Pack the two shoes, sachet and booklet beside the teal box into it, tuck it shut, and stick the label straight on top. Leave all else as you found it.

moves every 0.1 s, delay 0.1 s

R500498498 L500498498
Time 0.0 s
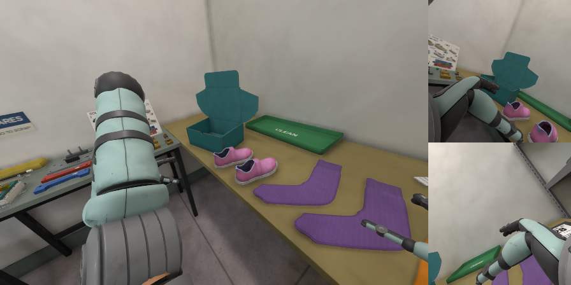C529 R569565284484505598594470517081t513490603i518589604m503590605e574615182 L454572342591526533527522406081t513510603i518411604m503411605e444505328 E557524

E491502
E468506
R499499499 E436512
E403518
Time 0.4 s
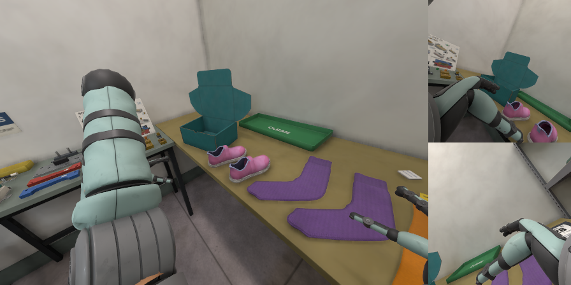C530 R564564290476505597592470524081t513490603i518589604m503590605e577614188 L446571338588526539534522409081t513510603i518411604m503411605e437504324 E552525

E378523
E365525
E367525
E383522
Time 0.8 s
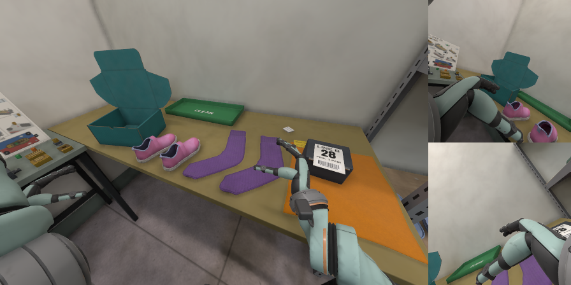C539 R521561316431505572568470567081t513490603i518589604m503590605e583611234 L394568299557526578575522438081t513510603i518411604m503411605e394501282 E522530

E411517
E446510
hold
hold
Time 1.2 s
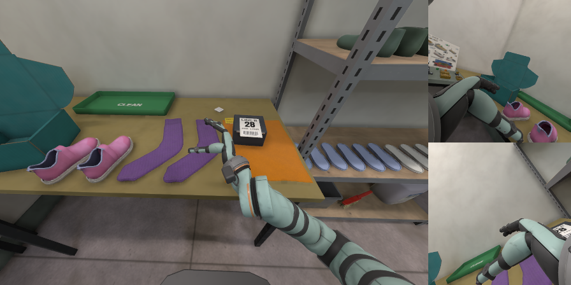C544 R486559320410505542539470587081t513490603i518589604m503590605e573609266 L374566258524526593593522469081t513510603i518411604m503411605e380499242 E501534

hold
hold
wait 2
R511496498499498498500
R520494496497496495500
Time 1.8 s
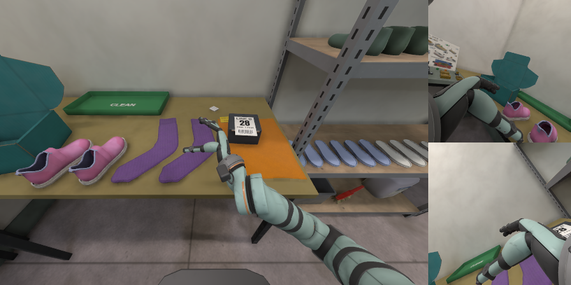C544 R484559320409505540537470588081t513490603i518589604m503590605e572609267 L373566256523526594593522471081t513510603i518411604m503411605e379499240 E500534

R524493495497495494500
R522493495497495494500
R513494496498497496500
hold
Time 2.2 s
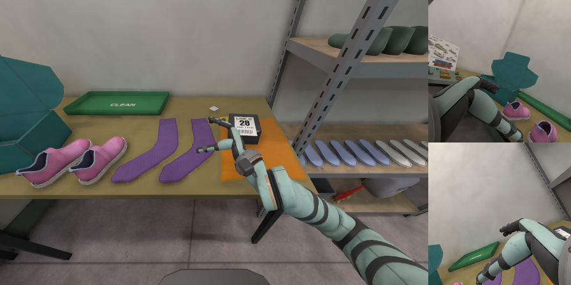C544 R493557318407515534529472591081t513490603i518589604m503590605e586600271 L373566256523526594593522471081t513510603i518411604m503411605e379499240 E500534

hold
R500499499 L500499499
R501498499
R502493498e508485503 L501493498e500495498
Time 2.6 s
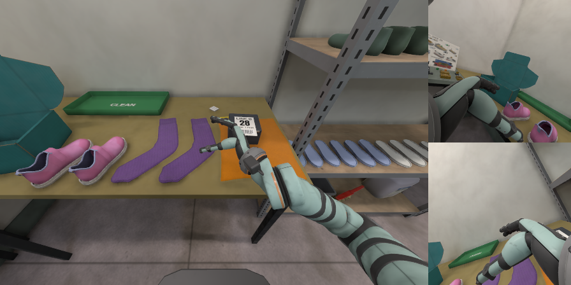C544 R494556318407516533528472592081t513490603i518589604m503590605e588599271 L373566256523526594593522471081t513510603i518411604m503411605e379499240 E500534

R501484497501499500500e515465505 L501485497501500500500e500486495
R501477497e516453505 L502477497e501478495
R501473497e514449505 L502473497e504474498
R502473498e511453503 L501474498e504475500
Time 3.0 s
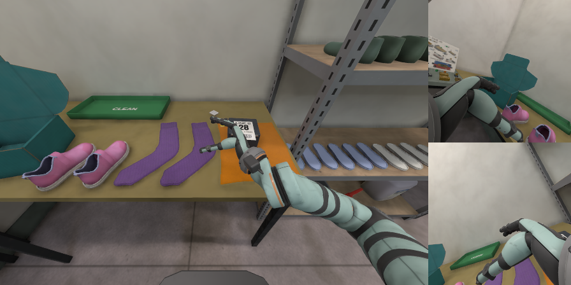C543 R494556320407516532527471592081t513490603i518589604m503590605e592592276 L373566258523525594593522471081t513510603i518411604m503411605e380498241 E500534

R502477500e508460500 L501477499e502477498
R501481501e506463499 L501479500e502476491
R500482500e506464499 L500480500500500501500e502470475
R501483500e505466498 L500482500e501469465
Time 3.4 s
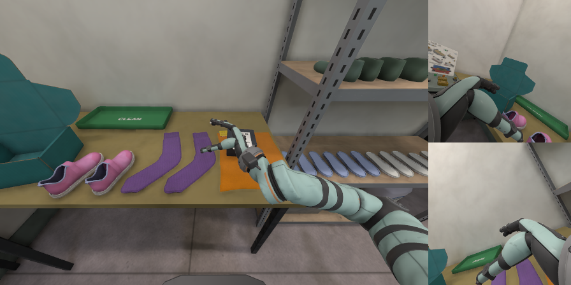C540 R494556325407516533527471592081t513490603i518589604m503590605e596584281 L373566263523526594593522471081t513510603i518411604m503411605e381498244 E500534

R501488499e505471496 L501488499e496479473
R501496499499500500500e504481498 L501495498499500499500e496491489
hold
hold
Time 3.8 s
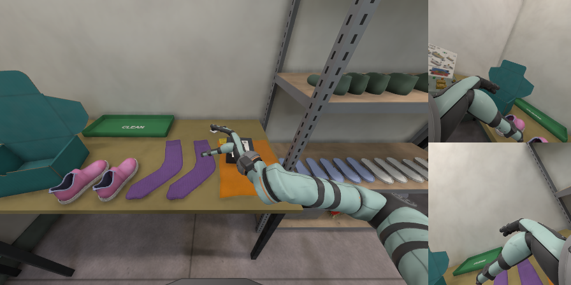C539 R494560329407516532527471592081t513490603i518589604m503590605e598580284 L373570267523526594593522471081t513510603i518411604m503411605e380497237 E500534

hold
hold
B501501501
B504505507
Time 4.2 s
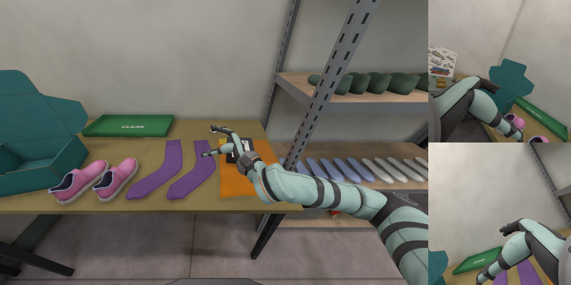C539 R494561329407516532527472592081t513490603i518589604m503590605e599579283 L373570267523526594593522471081t513510603i518411604m503411605e380497236 E500534

B509511518
B514519529
B519527540
B524533549
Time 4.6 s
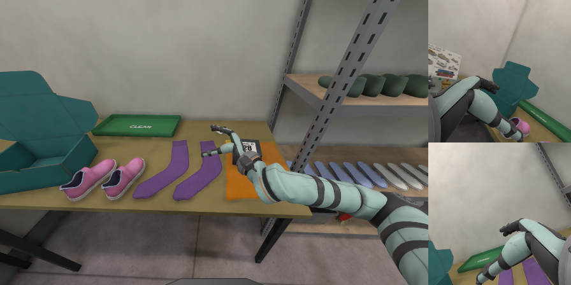C539 R493560329407516532527472592081t513490603i518589604m503590605e593579288 L372569267523526594593523471081t513510603i518411604m503411605e376497237 E500534

L495501502500500500500 B529538558
B532544565
B533548570
B534550573
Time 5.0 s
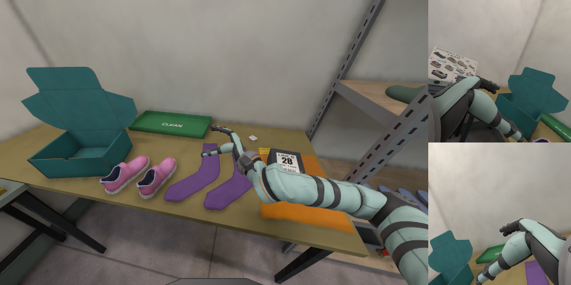C539 R494560329407516532527472592081t513490603i518589604m503590605e598579284 L373569267523526594593523471081t513510603i518411604m503411605e379497237 E500534

B536551576
B536552577
B535552576
B534550573
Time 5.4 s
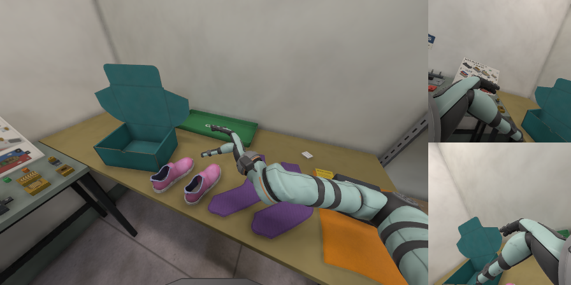C539 R494560328407516532527472592081t513490603i518589604m503590605e594579288 L373569266523526594593522471081t513510603i518411604m503411605e377497234 E500534

B533546569
B530542562
B527537555
B523531546
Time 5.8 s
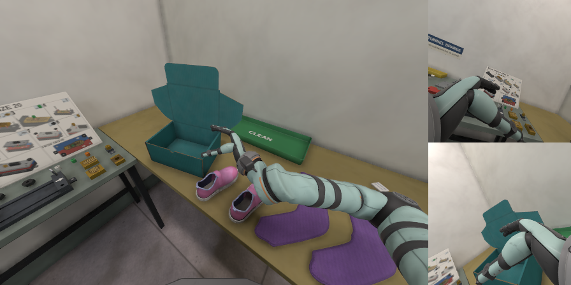C539 R494560328407516532527472592081t513490603i518589604m503590605e599579283 L373570266523526594593522471081t513510603i518411604m503411605e381497235 E500534

B518523536
B512517526
B507510515
hold
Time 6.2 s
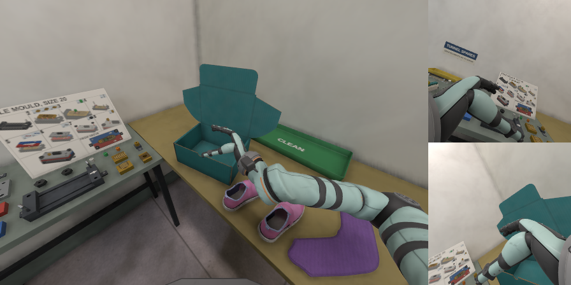C539 R495560328407516532527472592081t513490603i518589604m503590605e600579282 L374570266523526594593522471081t513510603i518411604m503411605e382497235 E500534

hold
hold
hold
hold
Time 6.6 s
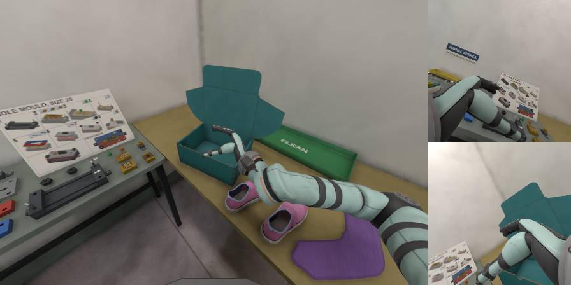C539 R494560328407516532527472592081t513490603i518589604m503590605e599579284 L373569267523526594593523471081t513510603i518411604m503411605e380497237 E500534

hold
R500498499
hold
hold
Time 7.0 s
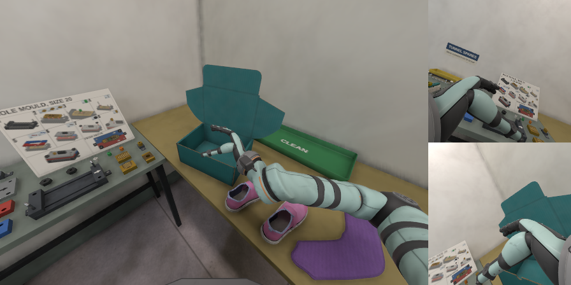C539 R494560329407516532527472592081t513490603i518589604m503590605e599579283 L373570267523526594593522471081t513510603i518411604m503411605e381497236 E500534

hold
E495500
E474500
E443500
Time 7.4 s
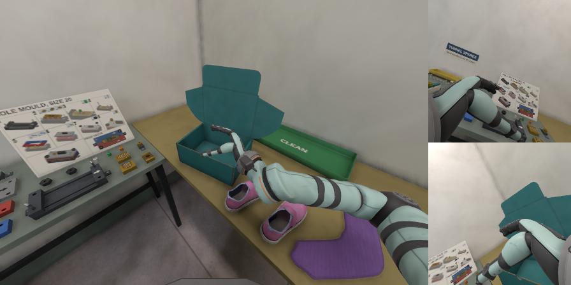C539 R493560329406516531526472592081t513490603i518589604m503590605e598579285 L372570265522526594593522472081t513510603i518411604m503411605e380497235 E499534

E414500
E400500
E406500
E432500
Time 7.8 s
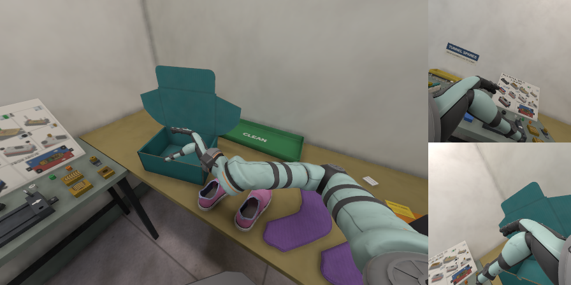C539 R462560323401516502498472596081t513490603i518589604m503590605e575579312 L366570227493526596597522501081t513510603i518411604m503411605e382497201 E482534

hold
hold
hold
hold
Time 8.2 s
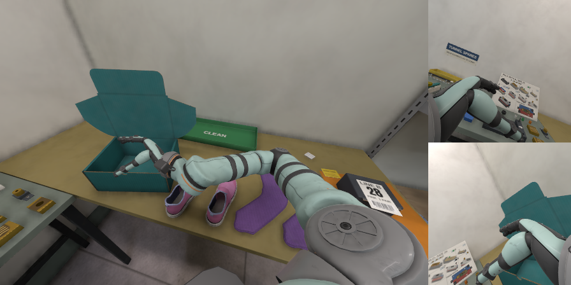C538 R440561312403516480476472593081t513490603i518589604m503590605e553580328 L368570197471526592595522523081t513510603i518411604m503411605e390497175 E469534

hold
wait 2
R504498503500498500500t500503501i500498501m500499500
R508497507501495501500t500516504i500490503m500494501
R514496513501490502500t500503501i500498501m500499500e530481502
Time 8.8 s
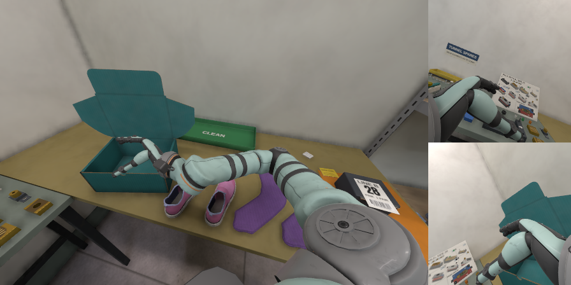C538 R440560313404516477473472592081t513491604i518588605m503589605e556578328 L368570196471526592595522524081t513510603i518411604m503411605e391497175 E468534

R519495519502486502500t500516502i500490502m500493500e539469502
R522494523502483502500t500494498i500503499m500500499e539469498
R523494524502482502500e533480494
R523496524502482501500t500490498
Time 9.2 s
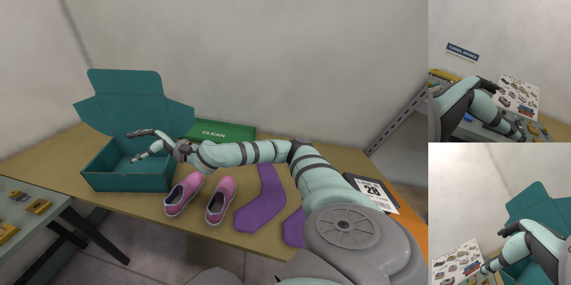C538 R447559320409514460458469585066t513502606i518578607m503584605e568568328 L368570196471526592595522524081t513510603i518411604m503411605e390497174 E468534

R522497522502482500500m500501500
R522498520503482499500
R523500519504482498500
R523503517504482497500
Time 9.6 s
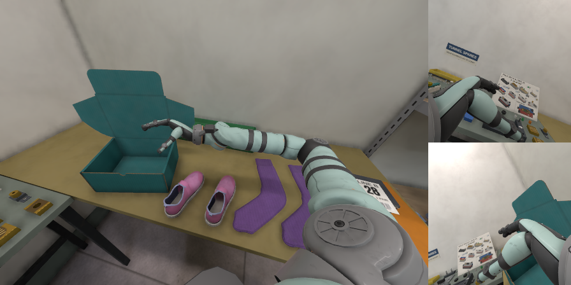C538 R457558330423516438437466570080t513492604i518584606m503586605e576568325 L368570196471526592595522524081t513510603i518411604m503411605e390497174 E468534

R523505515504483496500
R523507514505484495500
R523509513506484494500e483517501
R522510512506484493500e479517502
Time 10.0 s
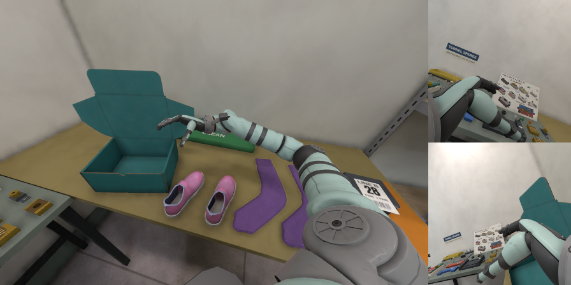C538 R468561337442524422419467549081t513492604i518584606m503586605e573574325 L368570196471526592595522524081t513510603i518411604m503411605e390497174 E468534

R522511511507484492500e476514503
R520512508507485492500e477510504
R517513506507487491500e479506503
R514513504507490490500e483501504
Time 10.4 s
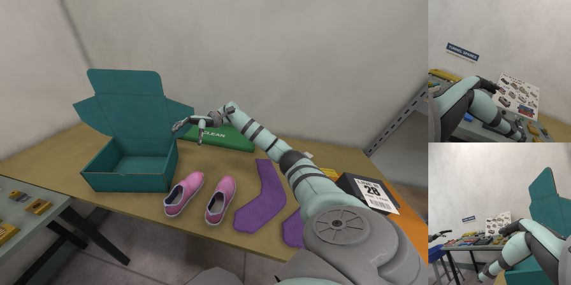C538 R479567342467538414406475524081t513492604i518584606m503586605e562581326 L368570196471526592595522524081t513510603i518411604m503411605e391497174 E468534

R511514503507492490500e489496504
R508515500507494489500e495494503
R505515498507497489500
R502517496507499488500
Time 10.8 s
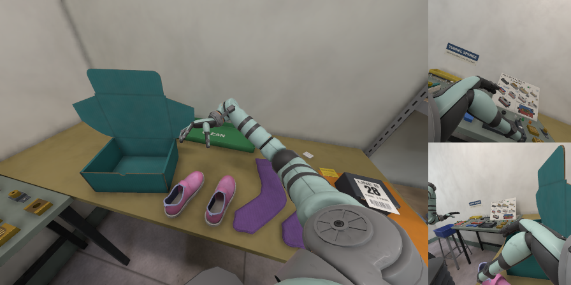C538 R484575344484550415401489513081t513492604i518584606m503586605e560579327 L368570196471526592595522524081t513510603i518411604m503411605e390497174 E468534

R499518494508501488500
R496519491508504487500
R493520489508506487500
R491521488509507487500
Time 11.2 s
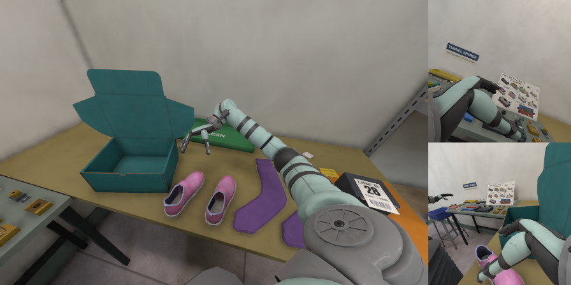C538 R483584341492562422402507516081t513492604i518584606m503586605e562579327 L368570196471526592595522524081t513510603i518411604m503411605e390497174 E468534

R490521487509508486500
R490521487509509486500
R490521488509509487500
R490519488508508488500
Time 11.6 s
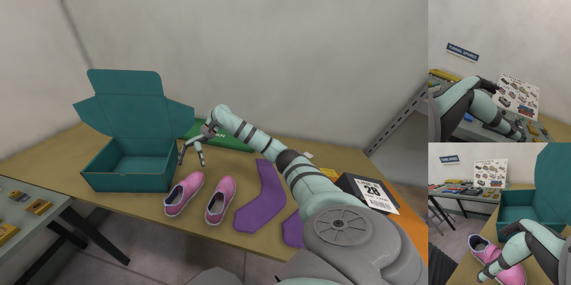C538 R478595336497573431408525530081t513492604i518584606m503586605e563579326 L368570196471526592595522524081t513510603i518411604m503411605e390497174 E468534

R491517489507507489500
R494513492506505492500
R496507495504503495500
R499502497
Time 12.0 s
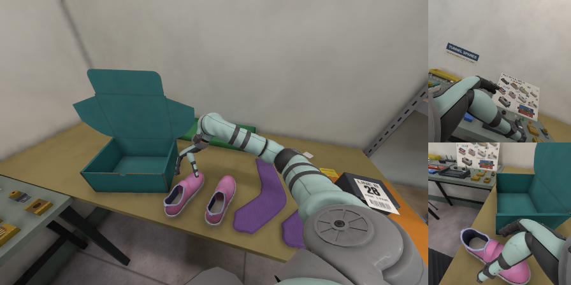C538 R475602333502579438415534540081t513492604i518584606m503586605e561579327 L368570196471526592595522524081t513510603i518411604m503411605e391497174 E468534

R500500499500501499500
hold
hold
hold
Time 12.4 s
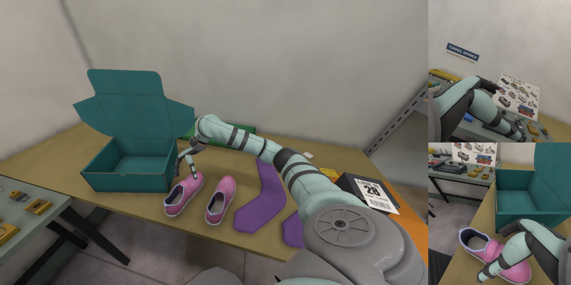C538 R474603332503579439417536542081t513492604i518584606m503586605e561578327 L368570196471526592595522524081t513510603i518411604m503411605e390497174 E468534

hold
R502498498
R502497498
hold
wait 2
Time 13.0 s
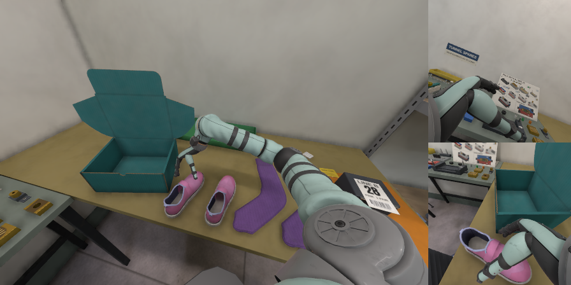C538 R474603332503579439417536542081t513492604i518584606m503586605e561578327 L368570196471526592595522524081t513510603i518411604m503411605e390497174 E468534

R500506500500503500500e500509497
R499514500500506500500
R498520498500506500500
R498525497500505501500
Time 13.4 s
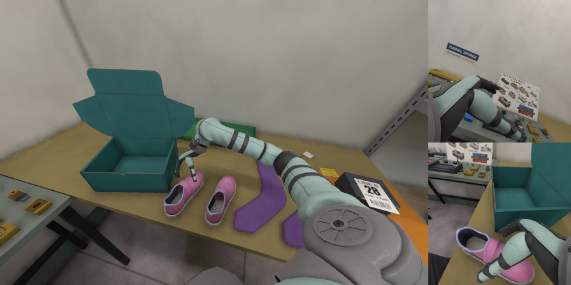C538 R474607332500579439419536547081t513492604i518584606m503586605e561581326 L368570196471526592595522524081t513510603i518411604m503411605e391497174 E468534

R499528496
R499527496
R499522497
R499517498
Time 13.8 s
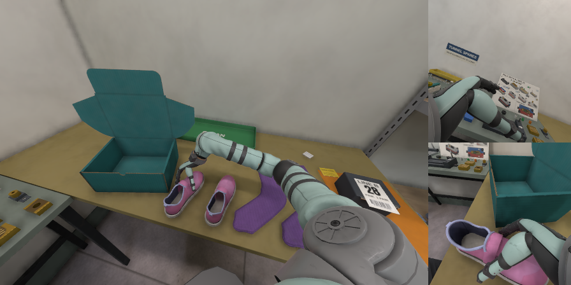C538 R472620331497579439421536549081t513492604i518584606m503586605e561589322 L368570196471526592595522524081t513510603i518411604m503411605e391497174 E468534

R500510498
R501505498
hold
R501499500
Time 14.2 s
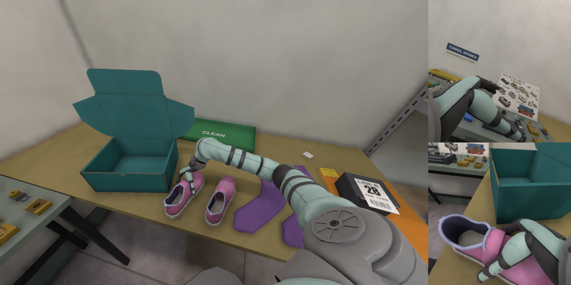C538 R472624330497579439421536549081t513492604i518584606m504586605e561591321 L368570196471526592595522524081t513510603i518411604m503411605e391497174 E468534

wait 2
Rt500504500i500500499m500497500
Rt500510500i500495499m500491500
Rt500513500i500492499m500487500
Rt500512500i500493499m500501500
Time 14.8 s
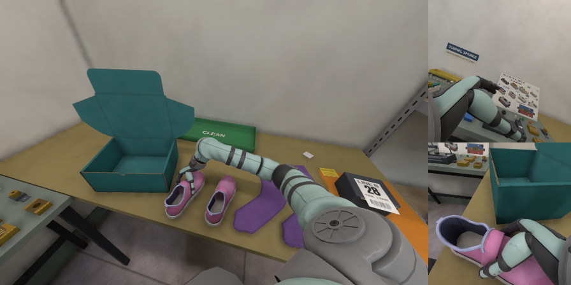C538 R472624330497579439421536549069t513499604i518580606m504581605e561591321 L368570196471526592595522524081t513510603i518411604m503411605e391497174 E468534

Rt500499500i500491499
Ri500488500
Rt500507500i500498500m500497500
Rt501521499i500495500m500493500
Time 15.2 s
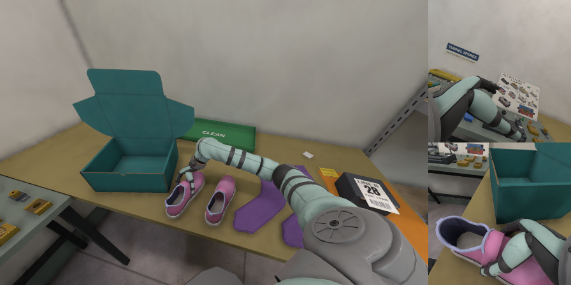C538 R472624330497579439421535549065t513499604i518569605m504584605e561591321 L368570196471526592595522524081t513510603i518411604m503411605e391497174 E468534

Rt502532497i500489499m500489500
Rt502531496i499483498m500489500
Rt501530495i499481497m500487499
Ri499480497m500487499
hold
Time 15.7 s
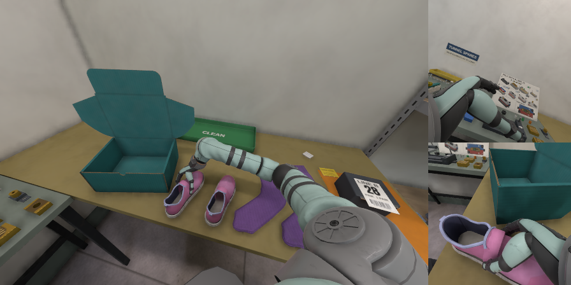C538 R472624331497579439420535549053t513508604i517570605m504578604e561591321 L368570196471526592595522524081t513510603i518411604m503411605e390497175 E468534

Rm500490500
hold
hold
R501500499500500499500
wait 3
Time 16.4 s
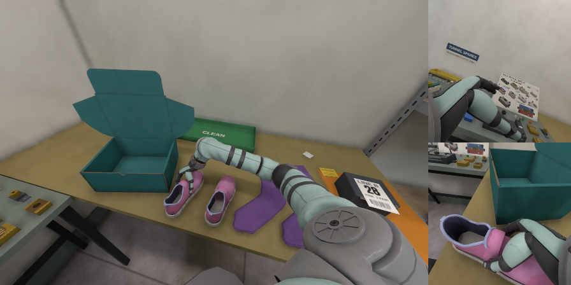C538 R472624331497579439421535550051t513509604i517569605m504577605e561591321 L368570196471526592595522524081t513510603i518411604m503411605e390497175 E468534

R502496499
R502492499
R501483499
R501476499e499490505
R501473500
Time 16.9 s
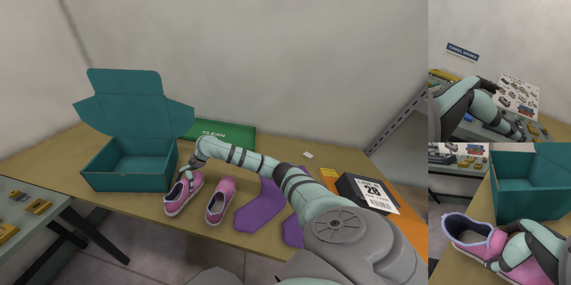C538 R472620330498579439421536549051t513510604i517569605m504577605e561589322 L368570196471526592595522524081t513510603i518411604m503411605e391497174 E468534

R501474499
R501480499
R501487500
hold
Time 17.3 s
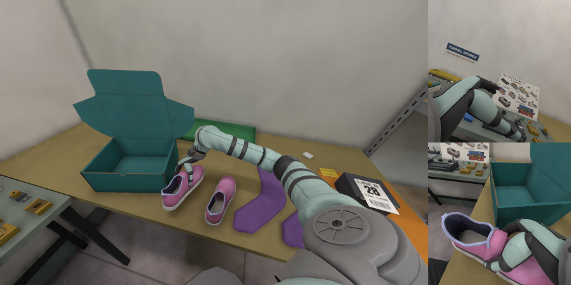C538 R472610331498579439421536550051t513510604i517569605m504577605e561584325 L368570196471526592595522524081t513510603i518411604m503411605e390497174 E468534

R501497500
hold
hold
R501493500500503500500
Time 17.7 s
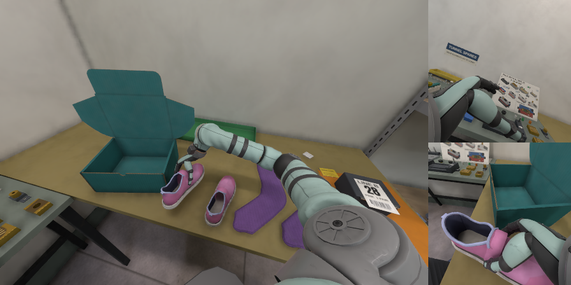C538 R472609331498579439421536549051t513510604i517569605m504577605e561583325 L368570196471526592595522524081t513510603i518411604m503411605e390497174 E468534

R501486500500506501500
R502475502501510501500
R501467503500513501500t502526495i501481497m498492499
R494464504499516501500e499482507
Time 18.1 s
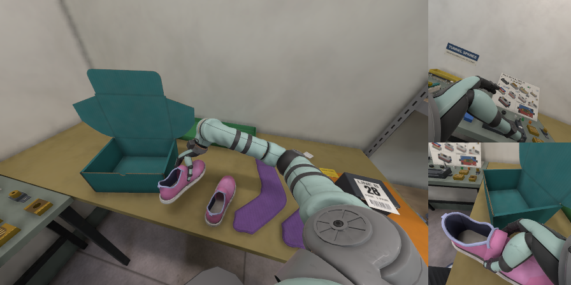C538 R472602331490579440427535559051t513510604i517569605m504577605e563580326 L368570196471526592595522524081t513510603i518411604m503411605e390497174 E468534

R485466504499518500500
R474471505498518500500
R466476505497517500500
R461480506497518500500
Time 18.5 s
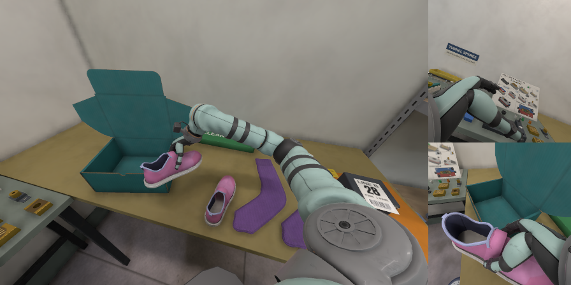C538 R461587334472577443447537576051t513510604i518569605m504577605e555569331 L368570196471526592595522524081t513510603i518411604m503411605e390497174 E468534

R458485507499518500500
R457492508500518500500
R456498509500518499500
R454503510501518499500e453497496
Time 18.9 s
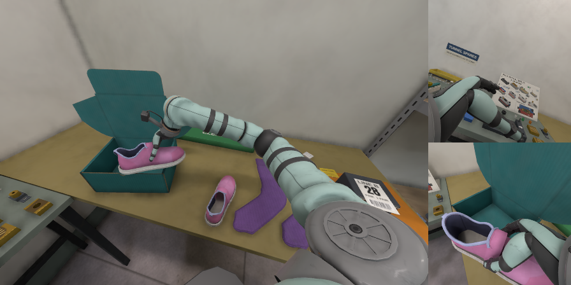C538 R444584338460577450467539586051t513510604i518569605m504577605e543565333 L368570196471526592595522524081t513510603i518411604m503411605e391497174 E468534

R453507511503518500500e452500492
R455508511503517500500
R460507511503515499500
R471506507502512499500
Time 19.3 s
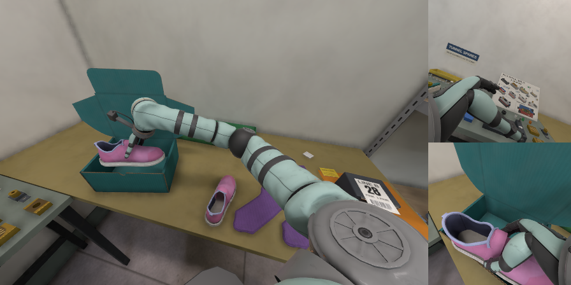C538 R423586344450578463490538592051t513510604i518569605m504577605e522563330 L368570196471526592595522524081t513510603i518411604m503411605e391497174 E468534

R483504504502508500500
R494501502
hold
R502499500
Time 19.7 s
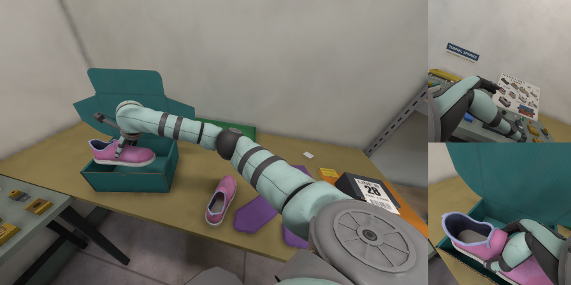C538 R416588346447579469500536593051t513510604i518569605m504577605e512561327 L369570196471526592595522524081t513510603i518411604m503411605e391497174 E468534

hold
R501499499
R501502499
R501508500500501499500
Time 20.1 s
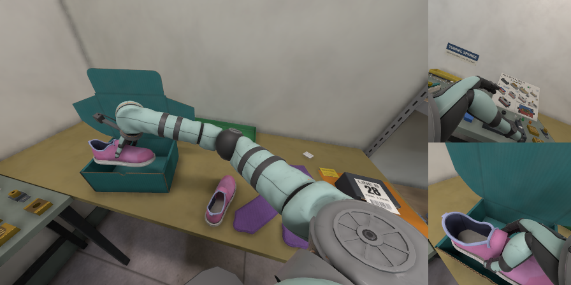C538 R416589346447579470500536593051t513510604i518569605m504577605e512561326 L369570196471526592595522524081t513510603i518411604m503411605e391497174 E468534

R501516500501501498500
R501523500501501497500
R501528501501501496500
R500531501501501496500
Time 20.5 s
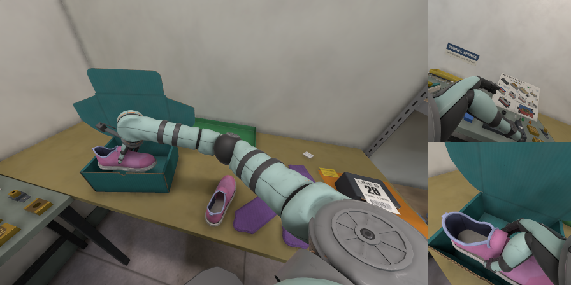C538 R416598346450581471502535594051t513510604i518569605m504577605e511564325 L369570196471526592595522524081t513510603i518411604m503411605e391497174 E468534

R500532500
R501531500501501499500
R502530500
R502529500500500500500
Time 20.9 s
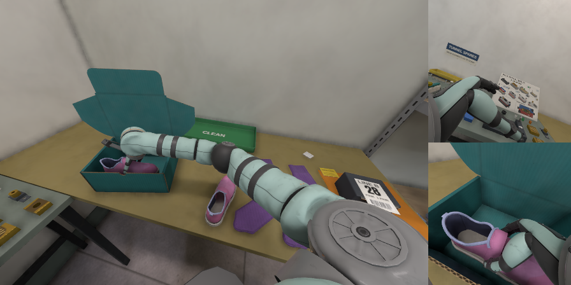C538 R415612347452583472505534594051t513510604i518569605m504577605e509571323 L369570196471526592595522524081t513510603i518411604m503411605e391497174 E468534

R502524499
R502517499
R502510499
R502504500
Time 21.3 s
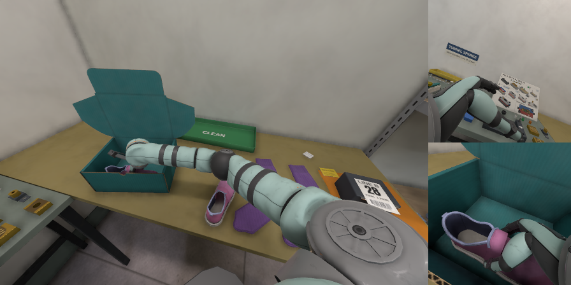C538 R415623347452583472504534594051t513510604i518569605m504577605e509577320 L369570196471526592595522524081t513510603i518411604m503411605e391497174 E468534

hold
R501502500
hold
hold
Rt501520497i500487498m499495500
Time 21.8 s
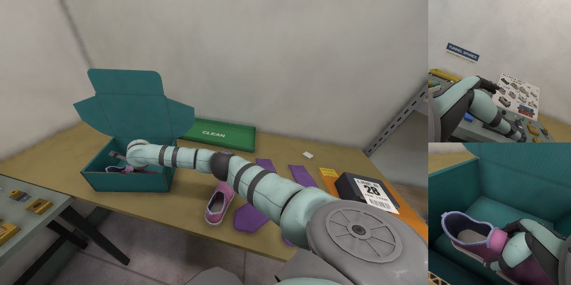C538 R415623347452583473504533594050t514509604i518569605m504576605e508577321 L368570196471526592595522524081t513510603i518411604m503411605e391497175 E468534

Rt500507500i500496500m499498500
Rt500499500i500501500m500501500
Rt500499500i500501500m500502500
Rt499500500i500502500m500503500
Rt499500500i500502500m499504500
Rt500496500i500506500m499508501
Rt499491500i500510500m498513501
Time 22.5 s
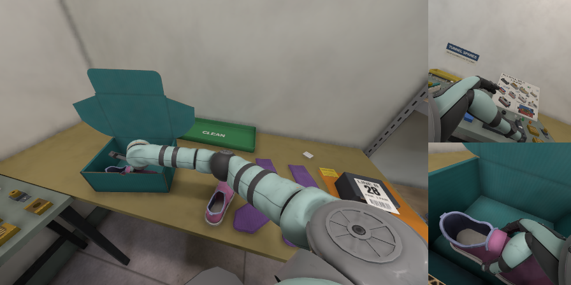C538 R415623347452584473504533594057t514505604i518572605m505576604e508577320 L368570196471526592595522524081t513510603i518411604m503411605e391497175 E468534

Rt499491500m498515501
Rt499496500i500504500m497516500
Rt500501500i499500500m497516499
Rm497515499
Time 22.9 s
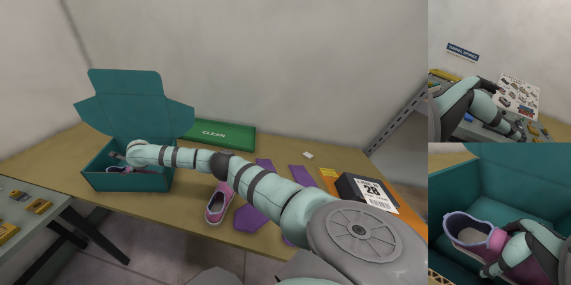C538 R415623347452584473504533594073t513496604i518581605m505582605e508577321 L368570197471526592595522524081t513510603i518411604m503411605e391497175 E468534

Ri500499500m496515498
hold
Rm495514498
Ri500498500m495513498
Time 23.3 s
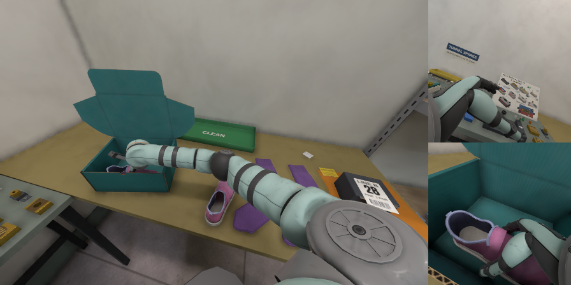C538 R415623347452584473504533594073t513498605i518582605m505585605e508577321 L368570197471526592595522524081t513510603i518411604m503411605e391497175 E468534

Ri500497500
hold
R501500500t500494500i500503501m495516497
R501495500
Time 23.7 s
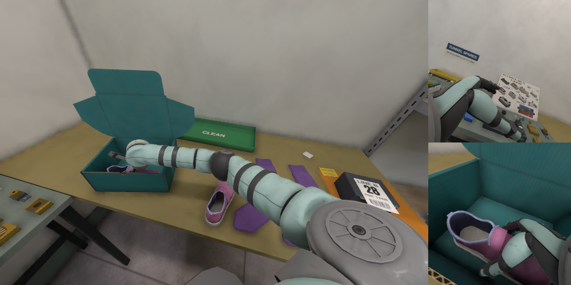C538 R415623347452584473504532595074t513498605i518583605m504587606e508577321 L368570197471526592595522524081t513510603i518411604m503411605e391497175 E468534

R502485500i500502500m495515496
R501469500m500498500
R502459499m503490502
R503455499m504489502e499476507
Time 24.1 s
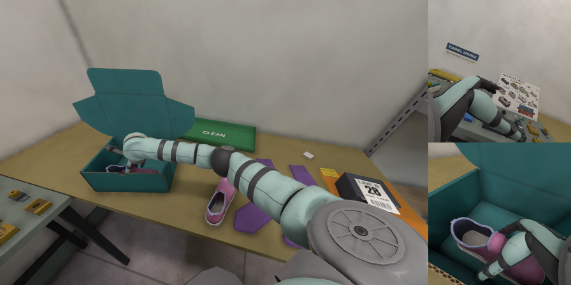C539 R415614347452583472504534594081t513493604i518583606m500599603e509574321 L369570196471526592595522524081t513510603i518411604m503411605e391497174 E468534

R507457498500498500500m502492501
R515463497499495501500m501494501
R526471496497492503500
R539480495496487505500
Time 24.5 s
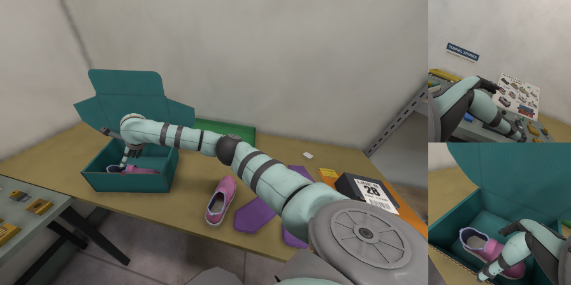C538 R420597346453583469499534594080t513493604i518583606m503588605e513566326 L369570196471526592595522524081t513510603i518411604m503411605e391498174 E468534

R549486493496484506500
R553489491496483506500
R553491491496483505500
R553494490497482505500
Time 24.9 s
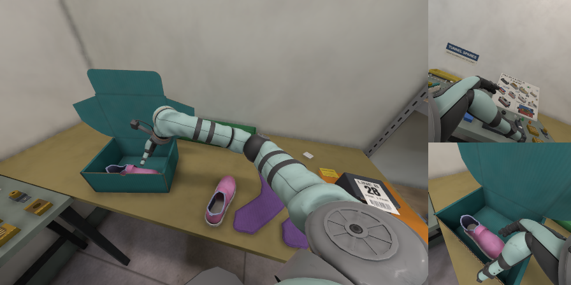C538 R442591341455576453472538588080t513493604i518583606m503587605e540569332 L368570196471526592595523524081t513510603i518411604m503411605e390497174 E468534

R553498490499482505500
R553501490501482505500
R552503490502482505500
R552505490503482505500e548512483
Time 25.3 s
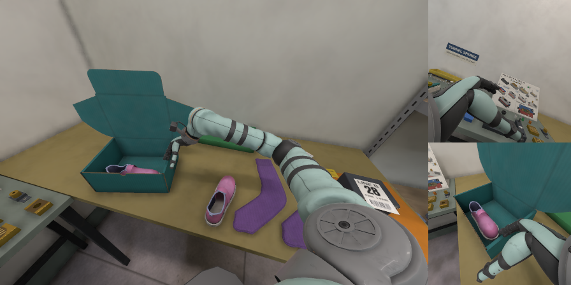C538 R462591337462574444450534580080t513493604i518583606m503587606e559572330 L368570196471526592595522524081t513510603i518411604m503411605e391497174 E468534

R552508490504482505500
R551510490505482504500
R549512490507482503500
R549514490508483503500
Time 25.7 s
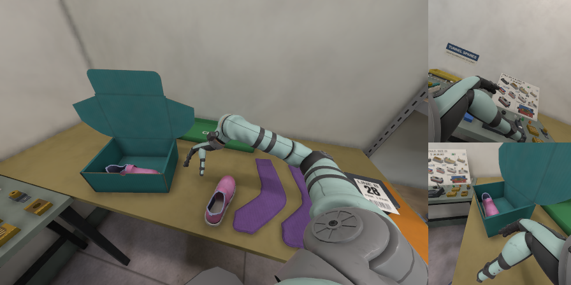C538 R485595332472576442429524566080t513493604i518583606m503587606e579576321 L368570196471526592595523524081t513510603i518411604m503411605e390497174 E468534

R548515490508484502500e535505473
R545515491507484501500
R538513493506486501500
R526508495505491501500
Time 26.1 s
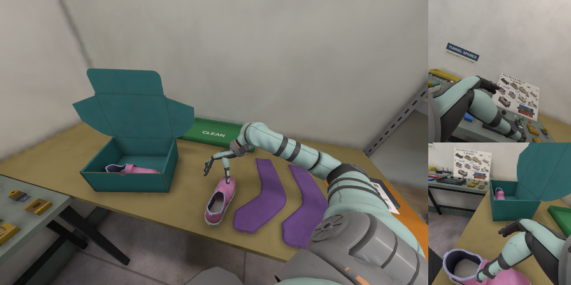C538 R505601329483582446414515549080t513493604i518583606m503587606e595577309 L368570196471526592595523524081t513510603i518411604m503411605e390497175 E468534

R515504496503495501500
R506501498
R501500499500499499500
hold
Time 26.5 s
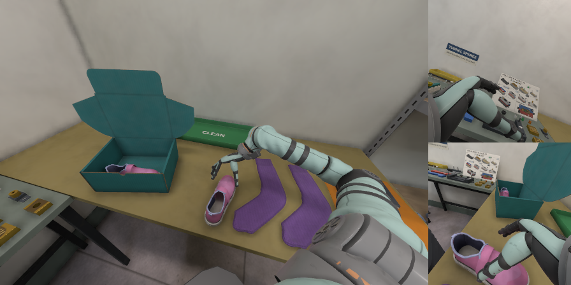C538 R510603327486584448411512544080t513493604i518583606m503587606e599577304 L368570196471526592595523524081t513510603i518411604m503411605e390497175 E468534

hold
R501505499
R501513498500499500500
R500521496500498500500
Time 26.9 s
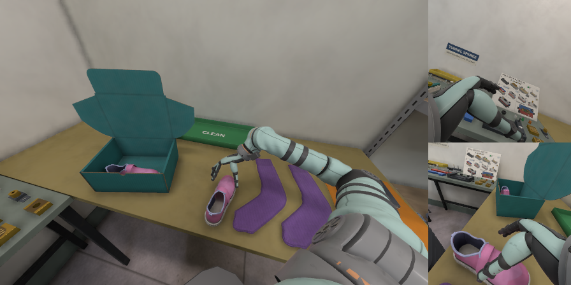C538 R510607327487584448411512543080t513493604i518583606m503587606e599579304 L368570196471526592595523524081t513510603i518411604m503411605e390497175 E468534

R499527495
R498528495e495521491
R498527495
R499522496
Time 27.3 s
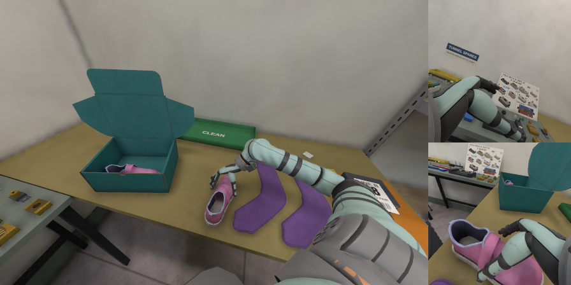C538 R509618325487584447410513542080t513493604i518583606m503587606e598586301 L368570196471526592595522524081t513510603i518411604m503411605e390497175 E468534

R500516497
R500511498
R500506499
hold
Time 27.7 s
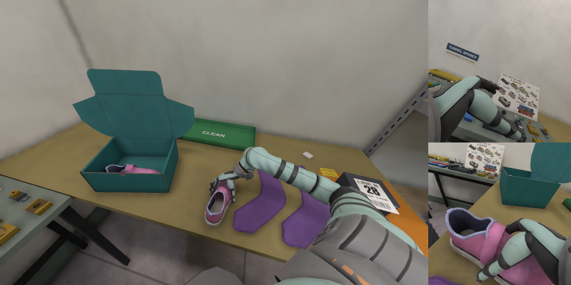C538 R509625325487584447410513542080t513493604i518583606m503587606e597591298 L368570196471526592595522524081t513510603i518411604m503411605e390497175 E468534

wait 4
R500498500
hold
hold
Rt500504500i500502499m500498499
Rt500509500i500496499m500492500
Rt500513500i500493499m500488500
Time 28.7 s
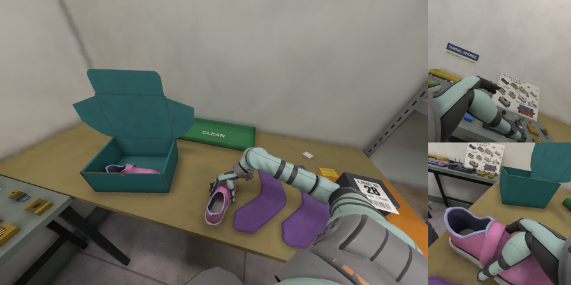C538 R509625325487584448410513542078t513494604i518583606m503586605e596591298 L368570196471526592595522524081t513510603i518411604m503411605e390497175 E468534

Rt500512500i500493499m500488500
Rt500512500i500492499m500488500
Rt499500500i500489500m500501500
Rt499503500i500501500m500500499
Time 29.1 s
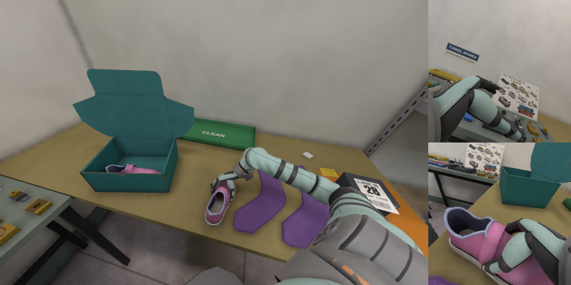C538 R509625325487584448410512542058t513504605i517574605m504577605e597591298 L368570196471526592595522524081t513510603i518411604m503411605e390497175 E468534

Rt500514499i500497500m500497499
Rt501526497i500490499m500492499
Rt502531495i500483498m500489499
Rt502529495m500488499
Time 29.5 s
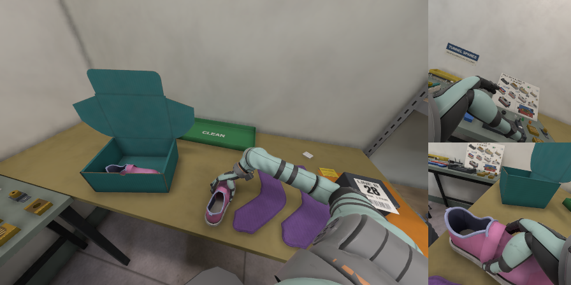C538 R509625325487584448410512542054t513508604i518572605m503577605e596591298 L368570196471526592595523524081t513510603i518411604m503411605e390497175 E468534

Rt502529494i499481498m500485499
Rt502527494
hold
hold
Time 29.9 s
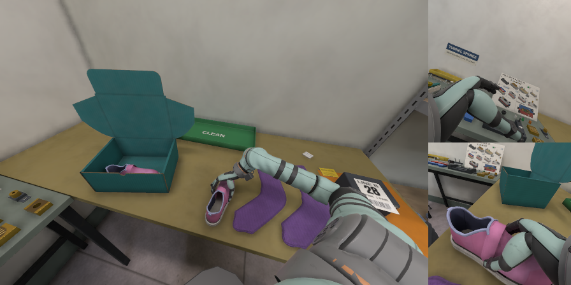C538 R509625325487584448410512542049t513511605i517569605m503574605e596591298 L368570196471526592595523524081t513510603i518411604m503411605e390497175 E468534

hold
hold
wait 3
R500495500
R500490500
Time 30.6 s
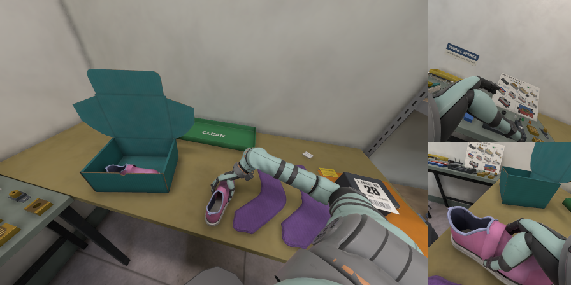C538 R509625325487584448410512542048t514511604i517569605m503574606e597591299 L368570196471526592595523524081t513510603i518411604m503411605e390497175 E468534

R500482499
R500475500
R494471503500502500500
R486470508499504500500e492490516
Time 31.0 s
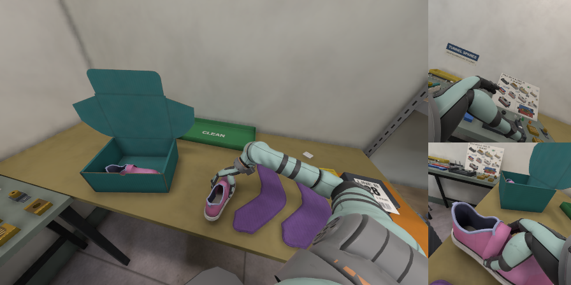C538 R508615325487584448411512543046t513512604i517569606m503571605e597585302 L368570196471526592595523524081t513510603i518411604m503411605e390497174 E468534

R476469514499508500500t501529493i500478496m500490498e483492522
R467469520499511500500
R464469522499512500500
R463469522499513500500
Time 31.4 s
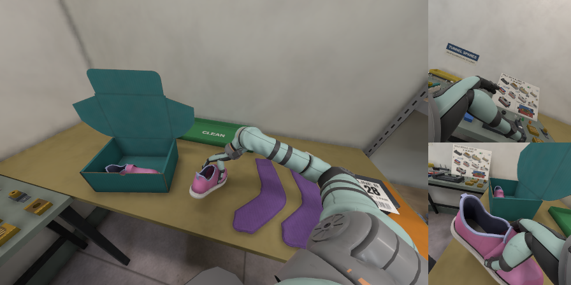C538 R495602334480583448418514555045t512512604i517568606m503571605e588581313 L368570196471526592595523524081t513510603i518411604m503411605e390497174 E468534

R462471521499514501500
R461473520500514501500e466493522
R460477520500515500500e463494520
R458482520500516500500e460494518
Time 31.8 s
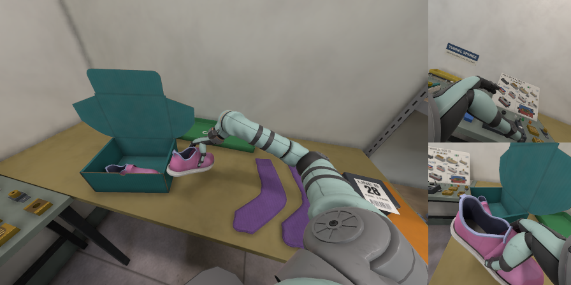C538 R479593342470582452429515569045t512512604i517568606m503571605e577577322 L368570196471526592595523524081t513510603i518411604m503411605e390497174 E468534

R455486520501517500500
R454489519501517500500
R453492518502517500500t504529493i500480496
R453495518502518500500
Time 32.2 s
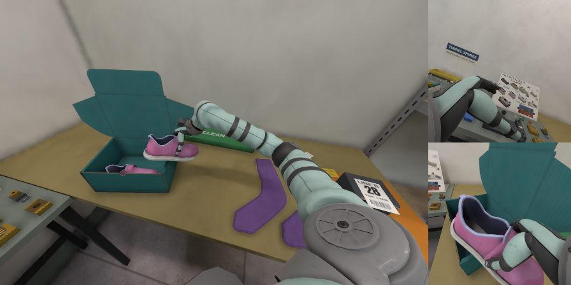C538 R459588352460583460448516584045t512512604i517568606m503571605e559574329 L368570196471526592595522524081t513510603i518411604m503411605e390497174 E468534

R453498518502518500500
R453500518502518500500
R453501518502518500500
R453502518502517500500
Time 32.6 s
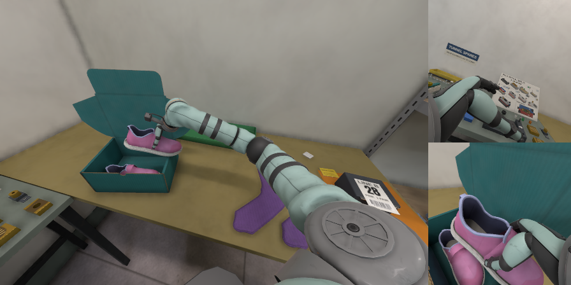C538 R435588362451584475476515596045t512512604i518568605m503570605e532570331 L368570196471526592595522524081t513510603i518411604m503411605e391497174 E468534

R455503517502517500500
R459503515502515500500
R471501510502511500500
R483500506501508500500
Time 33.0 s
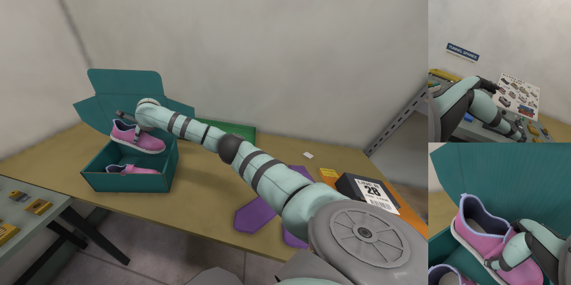C538 R419589369448584486495513599045t513512604i518568605m503570605e514566326 L368570196471526592595522524081t513510603i518411604m503411605e391497174 E468534

R494500503
hold
hold
hold
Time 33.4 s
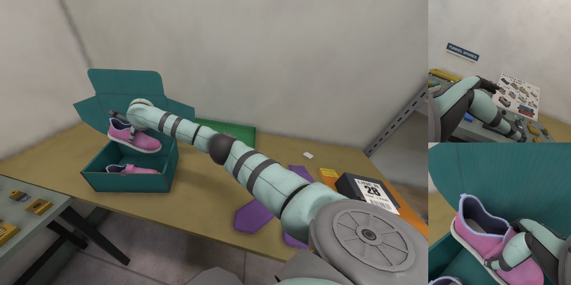C538 R416589370447584489500513599045t513512604i518568605m503570605e507563324 L369570196471526592595522524081t513510603i518411604m503411605e391497174 E468534

hold
R501498499
R503499498500499498500
R506499497500496495500
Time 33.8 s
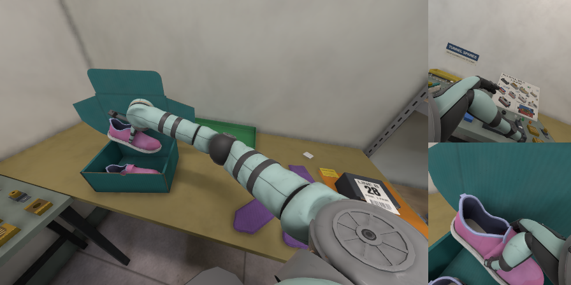C538 R416589370448585489500513599045t513512604i518568605m503570605e507563324 L369570196471526592595522524081t513510603i518411604m503411605e391497174 E468534

R507505497500495494500
R507515497499496495500
R505524498499498496500
R503530499500499498500t504529492
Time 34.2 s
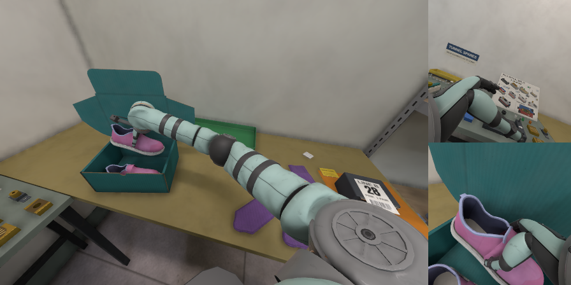C538 R418595369455588485495514599045t513512604i518568605m503570605e507564323 L369570196471526592595522524081t513510603i518411604m503411605e391497174 E468534

R502532499
R502532499
R502529499
R502525499
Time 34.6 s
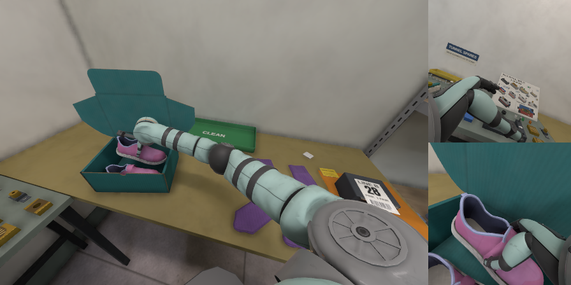C538 R418610369456589485494514599044t514512604i518568605m503570605e507571321 L369570196471526592595522524081t513510603i518411604m503411605e391497174 E468534

R502519499
R500513499
R499511499
R498510499
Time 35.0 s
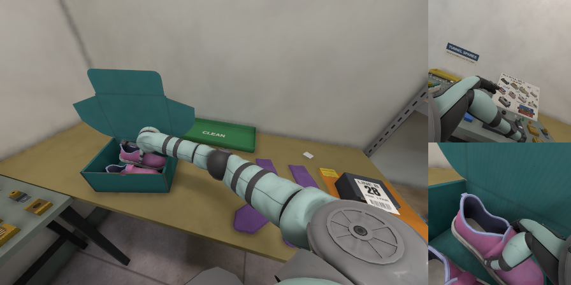C538 R417620369456589485494514599044t514512604i518568605m503570605e505575319 L369570196471526592595522524081t513510603i518411604m503411605e391497174 E468534

R497508500
R496508499
R498506499
R499503499t500529492m500492499
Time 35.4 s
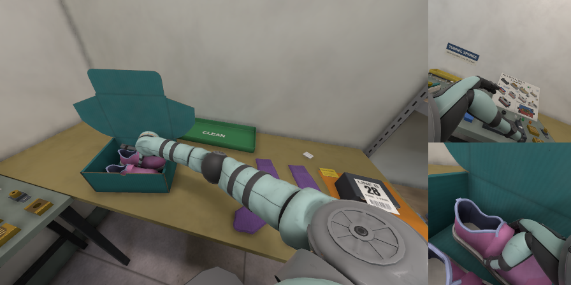C538 R415624369457589485494514599044t515512604i518568605m503569605e502575317 L369570196471526592595522524081t513510603i518411604m503411605e391497174 E468534

R500501500
hold
R501500499
hold
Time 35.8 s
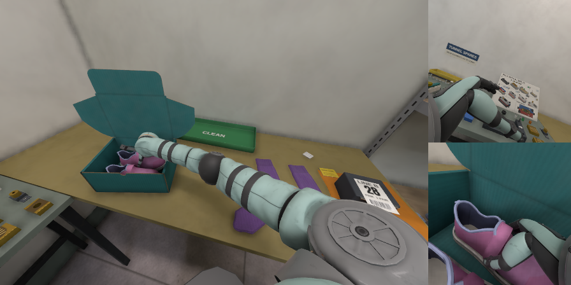C538 R415624369457589485495514599044t515512604i517568606m503569604e500574316 L369570196471526592595522524081t513510603i518411604m503411605e391497174 E468534

hold
Rt499515498i500489499m500496500
Rt499500500i500499500m500500501
Rt500499500i500501500m500501500
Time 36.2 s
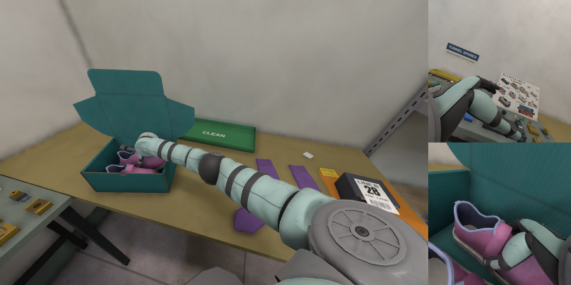C538 R415624369457589485495514599045t515512605i517569606m503569604e500574316 L369570196471526592595522524081t513510603i518411604m503411605e391497174 E468534

Rt500499500i500501500m500502500
Rt500499500i500502500m500502500
Rt500499500i500502500m500503501
Rt499491500i500508500m500510501
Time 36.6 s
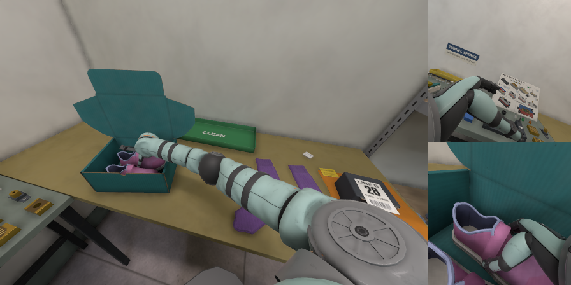C538 R415625369457589485495514599051t516508605i517572606m503571604e500575316 L369570196471526592595522524081t513510603i518411604m503411605e391497174 E468534

Rt498488499i500512499m500515500
Rt497491499i500508499m500515500
Rt498497500i500501500
R501499500t499501500i500497500m500498500
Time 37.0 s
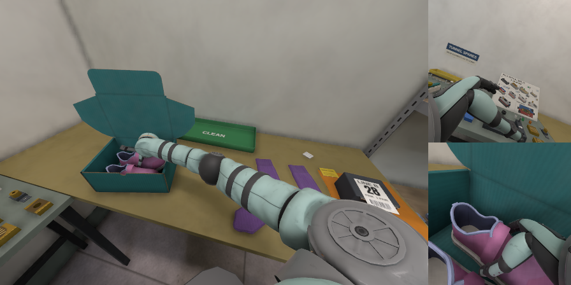C538 R415625369456589485495514599074t513497604i517582605m503587605e500575316 L369570196471526592595522524081t513510603i518411604m503411605e391497174 E468534

Rm500493500
hold
hold
hold
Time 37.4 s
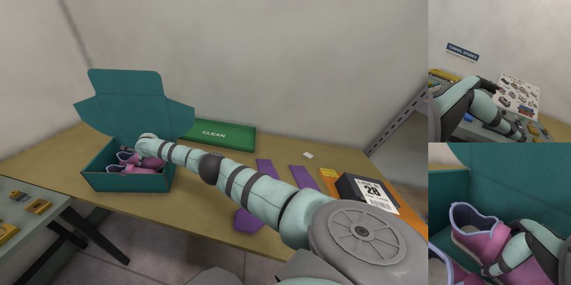C538 R415625369456589485495514599068t513499604i517579605m504580605e500575315 L369570196471526592595522524081t513510603i518411604m503411605e391497174 E468534

hold
hold
R503498499
hold
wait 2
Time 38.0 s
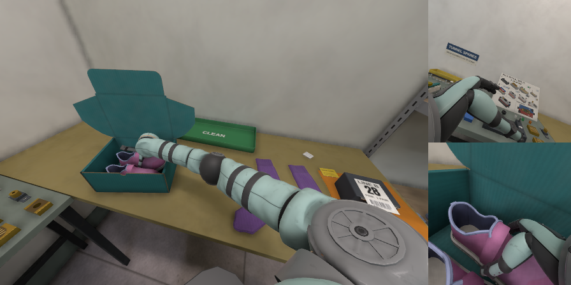C538 R415625369456589485494514599068t513499604i517579605m504580605e501575316 L369570196471526592595522524081t513510603i518411604m503411605e391497174 E468534

R501493500
R501487499
R502478499
R502470500
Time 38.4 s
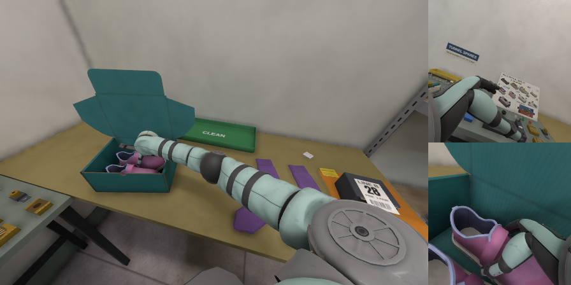C538 R415620369456589485495514599068t513499604i517579605m504580605e502574317 L369570196471526592595522524081t513510603i518411604m503411605e391497174 E468534

R502464499
R502460499e504483509
R502461499
R502466500
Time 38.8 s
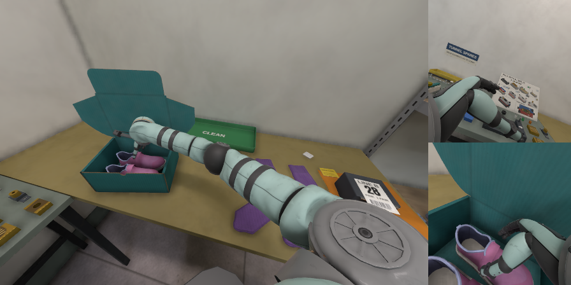C538 R415606369456589486495514599068t513499604i517579605m504580605e504569320 L369570196471526592595522524081t513510603i518411604m503411605e391497174 E468534

R501475500
R501484500
hold
R502497499
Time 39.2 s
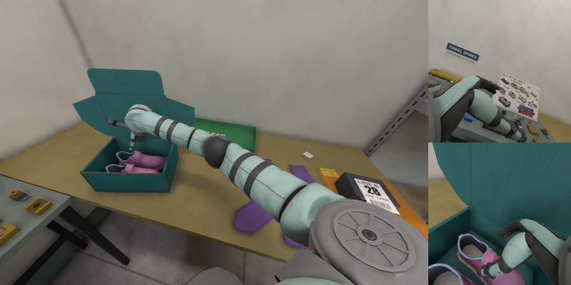C538 R415597369456589485495514599068t513499604i517579605m504580605e504564321 L369570196471526592595522524081t513510603i518411604m503411605e391497174 E468534

hold
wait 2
Rt500499500i500502500m500495500
Rt500496500i498505500m500478494
Rt500493500i497508499m501461475
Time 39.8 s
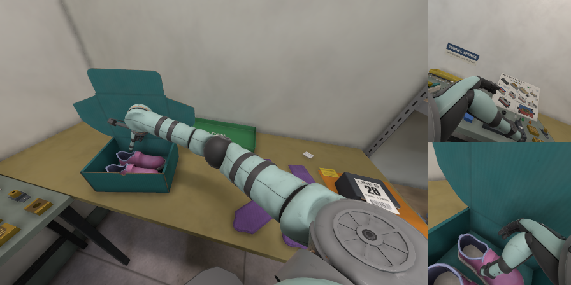C538 R415597369456589485495514599067t513498604i517580605m504576605e504564321 L369570196471526592595522524081t513510603i518411604m503411605e391497174 E468534

Rt500492499i496507498m502465462
Rm502481466
hold
hold
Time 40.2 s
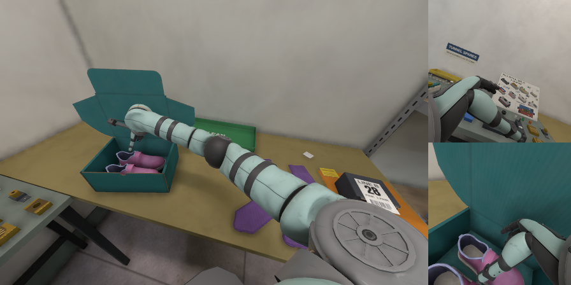C538 R415597369456589485495514599060t512491603i513588604m505537566e504564321 L369570196471526592595522524081t513510603i518411604m503411605e391497174 E468534

Ri500501500
hold
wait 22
R508496499t500509500i499490499
R517494498498501500500t500513496i500489498
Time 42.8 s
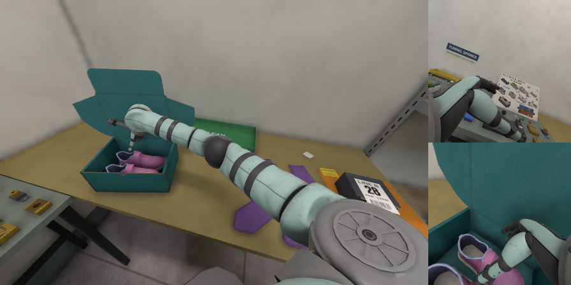C538 R415596369456589485494514599060t513490603i513589604m505537563e504564321 L369570196471526592595522524081t513510603i518411604m503411605e391497174 E468534

R529491497496502501500t500512494i500490496
R540487496495502501500t500505494i500494494
R548485495494503500500t500503496i500497497
R551485494494503500500t500506499i500494499m500500499
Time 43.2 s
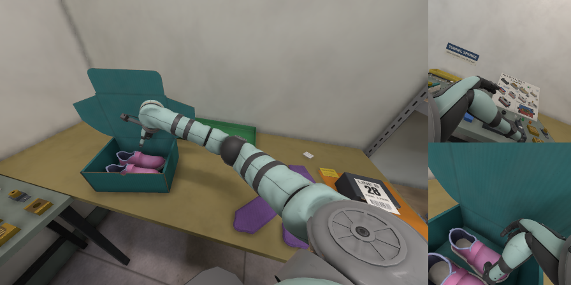C538 R432592367455587481498520598039t513504598i513574598m505537563e521568328 L369570196471526592595522524081t513510603i518411604m503411605e391497174 E468534

R552486494494502500500t500501498i500499498
R551486495494502500500t500505499i500495499e546497509
R551488496495503499500t501510499i501490499m500500497
R552491497496503499500t500498499i500502499m500500501
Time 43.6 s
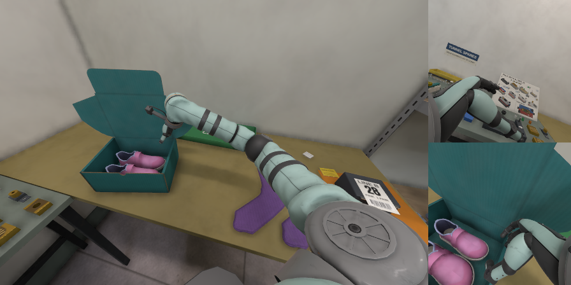C538 R453586365454586477502527596030t513510596i513568597m505537561e541568332 L368570196471526592595522524081t513510603i518411604m503411605e391497174 E468534

R552494499497502499500m500500501
R552497500498502499500
R552499500499502498500
R552502501500502497500i500501500
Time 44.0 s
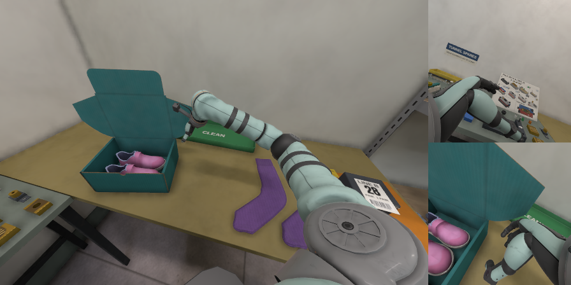C538 R473585364453585477506529596037t513506595i513573596m505537562e557567331 L368570196471526592595522524081t513510603i518411604m503411605e391497174 E468534

R552504503501502497500e544500486
R552506504502502498500
R552508504503502497500
R551509504503502497500
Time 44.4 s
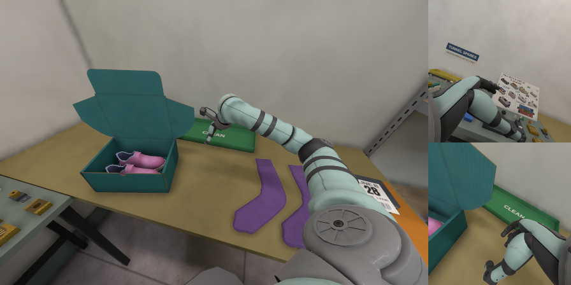C538 R495588366456588481510526596038t513505595i513573596m505537562e576567325 L368570196471526592595522524081t513510603i518411604m503411605e390497174 E468534

R551509505503503497500
R551509505503503497500e537493474
R551509505503504497500
R551510506503505497500
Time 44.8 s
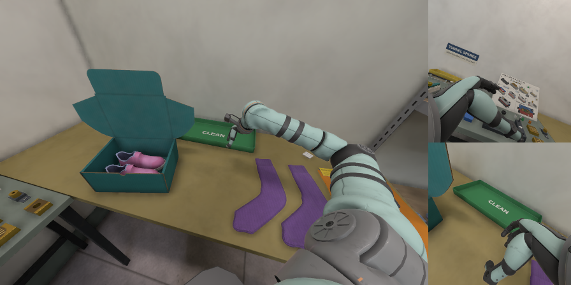C538 R518593368459590487515521597038t513505595i513573596m505537562e594563314 L368570196471526592595523524081t513510603i518411604m503411605e390497174 E468534

R550510506504506497500
R550510506503506497500e523492474
R550510507502507497500e519498476
R550510508503508498500e515504478
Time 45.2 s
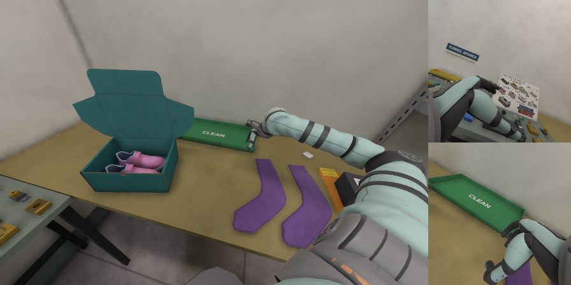C538 R540597371461592495524516596038t513505595i513573596m505537562e606558302 L368570196471526592595523524081t513510603i518411604m503411605e390497175 E468534

R550511508503509498500e514510477
R550511509502510497500e512511479
R549511509502511497500
R549512510502511498500
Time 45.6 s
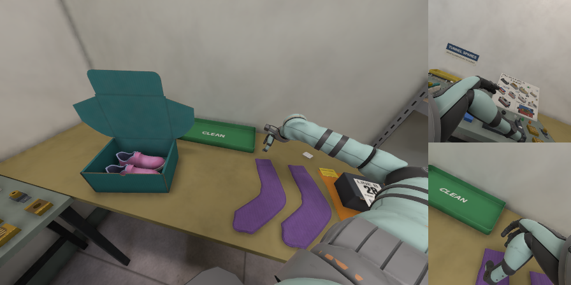C538 R565603376464593504539511591038t513505595i513574596m505537562e613563290 L368570196471526592595523524081t513510603i518411604m503411605e390497175 E468534

R549512510502511498500
R549512510502512498500
R549512511502512498500
R549512511502512498500
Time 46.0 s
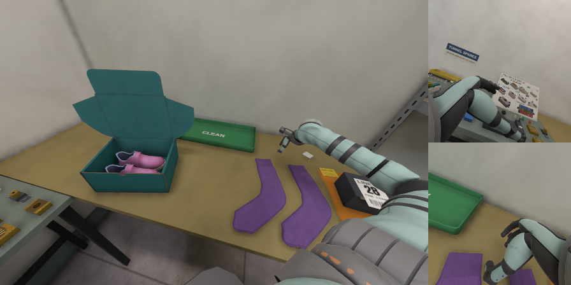C538 R584608380467594512552508585038t513505595i513574596m505537562e614566286 L368570196471526592595523524081t513510603i518411604m503411605e390497175 E468534

R548512510502512498500
R548512510502512498500
R548512511502512498500
R548513511502512498500
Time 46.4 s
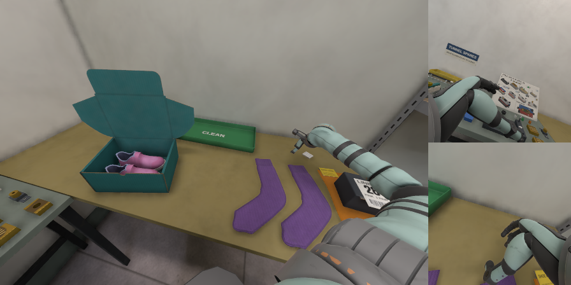C538 R606613385472594520566504575038t513505595i513574596m505537562e614570285 L368570196471526592595523524081t513510603i518411604m503411605e390497175 E468534

R547513510502512498500
R547512510502512497500
R545511510502512498500
R540511510502511498500
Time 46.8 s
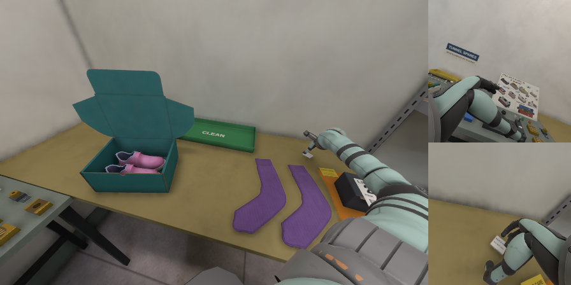C538 R628619390479594527578500562038t513505595i513574596m505537562e612573288 L368570196471526592595523524081t513510603i518411604m503411605e390497175 E468534

R529508507501508498500
R517505504501505499500
R507502502
hold
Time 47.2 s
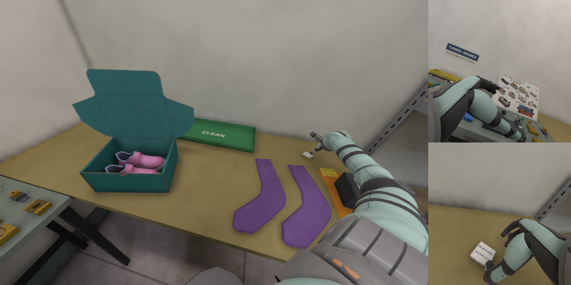C538 R640622392483594530584498554038t513505595i513574596m505537562e607575295 L368570196471526592595523524081t513510603i518411604m503411605e390497174 E468534

hold
hold
hold
hold
R497498500
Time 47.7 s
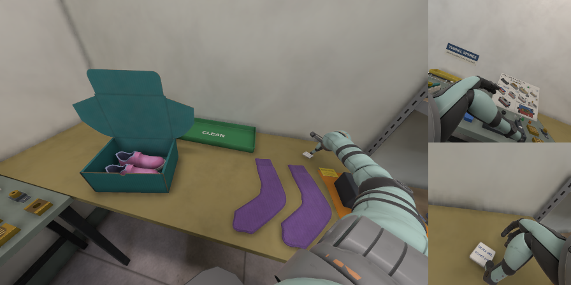C538 R640622393483594530584498554038t513505595i513574596m505537562e607575295 L368570196471526592594523524081t513510603i518411604m503411605e390497174 E468534

hold
hold
hold
R497506499t500503497i500497496
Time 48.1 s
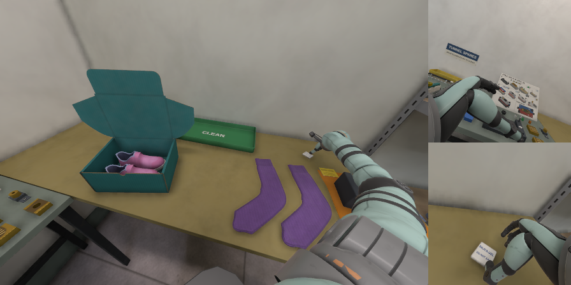C538 R639622393483594530584498554038t513505595i513574596m505537562e607575295 L368570196471526592594523524081t513510603i518411604m503411605e390497174 E468534

R495514500499500500500t500505500i500495500
R494518503t500502498i500499498
R494518507t500503500i500497499
R495515506t500509499i501490497m500500498
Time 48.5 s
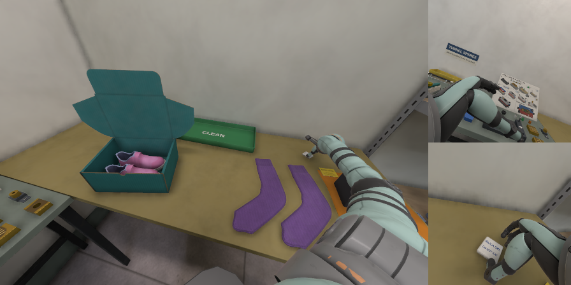C538 R637629394483594529584498554033t513508594i513570594m505537562e605578297 L368570196471526592594523524081t513510603i518411604m503411605e390497175 E468534

R497510503t500501500i500499499m500499500
R498506501t500497498i500504499m500500501
R499503500i499507500
Rt500494499
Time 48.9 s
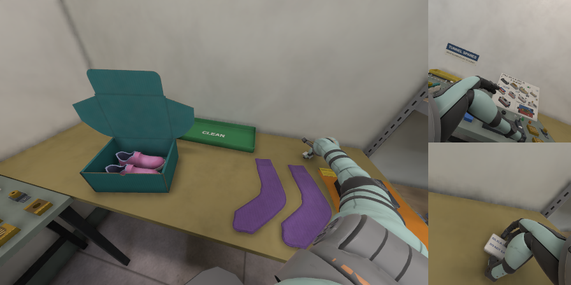C538 R636634396483594529584498554029t513512592i513570592m505537562e601581301 L368570196471526592595523524081t513510603i518411604m503411605e390497175 E468534

Ri500501500
R500501500t499494500
hold
Rt499500499i500497499
Rt500507499i501492499
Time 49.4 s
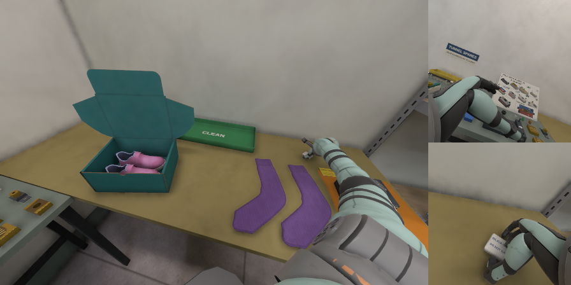C538 R636633396483594529584499554032t514509592i513571592m505537563e601581301 L368570196471526592595523524081t513510603i518411604m503411605e390497175 E468534

R499502500t500509500i501493500
Rt499504499i500498499m500500499
Rt499505499i500497499m500500497
hold
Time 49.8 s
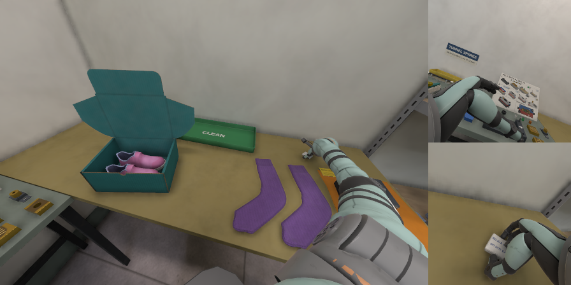C538 R636634396483594529584498554024t514514591i513564592m505537562e601581301 L368570196471526592595522524081t513510603i518411604m503411605e390497175 E468534

Rm500500497
Rt500503500i500498500m500500497
R501500499t500503500i500498499
Rt500503500i501497499m500500497
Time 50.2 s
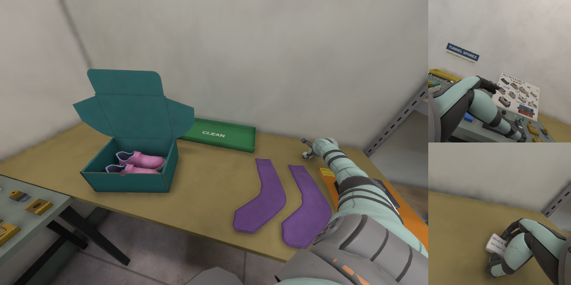C538 R636634396483594529584498554020t514517590i514562591m505537558e601581301 L368570196471526592595523524081t513510603i518411604m503411605e390497175 E468534

Rt500504500
Ri500497500m500500498
Rm500500498
Rt499504500i500497500
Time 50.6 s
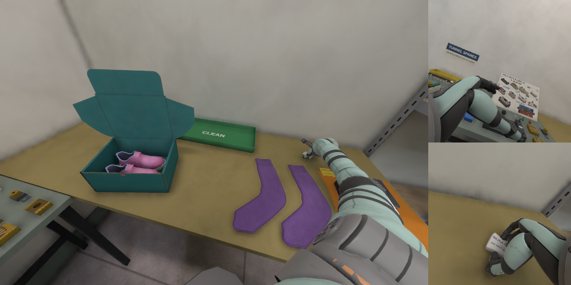C538 R636634396483594529584498554018t515518590i514560591m505537555e601581301 L368570196471526592595523524081t513510603i518411604m503411605e390497175 E468534

hold
hold
Rt500504500i501497500
Ri500498500
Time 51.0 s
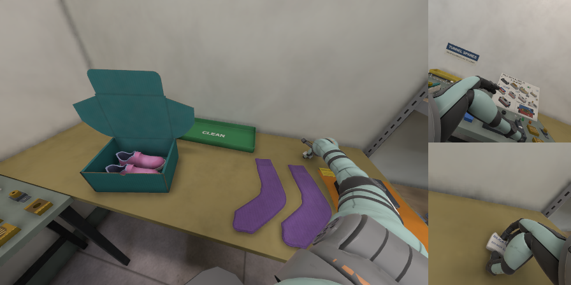C538 R636634396483594529584498554016t514520590i514559591m505537554e601581301 L368570196471526592595522524081t513510603i518411604m503411605e390497175 E468534

R501498500i500498499
R501496500t500504499i500497499
R500492500
R500487499t500502500i500499500m500500501
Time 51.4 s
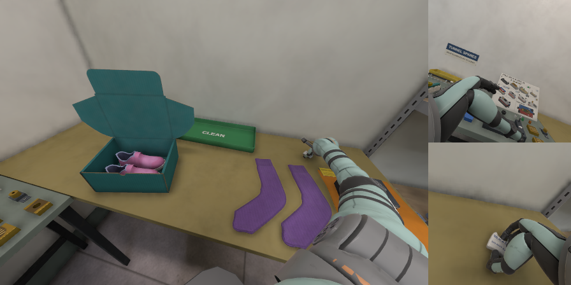C538 R636633396483594529584498554012t515522590i514557591m505537554e601580300 L368570196471526592594523524081t513510603i518411604m503411605e390497174 E468534

R499480499i500499500m500500502
R499475498
R500477499m500500503
R500483499
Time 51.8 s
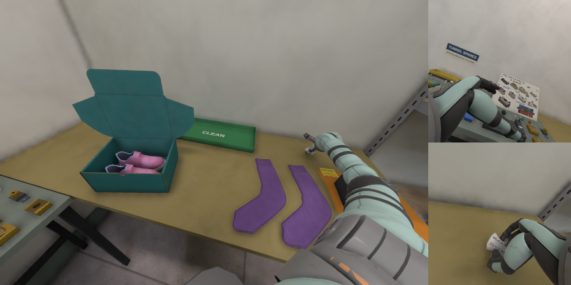C538 R636624396483594529584498554011t515523591i514557591m505537556e604577299 L368570196471526592594523524081t513510603i518411604m503411605e390497175 E468534

Rm500500503
R500496499
R500498499i500500501m500500502
hold
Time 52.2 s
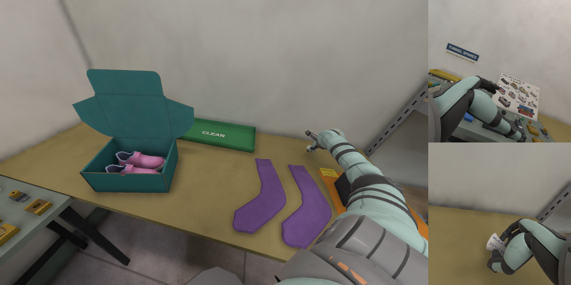C538 R636622396483594529584498554011t514523590i514557591m505537559e605576298 L368570196471526592594523524081t513510603i518411604m503411605e390497174 E468534

hold
Rm500500501
hold
R500498499
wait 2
R493497498500498499500
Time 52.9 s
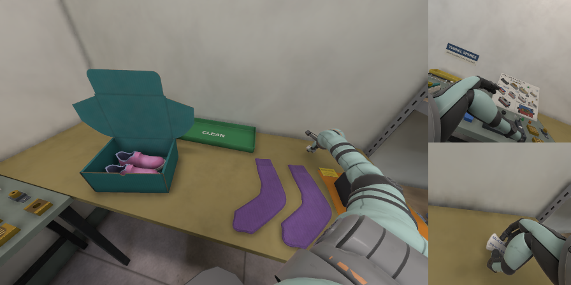C538 R636622396483594529584498554012t514523590i514558592m505537561e605576298 L368570196471526592594523524081t513510603i518411604m503411605e390497174 E468534

R485495497500495499500
R472492495501491499500
R461489493501487498500
R453489491500484497500
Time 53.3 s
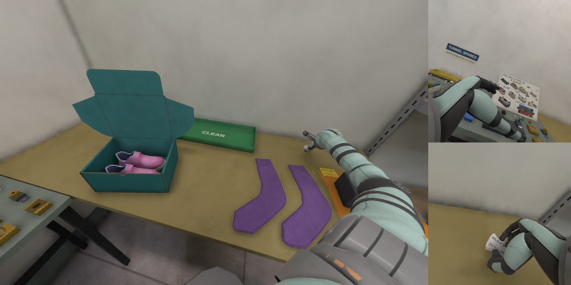C538 R629621395483594529580497560012t514523590i514558592m505537561e607576294 L368570196471526592594523524081t513510603i518411604m503411605e390497174 E468534

R449488491500483497500
R448488491500482497500
R449488491500482497500e506492494
R449488492500483498500m500500501
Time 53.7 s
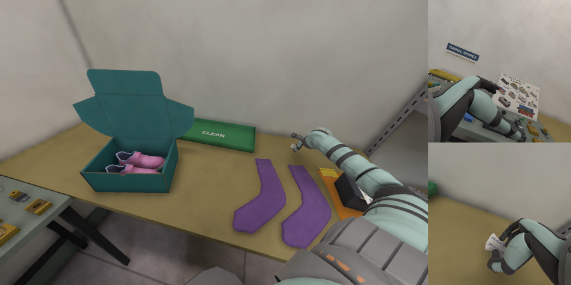C538 R608617391481595524563492578012t514523590i514558592m505537561e611575289 L368570196471526592594523524081t513510603i518411604m503411605e390497175 E468534

R448488492500483498500
R448488491500483497500
R448489491500483497500
R448488492500484498500
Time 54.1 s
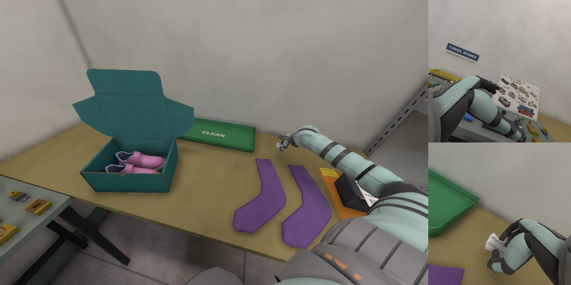C538 R586612388481596520541490591012t514523590i514558592m505537562e612572288 L368570196471526592594523524081t513510603i518411604m503411605e390497175 E468534

R448488492500484498500
R449488491500485498500
R449488491500485498500
R448488492500485498500
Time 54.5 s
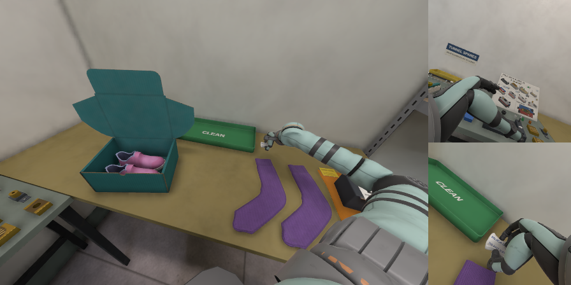C538 R563608384481597515518488598012t514523590i514558592m505537562e610570293 L368570196471526592594523524081t513510603i518411604m503411605e390497175 E468534

R448489492500486498500
R449488491500486498500
R449488491501486498500
R448489491501486498500
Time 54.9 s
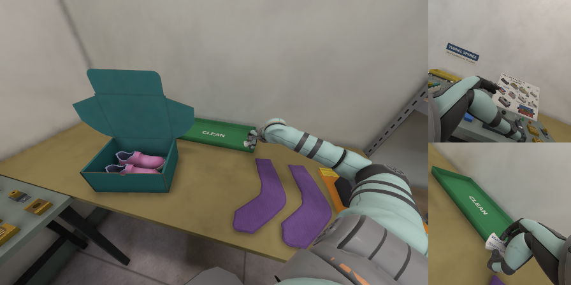C538 R538603380482598511494488599012t514523590i514558592m505537562e602570304 L368570196471526592595523524081t513510603i518411604m503411605e390497175 E468534

R448489491500487499500
R449488491500487498500
R450489491500486498500
R450490491500486498500
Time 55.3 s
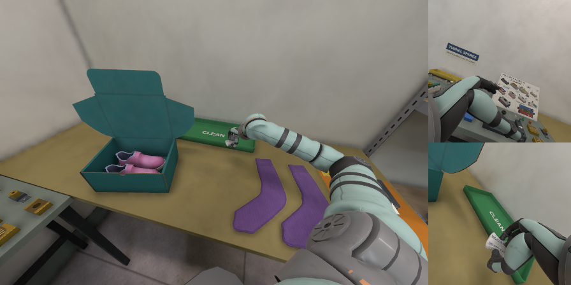C538 R518600377484598508476488596012t514523590i514558592m505537562e593572312 L368570196471526592595523524081t513510603i518411604m503411605e390497175 E468534

R450492490501486498500
R449493489501485498500
R449494488500485498500
R450495488500485498500e460508514
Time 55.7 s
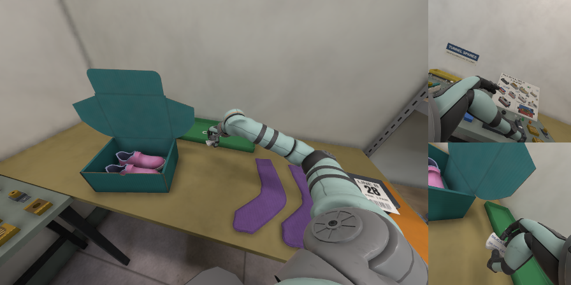C538 R495597373486599506455489589012t514523590i514558592m505537562e578575322 L368570196471526592595522524081t513510603i518411604m503411605e390497174 E468534

R451497488500484498500
R451498488501484498500
R450499487501484498500
R450500487501483497500
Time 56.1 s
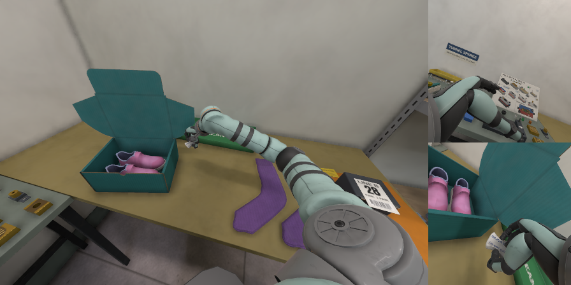C538 R473596369489599503435491576012t514523590i514558592m505537562e560577328 L368570196471526592595522524081t513510603i518411604m503411605e391497174 E468534

R451501486501483497500
R451502486500483498500
R451502487500483498500
R453502487501484497500
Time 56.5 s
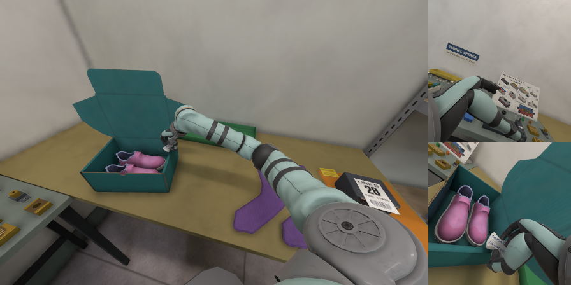C538 R448598362495600501415495553012t514523590i514558592m505537562e535576329 L368570196471526592595522524081t513510603i518411604m503411605e391497174 E468534

R458502488501485498500
R470501491500489499500
R483500495500494500500
R494499498501497500500
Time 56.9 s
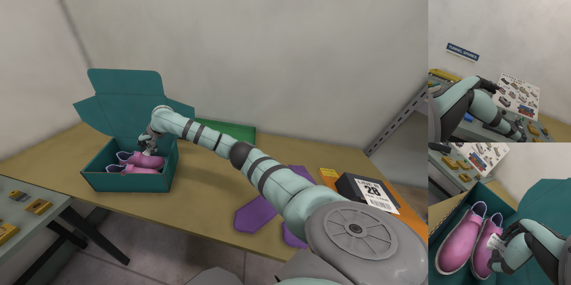C538 R431599358498600500407498536012t514523590i514558592m505537562e521573327 L369570196471526592595522524081t513510603i518411604m503411605e391497174 E468534

hold
R502499500500500501500
hold
hold
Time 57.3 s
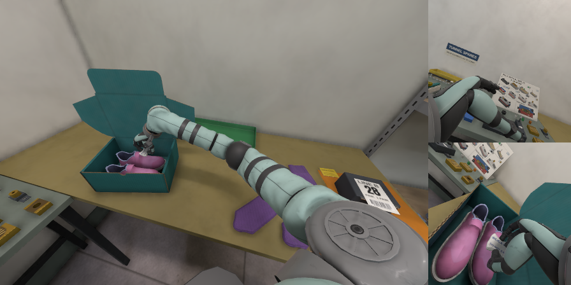C538 R430599358498600501406498534012t514523590i514558592m505537562e520573327 L368570196471526592595522524081t513510603i518411604m503411605e391497174 E468534

hold
hold
R503498500
hold
hold
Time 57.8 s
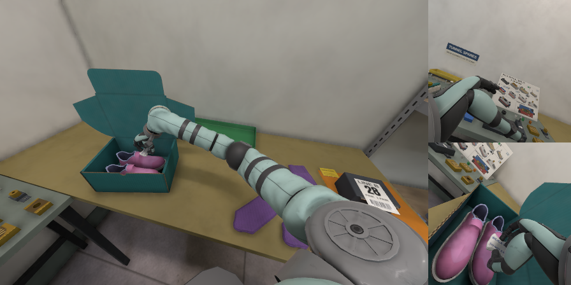C538 R430599358498600501406498534012t514523590i514558592m505537562e521573327 L368570196471526592595522524081t513510603i518411604m503411605e391497174 E468534

hold
R502503500
R503509500
R504517500
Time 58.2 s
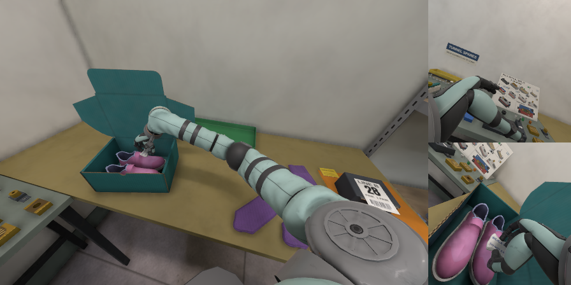C538 R431601358498600501406498534012t514523590i514558592m505537562e521574327 L368570196471526592595522524081t513510603i518411604m503411605e391497174 E468534

R505524501
R505529501
R505531501
R504527500
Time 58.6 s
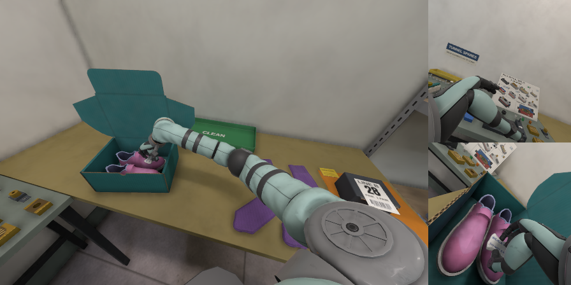C538 R432614359498600501406498534012t514523590i514558592m505537562e523581325 L368570196471526592595522524081t513510603i518411604m503411605e391497174 E468534

R503521500
R503514500
R502507500
R502503499
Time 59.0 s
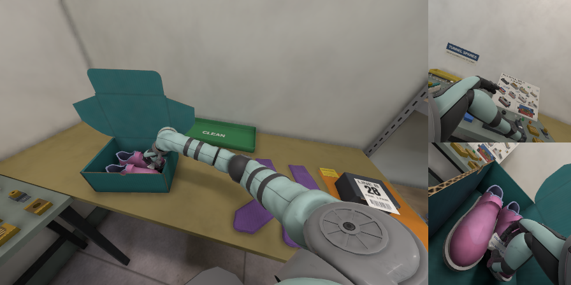C538 R433621359498600501406498534012t514523590i514558592m505537562e523584323 L368570196471526592595522524081t513510603i518411604m503411605e391497174 E468534

hold
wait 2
Rt500499501i500501500
Rt499493502i499505501
Rt499488502i499511501m500500501
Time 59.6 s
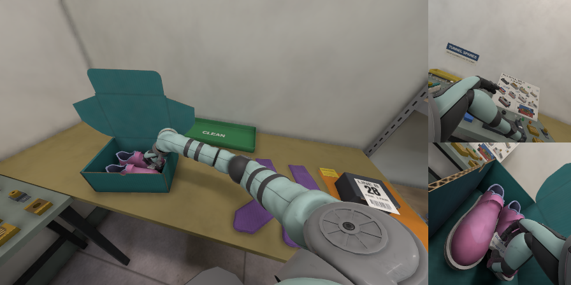C538 R433622359498600501406498534013t514522591i514559592m505537562e523584323 L368570196471526592595522524081t513510603i518411604m503411605e391497174 E468534

Rt499488501i499511501
Rt499491500i499510500
R501499500i499507500
Ri499506500
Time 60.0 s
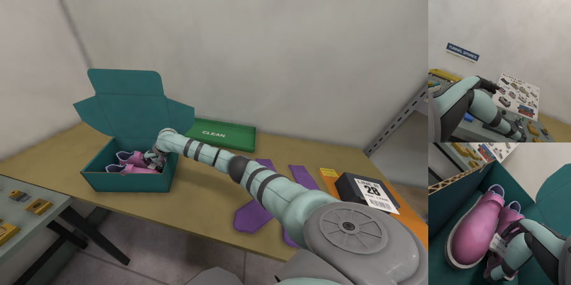C538 R433622359498600501406498534032t513509592i513570593m505537562e523584323 L368570196471526592595522524081t513510603i518411604m503411605e391497175 E468534

hold
hold
hold
Ri500501500
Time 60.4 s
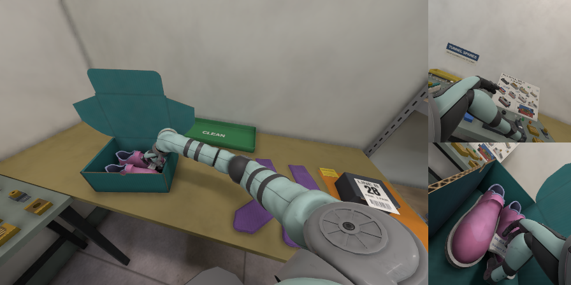C538 R433622359498600501406498534035t513508592i512574593m505537562e523584323 L368570196471526592595522524081t513510603i518411604m503411605e391497174 E468534

R501495500t500496505i500505505
R501490500i500505506
R502481500i500504505
R502470500i500501503
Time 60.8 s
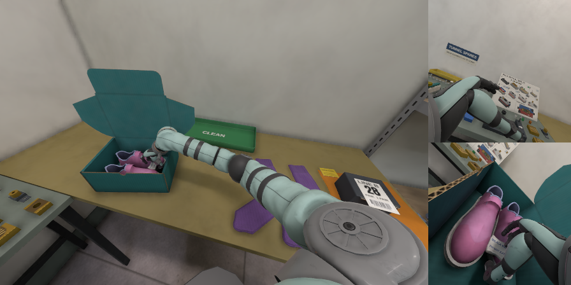C538 R433619359498600501406498534041t513504597i512578598m505537562e523583324 L368570196471526592595522524081t513510603i518411604m503411605e391497174 E468534

R503462500500501500500t500499500i500497500
R506460499499502500500
R514465500499504501500
R527474502498507503500i500499499
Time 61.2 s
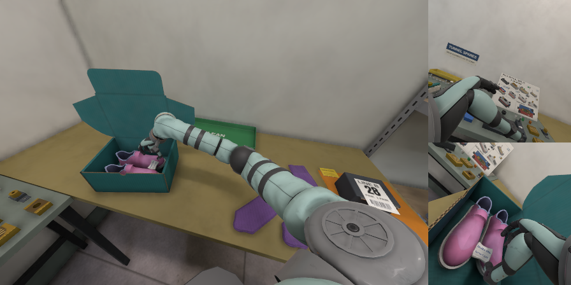C538 R434604359498600501407498536040t513503597i512576599m505537562e524577327 L368570196471526592595522524081t513510603i518411604m503411605e391497174 E468534

R540483503497511504500
R549492504496514505500
R554495504495515505500
R555496504495515505500
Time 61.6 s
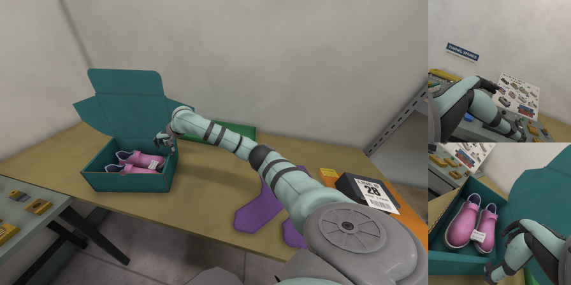C538 R455597360489599497417493555040t513503597i513575598m505537562e546578329 L368570196471526592595522524081t513510603i518411604m503411605e391497174 E468534

R555497504495515505500e551506492
R554497503496515505500
R554497503496515504500
R554497503496514503500
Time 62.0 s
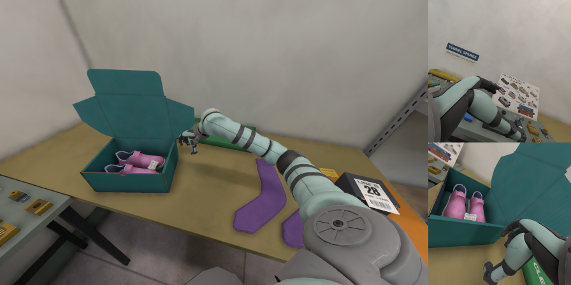C538 R475596361481598495430491571040t513503597i513575598m505537562e563580326 L368570196471526592595522524081t513510603i518411604m503411605e390497174 E468534

R554497504496513503500
R554498504497513502500
R554498503497513501500e542487478
R554497503497512500500e539485476
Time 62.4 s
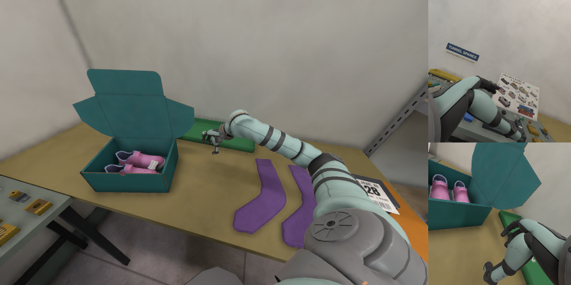C538 R498595363476597495446491584040t513503597i513575598m505537562e584575318 L368570196471526592595523524081t513510603i518411604m503411605e390497174 E468534

R553498504498511499500
R553498504498511498500
R553498503498510497500
R553498503499509497500e526483473
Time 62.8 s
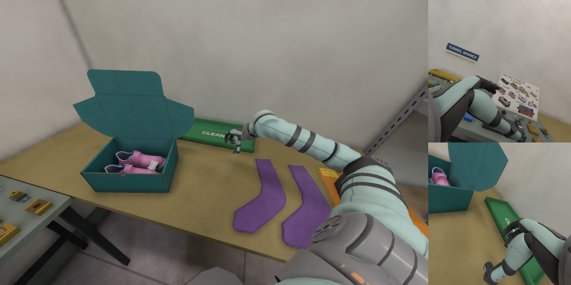C538 R521595364476597495461495592040t513503597i513575598m505537562e600568307 L368570196471526592595523524081t513510603i518411604m503411605e390498174 E468534

R553499504499509496500e522491473
R553500504499509495500e519495474
R553501503499509495500e516500475
R553503502499508495500
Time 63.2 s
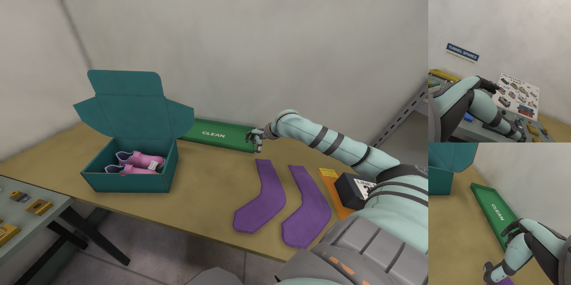C538 R544595366481598497473498596040t513503597i513575598m505537562e610563295 L368570196471526592595523524081t513510603i518411604m503411605e390498174 E468534

R553503502499508495500
R552505502499508496500
R553507502500507496500
R553508501500507496500
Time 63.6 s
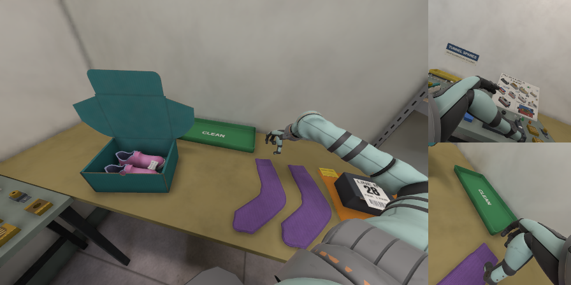C538 R566597367486599497484501599040t513503597i513575598m505537562e615566285 L368570196471526592595523524081t513510603i518411604m503411605e390498174 E468534

R553509500500507496500
R552510500500507496500
R552512499500507496500e502514484
R552513498500506497500
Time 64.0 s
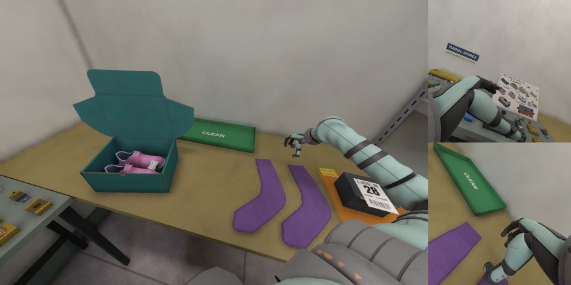C538 R592602367491600498495501600040t513503597i513575598m505537562e618572275 L368570196471526592595523524081t513510603i518411604m503411605e390497175 E468534

R552514498500506497500
R552515498501506497500
R551515498501506497500
R551515498501506497500
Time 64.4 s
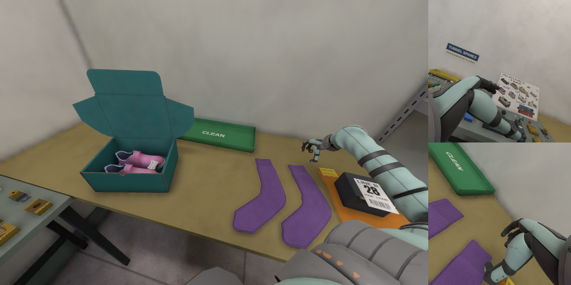C538 R611608366493600500502500600040t513503597i513575598m505537562e618575271 L368570196471526592595523524081t513510603i518411604m503411605e390497175 E468534

R551515498501506497500
R550515498500506496500
R549514498500506496500
R547513498501505497500
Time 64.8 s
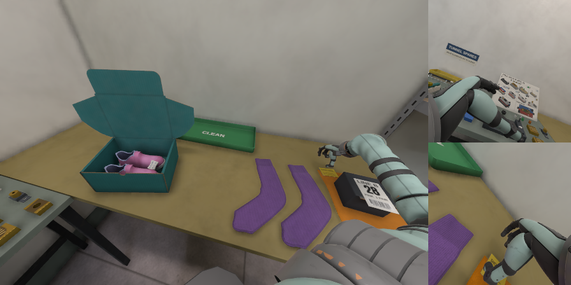C538 R633614365497600500511500599040t513503597i513575598m505537562e617578271 L368570196471526592595523524081t513510603i518411604m503411605e390497175 E468534

R538511498501504498500
R525508498500503498500
R514504499500502498500
hold
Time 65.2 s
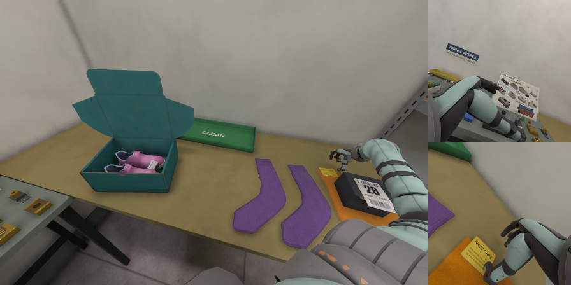C538 R647619364499600501516499599040t513503597i513575598m505537562e615579275 L368570196471526592594523524081t513510603i518411604m503411605e390497175 E468534

R501499499
hold
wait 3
R498498500
R497498500
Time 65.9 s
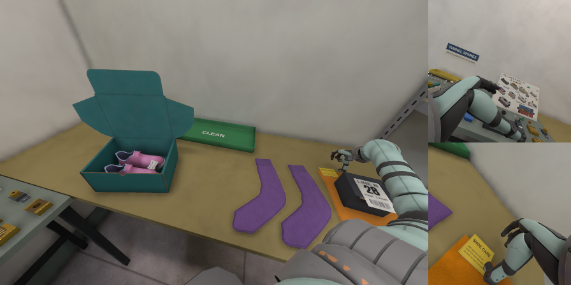C538 R648619364500600501516499599040t513503597i513575598m505537562e615579275 L368570196471526592594523524081t513510603i518411604m503411605e390497175 E468534

hold
hold
hold
R498506498
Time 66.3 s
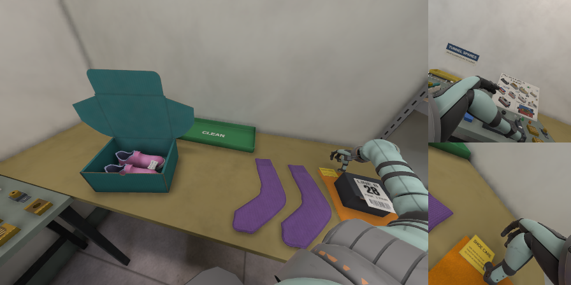C538 R648619364500600501516499599040t513503597i513575598m505537562e615579275 L368570196471526592594523524081t513510603i518411604m503411605e390497175 E468534

R497515497500501500500
R496520498
R496521499
R497518500
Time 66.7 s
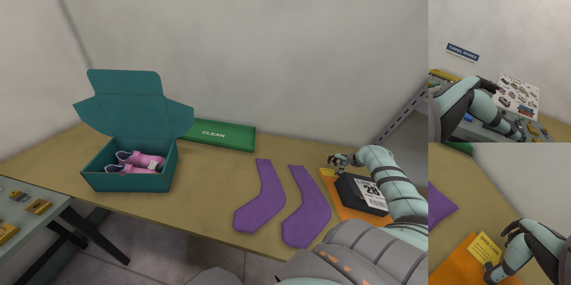C538 R647628364500600501517499599040t513503597i513575598m505537562e614583274 L368570196471526592594523524081t513510603i518411604m503411605e390497175 E468534

R499513500
R499508500
R499503500
R499500499
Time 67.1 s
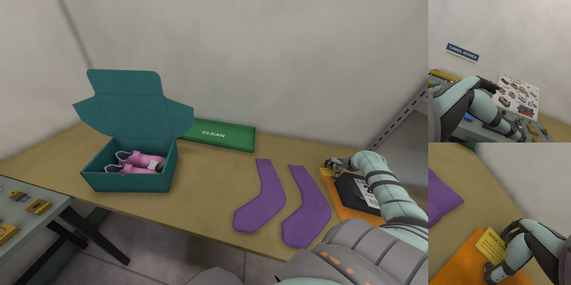C538 R646632364500600501517499599040t513503597i513575598m505537562e613585275 L368570196471526592594523524081t513510603i518411604m503411605e390497175 E468534

hold
hold
hold
R500500500t500504495i500495494
R500501500t500505494
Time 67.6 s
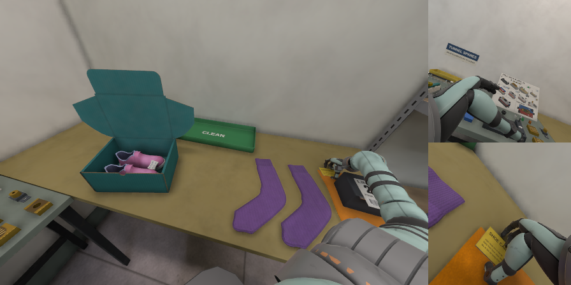C538 R646632364500600501517499599038t513505596i513574596m505537562e613585275 L368570196471526592594523524081t513510603i518411604m503411605e390497175 E468534

R500501500t500505495i500495495
R499500500t500502499i501500500
R499500500t500504499i500497500m500500499
R499500500t500502499i500498499m500499500
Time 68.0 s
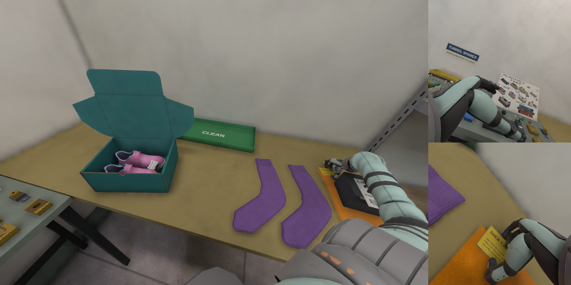C538 R646634364500600501517499599031t513510591i513570593m505537562e612586275 L368570196471526592594523524081t513510603i518411604m503411605e390497175 E468534

Rt500501500i500498499
R500500499t500502500i500496499m500500497
Rm500500497
Rt501504499i501495499m500500497
Rt500504499m500500497
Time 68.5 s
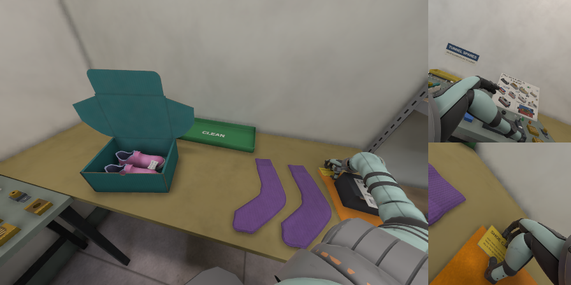C538 R646634364500600501517499599029t513511591i513569592m505536560e612586275 L368570196471526592595523524081t513510603i518411604m503411605e390497175 E468534

Rt500503499i500497499
Rt499502500
hold
Rt500503499i501494499
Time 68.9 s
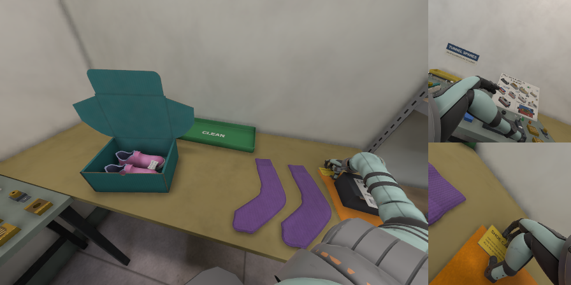C538 R646634364500600501517499599029t513512591i513569591m505536557e612586275 L368570196471526592594523524081t513510603i518411604m503411605e390497175 E468534

R499498500m500501499
R499496500m500501498
R500493500t499503499
R500488500
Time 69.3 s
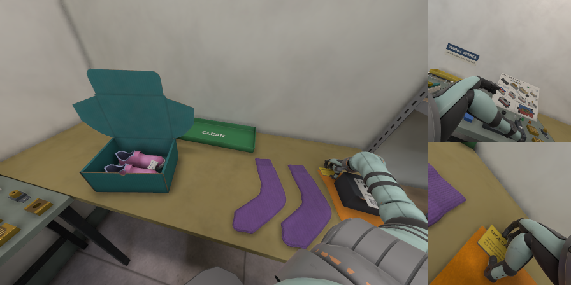C538 R646633364500600501517499599029t514512591i513569591m505537556e612586275 L368570196471526592594523524081t513510603i518411604m503411605e390497175 E468534

R499481500
R499476500
R499478499t500502500i500498500
R499482500t500501500m500500501
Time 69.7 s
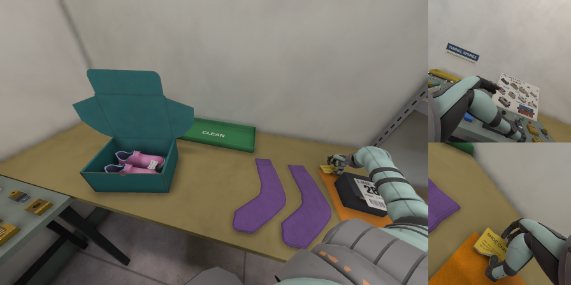C538 R646624364500600501517499599025t512514590i513566591m505537555e615582273 L368570196471526592594523524081t513510603i518411604m503411605e390497175 E468534

R500489500i500499500m500499502
Ri500499500m500499503
hold
Rt501500500i500499500m500500502
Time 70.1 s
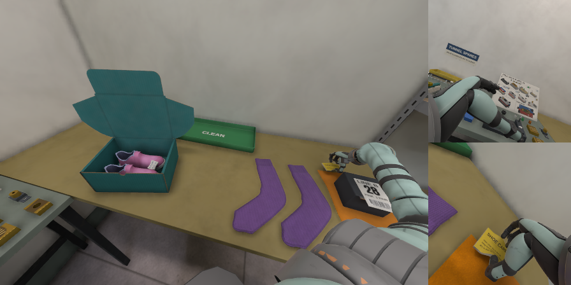C538 R646622364500600501517499599025t513513590i513566591m505536558e615580273 L368570196471526592594523524081t513510603i518411604m503411605e390497175 E468534

R498499500m500500502
R492498499i500499500m500500502
R484496499
R471495500500499500500t500498500i500502500m500500503
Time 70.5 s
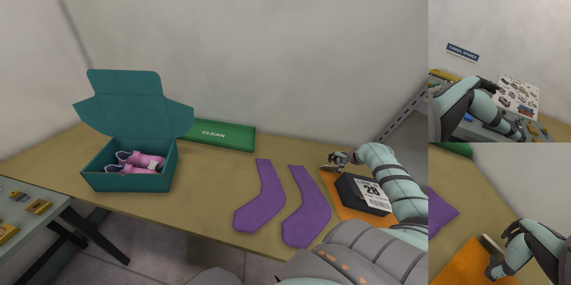C538 R644622364500600501517499598025t513513591i513566591m505536560e615581273 L368570196471526592594523524081t513510603i518411604m503411605e390497175 E468534

R458494500e501505489
R450493500500499500500
R447492501
R447493500500498501500
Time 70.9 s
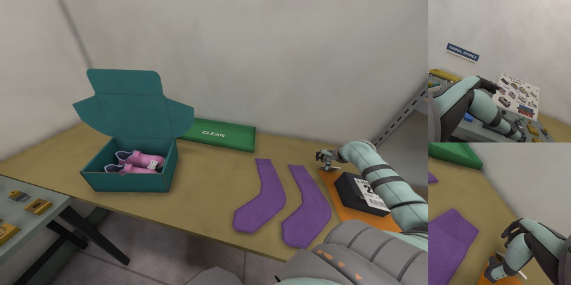C538 R626620364501600501516498599028t513511591i513568591m505536562e616582268 L368570196471526592594523524081t513510603i518411604m503411605e390497175 E468534

R447493500
R446492500
R446492500500498501500
R447492500e496500514
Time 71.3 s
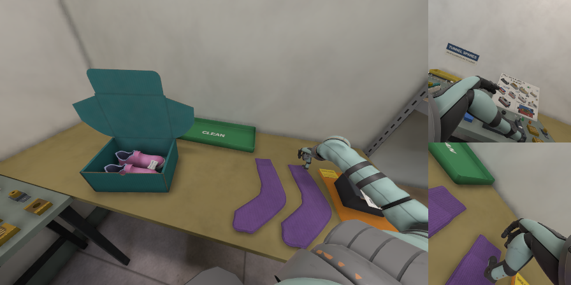C538 R599617365501600502514498599028t513511591i513568591m505536563e616581270 L368570196471526592594523524081t513510603i518411604m503411605e390497175 E468534

R447492500e494501518
R447492500500499500500
R447492500
R447491499500498501500
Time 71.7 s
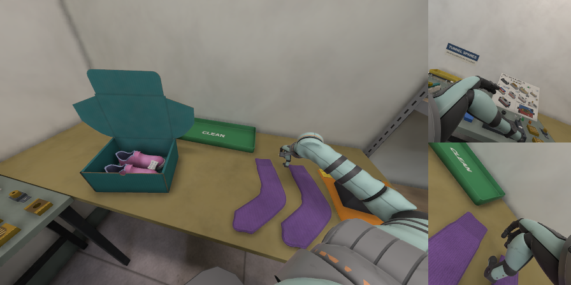C538 R579614365501600502513498599028t513511591i513568591m505536563e614581276 L368570196471526592594523524081t513510603i518411604m503411605e390497175 E468534

R447491499
R447491498
R448490498499499501500
R448489498e477500535
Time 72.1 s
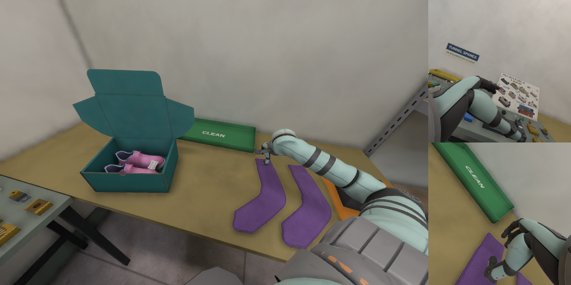C538 R555611365501600502511498599028t513511591i513568591m505536563e609578290 L368570196471526592594523524081t513510603i518411604m503411605e390497175 E468534

R448490498500498501500
R447490498
R448490497
R448489497
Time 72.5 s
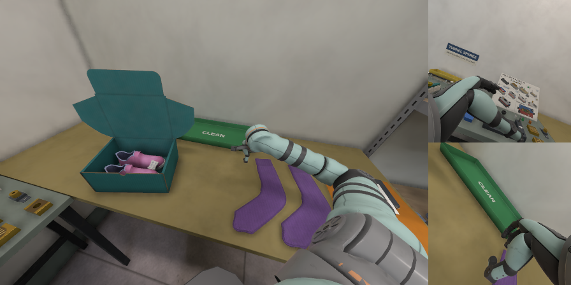C538 R532607364501600502509498600028t513511591i513568591m505536563e598579305 L368570196471526592594523524081t513510603i518411604m503411605e390497174 E468534

R448489497500499501500
R448490497500498500500e453508526
R448490497e451507523
R448489497500499501500
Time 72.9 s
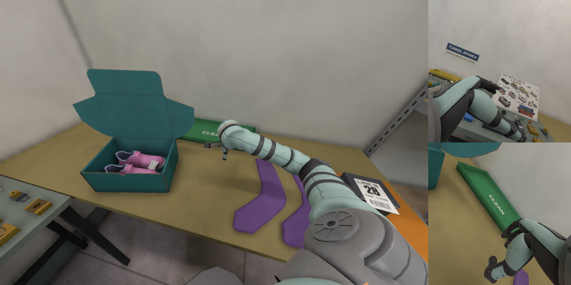C538 R509604363501600501508499600028t513511591i513568591m505536563e579582319 L368570196471526592595522524081t513510603i518411604m503411605e390497174 E468534

R448489496500499501500
R448491496500498501500
R449493496
R449494496
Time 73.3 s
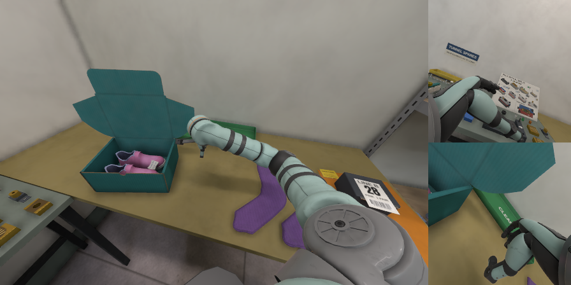C538 R486600363501600501506499600028t513511591i513568591m505536563e557581327 L368570196471526592595522524081t513510603i518411604m503411605e391497174 E468534

R449495496500498501500
R449496495
R449498495501498501500
R449499495501498501500
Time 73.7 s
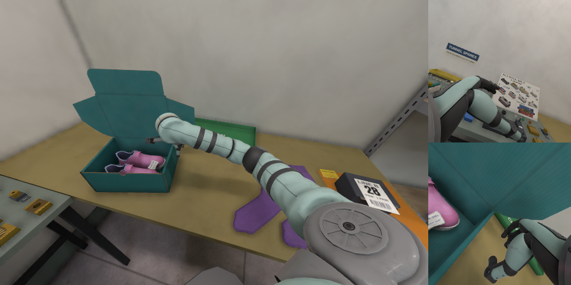C538 R463598361501600501504499600028t513511591i513568591m505536563e535579328 L368570196471526592595522524081t513510603i518411604m503411605e391497174 E468534

R450500495500498501500
R452500495500498501500
R456500495500498501500
R469500497
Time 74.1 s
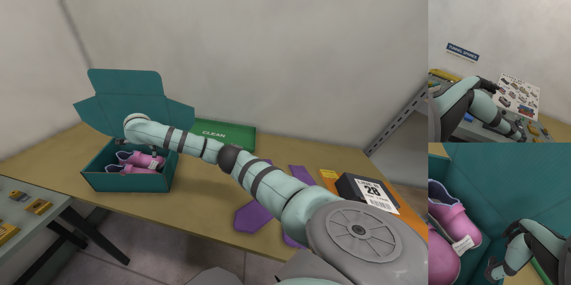C538 R440599359501600501502499600028t513511591i513568591m505536563e514574324 L368570196471526592595522524081t513510603i518411604m503411605e391497174 E468534

R482500498
R493500499
R500499500501499501500
R502499500
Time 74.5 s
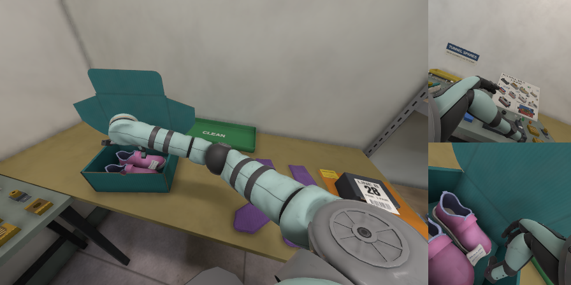C538 R432599359501600502501498600028t513511591i513568591m505536563e505570321 L369570196471526592595522524081t513510603i518411604m503411605e391497174 E468534

hold
hold
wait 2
R503499500
hold
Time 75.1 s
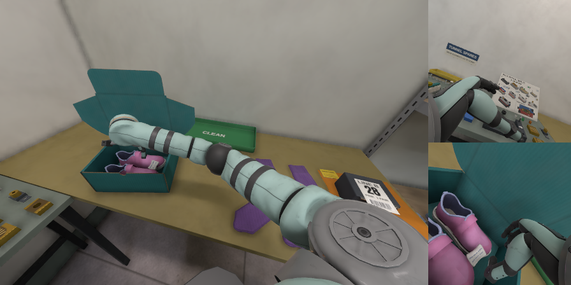C538 R432599359501600502500498600028t513511591i513568591m505536563e505570321 L369570196471526592595522524081t513510603i518411604m503411605e391497174 E468534

R503498499
hold
hold
R509498501t499495503i499505504
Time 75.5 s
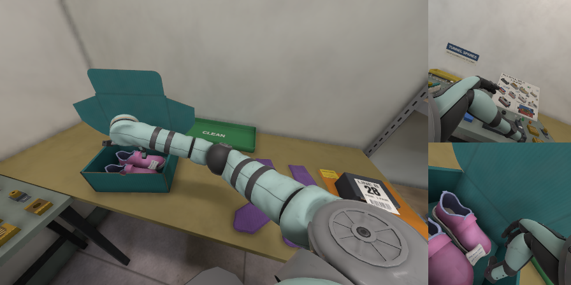C538 R433599359500600502500498600028t513511591i513568591m505536563e506570321 L369570196471526592595522524081t513510603i518411604m503411605e391497174 E468534

R518498501499501501500t499493506i499507507
R532497502i500506505
R545497504499501500500t500496503
R553497505499502500500
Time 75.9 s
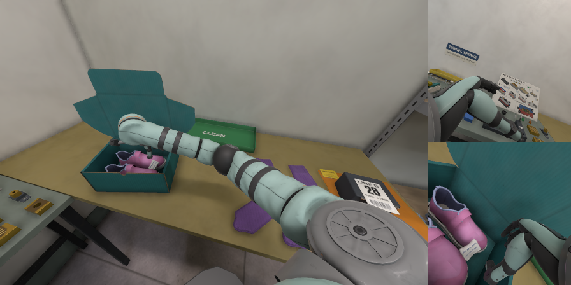C538 R443599359499600501501499600038t512505596i512575598m505536563e518576325 L369570196471526592595522524081t513510603i518411604m503411605e391497174 E468534

R555496505t500499501
R556496505499502500500e548507509
R556496505
R555497505499502500500
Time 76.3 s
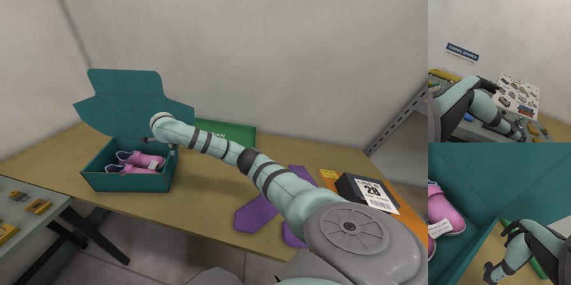C538 R463598361498600500503500600040t513503597i513575598m505536563e533580328 L368570196471526592595522524081t513510603i518411604m503411605e391497174 E468534

R556497505
R556497505499502499500
R556497505e548499493
R556498506499502500500e548500489
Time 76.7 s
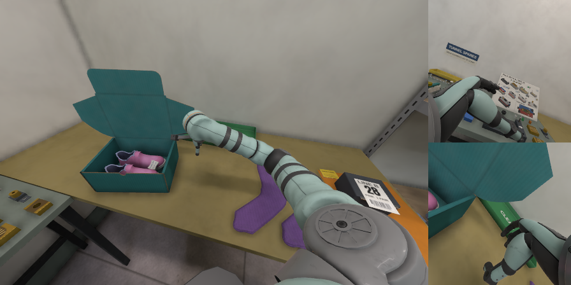C538 R487597363498600500506500600040t513503597i513575598m505536563e556580328 L368570196471526592595522524081t513510603i518411604m503411605e391497174 E468534

R556498506e548498485
R555499506499502500500e546497482
R554499507e543496480
R554500507499501499500e542497477
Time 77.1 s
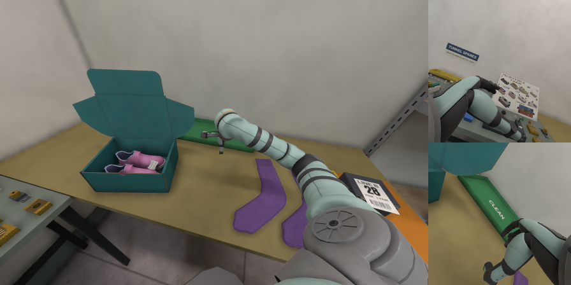C538 R511597365497600499508501600040t513503597i513575598m505536563e577580321 L368570196471526592595523524081t513510603i518411604m503411605e390497174 E468534

R554501507499502499500e538497475
R554501508e534499474
R554501508e530501473
R554502508500502499500e526503473
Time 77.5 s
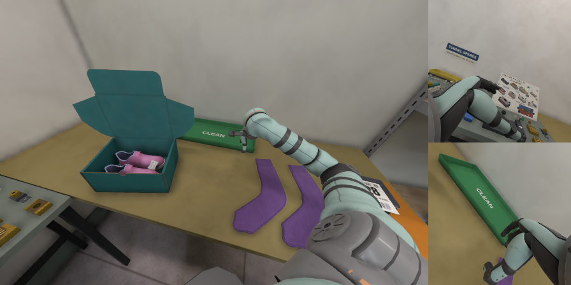C538 R535597369497600498510503599040t513503597i513575598m505536563e594579310 L368570196471526592595523524081t513510603i518411604m503411605e390497174 E468534

R554503509
R553504509
R553504509501502499500
R553505508e509509481
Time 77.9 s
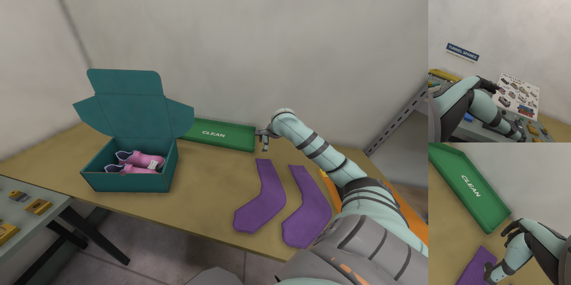C538 R559599373498600498511503599040t513503597i513575598m505536563e603580298 L368570196471526592595523524081t513510603i518411604m503411605e390497175 E468534

R552505507500501499500e506510483
R552506505500501499500e505508485
R551508502500502499500e505507485
R551509499e505506486
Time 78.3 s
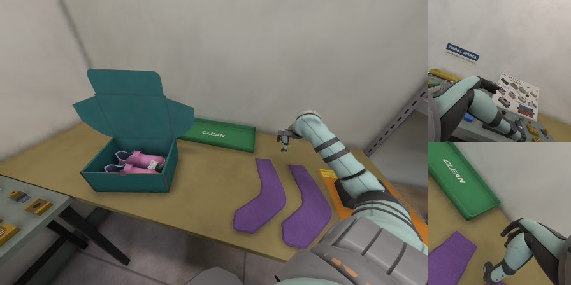C538 R585602376498600498513502599040t513503597i513575598m505536563e607585288 L368570196471526592595523524081t513510603i518411604m503411605e390497174 E468534

R551509497500501499500e504506486
R550510494500501499500
R550512491
R549513489500501499500
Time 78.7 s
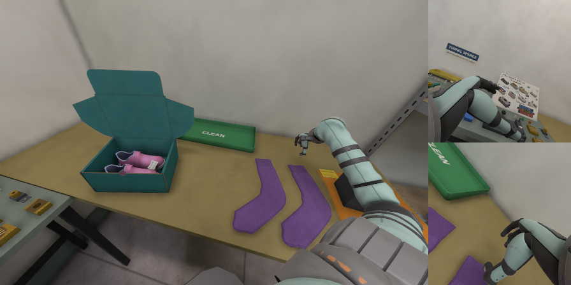C538 R608607374498600498515502599040t513503597i513575598m505536563e609587282 L368570196471526592595523524081t513510603i518411604m503411605e390498174 E468534

R549513487
R549514485
R548514484
R546514485500501499500
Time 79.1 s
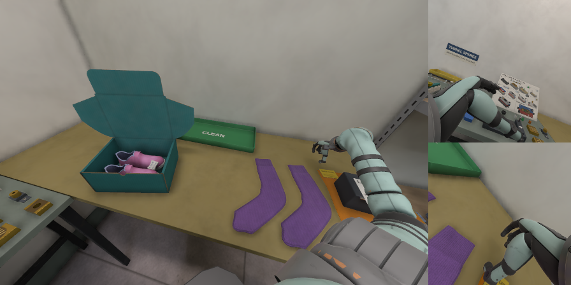C538 R627612369499600498515502599040t513503597i513575598m505536563e610588278 L368570196471526592595523524081t513510603i518411604m503411605e390498175 E468534

R542513486
R530509490
R518505494
R508501497
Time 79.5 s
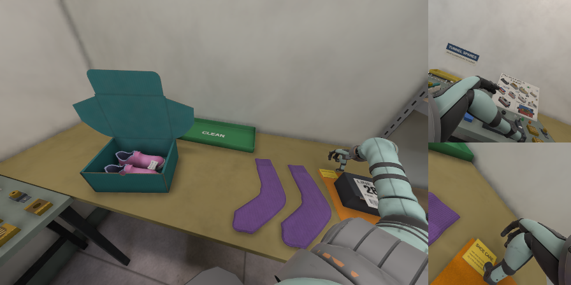C538 R646619363499600499516502599040t513503597i513575598m505536563e611586277 L368570196471526592594523524081t513510603i518411604m503411605e390498175 E468534

R501499499
hold
hold
hold
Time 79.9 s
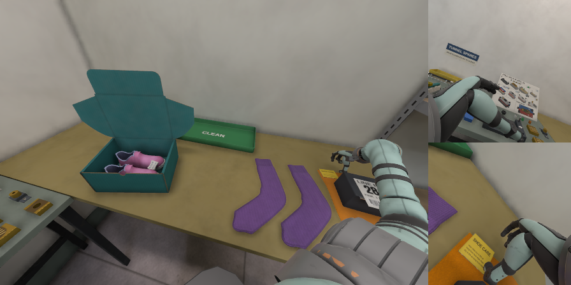C538 R648619362499600498516502599040t513503597i513575598m505536563e611586277 L368570196471526592594523524081t513510603i518411604m503411605e390498175 E468534

hold
R498498500
R497498500
R498498500
hold
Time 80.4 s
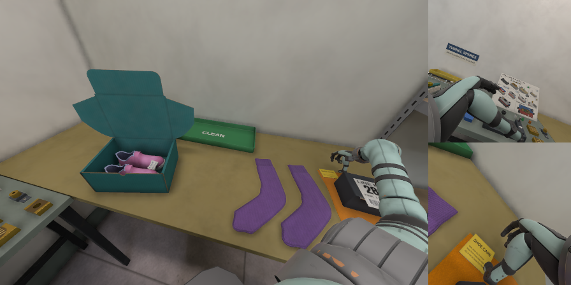C538 R647619362500600498516502599040t513503597i513575598m505536563e611586277 L368570196471526592594523524081t513510603i518411604m503411605e390497175 E468534

hold
R497505500
R496512500
R496519500
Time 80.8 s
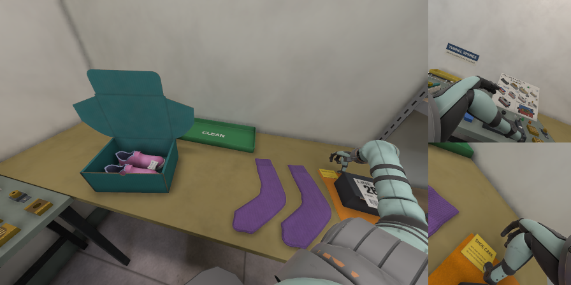C538 R646621362499600498516502599040t513503597i513575598m505536563e611587277 L368570196471526592594523524081t513510603i518411604m503411605e390497175 E468534

R496524500
R497521500
R499514500
R499509500
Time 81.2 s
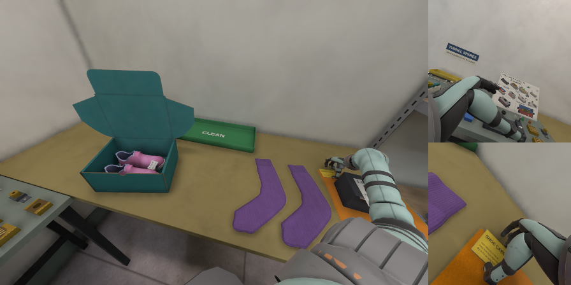C538 R645631362499600498516502599040t513503597i513575598m505536563e608592277 L368570196471526592594523524081t513510603i518411604m503411605e390497175 E468534

R499505499
hold
Ri500500501
hold
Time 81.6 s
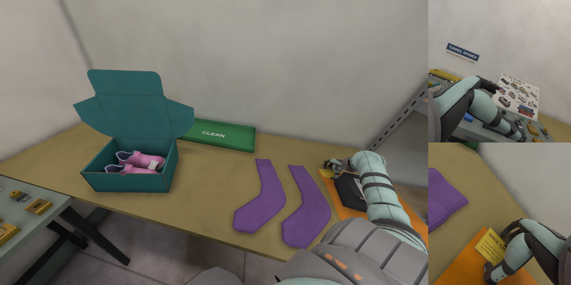C538 R645632363500600499516501599040t513503597i512576598m505536563e608592277 L368570196471526592595523524081t513510603i518411604m503411605e390498175 E468534

hold
R500501500t500505495i500494494
R500502500t501510493i501489494
R500502500t500503500i500497500m500500499
R500500500t500504499i500497499m500500497
Rt500503499
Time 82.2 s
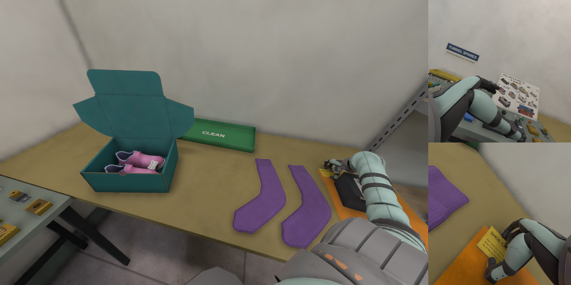C538 R645634362499600499516502599030t513509593i513568593m505536562e608593277 L368570196471526592594523524081t513510603i518411604m503411605e390497175 E468534

R500501500m500500497
R500501500i501497499m500500497
R500501500
Rm500500497
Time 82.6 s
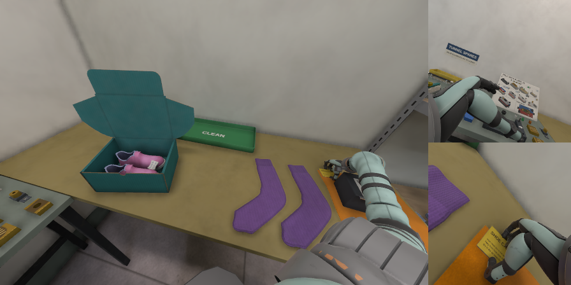C538 R645634363500600499516502599030t513510592i513568592m505536559e608593277 L368570196471526592595523524081t513510603i518411604m503411605e390498175 E468534

Rt500505499i500496499
Rm500500498
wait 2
R500499500t500504499m500501499
R500497500
R500494500
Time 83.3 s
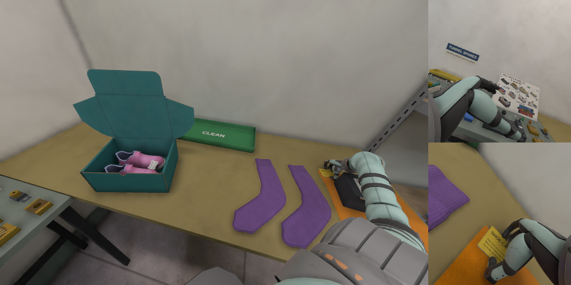C538 R645634363499600498516502599030t513510591i513568592m505537555e608593277 L368570196471526592595523524081t513510603i518411604m503411605e390498175 E468534

R499491500
R499487499e501499500
R500485499t500505499i501495499
R499486500t500505499
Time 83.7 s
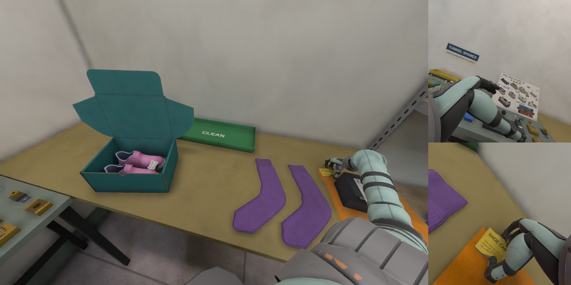C538 R645631362500600498516502599028t513512591i513566592m505537554e608592277 L368570196471526592594523524081t513510603i518411604m503411605e390497175 E468534

R499488500i500496499
R500492499i500496499
hold
Rt500503500
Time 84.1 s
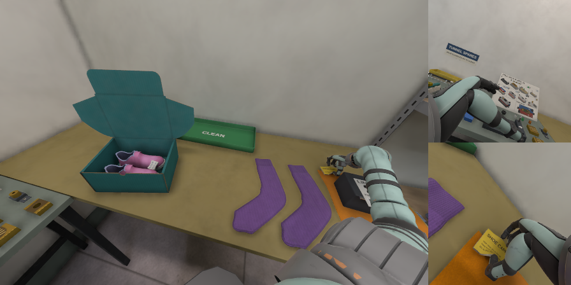C538 R645626362500600498516502599024t513514590i513564591m505537554e609591277 L368570196471526592594523524081t513510603i518411604m503411605e390497175 E468534

Rt500498500i499503501m500499507
hold
R499498500m500499506
Rt500499501i500502501m500501502
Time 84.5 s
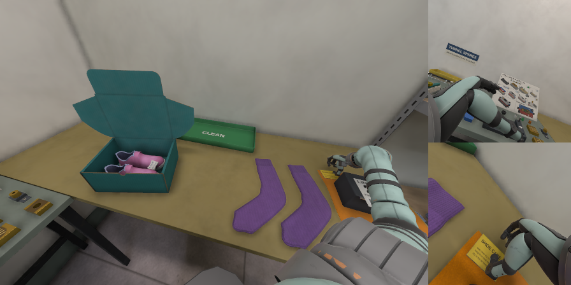C538 R645626362499600498516502599023t513515590i513564591m505536559e609591277 L368570196471526592594523524081t513510603i518411604m503411605e390497175 E468534

Rt501496506i500505507m499500508
Rt502489512i501516512m499506525
Rt499482512i502521510m498528540
Rt499480507i504517505m499546534
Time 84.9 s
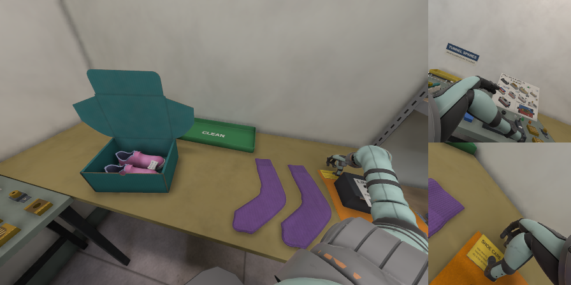C538 R645626362499600498516502599032t514510597i513572600m504536572e609591277 L368570196471526592594523524081t513510603i518411604m503411605e390497175 E468534

Ri502506501m499541518
Ri502499501
Ri502500500m500513499
Rm500508499
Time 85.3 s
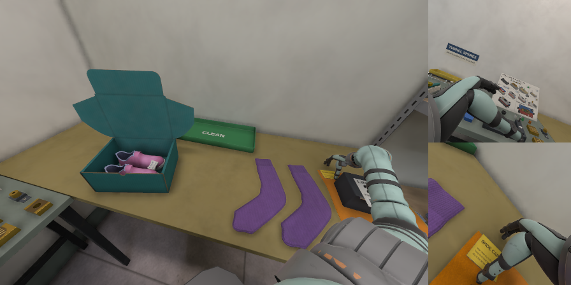C538 R645626362499600498516502599081t513491604i516588604m503581606e609591277 L368570196471526592594523524081t513510603i518411604m503411605e390497175 E468534

Rt500499500
hold
Rm500501500
Rt500503501i500493501m500496500
Rt500508501i500491501m500490500
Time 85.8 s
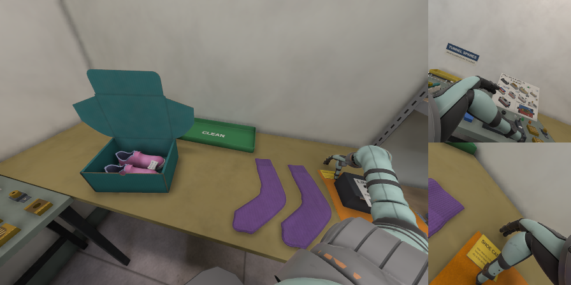C538 R645626362499600498516502599081t513490603i518588604m503589605e609591277 L368570196471526592594523524081t513510603i518411604m503411605e390497175 E468534

Rt500512501i500492501m500488500
Rt500506500i500494500m500495500
Rt499504500m500496500
Rt500504500i500496500
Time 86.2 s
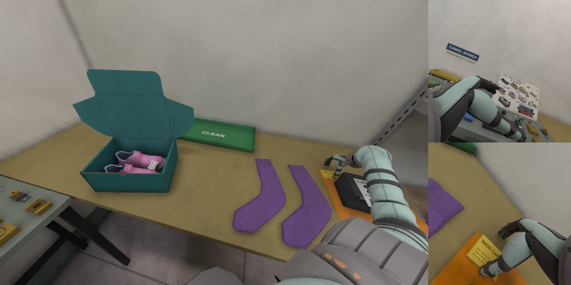C538 R645626362499600498516502599066t513500605i518578605m503579605e609591277 L368570196471526592594523524081t513510603i518411604m503411605e390497175 E468534

Rt500515501i500491501m500493500
Rt500501500i500501500m500499500
Ri500503500m500501500
hold
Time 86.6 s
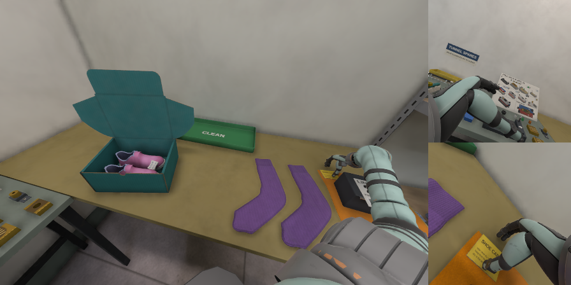C538 R645626362499600498516502599052t513508605i518572606m503574605e609591277 L368570196471526592594523524081t513510603i518411604m503411605e390497175 E468534

hold
R500500498
R500502496501500500500
R500504495
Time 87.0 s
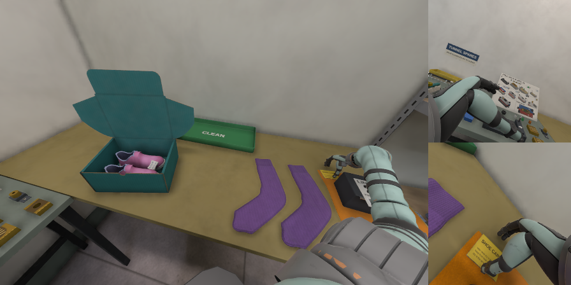C538 R645627362499600498516502599061t513503605i518577605m503576605e609591276 L368570196471526592594523524081t513510603i518411604m503411605e390497175 E468534

R499505495501500500500
R499506497
R500506499
R500504500
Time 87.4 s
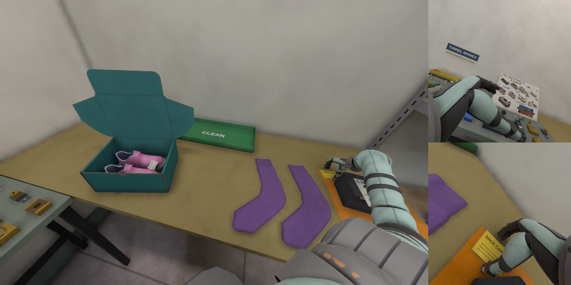C538 R645630360500600500516500599061t513503605i518577605m503576605e608593274 L368570196471526592594523524081t513510603i518411604m503411605e390497175 E468534

R499501500
R499500500
hold
hold
Rm500500501
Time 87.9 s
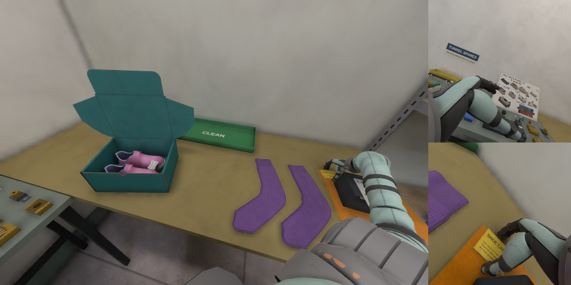C538 R645631361500600500516500599061t513502605i518577605m503576605e608593275 L368570196471526592595523524081t513510603i518411604m503411605e390498175 E468534

Rt500504500i500496500m500495501
Rm500495500
Rt500504500i500496500
Rt500504500i500496500m500495500
Ri500498500m500499500
R500499499t500507500i500495500m500498500
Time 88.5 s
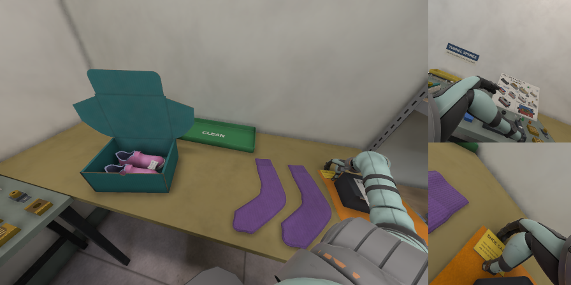C538 R645631361500600500516500599053t513507605i518572605m503573605e608593275 L368570196471526592595523524081t513510603i518411604m503411605e390497175 E468534

Rm500497500
Rt500506500i500495500m500496500
Rt500506500i500495500m500496500
Ri500494500
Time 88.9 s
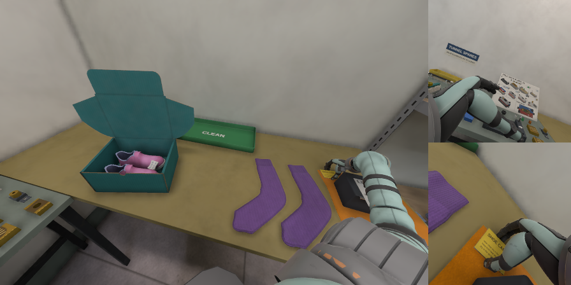C538 R645631361499600500516500599046t513511605i518570606m503570605e608593275 L368570196471526592595523524081t513510603i518411604m503411605e390497175 E468534

hold
Rt500504500i500497500m500498500
Rt500502500m500499500
Ri500498500
Rt500501500i500499500
hold
R499500500
Rt501504500i499498500
R500498500t501504499i500497500
R500497500
R499495500
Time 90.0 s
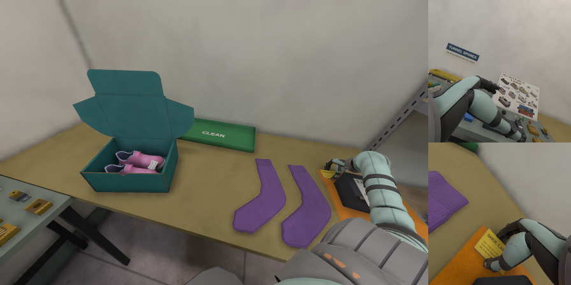C538 R645630361499600500516500599047t513510605i518569606m503570605e608593275 L368570196471526592594523524081t513510603i518411604m503411605e390497175 E468534

R499493500t500502500i500498500
R500492499
R500492499
R499492500t499497500i500502500
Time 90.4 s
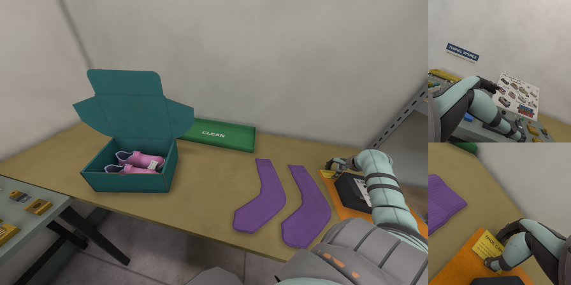C538 R645628360499600500516500599043t513512604i518567606m503569605e609592274 L368570196471526592594523524081t513510603i518411604m503411605e390497175 E468534

R499493500
hold
R500497500t500499500
hold
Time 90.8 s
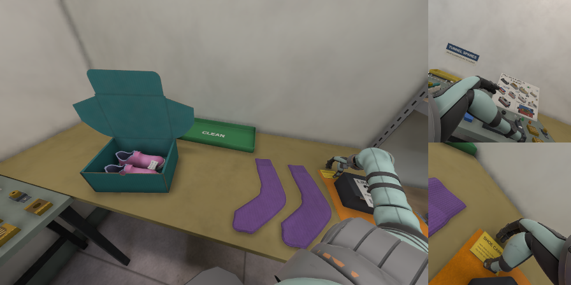C538 R645626361499600500516500599047t513510604i518569606m503569605e609591274 L368570196471526592594523524081t513510603i518411604m503411605e390497175 E468534

hold
Rm500501500
Rt500494500i500506500m500506500
Rm500507500
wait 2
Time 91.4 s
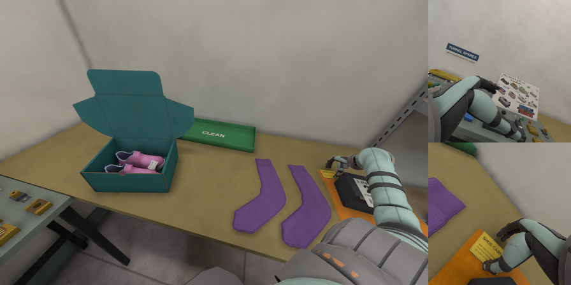C538 R645626361499600500516500599055t512506604i518574606m503574605e609591274 L368570196471526592594523524081t513510603i518411604m503411605e390497175 E468534

hold
Rt500499500
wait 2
R500500500501500500500
R500503500502499501500
R500506500502499502500
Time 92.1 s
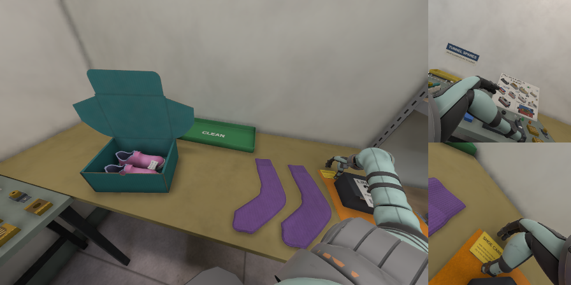C538 R645627361499600500516500599060t512503604i518575606m503576605e609592274 L368570196471526592594523524081t513510603i518411604m503411605e390497175 E468534

R500508500502500502500
R499508500
R499505500
R499502500
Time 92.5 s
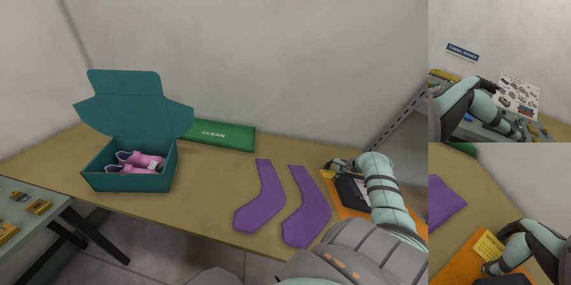C538 R645630361497600503516498599060t512503604i518575606m503576605e608593274 L368570196471526592594523524081t513510603i518411604m503411605e390497175 E468534

hold
Rt501500500
hold
Rt502501500i500501500m500499500
Rt501507500i500495500m500494500
Rt501512500i500490500m500488500
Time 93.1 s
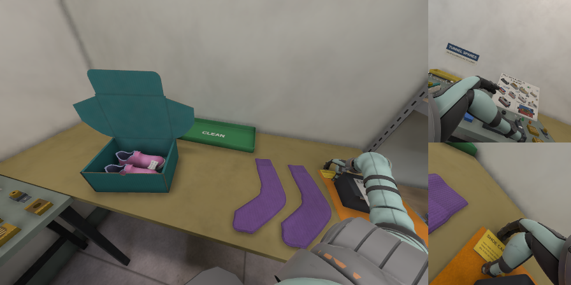C538 R645631361497600503516498599060t512503604i518575606m503576605e608593275 L368570196471526592595523524081t513510603i518411604m503411605e390498175 E468534

Ri500490499
Rt501507500i500499500m500499500
Rt501509500i499500500m500501500
Rt501510500i500499500m501499500
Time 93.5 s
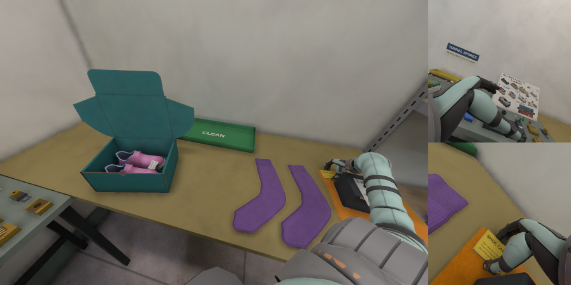C538 R645631361497600503516498599048t512507604i518568605m503568605e608593275 L368570197471526592595522524081t513510603i518411604m503411605e390498175 E468534

Ri500497500
Rm500497499
Rm500497499
Ri500497499
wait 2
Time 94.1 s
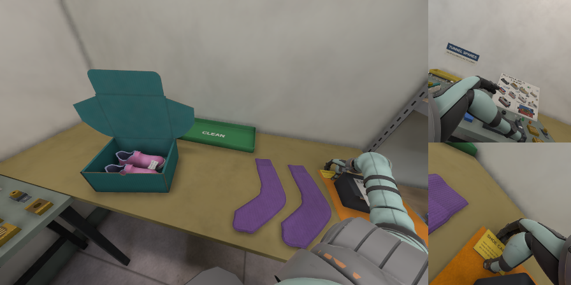C538 R645631361497600503516498599046t513509605i518567605m503568605e608593275 L368570197471526592595522524081t513510603i518411604m503411605e390498175 E468534

hold
R500501501499500501500
R501501501498500501500
R500500501498500500500
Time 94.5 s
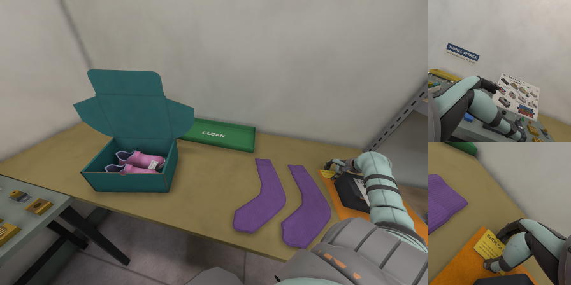C538 R645631361496600501516499599046t513509605i518567605m504567605e608593275 L368570196471526592595523524081t513510603i518411604m503411605e390498175 E468534

R500500500
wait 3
Rt499508499i500497500m500498500
R500499500
R500499502
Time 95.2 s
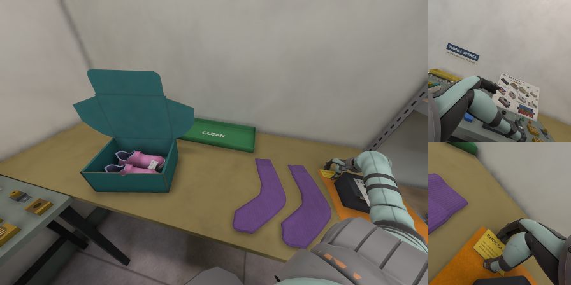C538 R646631361496600500516500599045t513509605i518568605m504567605e608592276 L368570196471526592595523524081t513510603i518411604m503411605e390497175 E468534

R501499505i500497500
R501499508t500506500i500498500m500498500
R501499512t500505500
R502499514i500499500
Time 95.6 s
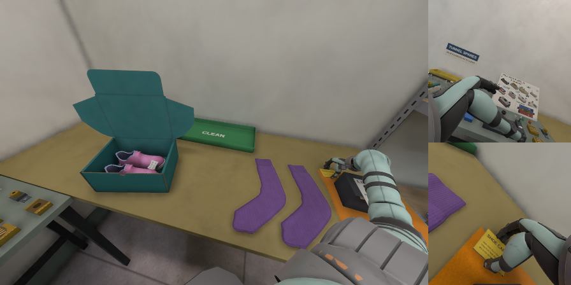C538 R646631363496600500516501599045t512510604i518568605m504568605e608591278 L368570196471526592594523524081t513510603i518411604m503411605e390497175 E468534

R502499515m500499500
R502499515t501505500
R502499514t501504500
R502498512
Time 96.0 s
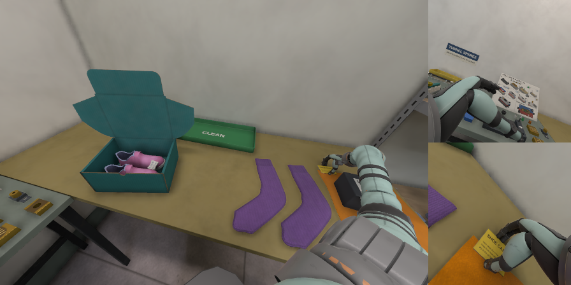C538 R647630370496600500516501599046t512510605i518568605m504568605e606587288 L368570196471526592595523524081t513510603i518411604m503411605e390497175 E468534

R501497509i500499500
R501495506
R500493503
R500493501
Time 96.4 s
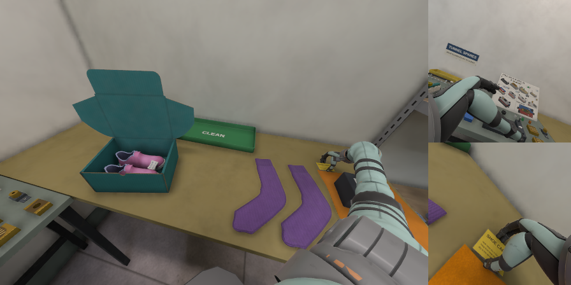C538 R648630373496600500516501599046t513510605i518568605m504568605e605585292 L368570196471526592594523524081t513510603i518411604m503411605e390497174 E468534

R500493501t500503500
R500495501t500503500i500499500m500498500
R499496501t500501500i500498500
R499497500t500502500m500499500
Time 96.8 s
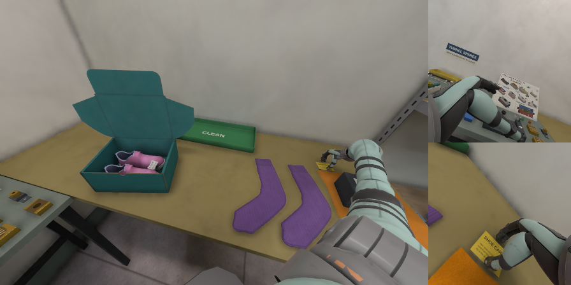C538 R648628374496600500516501599040t513514605i518567605m504566605e605583293 L368570196471526592594523524081t513510603i518411604m503411605e390497175 E468534

Rt500502500i500498500
Rt500501500i500499500
Rt500502500i500498500m500499500
Rt499499500
Ri500499500
Rt499496500i499504501m500495499
Rt500489501i498509501m500486490
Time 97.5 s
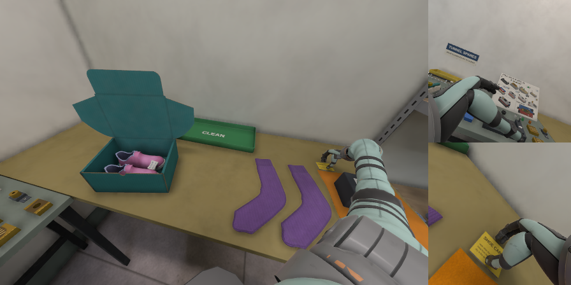C538 R648628374496600500516501599036t513515605i518564605m504565605e605583293 L368570196471526592594523524081t513510603i518411604m503411605e390497174 E468534

Rt500485501i496518500m501475475
Rt501479499i496518499m501479467
Rm502488469
Rt500490498m501496485
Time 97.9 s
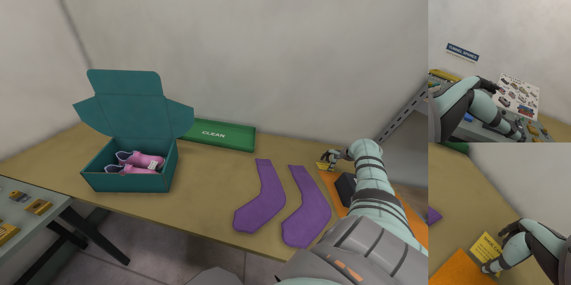C538 R648628374496600500516501599049t513500606i514582606m504541581e605583293 L368570196471526592594523524081t513510603i518411604m503411605e390497174 E468534

Ri499504499m500498494
Rm500499497
Rm500500497
Rt500502501i500497501
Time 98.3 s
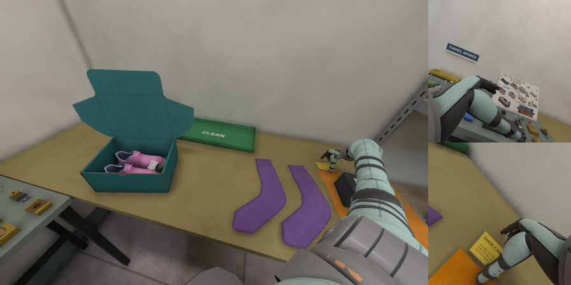C538 R648628374496600500516501599059t513490603i513587604m505536564e605583293 L368570196471526592594523524081t513510603i518411604m503411605e390497174 E468534

R499498499500500497500t500507501i500492499
R499498499499500494500t500510498i500488493
R500499499498501490500t500511494i500495496
R499499499498501486500i500498494
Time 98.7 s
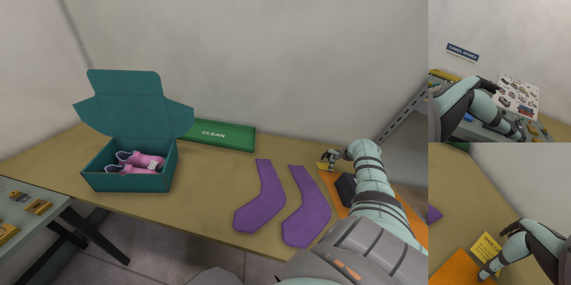C538 R648628374503600499516501599047t512497603i513576602m505537563e606585290 L368570196471526592594523524081t513510603i518411604m503411605e390497174 E468534

R498500499498500483500
R497500499498500482500t497498499i500496500
R498500499498501481500t500506501i501486499m500500498
R499501499497501482500t499490499i500500499m500500499
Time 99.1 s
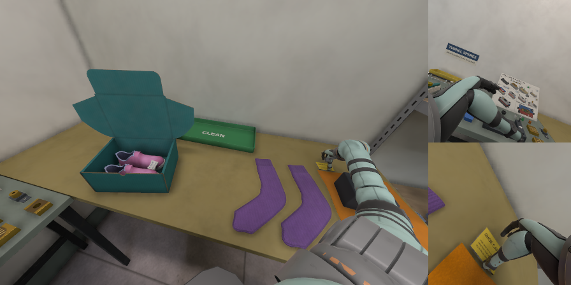C538 R648628374525597496517500599036t514507605i513575599m505537563e606588286 L368570196471526592594523524081t513510603i518411604m503411605e390497175 E468534

R498502500498501485500t500493497m500500501
R498504500499500488500t499495492m500500501
R500506499499500493500
R500506499499500497500t500507498i500494500
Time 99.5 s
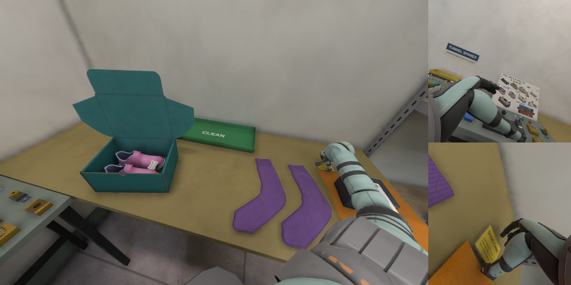C538 R648630374547588492518499598040t513502602i513574598m505537562e606591284 L368570196471526592594523524081t513510603i518411604m503411605e390497174 E468534

R500504499t500499500i500501500
R500502500t500500498i500502500
hold
R500500499t501498498
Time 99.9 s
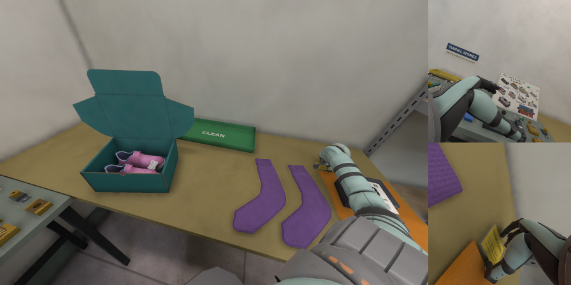C538 R649632374549587491518500598038t512505598i513574598m505537562e605592285 L368570196471526592595523524081t513510603i518411604m503411605e390497175 E468534

Rt501498499
hold
Rt501502497i500497497
R500500500t500506494i500495494
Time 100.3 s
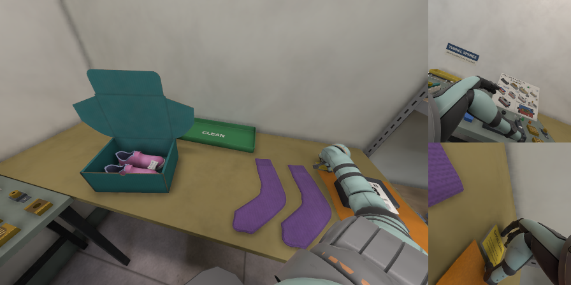C538 R649632374549587491518500598039t513504596i513574597m505537562e605592284 L368570196471526592594523524081t513510603i518411604m503411605e390497175 E468534

R501501500i500495494
R501501499t500505497i500496497
R501500499t500503499i500498500
R501500499i500499500
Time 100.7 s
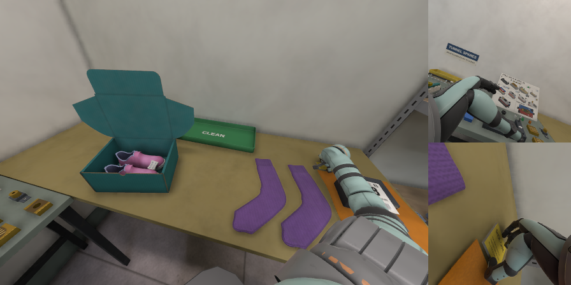C538 R649633374549587491518500598030t513510591i513569591m505537562e605592284 L368570196471526592594523524081t513510603i518411604m503411605e390497174 E468534

Rt500502500i500498499
R500500500t500504500i500495499m500500498
Ri501495499m500500497
Rt501505499i501494499
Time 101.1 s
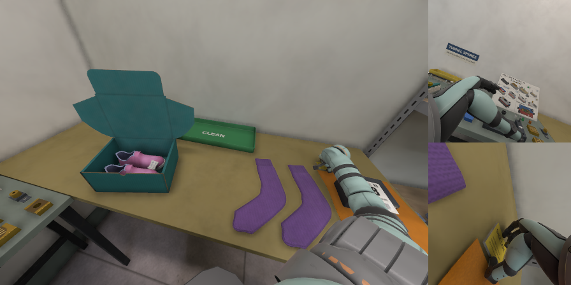C538 R649634374549587491518500598029t512511591i513569591m505537561e605592285 L368570196471526592595523524081t513510603i518411604m503411605e390497175 E468534

Rt501504499m500500497
Ri500496499
Rt501503500i500496500m500500497
hold
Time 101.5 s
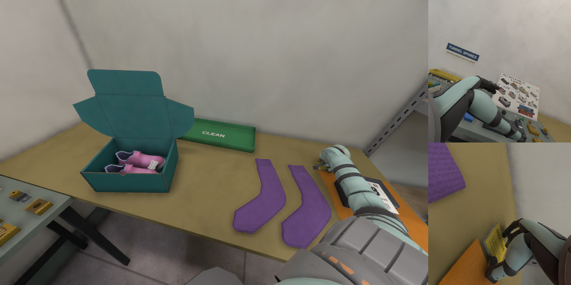C538 R649634374549587491518500598029t512511591i513569591m505537558e605592285 L368570196471526592595523524081t513510603i518411604m503411605e390497175 E468534

Rt501503499i501495499
Rm500500499
Rt501503499
R501499499i500495500
R500498499
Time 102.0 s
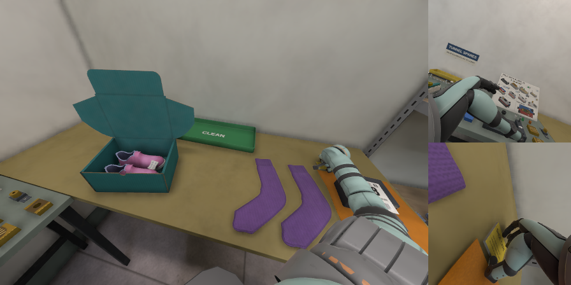C538 R649633374549587491518500598029t513512591i513569591m505537556e605592285 L368570196471526592595523524081t513510603i518411604m503411605e390497175 E468534

R500498500t500503499
R500498500i501494499m500501499
hold
hold
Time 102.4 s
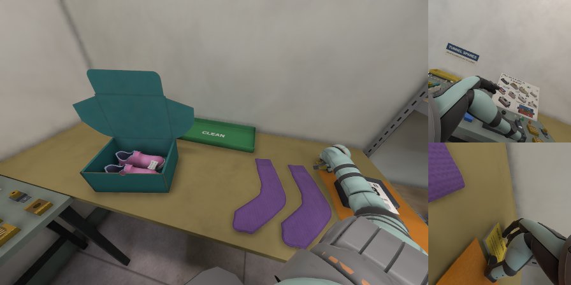C538 R649633374549587491518500598029t513512591i513569592m505538555e605592284 L368570196471526592594523524081t513510603i518411604m503411605e390497175 E468534

R500497500
hold
R500497499
R499497499
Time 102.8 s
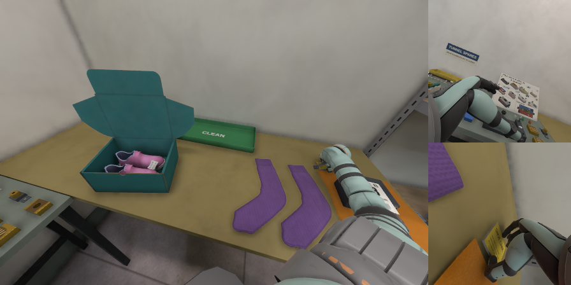C538 R650633374549587491518500598029t513512591i513569592m505538555e605591284 L368570196471526592594523524081t513510603i518411604m503411605e390497175 E468534

R499497500
R500496500
R500496499
R500496499
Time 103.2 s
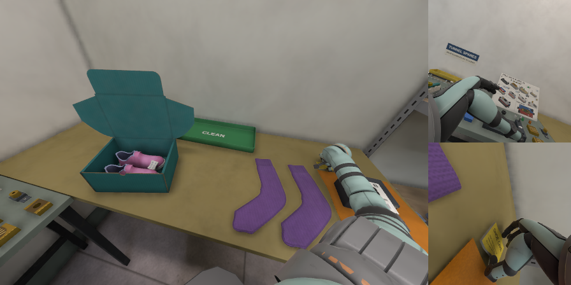C538 R649632374549587491518500598028t513513591i513568592m505538555e605591284 L368570196471526592594523524081t513510603i518411604m503411605e390497175 E468534

R500496499t499501500i500497499
R500496500t499500500m500499501
Rt500499500i500499500m500499502
Rm500499503
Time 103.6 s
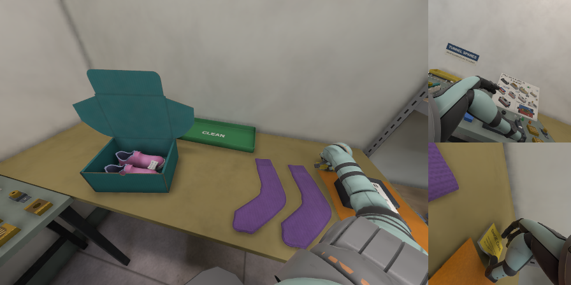C538 R649631374549587491518500598027t512512591i513567591m505537555e606591284 L368570196471526592594523524081t513510603i518411604m503411605e390497175 E468534

Rm500500503
Ri500499500
Rm500500502
R500496499i500500499m500500502
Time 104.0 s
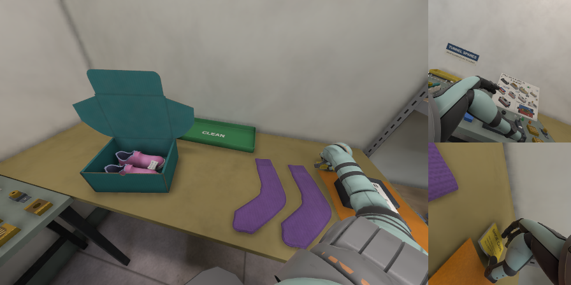C538 R649631374549587491518500598028t513512591i513567592m505537559e606591284 L368570196471526592594523524081t513510603i518411604m503411605e390497175 E468534

R500493499
R499491499i500499500
R499491499i500499500m500500501
R500490500i500498500
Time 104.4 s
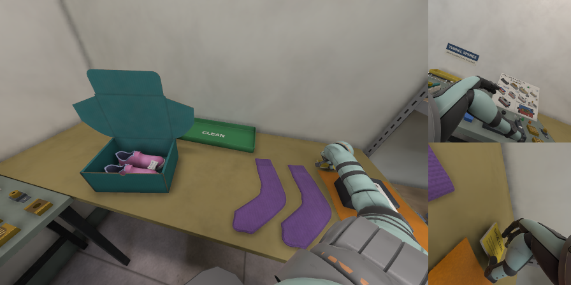C538 R649628374549587491518500598028t513512591i513568591m505537560e606590284 L368570196471526592594523524081t513510603i518411604m503411605e390497174 E468534

R500490500
R499490499i500499500
R499490499
R500491500
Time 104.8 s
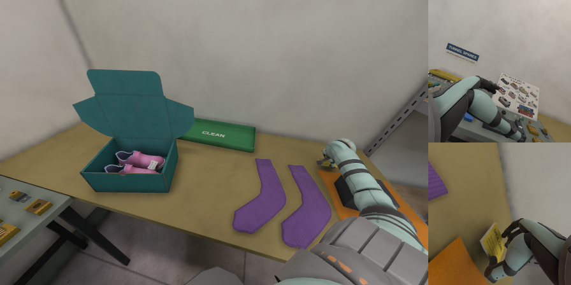C538 R649625373549587491518500598028t513512591i513568591m505537561e607589284 L368570196471526592594523524081t513510603i518411604m503411605e390497174 E468534

R500492500
hold
Rt499500500
hold
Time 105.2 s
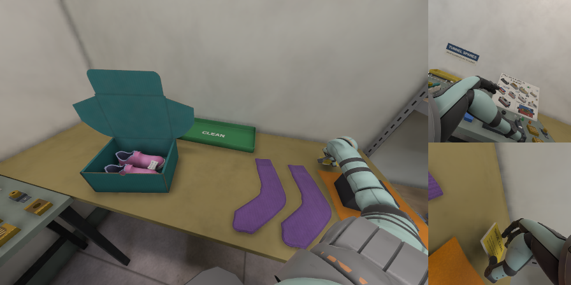C538 R649623374549587491518500598028t513512591i513568591m505537561e607588284 L368570196471526592594523524081t513510603i518411604m503411605e390497175 E468534

hold
R497497499
R493496499500499500500
R487494498500498500500t501500500m500500501
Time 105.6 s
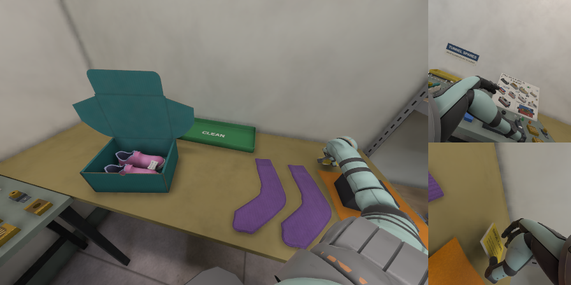C538 R649622374549587491518500598028t512511591i513568591m505537561e607588284 L368570196471526592594523524081t513510603i518411604m503411605e390497174 E468534

R482492497500497500500
R478490497500496500500m500500501
R476490498500495500500
R472491497500494500500
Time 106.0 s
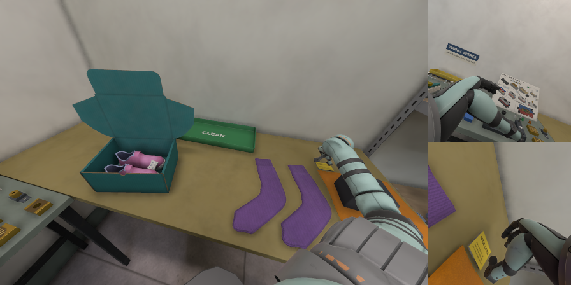C538 R640619373550587494512500599028t513511591i513568591m505537562e608590281 L368570196471526592594523524081t513510603i518411604m503411605e390497175 E468534

R468491496500494500500
R463490496500493500500
R458491496499492500500
R454491496499492500500
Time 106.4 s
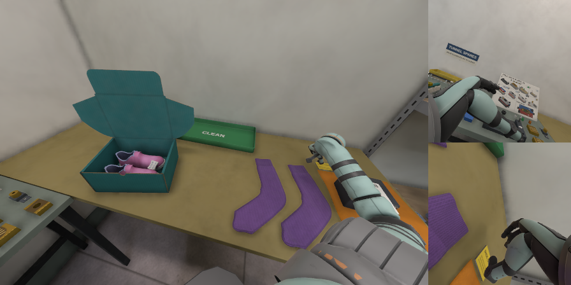C538 R625616372551586499502500600028t513511591i513568591m505537562e608592278 L368570196471526592594523524081t513510603i518411604m503411605e390497175 E468534

R451491496500491501500
R450491495500491501500
R450490495500491501500
R450490496499490501500
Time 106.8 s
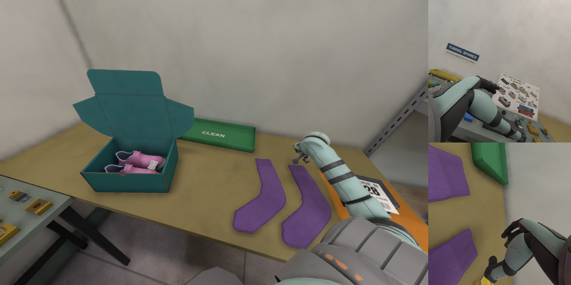C538 R604612370550586506489500599028t513511591i513568591m505537562e606594278 L368570196471526592594523524081t513510603i518411604m503411605e390497175 E468534

R450491495499490500500
R449491495500491500500
R450491496500491501500
R450491496499490501500
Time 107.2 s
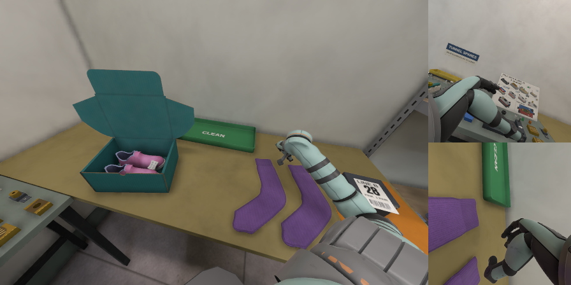C538 R582609369549586513475500597028t513511591i513568591m505537562e603596282 L368570196471526592594523524081t513510603i518411604m503411605e390497175 E468534

R450491495499490500500
R450491495500491500500
R450491496500491501500
R450491495499490501500e478504523
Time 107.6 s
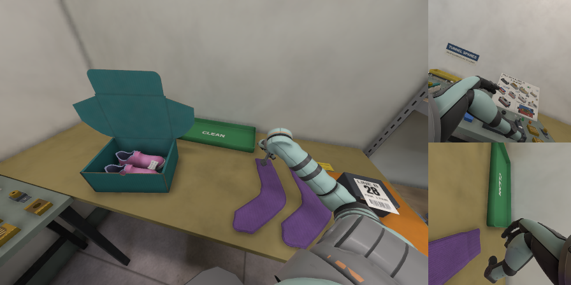C538 R557605367547586520460500591028t513511591i513568591m505537562e596596293 L368570196471526592595523524081t513510603i518411604m503411605e390497175 E468534

R451490495500490501500
R451490495500491501500
R451491495500491500500
R451491495499490500500
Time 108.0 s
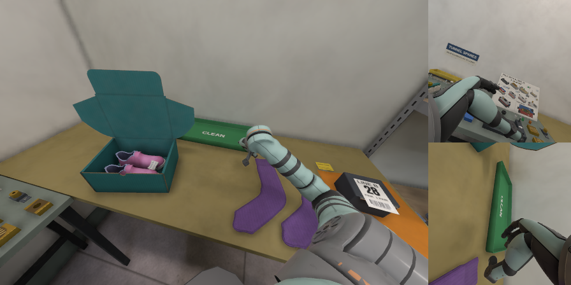C538 R537602366544586526449501586028t513511591i513568591m505537562e588598301 L368570196471526592595523524081t513510603i518411604m503411605e390498174 E468534

R451490495499490501500
R451491495500491501500
R452491495500491501500
R452492495500490501500
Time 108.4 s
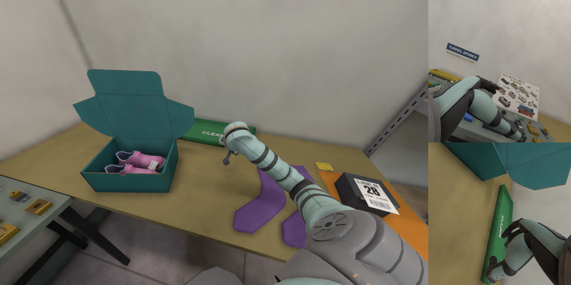C538 R512598364539586532435501576028t513511591i513568591m505537562e570597314 L368570196471526592595522524081t513510603i518411604m503411605e390498174 E468534

R452493495500490501500
R452494495500491500500
R452495494500491500500
R453496494500490501500
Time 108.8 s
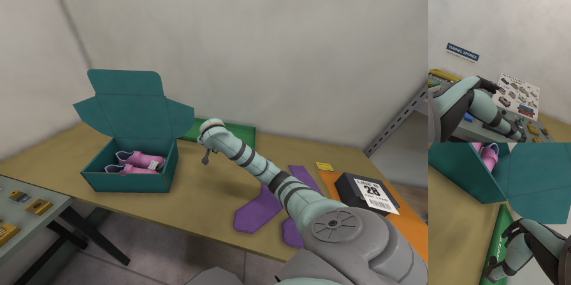C538 R490596363535586537425502567028t513511591i513568591m505537562e553596319 L368570196471526592595522524081t513510603i518411604m503411605e390497174 E468534

R453497495500490501500
R453498495500491501500
R453499495500491501500
R453500495500491501500
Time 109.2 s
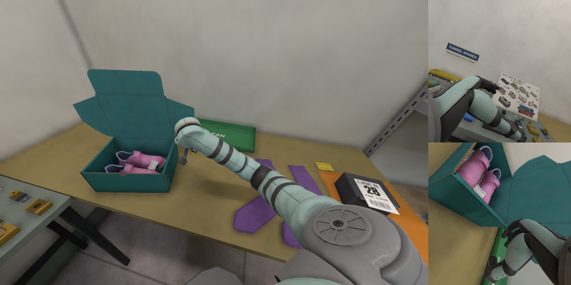C538 R469596361529586541417502555028t513511591i513568591m505537562e538592322 L368570196471526592595522524081t513510603i518411604m503411605e390498174 E468534

R453501496500491501500
R455501496500491501500
R458501496500491501500
R463502496500492501500
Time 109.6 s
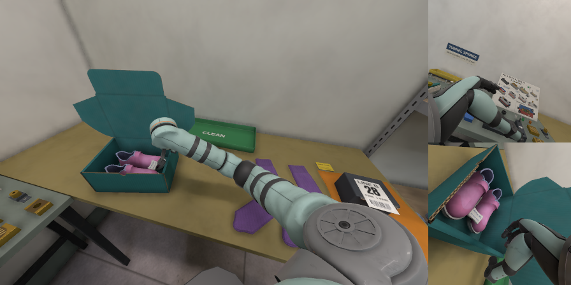C538 R450596360525586544411502545028t513511591i513568591m505537562e528589322 L368570196471526592595522524081t513510603i518411604m503411605e391498174 E468534

R468503497500493501500
R474503498500494501500
R480503498500495501500
R487502499
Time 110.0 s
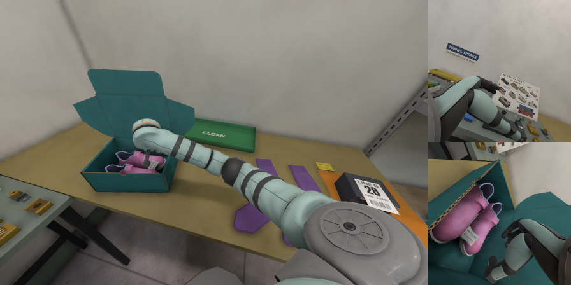C538 R435598359520586547407502536028t513511591i513568591m505537562e516584321 L368570196471526592595522524081t513510603i518411604m503411605e391497174 E468534

R493501499500498501500
R498500500
hold
hold
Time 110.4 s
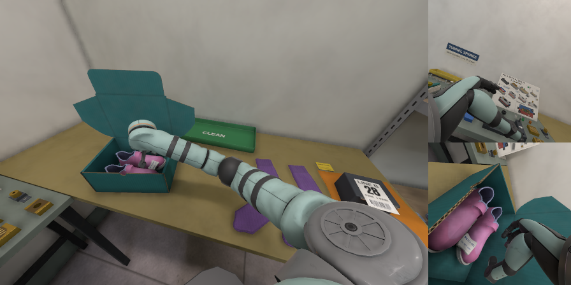C538 R432599359519586547406502534028t513511591i513568591m505537562e515583320 L368570196471526592595522524081t513510603i518411604m503411605e391497174 E468534

hold
hold
R503499499
R504499499
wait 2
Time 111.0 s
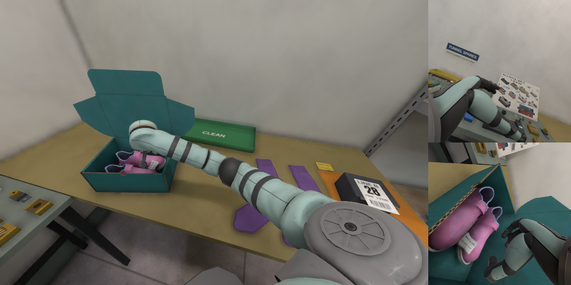C538 R433599358519586547406502534028t513511591i513568591m505537562e515584320 L368570196471526592595522524081t513510603i518411604m503411605e391497174 E468534

hold
B500497496
B499490487
B497482476
R506498502499500501500 B496474465
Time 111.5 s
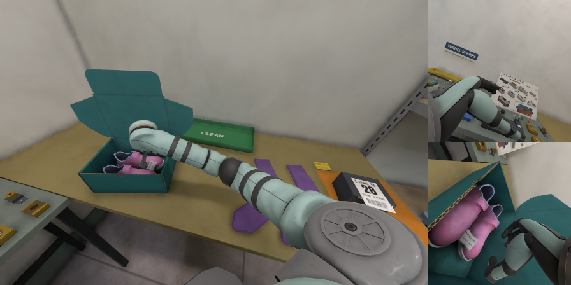C538 R434599359519586547406502534028t513511591i513568591m505537562e520584322 L369571197471526592595522524081t513510603i518411604m503411605e393497177 E468534

B494466455
B493458445
B492453438
B490449432
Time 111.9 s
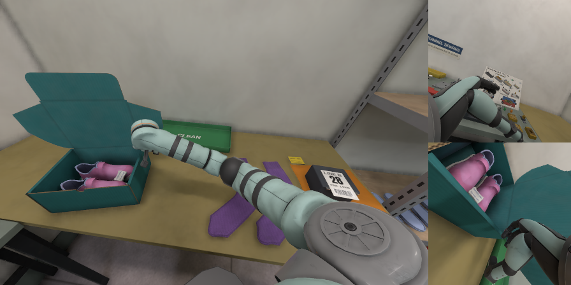C538 R434599359518587546406502534028t513511591i513568591m505537562e522584321 L369570197471526592595522524081t513510603i518411604m503411605e393497178 E468534

B489445427
B489444424
R502498499 B489443423
B489443424
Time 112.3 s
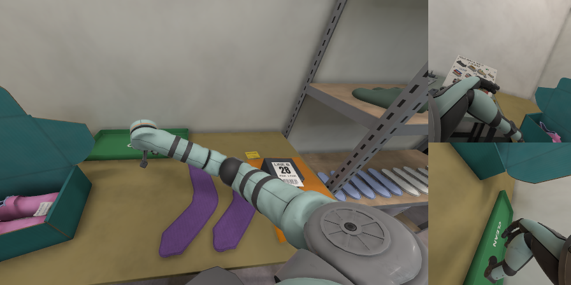C538 R434599358518587546406502534028t513511591i513568591m505537562e516584320 L369570196471526592595522524081t513510603i518411604m503411605e391497174 E468534

B489444426
B490448431
B491453436
B492459444
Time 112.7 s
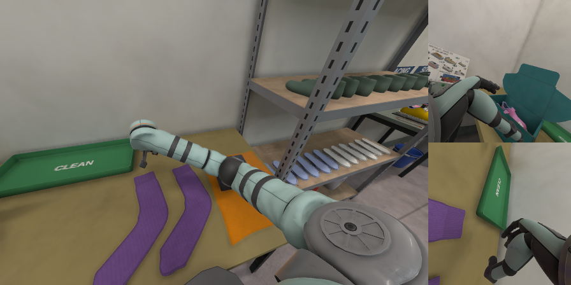C539 R433599358518587546406501534028t513511591i513568591m505537562e519584320 L368570196471526592594523524081t513510603i518411604m503411605e391497177 E468534

R499498497 B494465453
B496472463
B497480473
B498488485
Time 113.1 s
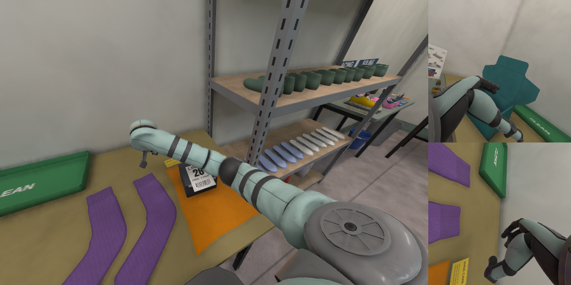C538 R433599358518587546406501534028t513511591i513568591m505537562e514584320 L368570196471526592594523524081t513510603i518411604m503411605e389497174 E468534

hold
hold
hold
hold
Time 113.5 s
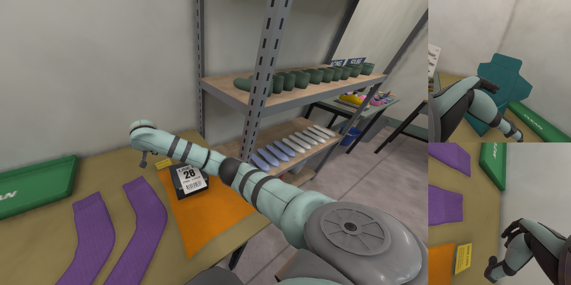C538 R433599358518587546406502534028t513511591i513568591m505537562e515584320 L368570196471526592595522524081t513510603i518411604m503411605e391498174 E468534

hold
hold
hold
L502500498500500499500
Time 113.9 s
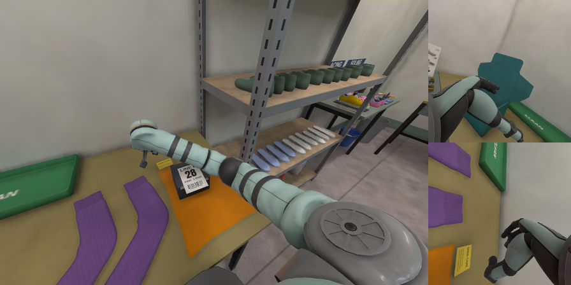C538 R433599359518587546406502534028t513511591i513568591m505537562e515584320 L369570196471526592595522524081t513510603i518411604m503411605e391497174 E468534

L503502495499501498500
L506504493498501496500
L510507491498501494500e493505506
L514508489497501492500e492507507
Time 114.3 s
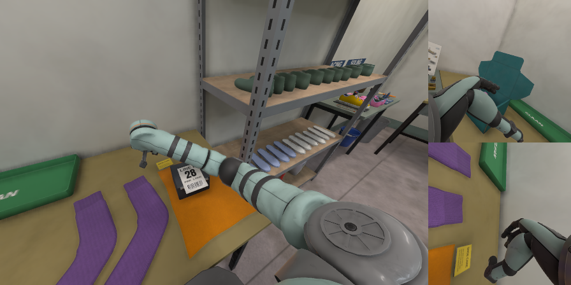C538 R433599358518587546406502534028t513511591i513568591m505537562e516584321 L370572194473529592596518522081t513510603i518411604m503411605e389499176 E468534

L516510486496502490500e492507507
L519511483495502488500e491509508
L523510479495501485500e489511509
L526509476495500483500e488512509
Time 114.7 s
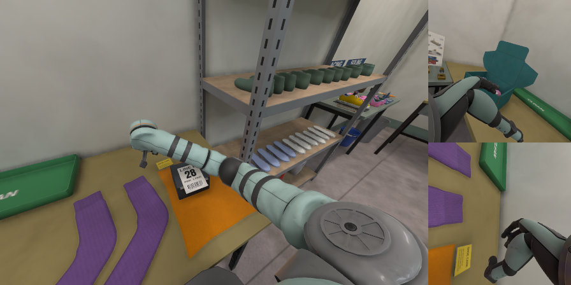C538 R433599358518587546406502534028t513511591i513568591m505537562e515584320 L377577187481539590598503519081t513510603i518411604m503411605e385502179 E468534

L530507474495500481500e488514508
L534505473494499478500e489516507
L538500471494497476500e487517507
L541494471494494474500e488519505
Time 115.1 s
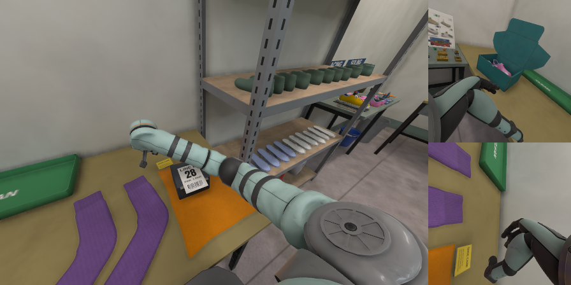C538 R433599358518587546406502534028t513511591i513568591m505537562e516584321 L389581177492549586595479521081t513510603i518411604m503411605e382507181 E468534

L543489472494492473500e488521503
L545482474494489471500e489523501
L546475477494486470500e489523499
L546468483493483469500e492523496
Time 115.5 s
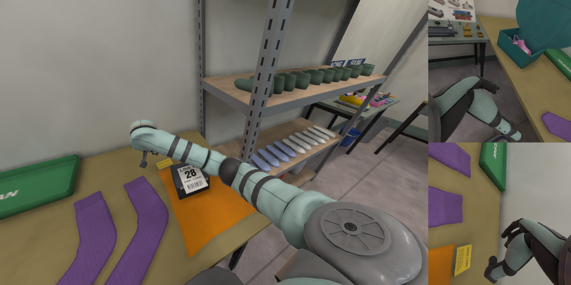C538 R433599358518587546406502534028t513511591i513568591m505537562e515584321 L410576163504559580572442539081t513510603i518411604m503410605e376519181 E468534

L544462489493479469500e492522495
L540457497493476470500e495521492
L535453505492472471500e496520491
L529451513490469472500e498519489
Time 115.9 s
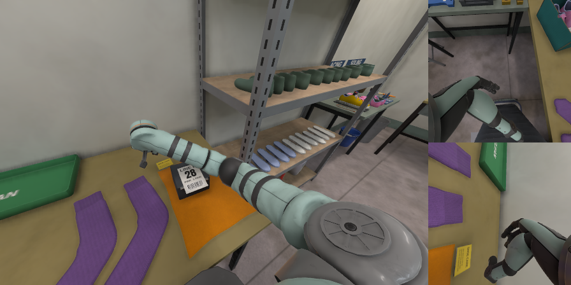C538 R433599359518587546406502534028t513511591i513568591m505537562e515584321 L426562160507565575530427561081t513510603i518411604m503410605e374526179 E468534

L523452522489467474500e500516488
L515456530488464477500e501514487
L508461536486462480500e503511486
L500466540484461483500e504508486
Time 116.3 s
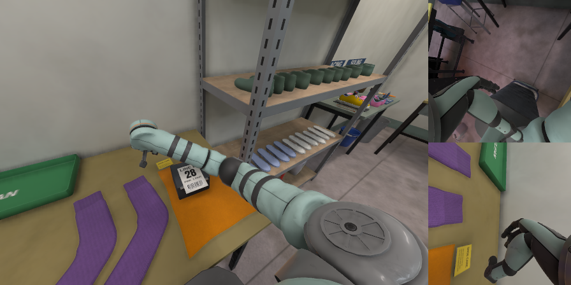C538 R433599358518587546406502534028t513511591i513568591m505537562e515584321 L435542168498578563468440573081t513510603i518411604m503410605e374533173 E468534

L493474543483461486500e504507487
L487483545481461489500e505505487
L482492544480462492500e505503488
L479501541479464495500e505501489
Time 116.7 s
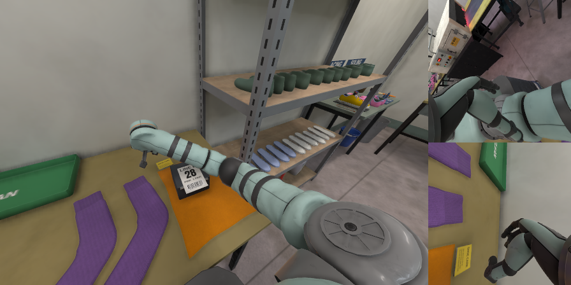C538 R433599358518587546406502534028t513511591i513568591m505537562e515584321 L432531186487594533419471551081t513510603i518411604m503410605e376535166 E468534

L477511536477467497500e504501492
L476520530476472498500e503503492
L478528523477477497500e502507493
L482535515478484495500e501511493
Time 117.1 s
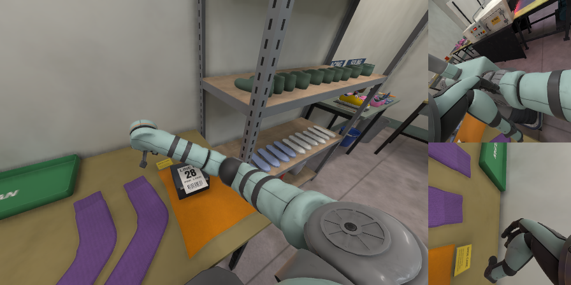C538 R433599358518587546406502534028t513511591i513568591m505537562e515584320 L421537201487599490401488512081t513510603i518411604m503410605e377536162 E468534

L487540507479489493500e502512492
L493541499481493491500e503514489
L499540493483496489500e504514488
L503536489486497489500e505514488
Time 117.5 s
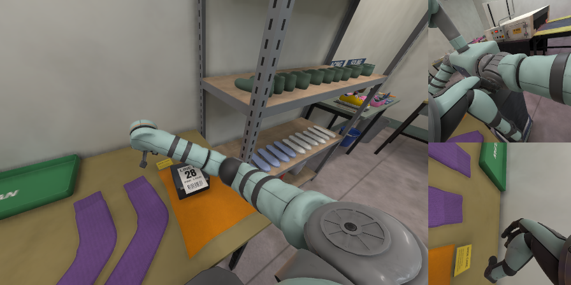C538 R433599358518587546406502534028t513511591i513568591m505537562e516584320 L415556203505588453400502495081t513510603i518411604m503410605e379543157 E468534

L506530487488498490500e505512489
L508525486490498491500e506509490
L509520487491498492500e506505490
L508515488493499494500e505503492
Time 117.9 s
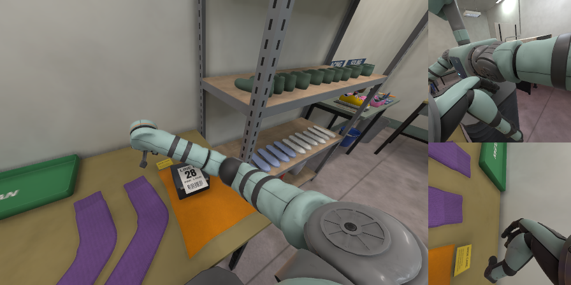C538 R433599358518587546406502534028t513511591i513568591m505537562e516584320 L417568198518577439402515490081t513510603i518411604m503410605e381547153 E468534

L507511491495499495500
L506506494497499497500
L504503496498500498500
hold
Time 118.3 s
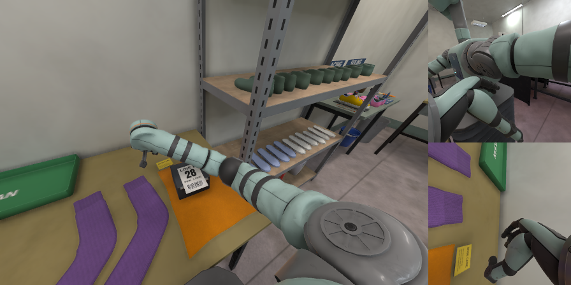C538 R433599358518587546406502534028t513511591i513568591m505537562e516584320 L420574193525570433403522487081t513510603i518411604m503410605e383549150 E468534

L502498499
hold
hold
hold
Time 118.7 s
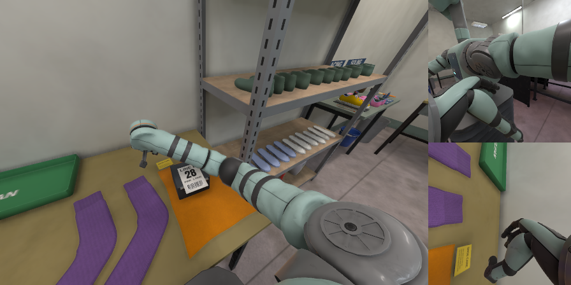C538 R433599358518587546406502534028t513511591i513568591m505537562e516584320 L420574193526569432404523487081t513510603i518411604m503410605e383549150 E468534

hold
hold
L503498499
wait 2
R502500501498501501500t500499500i500501500 L502497505501498500500t500499500i500501500m500502500
R503502503496503503500t500493505i500507506 L503497512503495499500t500493501i500507501m500507500
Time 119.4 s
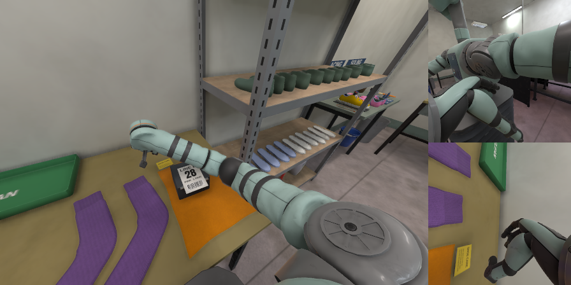C538 R433599358518587546406502534028t513511591i513568591m505537562e515584321 L420574193526569433404523486081t513510603i518411604m503411605e383550150 E468534

R505505507494505506500t500493506 L505496522505492497500t500489501i500512501m500512500
R507507510491507508500 L506495531507489495500t500485501i500514501m500512500
R508509511488508509500 L507495536509486494500t500488500i500512500m500512500
R508510512488509510500t500499501 L507495538510485494500t500488500i500511500m500512500e494490511
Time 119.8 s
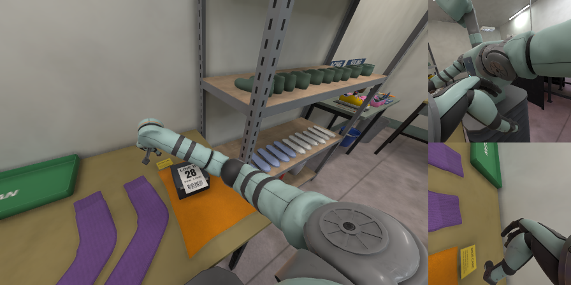C538 R435602362513593534410497543039t513504596i513575597m505537562e517585320 L422573204539572443408530476061t513497605i518425606m503423605e380548154 E468534

R508509511488509510500 L507495539510485494500t500488500i500510500m500512500e494487512
R509509511488509510500 L508495539510484494500t500489500i500510500m500512500e495487512
R509511512488509510500 L508496539510484494500t500491499i500505499m500502499e495490512
R509510512488509510500 L507497539510484494500t500501500i500503500m500501500
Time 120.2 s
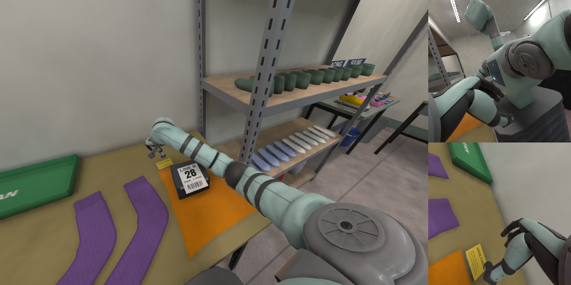C538 R437608366502599515417493556039t513504597i513575597m505537562e520588320 L426571222556574464418543461034t513484605i518438606m503438605e378543159 E468534

R509511512488509510500 L507499540510485495500t500498500i500502500m500503500
R508510511488509510500 L507500541509485496500t501488497i500509498m500506499
R508511511488509510500 L507502543509485496500t500499500i500501500m500501500
R509511511488509510500 L507505543508485497500t500494499i500504499m500502500
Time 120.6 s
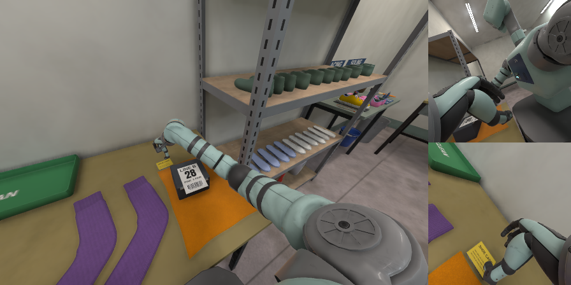C538 R440613371487599497427493568039t513504597i513575597m505537562e523591319 L429571241567573488432554451022t513477603i518444604m503441605e374546165 E468534

R509510512488509510500 L506507543507485498500t499505501i500496501m500499501
R509511512488509511500 L506509545507485498500
R509511511488509510500 L507512546507485499500
R508509509489508509500 L506514546506485500500i500499500
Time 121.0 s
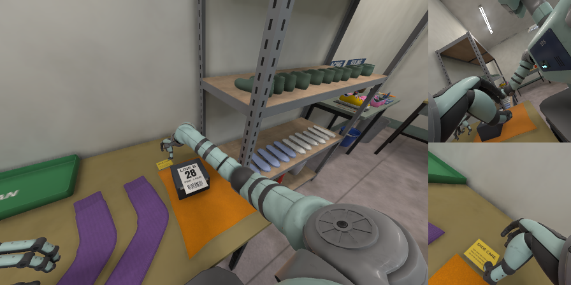C538 R443619376470594481438496578039t513504597i513575597m505537562e526593319 L431575261571570509446562444027t512480604i518441605m503440605e371560174 E468534

R506506506493506506500 L505515547505485500500
R504504504496503504500 L505517548505486501500
R502501501498501502500 L505519548505486502500
L504519548505485502500
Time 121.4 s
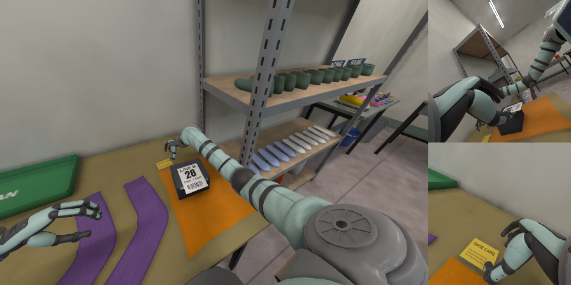C538 R444622378461588474444499583039t513504597i513575597m505537562e526594318 L433583283567569529458566438028t512481604i518440605m503440605e370570187 E468534

L504519547505485503500
L504520546504485503500
L504520547504484504500
L504520547504484505500
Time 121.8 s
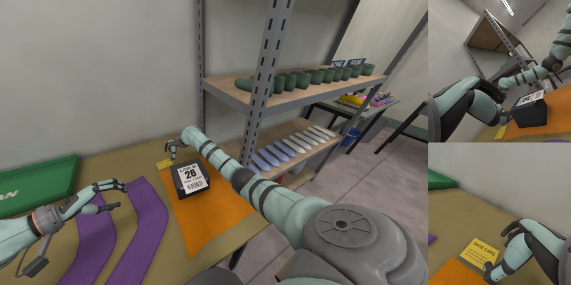C538 R444621378461588474444499583039t513504597i513575597m505537562e526594318 L434592305557568546470569434028t512481604i518440605m503440605e371575202 E468534

L503521547504485505500
L502521546504485505500e509481551
L502521546503484506500e514485552
L502522546503484507500e521497549
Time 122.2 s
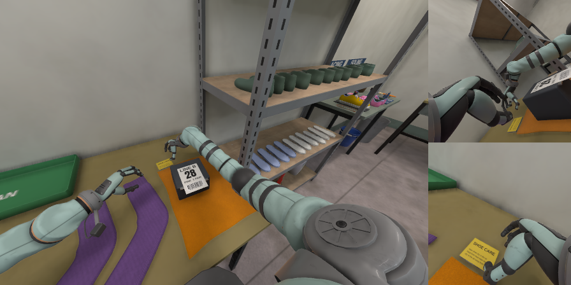C538 R444621378461588474444499583039t513504597i513575597m505537562e526594318 L435603328538568562482572433028t512481604i518440605m503440605e375568227 E468534

L502523547503484507500e526508544
R501498499 L502522546503484507500e531514542
L503521543502485506500e534517538
L503519540502486506500e536518533
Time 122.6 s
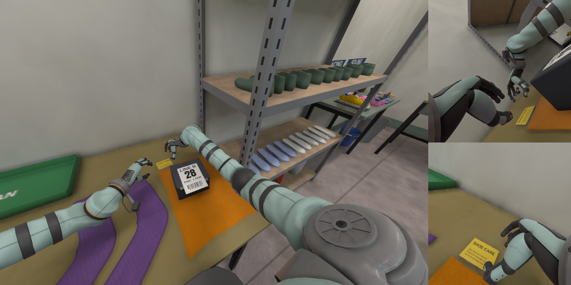C539 R445621378461588474444499583039t513504597i513575597m505537562e526594318 L435612347519568571490573432028t512481604i518440605m503440605e384571241 E468534

L502514529502489505500e530515524
L502508517502493503500e521510515
L502503507
L501500501
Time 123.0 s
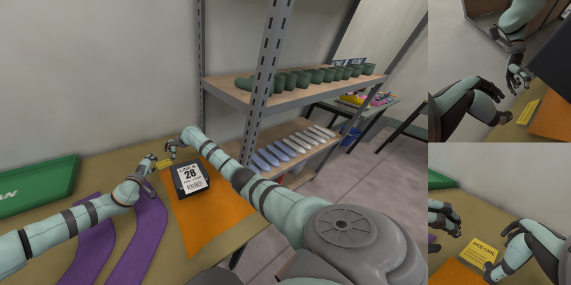C539 R444621378461588474444499583039t513504597i513575597m505537562e526594317 L435618358506567574495574433028t512481604i518440605m503440605e396577251 E468534

hold
hold
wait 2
R500498498 L500498498
hold
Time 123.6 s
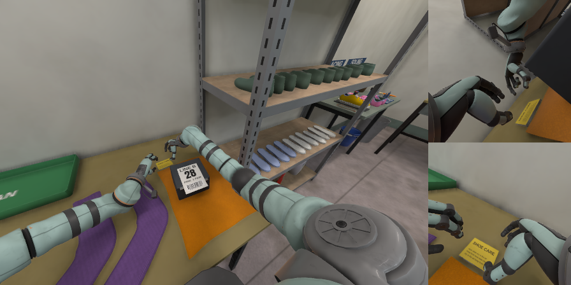C539 R444621378461588474444499583039t513504597i513575597m505537562e526594318 L435618359506567574495574433028t512481604i518440605m503440605e397577252 E468534

R500498498
R500498498
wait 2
R497505496500501500500 L500500499
R494512493499501500500 L500502499
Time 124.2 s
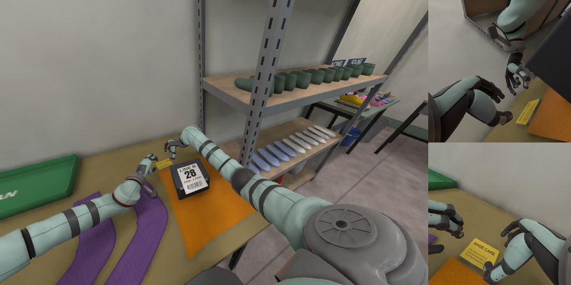C539 R444621378461588474444499583039t513504597i513575597m505537562e526594318 L435618359506567574495574433028t512481604i518440605m503440605e397577251 E468534

R491516491 L501506500
R489517490 L501508502
R492514492 L501509502
R495511495 L501509501
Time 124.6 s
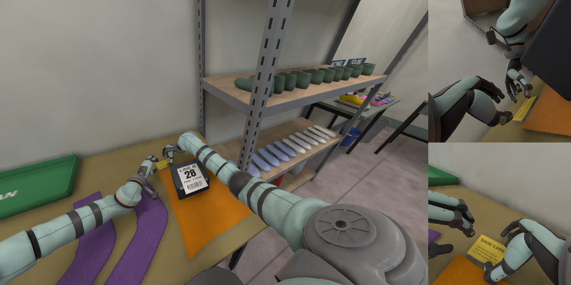C538 R440629375461588474445500583039t513504597i513575597m505537562e524596315 L435621359506567574495574433028t512481604i518440605m503440605e399580252 E468534

R498507497 L501506501
R499503498 L501502501
R500501498 L500500499
Rt499500500
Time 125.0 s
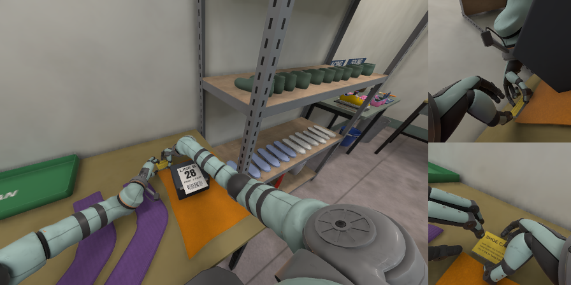C538 R439632374461588474445500583039t514504597i513575597m505537562e522596314 L435624361506567574495574433028t512481604i518440605m503440605e401582252 E468534

L500499499
hold
Rt499502497i500497497
R498503498t499505494i500495494
R497505498i500495495
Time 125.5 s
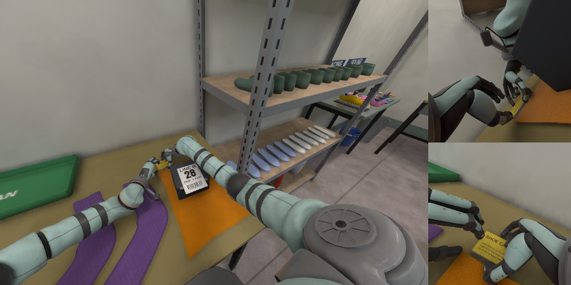C538 R439633374461588474445500583037t514505595i513573595m505537562e522596314 L435625361506567574495574433028t512481604i518440605m503440605e401583252 E468534

R498503498t499505497i500496497
Ri500498500
Rt499505499i500496500m500500498
Rm500500497
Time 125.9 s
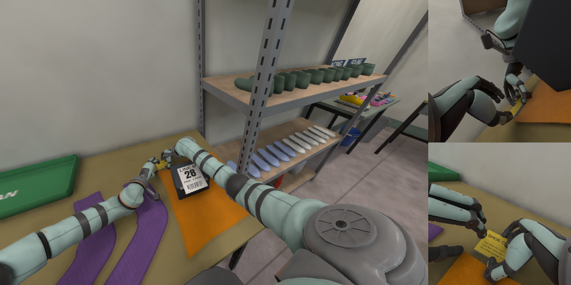C538 R438634374461588474445500583030t514510591i513569591m505537562e521596314 L435625361506567574495574433028t512481604i518440605m503440605e401583252 E468534

Rt499505499i500495499
Rm500500497
Rt499503499
Ri500496500m500500497
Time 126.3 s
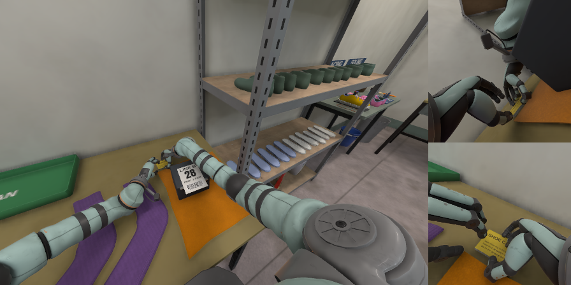C538 R438634374461588474445500583029t514512591i513569591m505537558e521596314 L435625361506567574495574433028t512481604i518440605m503440605e401583252 E468534

Ri501495500
Rm500500498
hold
R500497499
R500493499
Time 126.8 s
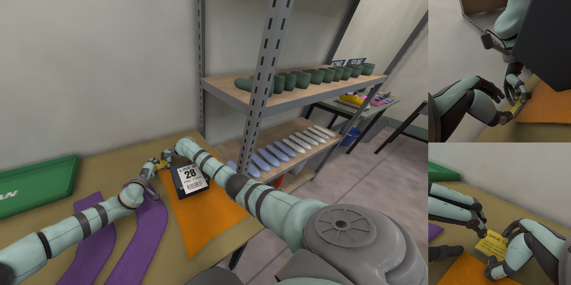C538 R438634374461588474445500583029t514512591i513569591m505537555e521596314 L435625361506567574495574433028t512481604i518440605m503440605e401583252 E468534

R500489499
R501487498m500501499
R501486498t500503500i500494499 L501497500
R501486498i500497499 L501498502
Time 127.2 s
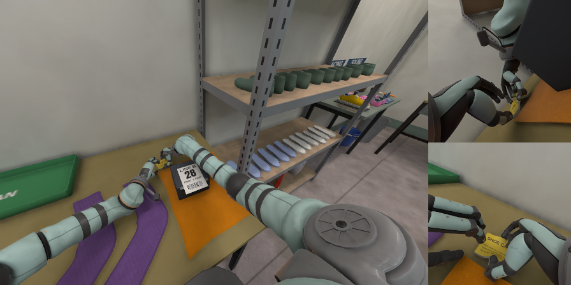C539 R438630373461588474445500583027t513513590i514567592m505537555e522596314 L435625360506567574495574433028t512481604i518440605m503440605e401583252 E468534

R500486499m500500501 L500498506
R501489499t500502500i500499500m500499502 L500498510
R501492499t500501500m500499503 L500498513
R501495499i500499500m500499503 L501498514
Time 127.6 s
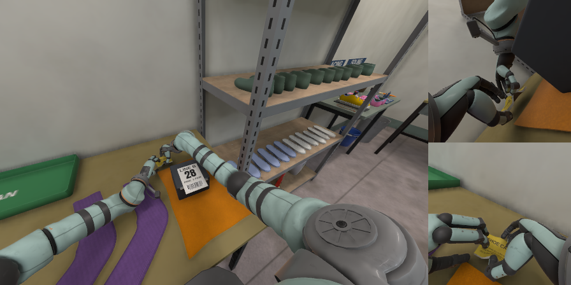C538 R438625373461588474445500583026t513513591i513566591m505537556e522595315 L435625365506567574495574433028t512481604i518440605m503440605e406583255 E468534

Ri500500499m500500503 L501498511
R500498498 L500498507
Ri500499500m500500502 L500498503
Rt500501499
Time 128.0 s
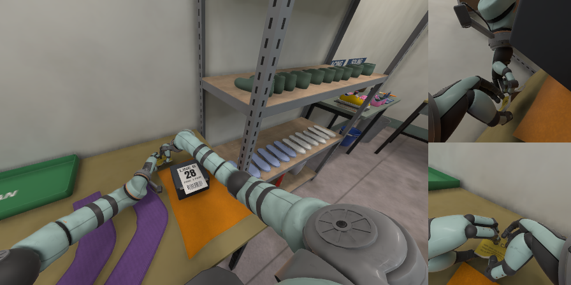C539 R438625373461588474445500583027t513512591i513568591m505537559e522595315 L435625369506567574495574433028t512481604i518440605m503440605e410583258 E468534

hold
Rm500500501
hold
Lt501499500
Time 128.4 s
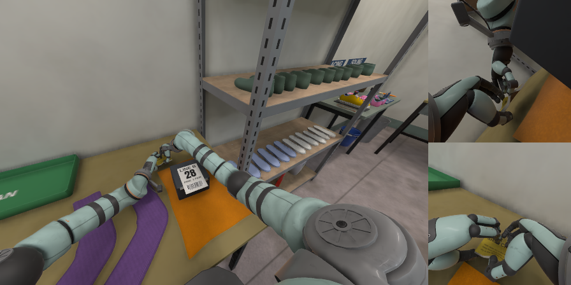C539 R438625373461588474445500583027t513513591i513568592m505536560e522595315 L435625370506567574495574433029t512481604i518440605m503440605e410583258 E468534

L500497498
hold
hold
hold
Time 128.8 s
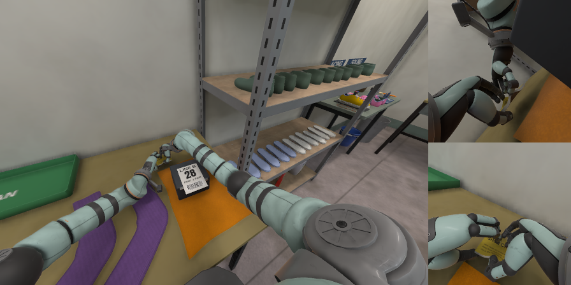C539 R438625373461588474445500583027t513513591i513568592m505536561e522595315 L435625370506567574495574433028t513481604i518440605m503440605e410583258 E468534

Lt500501500i500504500m500506500
hold
Li500505500m500506500
Li500505500m500506500
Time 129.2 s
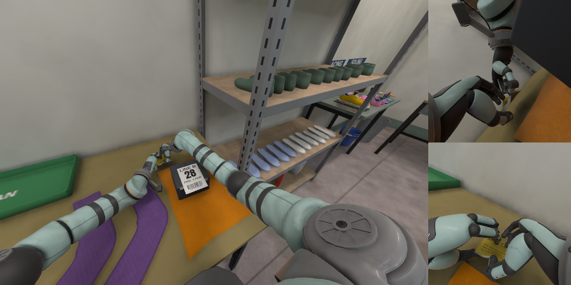C539 R438625373461588474445500583027t513513591i513568592m505536561e522595315 L435625370506567574495574433025t513482604i518444605m503445606e410583258 E468534

Li500505500m500506500
Li500505500m500506499
Li500505500m500506499
Li500505500m500505500
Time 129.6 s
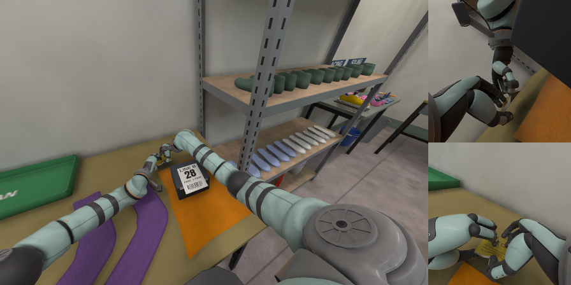C539 R438625373461588474445500583027t513513591i513568592m505536561e522595315 L435625370506567574495574433019t513482604i518450605m503452605e410583258 E468534

Li500505500m500505500
Li500505500m500504500
Lt500498500m500501500
Lt500493499i500503498m500501499
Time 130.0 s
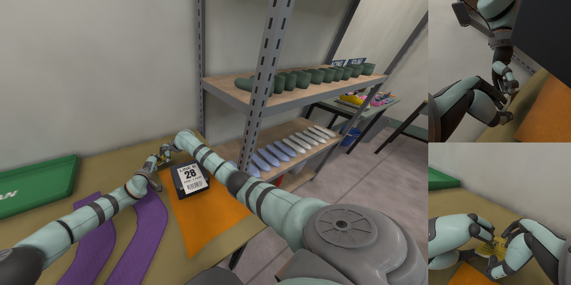C539 R438625373461588474445500583027t513513591i513568592m505536561e522595315 L435625370506567574495574433013t513482604i518455606m503457605e410583258 E468534

Lt500491499i500504498m500502499
Lt501492499
Lm500503499
Rt500498500i500501500m500500502 Lt500496499i499503499
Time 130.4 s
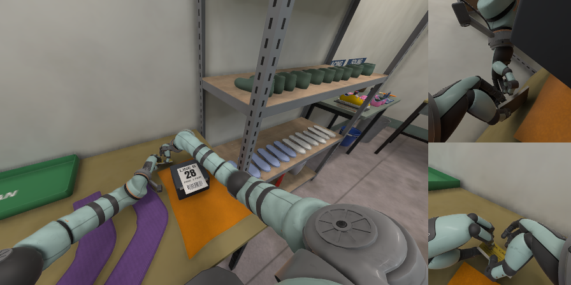C539 R438625373461588474445500583026t513513590i513566592m505536561e522595315 L435625370506567574495574433004t513475604i518458604m503459605e410583258 E468534

Lt500496499
Rm500500501
L501499498t500495499i500504499m500502500
L501500497
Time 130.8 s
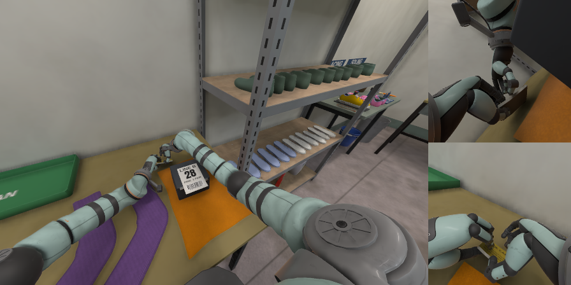C539 R438625373461588474445500583028t513511590i513568592m505536562e522595315 L435625370506567574495574433003t513474604i517459604m503459605e410583258 E468534

Lt500494499i500505499m500503499
Lt500493499m501504499
Li499505498
Lt500491498i499506498
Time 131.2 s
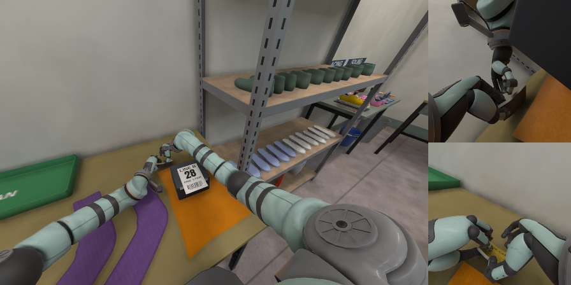C539 R438625373461588474445500583028t513511590i513568592m505536562e522595315 L436625369506567574495574433002t513474604i518460605m504460605e410583258 E468534

Lm500504498
hold
hold
R501494499 L500495497t501490497m500504498e498495502
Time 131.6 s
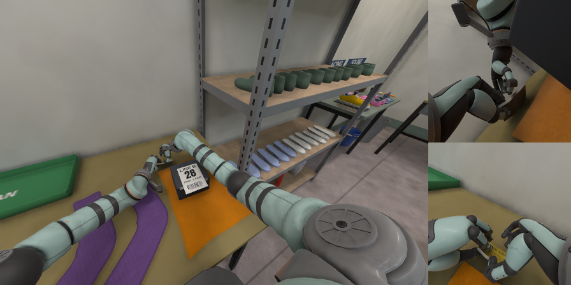C539 R438625373461588474445500583028t513511590i513568592m505536562e522595315 L435625369506567574495574433001t513474604i517460605m504461605e410583258 E468534

R502489499 L499491496
R504483498 L497485493i500506498
R506477497 L494479489
R511472493 L490473481t500490497m501504498
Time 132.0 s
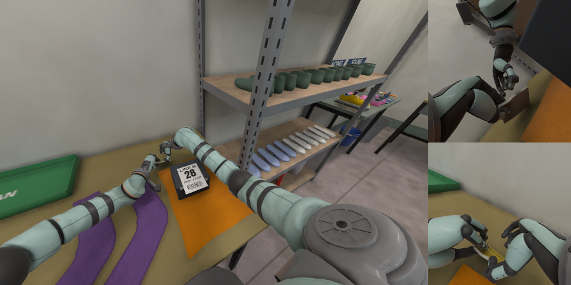C539 R439620373461588474445500583028t513511590i513568592m505536562e523594316 L434621367505567574495574433000t513474604i518460605m503461605e406580257 E468534

R516470488 L485469474500500500500
R517471485 L483468472e467475481
R516473485 L484471474e472475482
R512480489 L488478480
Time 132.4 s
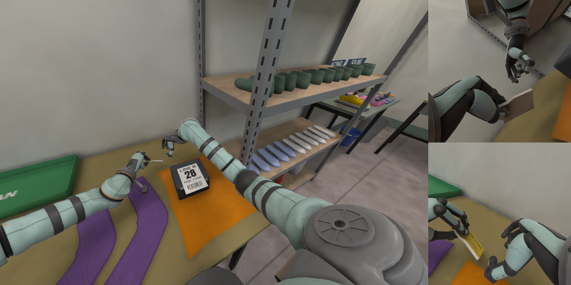C538 R446608369461588474445500584028t513511590i513568592m505536562e530596317 L428609357505567574495574433000t512474604i518461604m504461606e392572250 E468534

R508488494 L493486487
R504494497 L496492495
hold
hold
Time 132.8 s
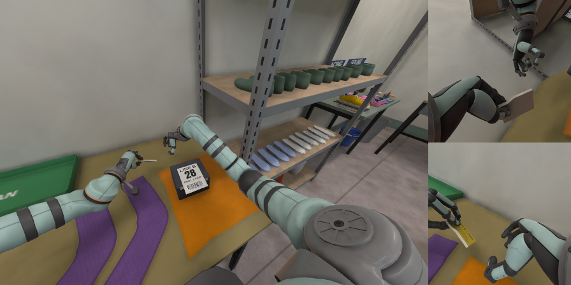C538 R448604366461588474445500583028t513511590i513568592m505536562e533596318 L425604353505567574495574433000t512474604i518461604m504461606e386566245 E468534

hold
E502500
L501498498t502489497m500505497 E517500
E544500
E578500
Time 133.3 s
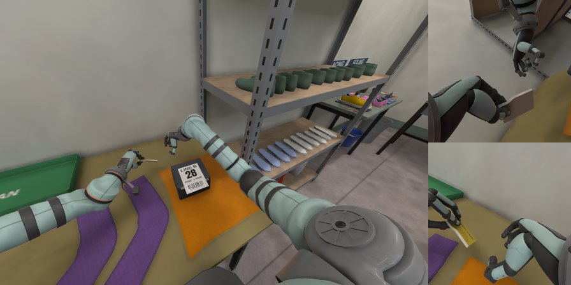C539 R451604367460588474446500584028t513511590i513568592m505536562e534596317 L427604354507567574494574433000t512474604i518461604m504461606e386566247 E469534

E608500
E628500
E636500
E630500
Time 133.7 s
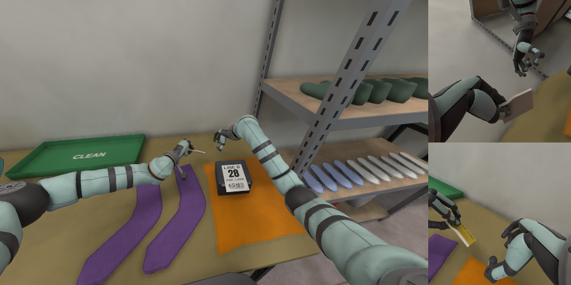C539 R511603373453588492484500599028t513511590i513568592m505536562e568596294 L484604371535567565468574441000t513474604i518461604m504461605e404566289 E493534

E610500
E579500
hold
hold
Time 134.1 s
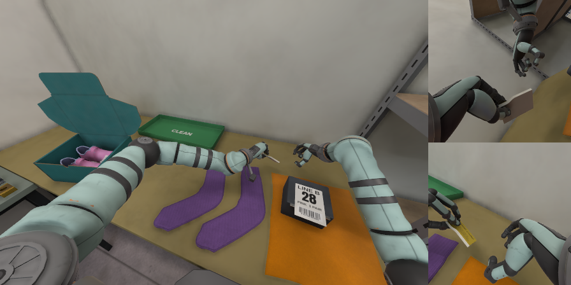C539 R582603347455588516534500594028t513511590i513568592m505536562e594596250 L557604358563567540444574464000t513474604i518461604m504461605e447566325 E522534

hold
hold
hold
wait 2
L493498499500497500500
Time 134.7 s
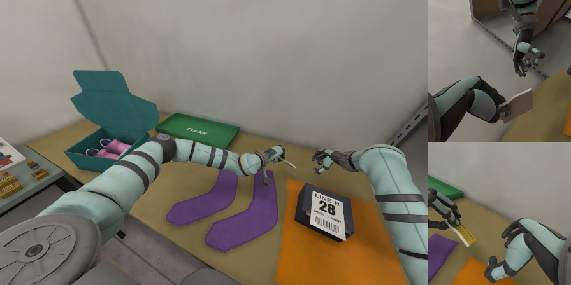C539 R590603341457588519540500592028t513511590i513568592m505536562e595596244 L566604353565567536441574468000t513474604i518461604m504461605e454566328 E526534

L485498498501494499500
L473498497502490499500
L462498496502486499500e476505500
L456497496502483498500e473508498
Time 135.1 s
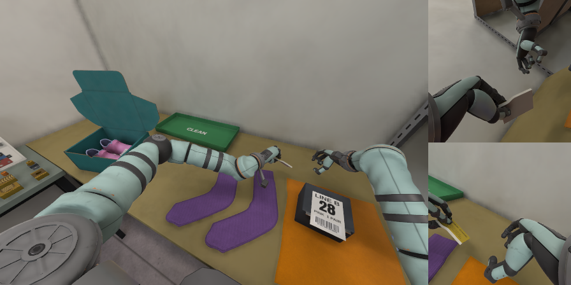C539 R590603341457588519540500592028t513511590i513568592m505536562e595596243 L560603353562566542445575464000t513474604i518461604m504461605e449567328 E526534

L454498496502481498500e473514495
L454498496502481498500e474517493
L454498496502481498500e475519491
L454498496502481498500e476520490
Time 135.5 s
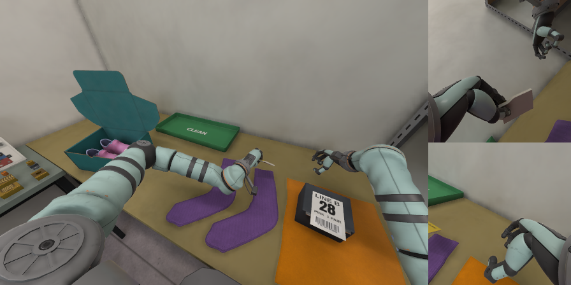C539 R590603341457588519540500592028t513511590i513568592m505536562e595596244 L537603352549563561460578451000t513474604i518461604m504461605e434574325 E526534

L454497497503481499500e478519488
L453496498502481499500e478519487
L453495499501481498500e479517486
L453495500500480499500e479516486
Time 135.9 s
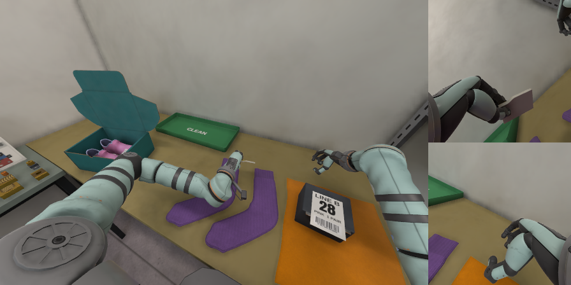C539 R591603341457588519540500592028t513511590i513568592m505536562e595596244 L519602352533561572474579445000t513474604i518461604m504461605e426580322 E526534

L452493501500480500500i499504498m500505497e480513486
L452492503499481500500e479512485
L452490504498481500500e480510485
L451489505497481500500e480508485
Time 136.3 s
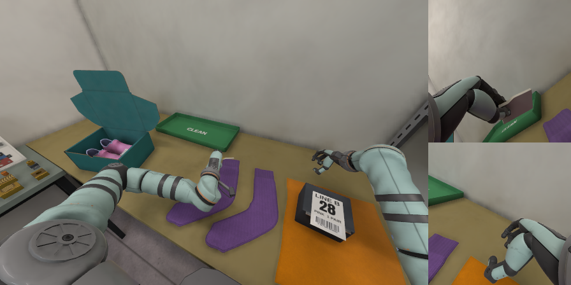C539 R591603341457588519540500592028t513511590i513568592m505536562e595596244 L498599353513562578491579439000t513474604i517461604m502462605e416585315 E526534

L451488506497481500500e481507485
L451487507496481501500e482505486
L451486509495481501500e484503486
L450486510495481501500e484502486
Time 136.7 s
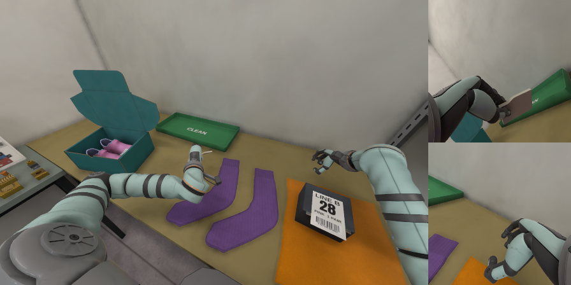C539 R591603341457588519540500592028t513511590i513568592m505536562e596595244 L473594357488567573511574434000t513474604i517461604m502462605e404587307 E526534

L449486510495482501500e485501487
L449487510494482501500e485500488
L449487511494483502500e488497490
L449487512495483502500e487495491
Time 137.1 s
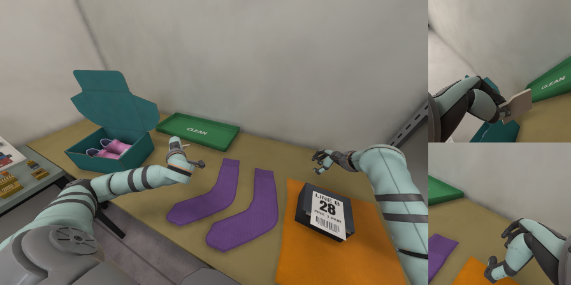C539 R591603341457588519540500592028t513511590i513568592m505536562e596596244 L453590361472572563525569432000t513474604i517461604m502462605e399587303 E526534

L449489512495484502500e487493492
L449490512495485503500e486489492
L448490512495485503500e486485493
L448491513495485504500e486481495
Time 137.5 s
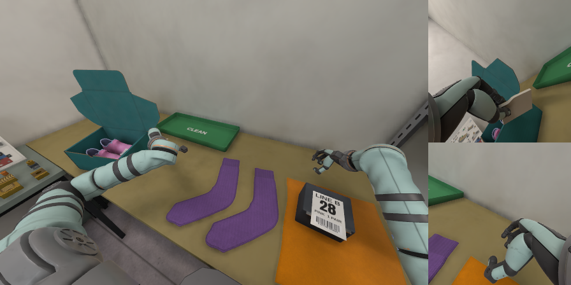C539 R591603341457588519540500592028t513511590i513568592m505536562e596595244 L428585367454576547540564434000t513474604i517461604m502462605e390581298 E526534

L448492513495486504500e487479496
L447492513495487504500e488478496
L448493514495487504500e490477497
L448493514495488504500e493478499
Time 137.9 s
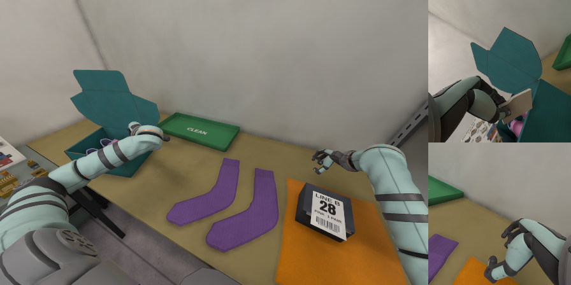C539 R591603341457588519540500592028t513511590i513568592m505536562e596595244 L407583372443576532548562437000t513474604i517461604m502462605e386573296 E526534

L448493513495488505500e496480501
L450494512496488505500e499483504
L454494512496490504500t500489497i500503499
L466495509497493502500
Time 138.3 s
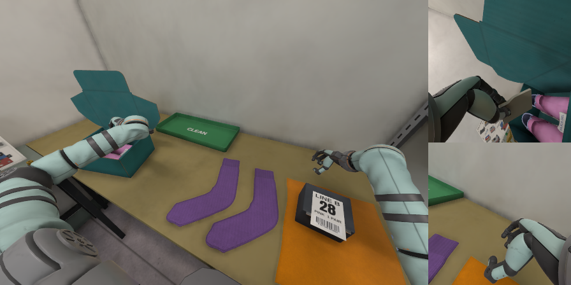C539 R591603341457588519540500592028t513511590i513568592m505536562e596596244 L385581379434574515555561442000t513474604i517461604m502462605e384564297 E526534

L479495504499495502500
L490497501
L497498499500499500500
hold
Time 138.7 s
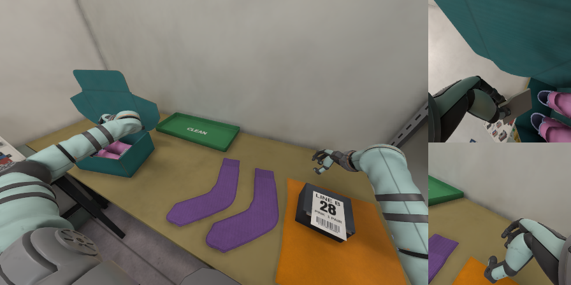C539 R591603341457588519540500592028t513511590i513568592m505536562e596596244 L374580381431572507557560445000t513474604i518460605m502462605e384562298 E526534

hold
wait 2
L502498498
hold
hold
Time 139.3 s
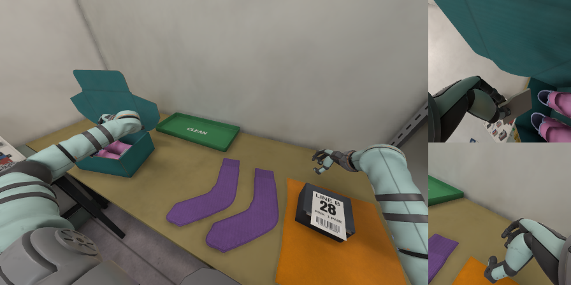C539 R591603341457588519540500592028t513511590i513568592m505536562e596596244 L374580381431572507558560445000t513474604i518460605m502462605e384562298 E526534

hold
L501503499
L501509499
L500516498
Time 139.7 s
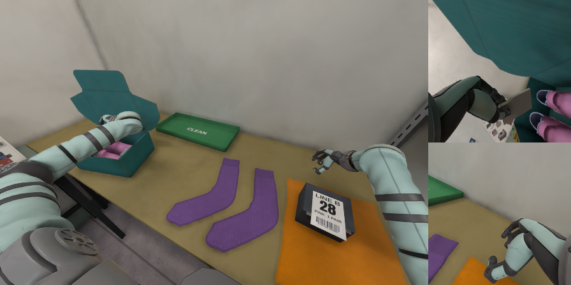C539 R591603341457588519540500592028t513511590i513568592m505536562e596596244 L375582382431572507558560445000t513474604i518460605m502462605e384563298 E526534

L500524498
L500529499
L500530499e504512501
L501530499500501501500i499505498m502505497e505511503
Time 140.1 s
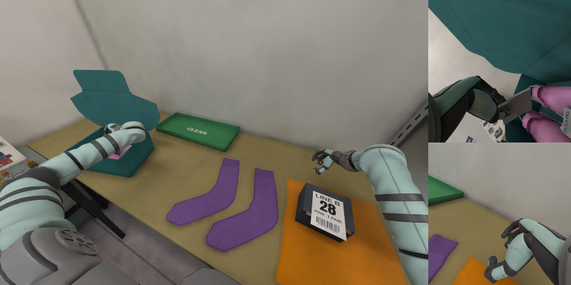C539 R591603341457588519540500592028t513511590i513568592m505536562e596596244 L374593382431572507558560445000t513474604i518460605m502462605e385568298 E526534

L501528499
L501523498
L500516498
L500509499
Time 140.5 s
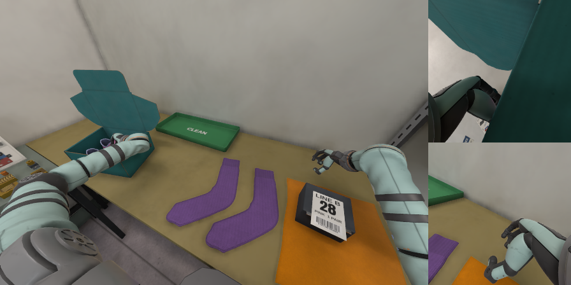C539 R591603341457588519540500592028t513511590i513568592m505536562e596596244 L374605382431572507557561444000t513474604i517460605m504461605e387573298 E526534

L501504499
L501501498
hold
hold
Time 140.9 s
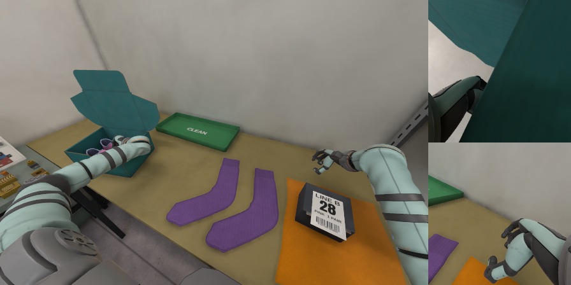C539 R591603341457588519540500592028t513511590i513568592m505536562e596596244 L374608382431572507557561444000t513474604i517460605m504461605e388575298 E526534

R500498499 L500498499
Lt500492498i500504499m500504498
Lt500497499i500501499m500501499
Lt500501500i500499500m500499500
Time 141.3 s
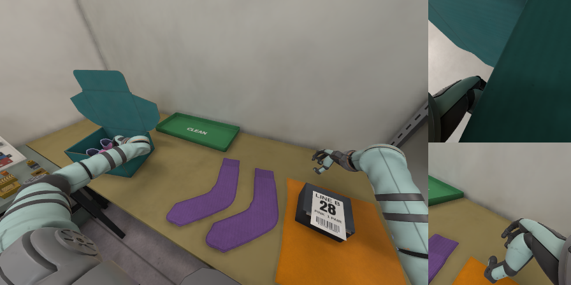C539 R591603341457588519540500592028t513511590i513568592m505536562e596595244 L374608382431572507557561444001t512474604i518460605m504461605e388575298 E526534

Lt500501500i500498501m500499500
Lt500501500i500497501m500498500
Lt500501500i500496501m500497500
Lt500505500i500491500m500493500
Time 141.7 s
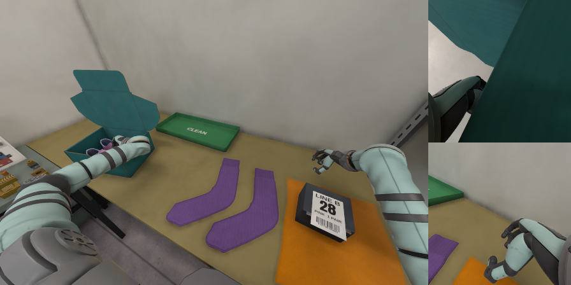C539 R591603341457588519540500592028t513511590i513568592m505536562e596595244 L374608382431572507557561444005t512477605i517459605m504459605e388575298 E526534

Lt501510499i500481500m500483500
Lt501508500i500483500
Lt500503500i500489500
Lt500498500
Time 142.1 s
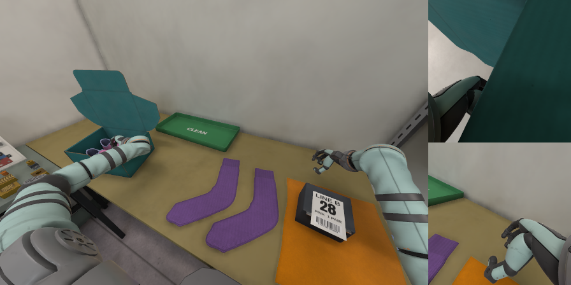C539 R591603341457588519540500592028t513511590i513568592m505536562e596595244 L374608382431572507557561444029t513485604i517443605m504444605e388575298 E526534

Lt500496500
Lt500496500
Lm499499500
hold
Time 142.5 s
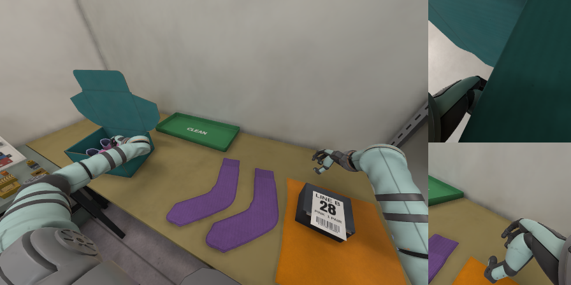C539 R591603341457588519540500592028t513511590i513568592m505536562e596595244 L374608382431572507557561444027t513481604i517441605m504442605e388575298 E526534

hold
hold
R498497495501498499500 L502496498
R495494491502495498500 L505494497
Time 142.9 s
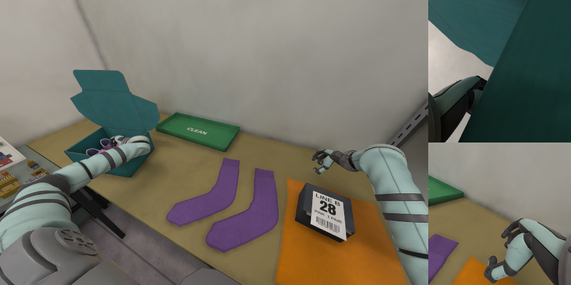C539 R591603341457588519540500592028t513511590i513568592m505536562e596595244 L374608382431572507557561444026t513480604i517441605m503441605e388575298 E526534

R490491485503491497500 L509491495
R486488479505487496500 L512487494
R483486475506485495500 L513482493
R482485473505484494500 L513478492
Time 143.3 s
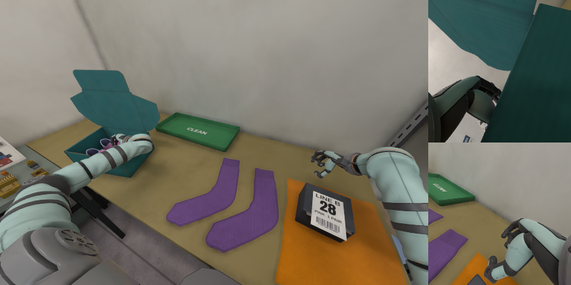C539 R584599333460590518522491597028t513511590i513568592m505536562e598598238 L379603380431572507557561444026t513480604i517441605m503441605e387575298 E526534

R482485473505483495500 L512470493e498492501
R482485474506483495500 L512462493500501500500
R482485474506483495500 L516460494498504499500
R482485473505483495500 L521462495496507498500
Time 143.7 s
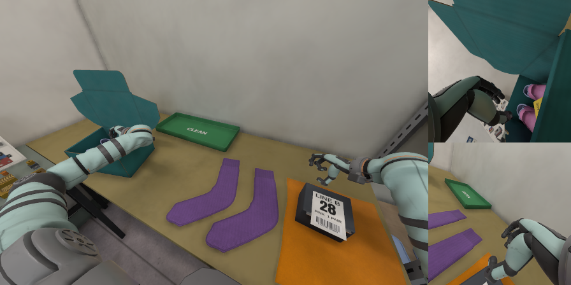C539 R577593323464592516500483598028t513511590i513568592m505536562e601599233 L384590378431572508556560443026t513480604i517441605m503441605e386572298 E526534

R482485473505483495500e505499492 L527466496494511498500
R482485473505483494500e504499494 L531469497492514497500
R482486474505484495500 L533469497491515496500
R484487477505485496500 L534469497491515496500e503486508
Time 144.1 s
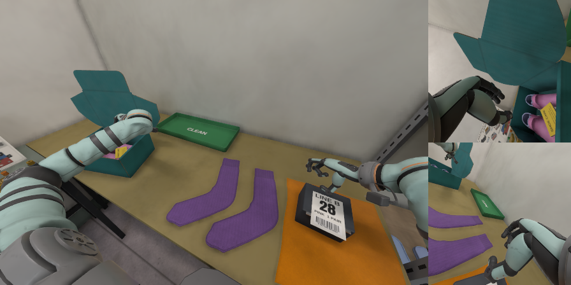C539 R569588312469594515474476593028t513511590i513568592m505536562e603599229 L396576377436576513547551428026t513480604i517441605m503441605e386567299 E526534

R489490483504489497500 L533470498492516497500
R494493489502493498500 L531471498493517497500
R497496494 L529471499493517497500
L527472499494517498500
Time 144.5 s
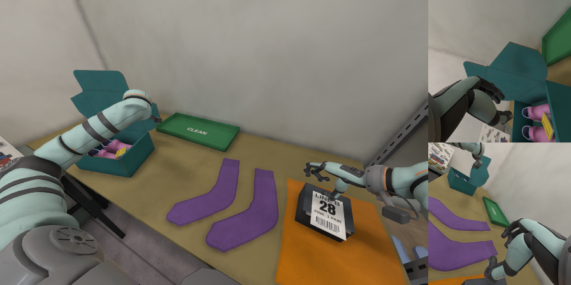C539 R565584306471594515460473588028t513511590i513568592m505536562e605598228 L411564376443580518528540413026t513480604i517441605m503441605e387561302 E526534

L526473500495517498500
L524474500495518498500
L523475500495518499500
L522475500496518499500
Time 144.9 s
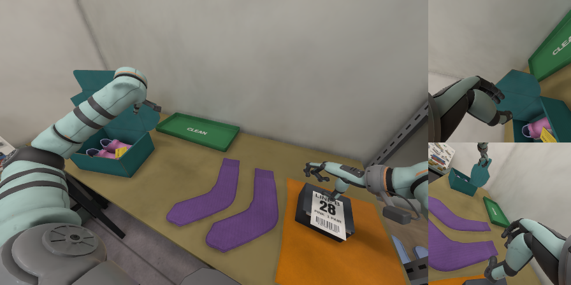C539 R565584306471594515460473588028t513511590i513568592m505536562e605598227 L422553377451583525505531405026t513480604i517441605m503441605e390556305 E526534

L521477501497518499500
L520479502497518499500
L519480502497518500500
L518482503498518500500e512503511
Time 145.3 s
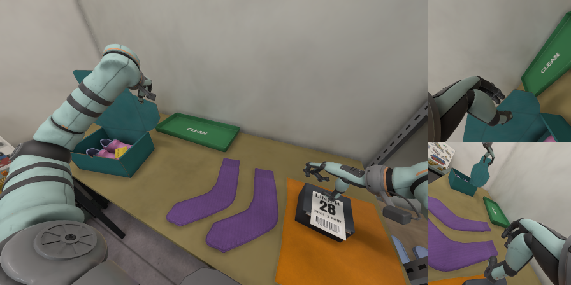C539 R565584306471594515460473588028t513511590i513568592m505536562e605598228 L433543379460586534475525406026t513480604i517441605m503441605e394553310 E526534

L516484503499518500500
L515485504500518500500
L514486504500519501500
L514487504500519501500
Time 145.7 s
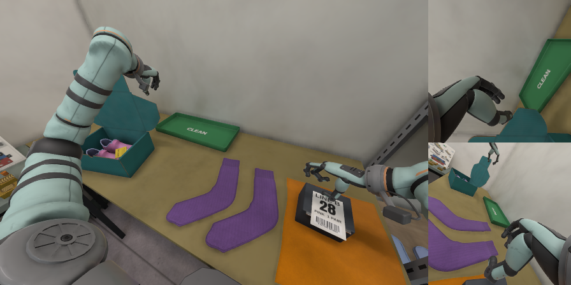C539 R565584306471594515460473588028t513511590i513568592m505536562e605598227 L440537381470586542450523417026t513480604i517441605m503441605e398555313 E526534

L513487504500517501500
L512488503500516500500
L509491502500512500500
L505494501501507500500
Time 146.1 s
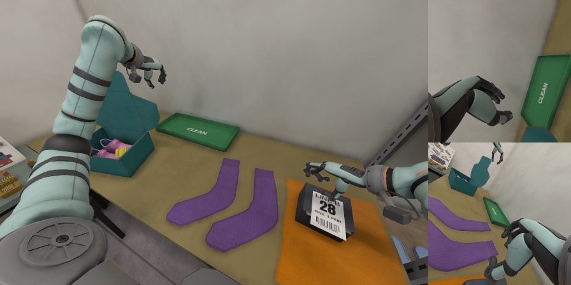C539 R565584306471594515460473588028t513511590i513568592m505536562e605598227 L445533383480586547433523430026t513480604i517441605m503441605e401554316 E526534

L503496499501503500500
hold
hold
hold
hold
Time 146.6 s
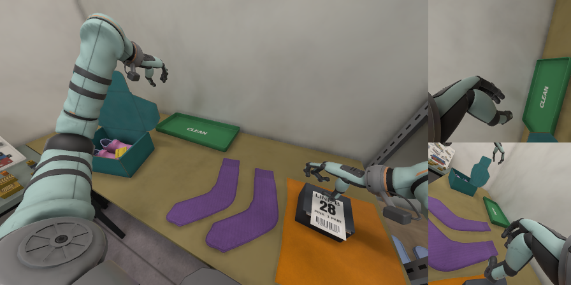C539 R565584306471594515460473588028t513511590i513568592m505536562e605598227 L446532384482585549430523433026t513480604i517441605m503441605e402554316 E526534

hold
R501499498
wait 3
R500496499e504494498 L500496498
R500491499e514478493 L500490498e493484494
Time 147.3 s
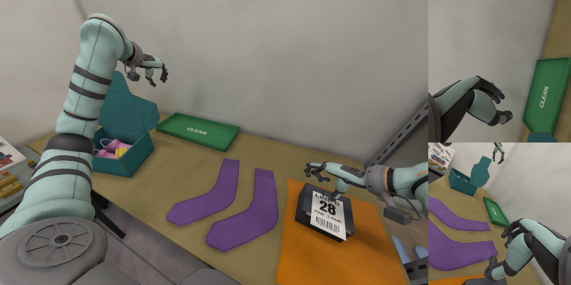C539 R565584305471594515460473588028t513511590i513568592m505536562e606597227 L446532384482586548430523433026t513480604i517441605m503441605e402554316 E526534

R500484498e519463488 L499483497e487470489
R501477497501499500500e518455487 L499477496e488464488
R500473497e515452490 L500472497e492462490
R500474498e511456493 L500473498e495465493
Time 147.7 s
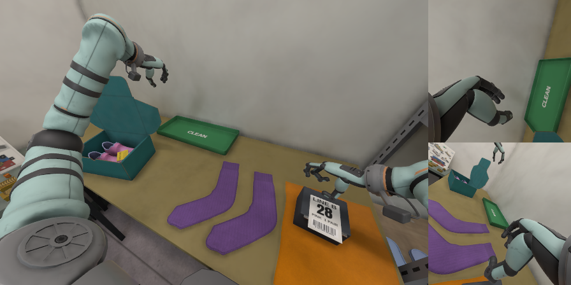C538 R566584307471594516459473587028t513511590i513568592m505536562e615585224 L447531386481585549430523433026t513480604i517441605m503441605e398546314 E526534

R501477499e507464494 L501477499e497471495
R501480500e504469495 L501480500e498475496
R501481500e503470496 L501480500e498476496
R500480499e503470496 L500480499e498476496
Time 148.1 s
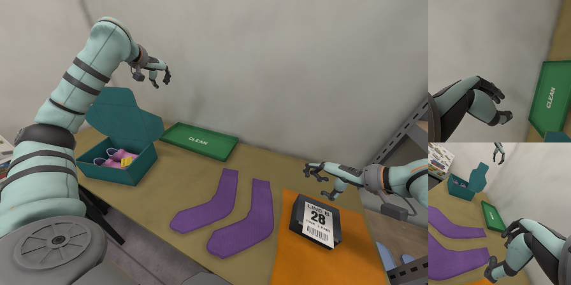C536 R567584310471594516459473587028t513511590i513568592m505536562e619579224 L448531388482586548430523433026t513480604i517441605m503441605e398543314 E526534

R500480498e503470496 L500480498e498476497
R500480498e503470497 L500480498e498476497
R500480499e503471497 L500480499e499476497
R500482499e502472498 L501482499e499477498
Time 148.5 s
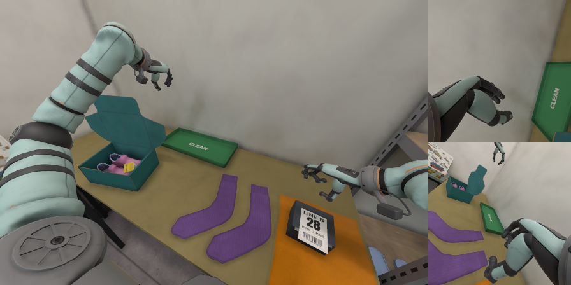C536 R568584312471594516459473587028t513511590i513568592m505536562e622575224 L449532390482586548430523433026t513480604i517441605m503441605e398542314 E526534

R501485499e502472496 L501484499e497478497
R501490499e502477496 L501490499e496482496
Re502487498 L500496499e498490497
hold
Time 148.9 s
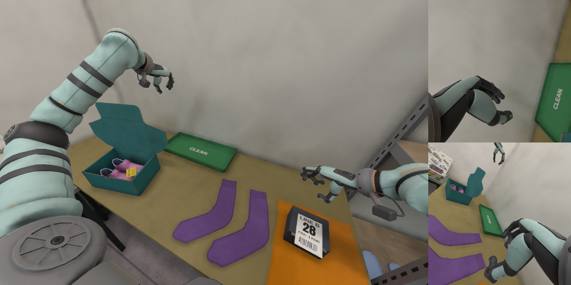C535 R569587313471594516459473587028t513511590i513568592m505536562e623574223 L450535391482586549430523433026t513480604i517441605m503441605e397543314 E526534

L500498498
hold
hold
B500501500
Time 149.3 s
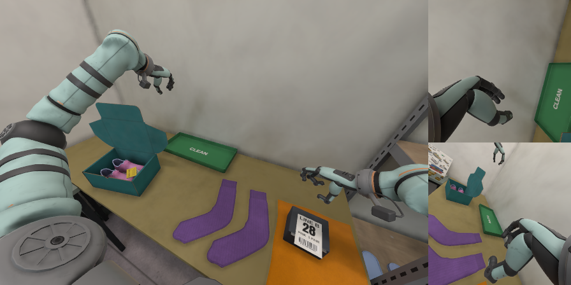C535 R569587313471594516459473587028t513511590i513568592m505536562e623573223 L450535391482586548430523433026t513480604i517441605m503441605e397542313 E526534

B500505500
B501512501
B501519502
B501525502
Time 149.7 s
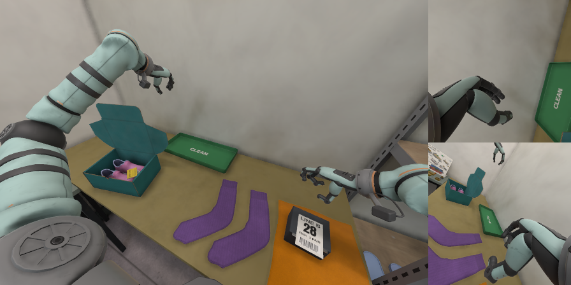C535 R568587313470594516459472587028t513511590i513568592m505536562e622573224 L450534391481585549429523433026t513480604i517441605m503441605e395542314 E526534

B502532502
B502538503
B502544503
B502549504
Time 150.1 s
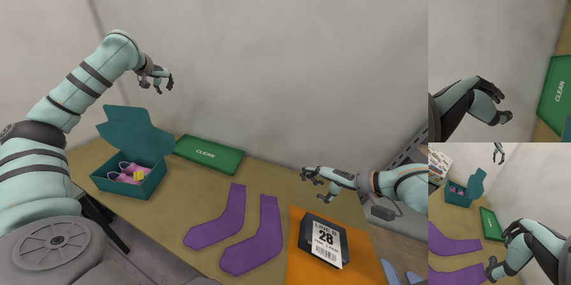C535 R568587313470594516459473587028t513511590i513568592m505536562e622573224 L449534391482585549430523433026t513480604i517441605m503441605e396542314 E526534

B503554504
B503558504
B503562505
B503564505
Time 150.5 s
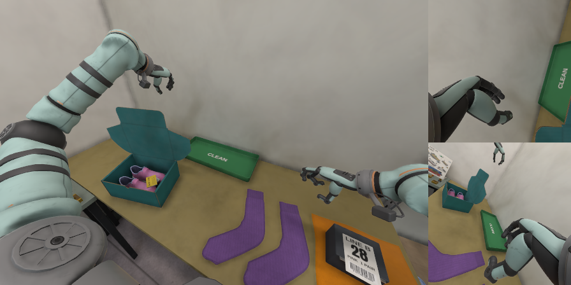C535 R568587313470594516459473587028t513511590i513568592m505536562e622573224 L450534391482585549429523433026t513480604i517441605m503441605e396542314 E526534

B503566505
B503569505
B503570506
B503570506
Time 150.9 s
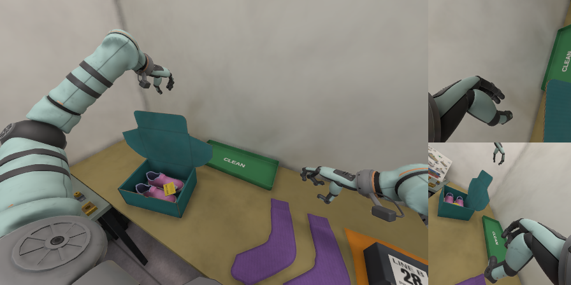C535 R568587313471594516459473587028t513511590i513568592m505536562e623573223 L450534391482586548430523433026t513480604i517441605m503441605e397542313 E526534

B503569505
B503569505
B503567505
B503564505
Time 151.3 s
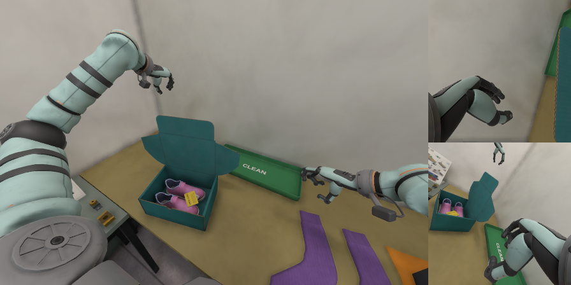C535 R569587313471594516459473587028t513511590i513568592m505536562e623573223 L450534391482586548430523433026t513480604i517441605m503441605e397542313 E526534

B503561505
B503558504
B503554504
B502548504
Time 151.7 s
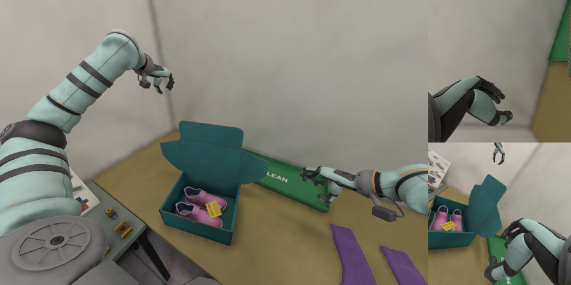C535 R569587312471594516459473587028t513511590i513568592m505536562e624573223 L450535391482586548430523433026t513480604i517441605m503441605e398542313 E526534

B502543503
B502538503
B502532502
B501525502
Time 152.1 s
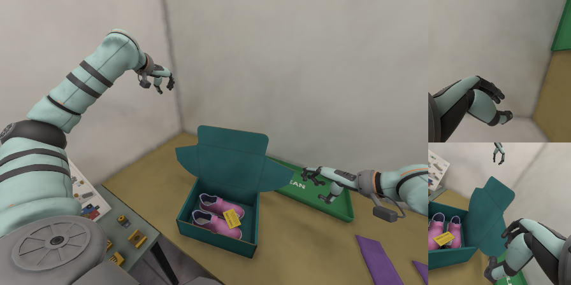C535 R569587312471594516459473587028t513511590i513568592m505536562e624573222 L450535391482586548430523433026t513480604i517441605m503441605e398542313 E526534

B501518502
B501512501
hold
hold
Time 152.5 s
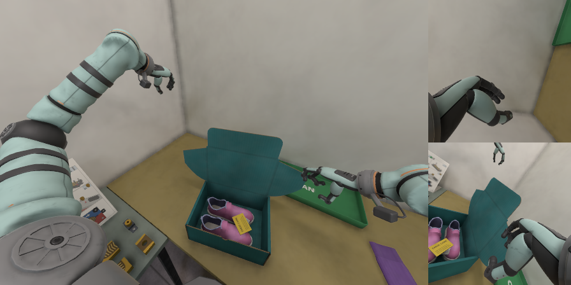C535 R569587312471594516459473587028t513511590i513568592m505536562e624573222 L450535391482586548430523433026t513480604i517441605m503441605e398542313 E526534

hold
hold
hold
hold
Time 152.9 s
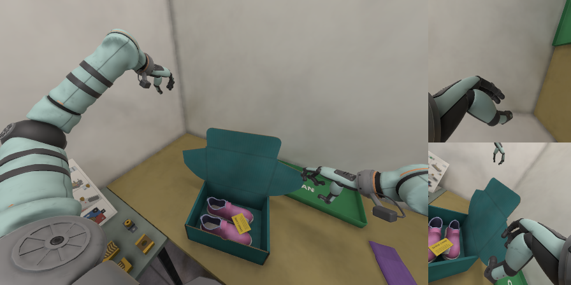C535 R569587313470594516459473587028t513511590i513568592m505536562e623573223 L450534391482585549429523433026t513480604i517441605m503441605e396542314 E526534

hold
hold
hold
hold
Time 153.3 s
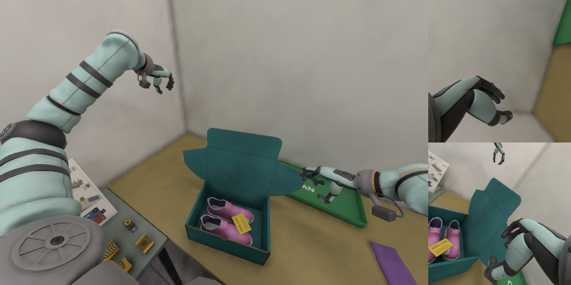C535 R569587313471594516459473587028t513511590i513568592m505536562e623573223 L450535391482586548430523433026t513480604i517441605m503441605e397542313 E526534

hold
Rt500497503i500505502m500501503
Rt501487509i500518504m499507516
Rt501475509i502529503m498534533
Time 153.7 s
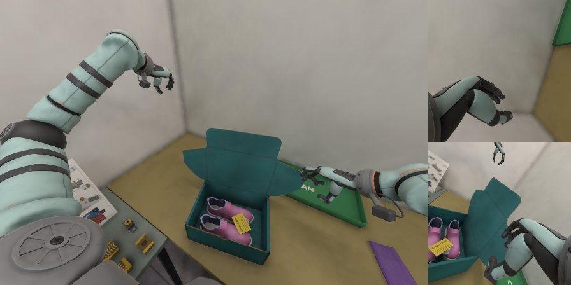C535 R569587313471594516459473587032t513509592i513571593m505537564e623573223 L450534391482586549430523433026t513480604i517441605m503441605e397542313 E526534

Rt500467500i504534496m499563527
Rt499471491i505524494m499562512
Rt498481489
Ri502504498m500515495
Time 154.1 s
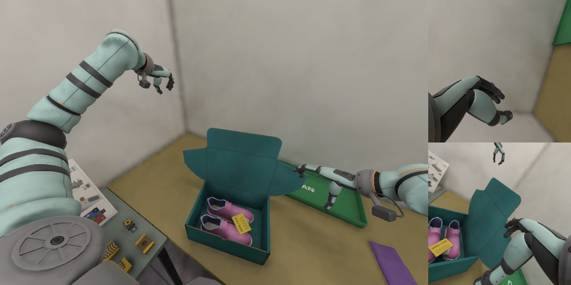C535 R569587313471594516459473587081t514477597i516606592m504591598e623573223 L450534391482586548430523433026t513480604i517441605m503441605e397542313 E526534

Rm500508496
Rt500502501i500498502m500500502 Lt500502500i500498500m500498500
R500497499501498500500t500508506i500492506m500493506 L501501497500502500500t500508500i500492500m500492500
R500495499501495499500t500511508i500488509m500488509 L503503494500505501500t500513500i500487500m500487500
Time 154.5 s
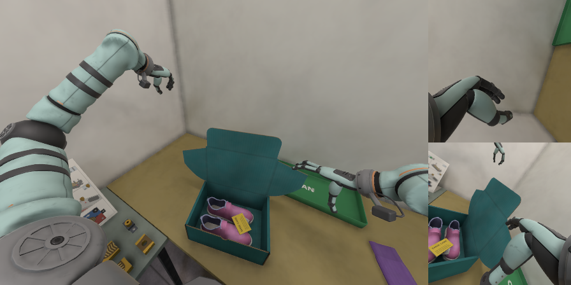C535 R569587313471594516459473587081t512469590i518609591m503608593e623573223 L450534391482586548430523433027t513480604i517441605m503441605e397542313 E526534

R499492499502491499500t500510507i500488508m500487508 L505508490500510501500t500517500i500483500m500484500
R499489499503487498500t500507505i500488508m500488507 L507512486500514501500t500518500i500482500m500483500
R499487499504484498500t500504503i500489506m500495503 L508515484499517502500t500517499i500486500m500484500
R499486499504483498500t500504502i500494503m500495502 L509516484499518502500
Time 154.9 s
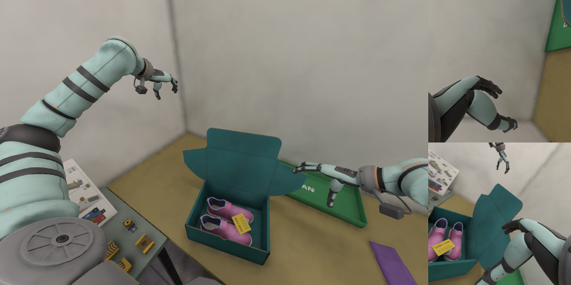C535 R568584313470594515447471580081t512481598i518596601m503594603e623572225 L452539388487585551420522443063t513498605i517422606m503423606e393543310 E526534

R499486500504483497500t500505503i500495502m500496501 L509517484499519502500i500496499
R500487501503483497500t500508504 L509517484499519502500
R500488501503482498500t500506501i500493502m500495500 L509517483499518502500
R500490502504482498500t501500500i500501500m500499500 L509518482499518502500
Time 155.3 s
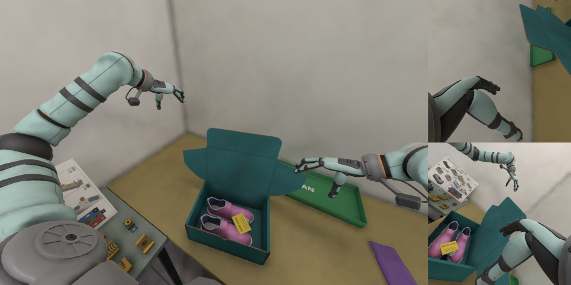C535 R568579313471595512427470562081t512487602i518588605m504588605e621571232 L456546381499586552407518468081t512509604i517415605m503413605e390547308 E526534

R501492503504483497500t500503501i500501500 L509519481499518502500
R502493503504483497500 L508520479498519502500
R503494504504483497500m500501500 L507521476498519503500
R503496506505483497500 L507522474498518503500e499519498
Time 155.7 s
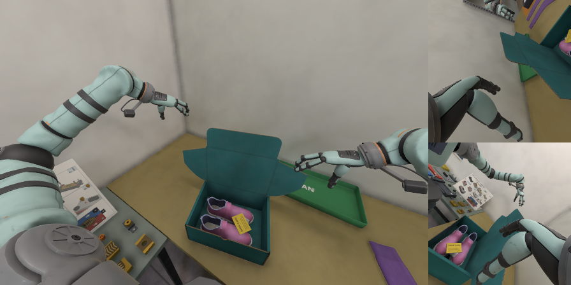C535 R568575315471595510412470538081t513490603i518588605m504587605e618568239 L460556373511586549401515495081t512509604i517415606m503413605e389554306 E526534

R503498507505484497500 L506523471498518503500
R502500508505484496500 L506524471497518503500
R501502512506485495500 L507523475497518503500
R499504516508487495500 L509522481497519503500
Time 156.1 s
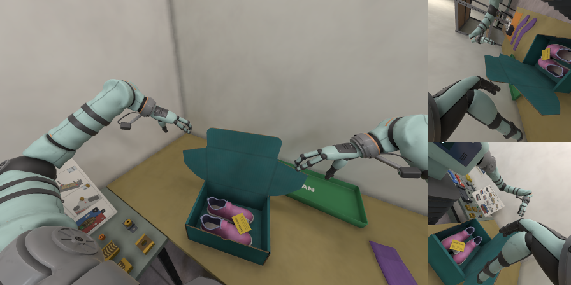C535 R570575319474596510405473512081t512492604i518587605m504587605e613565248 L463566361520588543403511522081t512509604i517415606m503413605e387561304 E526534

R497507520510488494500 L511519490497519503500
R495509524512490493500 L513516499497518503500
R494511526513492492500 L516514508496518503500
R494511525512493493500 L518512514496518503500
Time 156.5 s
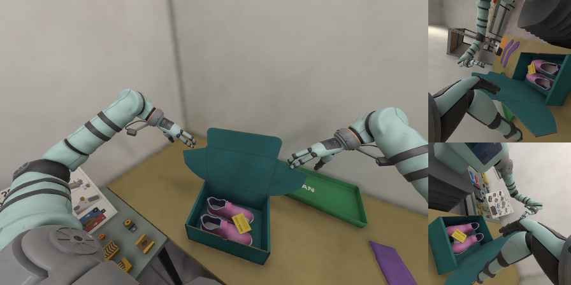C535 R569578328480596519402481490081t512492604i518587605m504587605e606564258 L468576357527591532413508548081t512509604i517415606m503413605e392566308 E526534

R495507519509494495500 L519510517497517503500
R497504510506497497500 L518508517498515503500
R499501503504499498500 L514505513499511502500
L509502507500507501500
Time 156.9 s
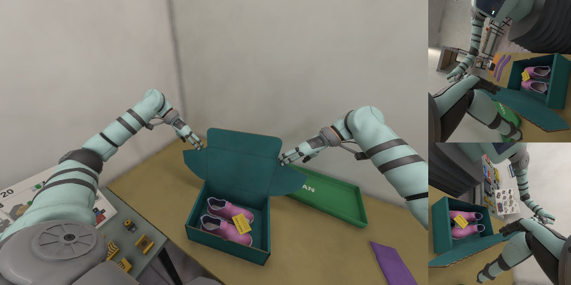C535 R567582337485594530403491479081t512492604i518587605m504587605e599564263 L476581364530593520428508569081t512509604i517415606m503413605e407566319 E526534

L504499501500503500500
R500498497 L501498498500501500500
hold
L500499499
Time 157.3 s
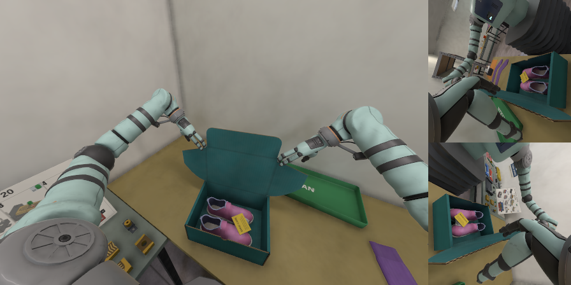C535 R566582338486594531403492479081t512492604i518587605m504587605e599564263 L478582366530594517433508574081t512509604i517415606m503413605e412566323 E526534

hold
R501503499 L501502499
R501508498 L500508499
R501517498 L500517499
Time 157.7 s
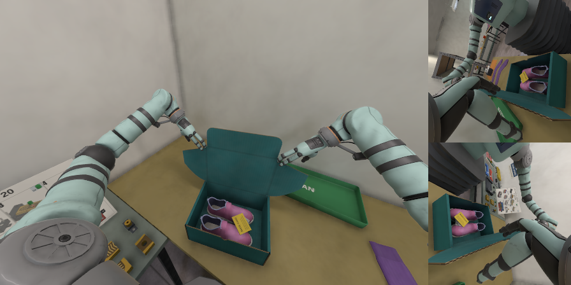C535 R566583338486594531403492479081t512492604i518587605m504587605e599564263 L478583366530594517433508574081t512509604i517415606m503413605e412567323 E526534

R501524498 L500524498501499501500
R500524498500503501500 L500524498500497500500
R499519497501506502500 L499520497500494498500
R498510495502510504500 L499510495499489496500
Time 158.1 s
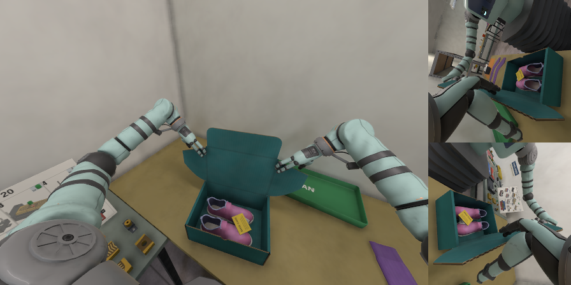C535 R566594338486594532402491482081t512492604i518587605m504587605e599573260 L478594366530594518431509572081t512509604i517415606m503413605e410574320 E526534

R498501493502515506500 L500500492498485494500
R498496492502517507500 L500496491498483494500
R498496492502517507500 L500496491498482493500
R497496492502518507500 L500496492498483493500
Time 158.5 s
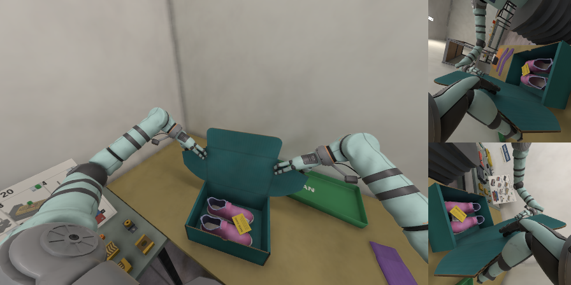C535 R565595337486592537401484501081t512492604i518587605m504587605e603579254 L478595365533592522419515556081t512509604i517415606m504413605e405578315 E526534

R497496493502518507500t501500500 L500495493498483493500
R497496493503517507500 L501495492498482493500t501500500e488513482
R496496493503517507500t502500500 L500496492499482493500m499499499
R496496492502518507500t503500500 L501496491498482493500t502500500
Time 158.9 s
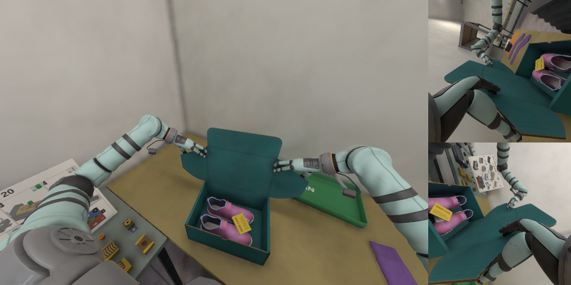C535 R564594335487589544407474526081t511491604i518587605m505588605e606586246 L478594362535589528409526533081t511509603i517415606m505413605e398583307 E526534

R495496492502518508500m498500500 L501496490498483493500
R494497492503517507500t503499500 L502496490498483493500t503500500m497499500
R493497492503515507500m497501500 L504496489498484493500
R489497491503512506500 L506496485499488493500
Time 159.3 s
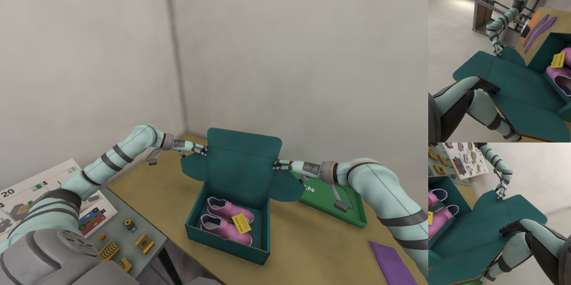C535 R561593332491586550422462550081t512492604i518587605m504587605e607594237 L478593359536586535407537504081t512508604i517415606m504413605e392587298 E526534

R484497490503508506500t503499499e490518492 L509497482500492493500
R485497491503505505500 L509497484501495494500t502500499
R490497494502503503500t501501500m501500500 L507498489500498496500t502498499m501500500
R495498496501501501500t502502500 L504499493t502498500
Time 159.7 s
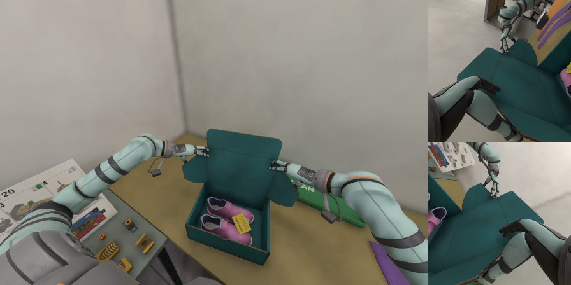C535 R556592329490583555431455556081t514490603i518587605m502588605e604599235 L481592353539583539411545494081t513510603i517415605m502412605e390590293 E526534

R498499498t503503501 L502498497t502496501
Rt502505501 Lt502495501
Rt501505501
Rt499505501 Lt501497501
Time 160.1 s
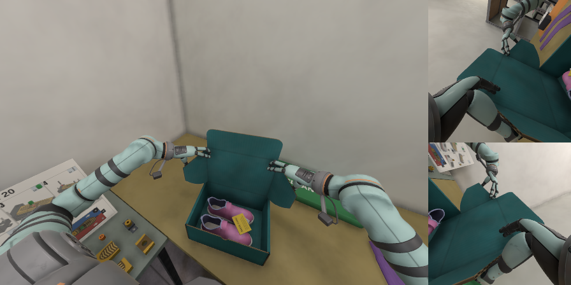C535 R554592329490583556432454556081t515491603i518587605m503588605e603600234 L482592352541583539412546494081t514507603i517414605m503412605e390591293 E526534

Lt500498501
Rt499502500
hold
Lt500498500
L501499498501499500500
hold
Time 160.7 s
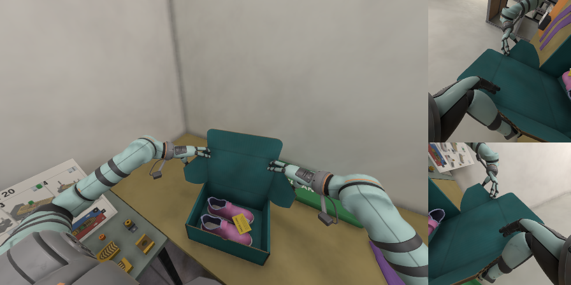C535 R554592329490583555432454556080t513495603i518587605m503588605e604600235 L482592352541583539412546494080t514506603i517414605m503412605e391591293 E526534

Lt500499500
hold
L500498499
hold
hold
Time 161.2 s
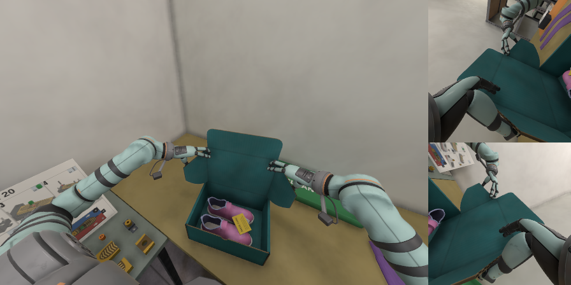C535 R554592329490583555432454556080t513495603i518587605m503588605e604600235 L482592352540582540412546494079t513505603i517414605m503412605e390591293 E526534

hold
hold
hold
hold
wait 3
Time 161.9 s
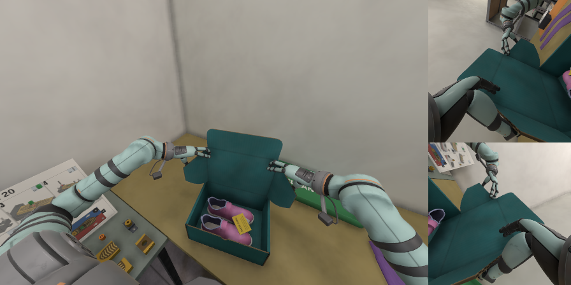C535 R554592329490583555432454556080t513495603i518587605m503588605e604600235 L482592352540582540412546494079t513505603i517414605m503412605e390591292 E526534

hold
hold
hold
hold
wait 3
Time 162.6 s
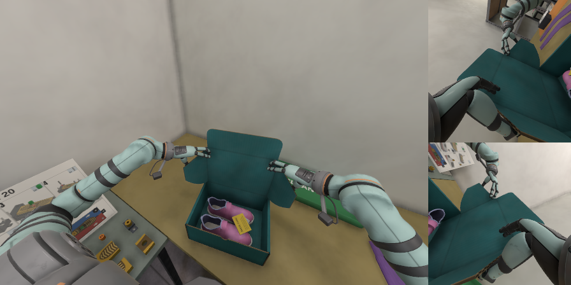C535 R554592329490583555432454556080t513495603i518587605m503588605e604600235 L482592352540582540412546494079t513505603i517414605m503412605e390591292 E526534

hold
hold
hold
hold
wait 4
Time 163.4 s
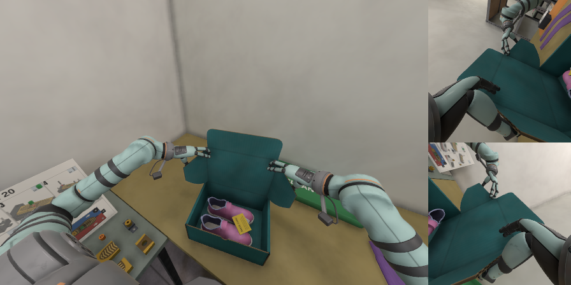C535 R554592329490583555432454556080t513495603i518587605m503588605e604600235 L482592352540582540412546494079t513505603i517414605m503412605e390591292 E526534

hold
hold
hold
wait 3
Rt501501500 Lt500499500
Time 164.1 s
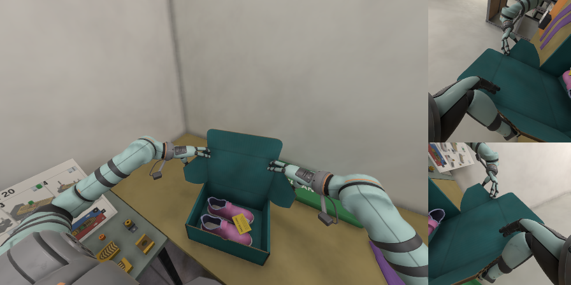C535 R554592329490583555432454556080t513495603i518587605m503588605e604600235 L482592352540582540412546494079t513505603i517414605m503412605e390591292 E526534

hold
hold
hold
hold
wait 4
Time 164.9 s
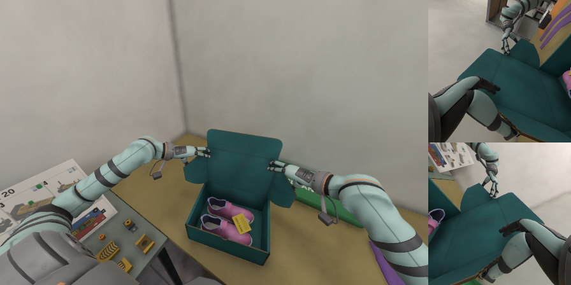C535 R554592329490583555432454556079t513496603i518587605m503588605e603600235 L482592352540582540412546494079t513504603i517414605m503412605e390591292 E526534

Rt500496501i500495501m500495500 Lt500489502i500503500m500506500
Ri500495501 L501499498t500490502i500503500
R499499498i500497500m500495500 L501499498500501501500m500506500
R499499498500499500500t500502501i500501499m500495500 L502499498t500496500m500506500
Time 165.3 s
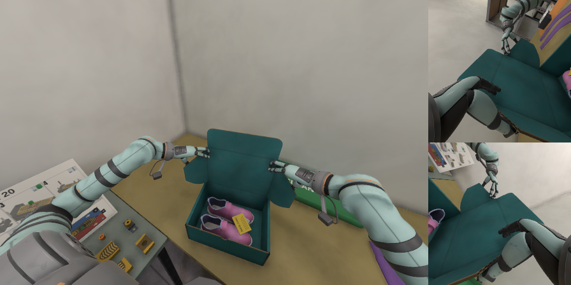C535 R554592329490583555432454556079t512491604i518581607m503584605e604600235 L482592352540582540412546494069t513499604i517419607m503416605e390591292 E526534

Rt500503501i500503498m500495500 L502499498500501500500m500506501
R500500499500499499500t501499500i500504498m500495500 L502499497500501500500t500497500m500506501
R499500498500498499500i500508498m500495500 L502499497500502501500t501496500i501492498m500505500
R498500498500498499500m500495500 L502499497500502501500t501500500m500505500
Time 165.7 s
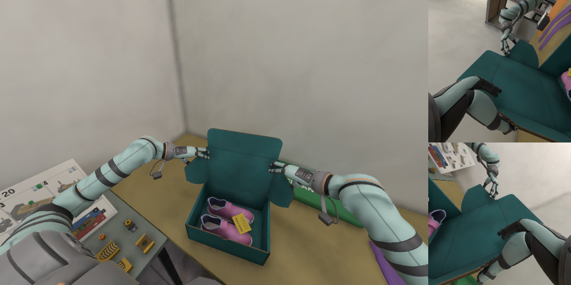C535 R554592329490583555430454556075t512491604i518579607m503578605e604600235 L483593351541583539411546495062t512496604i517420607m503423606e391591293 E526534

R497500498500498499500m500495500 L503500497501502501500m500505499
R497500498500497500500t501500500m500495500 L503500496501503501500m500505500
R498501498500497499500m500495500 L503500496500503501500m500505500
R498501498500497499500m500495500 L503500497500503501500m500505500
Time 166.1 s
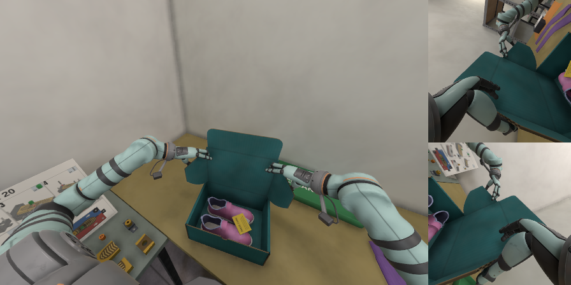C535 R553593328488583554428456553078t512488603i518587605m503572605e604599235 L483593351541583538410544499064t512497604i518413605m503429605e391591294 E526534

R497501498500497499500m500495500 L504500496501504502500m500505500
R496501498500496499500m500495500 L504500496501504502500m500505500
R496500498500496499500m500495500 L504500496500504501500m500505500
R497500498500496498500m500495500 L504500495500504501500m500505500
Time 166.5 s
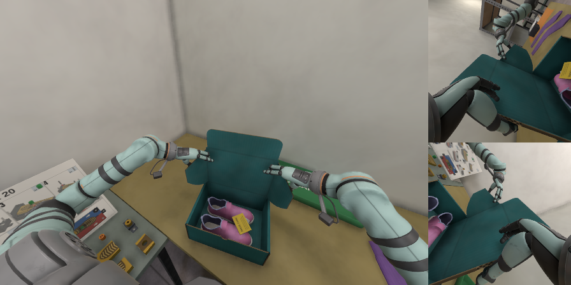C535 R551594328487584553424457549076t512488603i518587605m503566605e605598236 L484594349541584536409542504062t512498604i518413605m503435605e391590295 E526534

R497501497500496498500m500495500 L503500495501504501500m500505500
R496501497500496499500m500495500 L503501496501504501500m500505500
R496501498500496499500m500495500 L504501496500504502500m500505500
R496501498500496499500m500495500 L504500496500505502500m500505500
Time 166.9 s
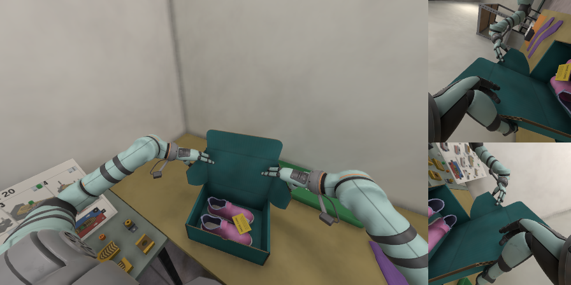C535 R549594327486584552420460544072t512488603i518587605m503559605e605597238 L486594348541585534409540511059t512498604i518413605m503442605e392589297 E526534

R496501498499496499500m500495500 L504500496501505501500m500505500
R497500498499496499500m500495500 L504501495501504501500m500505500
R497500498500497499500m500495500 L504501496500503501500m500505500
R497500498500497499500m500494500 L504500496500503501500m500505500
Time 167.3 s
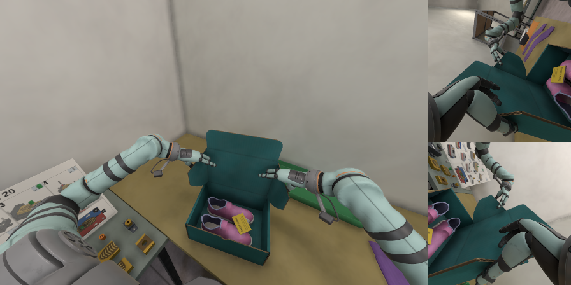C535 R548595326485585550416462540069t513488603i518587605m503553605e605596239 L487595346541585532409537517056t512499604i518413605m503449605e393589298 E526534

R497500498500497499500m500494500 L503500496500504501500m500505500
R497501498500497499500m500494500 L503500497500503501500m500505500
R498501498500498499500m500494500 L503500497500502501500m500505500
R498500499500498499500t500503501i500499500m500499499 L502500497501502501500t501495501i500502501m500500499
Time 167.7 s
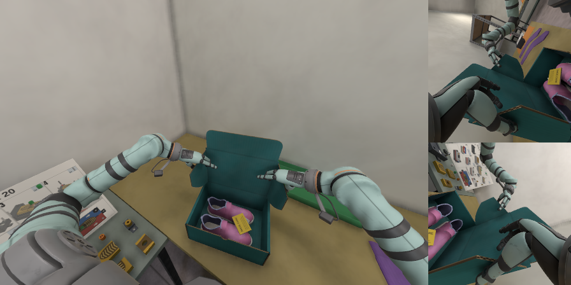C535 R546595326484586549414464536066t513488603i518587605m503547606e605595239 L488596345541586530409536521053t512499604i518413605m503454605e394588299 E526534

Rt500510502i500495501m500499498 L502500497501502500500t501487501i499506502m500501499
R499500499500498500500t500518504i500490502m500497497 L502500498500502500500t502479499i499511502m500503497
R499500498t501523503i500487502m500495497 L502500498t502476497i499514502m500505497
R499499498500499500500t501518502i500490502 L502499498500501500500i500510502
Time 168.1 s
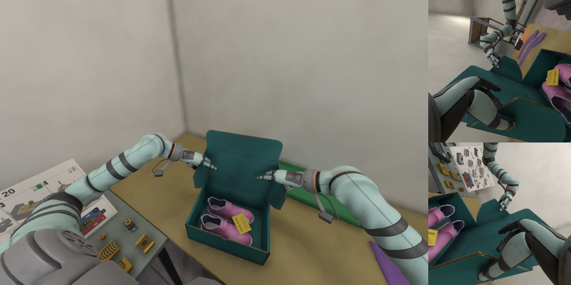C535 R546596326484586548413465534051t512498605i518579607m503543603e605595240 L489596344541586530409535524035t512487605i517421607m503457603e394588300 E526534

Rt501517501i500490500m501494499 Lt502483496i500511499m501508499
Rt501512501i500493500m501495500 Li500509498m501508499
Rt501510501i500495499m500496500 Lt501489497i500507498m500507499
Rt501508500i500498499m500497500 Lt501482495i500510497m500507498
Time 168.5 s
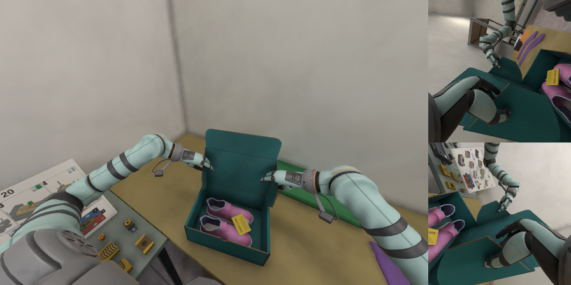C535 R545596325484586548412465533028t512512607i518568607m504537602e605595239 L489596344541586529410535525014t514475603i517435607m505463603e394588299 E526534

Rt501509498i500494498m500495499
Rt501511496i500493498 Lm499507496
Ri500495498 Lt501484495i500504499m502509495
Rt502524492i500482496 Lm502510494
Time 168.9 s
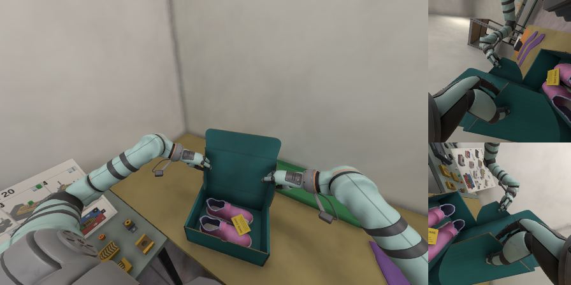C535 R545596325484586548413465533018t513517606i517561606m504533602e605595240 L489596344541586529410535525007t513472603i517444604m503462605e394588300 E526534

Ri500484496m500497498 Lt501484494
Rt501520494m500495497 Li500502499m502511493
Rt501515495m500492495
Ri499500500m501491494
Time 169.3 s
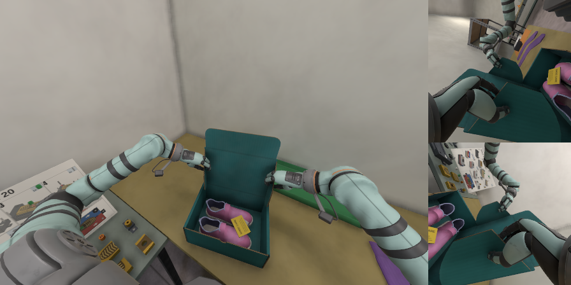C535 R545596325484586548412465533005t513523604i517545601m504536604e605595240 L489596344541586529410535525005t513471603i517447603m503461606e394588300 E526534

Ri500501501m501490494
hold
hold
Lt501485495m502512492
Rm501491494
Ri500499499m501490493
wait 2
Lm502513491
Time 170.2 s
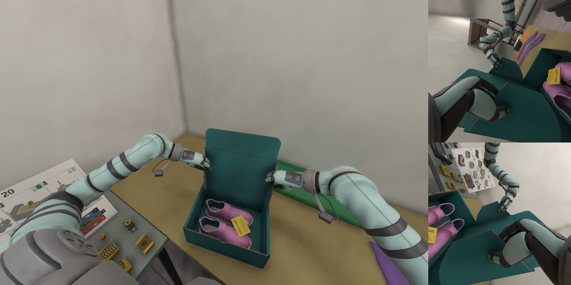C535 R545596325484586548412465533005t513523604i517544601m504535604e605595240 L489596344541586529410535525004t513471604i517448603m503461606e394588300 E526534

hold
R500497498 L501499498500500500500
Rt500514496m501489492
hold
L500498498
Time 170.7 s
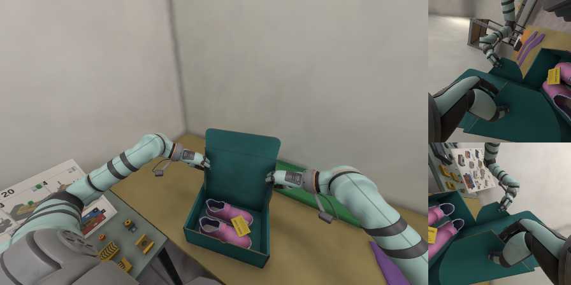C535 R545596325484586548412465533005t513522604i517544601m504535603e605595240 L489596344541586529410535525004t513471604i517448603m503461605e394588300 E526534

hold
hold
Lt501486495m502514491
hold
Rm501488491
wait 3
Lm502515490
hold
Rm502487490
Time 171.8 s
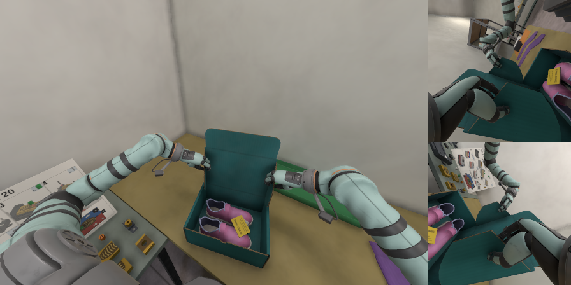C535 R545596325484586548412465533005t513522604i517544601m504535603e605595240 L489596344541586529410535525004t513471604i517448603m503461605e394588300 E526534

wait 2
R499499495502500499500 L499500495502500500500
R498502492503500499500 L497503492503500499500
R496506486506500498500 L495506486505499498500e495514482
R494509482508499498500 L492510482508499498500m502516489
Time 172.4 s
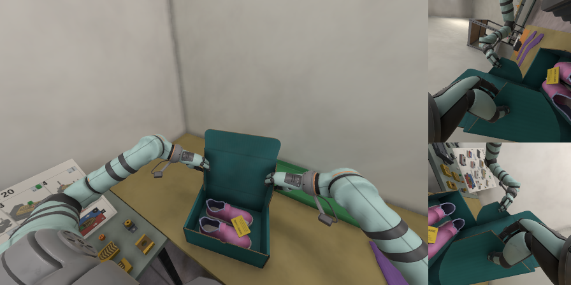C535 R544597324484585550412465532005t513522604i517544601m504534603e605596238 L488597343542585531410535526004t513471604i517448603m503461605e393589298 E526534

R492511480509499498500 L491513480510499497500
R492514479511500497500e490525474 L490516480510499497500
R493516480511500497500e488526471 L491517481510499497500
R494517482510500497500e488523470 L492519482511500497500
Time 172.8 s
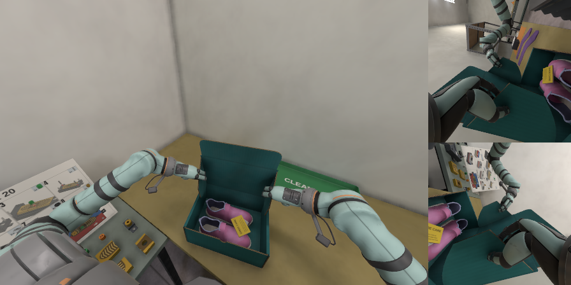C535 R542602317488578562410465526005t512522604i517544601m504534602e602605229 L484601336545578543411535530004t513471604i517448603m503461605e389597285 E526534

R494518483510500497500 L493520484511500497500
R495519484511500497500 L493522485510499496500
R497520485511500497500 L494523486510499497500
R497521486510500497500 L494523488510500497500
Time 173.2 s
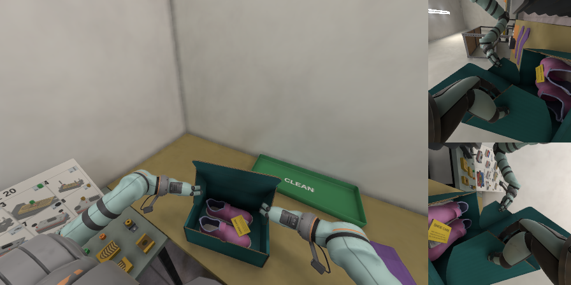C535 R539611309492565575408466520005t512521604i517544601m504534602e596616212 L481610327549566557413534536005t512472604i517448603m503461605e391608262 E526534

R498522488510500497500 L495525489510500497500e515516457
R499522490510500497500 L496526491510499497500
R499522491509500497500t502516495e493505475 L497525492510500497500t504485495
R499520493509500498500e495503480 L497523494509500497500
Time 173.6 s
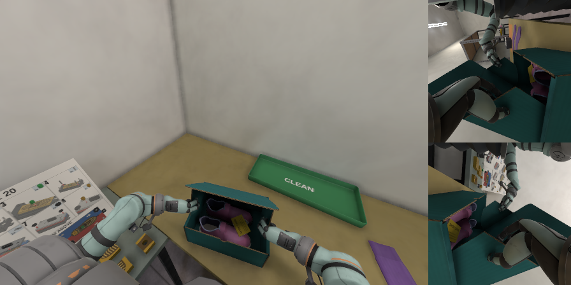C535 R538620304495555584406468515006t512521604i517544601m504534602e593619202 L479619323552555565414532541006t511472604i517448603m503461605e396612248 E526534

R499514495506500499500 L498517496506500498500
R500508497503500499500 L499511498503500499500
L499506500
R500500500500500500500t503518495m501490492 Lt505483494m502515489
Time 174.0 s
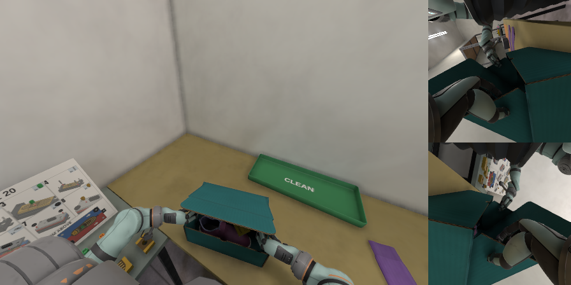C535 R538626302496546589405469512006t512520604i517544601m504533602e591619196 L478625320554546571416530545006t512473604i517448603m503461605e401615239 E526534

hold
hold
hold
R500498501
R500498502
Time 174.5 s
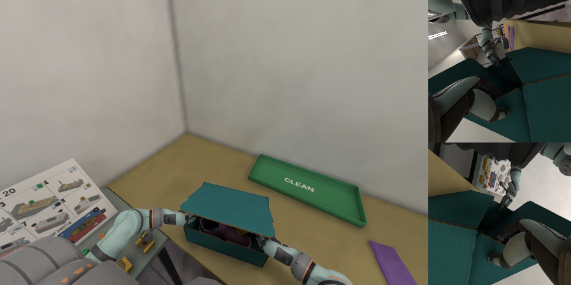C535 R538626301496546589405470512006t512520604i517544601m504533601e591619196 L477626320554546571416530545006t512473604i517448603m503461605e401615238 E526534

R500499503
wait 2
Rt503516496m501491493 Lt505485495m502514491
Rt501508499m500496497 Lt502493498m501507496
Rt500499500m500501500 Lt500501500m501500500
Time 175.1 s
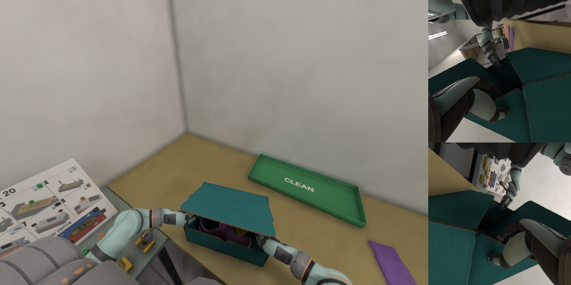C535 R538626302496546589405470512006t512520604i517544601m504533601e591619196 L477626320554546571416530545006t512473604i517448603m503461605e401615238 E526534

Ri500501500 Li500499500m500499500
Rt500499499i500502500m500502500 Lt501501500i500498500m500498500
Rt500499499i500503500m500502500 Lt501502500i500497501m500498500
Rt500498500i500504501m500504501 Lt501504500i500496501m500497500
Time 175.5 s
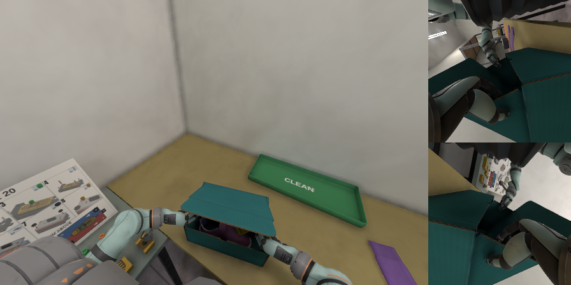C535 R538626302496546589405470512010t512517604i517545601m504534601e591619196 L477626320554546571416530544010t511475604i517447603m503459605e401615238 E526534

Ri500502501 Li500498500
Rt501499500i500499500m500502500 Li500500499
Ri500497500 Li500503500
Li500504500
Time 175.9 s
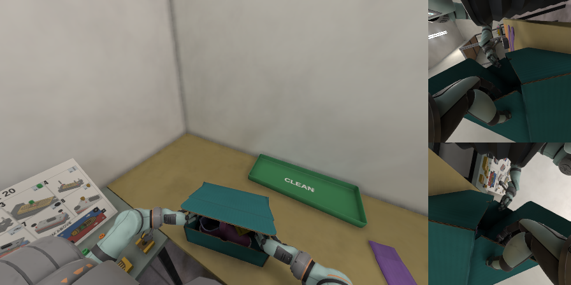C535 R538626302496546589405470512016t511514604i517548602m504538602e591619196 L477626320554546571416530544016t511479604i517444603m503456605e401615238 E526534

Li500504500
Ri500499499 Li500504499
Rt502501500 Li500504500
Rt502502500 Li500503500
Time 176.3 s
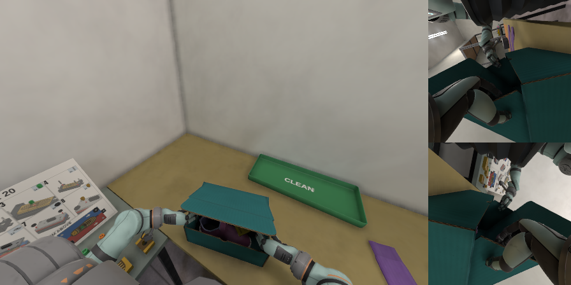C535 R538626302496546589405470512015t511513604i517545601m504538601e591619196 L477626320554546571416531544014t511479604i517449603m503456605e401615238 E526534

hold
hold
Rt502502500 L500499501
L500500502
Lt500499500i500498500m500497500
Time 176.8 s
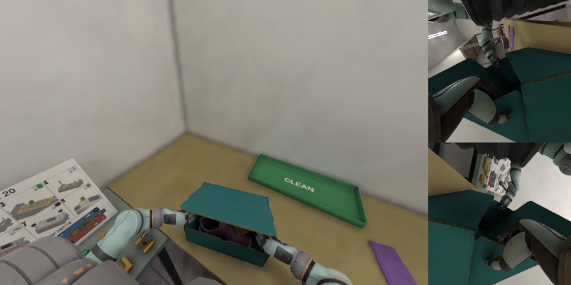C535 R538626302496546589405470512015t512514604i517545601m504538601e591619196 L477626321554546571416531544013t511479604i517452603m503456605e401615238 E526534

Rt502503499 Lt501498500i500496501m500491500
Li501495502m500489500
Rt502502500 Li501496502
hold
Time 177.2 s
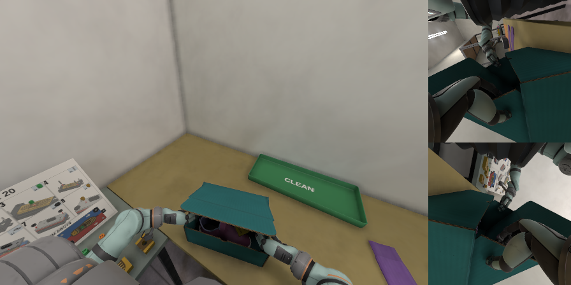C535 R538626302496546589405470512014t512515603i517545601m504538601e591619196 L477627321554546571416531544018t512478604i518447604m503447605e401615238 E526534

hold
Lt501499500
hold
Rt501502500
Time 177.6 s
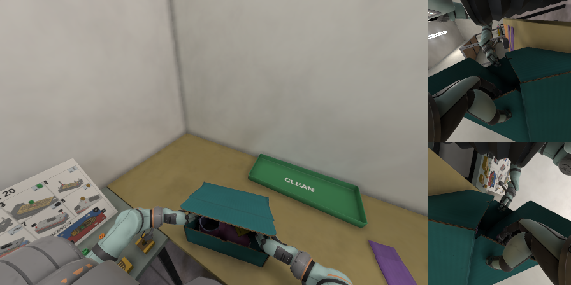C535 R538626302496546589405470512014t512515604i517545601m504538601e591619196 L477626321554546571416531544020t512478604i518446605m503445605e401615238 E526534

hold
Lt501498500
Rt501502500
hold
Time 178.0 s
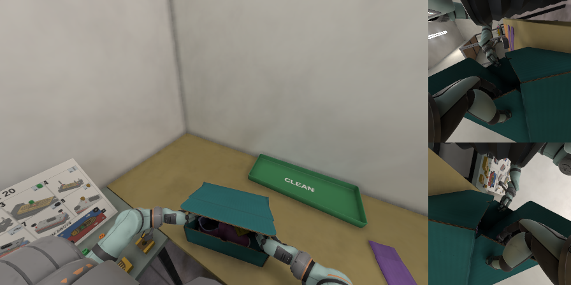C535 R538626302496546589405470512014t512515604i517545601m504538601e591619196 L477626321554546571416531544020t512478605i518446605m503445605e401615238 E526534

hold
hold
Rt501503499e487507496
Re470515491
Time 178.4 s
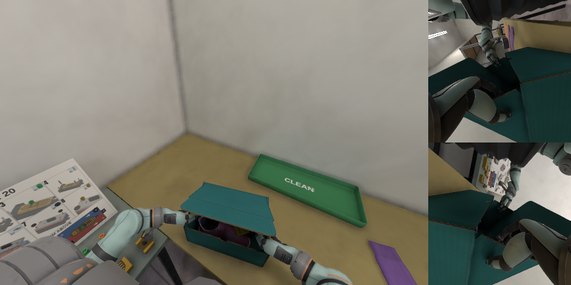C535 R538626302496546589405470512013t512515604i517545601m504538601e591619196 L477626321554546571416530544020t512477605i518446605m503445605e401615238 E526534

Re460518490
Rt501502500e455517492
Re452515494
R499499497t501498501i500509503m500512502e460510494 L499498498t501504500i500494500m500495500
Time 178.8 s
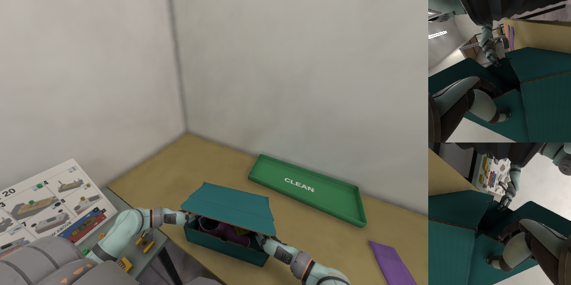C535 R538626302496546589406469511013t512516603i517545601m504538601e576626192 L477627321554546571416530544019t512477605i518446605m503445605e401615238 E526534

R498498493t502492501i500518504m500522503e478504492 L498498493t501511499i500488500m500489500
R496497485t502486501i500523504m500525503e490500485 L496497485t501517499i500484500m500485500
R493496475t502481500i500523502m499524502e492497475 L494496476t500513500
R494494472499500500500t500481499i500521501m499522502e494495474 L490492476499500500500t499507500
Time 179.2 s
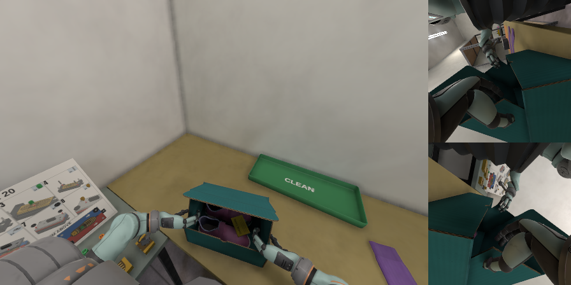C535 R535626295496546589405470512051t514503605i518568606m504565605e564628185 L475626314554546571416531544048t513491604i518431605m503431605e400612231 E526534

R499492475495501501500t499484497i500516500m500524500e498495480 L484486485496501501500
R505490482489502502500t499485494i500518495m500522497e504497492 L478480501491501503500
R511488491485502502500t499486492i500518492m500520493e513500506 L473475520486502504500
R514486496483502503500t498485490i500518490m500517491e521500516 L470471532484502504500
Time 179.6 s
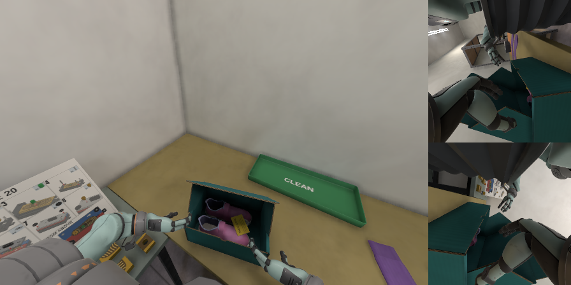C535 R536623288497556583406469517081t513485601i518588604m503590604e564627181 L467620313553555565415532542052t512493604i518429605m503429605e393606232 E526534

R516486498482502503500t498491494m500512493e527498521 L469469535484502504500
R516486496481502503500t501496498e532495523 L470468533484502505500
R516486494481503503500t501500500i500503498m500503498 L472468531484502505500
R517486494482503503500i500501499 L477470531484502504500
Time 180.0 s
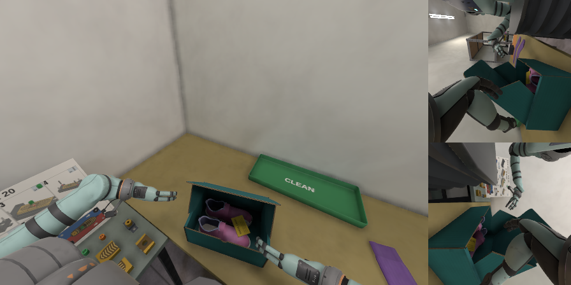C535 R543617284496576565408472528081t512474594i518603595m503604596e576625188 L454607326550573547414535537052t512493604i518429605m503429605e377589252 E526534

R517485495483503503500 L484474532484501504500
R518483496484505503500 L493479532484501504500
R519481498486507503500 L503484533483501503500e508482548
R520479500488508503500e529479517 L512489532483501502500e516497548
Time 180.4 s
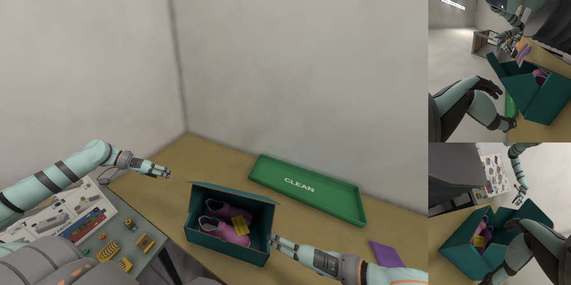C535 R550611281497590544412477541081t513474594i518604595m503605596e593618198 L448598339546585525413539530052t512493604i518429605m503429605e373573272 E526534

R521475502491510504500e526479514 L519493530485501502500e521505546
R523472503494513503500e526477511 L525499525487501502500e524512542
R524469504496515503500e525476509 L531505519489501502500e527518537
R522468504498516503500e522476509 L537511513491501502500e528518531
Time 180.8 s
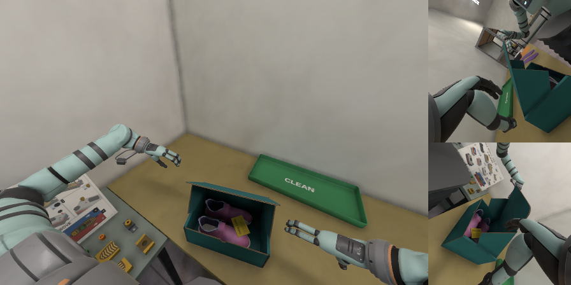C535 R559600282499594533422479558081t513474594i518604595m503605596e606608204 L456597351544590503412542522052t512493604i518429605m503429605e382574292 E526534

R518469505499517503500e519476511 L542518507494501501500
R511473507499517503500e516477514 L545522504496502501500
R502477508498517504500e513478519 L546523502496502501500
R494483507496515505500e489505535 L543522502497501501500
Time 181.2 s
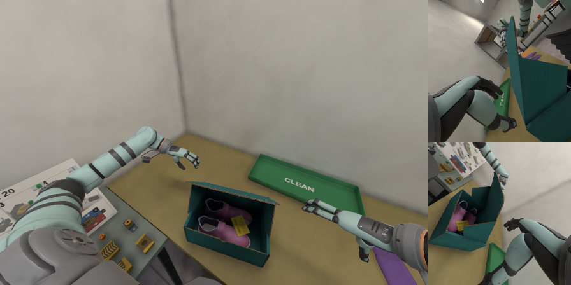C535 R566587286503596529443477579081t513474594i518604595m503605596e616595212 L477606355541591492411542520052t512493604i518429605m503429605e398584307 E526534

R488490506496512505500e445546556 L535519501498501501500
R486495505495510504500e414556564 L529516500498501500500
R483495506496510504500e412537557 L529515500498501500500
R473494509497512505500e440513540 L535519501497501500500
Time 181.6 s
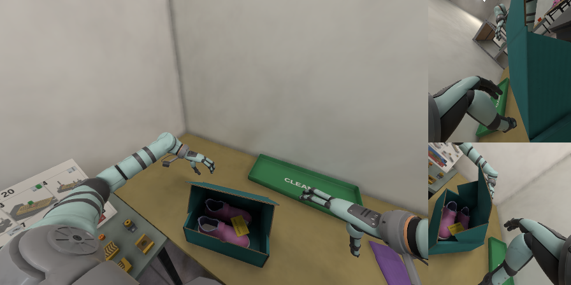C535 R560584288499598522459479589081t512474594i518604595m503605596e586613236 L491614355540591487411541520052t512493604i518429605m503429605e409589312 E526534

R464496510496513507500e479496525 L543522502497501501500
R462498509494514509500e506485519 L547523502497502501500
R463499509493515510500e516477520 L549523501497502501500
R463500510493514510500e517471523 L546522502497501501500
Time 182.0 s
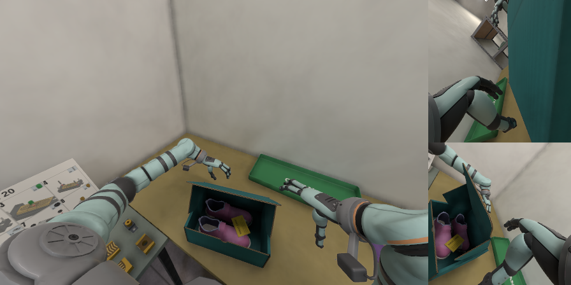C535 R546583293493598516478483596081t512474594i518604595m503605596e583610244 L508624357538590481411542520052t512493604i518429605m503429605e423593316 E526534

R461500510494514510500e513467525 L539520502497501501500
R459499510494514510500e508463528 L527514500498501501500
R458498509493514510500e503460530 L516507499
R458499509493514511500e496460529 L506503499
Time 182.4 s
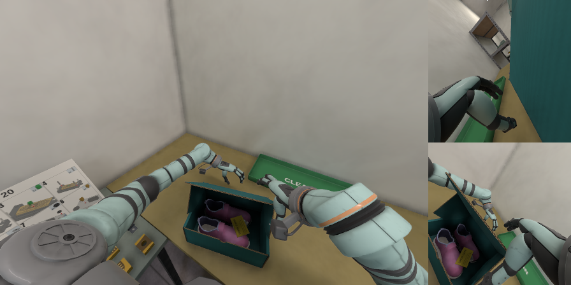C535 R528584298482598509502491600081t512474594i518604595m503605596e589594255 L522632357536590476411541520052t512493604i518429605m503429605e440595319 E526534

R460499509493514511500
R462499508494513510500 L500498498500500500500
R466500507494512509500e479481518
R476499505496509507500e486483513
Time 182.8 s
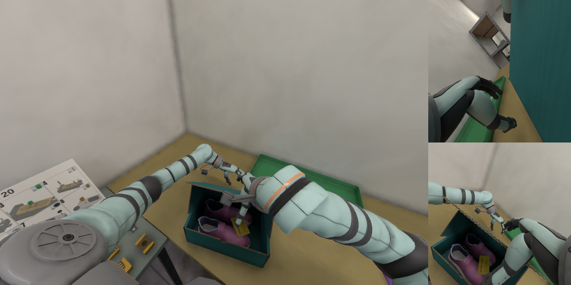C535 R511584303470595505523502597081t512474594i518604595m503605596e585579268 L524632357536590476411541520052t512493604i518429605m503429605e442595319 E526534

R487499502498505504500e493489507
R495499499499502502500
hold
hold
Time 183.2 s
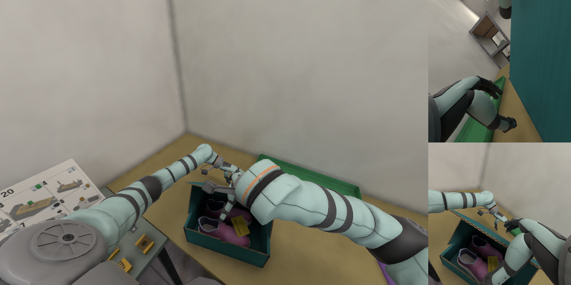C535 R505584304466594504530507595081t512474594i518604595m503605596e580572272 L524632357536590476411541520052t512493604i518429605m503429605e442595319 E526534

hold
hold
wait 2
R501499497 L500498498
hold
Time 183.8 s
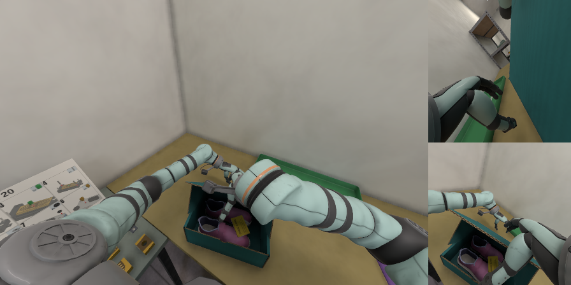C535 R505584304466594504530507595081t512474594i518604595m503605596e580573272 L524632357536590476411541520052t512493604i518429605m503429605e442595319 E526534

hold
hold
R501497500 L500500498500500502500
R502496503 L499502497500500504500
R503494506 L498504497499501508500
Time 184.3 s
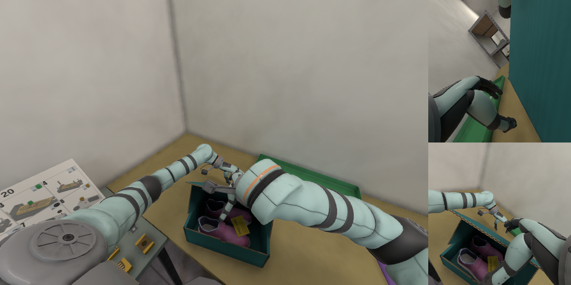C535 R506583305466594504530507595081t512474594i518604595m503605596e581572272 L523633357534591476410539520052t512493604i518429605m503429605e442595319 E526534

R504492509 L498507496498501511500
R505491512 L498510495498501514500
R504492512 L497511495499502515500
R504495509 L496510494499502513500
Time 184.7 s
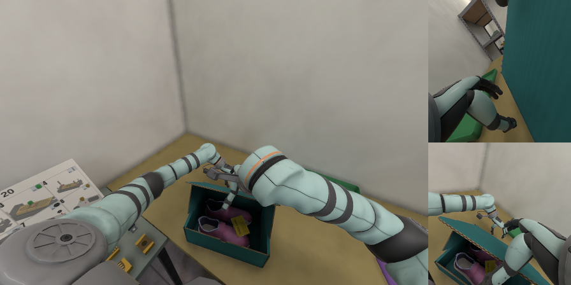C535 R507581310466594504530507595081t512474594i518604595m503605596e581572272 L522637356517595473405523521052t512493604i518429605m503429605e444593321 E526534

R503498507 L497508493499501509500
R502501504e503500499 L498505493500501505500
R501503502e504497499 L499502494
R502503502e503502498 L499500496
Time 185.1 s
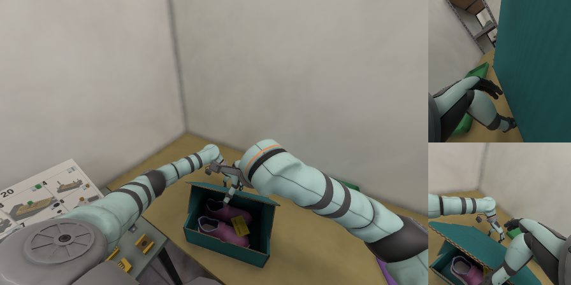C535 R508581313466594504530507595081t512474594i518604595m503605596e581572272 L520641353506596472403512523052t512493604i518429605m503429605e446591322 E526534

R502503502e501506498
R501505498
R499507494
R498509491
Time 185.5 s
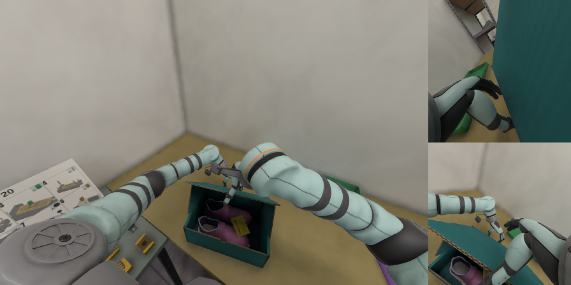C535 R508583314466594504530507595081t512474594i518604595m503605596e581573271 L520641353506596472403512523052t512493604i518429605m503429605e445592322 E526534

R498510489501500500500
R498511487
R497511487
R497511489
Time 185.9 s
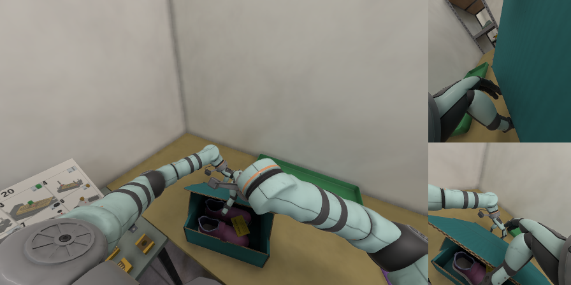C535 R507588309466594505530506595081t513474594i518604595m503605596e582576270 L520641353506596472403512523052t512493604i518429605m503429605e445592322 E526534

R498511489501500500500
R498513490502500500500
R498514492503500499500e498517493
R499515493505499499500
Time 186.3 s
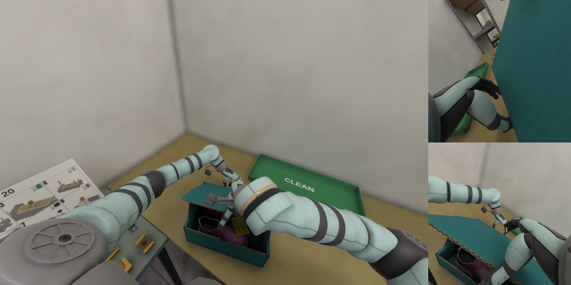C535 R506594305466594507530504595081t513474594i518604595m503605596e582579269 L520641353506596472403512523052t512493604i518429605m503429605e446592322 E526534

R499516495507500498500
R500517497508500497500
R500517497510500497500e498522488 Lt503500501
R499518497512500497500t497500500e499523487 Li502499501
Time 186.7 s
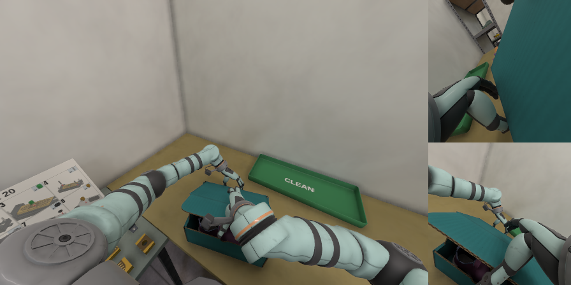C535 R505601303469594516530493595081t515474594i518604595m503605596e581586266 L520641354506596473403512522052t510493604i516429605m503429605e446592323 E526534

R499518498513500496500t496501500 Lt505500501
R500518499513500496500
R500517498513500497500 Lt505500500i503499500
R500516498512500497500t498502501 Lt503496500i502502500m500501500
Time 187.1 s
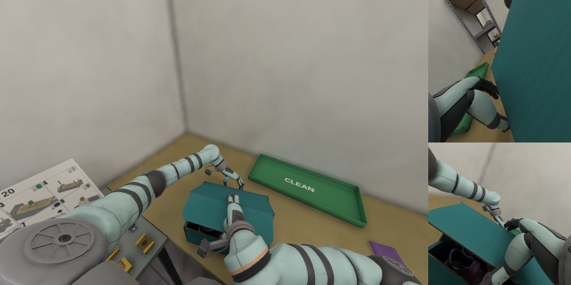C535 R505609302475590536529471591081t512473593i518604595m503605596e581594260 L520641354506596472403512523052t512493605i517428606m503429605e446591322 E526534

R501515499509500497500 Lt502488499i500507499m500504499
R503512503501500500500t499503502 Lt502481498i500512499m500506499
R505509506493500502500e509490503 Lt501487499i500508500m500503500
R506507509487500504500t500502501 Lt501497500i501504500m500500501
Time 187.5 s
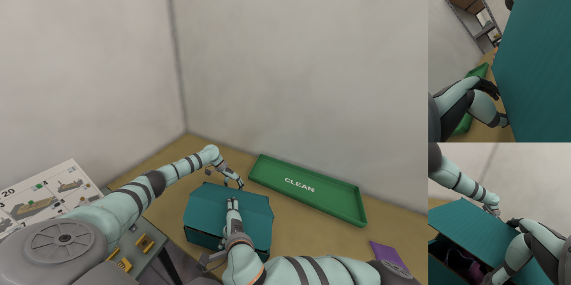C535 R505614303476588540528467590081t512473593i518605594m505608594e582595260 L520641354506596473403513522037t512482604i517432605m503433604e446592323 E526534

R506508512483500505500t499505503i499494503m498494503 Lt501505500i501501500m500498500
R506511512481499505500t499505503i499493504m498493503 Lt502507500i502500500m500498500
R506514511481499505500 Lt503507501i503499500m500498500
R504515510483500505500 Lt504508501m500498500
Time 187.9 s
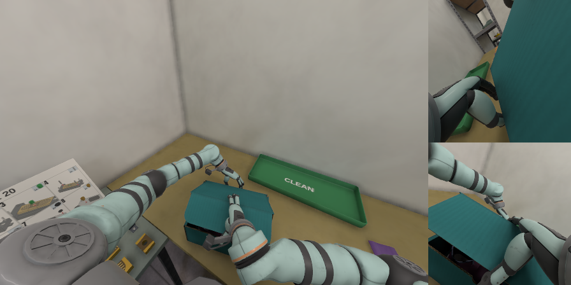C535 R506615306471593524529484594081t515471592i522611589m509615588e585591262 L520641355506596473403512521037t508481603i513432605m503431605e447591323 E526534

R502512509485500504500 Lt504508501i504498500
R501503504491500503500m498497503e503494502
Re503495501 L499499498500500500500t501504500m500499500
Rt500506504m499499501
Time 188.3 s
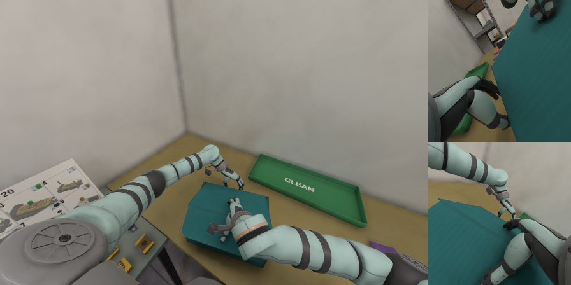C535 R507619307467594511530500595081t513473593i518601596m505605595e586590261 L520642353506596472403512522046t512489604i517431605m503430605e446592322 E526534

R501500499t500507504i499499501m499498501 Li500499500
Rt500507504i499498501
R501500501500500500500t500508504i500497501m499497501 Lt501503500
R502502504504500499500t500509505m499497502
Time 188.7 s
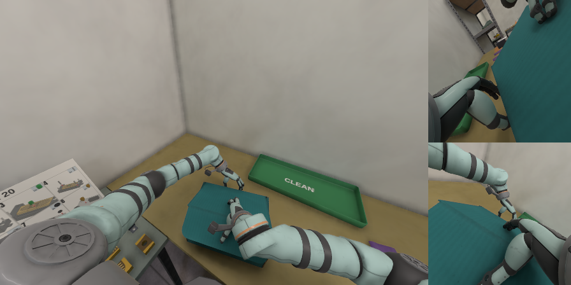C535 R507619307467594510530500595081t513475594i518600597m504604595e586589262 L520642354506596472403513522047t512489604i517430605m503429605e446592322 E526534

R503503507508500497500t500510506i500497502m499497502
R504501509512500496500t500508504i500499501
R504498510515500496500t499503502i500502500m500501500
R504496509517500495500t499497498i500507497m500503499
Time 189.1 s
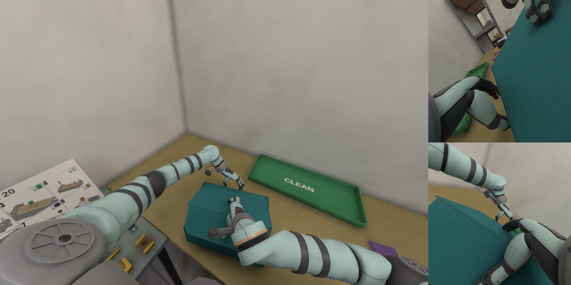C535 R508620310471593523529486595081t514478596i518597598m503601597e586590261 L520642354506596472403512522048t511490604i517430605m503429605e446592322 E526534

R503495507518500495500t498496497e500501500
R502494504518500495500t498497497i500504497e499500500
R501496502512500496500t497499499
hold
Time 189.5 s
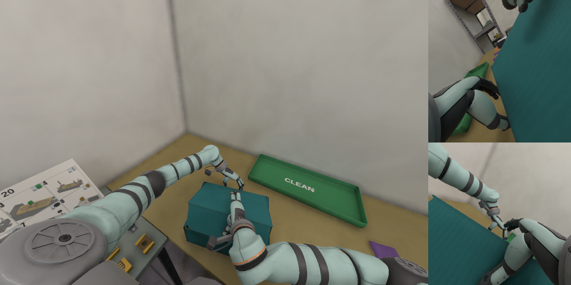C535 R509618313478587544527462588081t514472592i518604595m504604596e586592260 L520642353506596472403512522048t511490604i517430605m503429605e446592322 E526534

Rt497502501
R500499499500500500500t496502501
L500498499
Rt497503502
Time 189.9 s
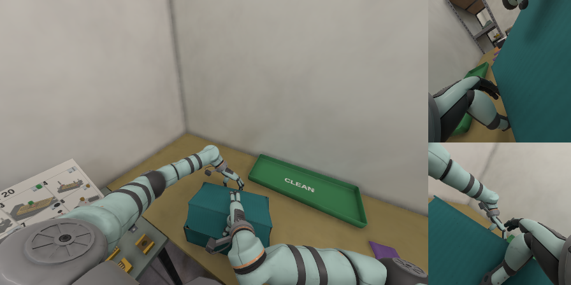C535 R509618313478586545527461588081t513472592i518604594m504604596e586592260 L520642353506596472403512522048t512490604i517430605m503429605e446592322 E526534

Rt497503502
Rt497504502
R502498500502500499500
R502497502506500498500
R503496503510500497500
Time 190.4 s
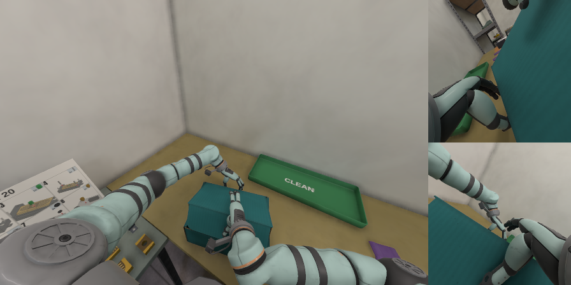C535 R509618313479586547526459587081t512473593i518604594m504604596e586592260 L520642354506596472403512522049t512491604i517430605m503429605e446592322 E526534

R503496503512500497500t498504502
R503497503512500497500t498504503
R502497502510500497500e500497502
R502498501507500498500t498504502
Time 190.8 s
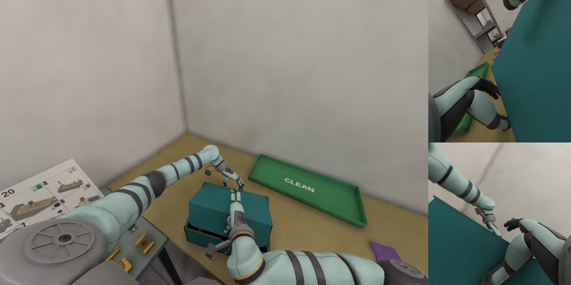C535 R510617315482579558525446581081t512474593i518604594m504604596e586593259 L520642354506596472403512522049t512491604i517430605m503429605e446592322 E526534

hold
hold
Rt498503501
Rt498502501
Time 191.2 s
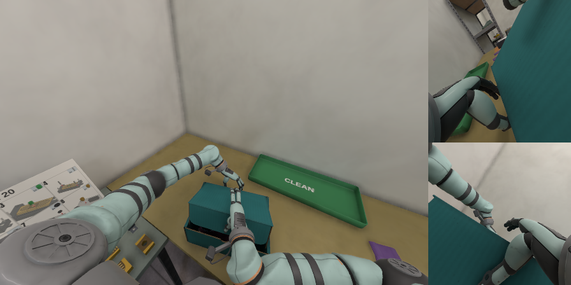C535 R510616315483576563524441577081t512474594i518604594m504604596e586593259 L520642354506596472403512522049t512491604i517430605m503429605e446592322 E526534

Rt497504503i501493506m500493507
Ri501490506m500487506
Ri500481507m499483505
Ri500481506m499481503
R501498500i500481504m500484503
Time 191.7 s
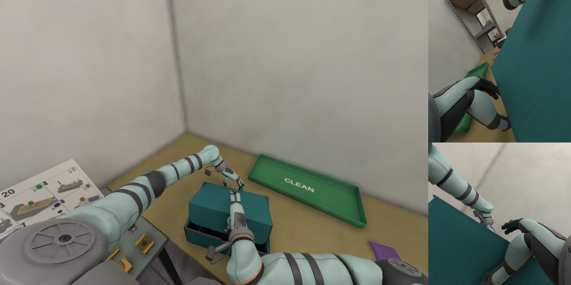C535 R510616315483576563524441577081t512475595i519593601m503592602e586593259 L520642354506596472403512522049t512491604i517430605m503429605e446592322 E526534

Ri500483502m500486502
Ri499483501m500486501
Rm500486501
hold
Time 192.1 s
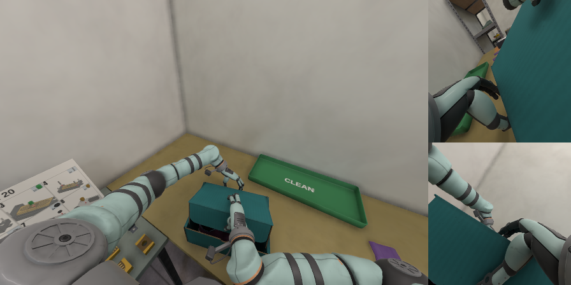C535 R510616315483576563524441577081t512477596i518570605m503573605e586592259 L520642354506596472403512522049t512491604i517430605m503429605e446592322 E526534

hold
Ri500499500
hold
hold
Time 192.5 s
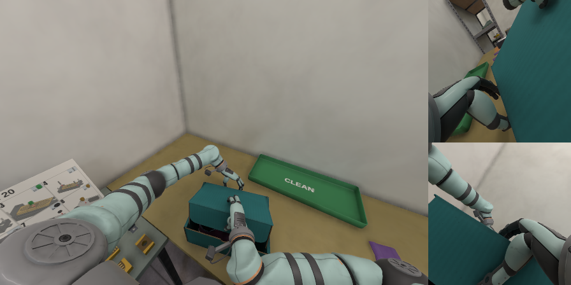C535 R510616315483576563524441577074t512477596i518564605m503563606e586592259 L520642354506596472403512522049t512491604i517430605m503429605e446592322 E526534

R501501500502500499500
R501503499
R501506498503500499500
R500510497504500499500
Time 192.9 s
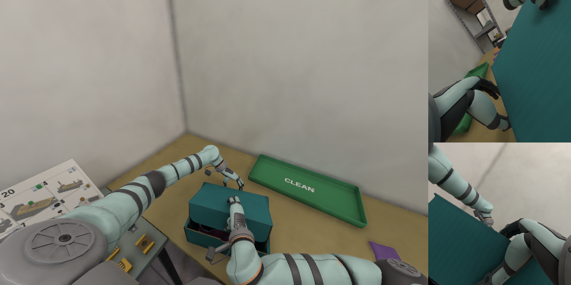C535 R510617315484575564523440577073t512478596i518563605m503563606e585593259 L520642354506596472403512522049t512491604i517430605m503429605e446592322 E526534

R500512496504500499500
R500512495504500499500
R499512495502500499500e498503499
R499511495499500500500
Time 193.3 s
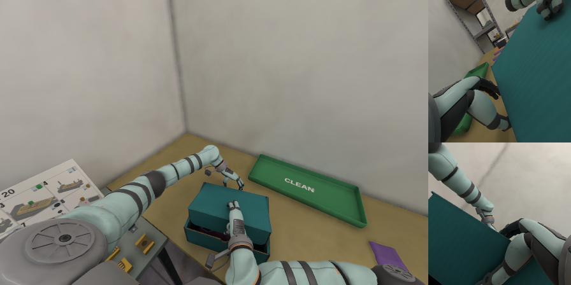C535 R510623314485572568523436573073t512478596i518563605m503563606e584596257 L520642354506596472403512522049t512491604i517430605m503429605e446592322 E526534

R500509495492500502500m501500499
R500508495486500504500m501498499
R499508496484500505500m501495498e503497501
R499509496485500505500m500491499
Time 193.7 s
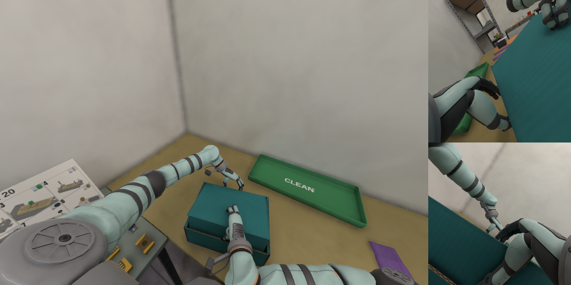C535 R509627312482580557525448581075t510478596i518563605m504567605e585597257 L520642354506596472403512522049t512491604i517430605m503429605e446592322 E526534

R499511496487499504500m499488498
R499512497489499503500m499487498
R499511497492500502500m499501500 Lt500501500i500499500m500499500
R500509496494500502500m499508502
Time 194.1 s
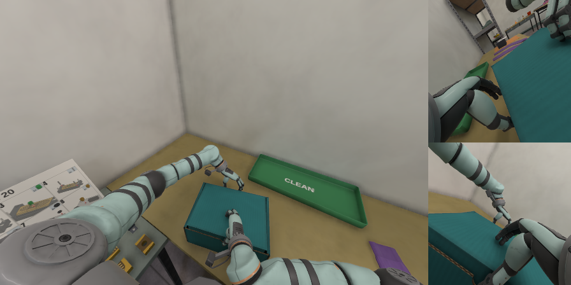C535 R508632310477587543527463589070t510478596i518563605m504558604e585596256 L520642353506596472403512522050t512492604i517430605m503429605e446592322 E526534

R500507497496500501500m499514503
R500504498m500515502e500497502
R501502499499500500500
R501500500m501502500
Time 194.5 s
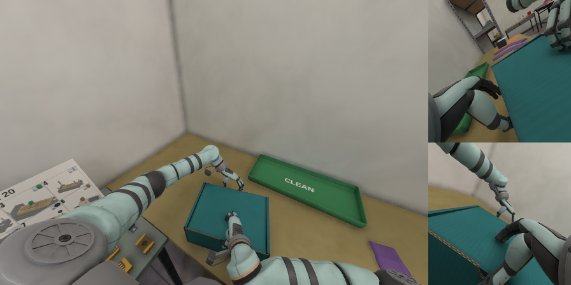C535 R508635309476589538528469591076t510478596i518563605m503570606e585597257 L520642354506596472403512522051t512492604i517429605m503428605e446592322 E526534

hold
hold
R499494496 L501491502
R498489493 L502482506
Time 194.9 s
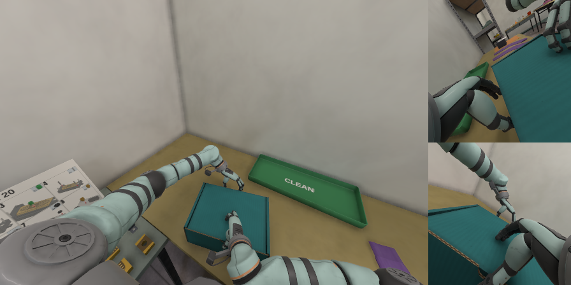C535 R508636309476590537528470591077t510478596i518563605m504573606e585597256 L520642354506596472403512522051t512493604i517429605m503428605e446591322 E526534

R498481493 L503471506
R499474494e501496503 L503464504
R500476496e501495504 L502466502
R500482498e501496503 L500475500
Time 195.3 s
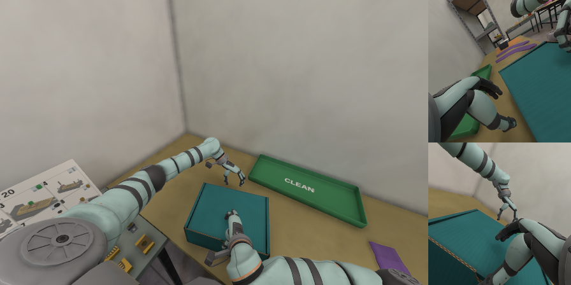C535 R508628307476590537528470591077t510478596i518563605m504572606e585596257 L521631356506596472403512522051t512493604i517429605m503428605e446587325 E526534

R500490499 L500486499
hold
hold
hold
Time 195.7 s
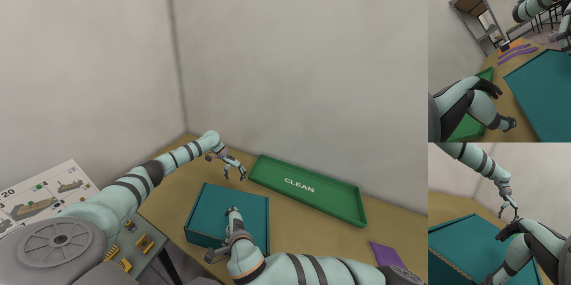C535 R507624307476590537528470591077t510478596i518563605m504572606e585595257 L521625357506596472403512522051t512493604i517429605m503428605e445584326 E526534

hold
hold
R500498498 L501498498
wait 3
B499497498
B497487492
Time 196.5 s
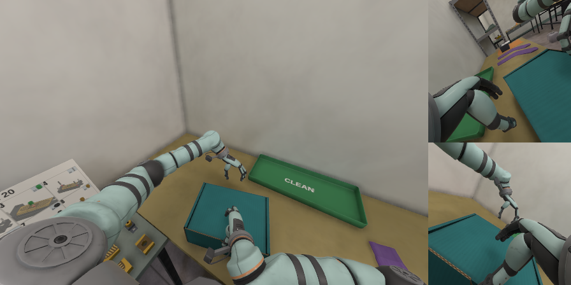C535 R507624307476590537528470591077t510478596i518563605m504572606e585595257 L521625357506596472403512522051t512493604i517429605m503428605e445584326 E526534

B494474484
R506498495500500501500 B491462477
B489453471
B487446467
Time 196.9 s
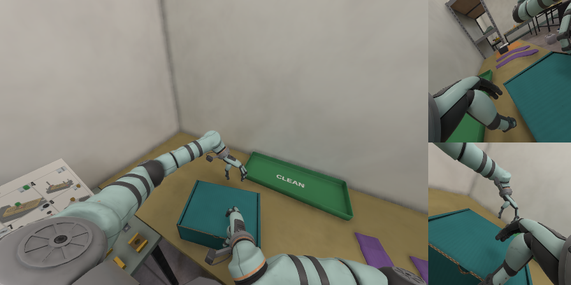C536 R509624305476590536528470591077t510478596i518563605m504572606e592595251 L523625355506596472403513522051t512493604i517429605m503428605e451584323 E526534

B486442464
B485442464
B486446466
B488453471
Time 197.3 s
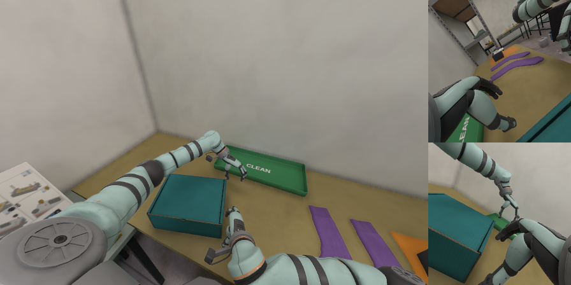C535 R507624307475590537528470591077t510478596i518563605m504572606e586595255 L520624357505596472403512522051t512493604i517429605m503428605e446584325 E526534

L496499500 B491462477
B494474484
B497487492
hold
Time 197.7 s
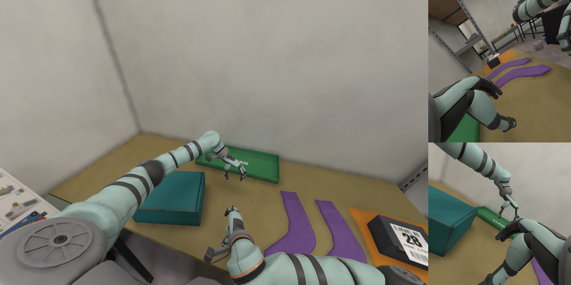C535 R507624308475589537528470591077t510478596i518563605m504572606e583595259 L520624357505596473403512522051t512493604i517429605m503428605e442584328 E526534

hold
hold
hold
hold
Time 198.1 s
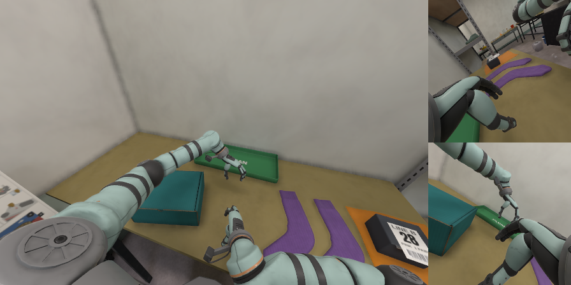C536 R508624307476590536528470591077t510478596i518563605m504572606e586595256 L521625357506596472403513522051t512493604i517429605m503428605e446584325 E526534

hold
hold
hold
hold
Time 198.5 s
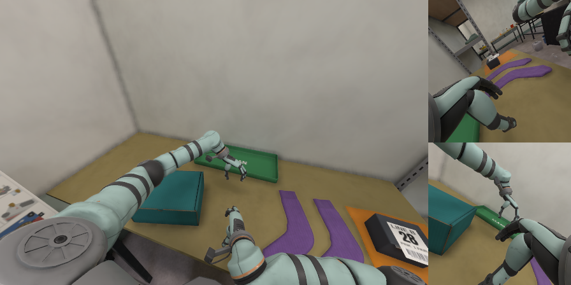C535 R507624307475590537528470591077t510478596i518563605m504572606e585595258 L521624357506596472403512522051t512493604i517429605m503428605e444584326 E526534

E496500
E477500
E446500
E413500
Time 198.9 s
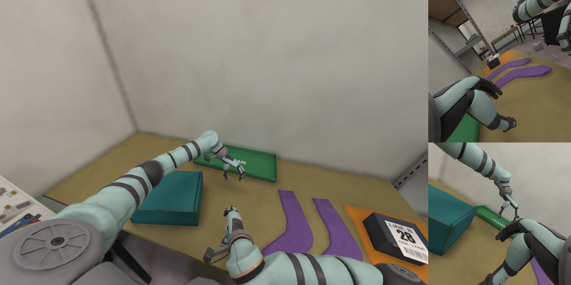C535 R505624307475590536525470592077t510478596i518563605m504572606e585595259 L518625357507596472403513520051t512493604i517429605m503428605e442584324 E524534

E391500
E385500
E398500
E427500
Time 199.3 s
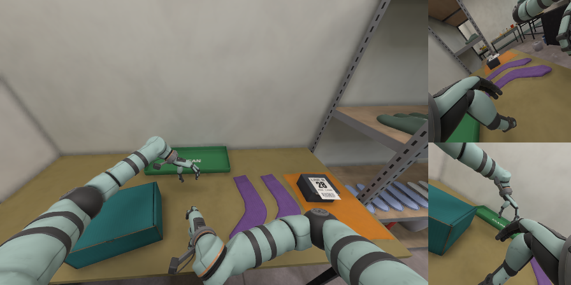C535 R470624304462590523486470594077t510478596i518563605m504572606e562595292 L461625354517596478403512479051t512493604i517429605m503428605e405584294 E500534

hold
hold
hold
hold
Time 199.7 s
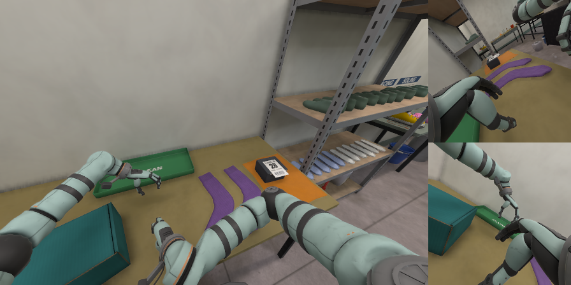C535 R451624295458590512463470588077t510478596i518563605m504572606e543595307 L430625342522596482411512455051t512493604i517429605m503428605e391584269 E486534

hold
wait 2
R507497502499499500500t503504503i500496500m500493499
R515494506496497499500t503511507m500488499
R526490512493495499500t503511506m500492499e533476517
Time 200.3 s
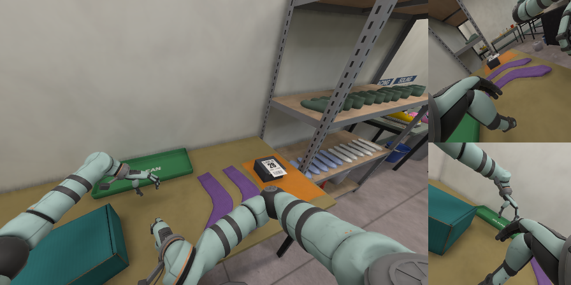C535 R453623296458590510461472588072t511480598i518561605m504568606e547593309 L429625341522596483412512455051t512493604i517429605m503428605e391584269 E486534

R536487517490493498500m500494499e547465520
R543486519489491497500t500508502e557458516
R546486521490491498500t500512502e561454509
R547488521492493498500t500515501
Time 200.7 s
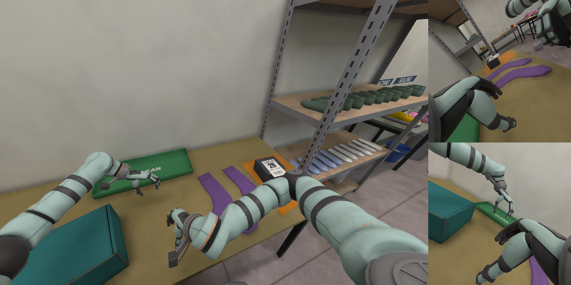C535 R466619301460592495452484586057t513491603i518560605m504561605e563581314 L429625341522596483412512455051t512493604i517429605m503428605e391584269 E486534

R546492520494494498500t500514500
R545496520498496499500t500511500
R546501521501498500500t500512500
R547505521504499500500t500502500
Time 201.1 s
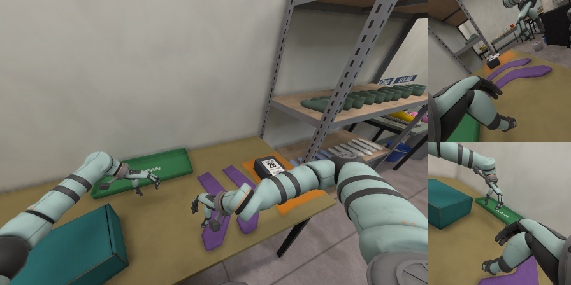C535 R486616310463591484445492583040t513507604i518560605m504560605e588565310 L429624341522596483412512455051t512493604i517429605m503428605e390584268 E486534

R546507521506500500500t500510499i500493499m500496500e540483472
R546508521507501501500t500502500i500500501m500500501e533485471
R545509521508502501500t500505500i500502500
R545508521508503501500t500508499i500498499m500499499
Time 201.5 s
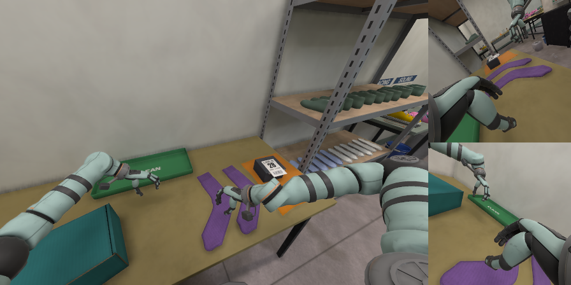C535 R509620322461592493445483582030t513516604i518557605m504559605e610557294 L429625341522596483412512455051t512493604i517429605m503428605e390584269 E486534

R544507521509503501500t500503500i500501500m500501500
R544506522510504501500
R543506523511505501500
R543505524512506501500
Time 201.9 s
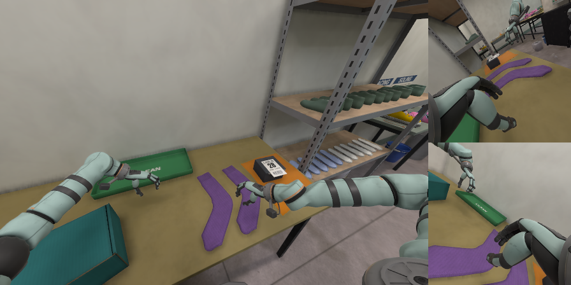C535 R529623332460591508449471581027t513519604i518559605m504560605e619556280 L429625342522596483412512455051t512493604i517429605m503428605e390584269 E486534

R542505524513508501500
R542504524514508501500e510525471
R541503525515509501500e508534468
R541503526516510502500e504546464
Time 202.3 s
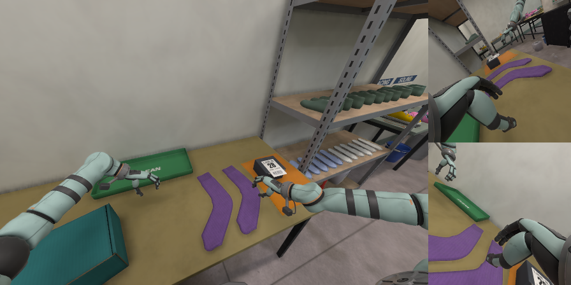C535 R546625342460588527457457579028t513519604i518559605m504560606e623562270 L429625342522596483412512455051t512493604i517429605m503428605e390584269 E486534

R541503526516510502500
R541503526516510502500
R541503527517511502500
R542503527517511501500
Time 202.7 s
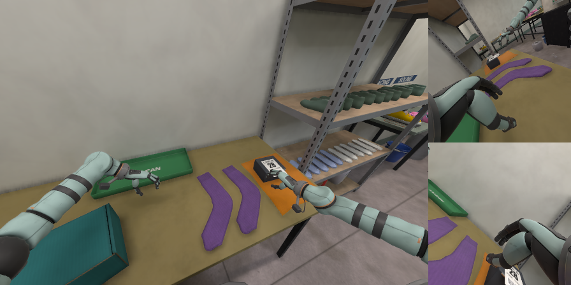C535 R565626355464578551468438572028t513519604i518559605m504560606e621585255 L429624342522596483412512455051t512493604i517429605m503428605e390584269 E486534

R541504526516511501500
R537504525515511502500
R532503523514509502500
R521502517510507501500
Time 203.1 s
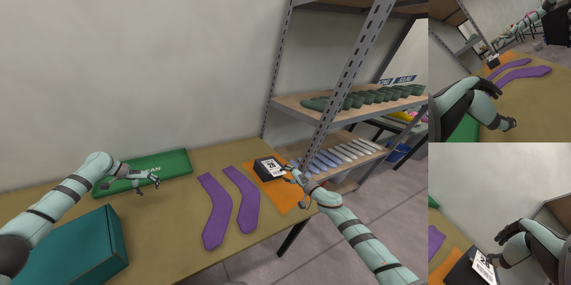C535 R584628367472563572480423560028t513519604i518559605m504560606e602612250 L429624342522596483412512455051t512493604i517429605m503428605e390584269 E486534

R511500511507505501500
R504498505
hold
hold
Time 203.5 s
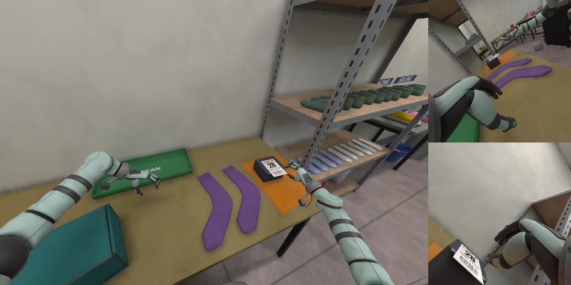C535 R592629372476555580485417553028t513519604i518559605m504560606e593617254 L429624341522596483412512455051t512493604i517429605m503428605e390584269 E486534

hold
hold
hold
R498497500
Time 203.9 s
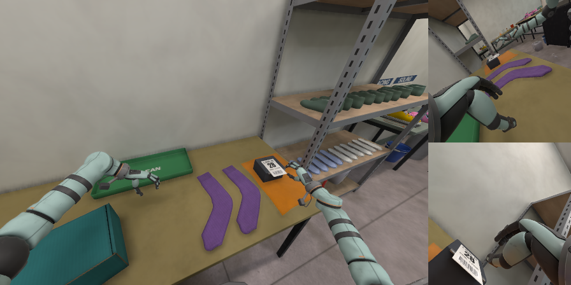C535 R592629372477555580485416553028t513519604i518559605m504560606e593618255 L429624342522596483412512455051t512493604i517429605m503428605e390584269 E486534

R498497500
hold
hold
R499502500
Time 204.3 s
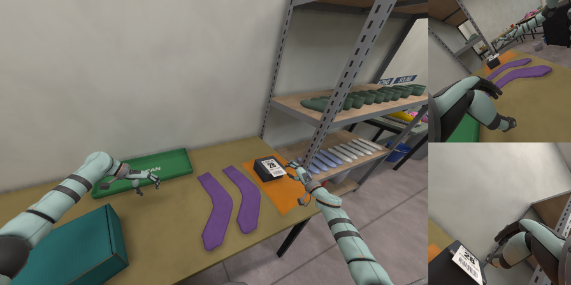C535 R591629373477555580485416553028t513519604i518559605m504560606e593618255 L429624342522596483412512455051t512493604i517429605m503428605e390584269 E486534

R499507501
R499515503
R499522505501499500500
R498526506
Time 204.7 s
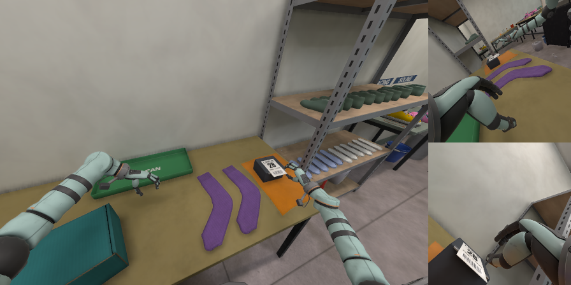C535 R591633374477555580485416553028t513519604i518559605m504560606e590619257 L429624342522596483412512455051t512493604i517429605m503428605e390584269 E486534

R498526507
R497518510
R496509512
R495502513
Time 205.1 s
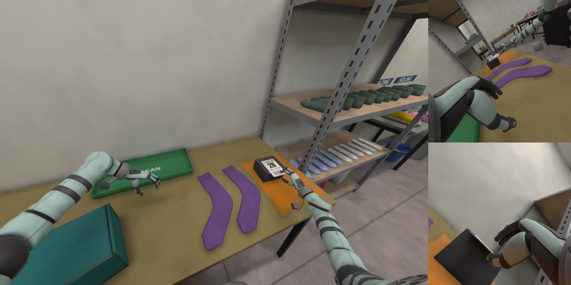C535 R590644378476554581485416551028t513519604i518559605m504560606e584619267 L429624342522596483412512455051t512493604i517429605m503428605e390584269 E486534

R495499512
R497499509
R498498505
hold
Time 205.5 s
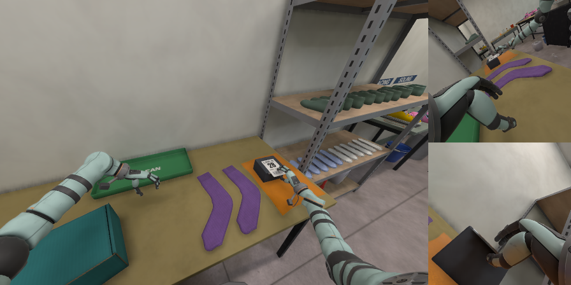C535 R589645383476554581485416552028t513519604i518559605m504560606e583617272 L429624341522596483412512455051t512493604i517429605m503428605e390584269 E486534

hold
hold
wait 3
R500499498
hold
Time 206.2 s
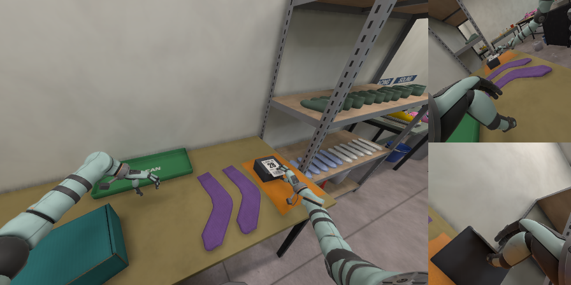C535 R589645384476554581485416552028t513519604i518559605m504560606e583617272 L429624341522596483412512455051t512493604i517429605m503428605e390584269 E486534

hold
hold
Rt500504500i500494500m500494500
hold
Rt500504500i500494500m500494500
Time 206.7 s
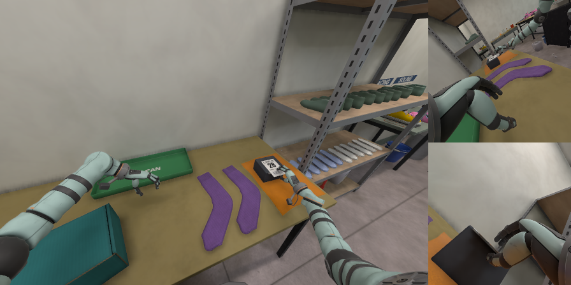C535 R589645383476554581485416552023t513521604i518556606m504557606e583617272 L429624341522596483412512455051t512493604i517429605m503428605e390584269 E486534

Rt500504500i500494500m500494500
Rt500504500i500494500m500494500
Ri500494499m500494499
Rt500504500i500493499m500494499
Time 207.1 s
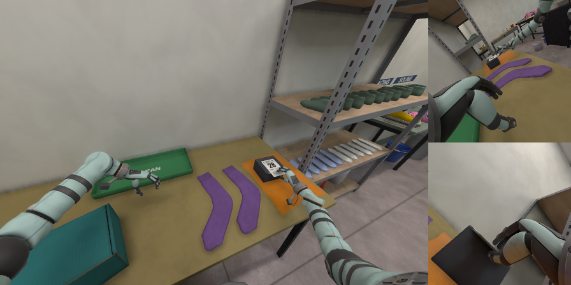C535 R589645383476554581485416552011t513525604i518549606m504550606e583617272 L429624341522596483412512455051t512493604i517429605m503428605e390584269 E486534

Rt499504500i500494500m500495500
Rt499504500m500496500
Rt500505500i500500499m500496500
Rt501504499i500496498m500499499
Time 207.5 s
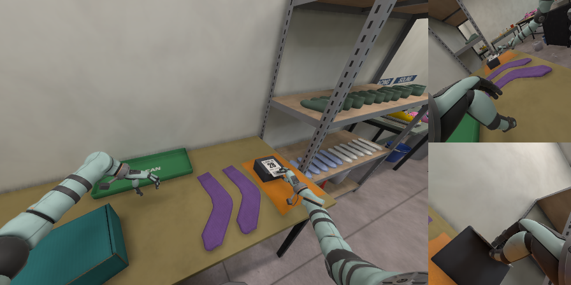C535 R589645383476554581485416552003t513528605i518544606m504545606e583617272 L429624342522596483412512455051t512493604i517429605m503428605e390584269 E486534

Rt501509497i499493497m500498498
Rt501513495i499490496m500496497
Rt501510496i499490496
Rm500495498
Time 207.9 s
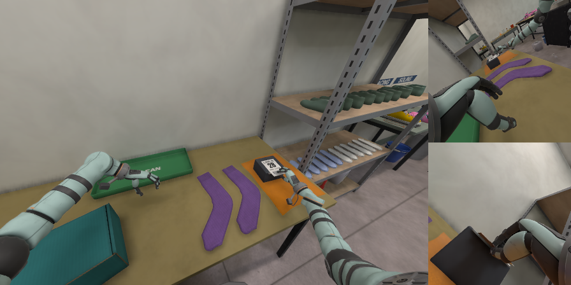C535 R589645384476554581485416552000t513533603i518544605m504545605e583617272 L429624342522596483412512455051t512493604i517429605m503428605e390584269 E486534

hold
hold
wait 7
R500498499
R500496499
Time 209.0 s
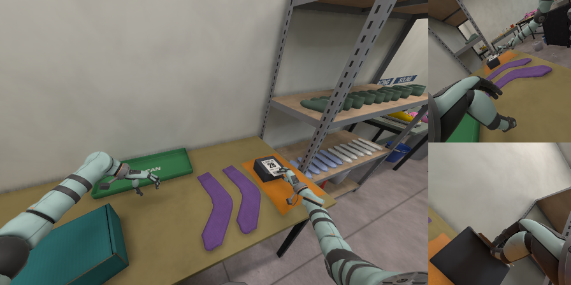C535 R589645384476554581485416551000t513532603i518543605m504544605e583617273 L429624342522596483412512455051t512493604i517429605m503428605e390584269 E486534

R500492499
R500488499
R500484498
R500481497
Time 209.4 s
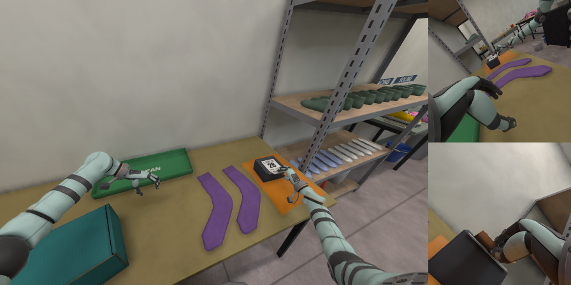C535 R589641384476554581485416552000t513533603i518542605m504543604e584617271 L429624341522596482412512455051t512493604i517429605m503428605e390584268 E486534

R500477497i499491497m500496498e505499495
R500474498
R499471499
R499469500t501509497
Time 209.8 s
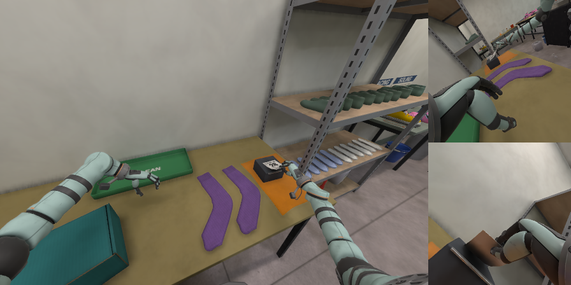C535 R589632384476554580485416552000t513532603i518540605m503542604e587617268 L429625342522596483412512455051t512493604i517429605m503428605e390584269 E486534

R500470499
R500472499
R500479499
R499487498
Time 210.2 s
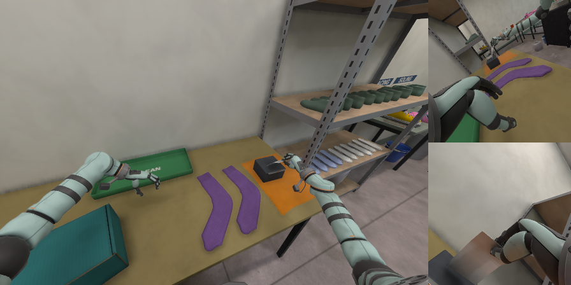C535 R589620384476554580484416552000t513532603i518540605m503542604e594614265 L429625342522596483412512455051t512493604i517429605m503428605e390584269 E486534

R499493498
R499496499
hold
hold
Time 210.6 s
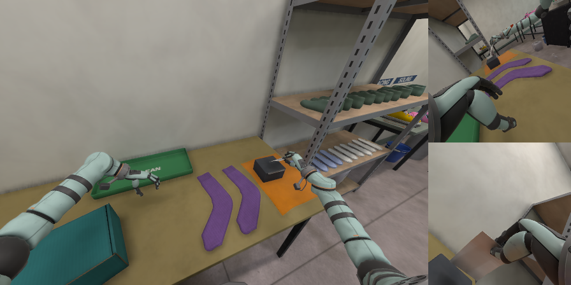C535 R589618384476554581485416552000t513532603i518540605m503542604e596612265 L429625342522596483412512455051t512493604i517429605m503428605e390584269 E486534

B500501501
B500508509
B500520523
B500534538
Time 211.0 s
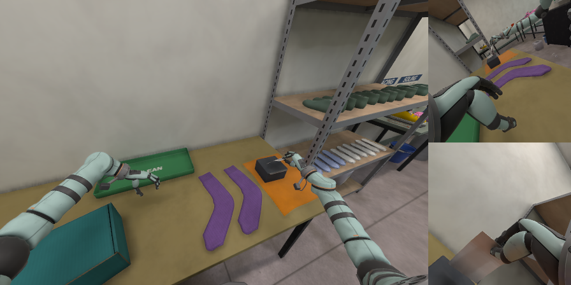C535 R587619383475554580485416552000t513532603i518540605m503542604e592612264 L428624341521596482412511455051t512493604i517429605m503428605e387584268 E486534

B500546551
B499554561
B499559566
B499558565
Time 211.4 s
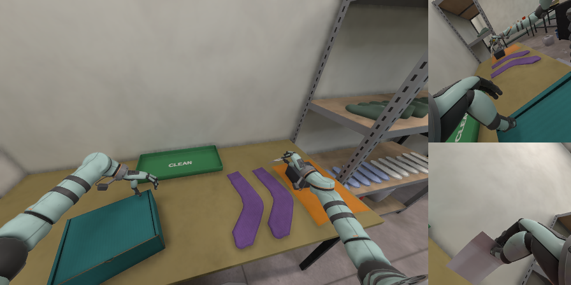C536 R587618383476554580484416552000t513532603i518540605m503542604e600612261 L428625341522596482412512455051t512493604i517429605m503428605e394584271 E486534

B498554560
B499546552
B500534539
B500521524
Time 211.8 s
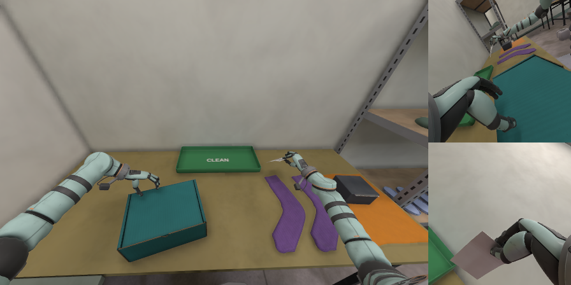C535 R590617384476554581484416552000t513532603i518540605m503542604e599613265 L430625342523596483412513455051t512493604i517429605m503428605e393584269 E486534

hold
hold
hold
hold
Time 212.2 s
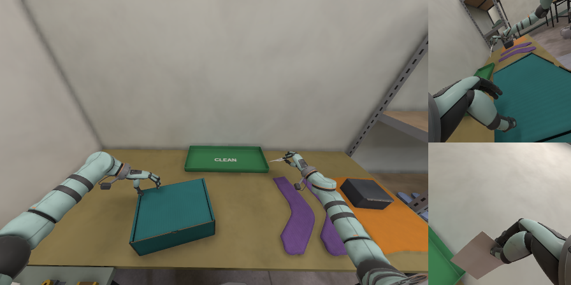C535 R589618384476554581485416552000t513532603i518540605m503542604e596613265 L430625342522596482412512455051t512493604i517429605m503428605e391584269 E486534

hold
L495499497
hold
hold
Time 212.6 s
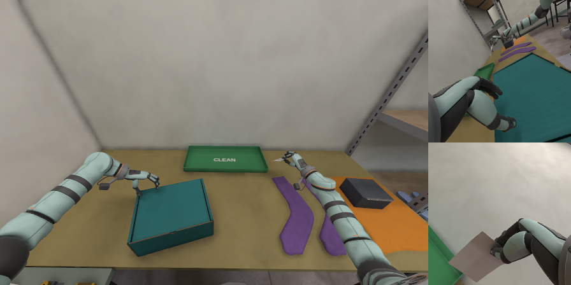C535 R589618384476554581484416552000t513532603i518540605m503542604e596613265 L429625342522596483412512455051t512493604i517429605m503428605e390584269 E486534

hold
R496498497 L502498499500498499500t500498500i500502500m500501500
R487496493 L502499498499496497500t500493500i500507500m500507500
R474493488499499499500 L501499496498493495500t500487500i500513500m500512500
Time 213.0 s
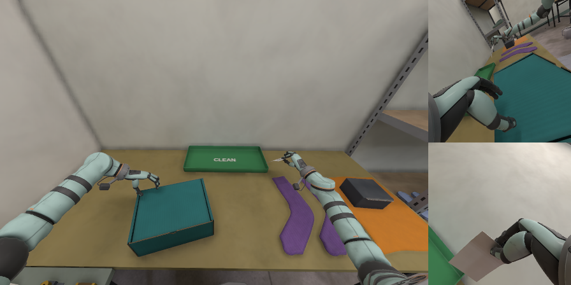C535 R587618383476554581485416552000t513532603i518540605m503542604e596613264 L429624341524596483413513453050t512492604i517430605m503429605e389584268 E486534

R462490484 L500499496497489493500t500488500i500512500m500512500
R455488481499499499500 L500500495496487492500t500489500i500512500m500512500
R452488480499499500500 L501500495496486491500t500492500i500504500m500505500
R452488480499498500500 L503500496497486491500t500497500i500504500m500505500
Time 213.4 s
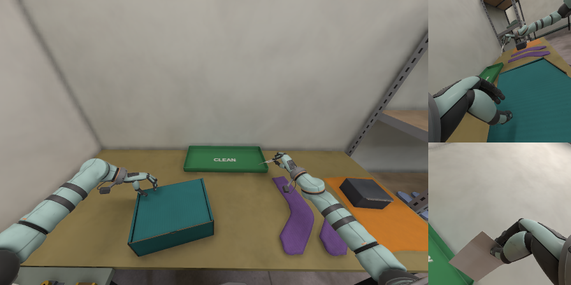C535 R570614377476556579483417553000t513532603i518540605m503542604e602609259 L431625340536591483424519438022t512478605i517445605m503444605e388587264 E486534

R453489480499498500500 L504500496497486491500t500499500i500501500m500501500
R453490480498499500500 L503500496496486490500t501493497i500507498m501503499
R453489480498499499500e504487517 L502500495496486490500t500499500i500501500m500502500
R453489479499498499500e497494517 L502501495496486490500t501492498i500505499m500503499
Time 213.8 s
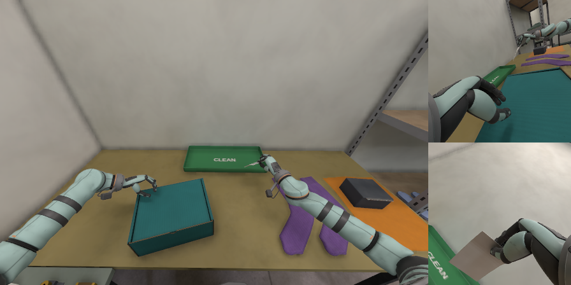C535 R546610367475558577482419555000t513532603i518540605m503542604e610599265 L432625339554583488445524420012t513472603i517449604m504447605e384593255 E486534

R453490479499498499500e490504516 L503500495496486490500t502482494i500511496m500506498
R453491479e483511515 L503500495497487491500t500502501i500498501m500500501
R453491479e478516514 L503500495497489492500
R453492479e473519512 L502499497498492494500t499510503
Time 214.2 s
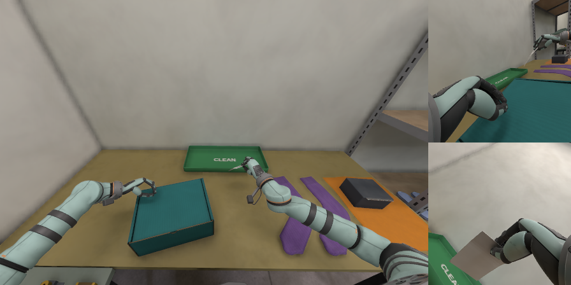C535 R525606359475559577481419556000t513532603i518540605m503542604e603603271 L434625338567574495465526410008t513469603i518450605m503449605e383597248 E486534

R453494478e469522510 L501500498499495496500
R454495477501500500500t502509497i498492496e465524507 L501499498m500499500
R454496477e461524504
R454497476502500501500e459523502 L500498499500500500500
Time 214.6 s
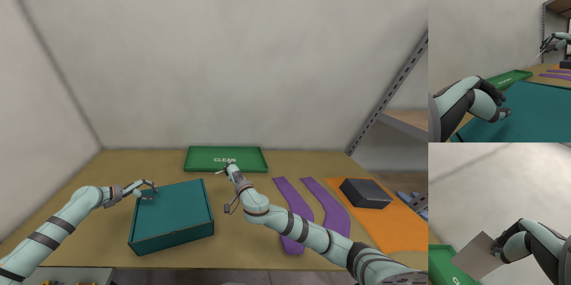C535 R505605349475559577480419555000t513532603i516540605m503542604e588614274 L435626337569572497470526408014t513474604i517447606m503448605e383598246 E486534

R454498476503500501500e457521499
R455500476e456519497
R454499475502500500500e455515495 L501498499
R454499475503501501500e455511494
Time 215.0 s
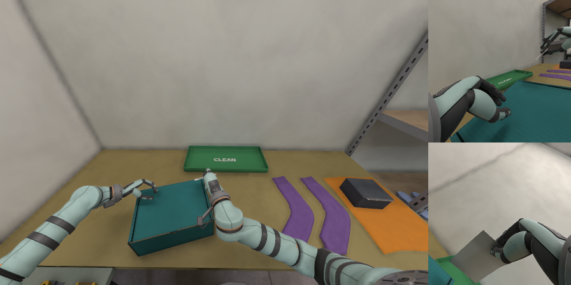C535 R486605341475556579481417553000t513532603i516540605m503542604e573620274 L435625337570572497470526408014t513474604i517447606m503447605e383598246 E486534

R455500475503501501500e456508493
R456503476504502502500e457506491
R457505476505503503500e458504489
R465506480506503503500
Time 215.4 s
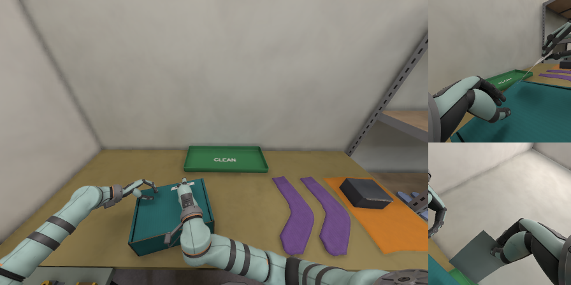C535 R466606331477551583485414548000t513532603i516540605m503542604e553625271 L435626337570572497470526408014t513474604i517447606m503447605e383598247 E486534

R475506485506503503500
R488503491
R498500497501500501500
hold
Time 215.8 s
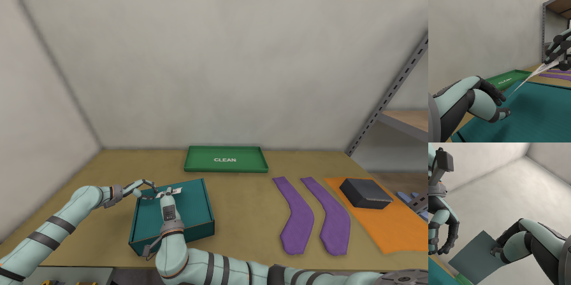C535 R457608326479544587489410543000t513532603i516540605m503542604e542625267 L435626337570572497470526408014t513474604i517447606m503447605e384598247 E486534

hold
R502499499
Rt501509497i501492497
R502499499
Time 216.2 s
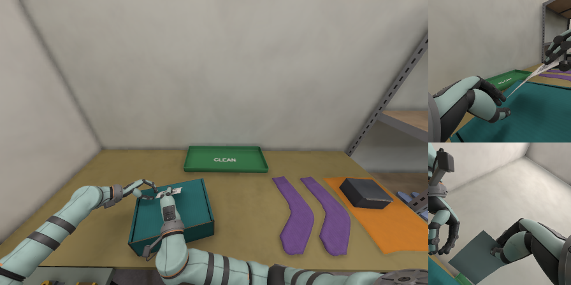C535 R456608325478544587489410543000t513532603i516541605m503542604e541625267 L435626337570572497470526408014t513474604i517447606m503447605e383598247 E486534

L500498499
hold
R502499499
hold
hold
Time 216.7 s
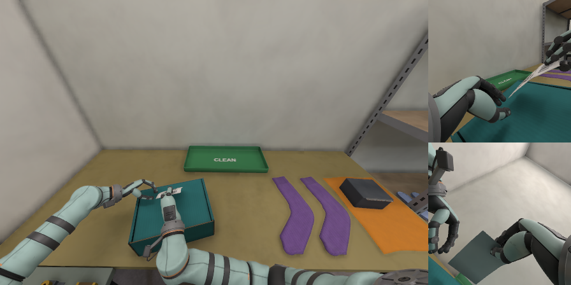C535 R457608325478544587489410543000t513532603i518540605m503542604e542625267 L435626337570572497470526408014t513474604i517447606m503447605e383598247 E486534

R501501499
R501505498
R502510497500499500500
R502515496500498500500
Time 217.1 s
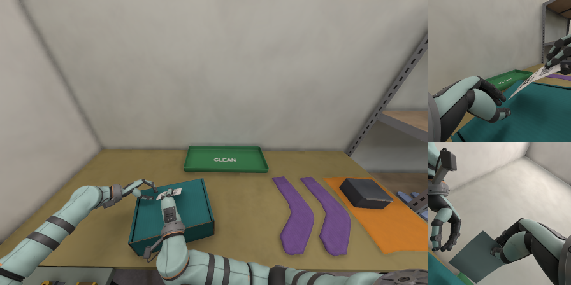C535 R457611325478544587489410543000t513532603i518540605m503542604e543626266 L435626337570572497470526408014t513474604i517447606m503447605e383598247 E486534

R502517496 L502499499
R502518495500499500500
R502519494
R502519493500499500500
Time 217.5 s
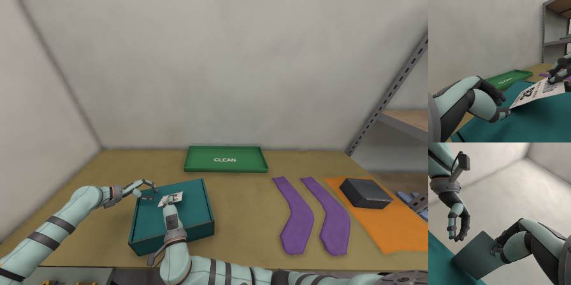C535 R457619323476544587488410542000t513532603i518540605m503542604e544626265 L435626337570572497470526408014t513474604i517447606m503447605e383598247 E486534

R503519493
R503518493
R503514495e501501499
R502508497
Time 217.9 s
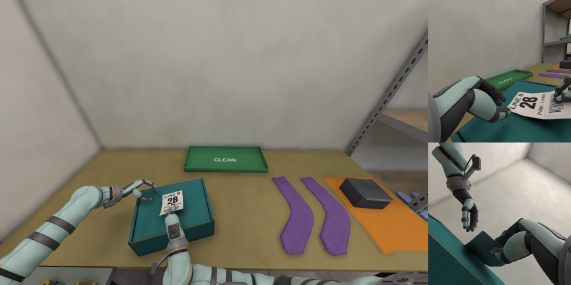C535 R457627321476544587488410542000t513532603i518540605m503542604e545627262 L435626337570572497470526408014t513474604i517447606m503447605e383598247 E486534

R501503498
R501500498
Ri499491496
hold
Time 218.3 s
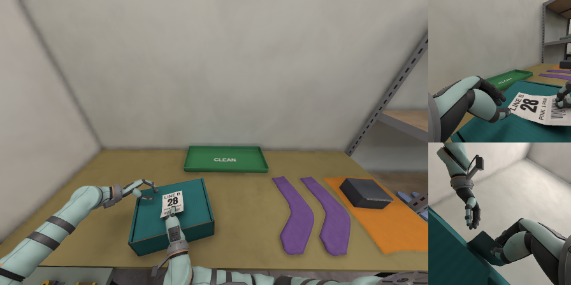C535 R458629320476544586488410542000t513532603i519540605m503542604e545627262 L435626337570572497470526408014t513474604i517447606m503447605e383598247 E486534

hold
hold
R501498500
hold
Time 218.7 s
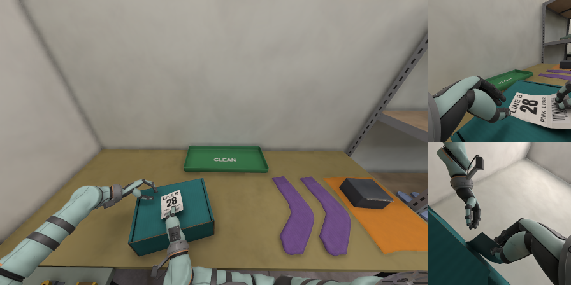C535 R458629320476544586488410542000t513532603i520539604m503542604e545627262 L435626337570572497470526408014t513474604i517447606m503447605e383598247 E486534

R501498500
hold
Ri496492496
hold
L503498499
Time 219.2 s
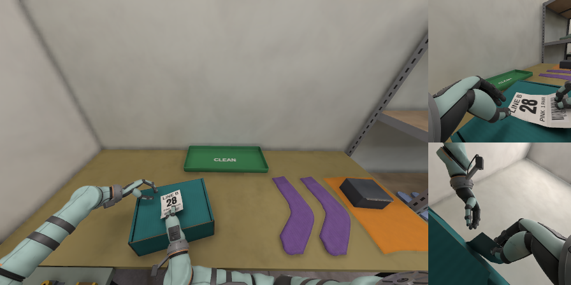C535 R457629320476544586488410542000t513532603i519539605m503542604e545627262 L435626337570572497470526408014t513474604i517447606m503447605e383598247 E486534

R501499499500501501500t503509497i501494497 L505499500
R500499498500503502500 L510500501
R499498498500504502500 L516501501
R498498498500505502500 L520502501
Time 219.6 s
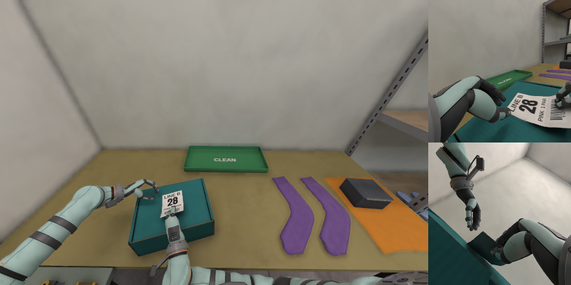C535 R457629320477544587490410543000t512532603i516540605m503542604e544627261 L437626338570572497470526408014t513474604i517447606m503447605e384599247 E486534

R498498497500506502500t502509497i500492496e488499496 L522502502
R499499497499505502500 L523502502
R500499499499503502500e494498502 L522503502
L518501502
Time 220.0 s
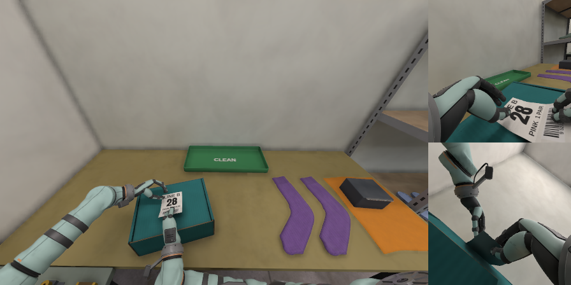C535 R456629319483544588497410544000t513532603i518540604m503542604e539627259 L447628339570572497470526408014t513474604i517447606m503447605e388601250 E486534

R501498499 L512500501
L507499500
L503499499
hold
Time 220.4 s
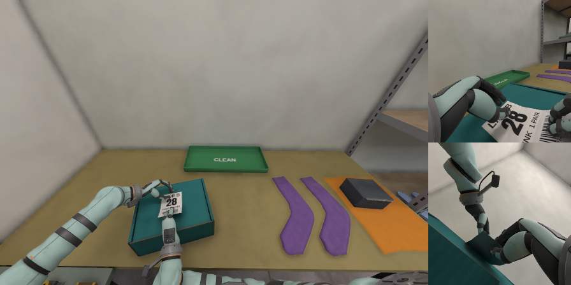C535 R456629319483544588497410544000t513532603i518540604m503542604e538627260 L451628339570572497470526408014t513474604i517447606m503447605e389601251 E486534

L501499499500499500500
hold
hold
R502499500501499499500
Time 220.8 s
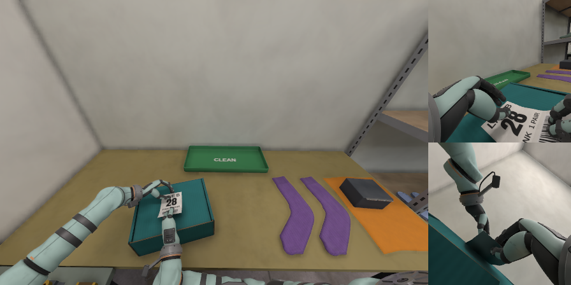C535 R456629319483544588497410544000t513532603i518540604m503542604e539627260 L451629339570572498471526408014t513474604i517447606m503447605e389601251 E486534

R503499500501498498500 L502500499
L502502498
L502504498
L502505498
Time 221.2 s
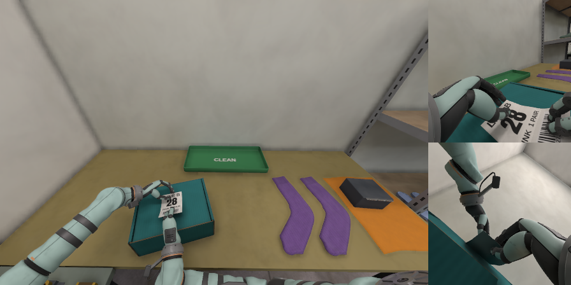C535 R456629320482544588495410543000t513532603i518540604m503542604e540627261 L451630339570572498471526408014t513474604i517447606m503447605e389602251 E486534

L502505498
L502505499
L502505499
L502503499
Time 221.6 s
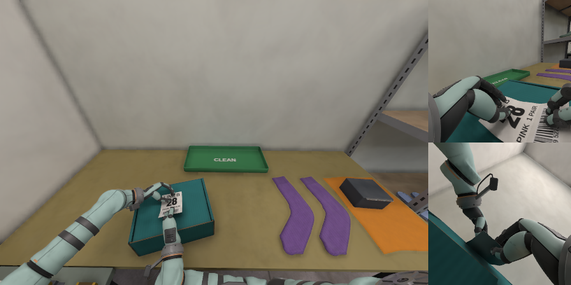C535 R456629320482544588495410543000t513532603i518540604m503542604e540627261 L451632339570572498471526408014t513474604i517447606m503447605e390603250 E486534

L502502498
hold
L502500499
hold
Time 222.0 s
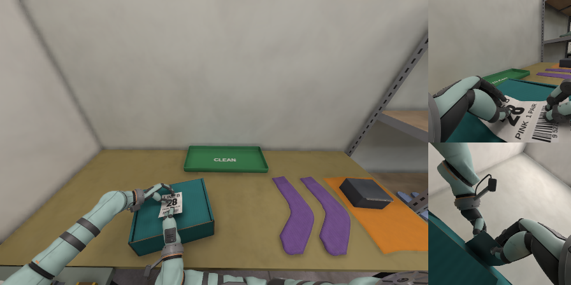C535 R456629320482544588495410543000t513532603i518540604m503542604e540627261 L452633339570572498471526408014t513474604i517447606m503447605e391604250 E486534

Lt499501500
Rt501507498i499494497
Rt500502499i500498499m500499499
Rt500499500i500501500m500501500
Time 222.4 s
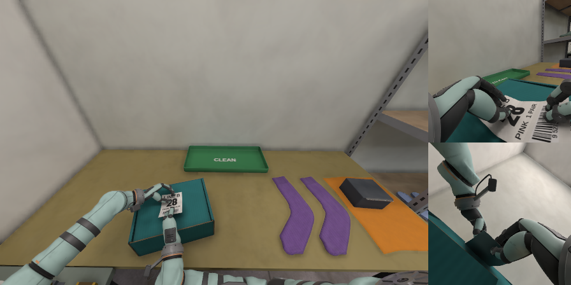C535 R456629320482544588495410543000t513532603i518541604m503542604e540627261 L452633339570572498471526408014t513474604i517447606m503447605e391604250 E486534

Rt500498500i500501500m500502500 Lm500501500
Rt500498500i500502500m500502500
Rt500497500i500503500m500503500 Lt498501501
Rt500495500i500507500m500506500
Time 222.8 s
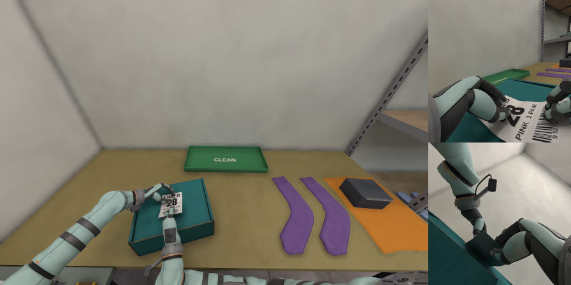C535 R456629320482544588495410543000t513530603i518542604m503544604e540627261 L452633339570572498471526408014t513474604i517447606m503447605e391604250 E486534

Rt500493501i500508501m500508501
Rt500493501i500507501
Rt500494501 Lt498502500
Rt500495501i500502500
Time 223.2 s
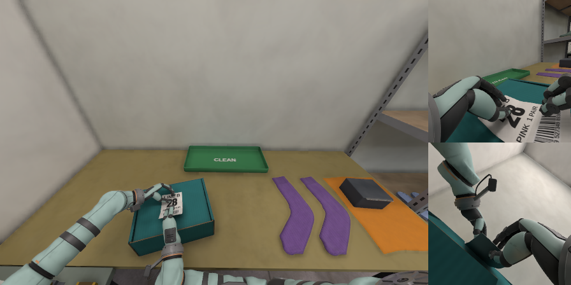C535 R456629320482544588495410543014t512524604i518550605m503551605e540627261 L452633339570572498471526408013t513473605i517447606m503447605e391604250 E486534

Ri500501500
Rt501499500i500501500
Lt498502500
Rt501501500
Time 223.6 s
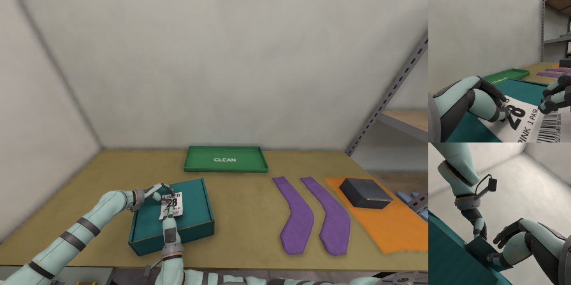C535 R456629320482544588495410543020t513520605i518552605m503552605e540627261 L452633339570572498471526408014t513473605i517447606m503448605e391604250 E486534

Rt501501500
Rt500502500
R502498497 Lt497502500
R503498493499500500500t500502500 Lm500499500
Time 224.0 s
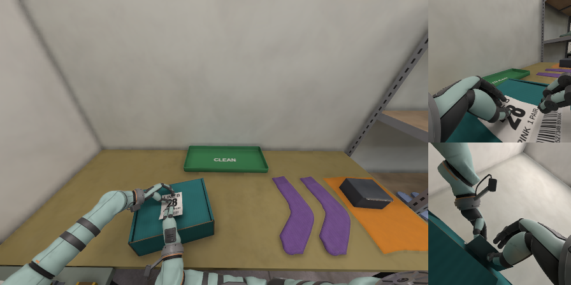C535 R456629320482544588495410543019t513521605i518552605m503552605e540627261 L452633339570572498471526408014t513474604i517447606m504448605e391604250 E486534

R504498488498499499500t500502500
R506497484497499499500 Lt497502500
R509497483497499499500
R512498486496499499500t500502499 Lt496501500
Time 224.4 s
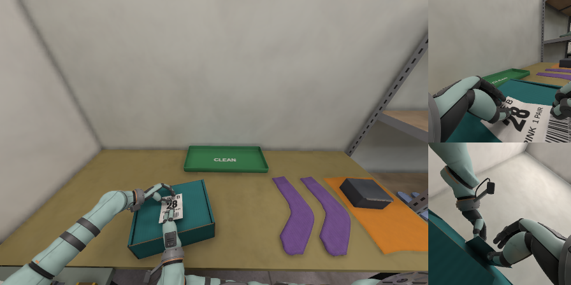C535 R458629315482547586493412547017t513523605i518552605m503552605e543628257 L452633339570572498471526408015t514475605i517447606m504448605e391604250 E486534

R518499498495498498500e519502502 Lt495500500
R524500511495498498500t499501499e525500509
R527501517495499498500t499500500e527499510 Lt495500500
R527502518495499498500t499501500 Lt495501500
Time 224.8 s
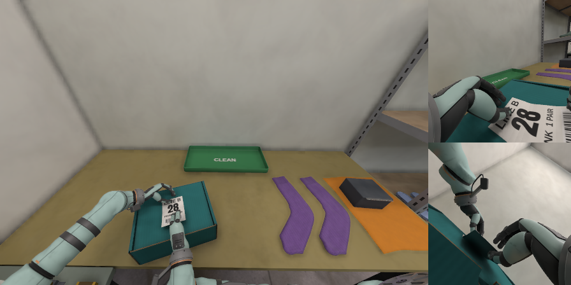C535 R465629315481553583490415552016t513524604i518552605m503552605e550629259 L452633339570572498471526408015t514474604i517447606m504447605e391604251 E486534

R527501519495498498500t500502500
R526502517495498498500 Lt494500500
R519504512496499498500
R510506507
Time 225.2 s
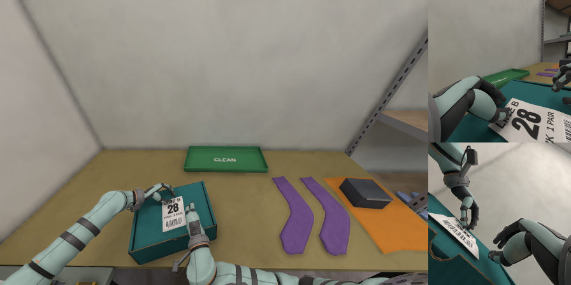C535 R476631323480560578486420558014t513526604i518553605m503552605e562627262 L452633339570572498471526408015t514475605i517447606m504447605e390604251 E486534

R504506503
R501505500 L500500500
L497500500t494500499
Rt499497501 L492500499
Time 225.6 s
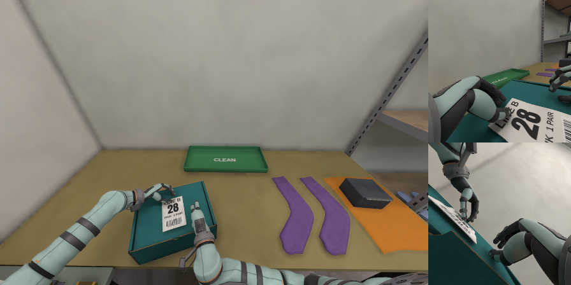C535 R478634324481561577485421559011t513529603i518553605m503552605e564627262 L451633339570572498471525408014t513474605i517447606m504447605e390604251 E486534

Rt499496502 L486500497
Rt499495502 L483500494
Rt499494502 L490500486t496504501
Rt499493502 L500501479
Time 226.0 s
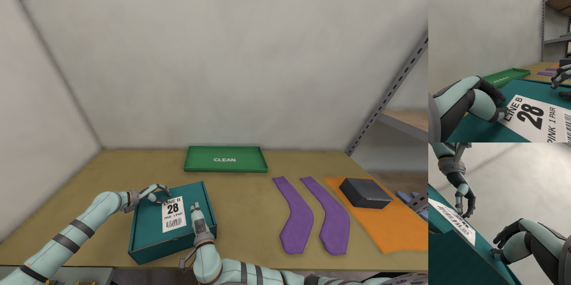C535 R478634324481561577485421559010t513530604i518553605m503552605e564627262 L446633338570572498471526408011t511471603i517447606m504447605e388603248 E486534

L505501476t498506501
Rt499492501 L507501474t499507502
R501501501t500491501 L507501474t499508502
Rt500490501 L508501476t499508502
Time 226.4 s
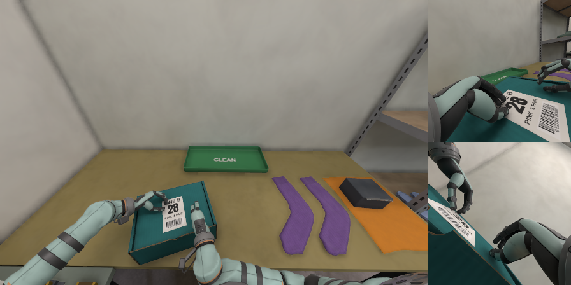C535 R478634324481561577485421559010t513529604i518553605m503552605e564627262 L447633328570572498471526408011t510471603i517447606m504447605e384604240 E486534

L512501482500501500500t499508501
Rt499490502 L516501490
Rt499489502 L521501498t499507501
L525500503t499506501
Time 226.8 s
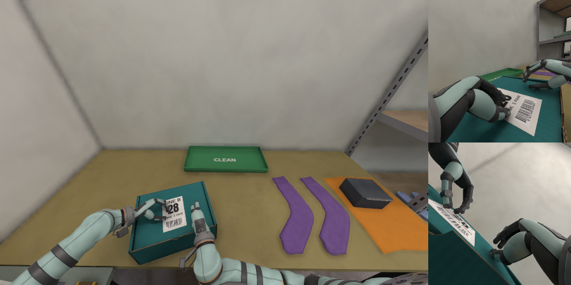C535 R479634325481561577485421559011t513529604i518553605m503552605e564627262 L451634321569572498471526408014t512474604i517447606m504447605e383604235 E486534

Rt499488502 L526500506
L524501508
Rt500487502 L514500514t499503501
L503500520t498502501
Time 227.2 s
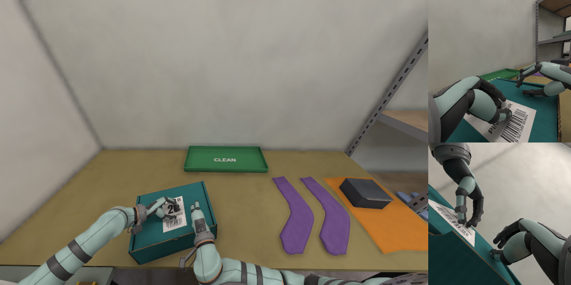C535 R479634325481561577485421559011t513528604i518553605m503552605e564627262 L461634323570572498470526408018t514477605i517447606m504447605e387606240 E486534

Rt499486502 L497500523t497499500
L495500525t495495499
Rt499486502 L495499525t494495499
Rt499485502 L495498524t494496499
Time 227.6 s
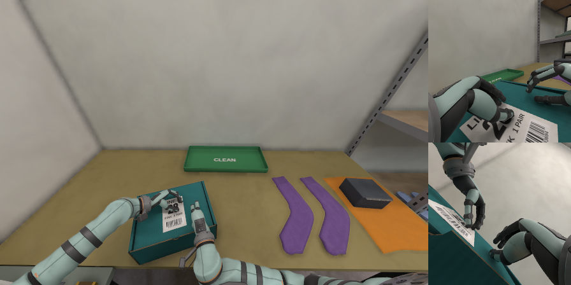C535 R478633325481561577485421559012t513528604i518553605m503552605e564627262 L460634332570572497470526408019t516479606i517447606m504447605e390605248 E486534

R500499500 L496494520t494496499
R500495500 L497489514
R501487499t498485502e500499504 L499486507t499499499
R501481498 L500487501t502500500
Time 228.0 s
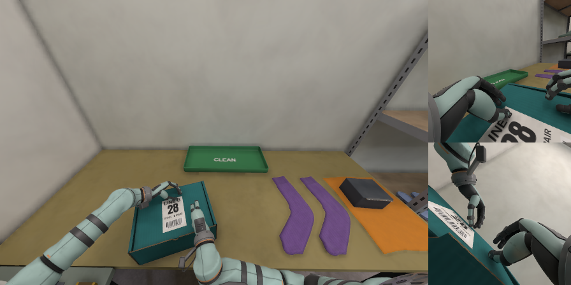C535 R478632324481561577485421559015t513524605i518553605m503552605e564627262 L458631341570572497470526408014t510474605i517447606m504447605e393603254 E486534

R501486498500500500500t499499501 L501491498t503500500
Rt501509499
Rt501512498
Lt501500500
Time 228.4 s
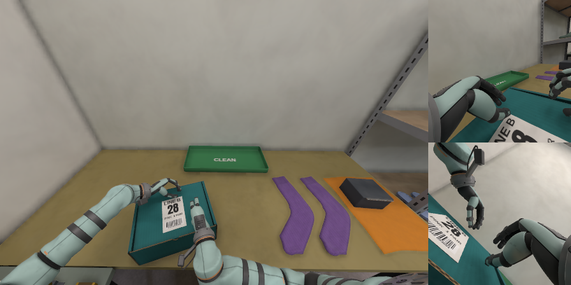C535 R479628324481562576485421560023t512517606i518553605m503552605e564627263 L458628341570572498470526408014t512474604i517447606m504447605e392602254 E486534

hold
Rt500502500
R500498499 L501498499
hold
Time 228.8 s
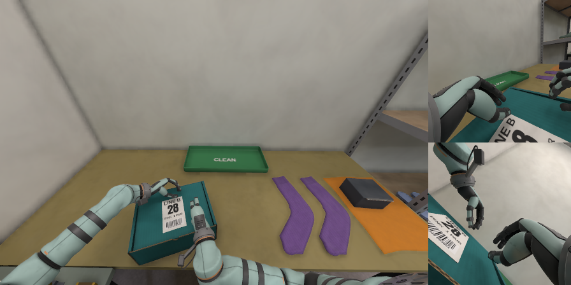C535 R479628324481561576485421560014t513525604i518553605m503552605e564627263 L458628341570572498470526408014t513474604i517447606m504447605e392602254 E486534

R500499499
hold
hold
L501499495
L502500489
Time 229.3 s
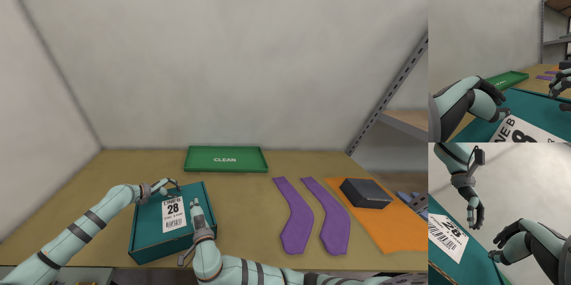C535 R478628324481561577485421560014t513526605i518553605m503552605e564627263 L458628341570572498470526408014t513474604i517447606m504447605e392602254 E486534

L502500479500499500500
L503501471
L503501466500499500500
L503502464
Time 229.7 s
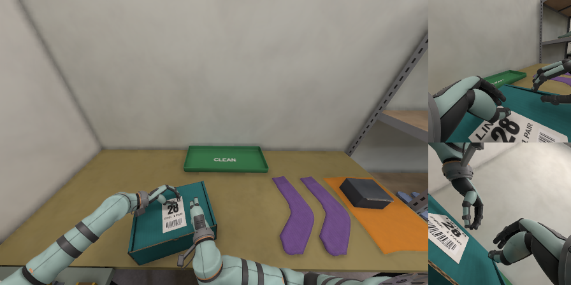C535 R478628324481561577485421560014t513526605i518553605m503552605e564627263 L459629331569572499472526408014t513474604i517447606m504447605e388603248 E486534

L504502463500499500500
L504502465
L503504474
L503506484
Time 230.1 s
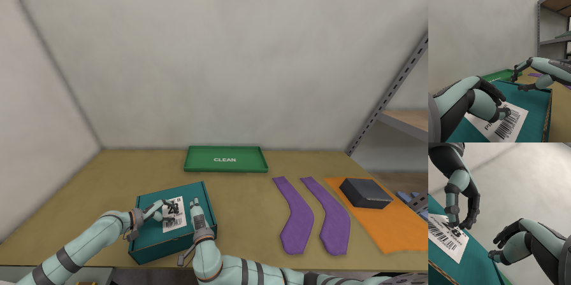C535 R478628324481561577485421560014t513526605i518553605m503552605e564627263 L460631316569572500473526407014t513474604i517447606m504447605e383604235 E486534

L502507492
L501507498500500500500
L500505503
L499502507
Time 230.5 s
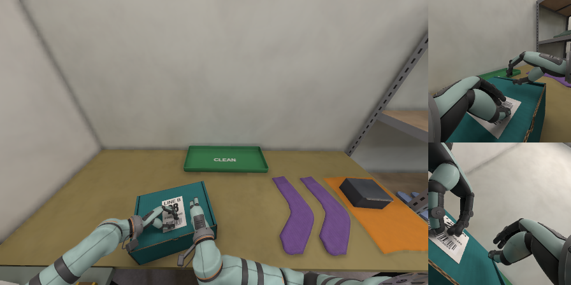C535 R478628324481561577485421560014t513526605i518553605m503552605e564627263 L460634314569572500473526407014t513474604i517447606m504447605e383605231 E486534

L498501510
L497499511
L497493510t498501500
L499486507t498501500
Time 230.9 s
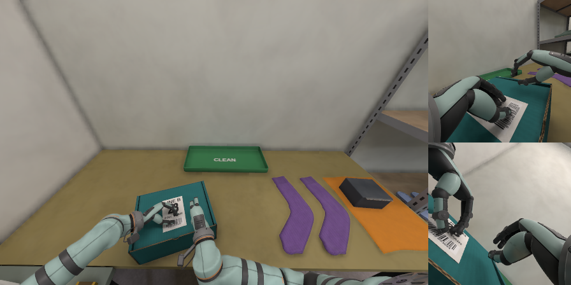C535 R478628325481561577485421559014t513526605i518553605m503552605e564627264 L459634318570572500473526407014t514474604i517447606m504448605e383605235 E486534

L500484504t499500500
L500487501
L501492499
hold
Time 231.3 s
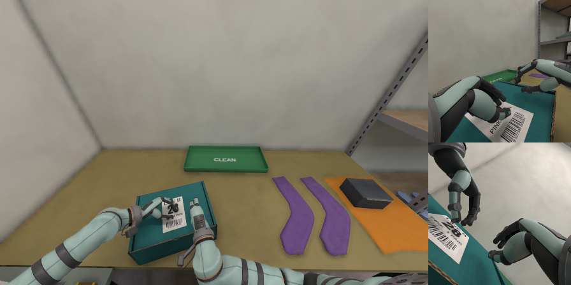C535 R478628324481561576485421560014t513526605i518553605m503552605e564627263 L458629319569572500473526407014t512474604i517447606m504447605e382602237 E486534

hold
hold
hold
hold
R505496501t500495500i500506500m500506500 L496496497t500506500i500494500m500495500
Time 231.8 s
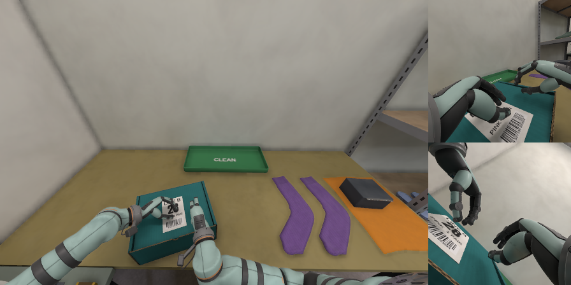C535 R478628324481561577485421560014t513526605i518553605m503552605e564627263 L458629319569572500473526407014t512474604i517447606m504447605e382602237 E486534

R511492504t500489500i500511500m500511500 L490492494t500511500i500489500m500489500
R519487510t500486500i500514500m500515500 L482486491t500515500i500486500m500486500
R526483515t500489500e522492510 L474482488
R531479518e527489512 L468480486
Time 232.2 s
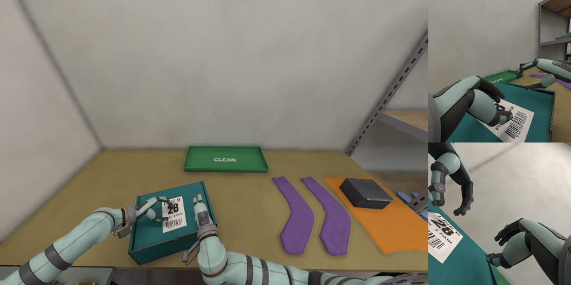C535 R483625327481562576485421560033t513517605i518562605m503562605e568626264 L453625318569572500473526407033t512483605i517437606m503437605e378599234 E486534

R533478520i500502500e528487511 L465478485
R532479519e527487510 L467478485
R529480516e524487508 L471481487
R521485511e517490506 L479486490
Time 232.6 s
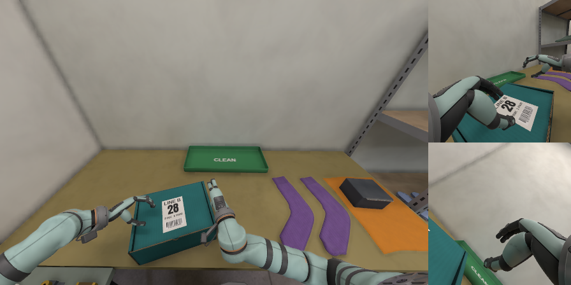C535 R498615336480562576485421560045t512511605i518568605m503568605e583619270 L437616311569572500473526407045t512490604i517432606m503432605e369588223 E486534

R513490507 L487490494
R507495503 L495495497
L499498498
hold
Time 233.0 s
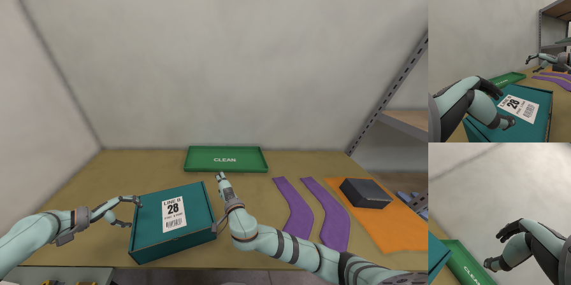C535 R503612339481561576485421560045t512511605i518568605m503569605e586617271 L431613309569572500473526407045t512490604i517432606m503432605e368586220 E486534

hold
hold
hold
hold
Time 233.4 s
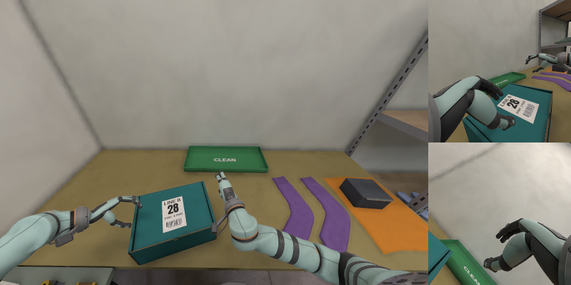C535 R503612339481561577485421560045t512511605i518568605m503569605e586617271 L431613309569572500473526407045t512490604i517432606m503432605e368586220 E486534

hold
hold
hold
hold
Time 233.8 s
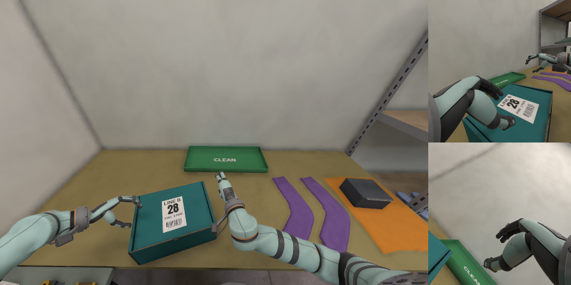C535 R503612339481561577485421560045t512511605i518568605m503569605e585617271 L431613309569572500473526407045t512490604i517432606m503432605e368586220 E486534

done
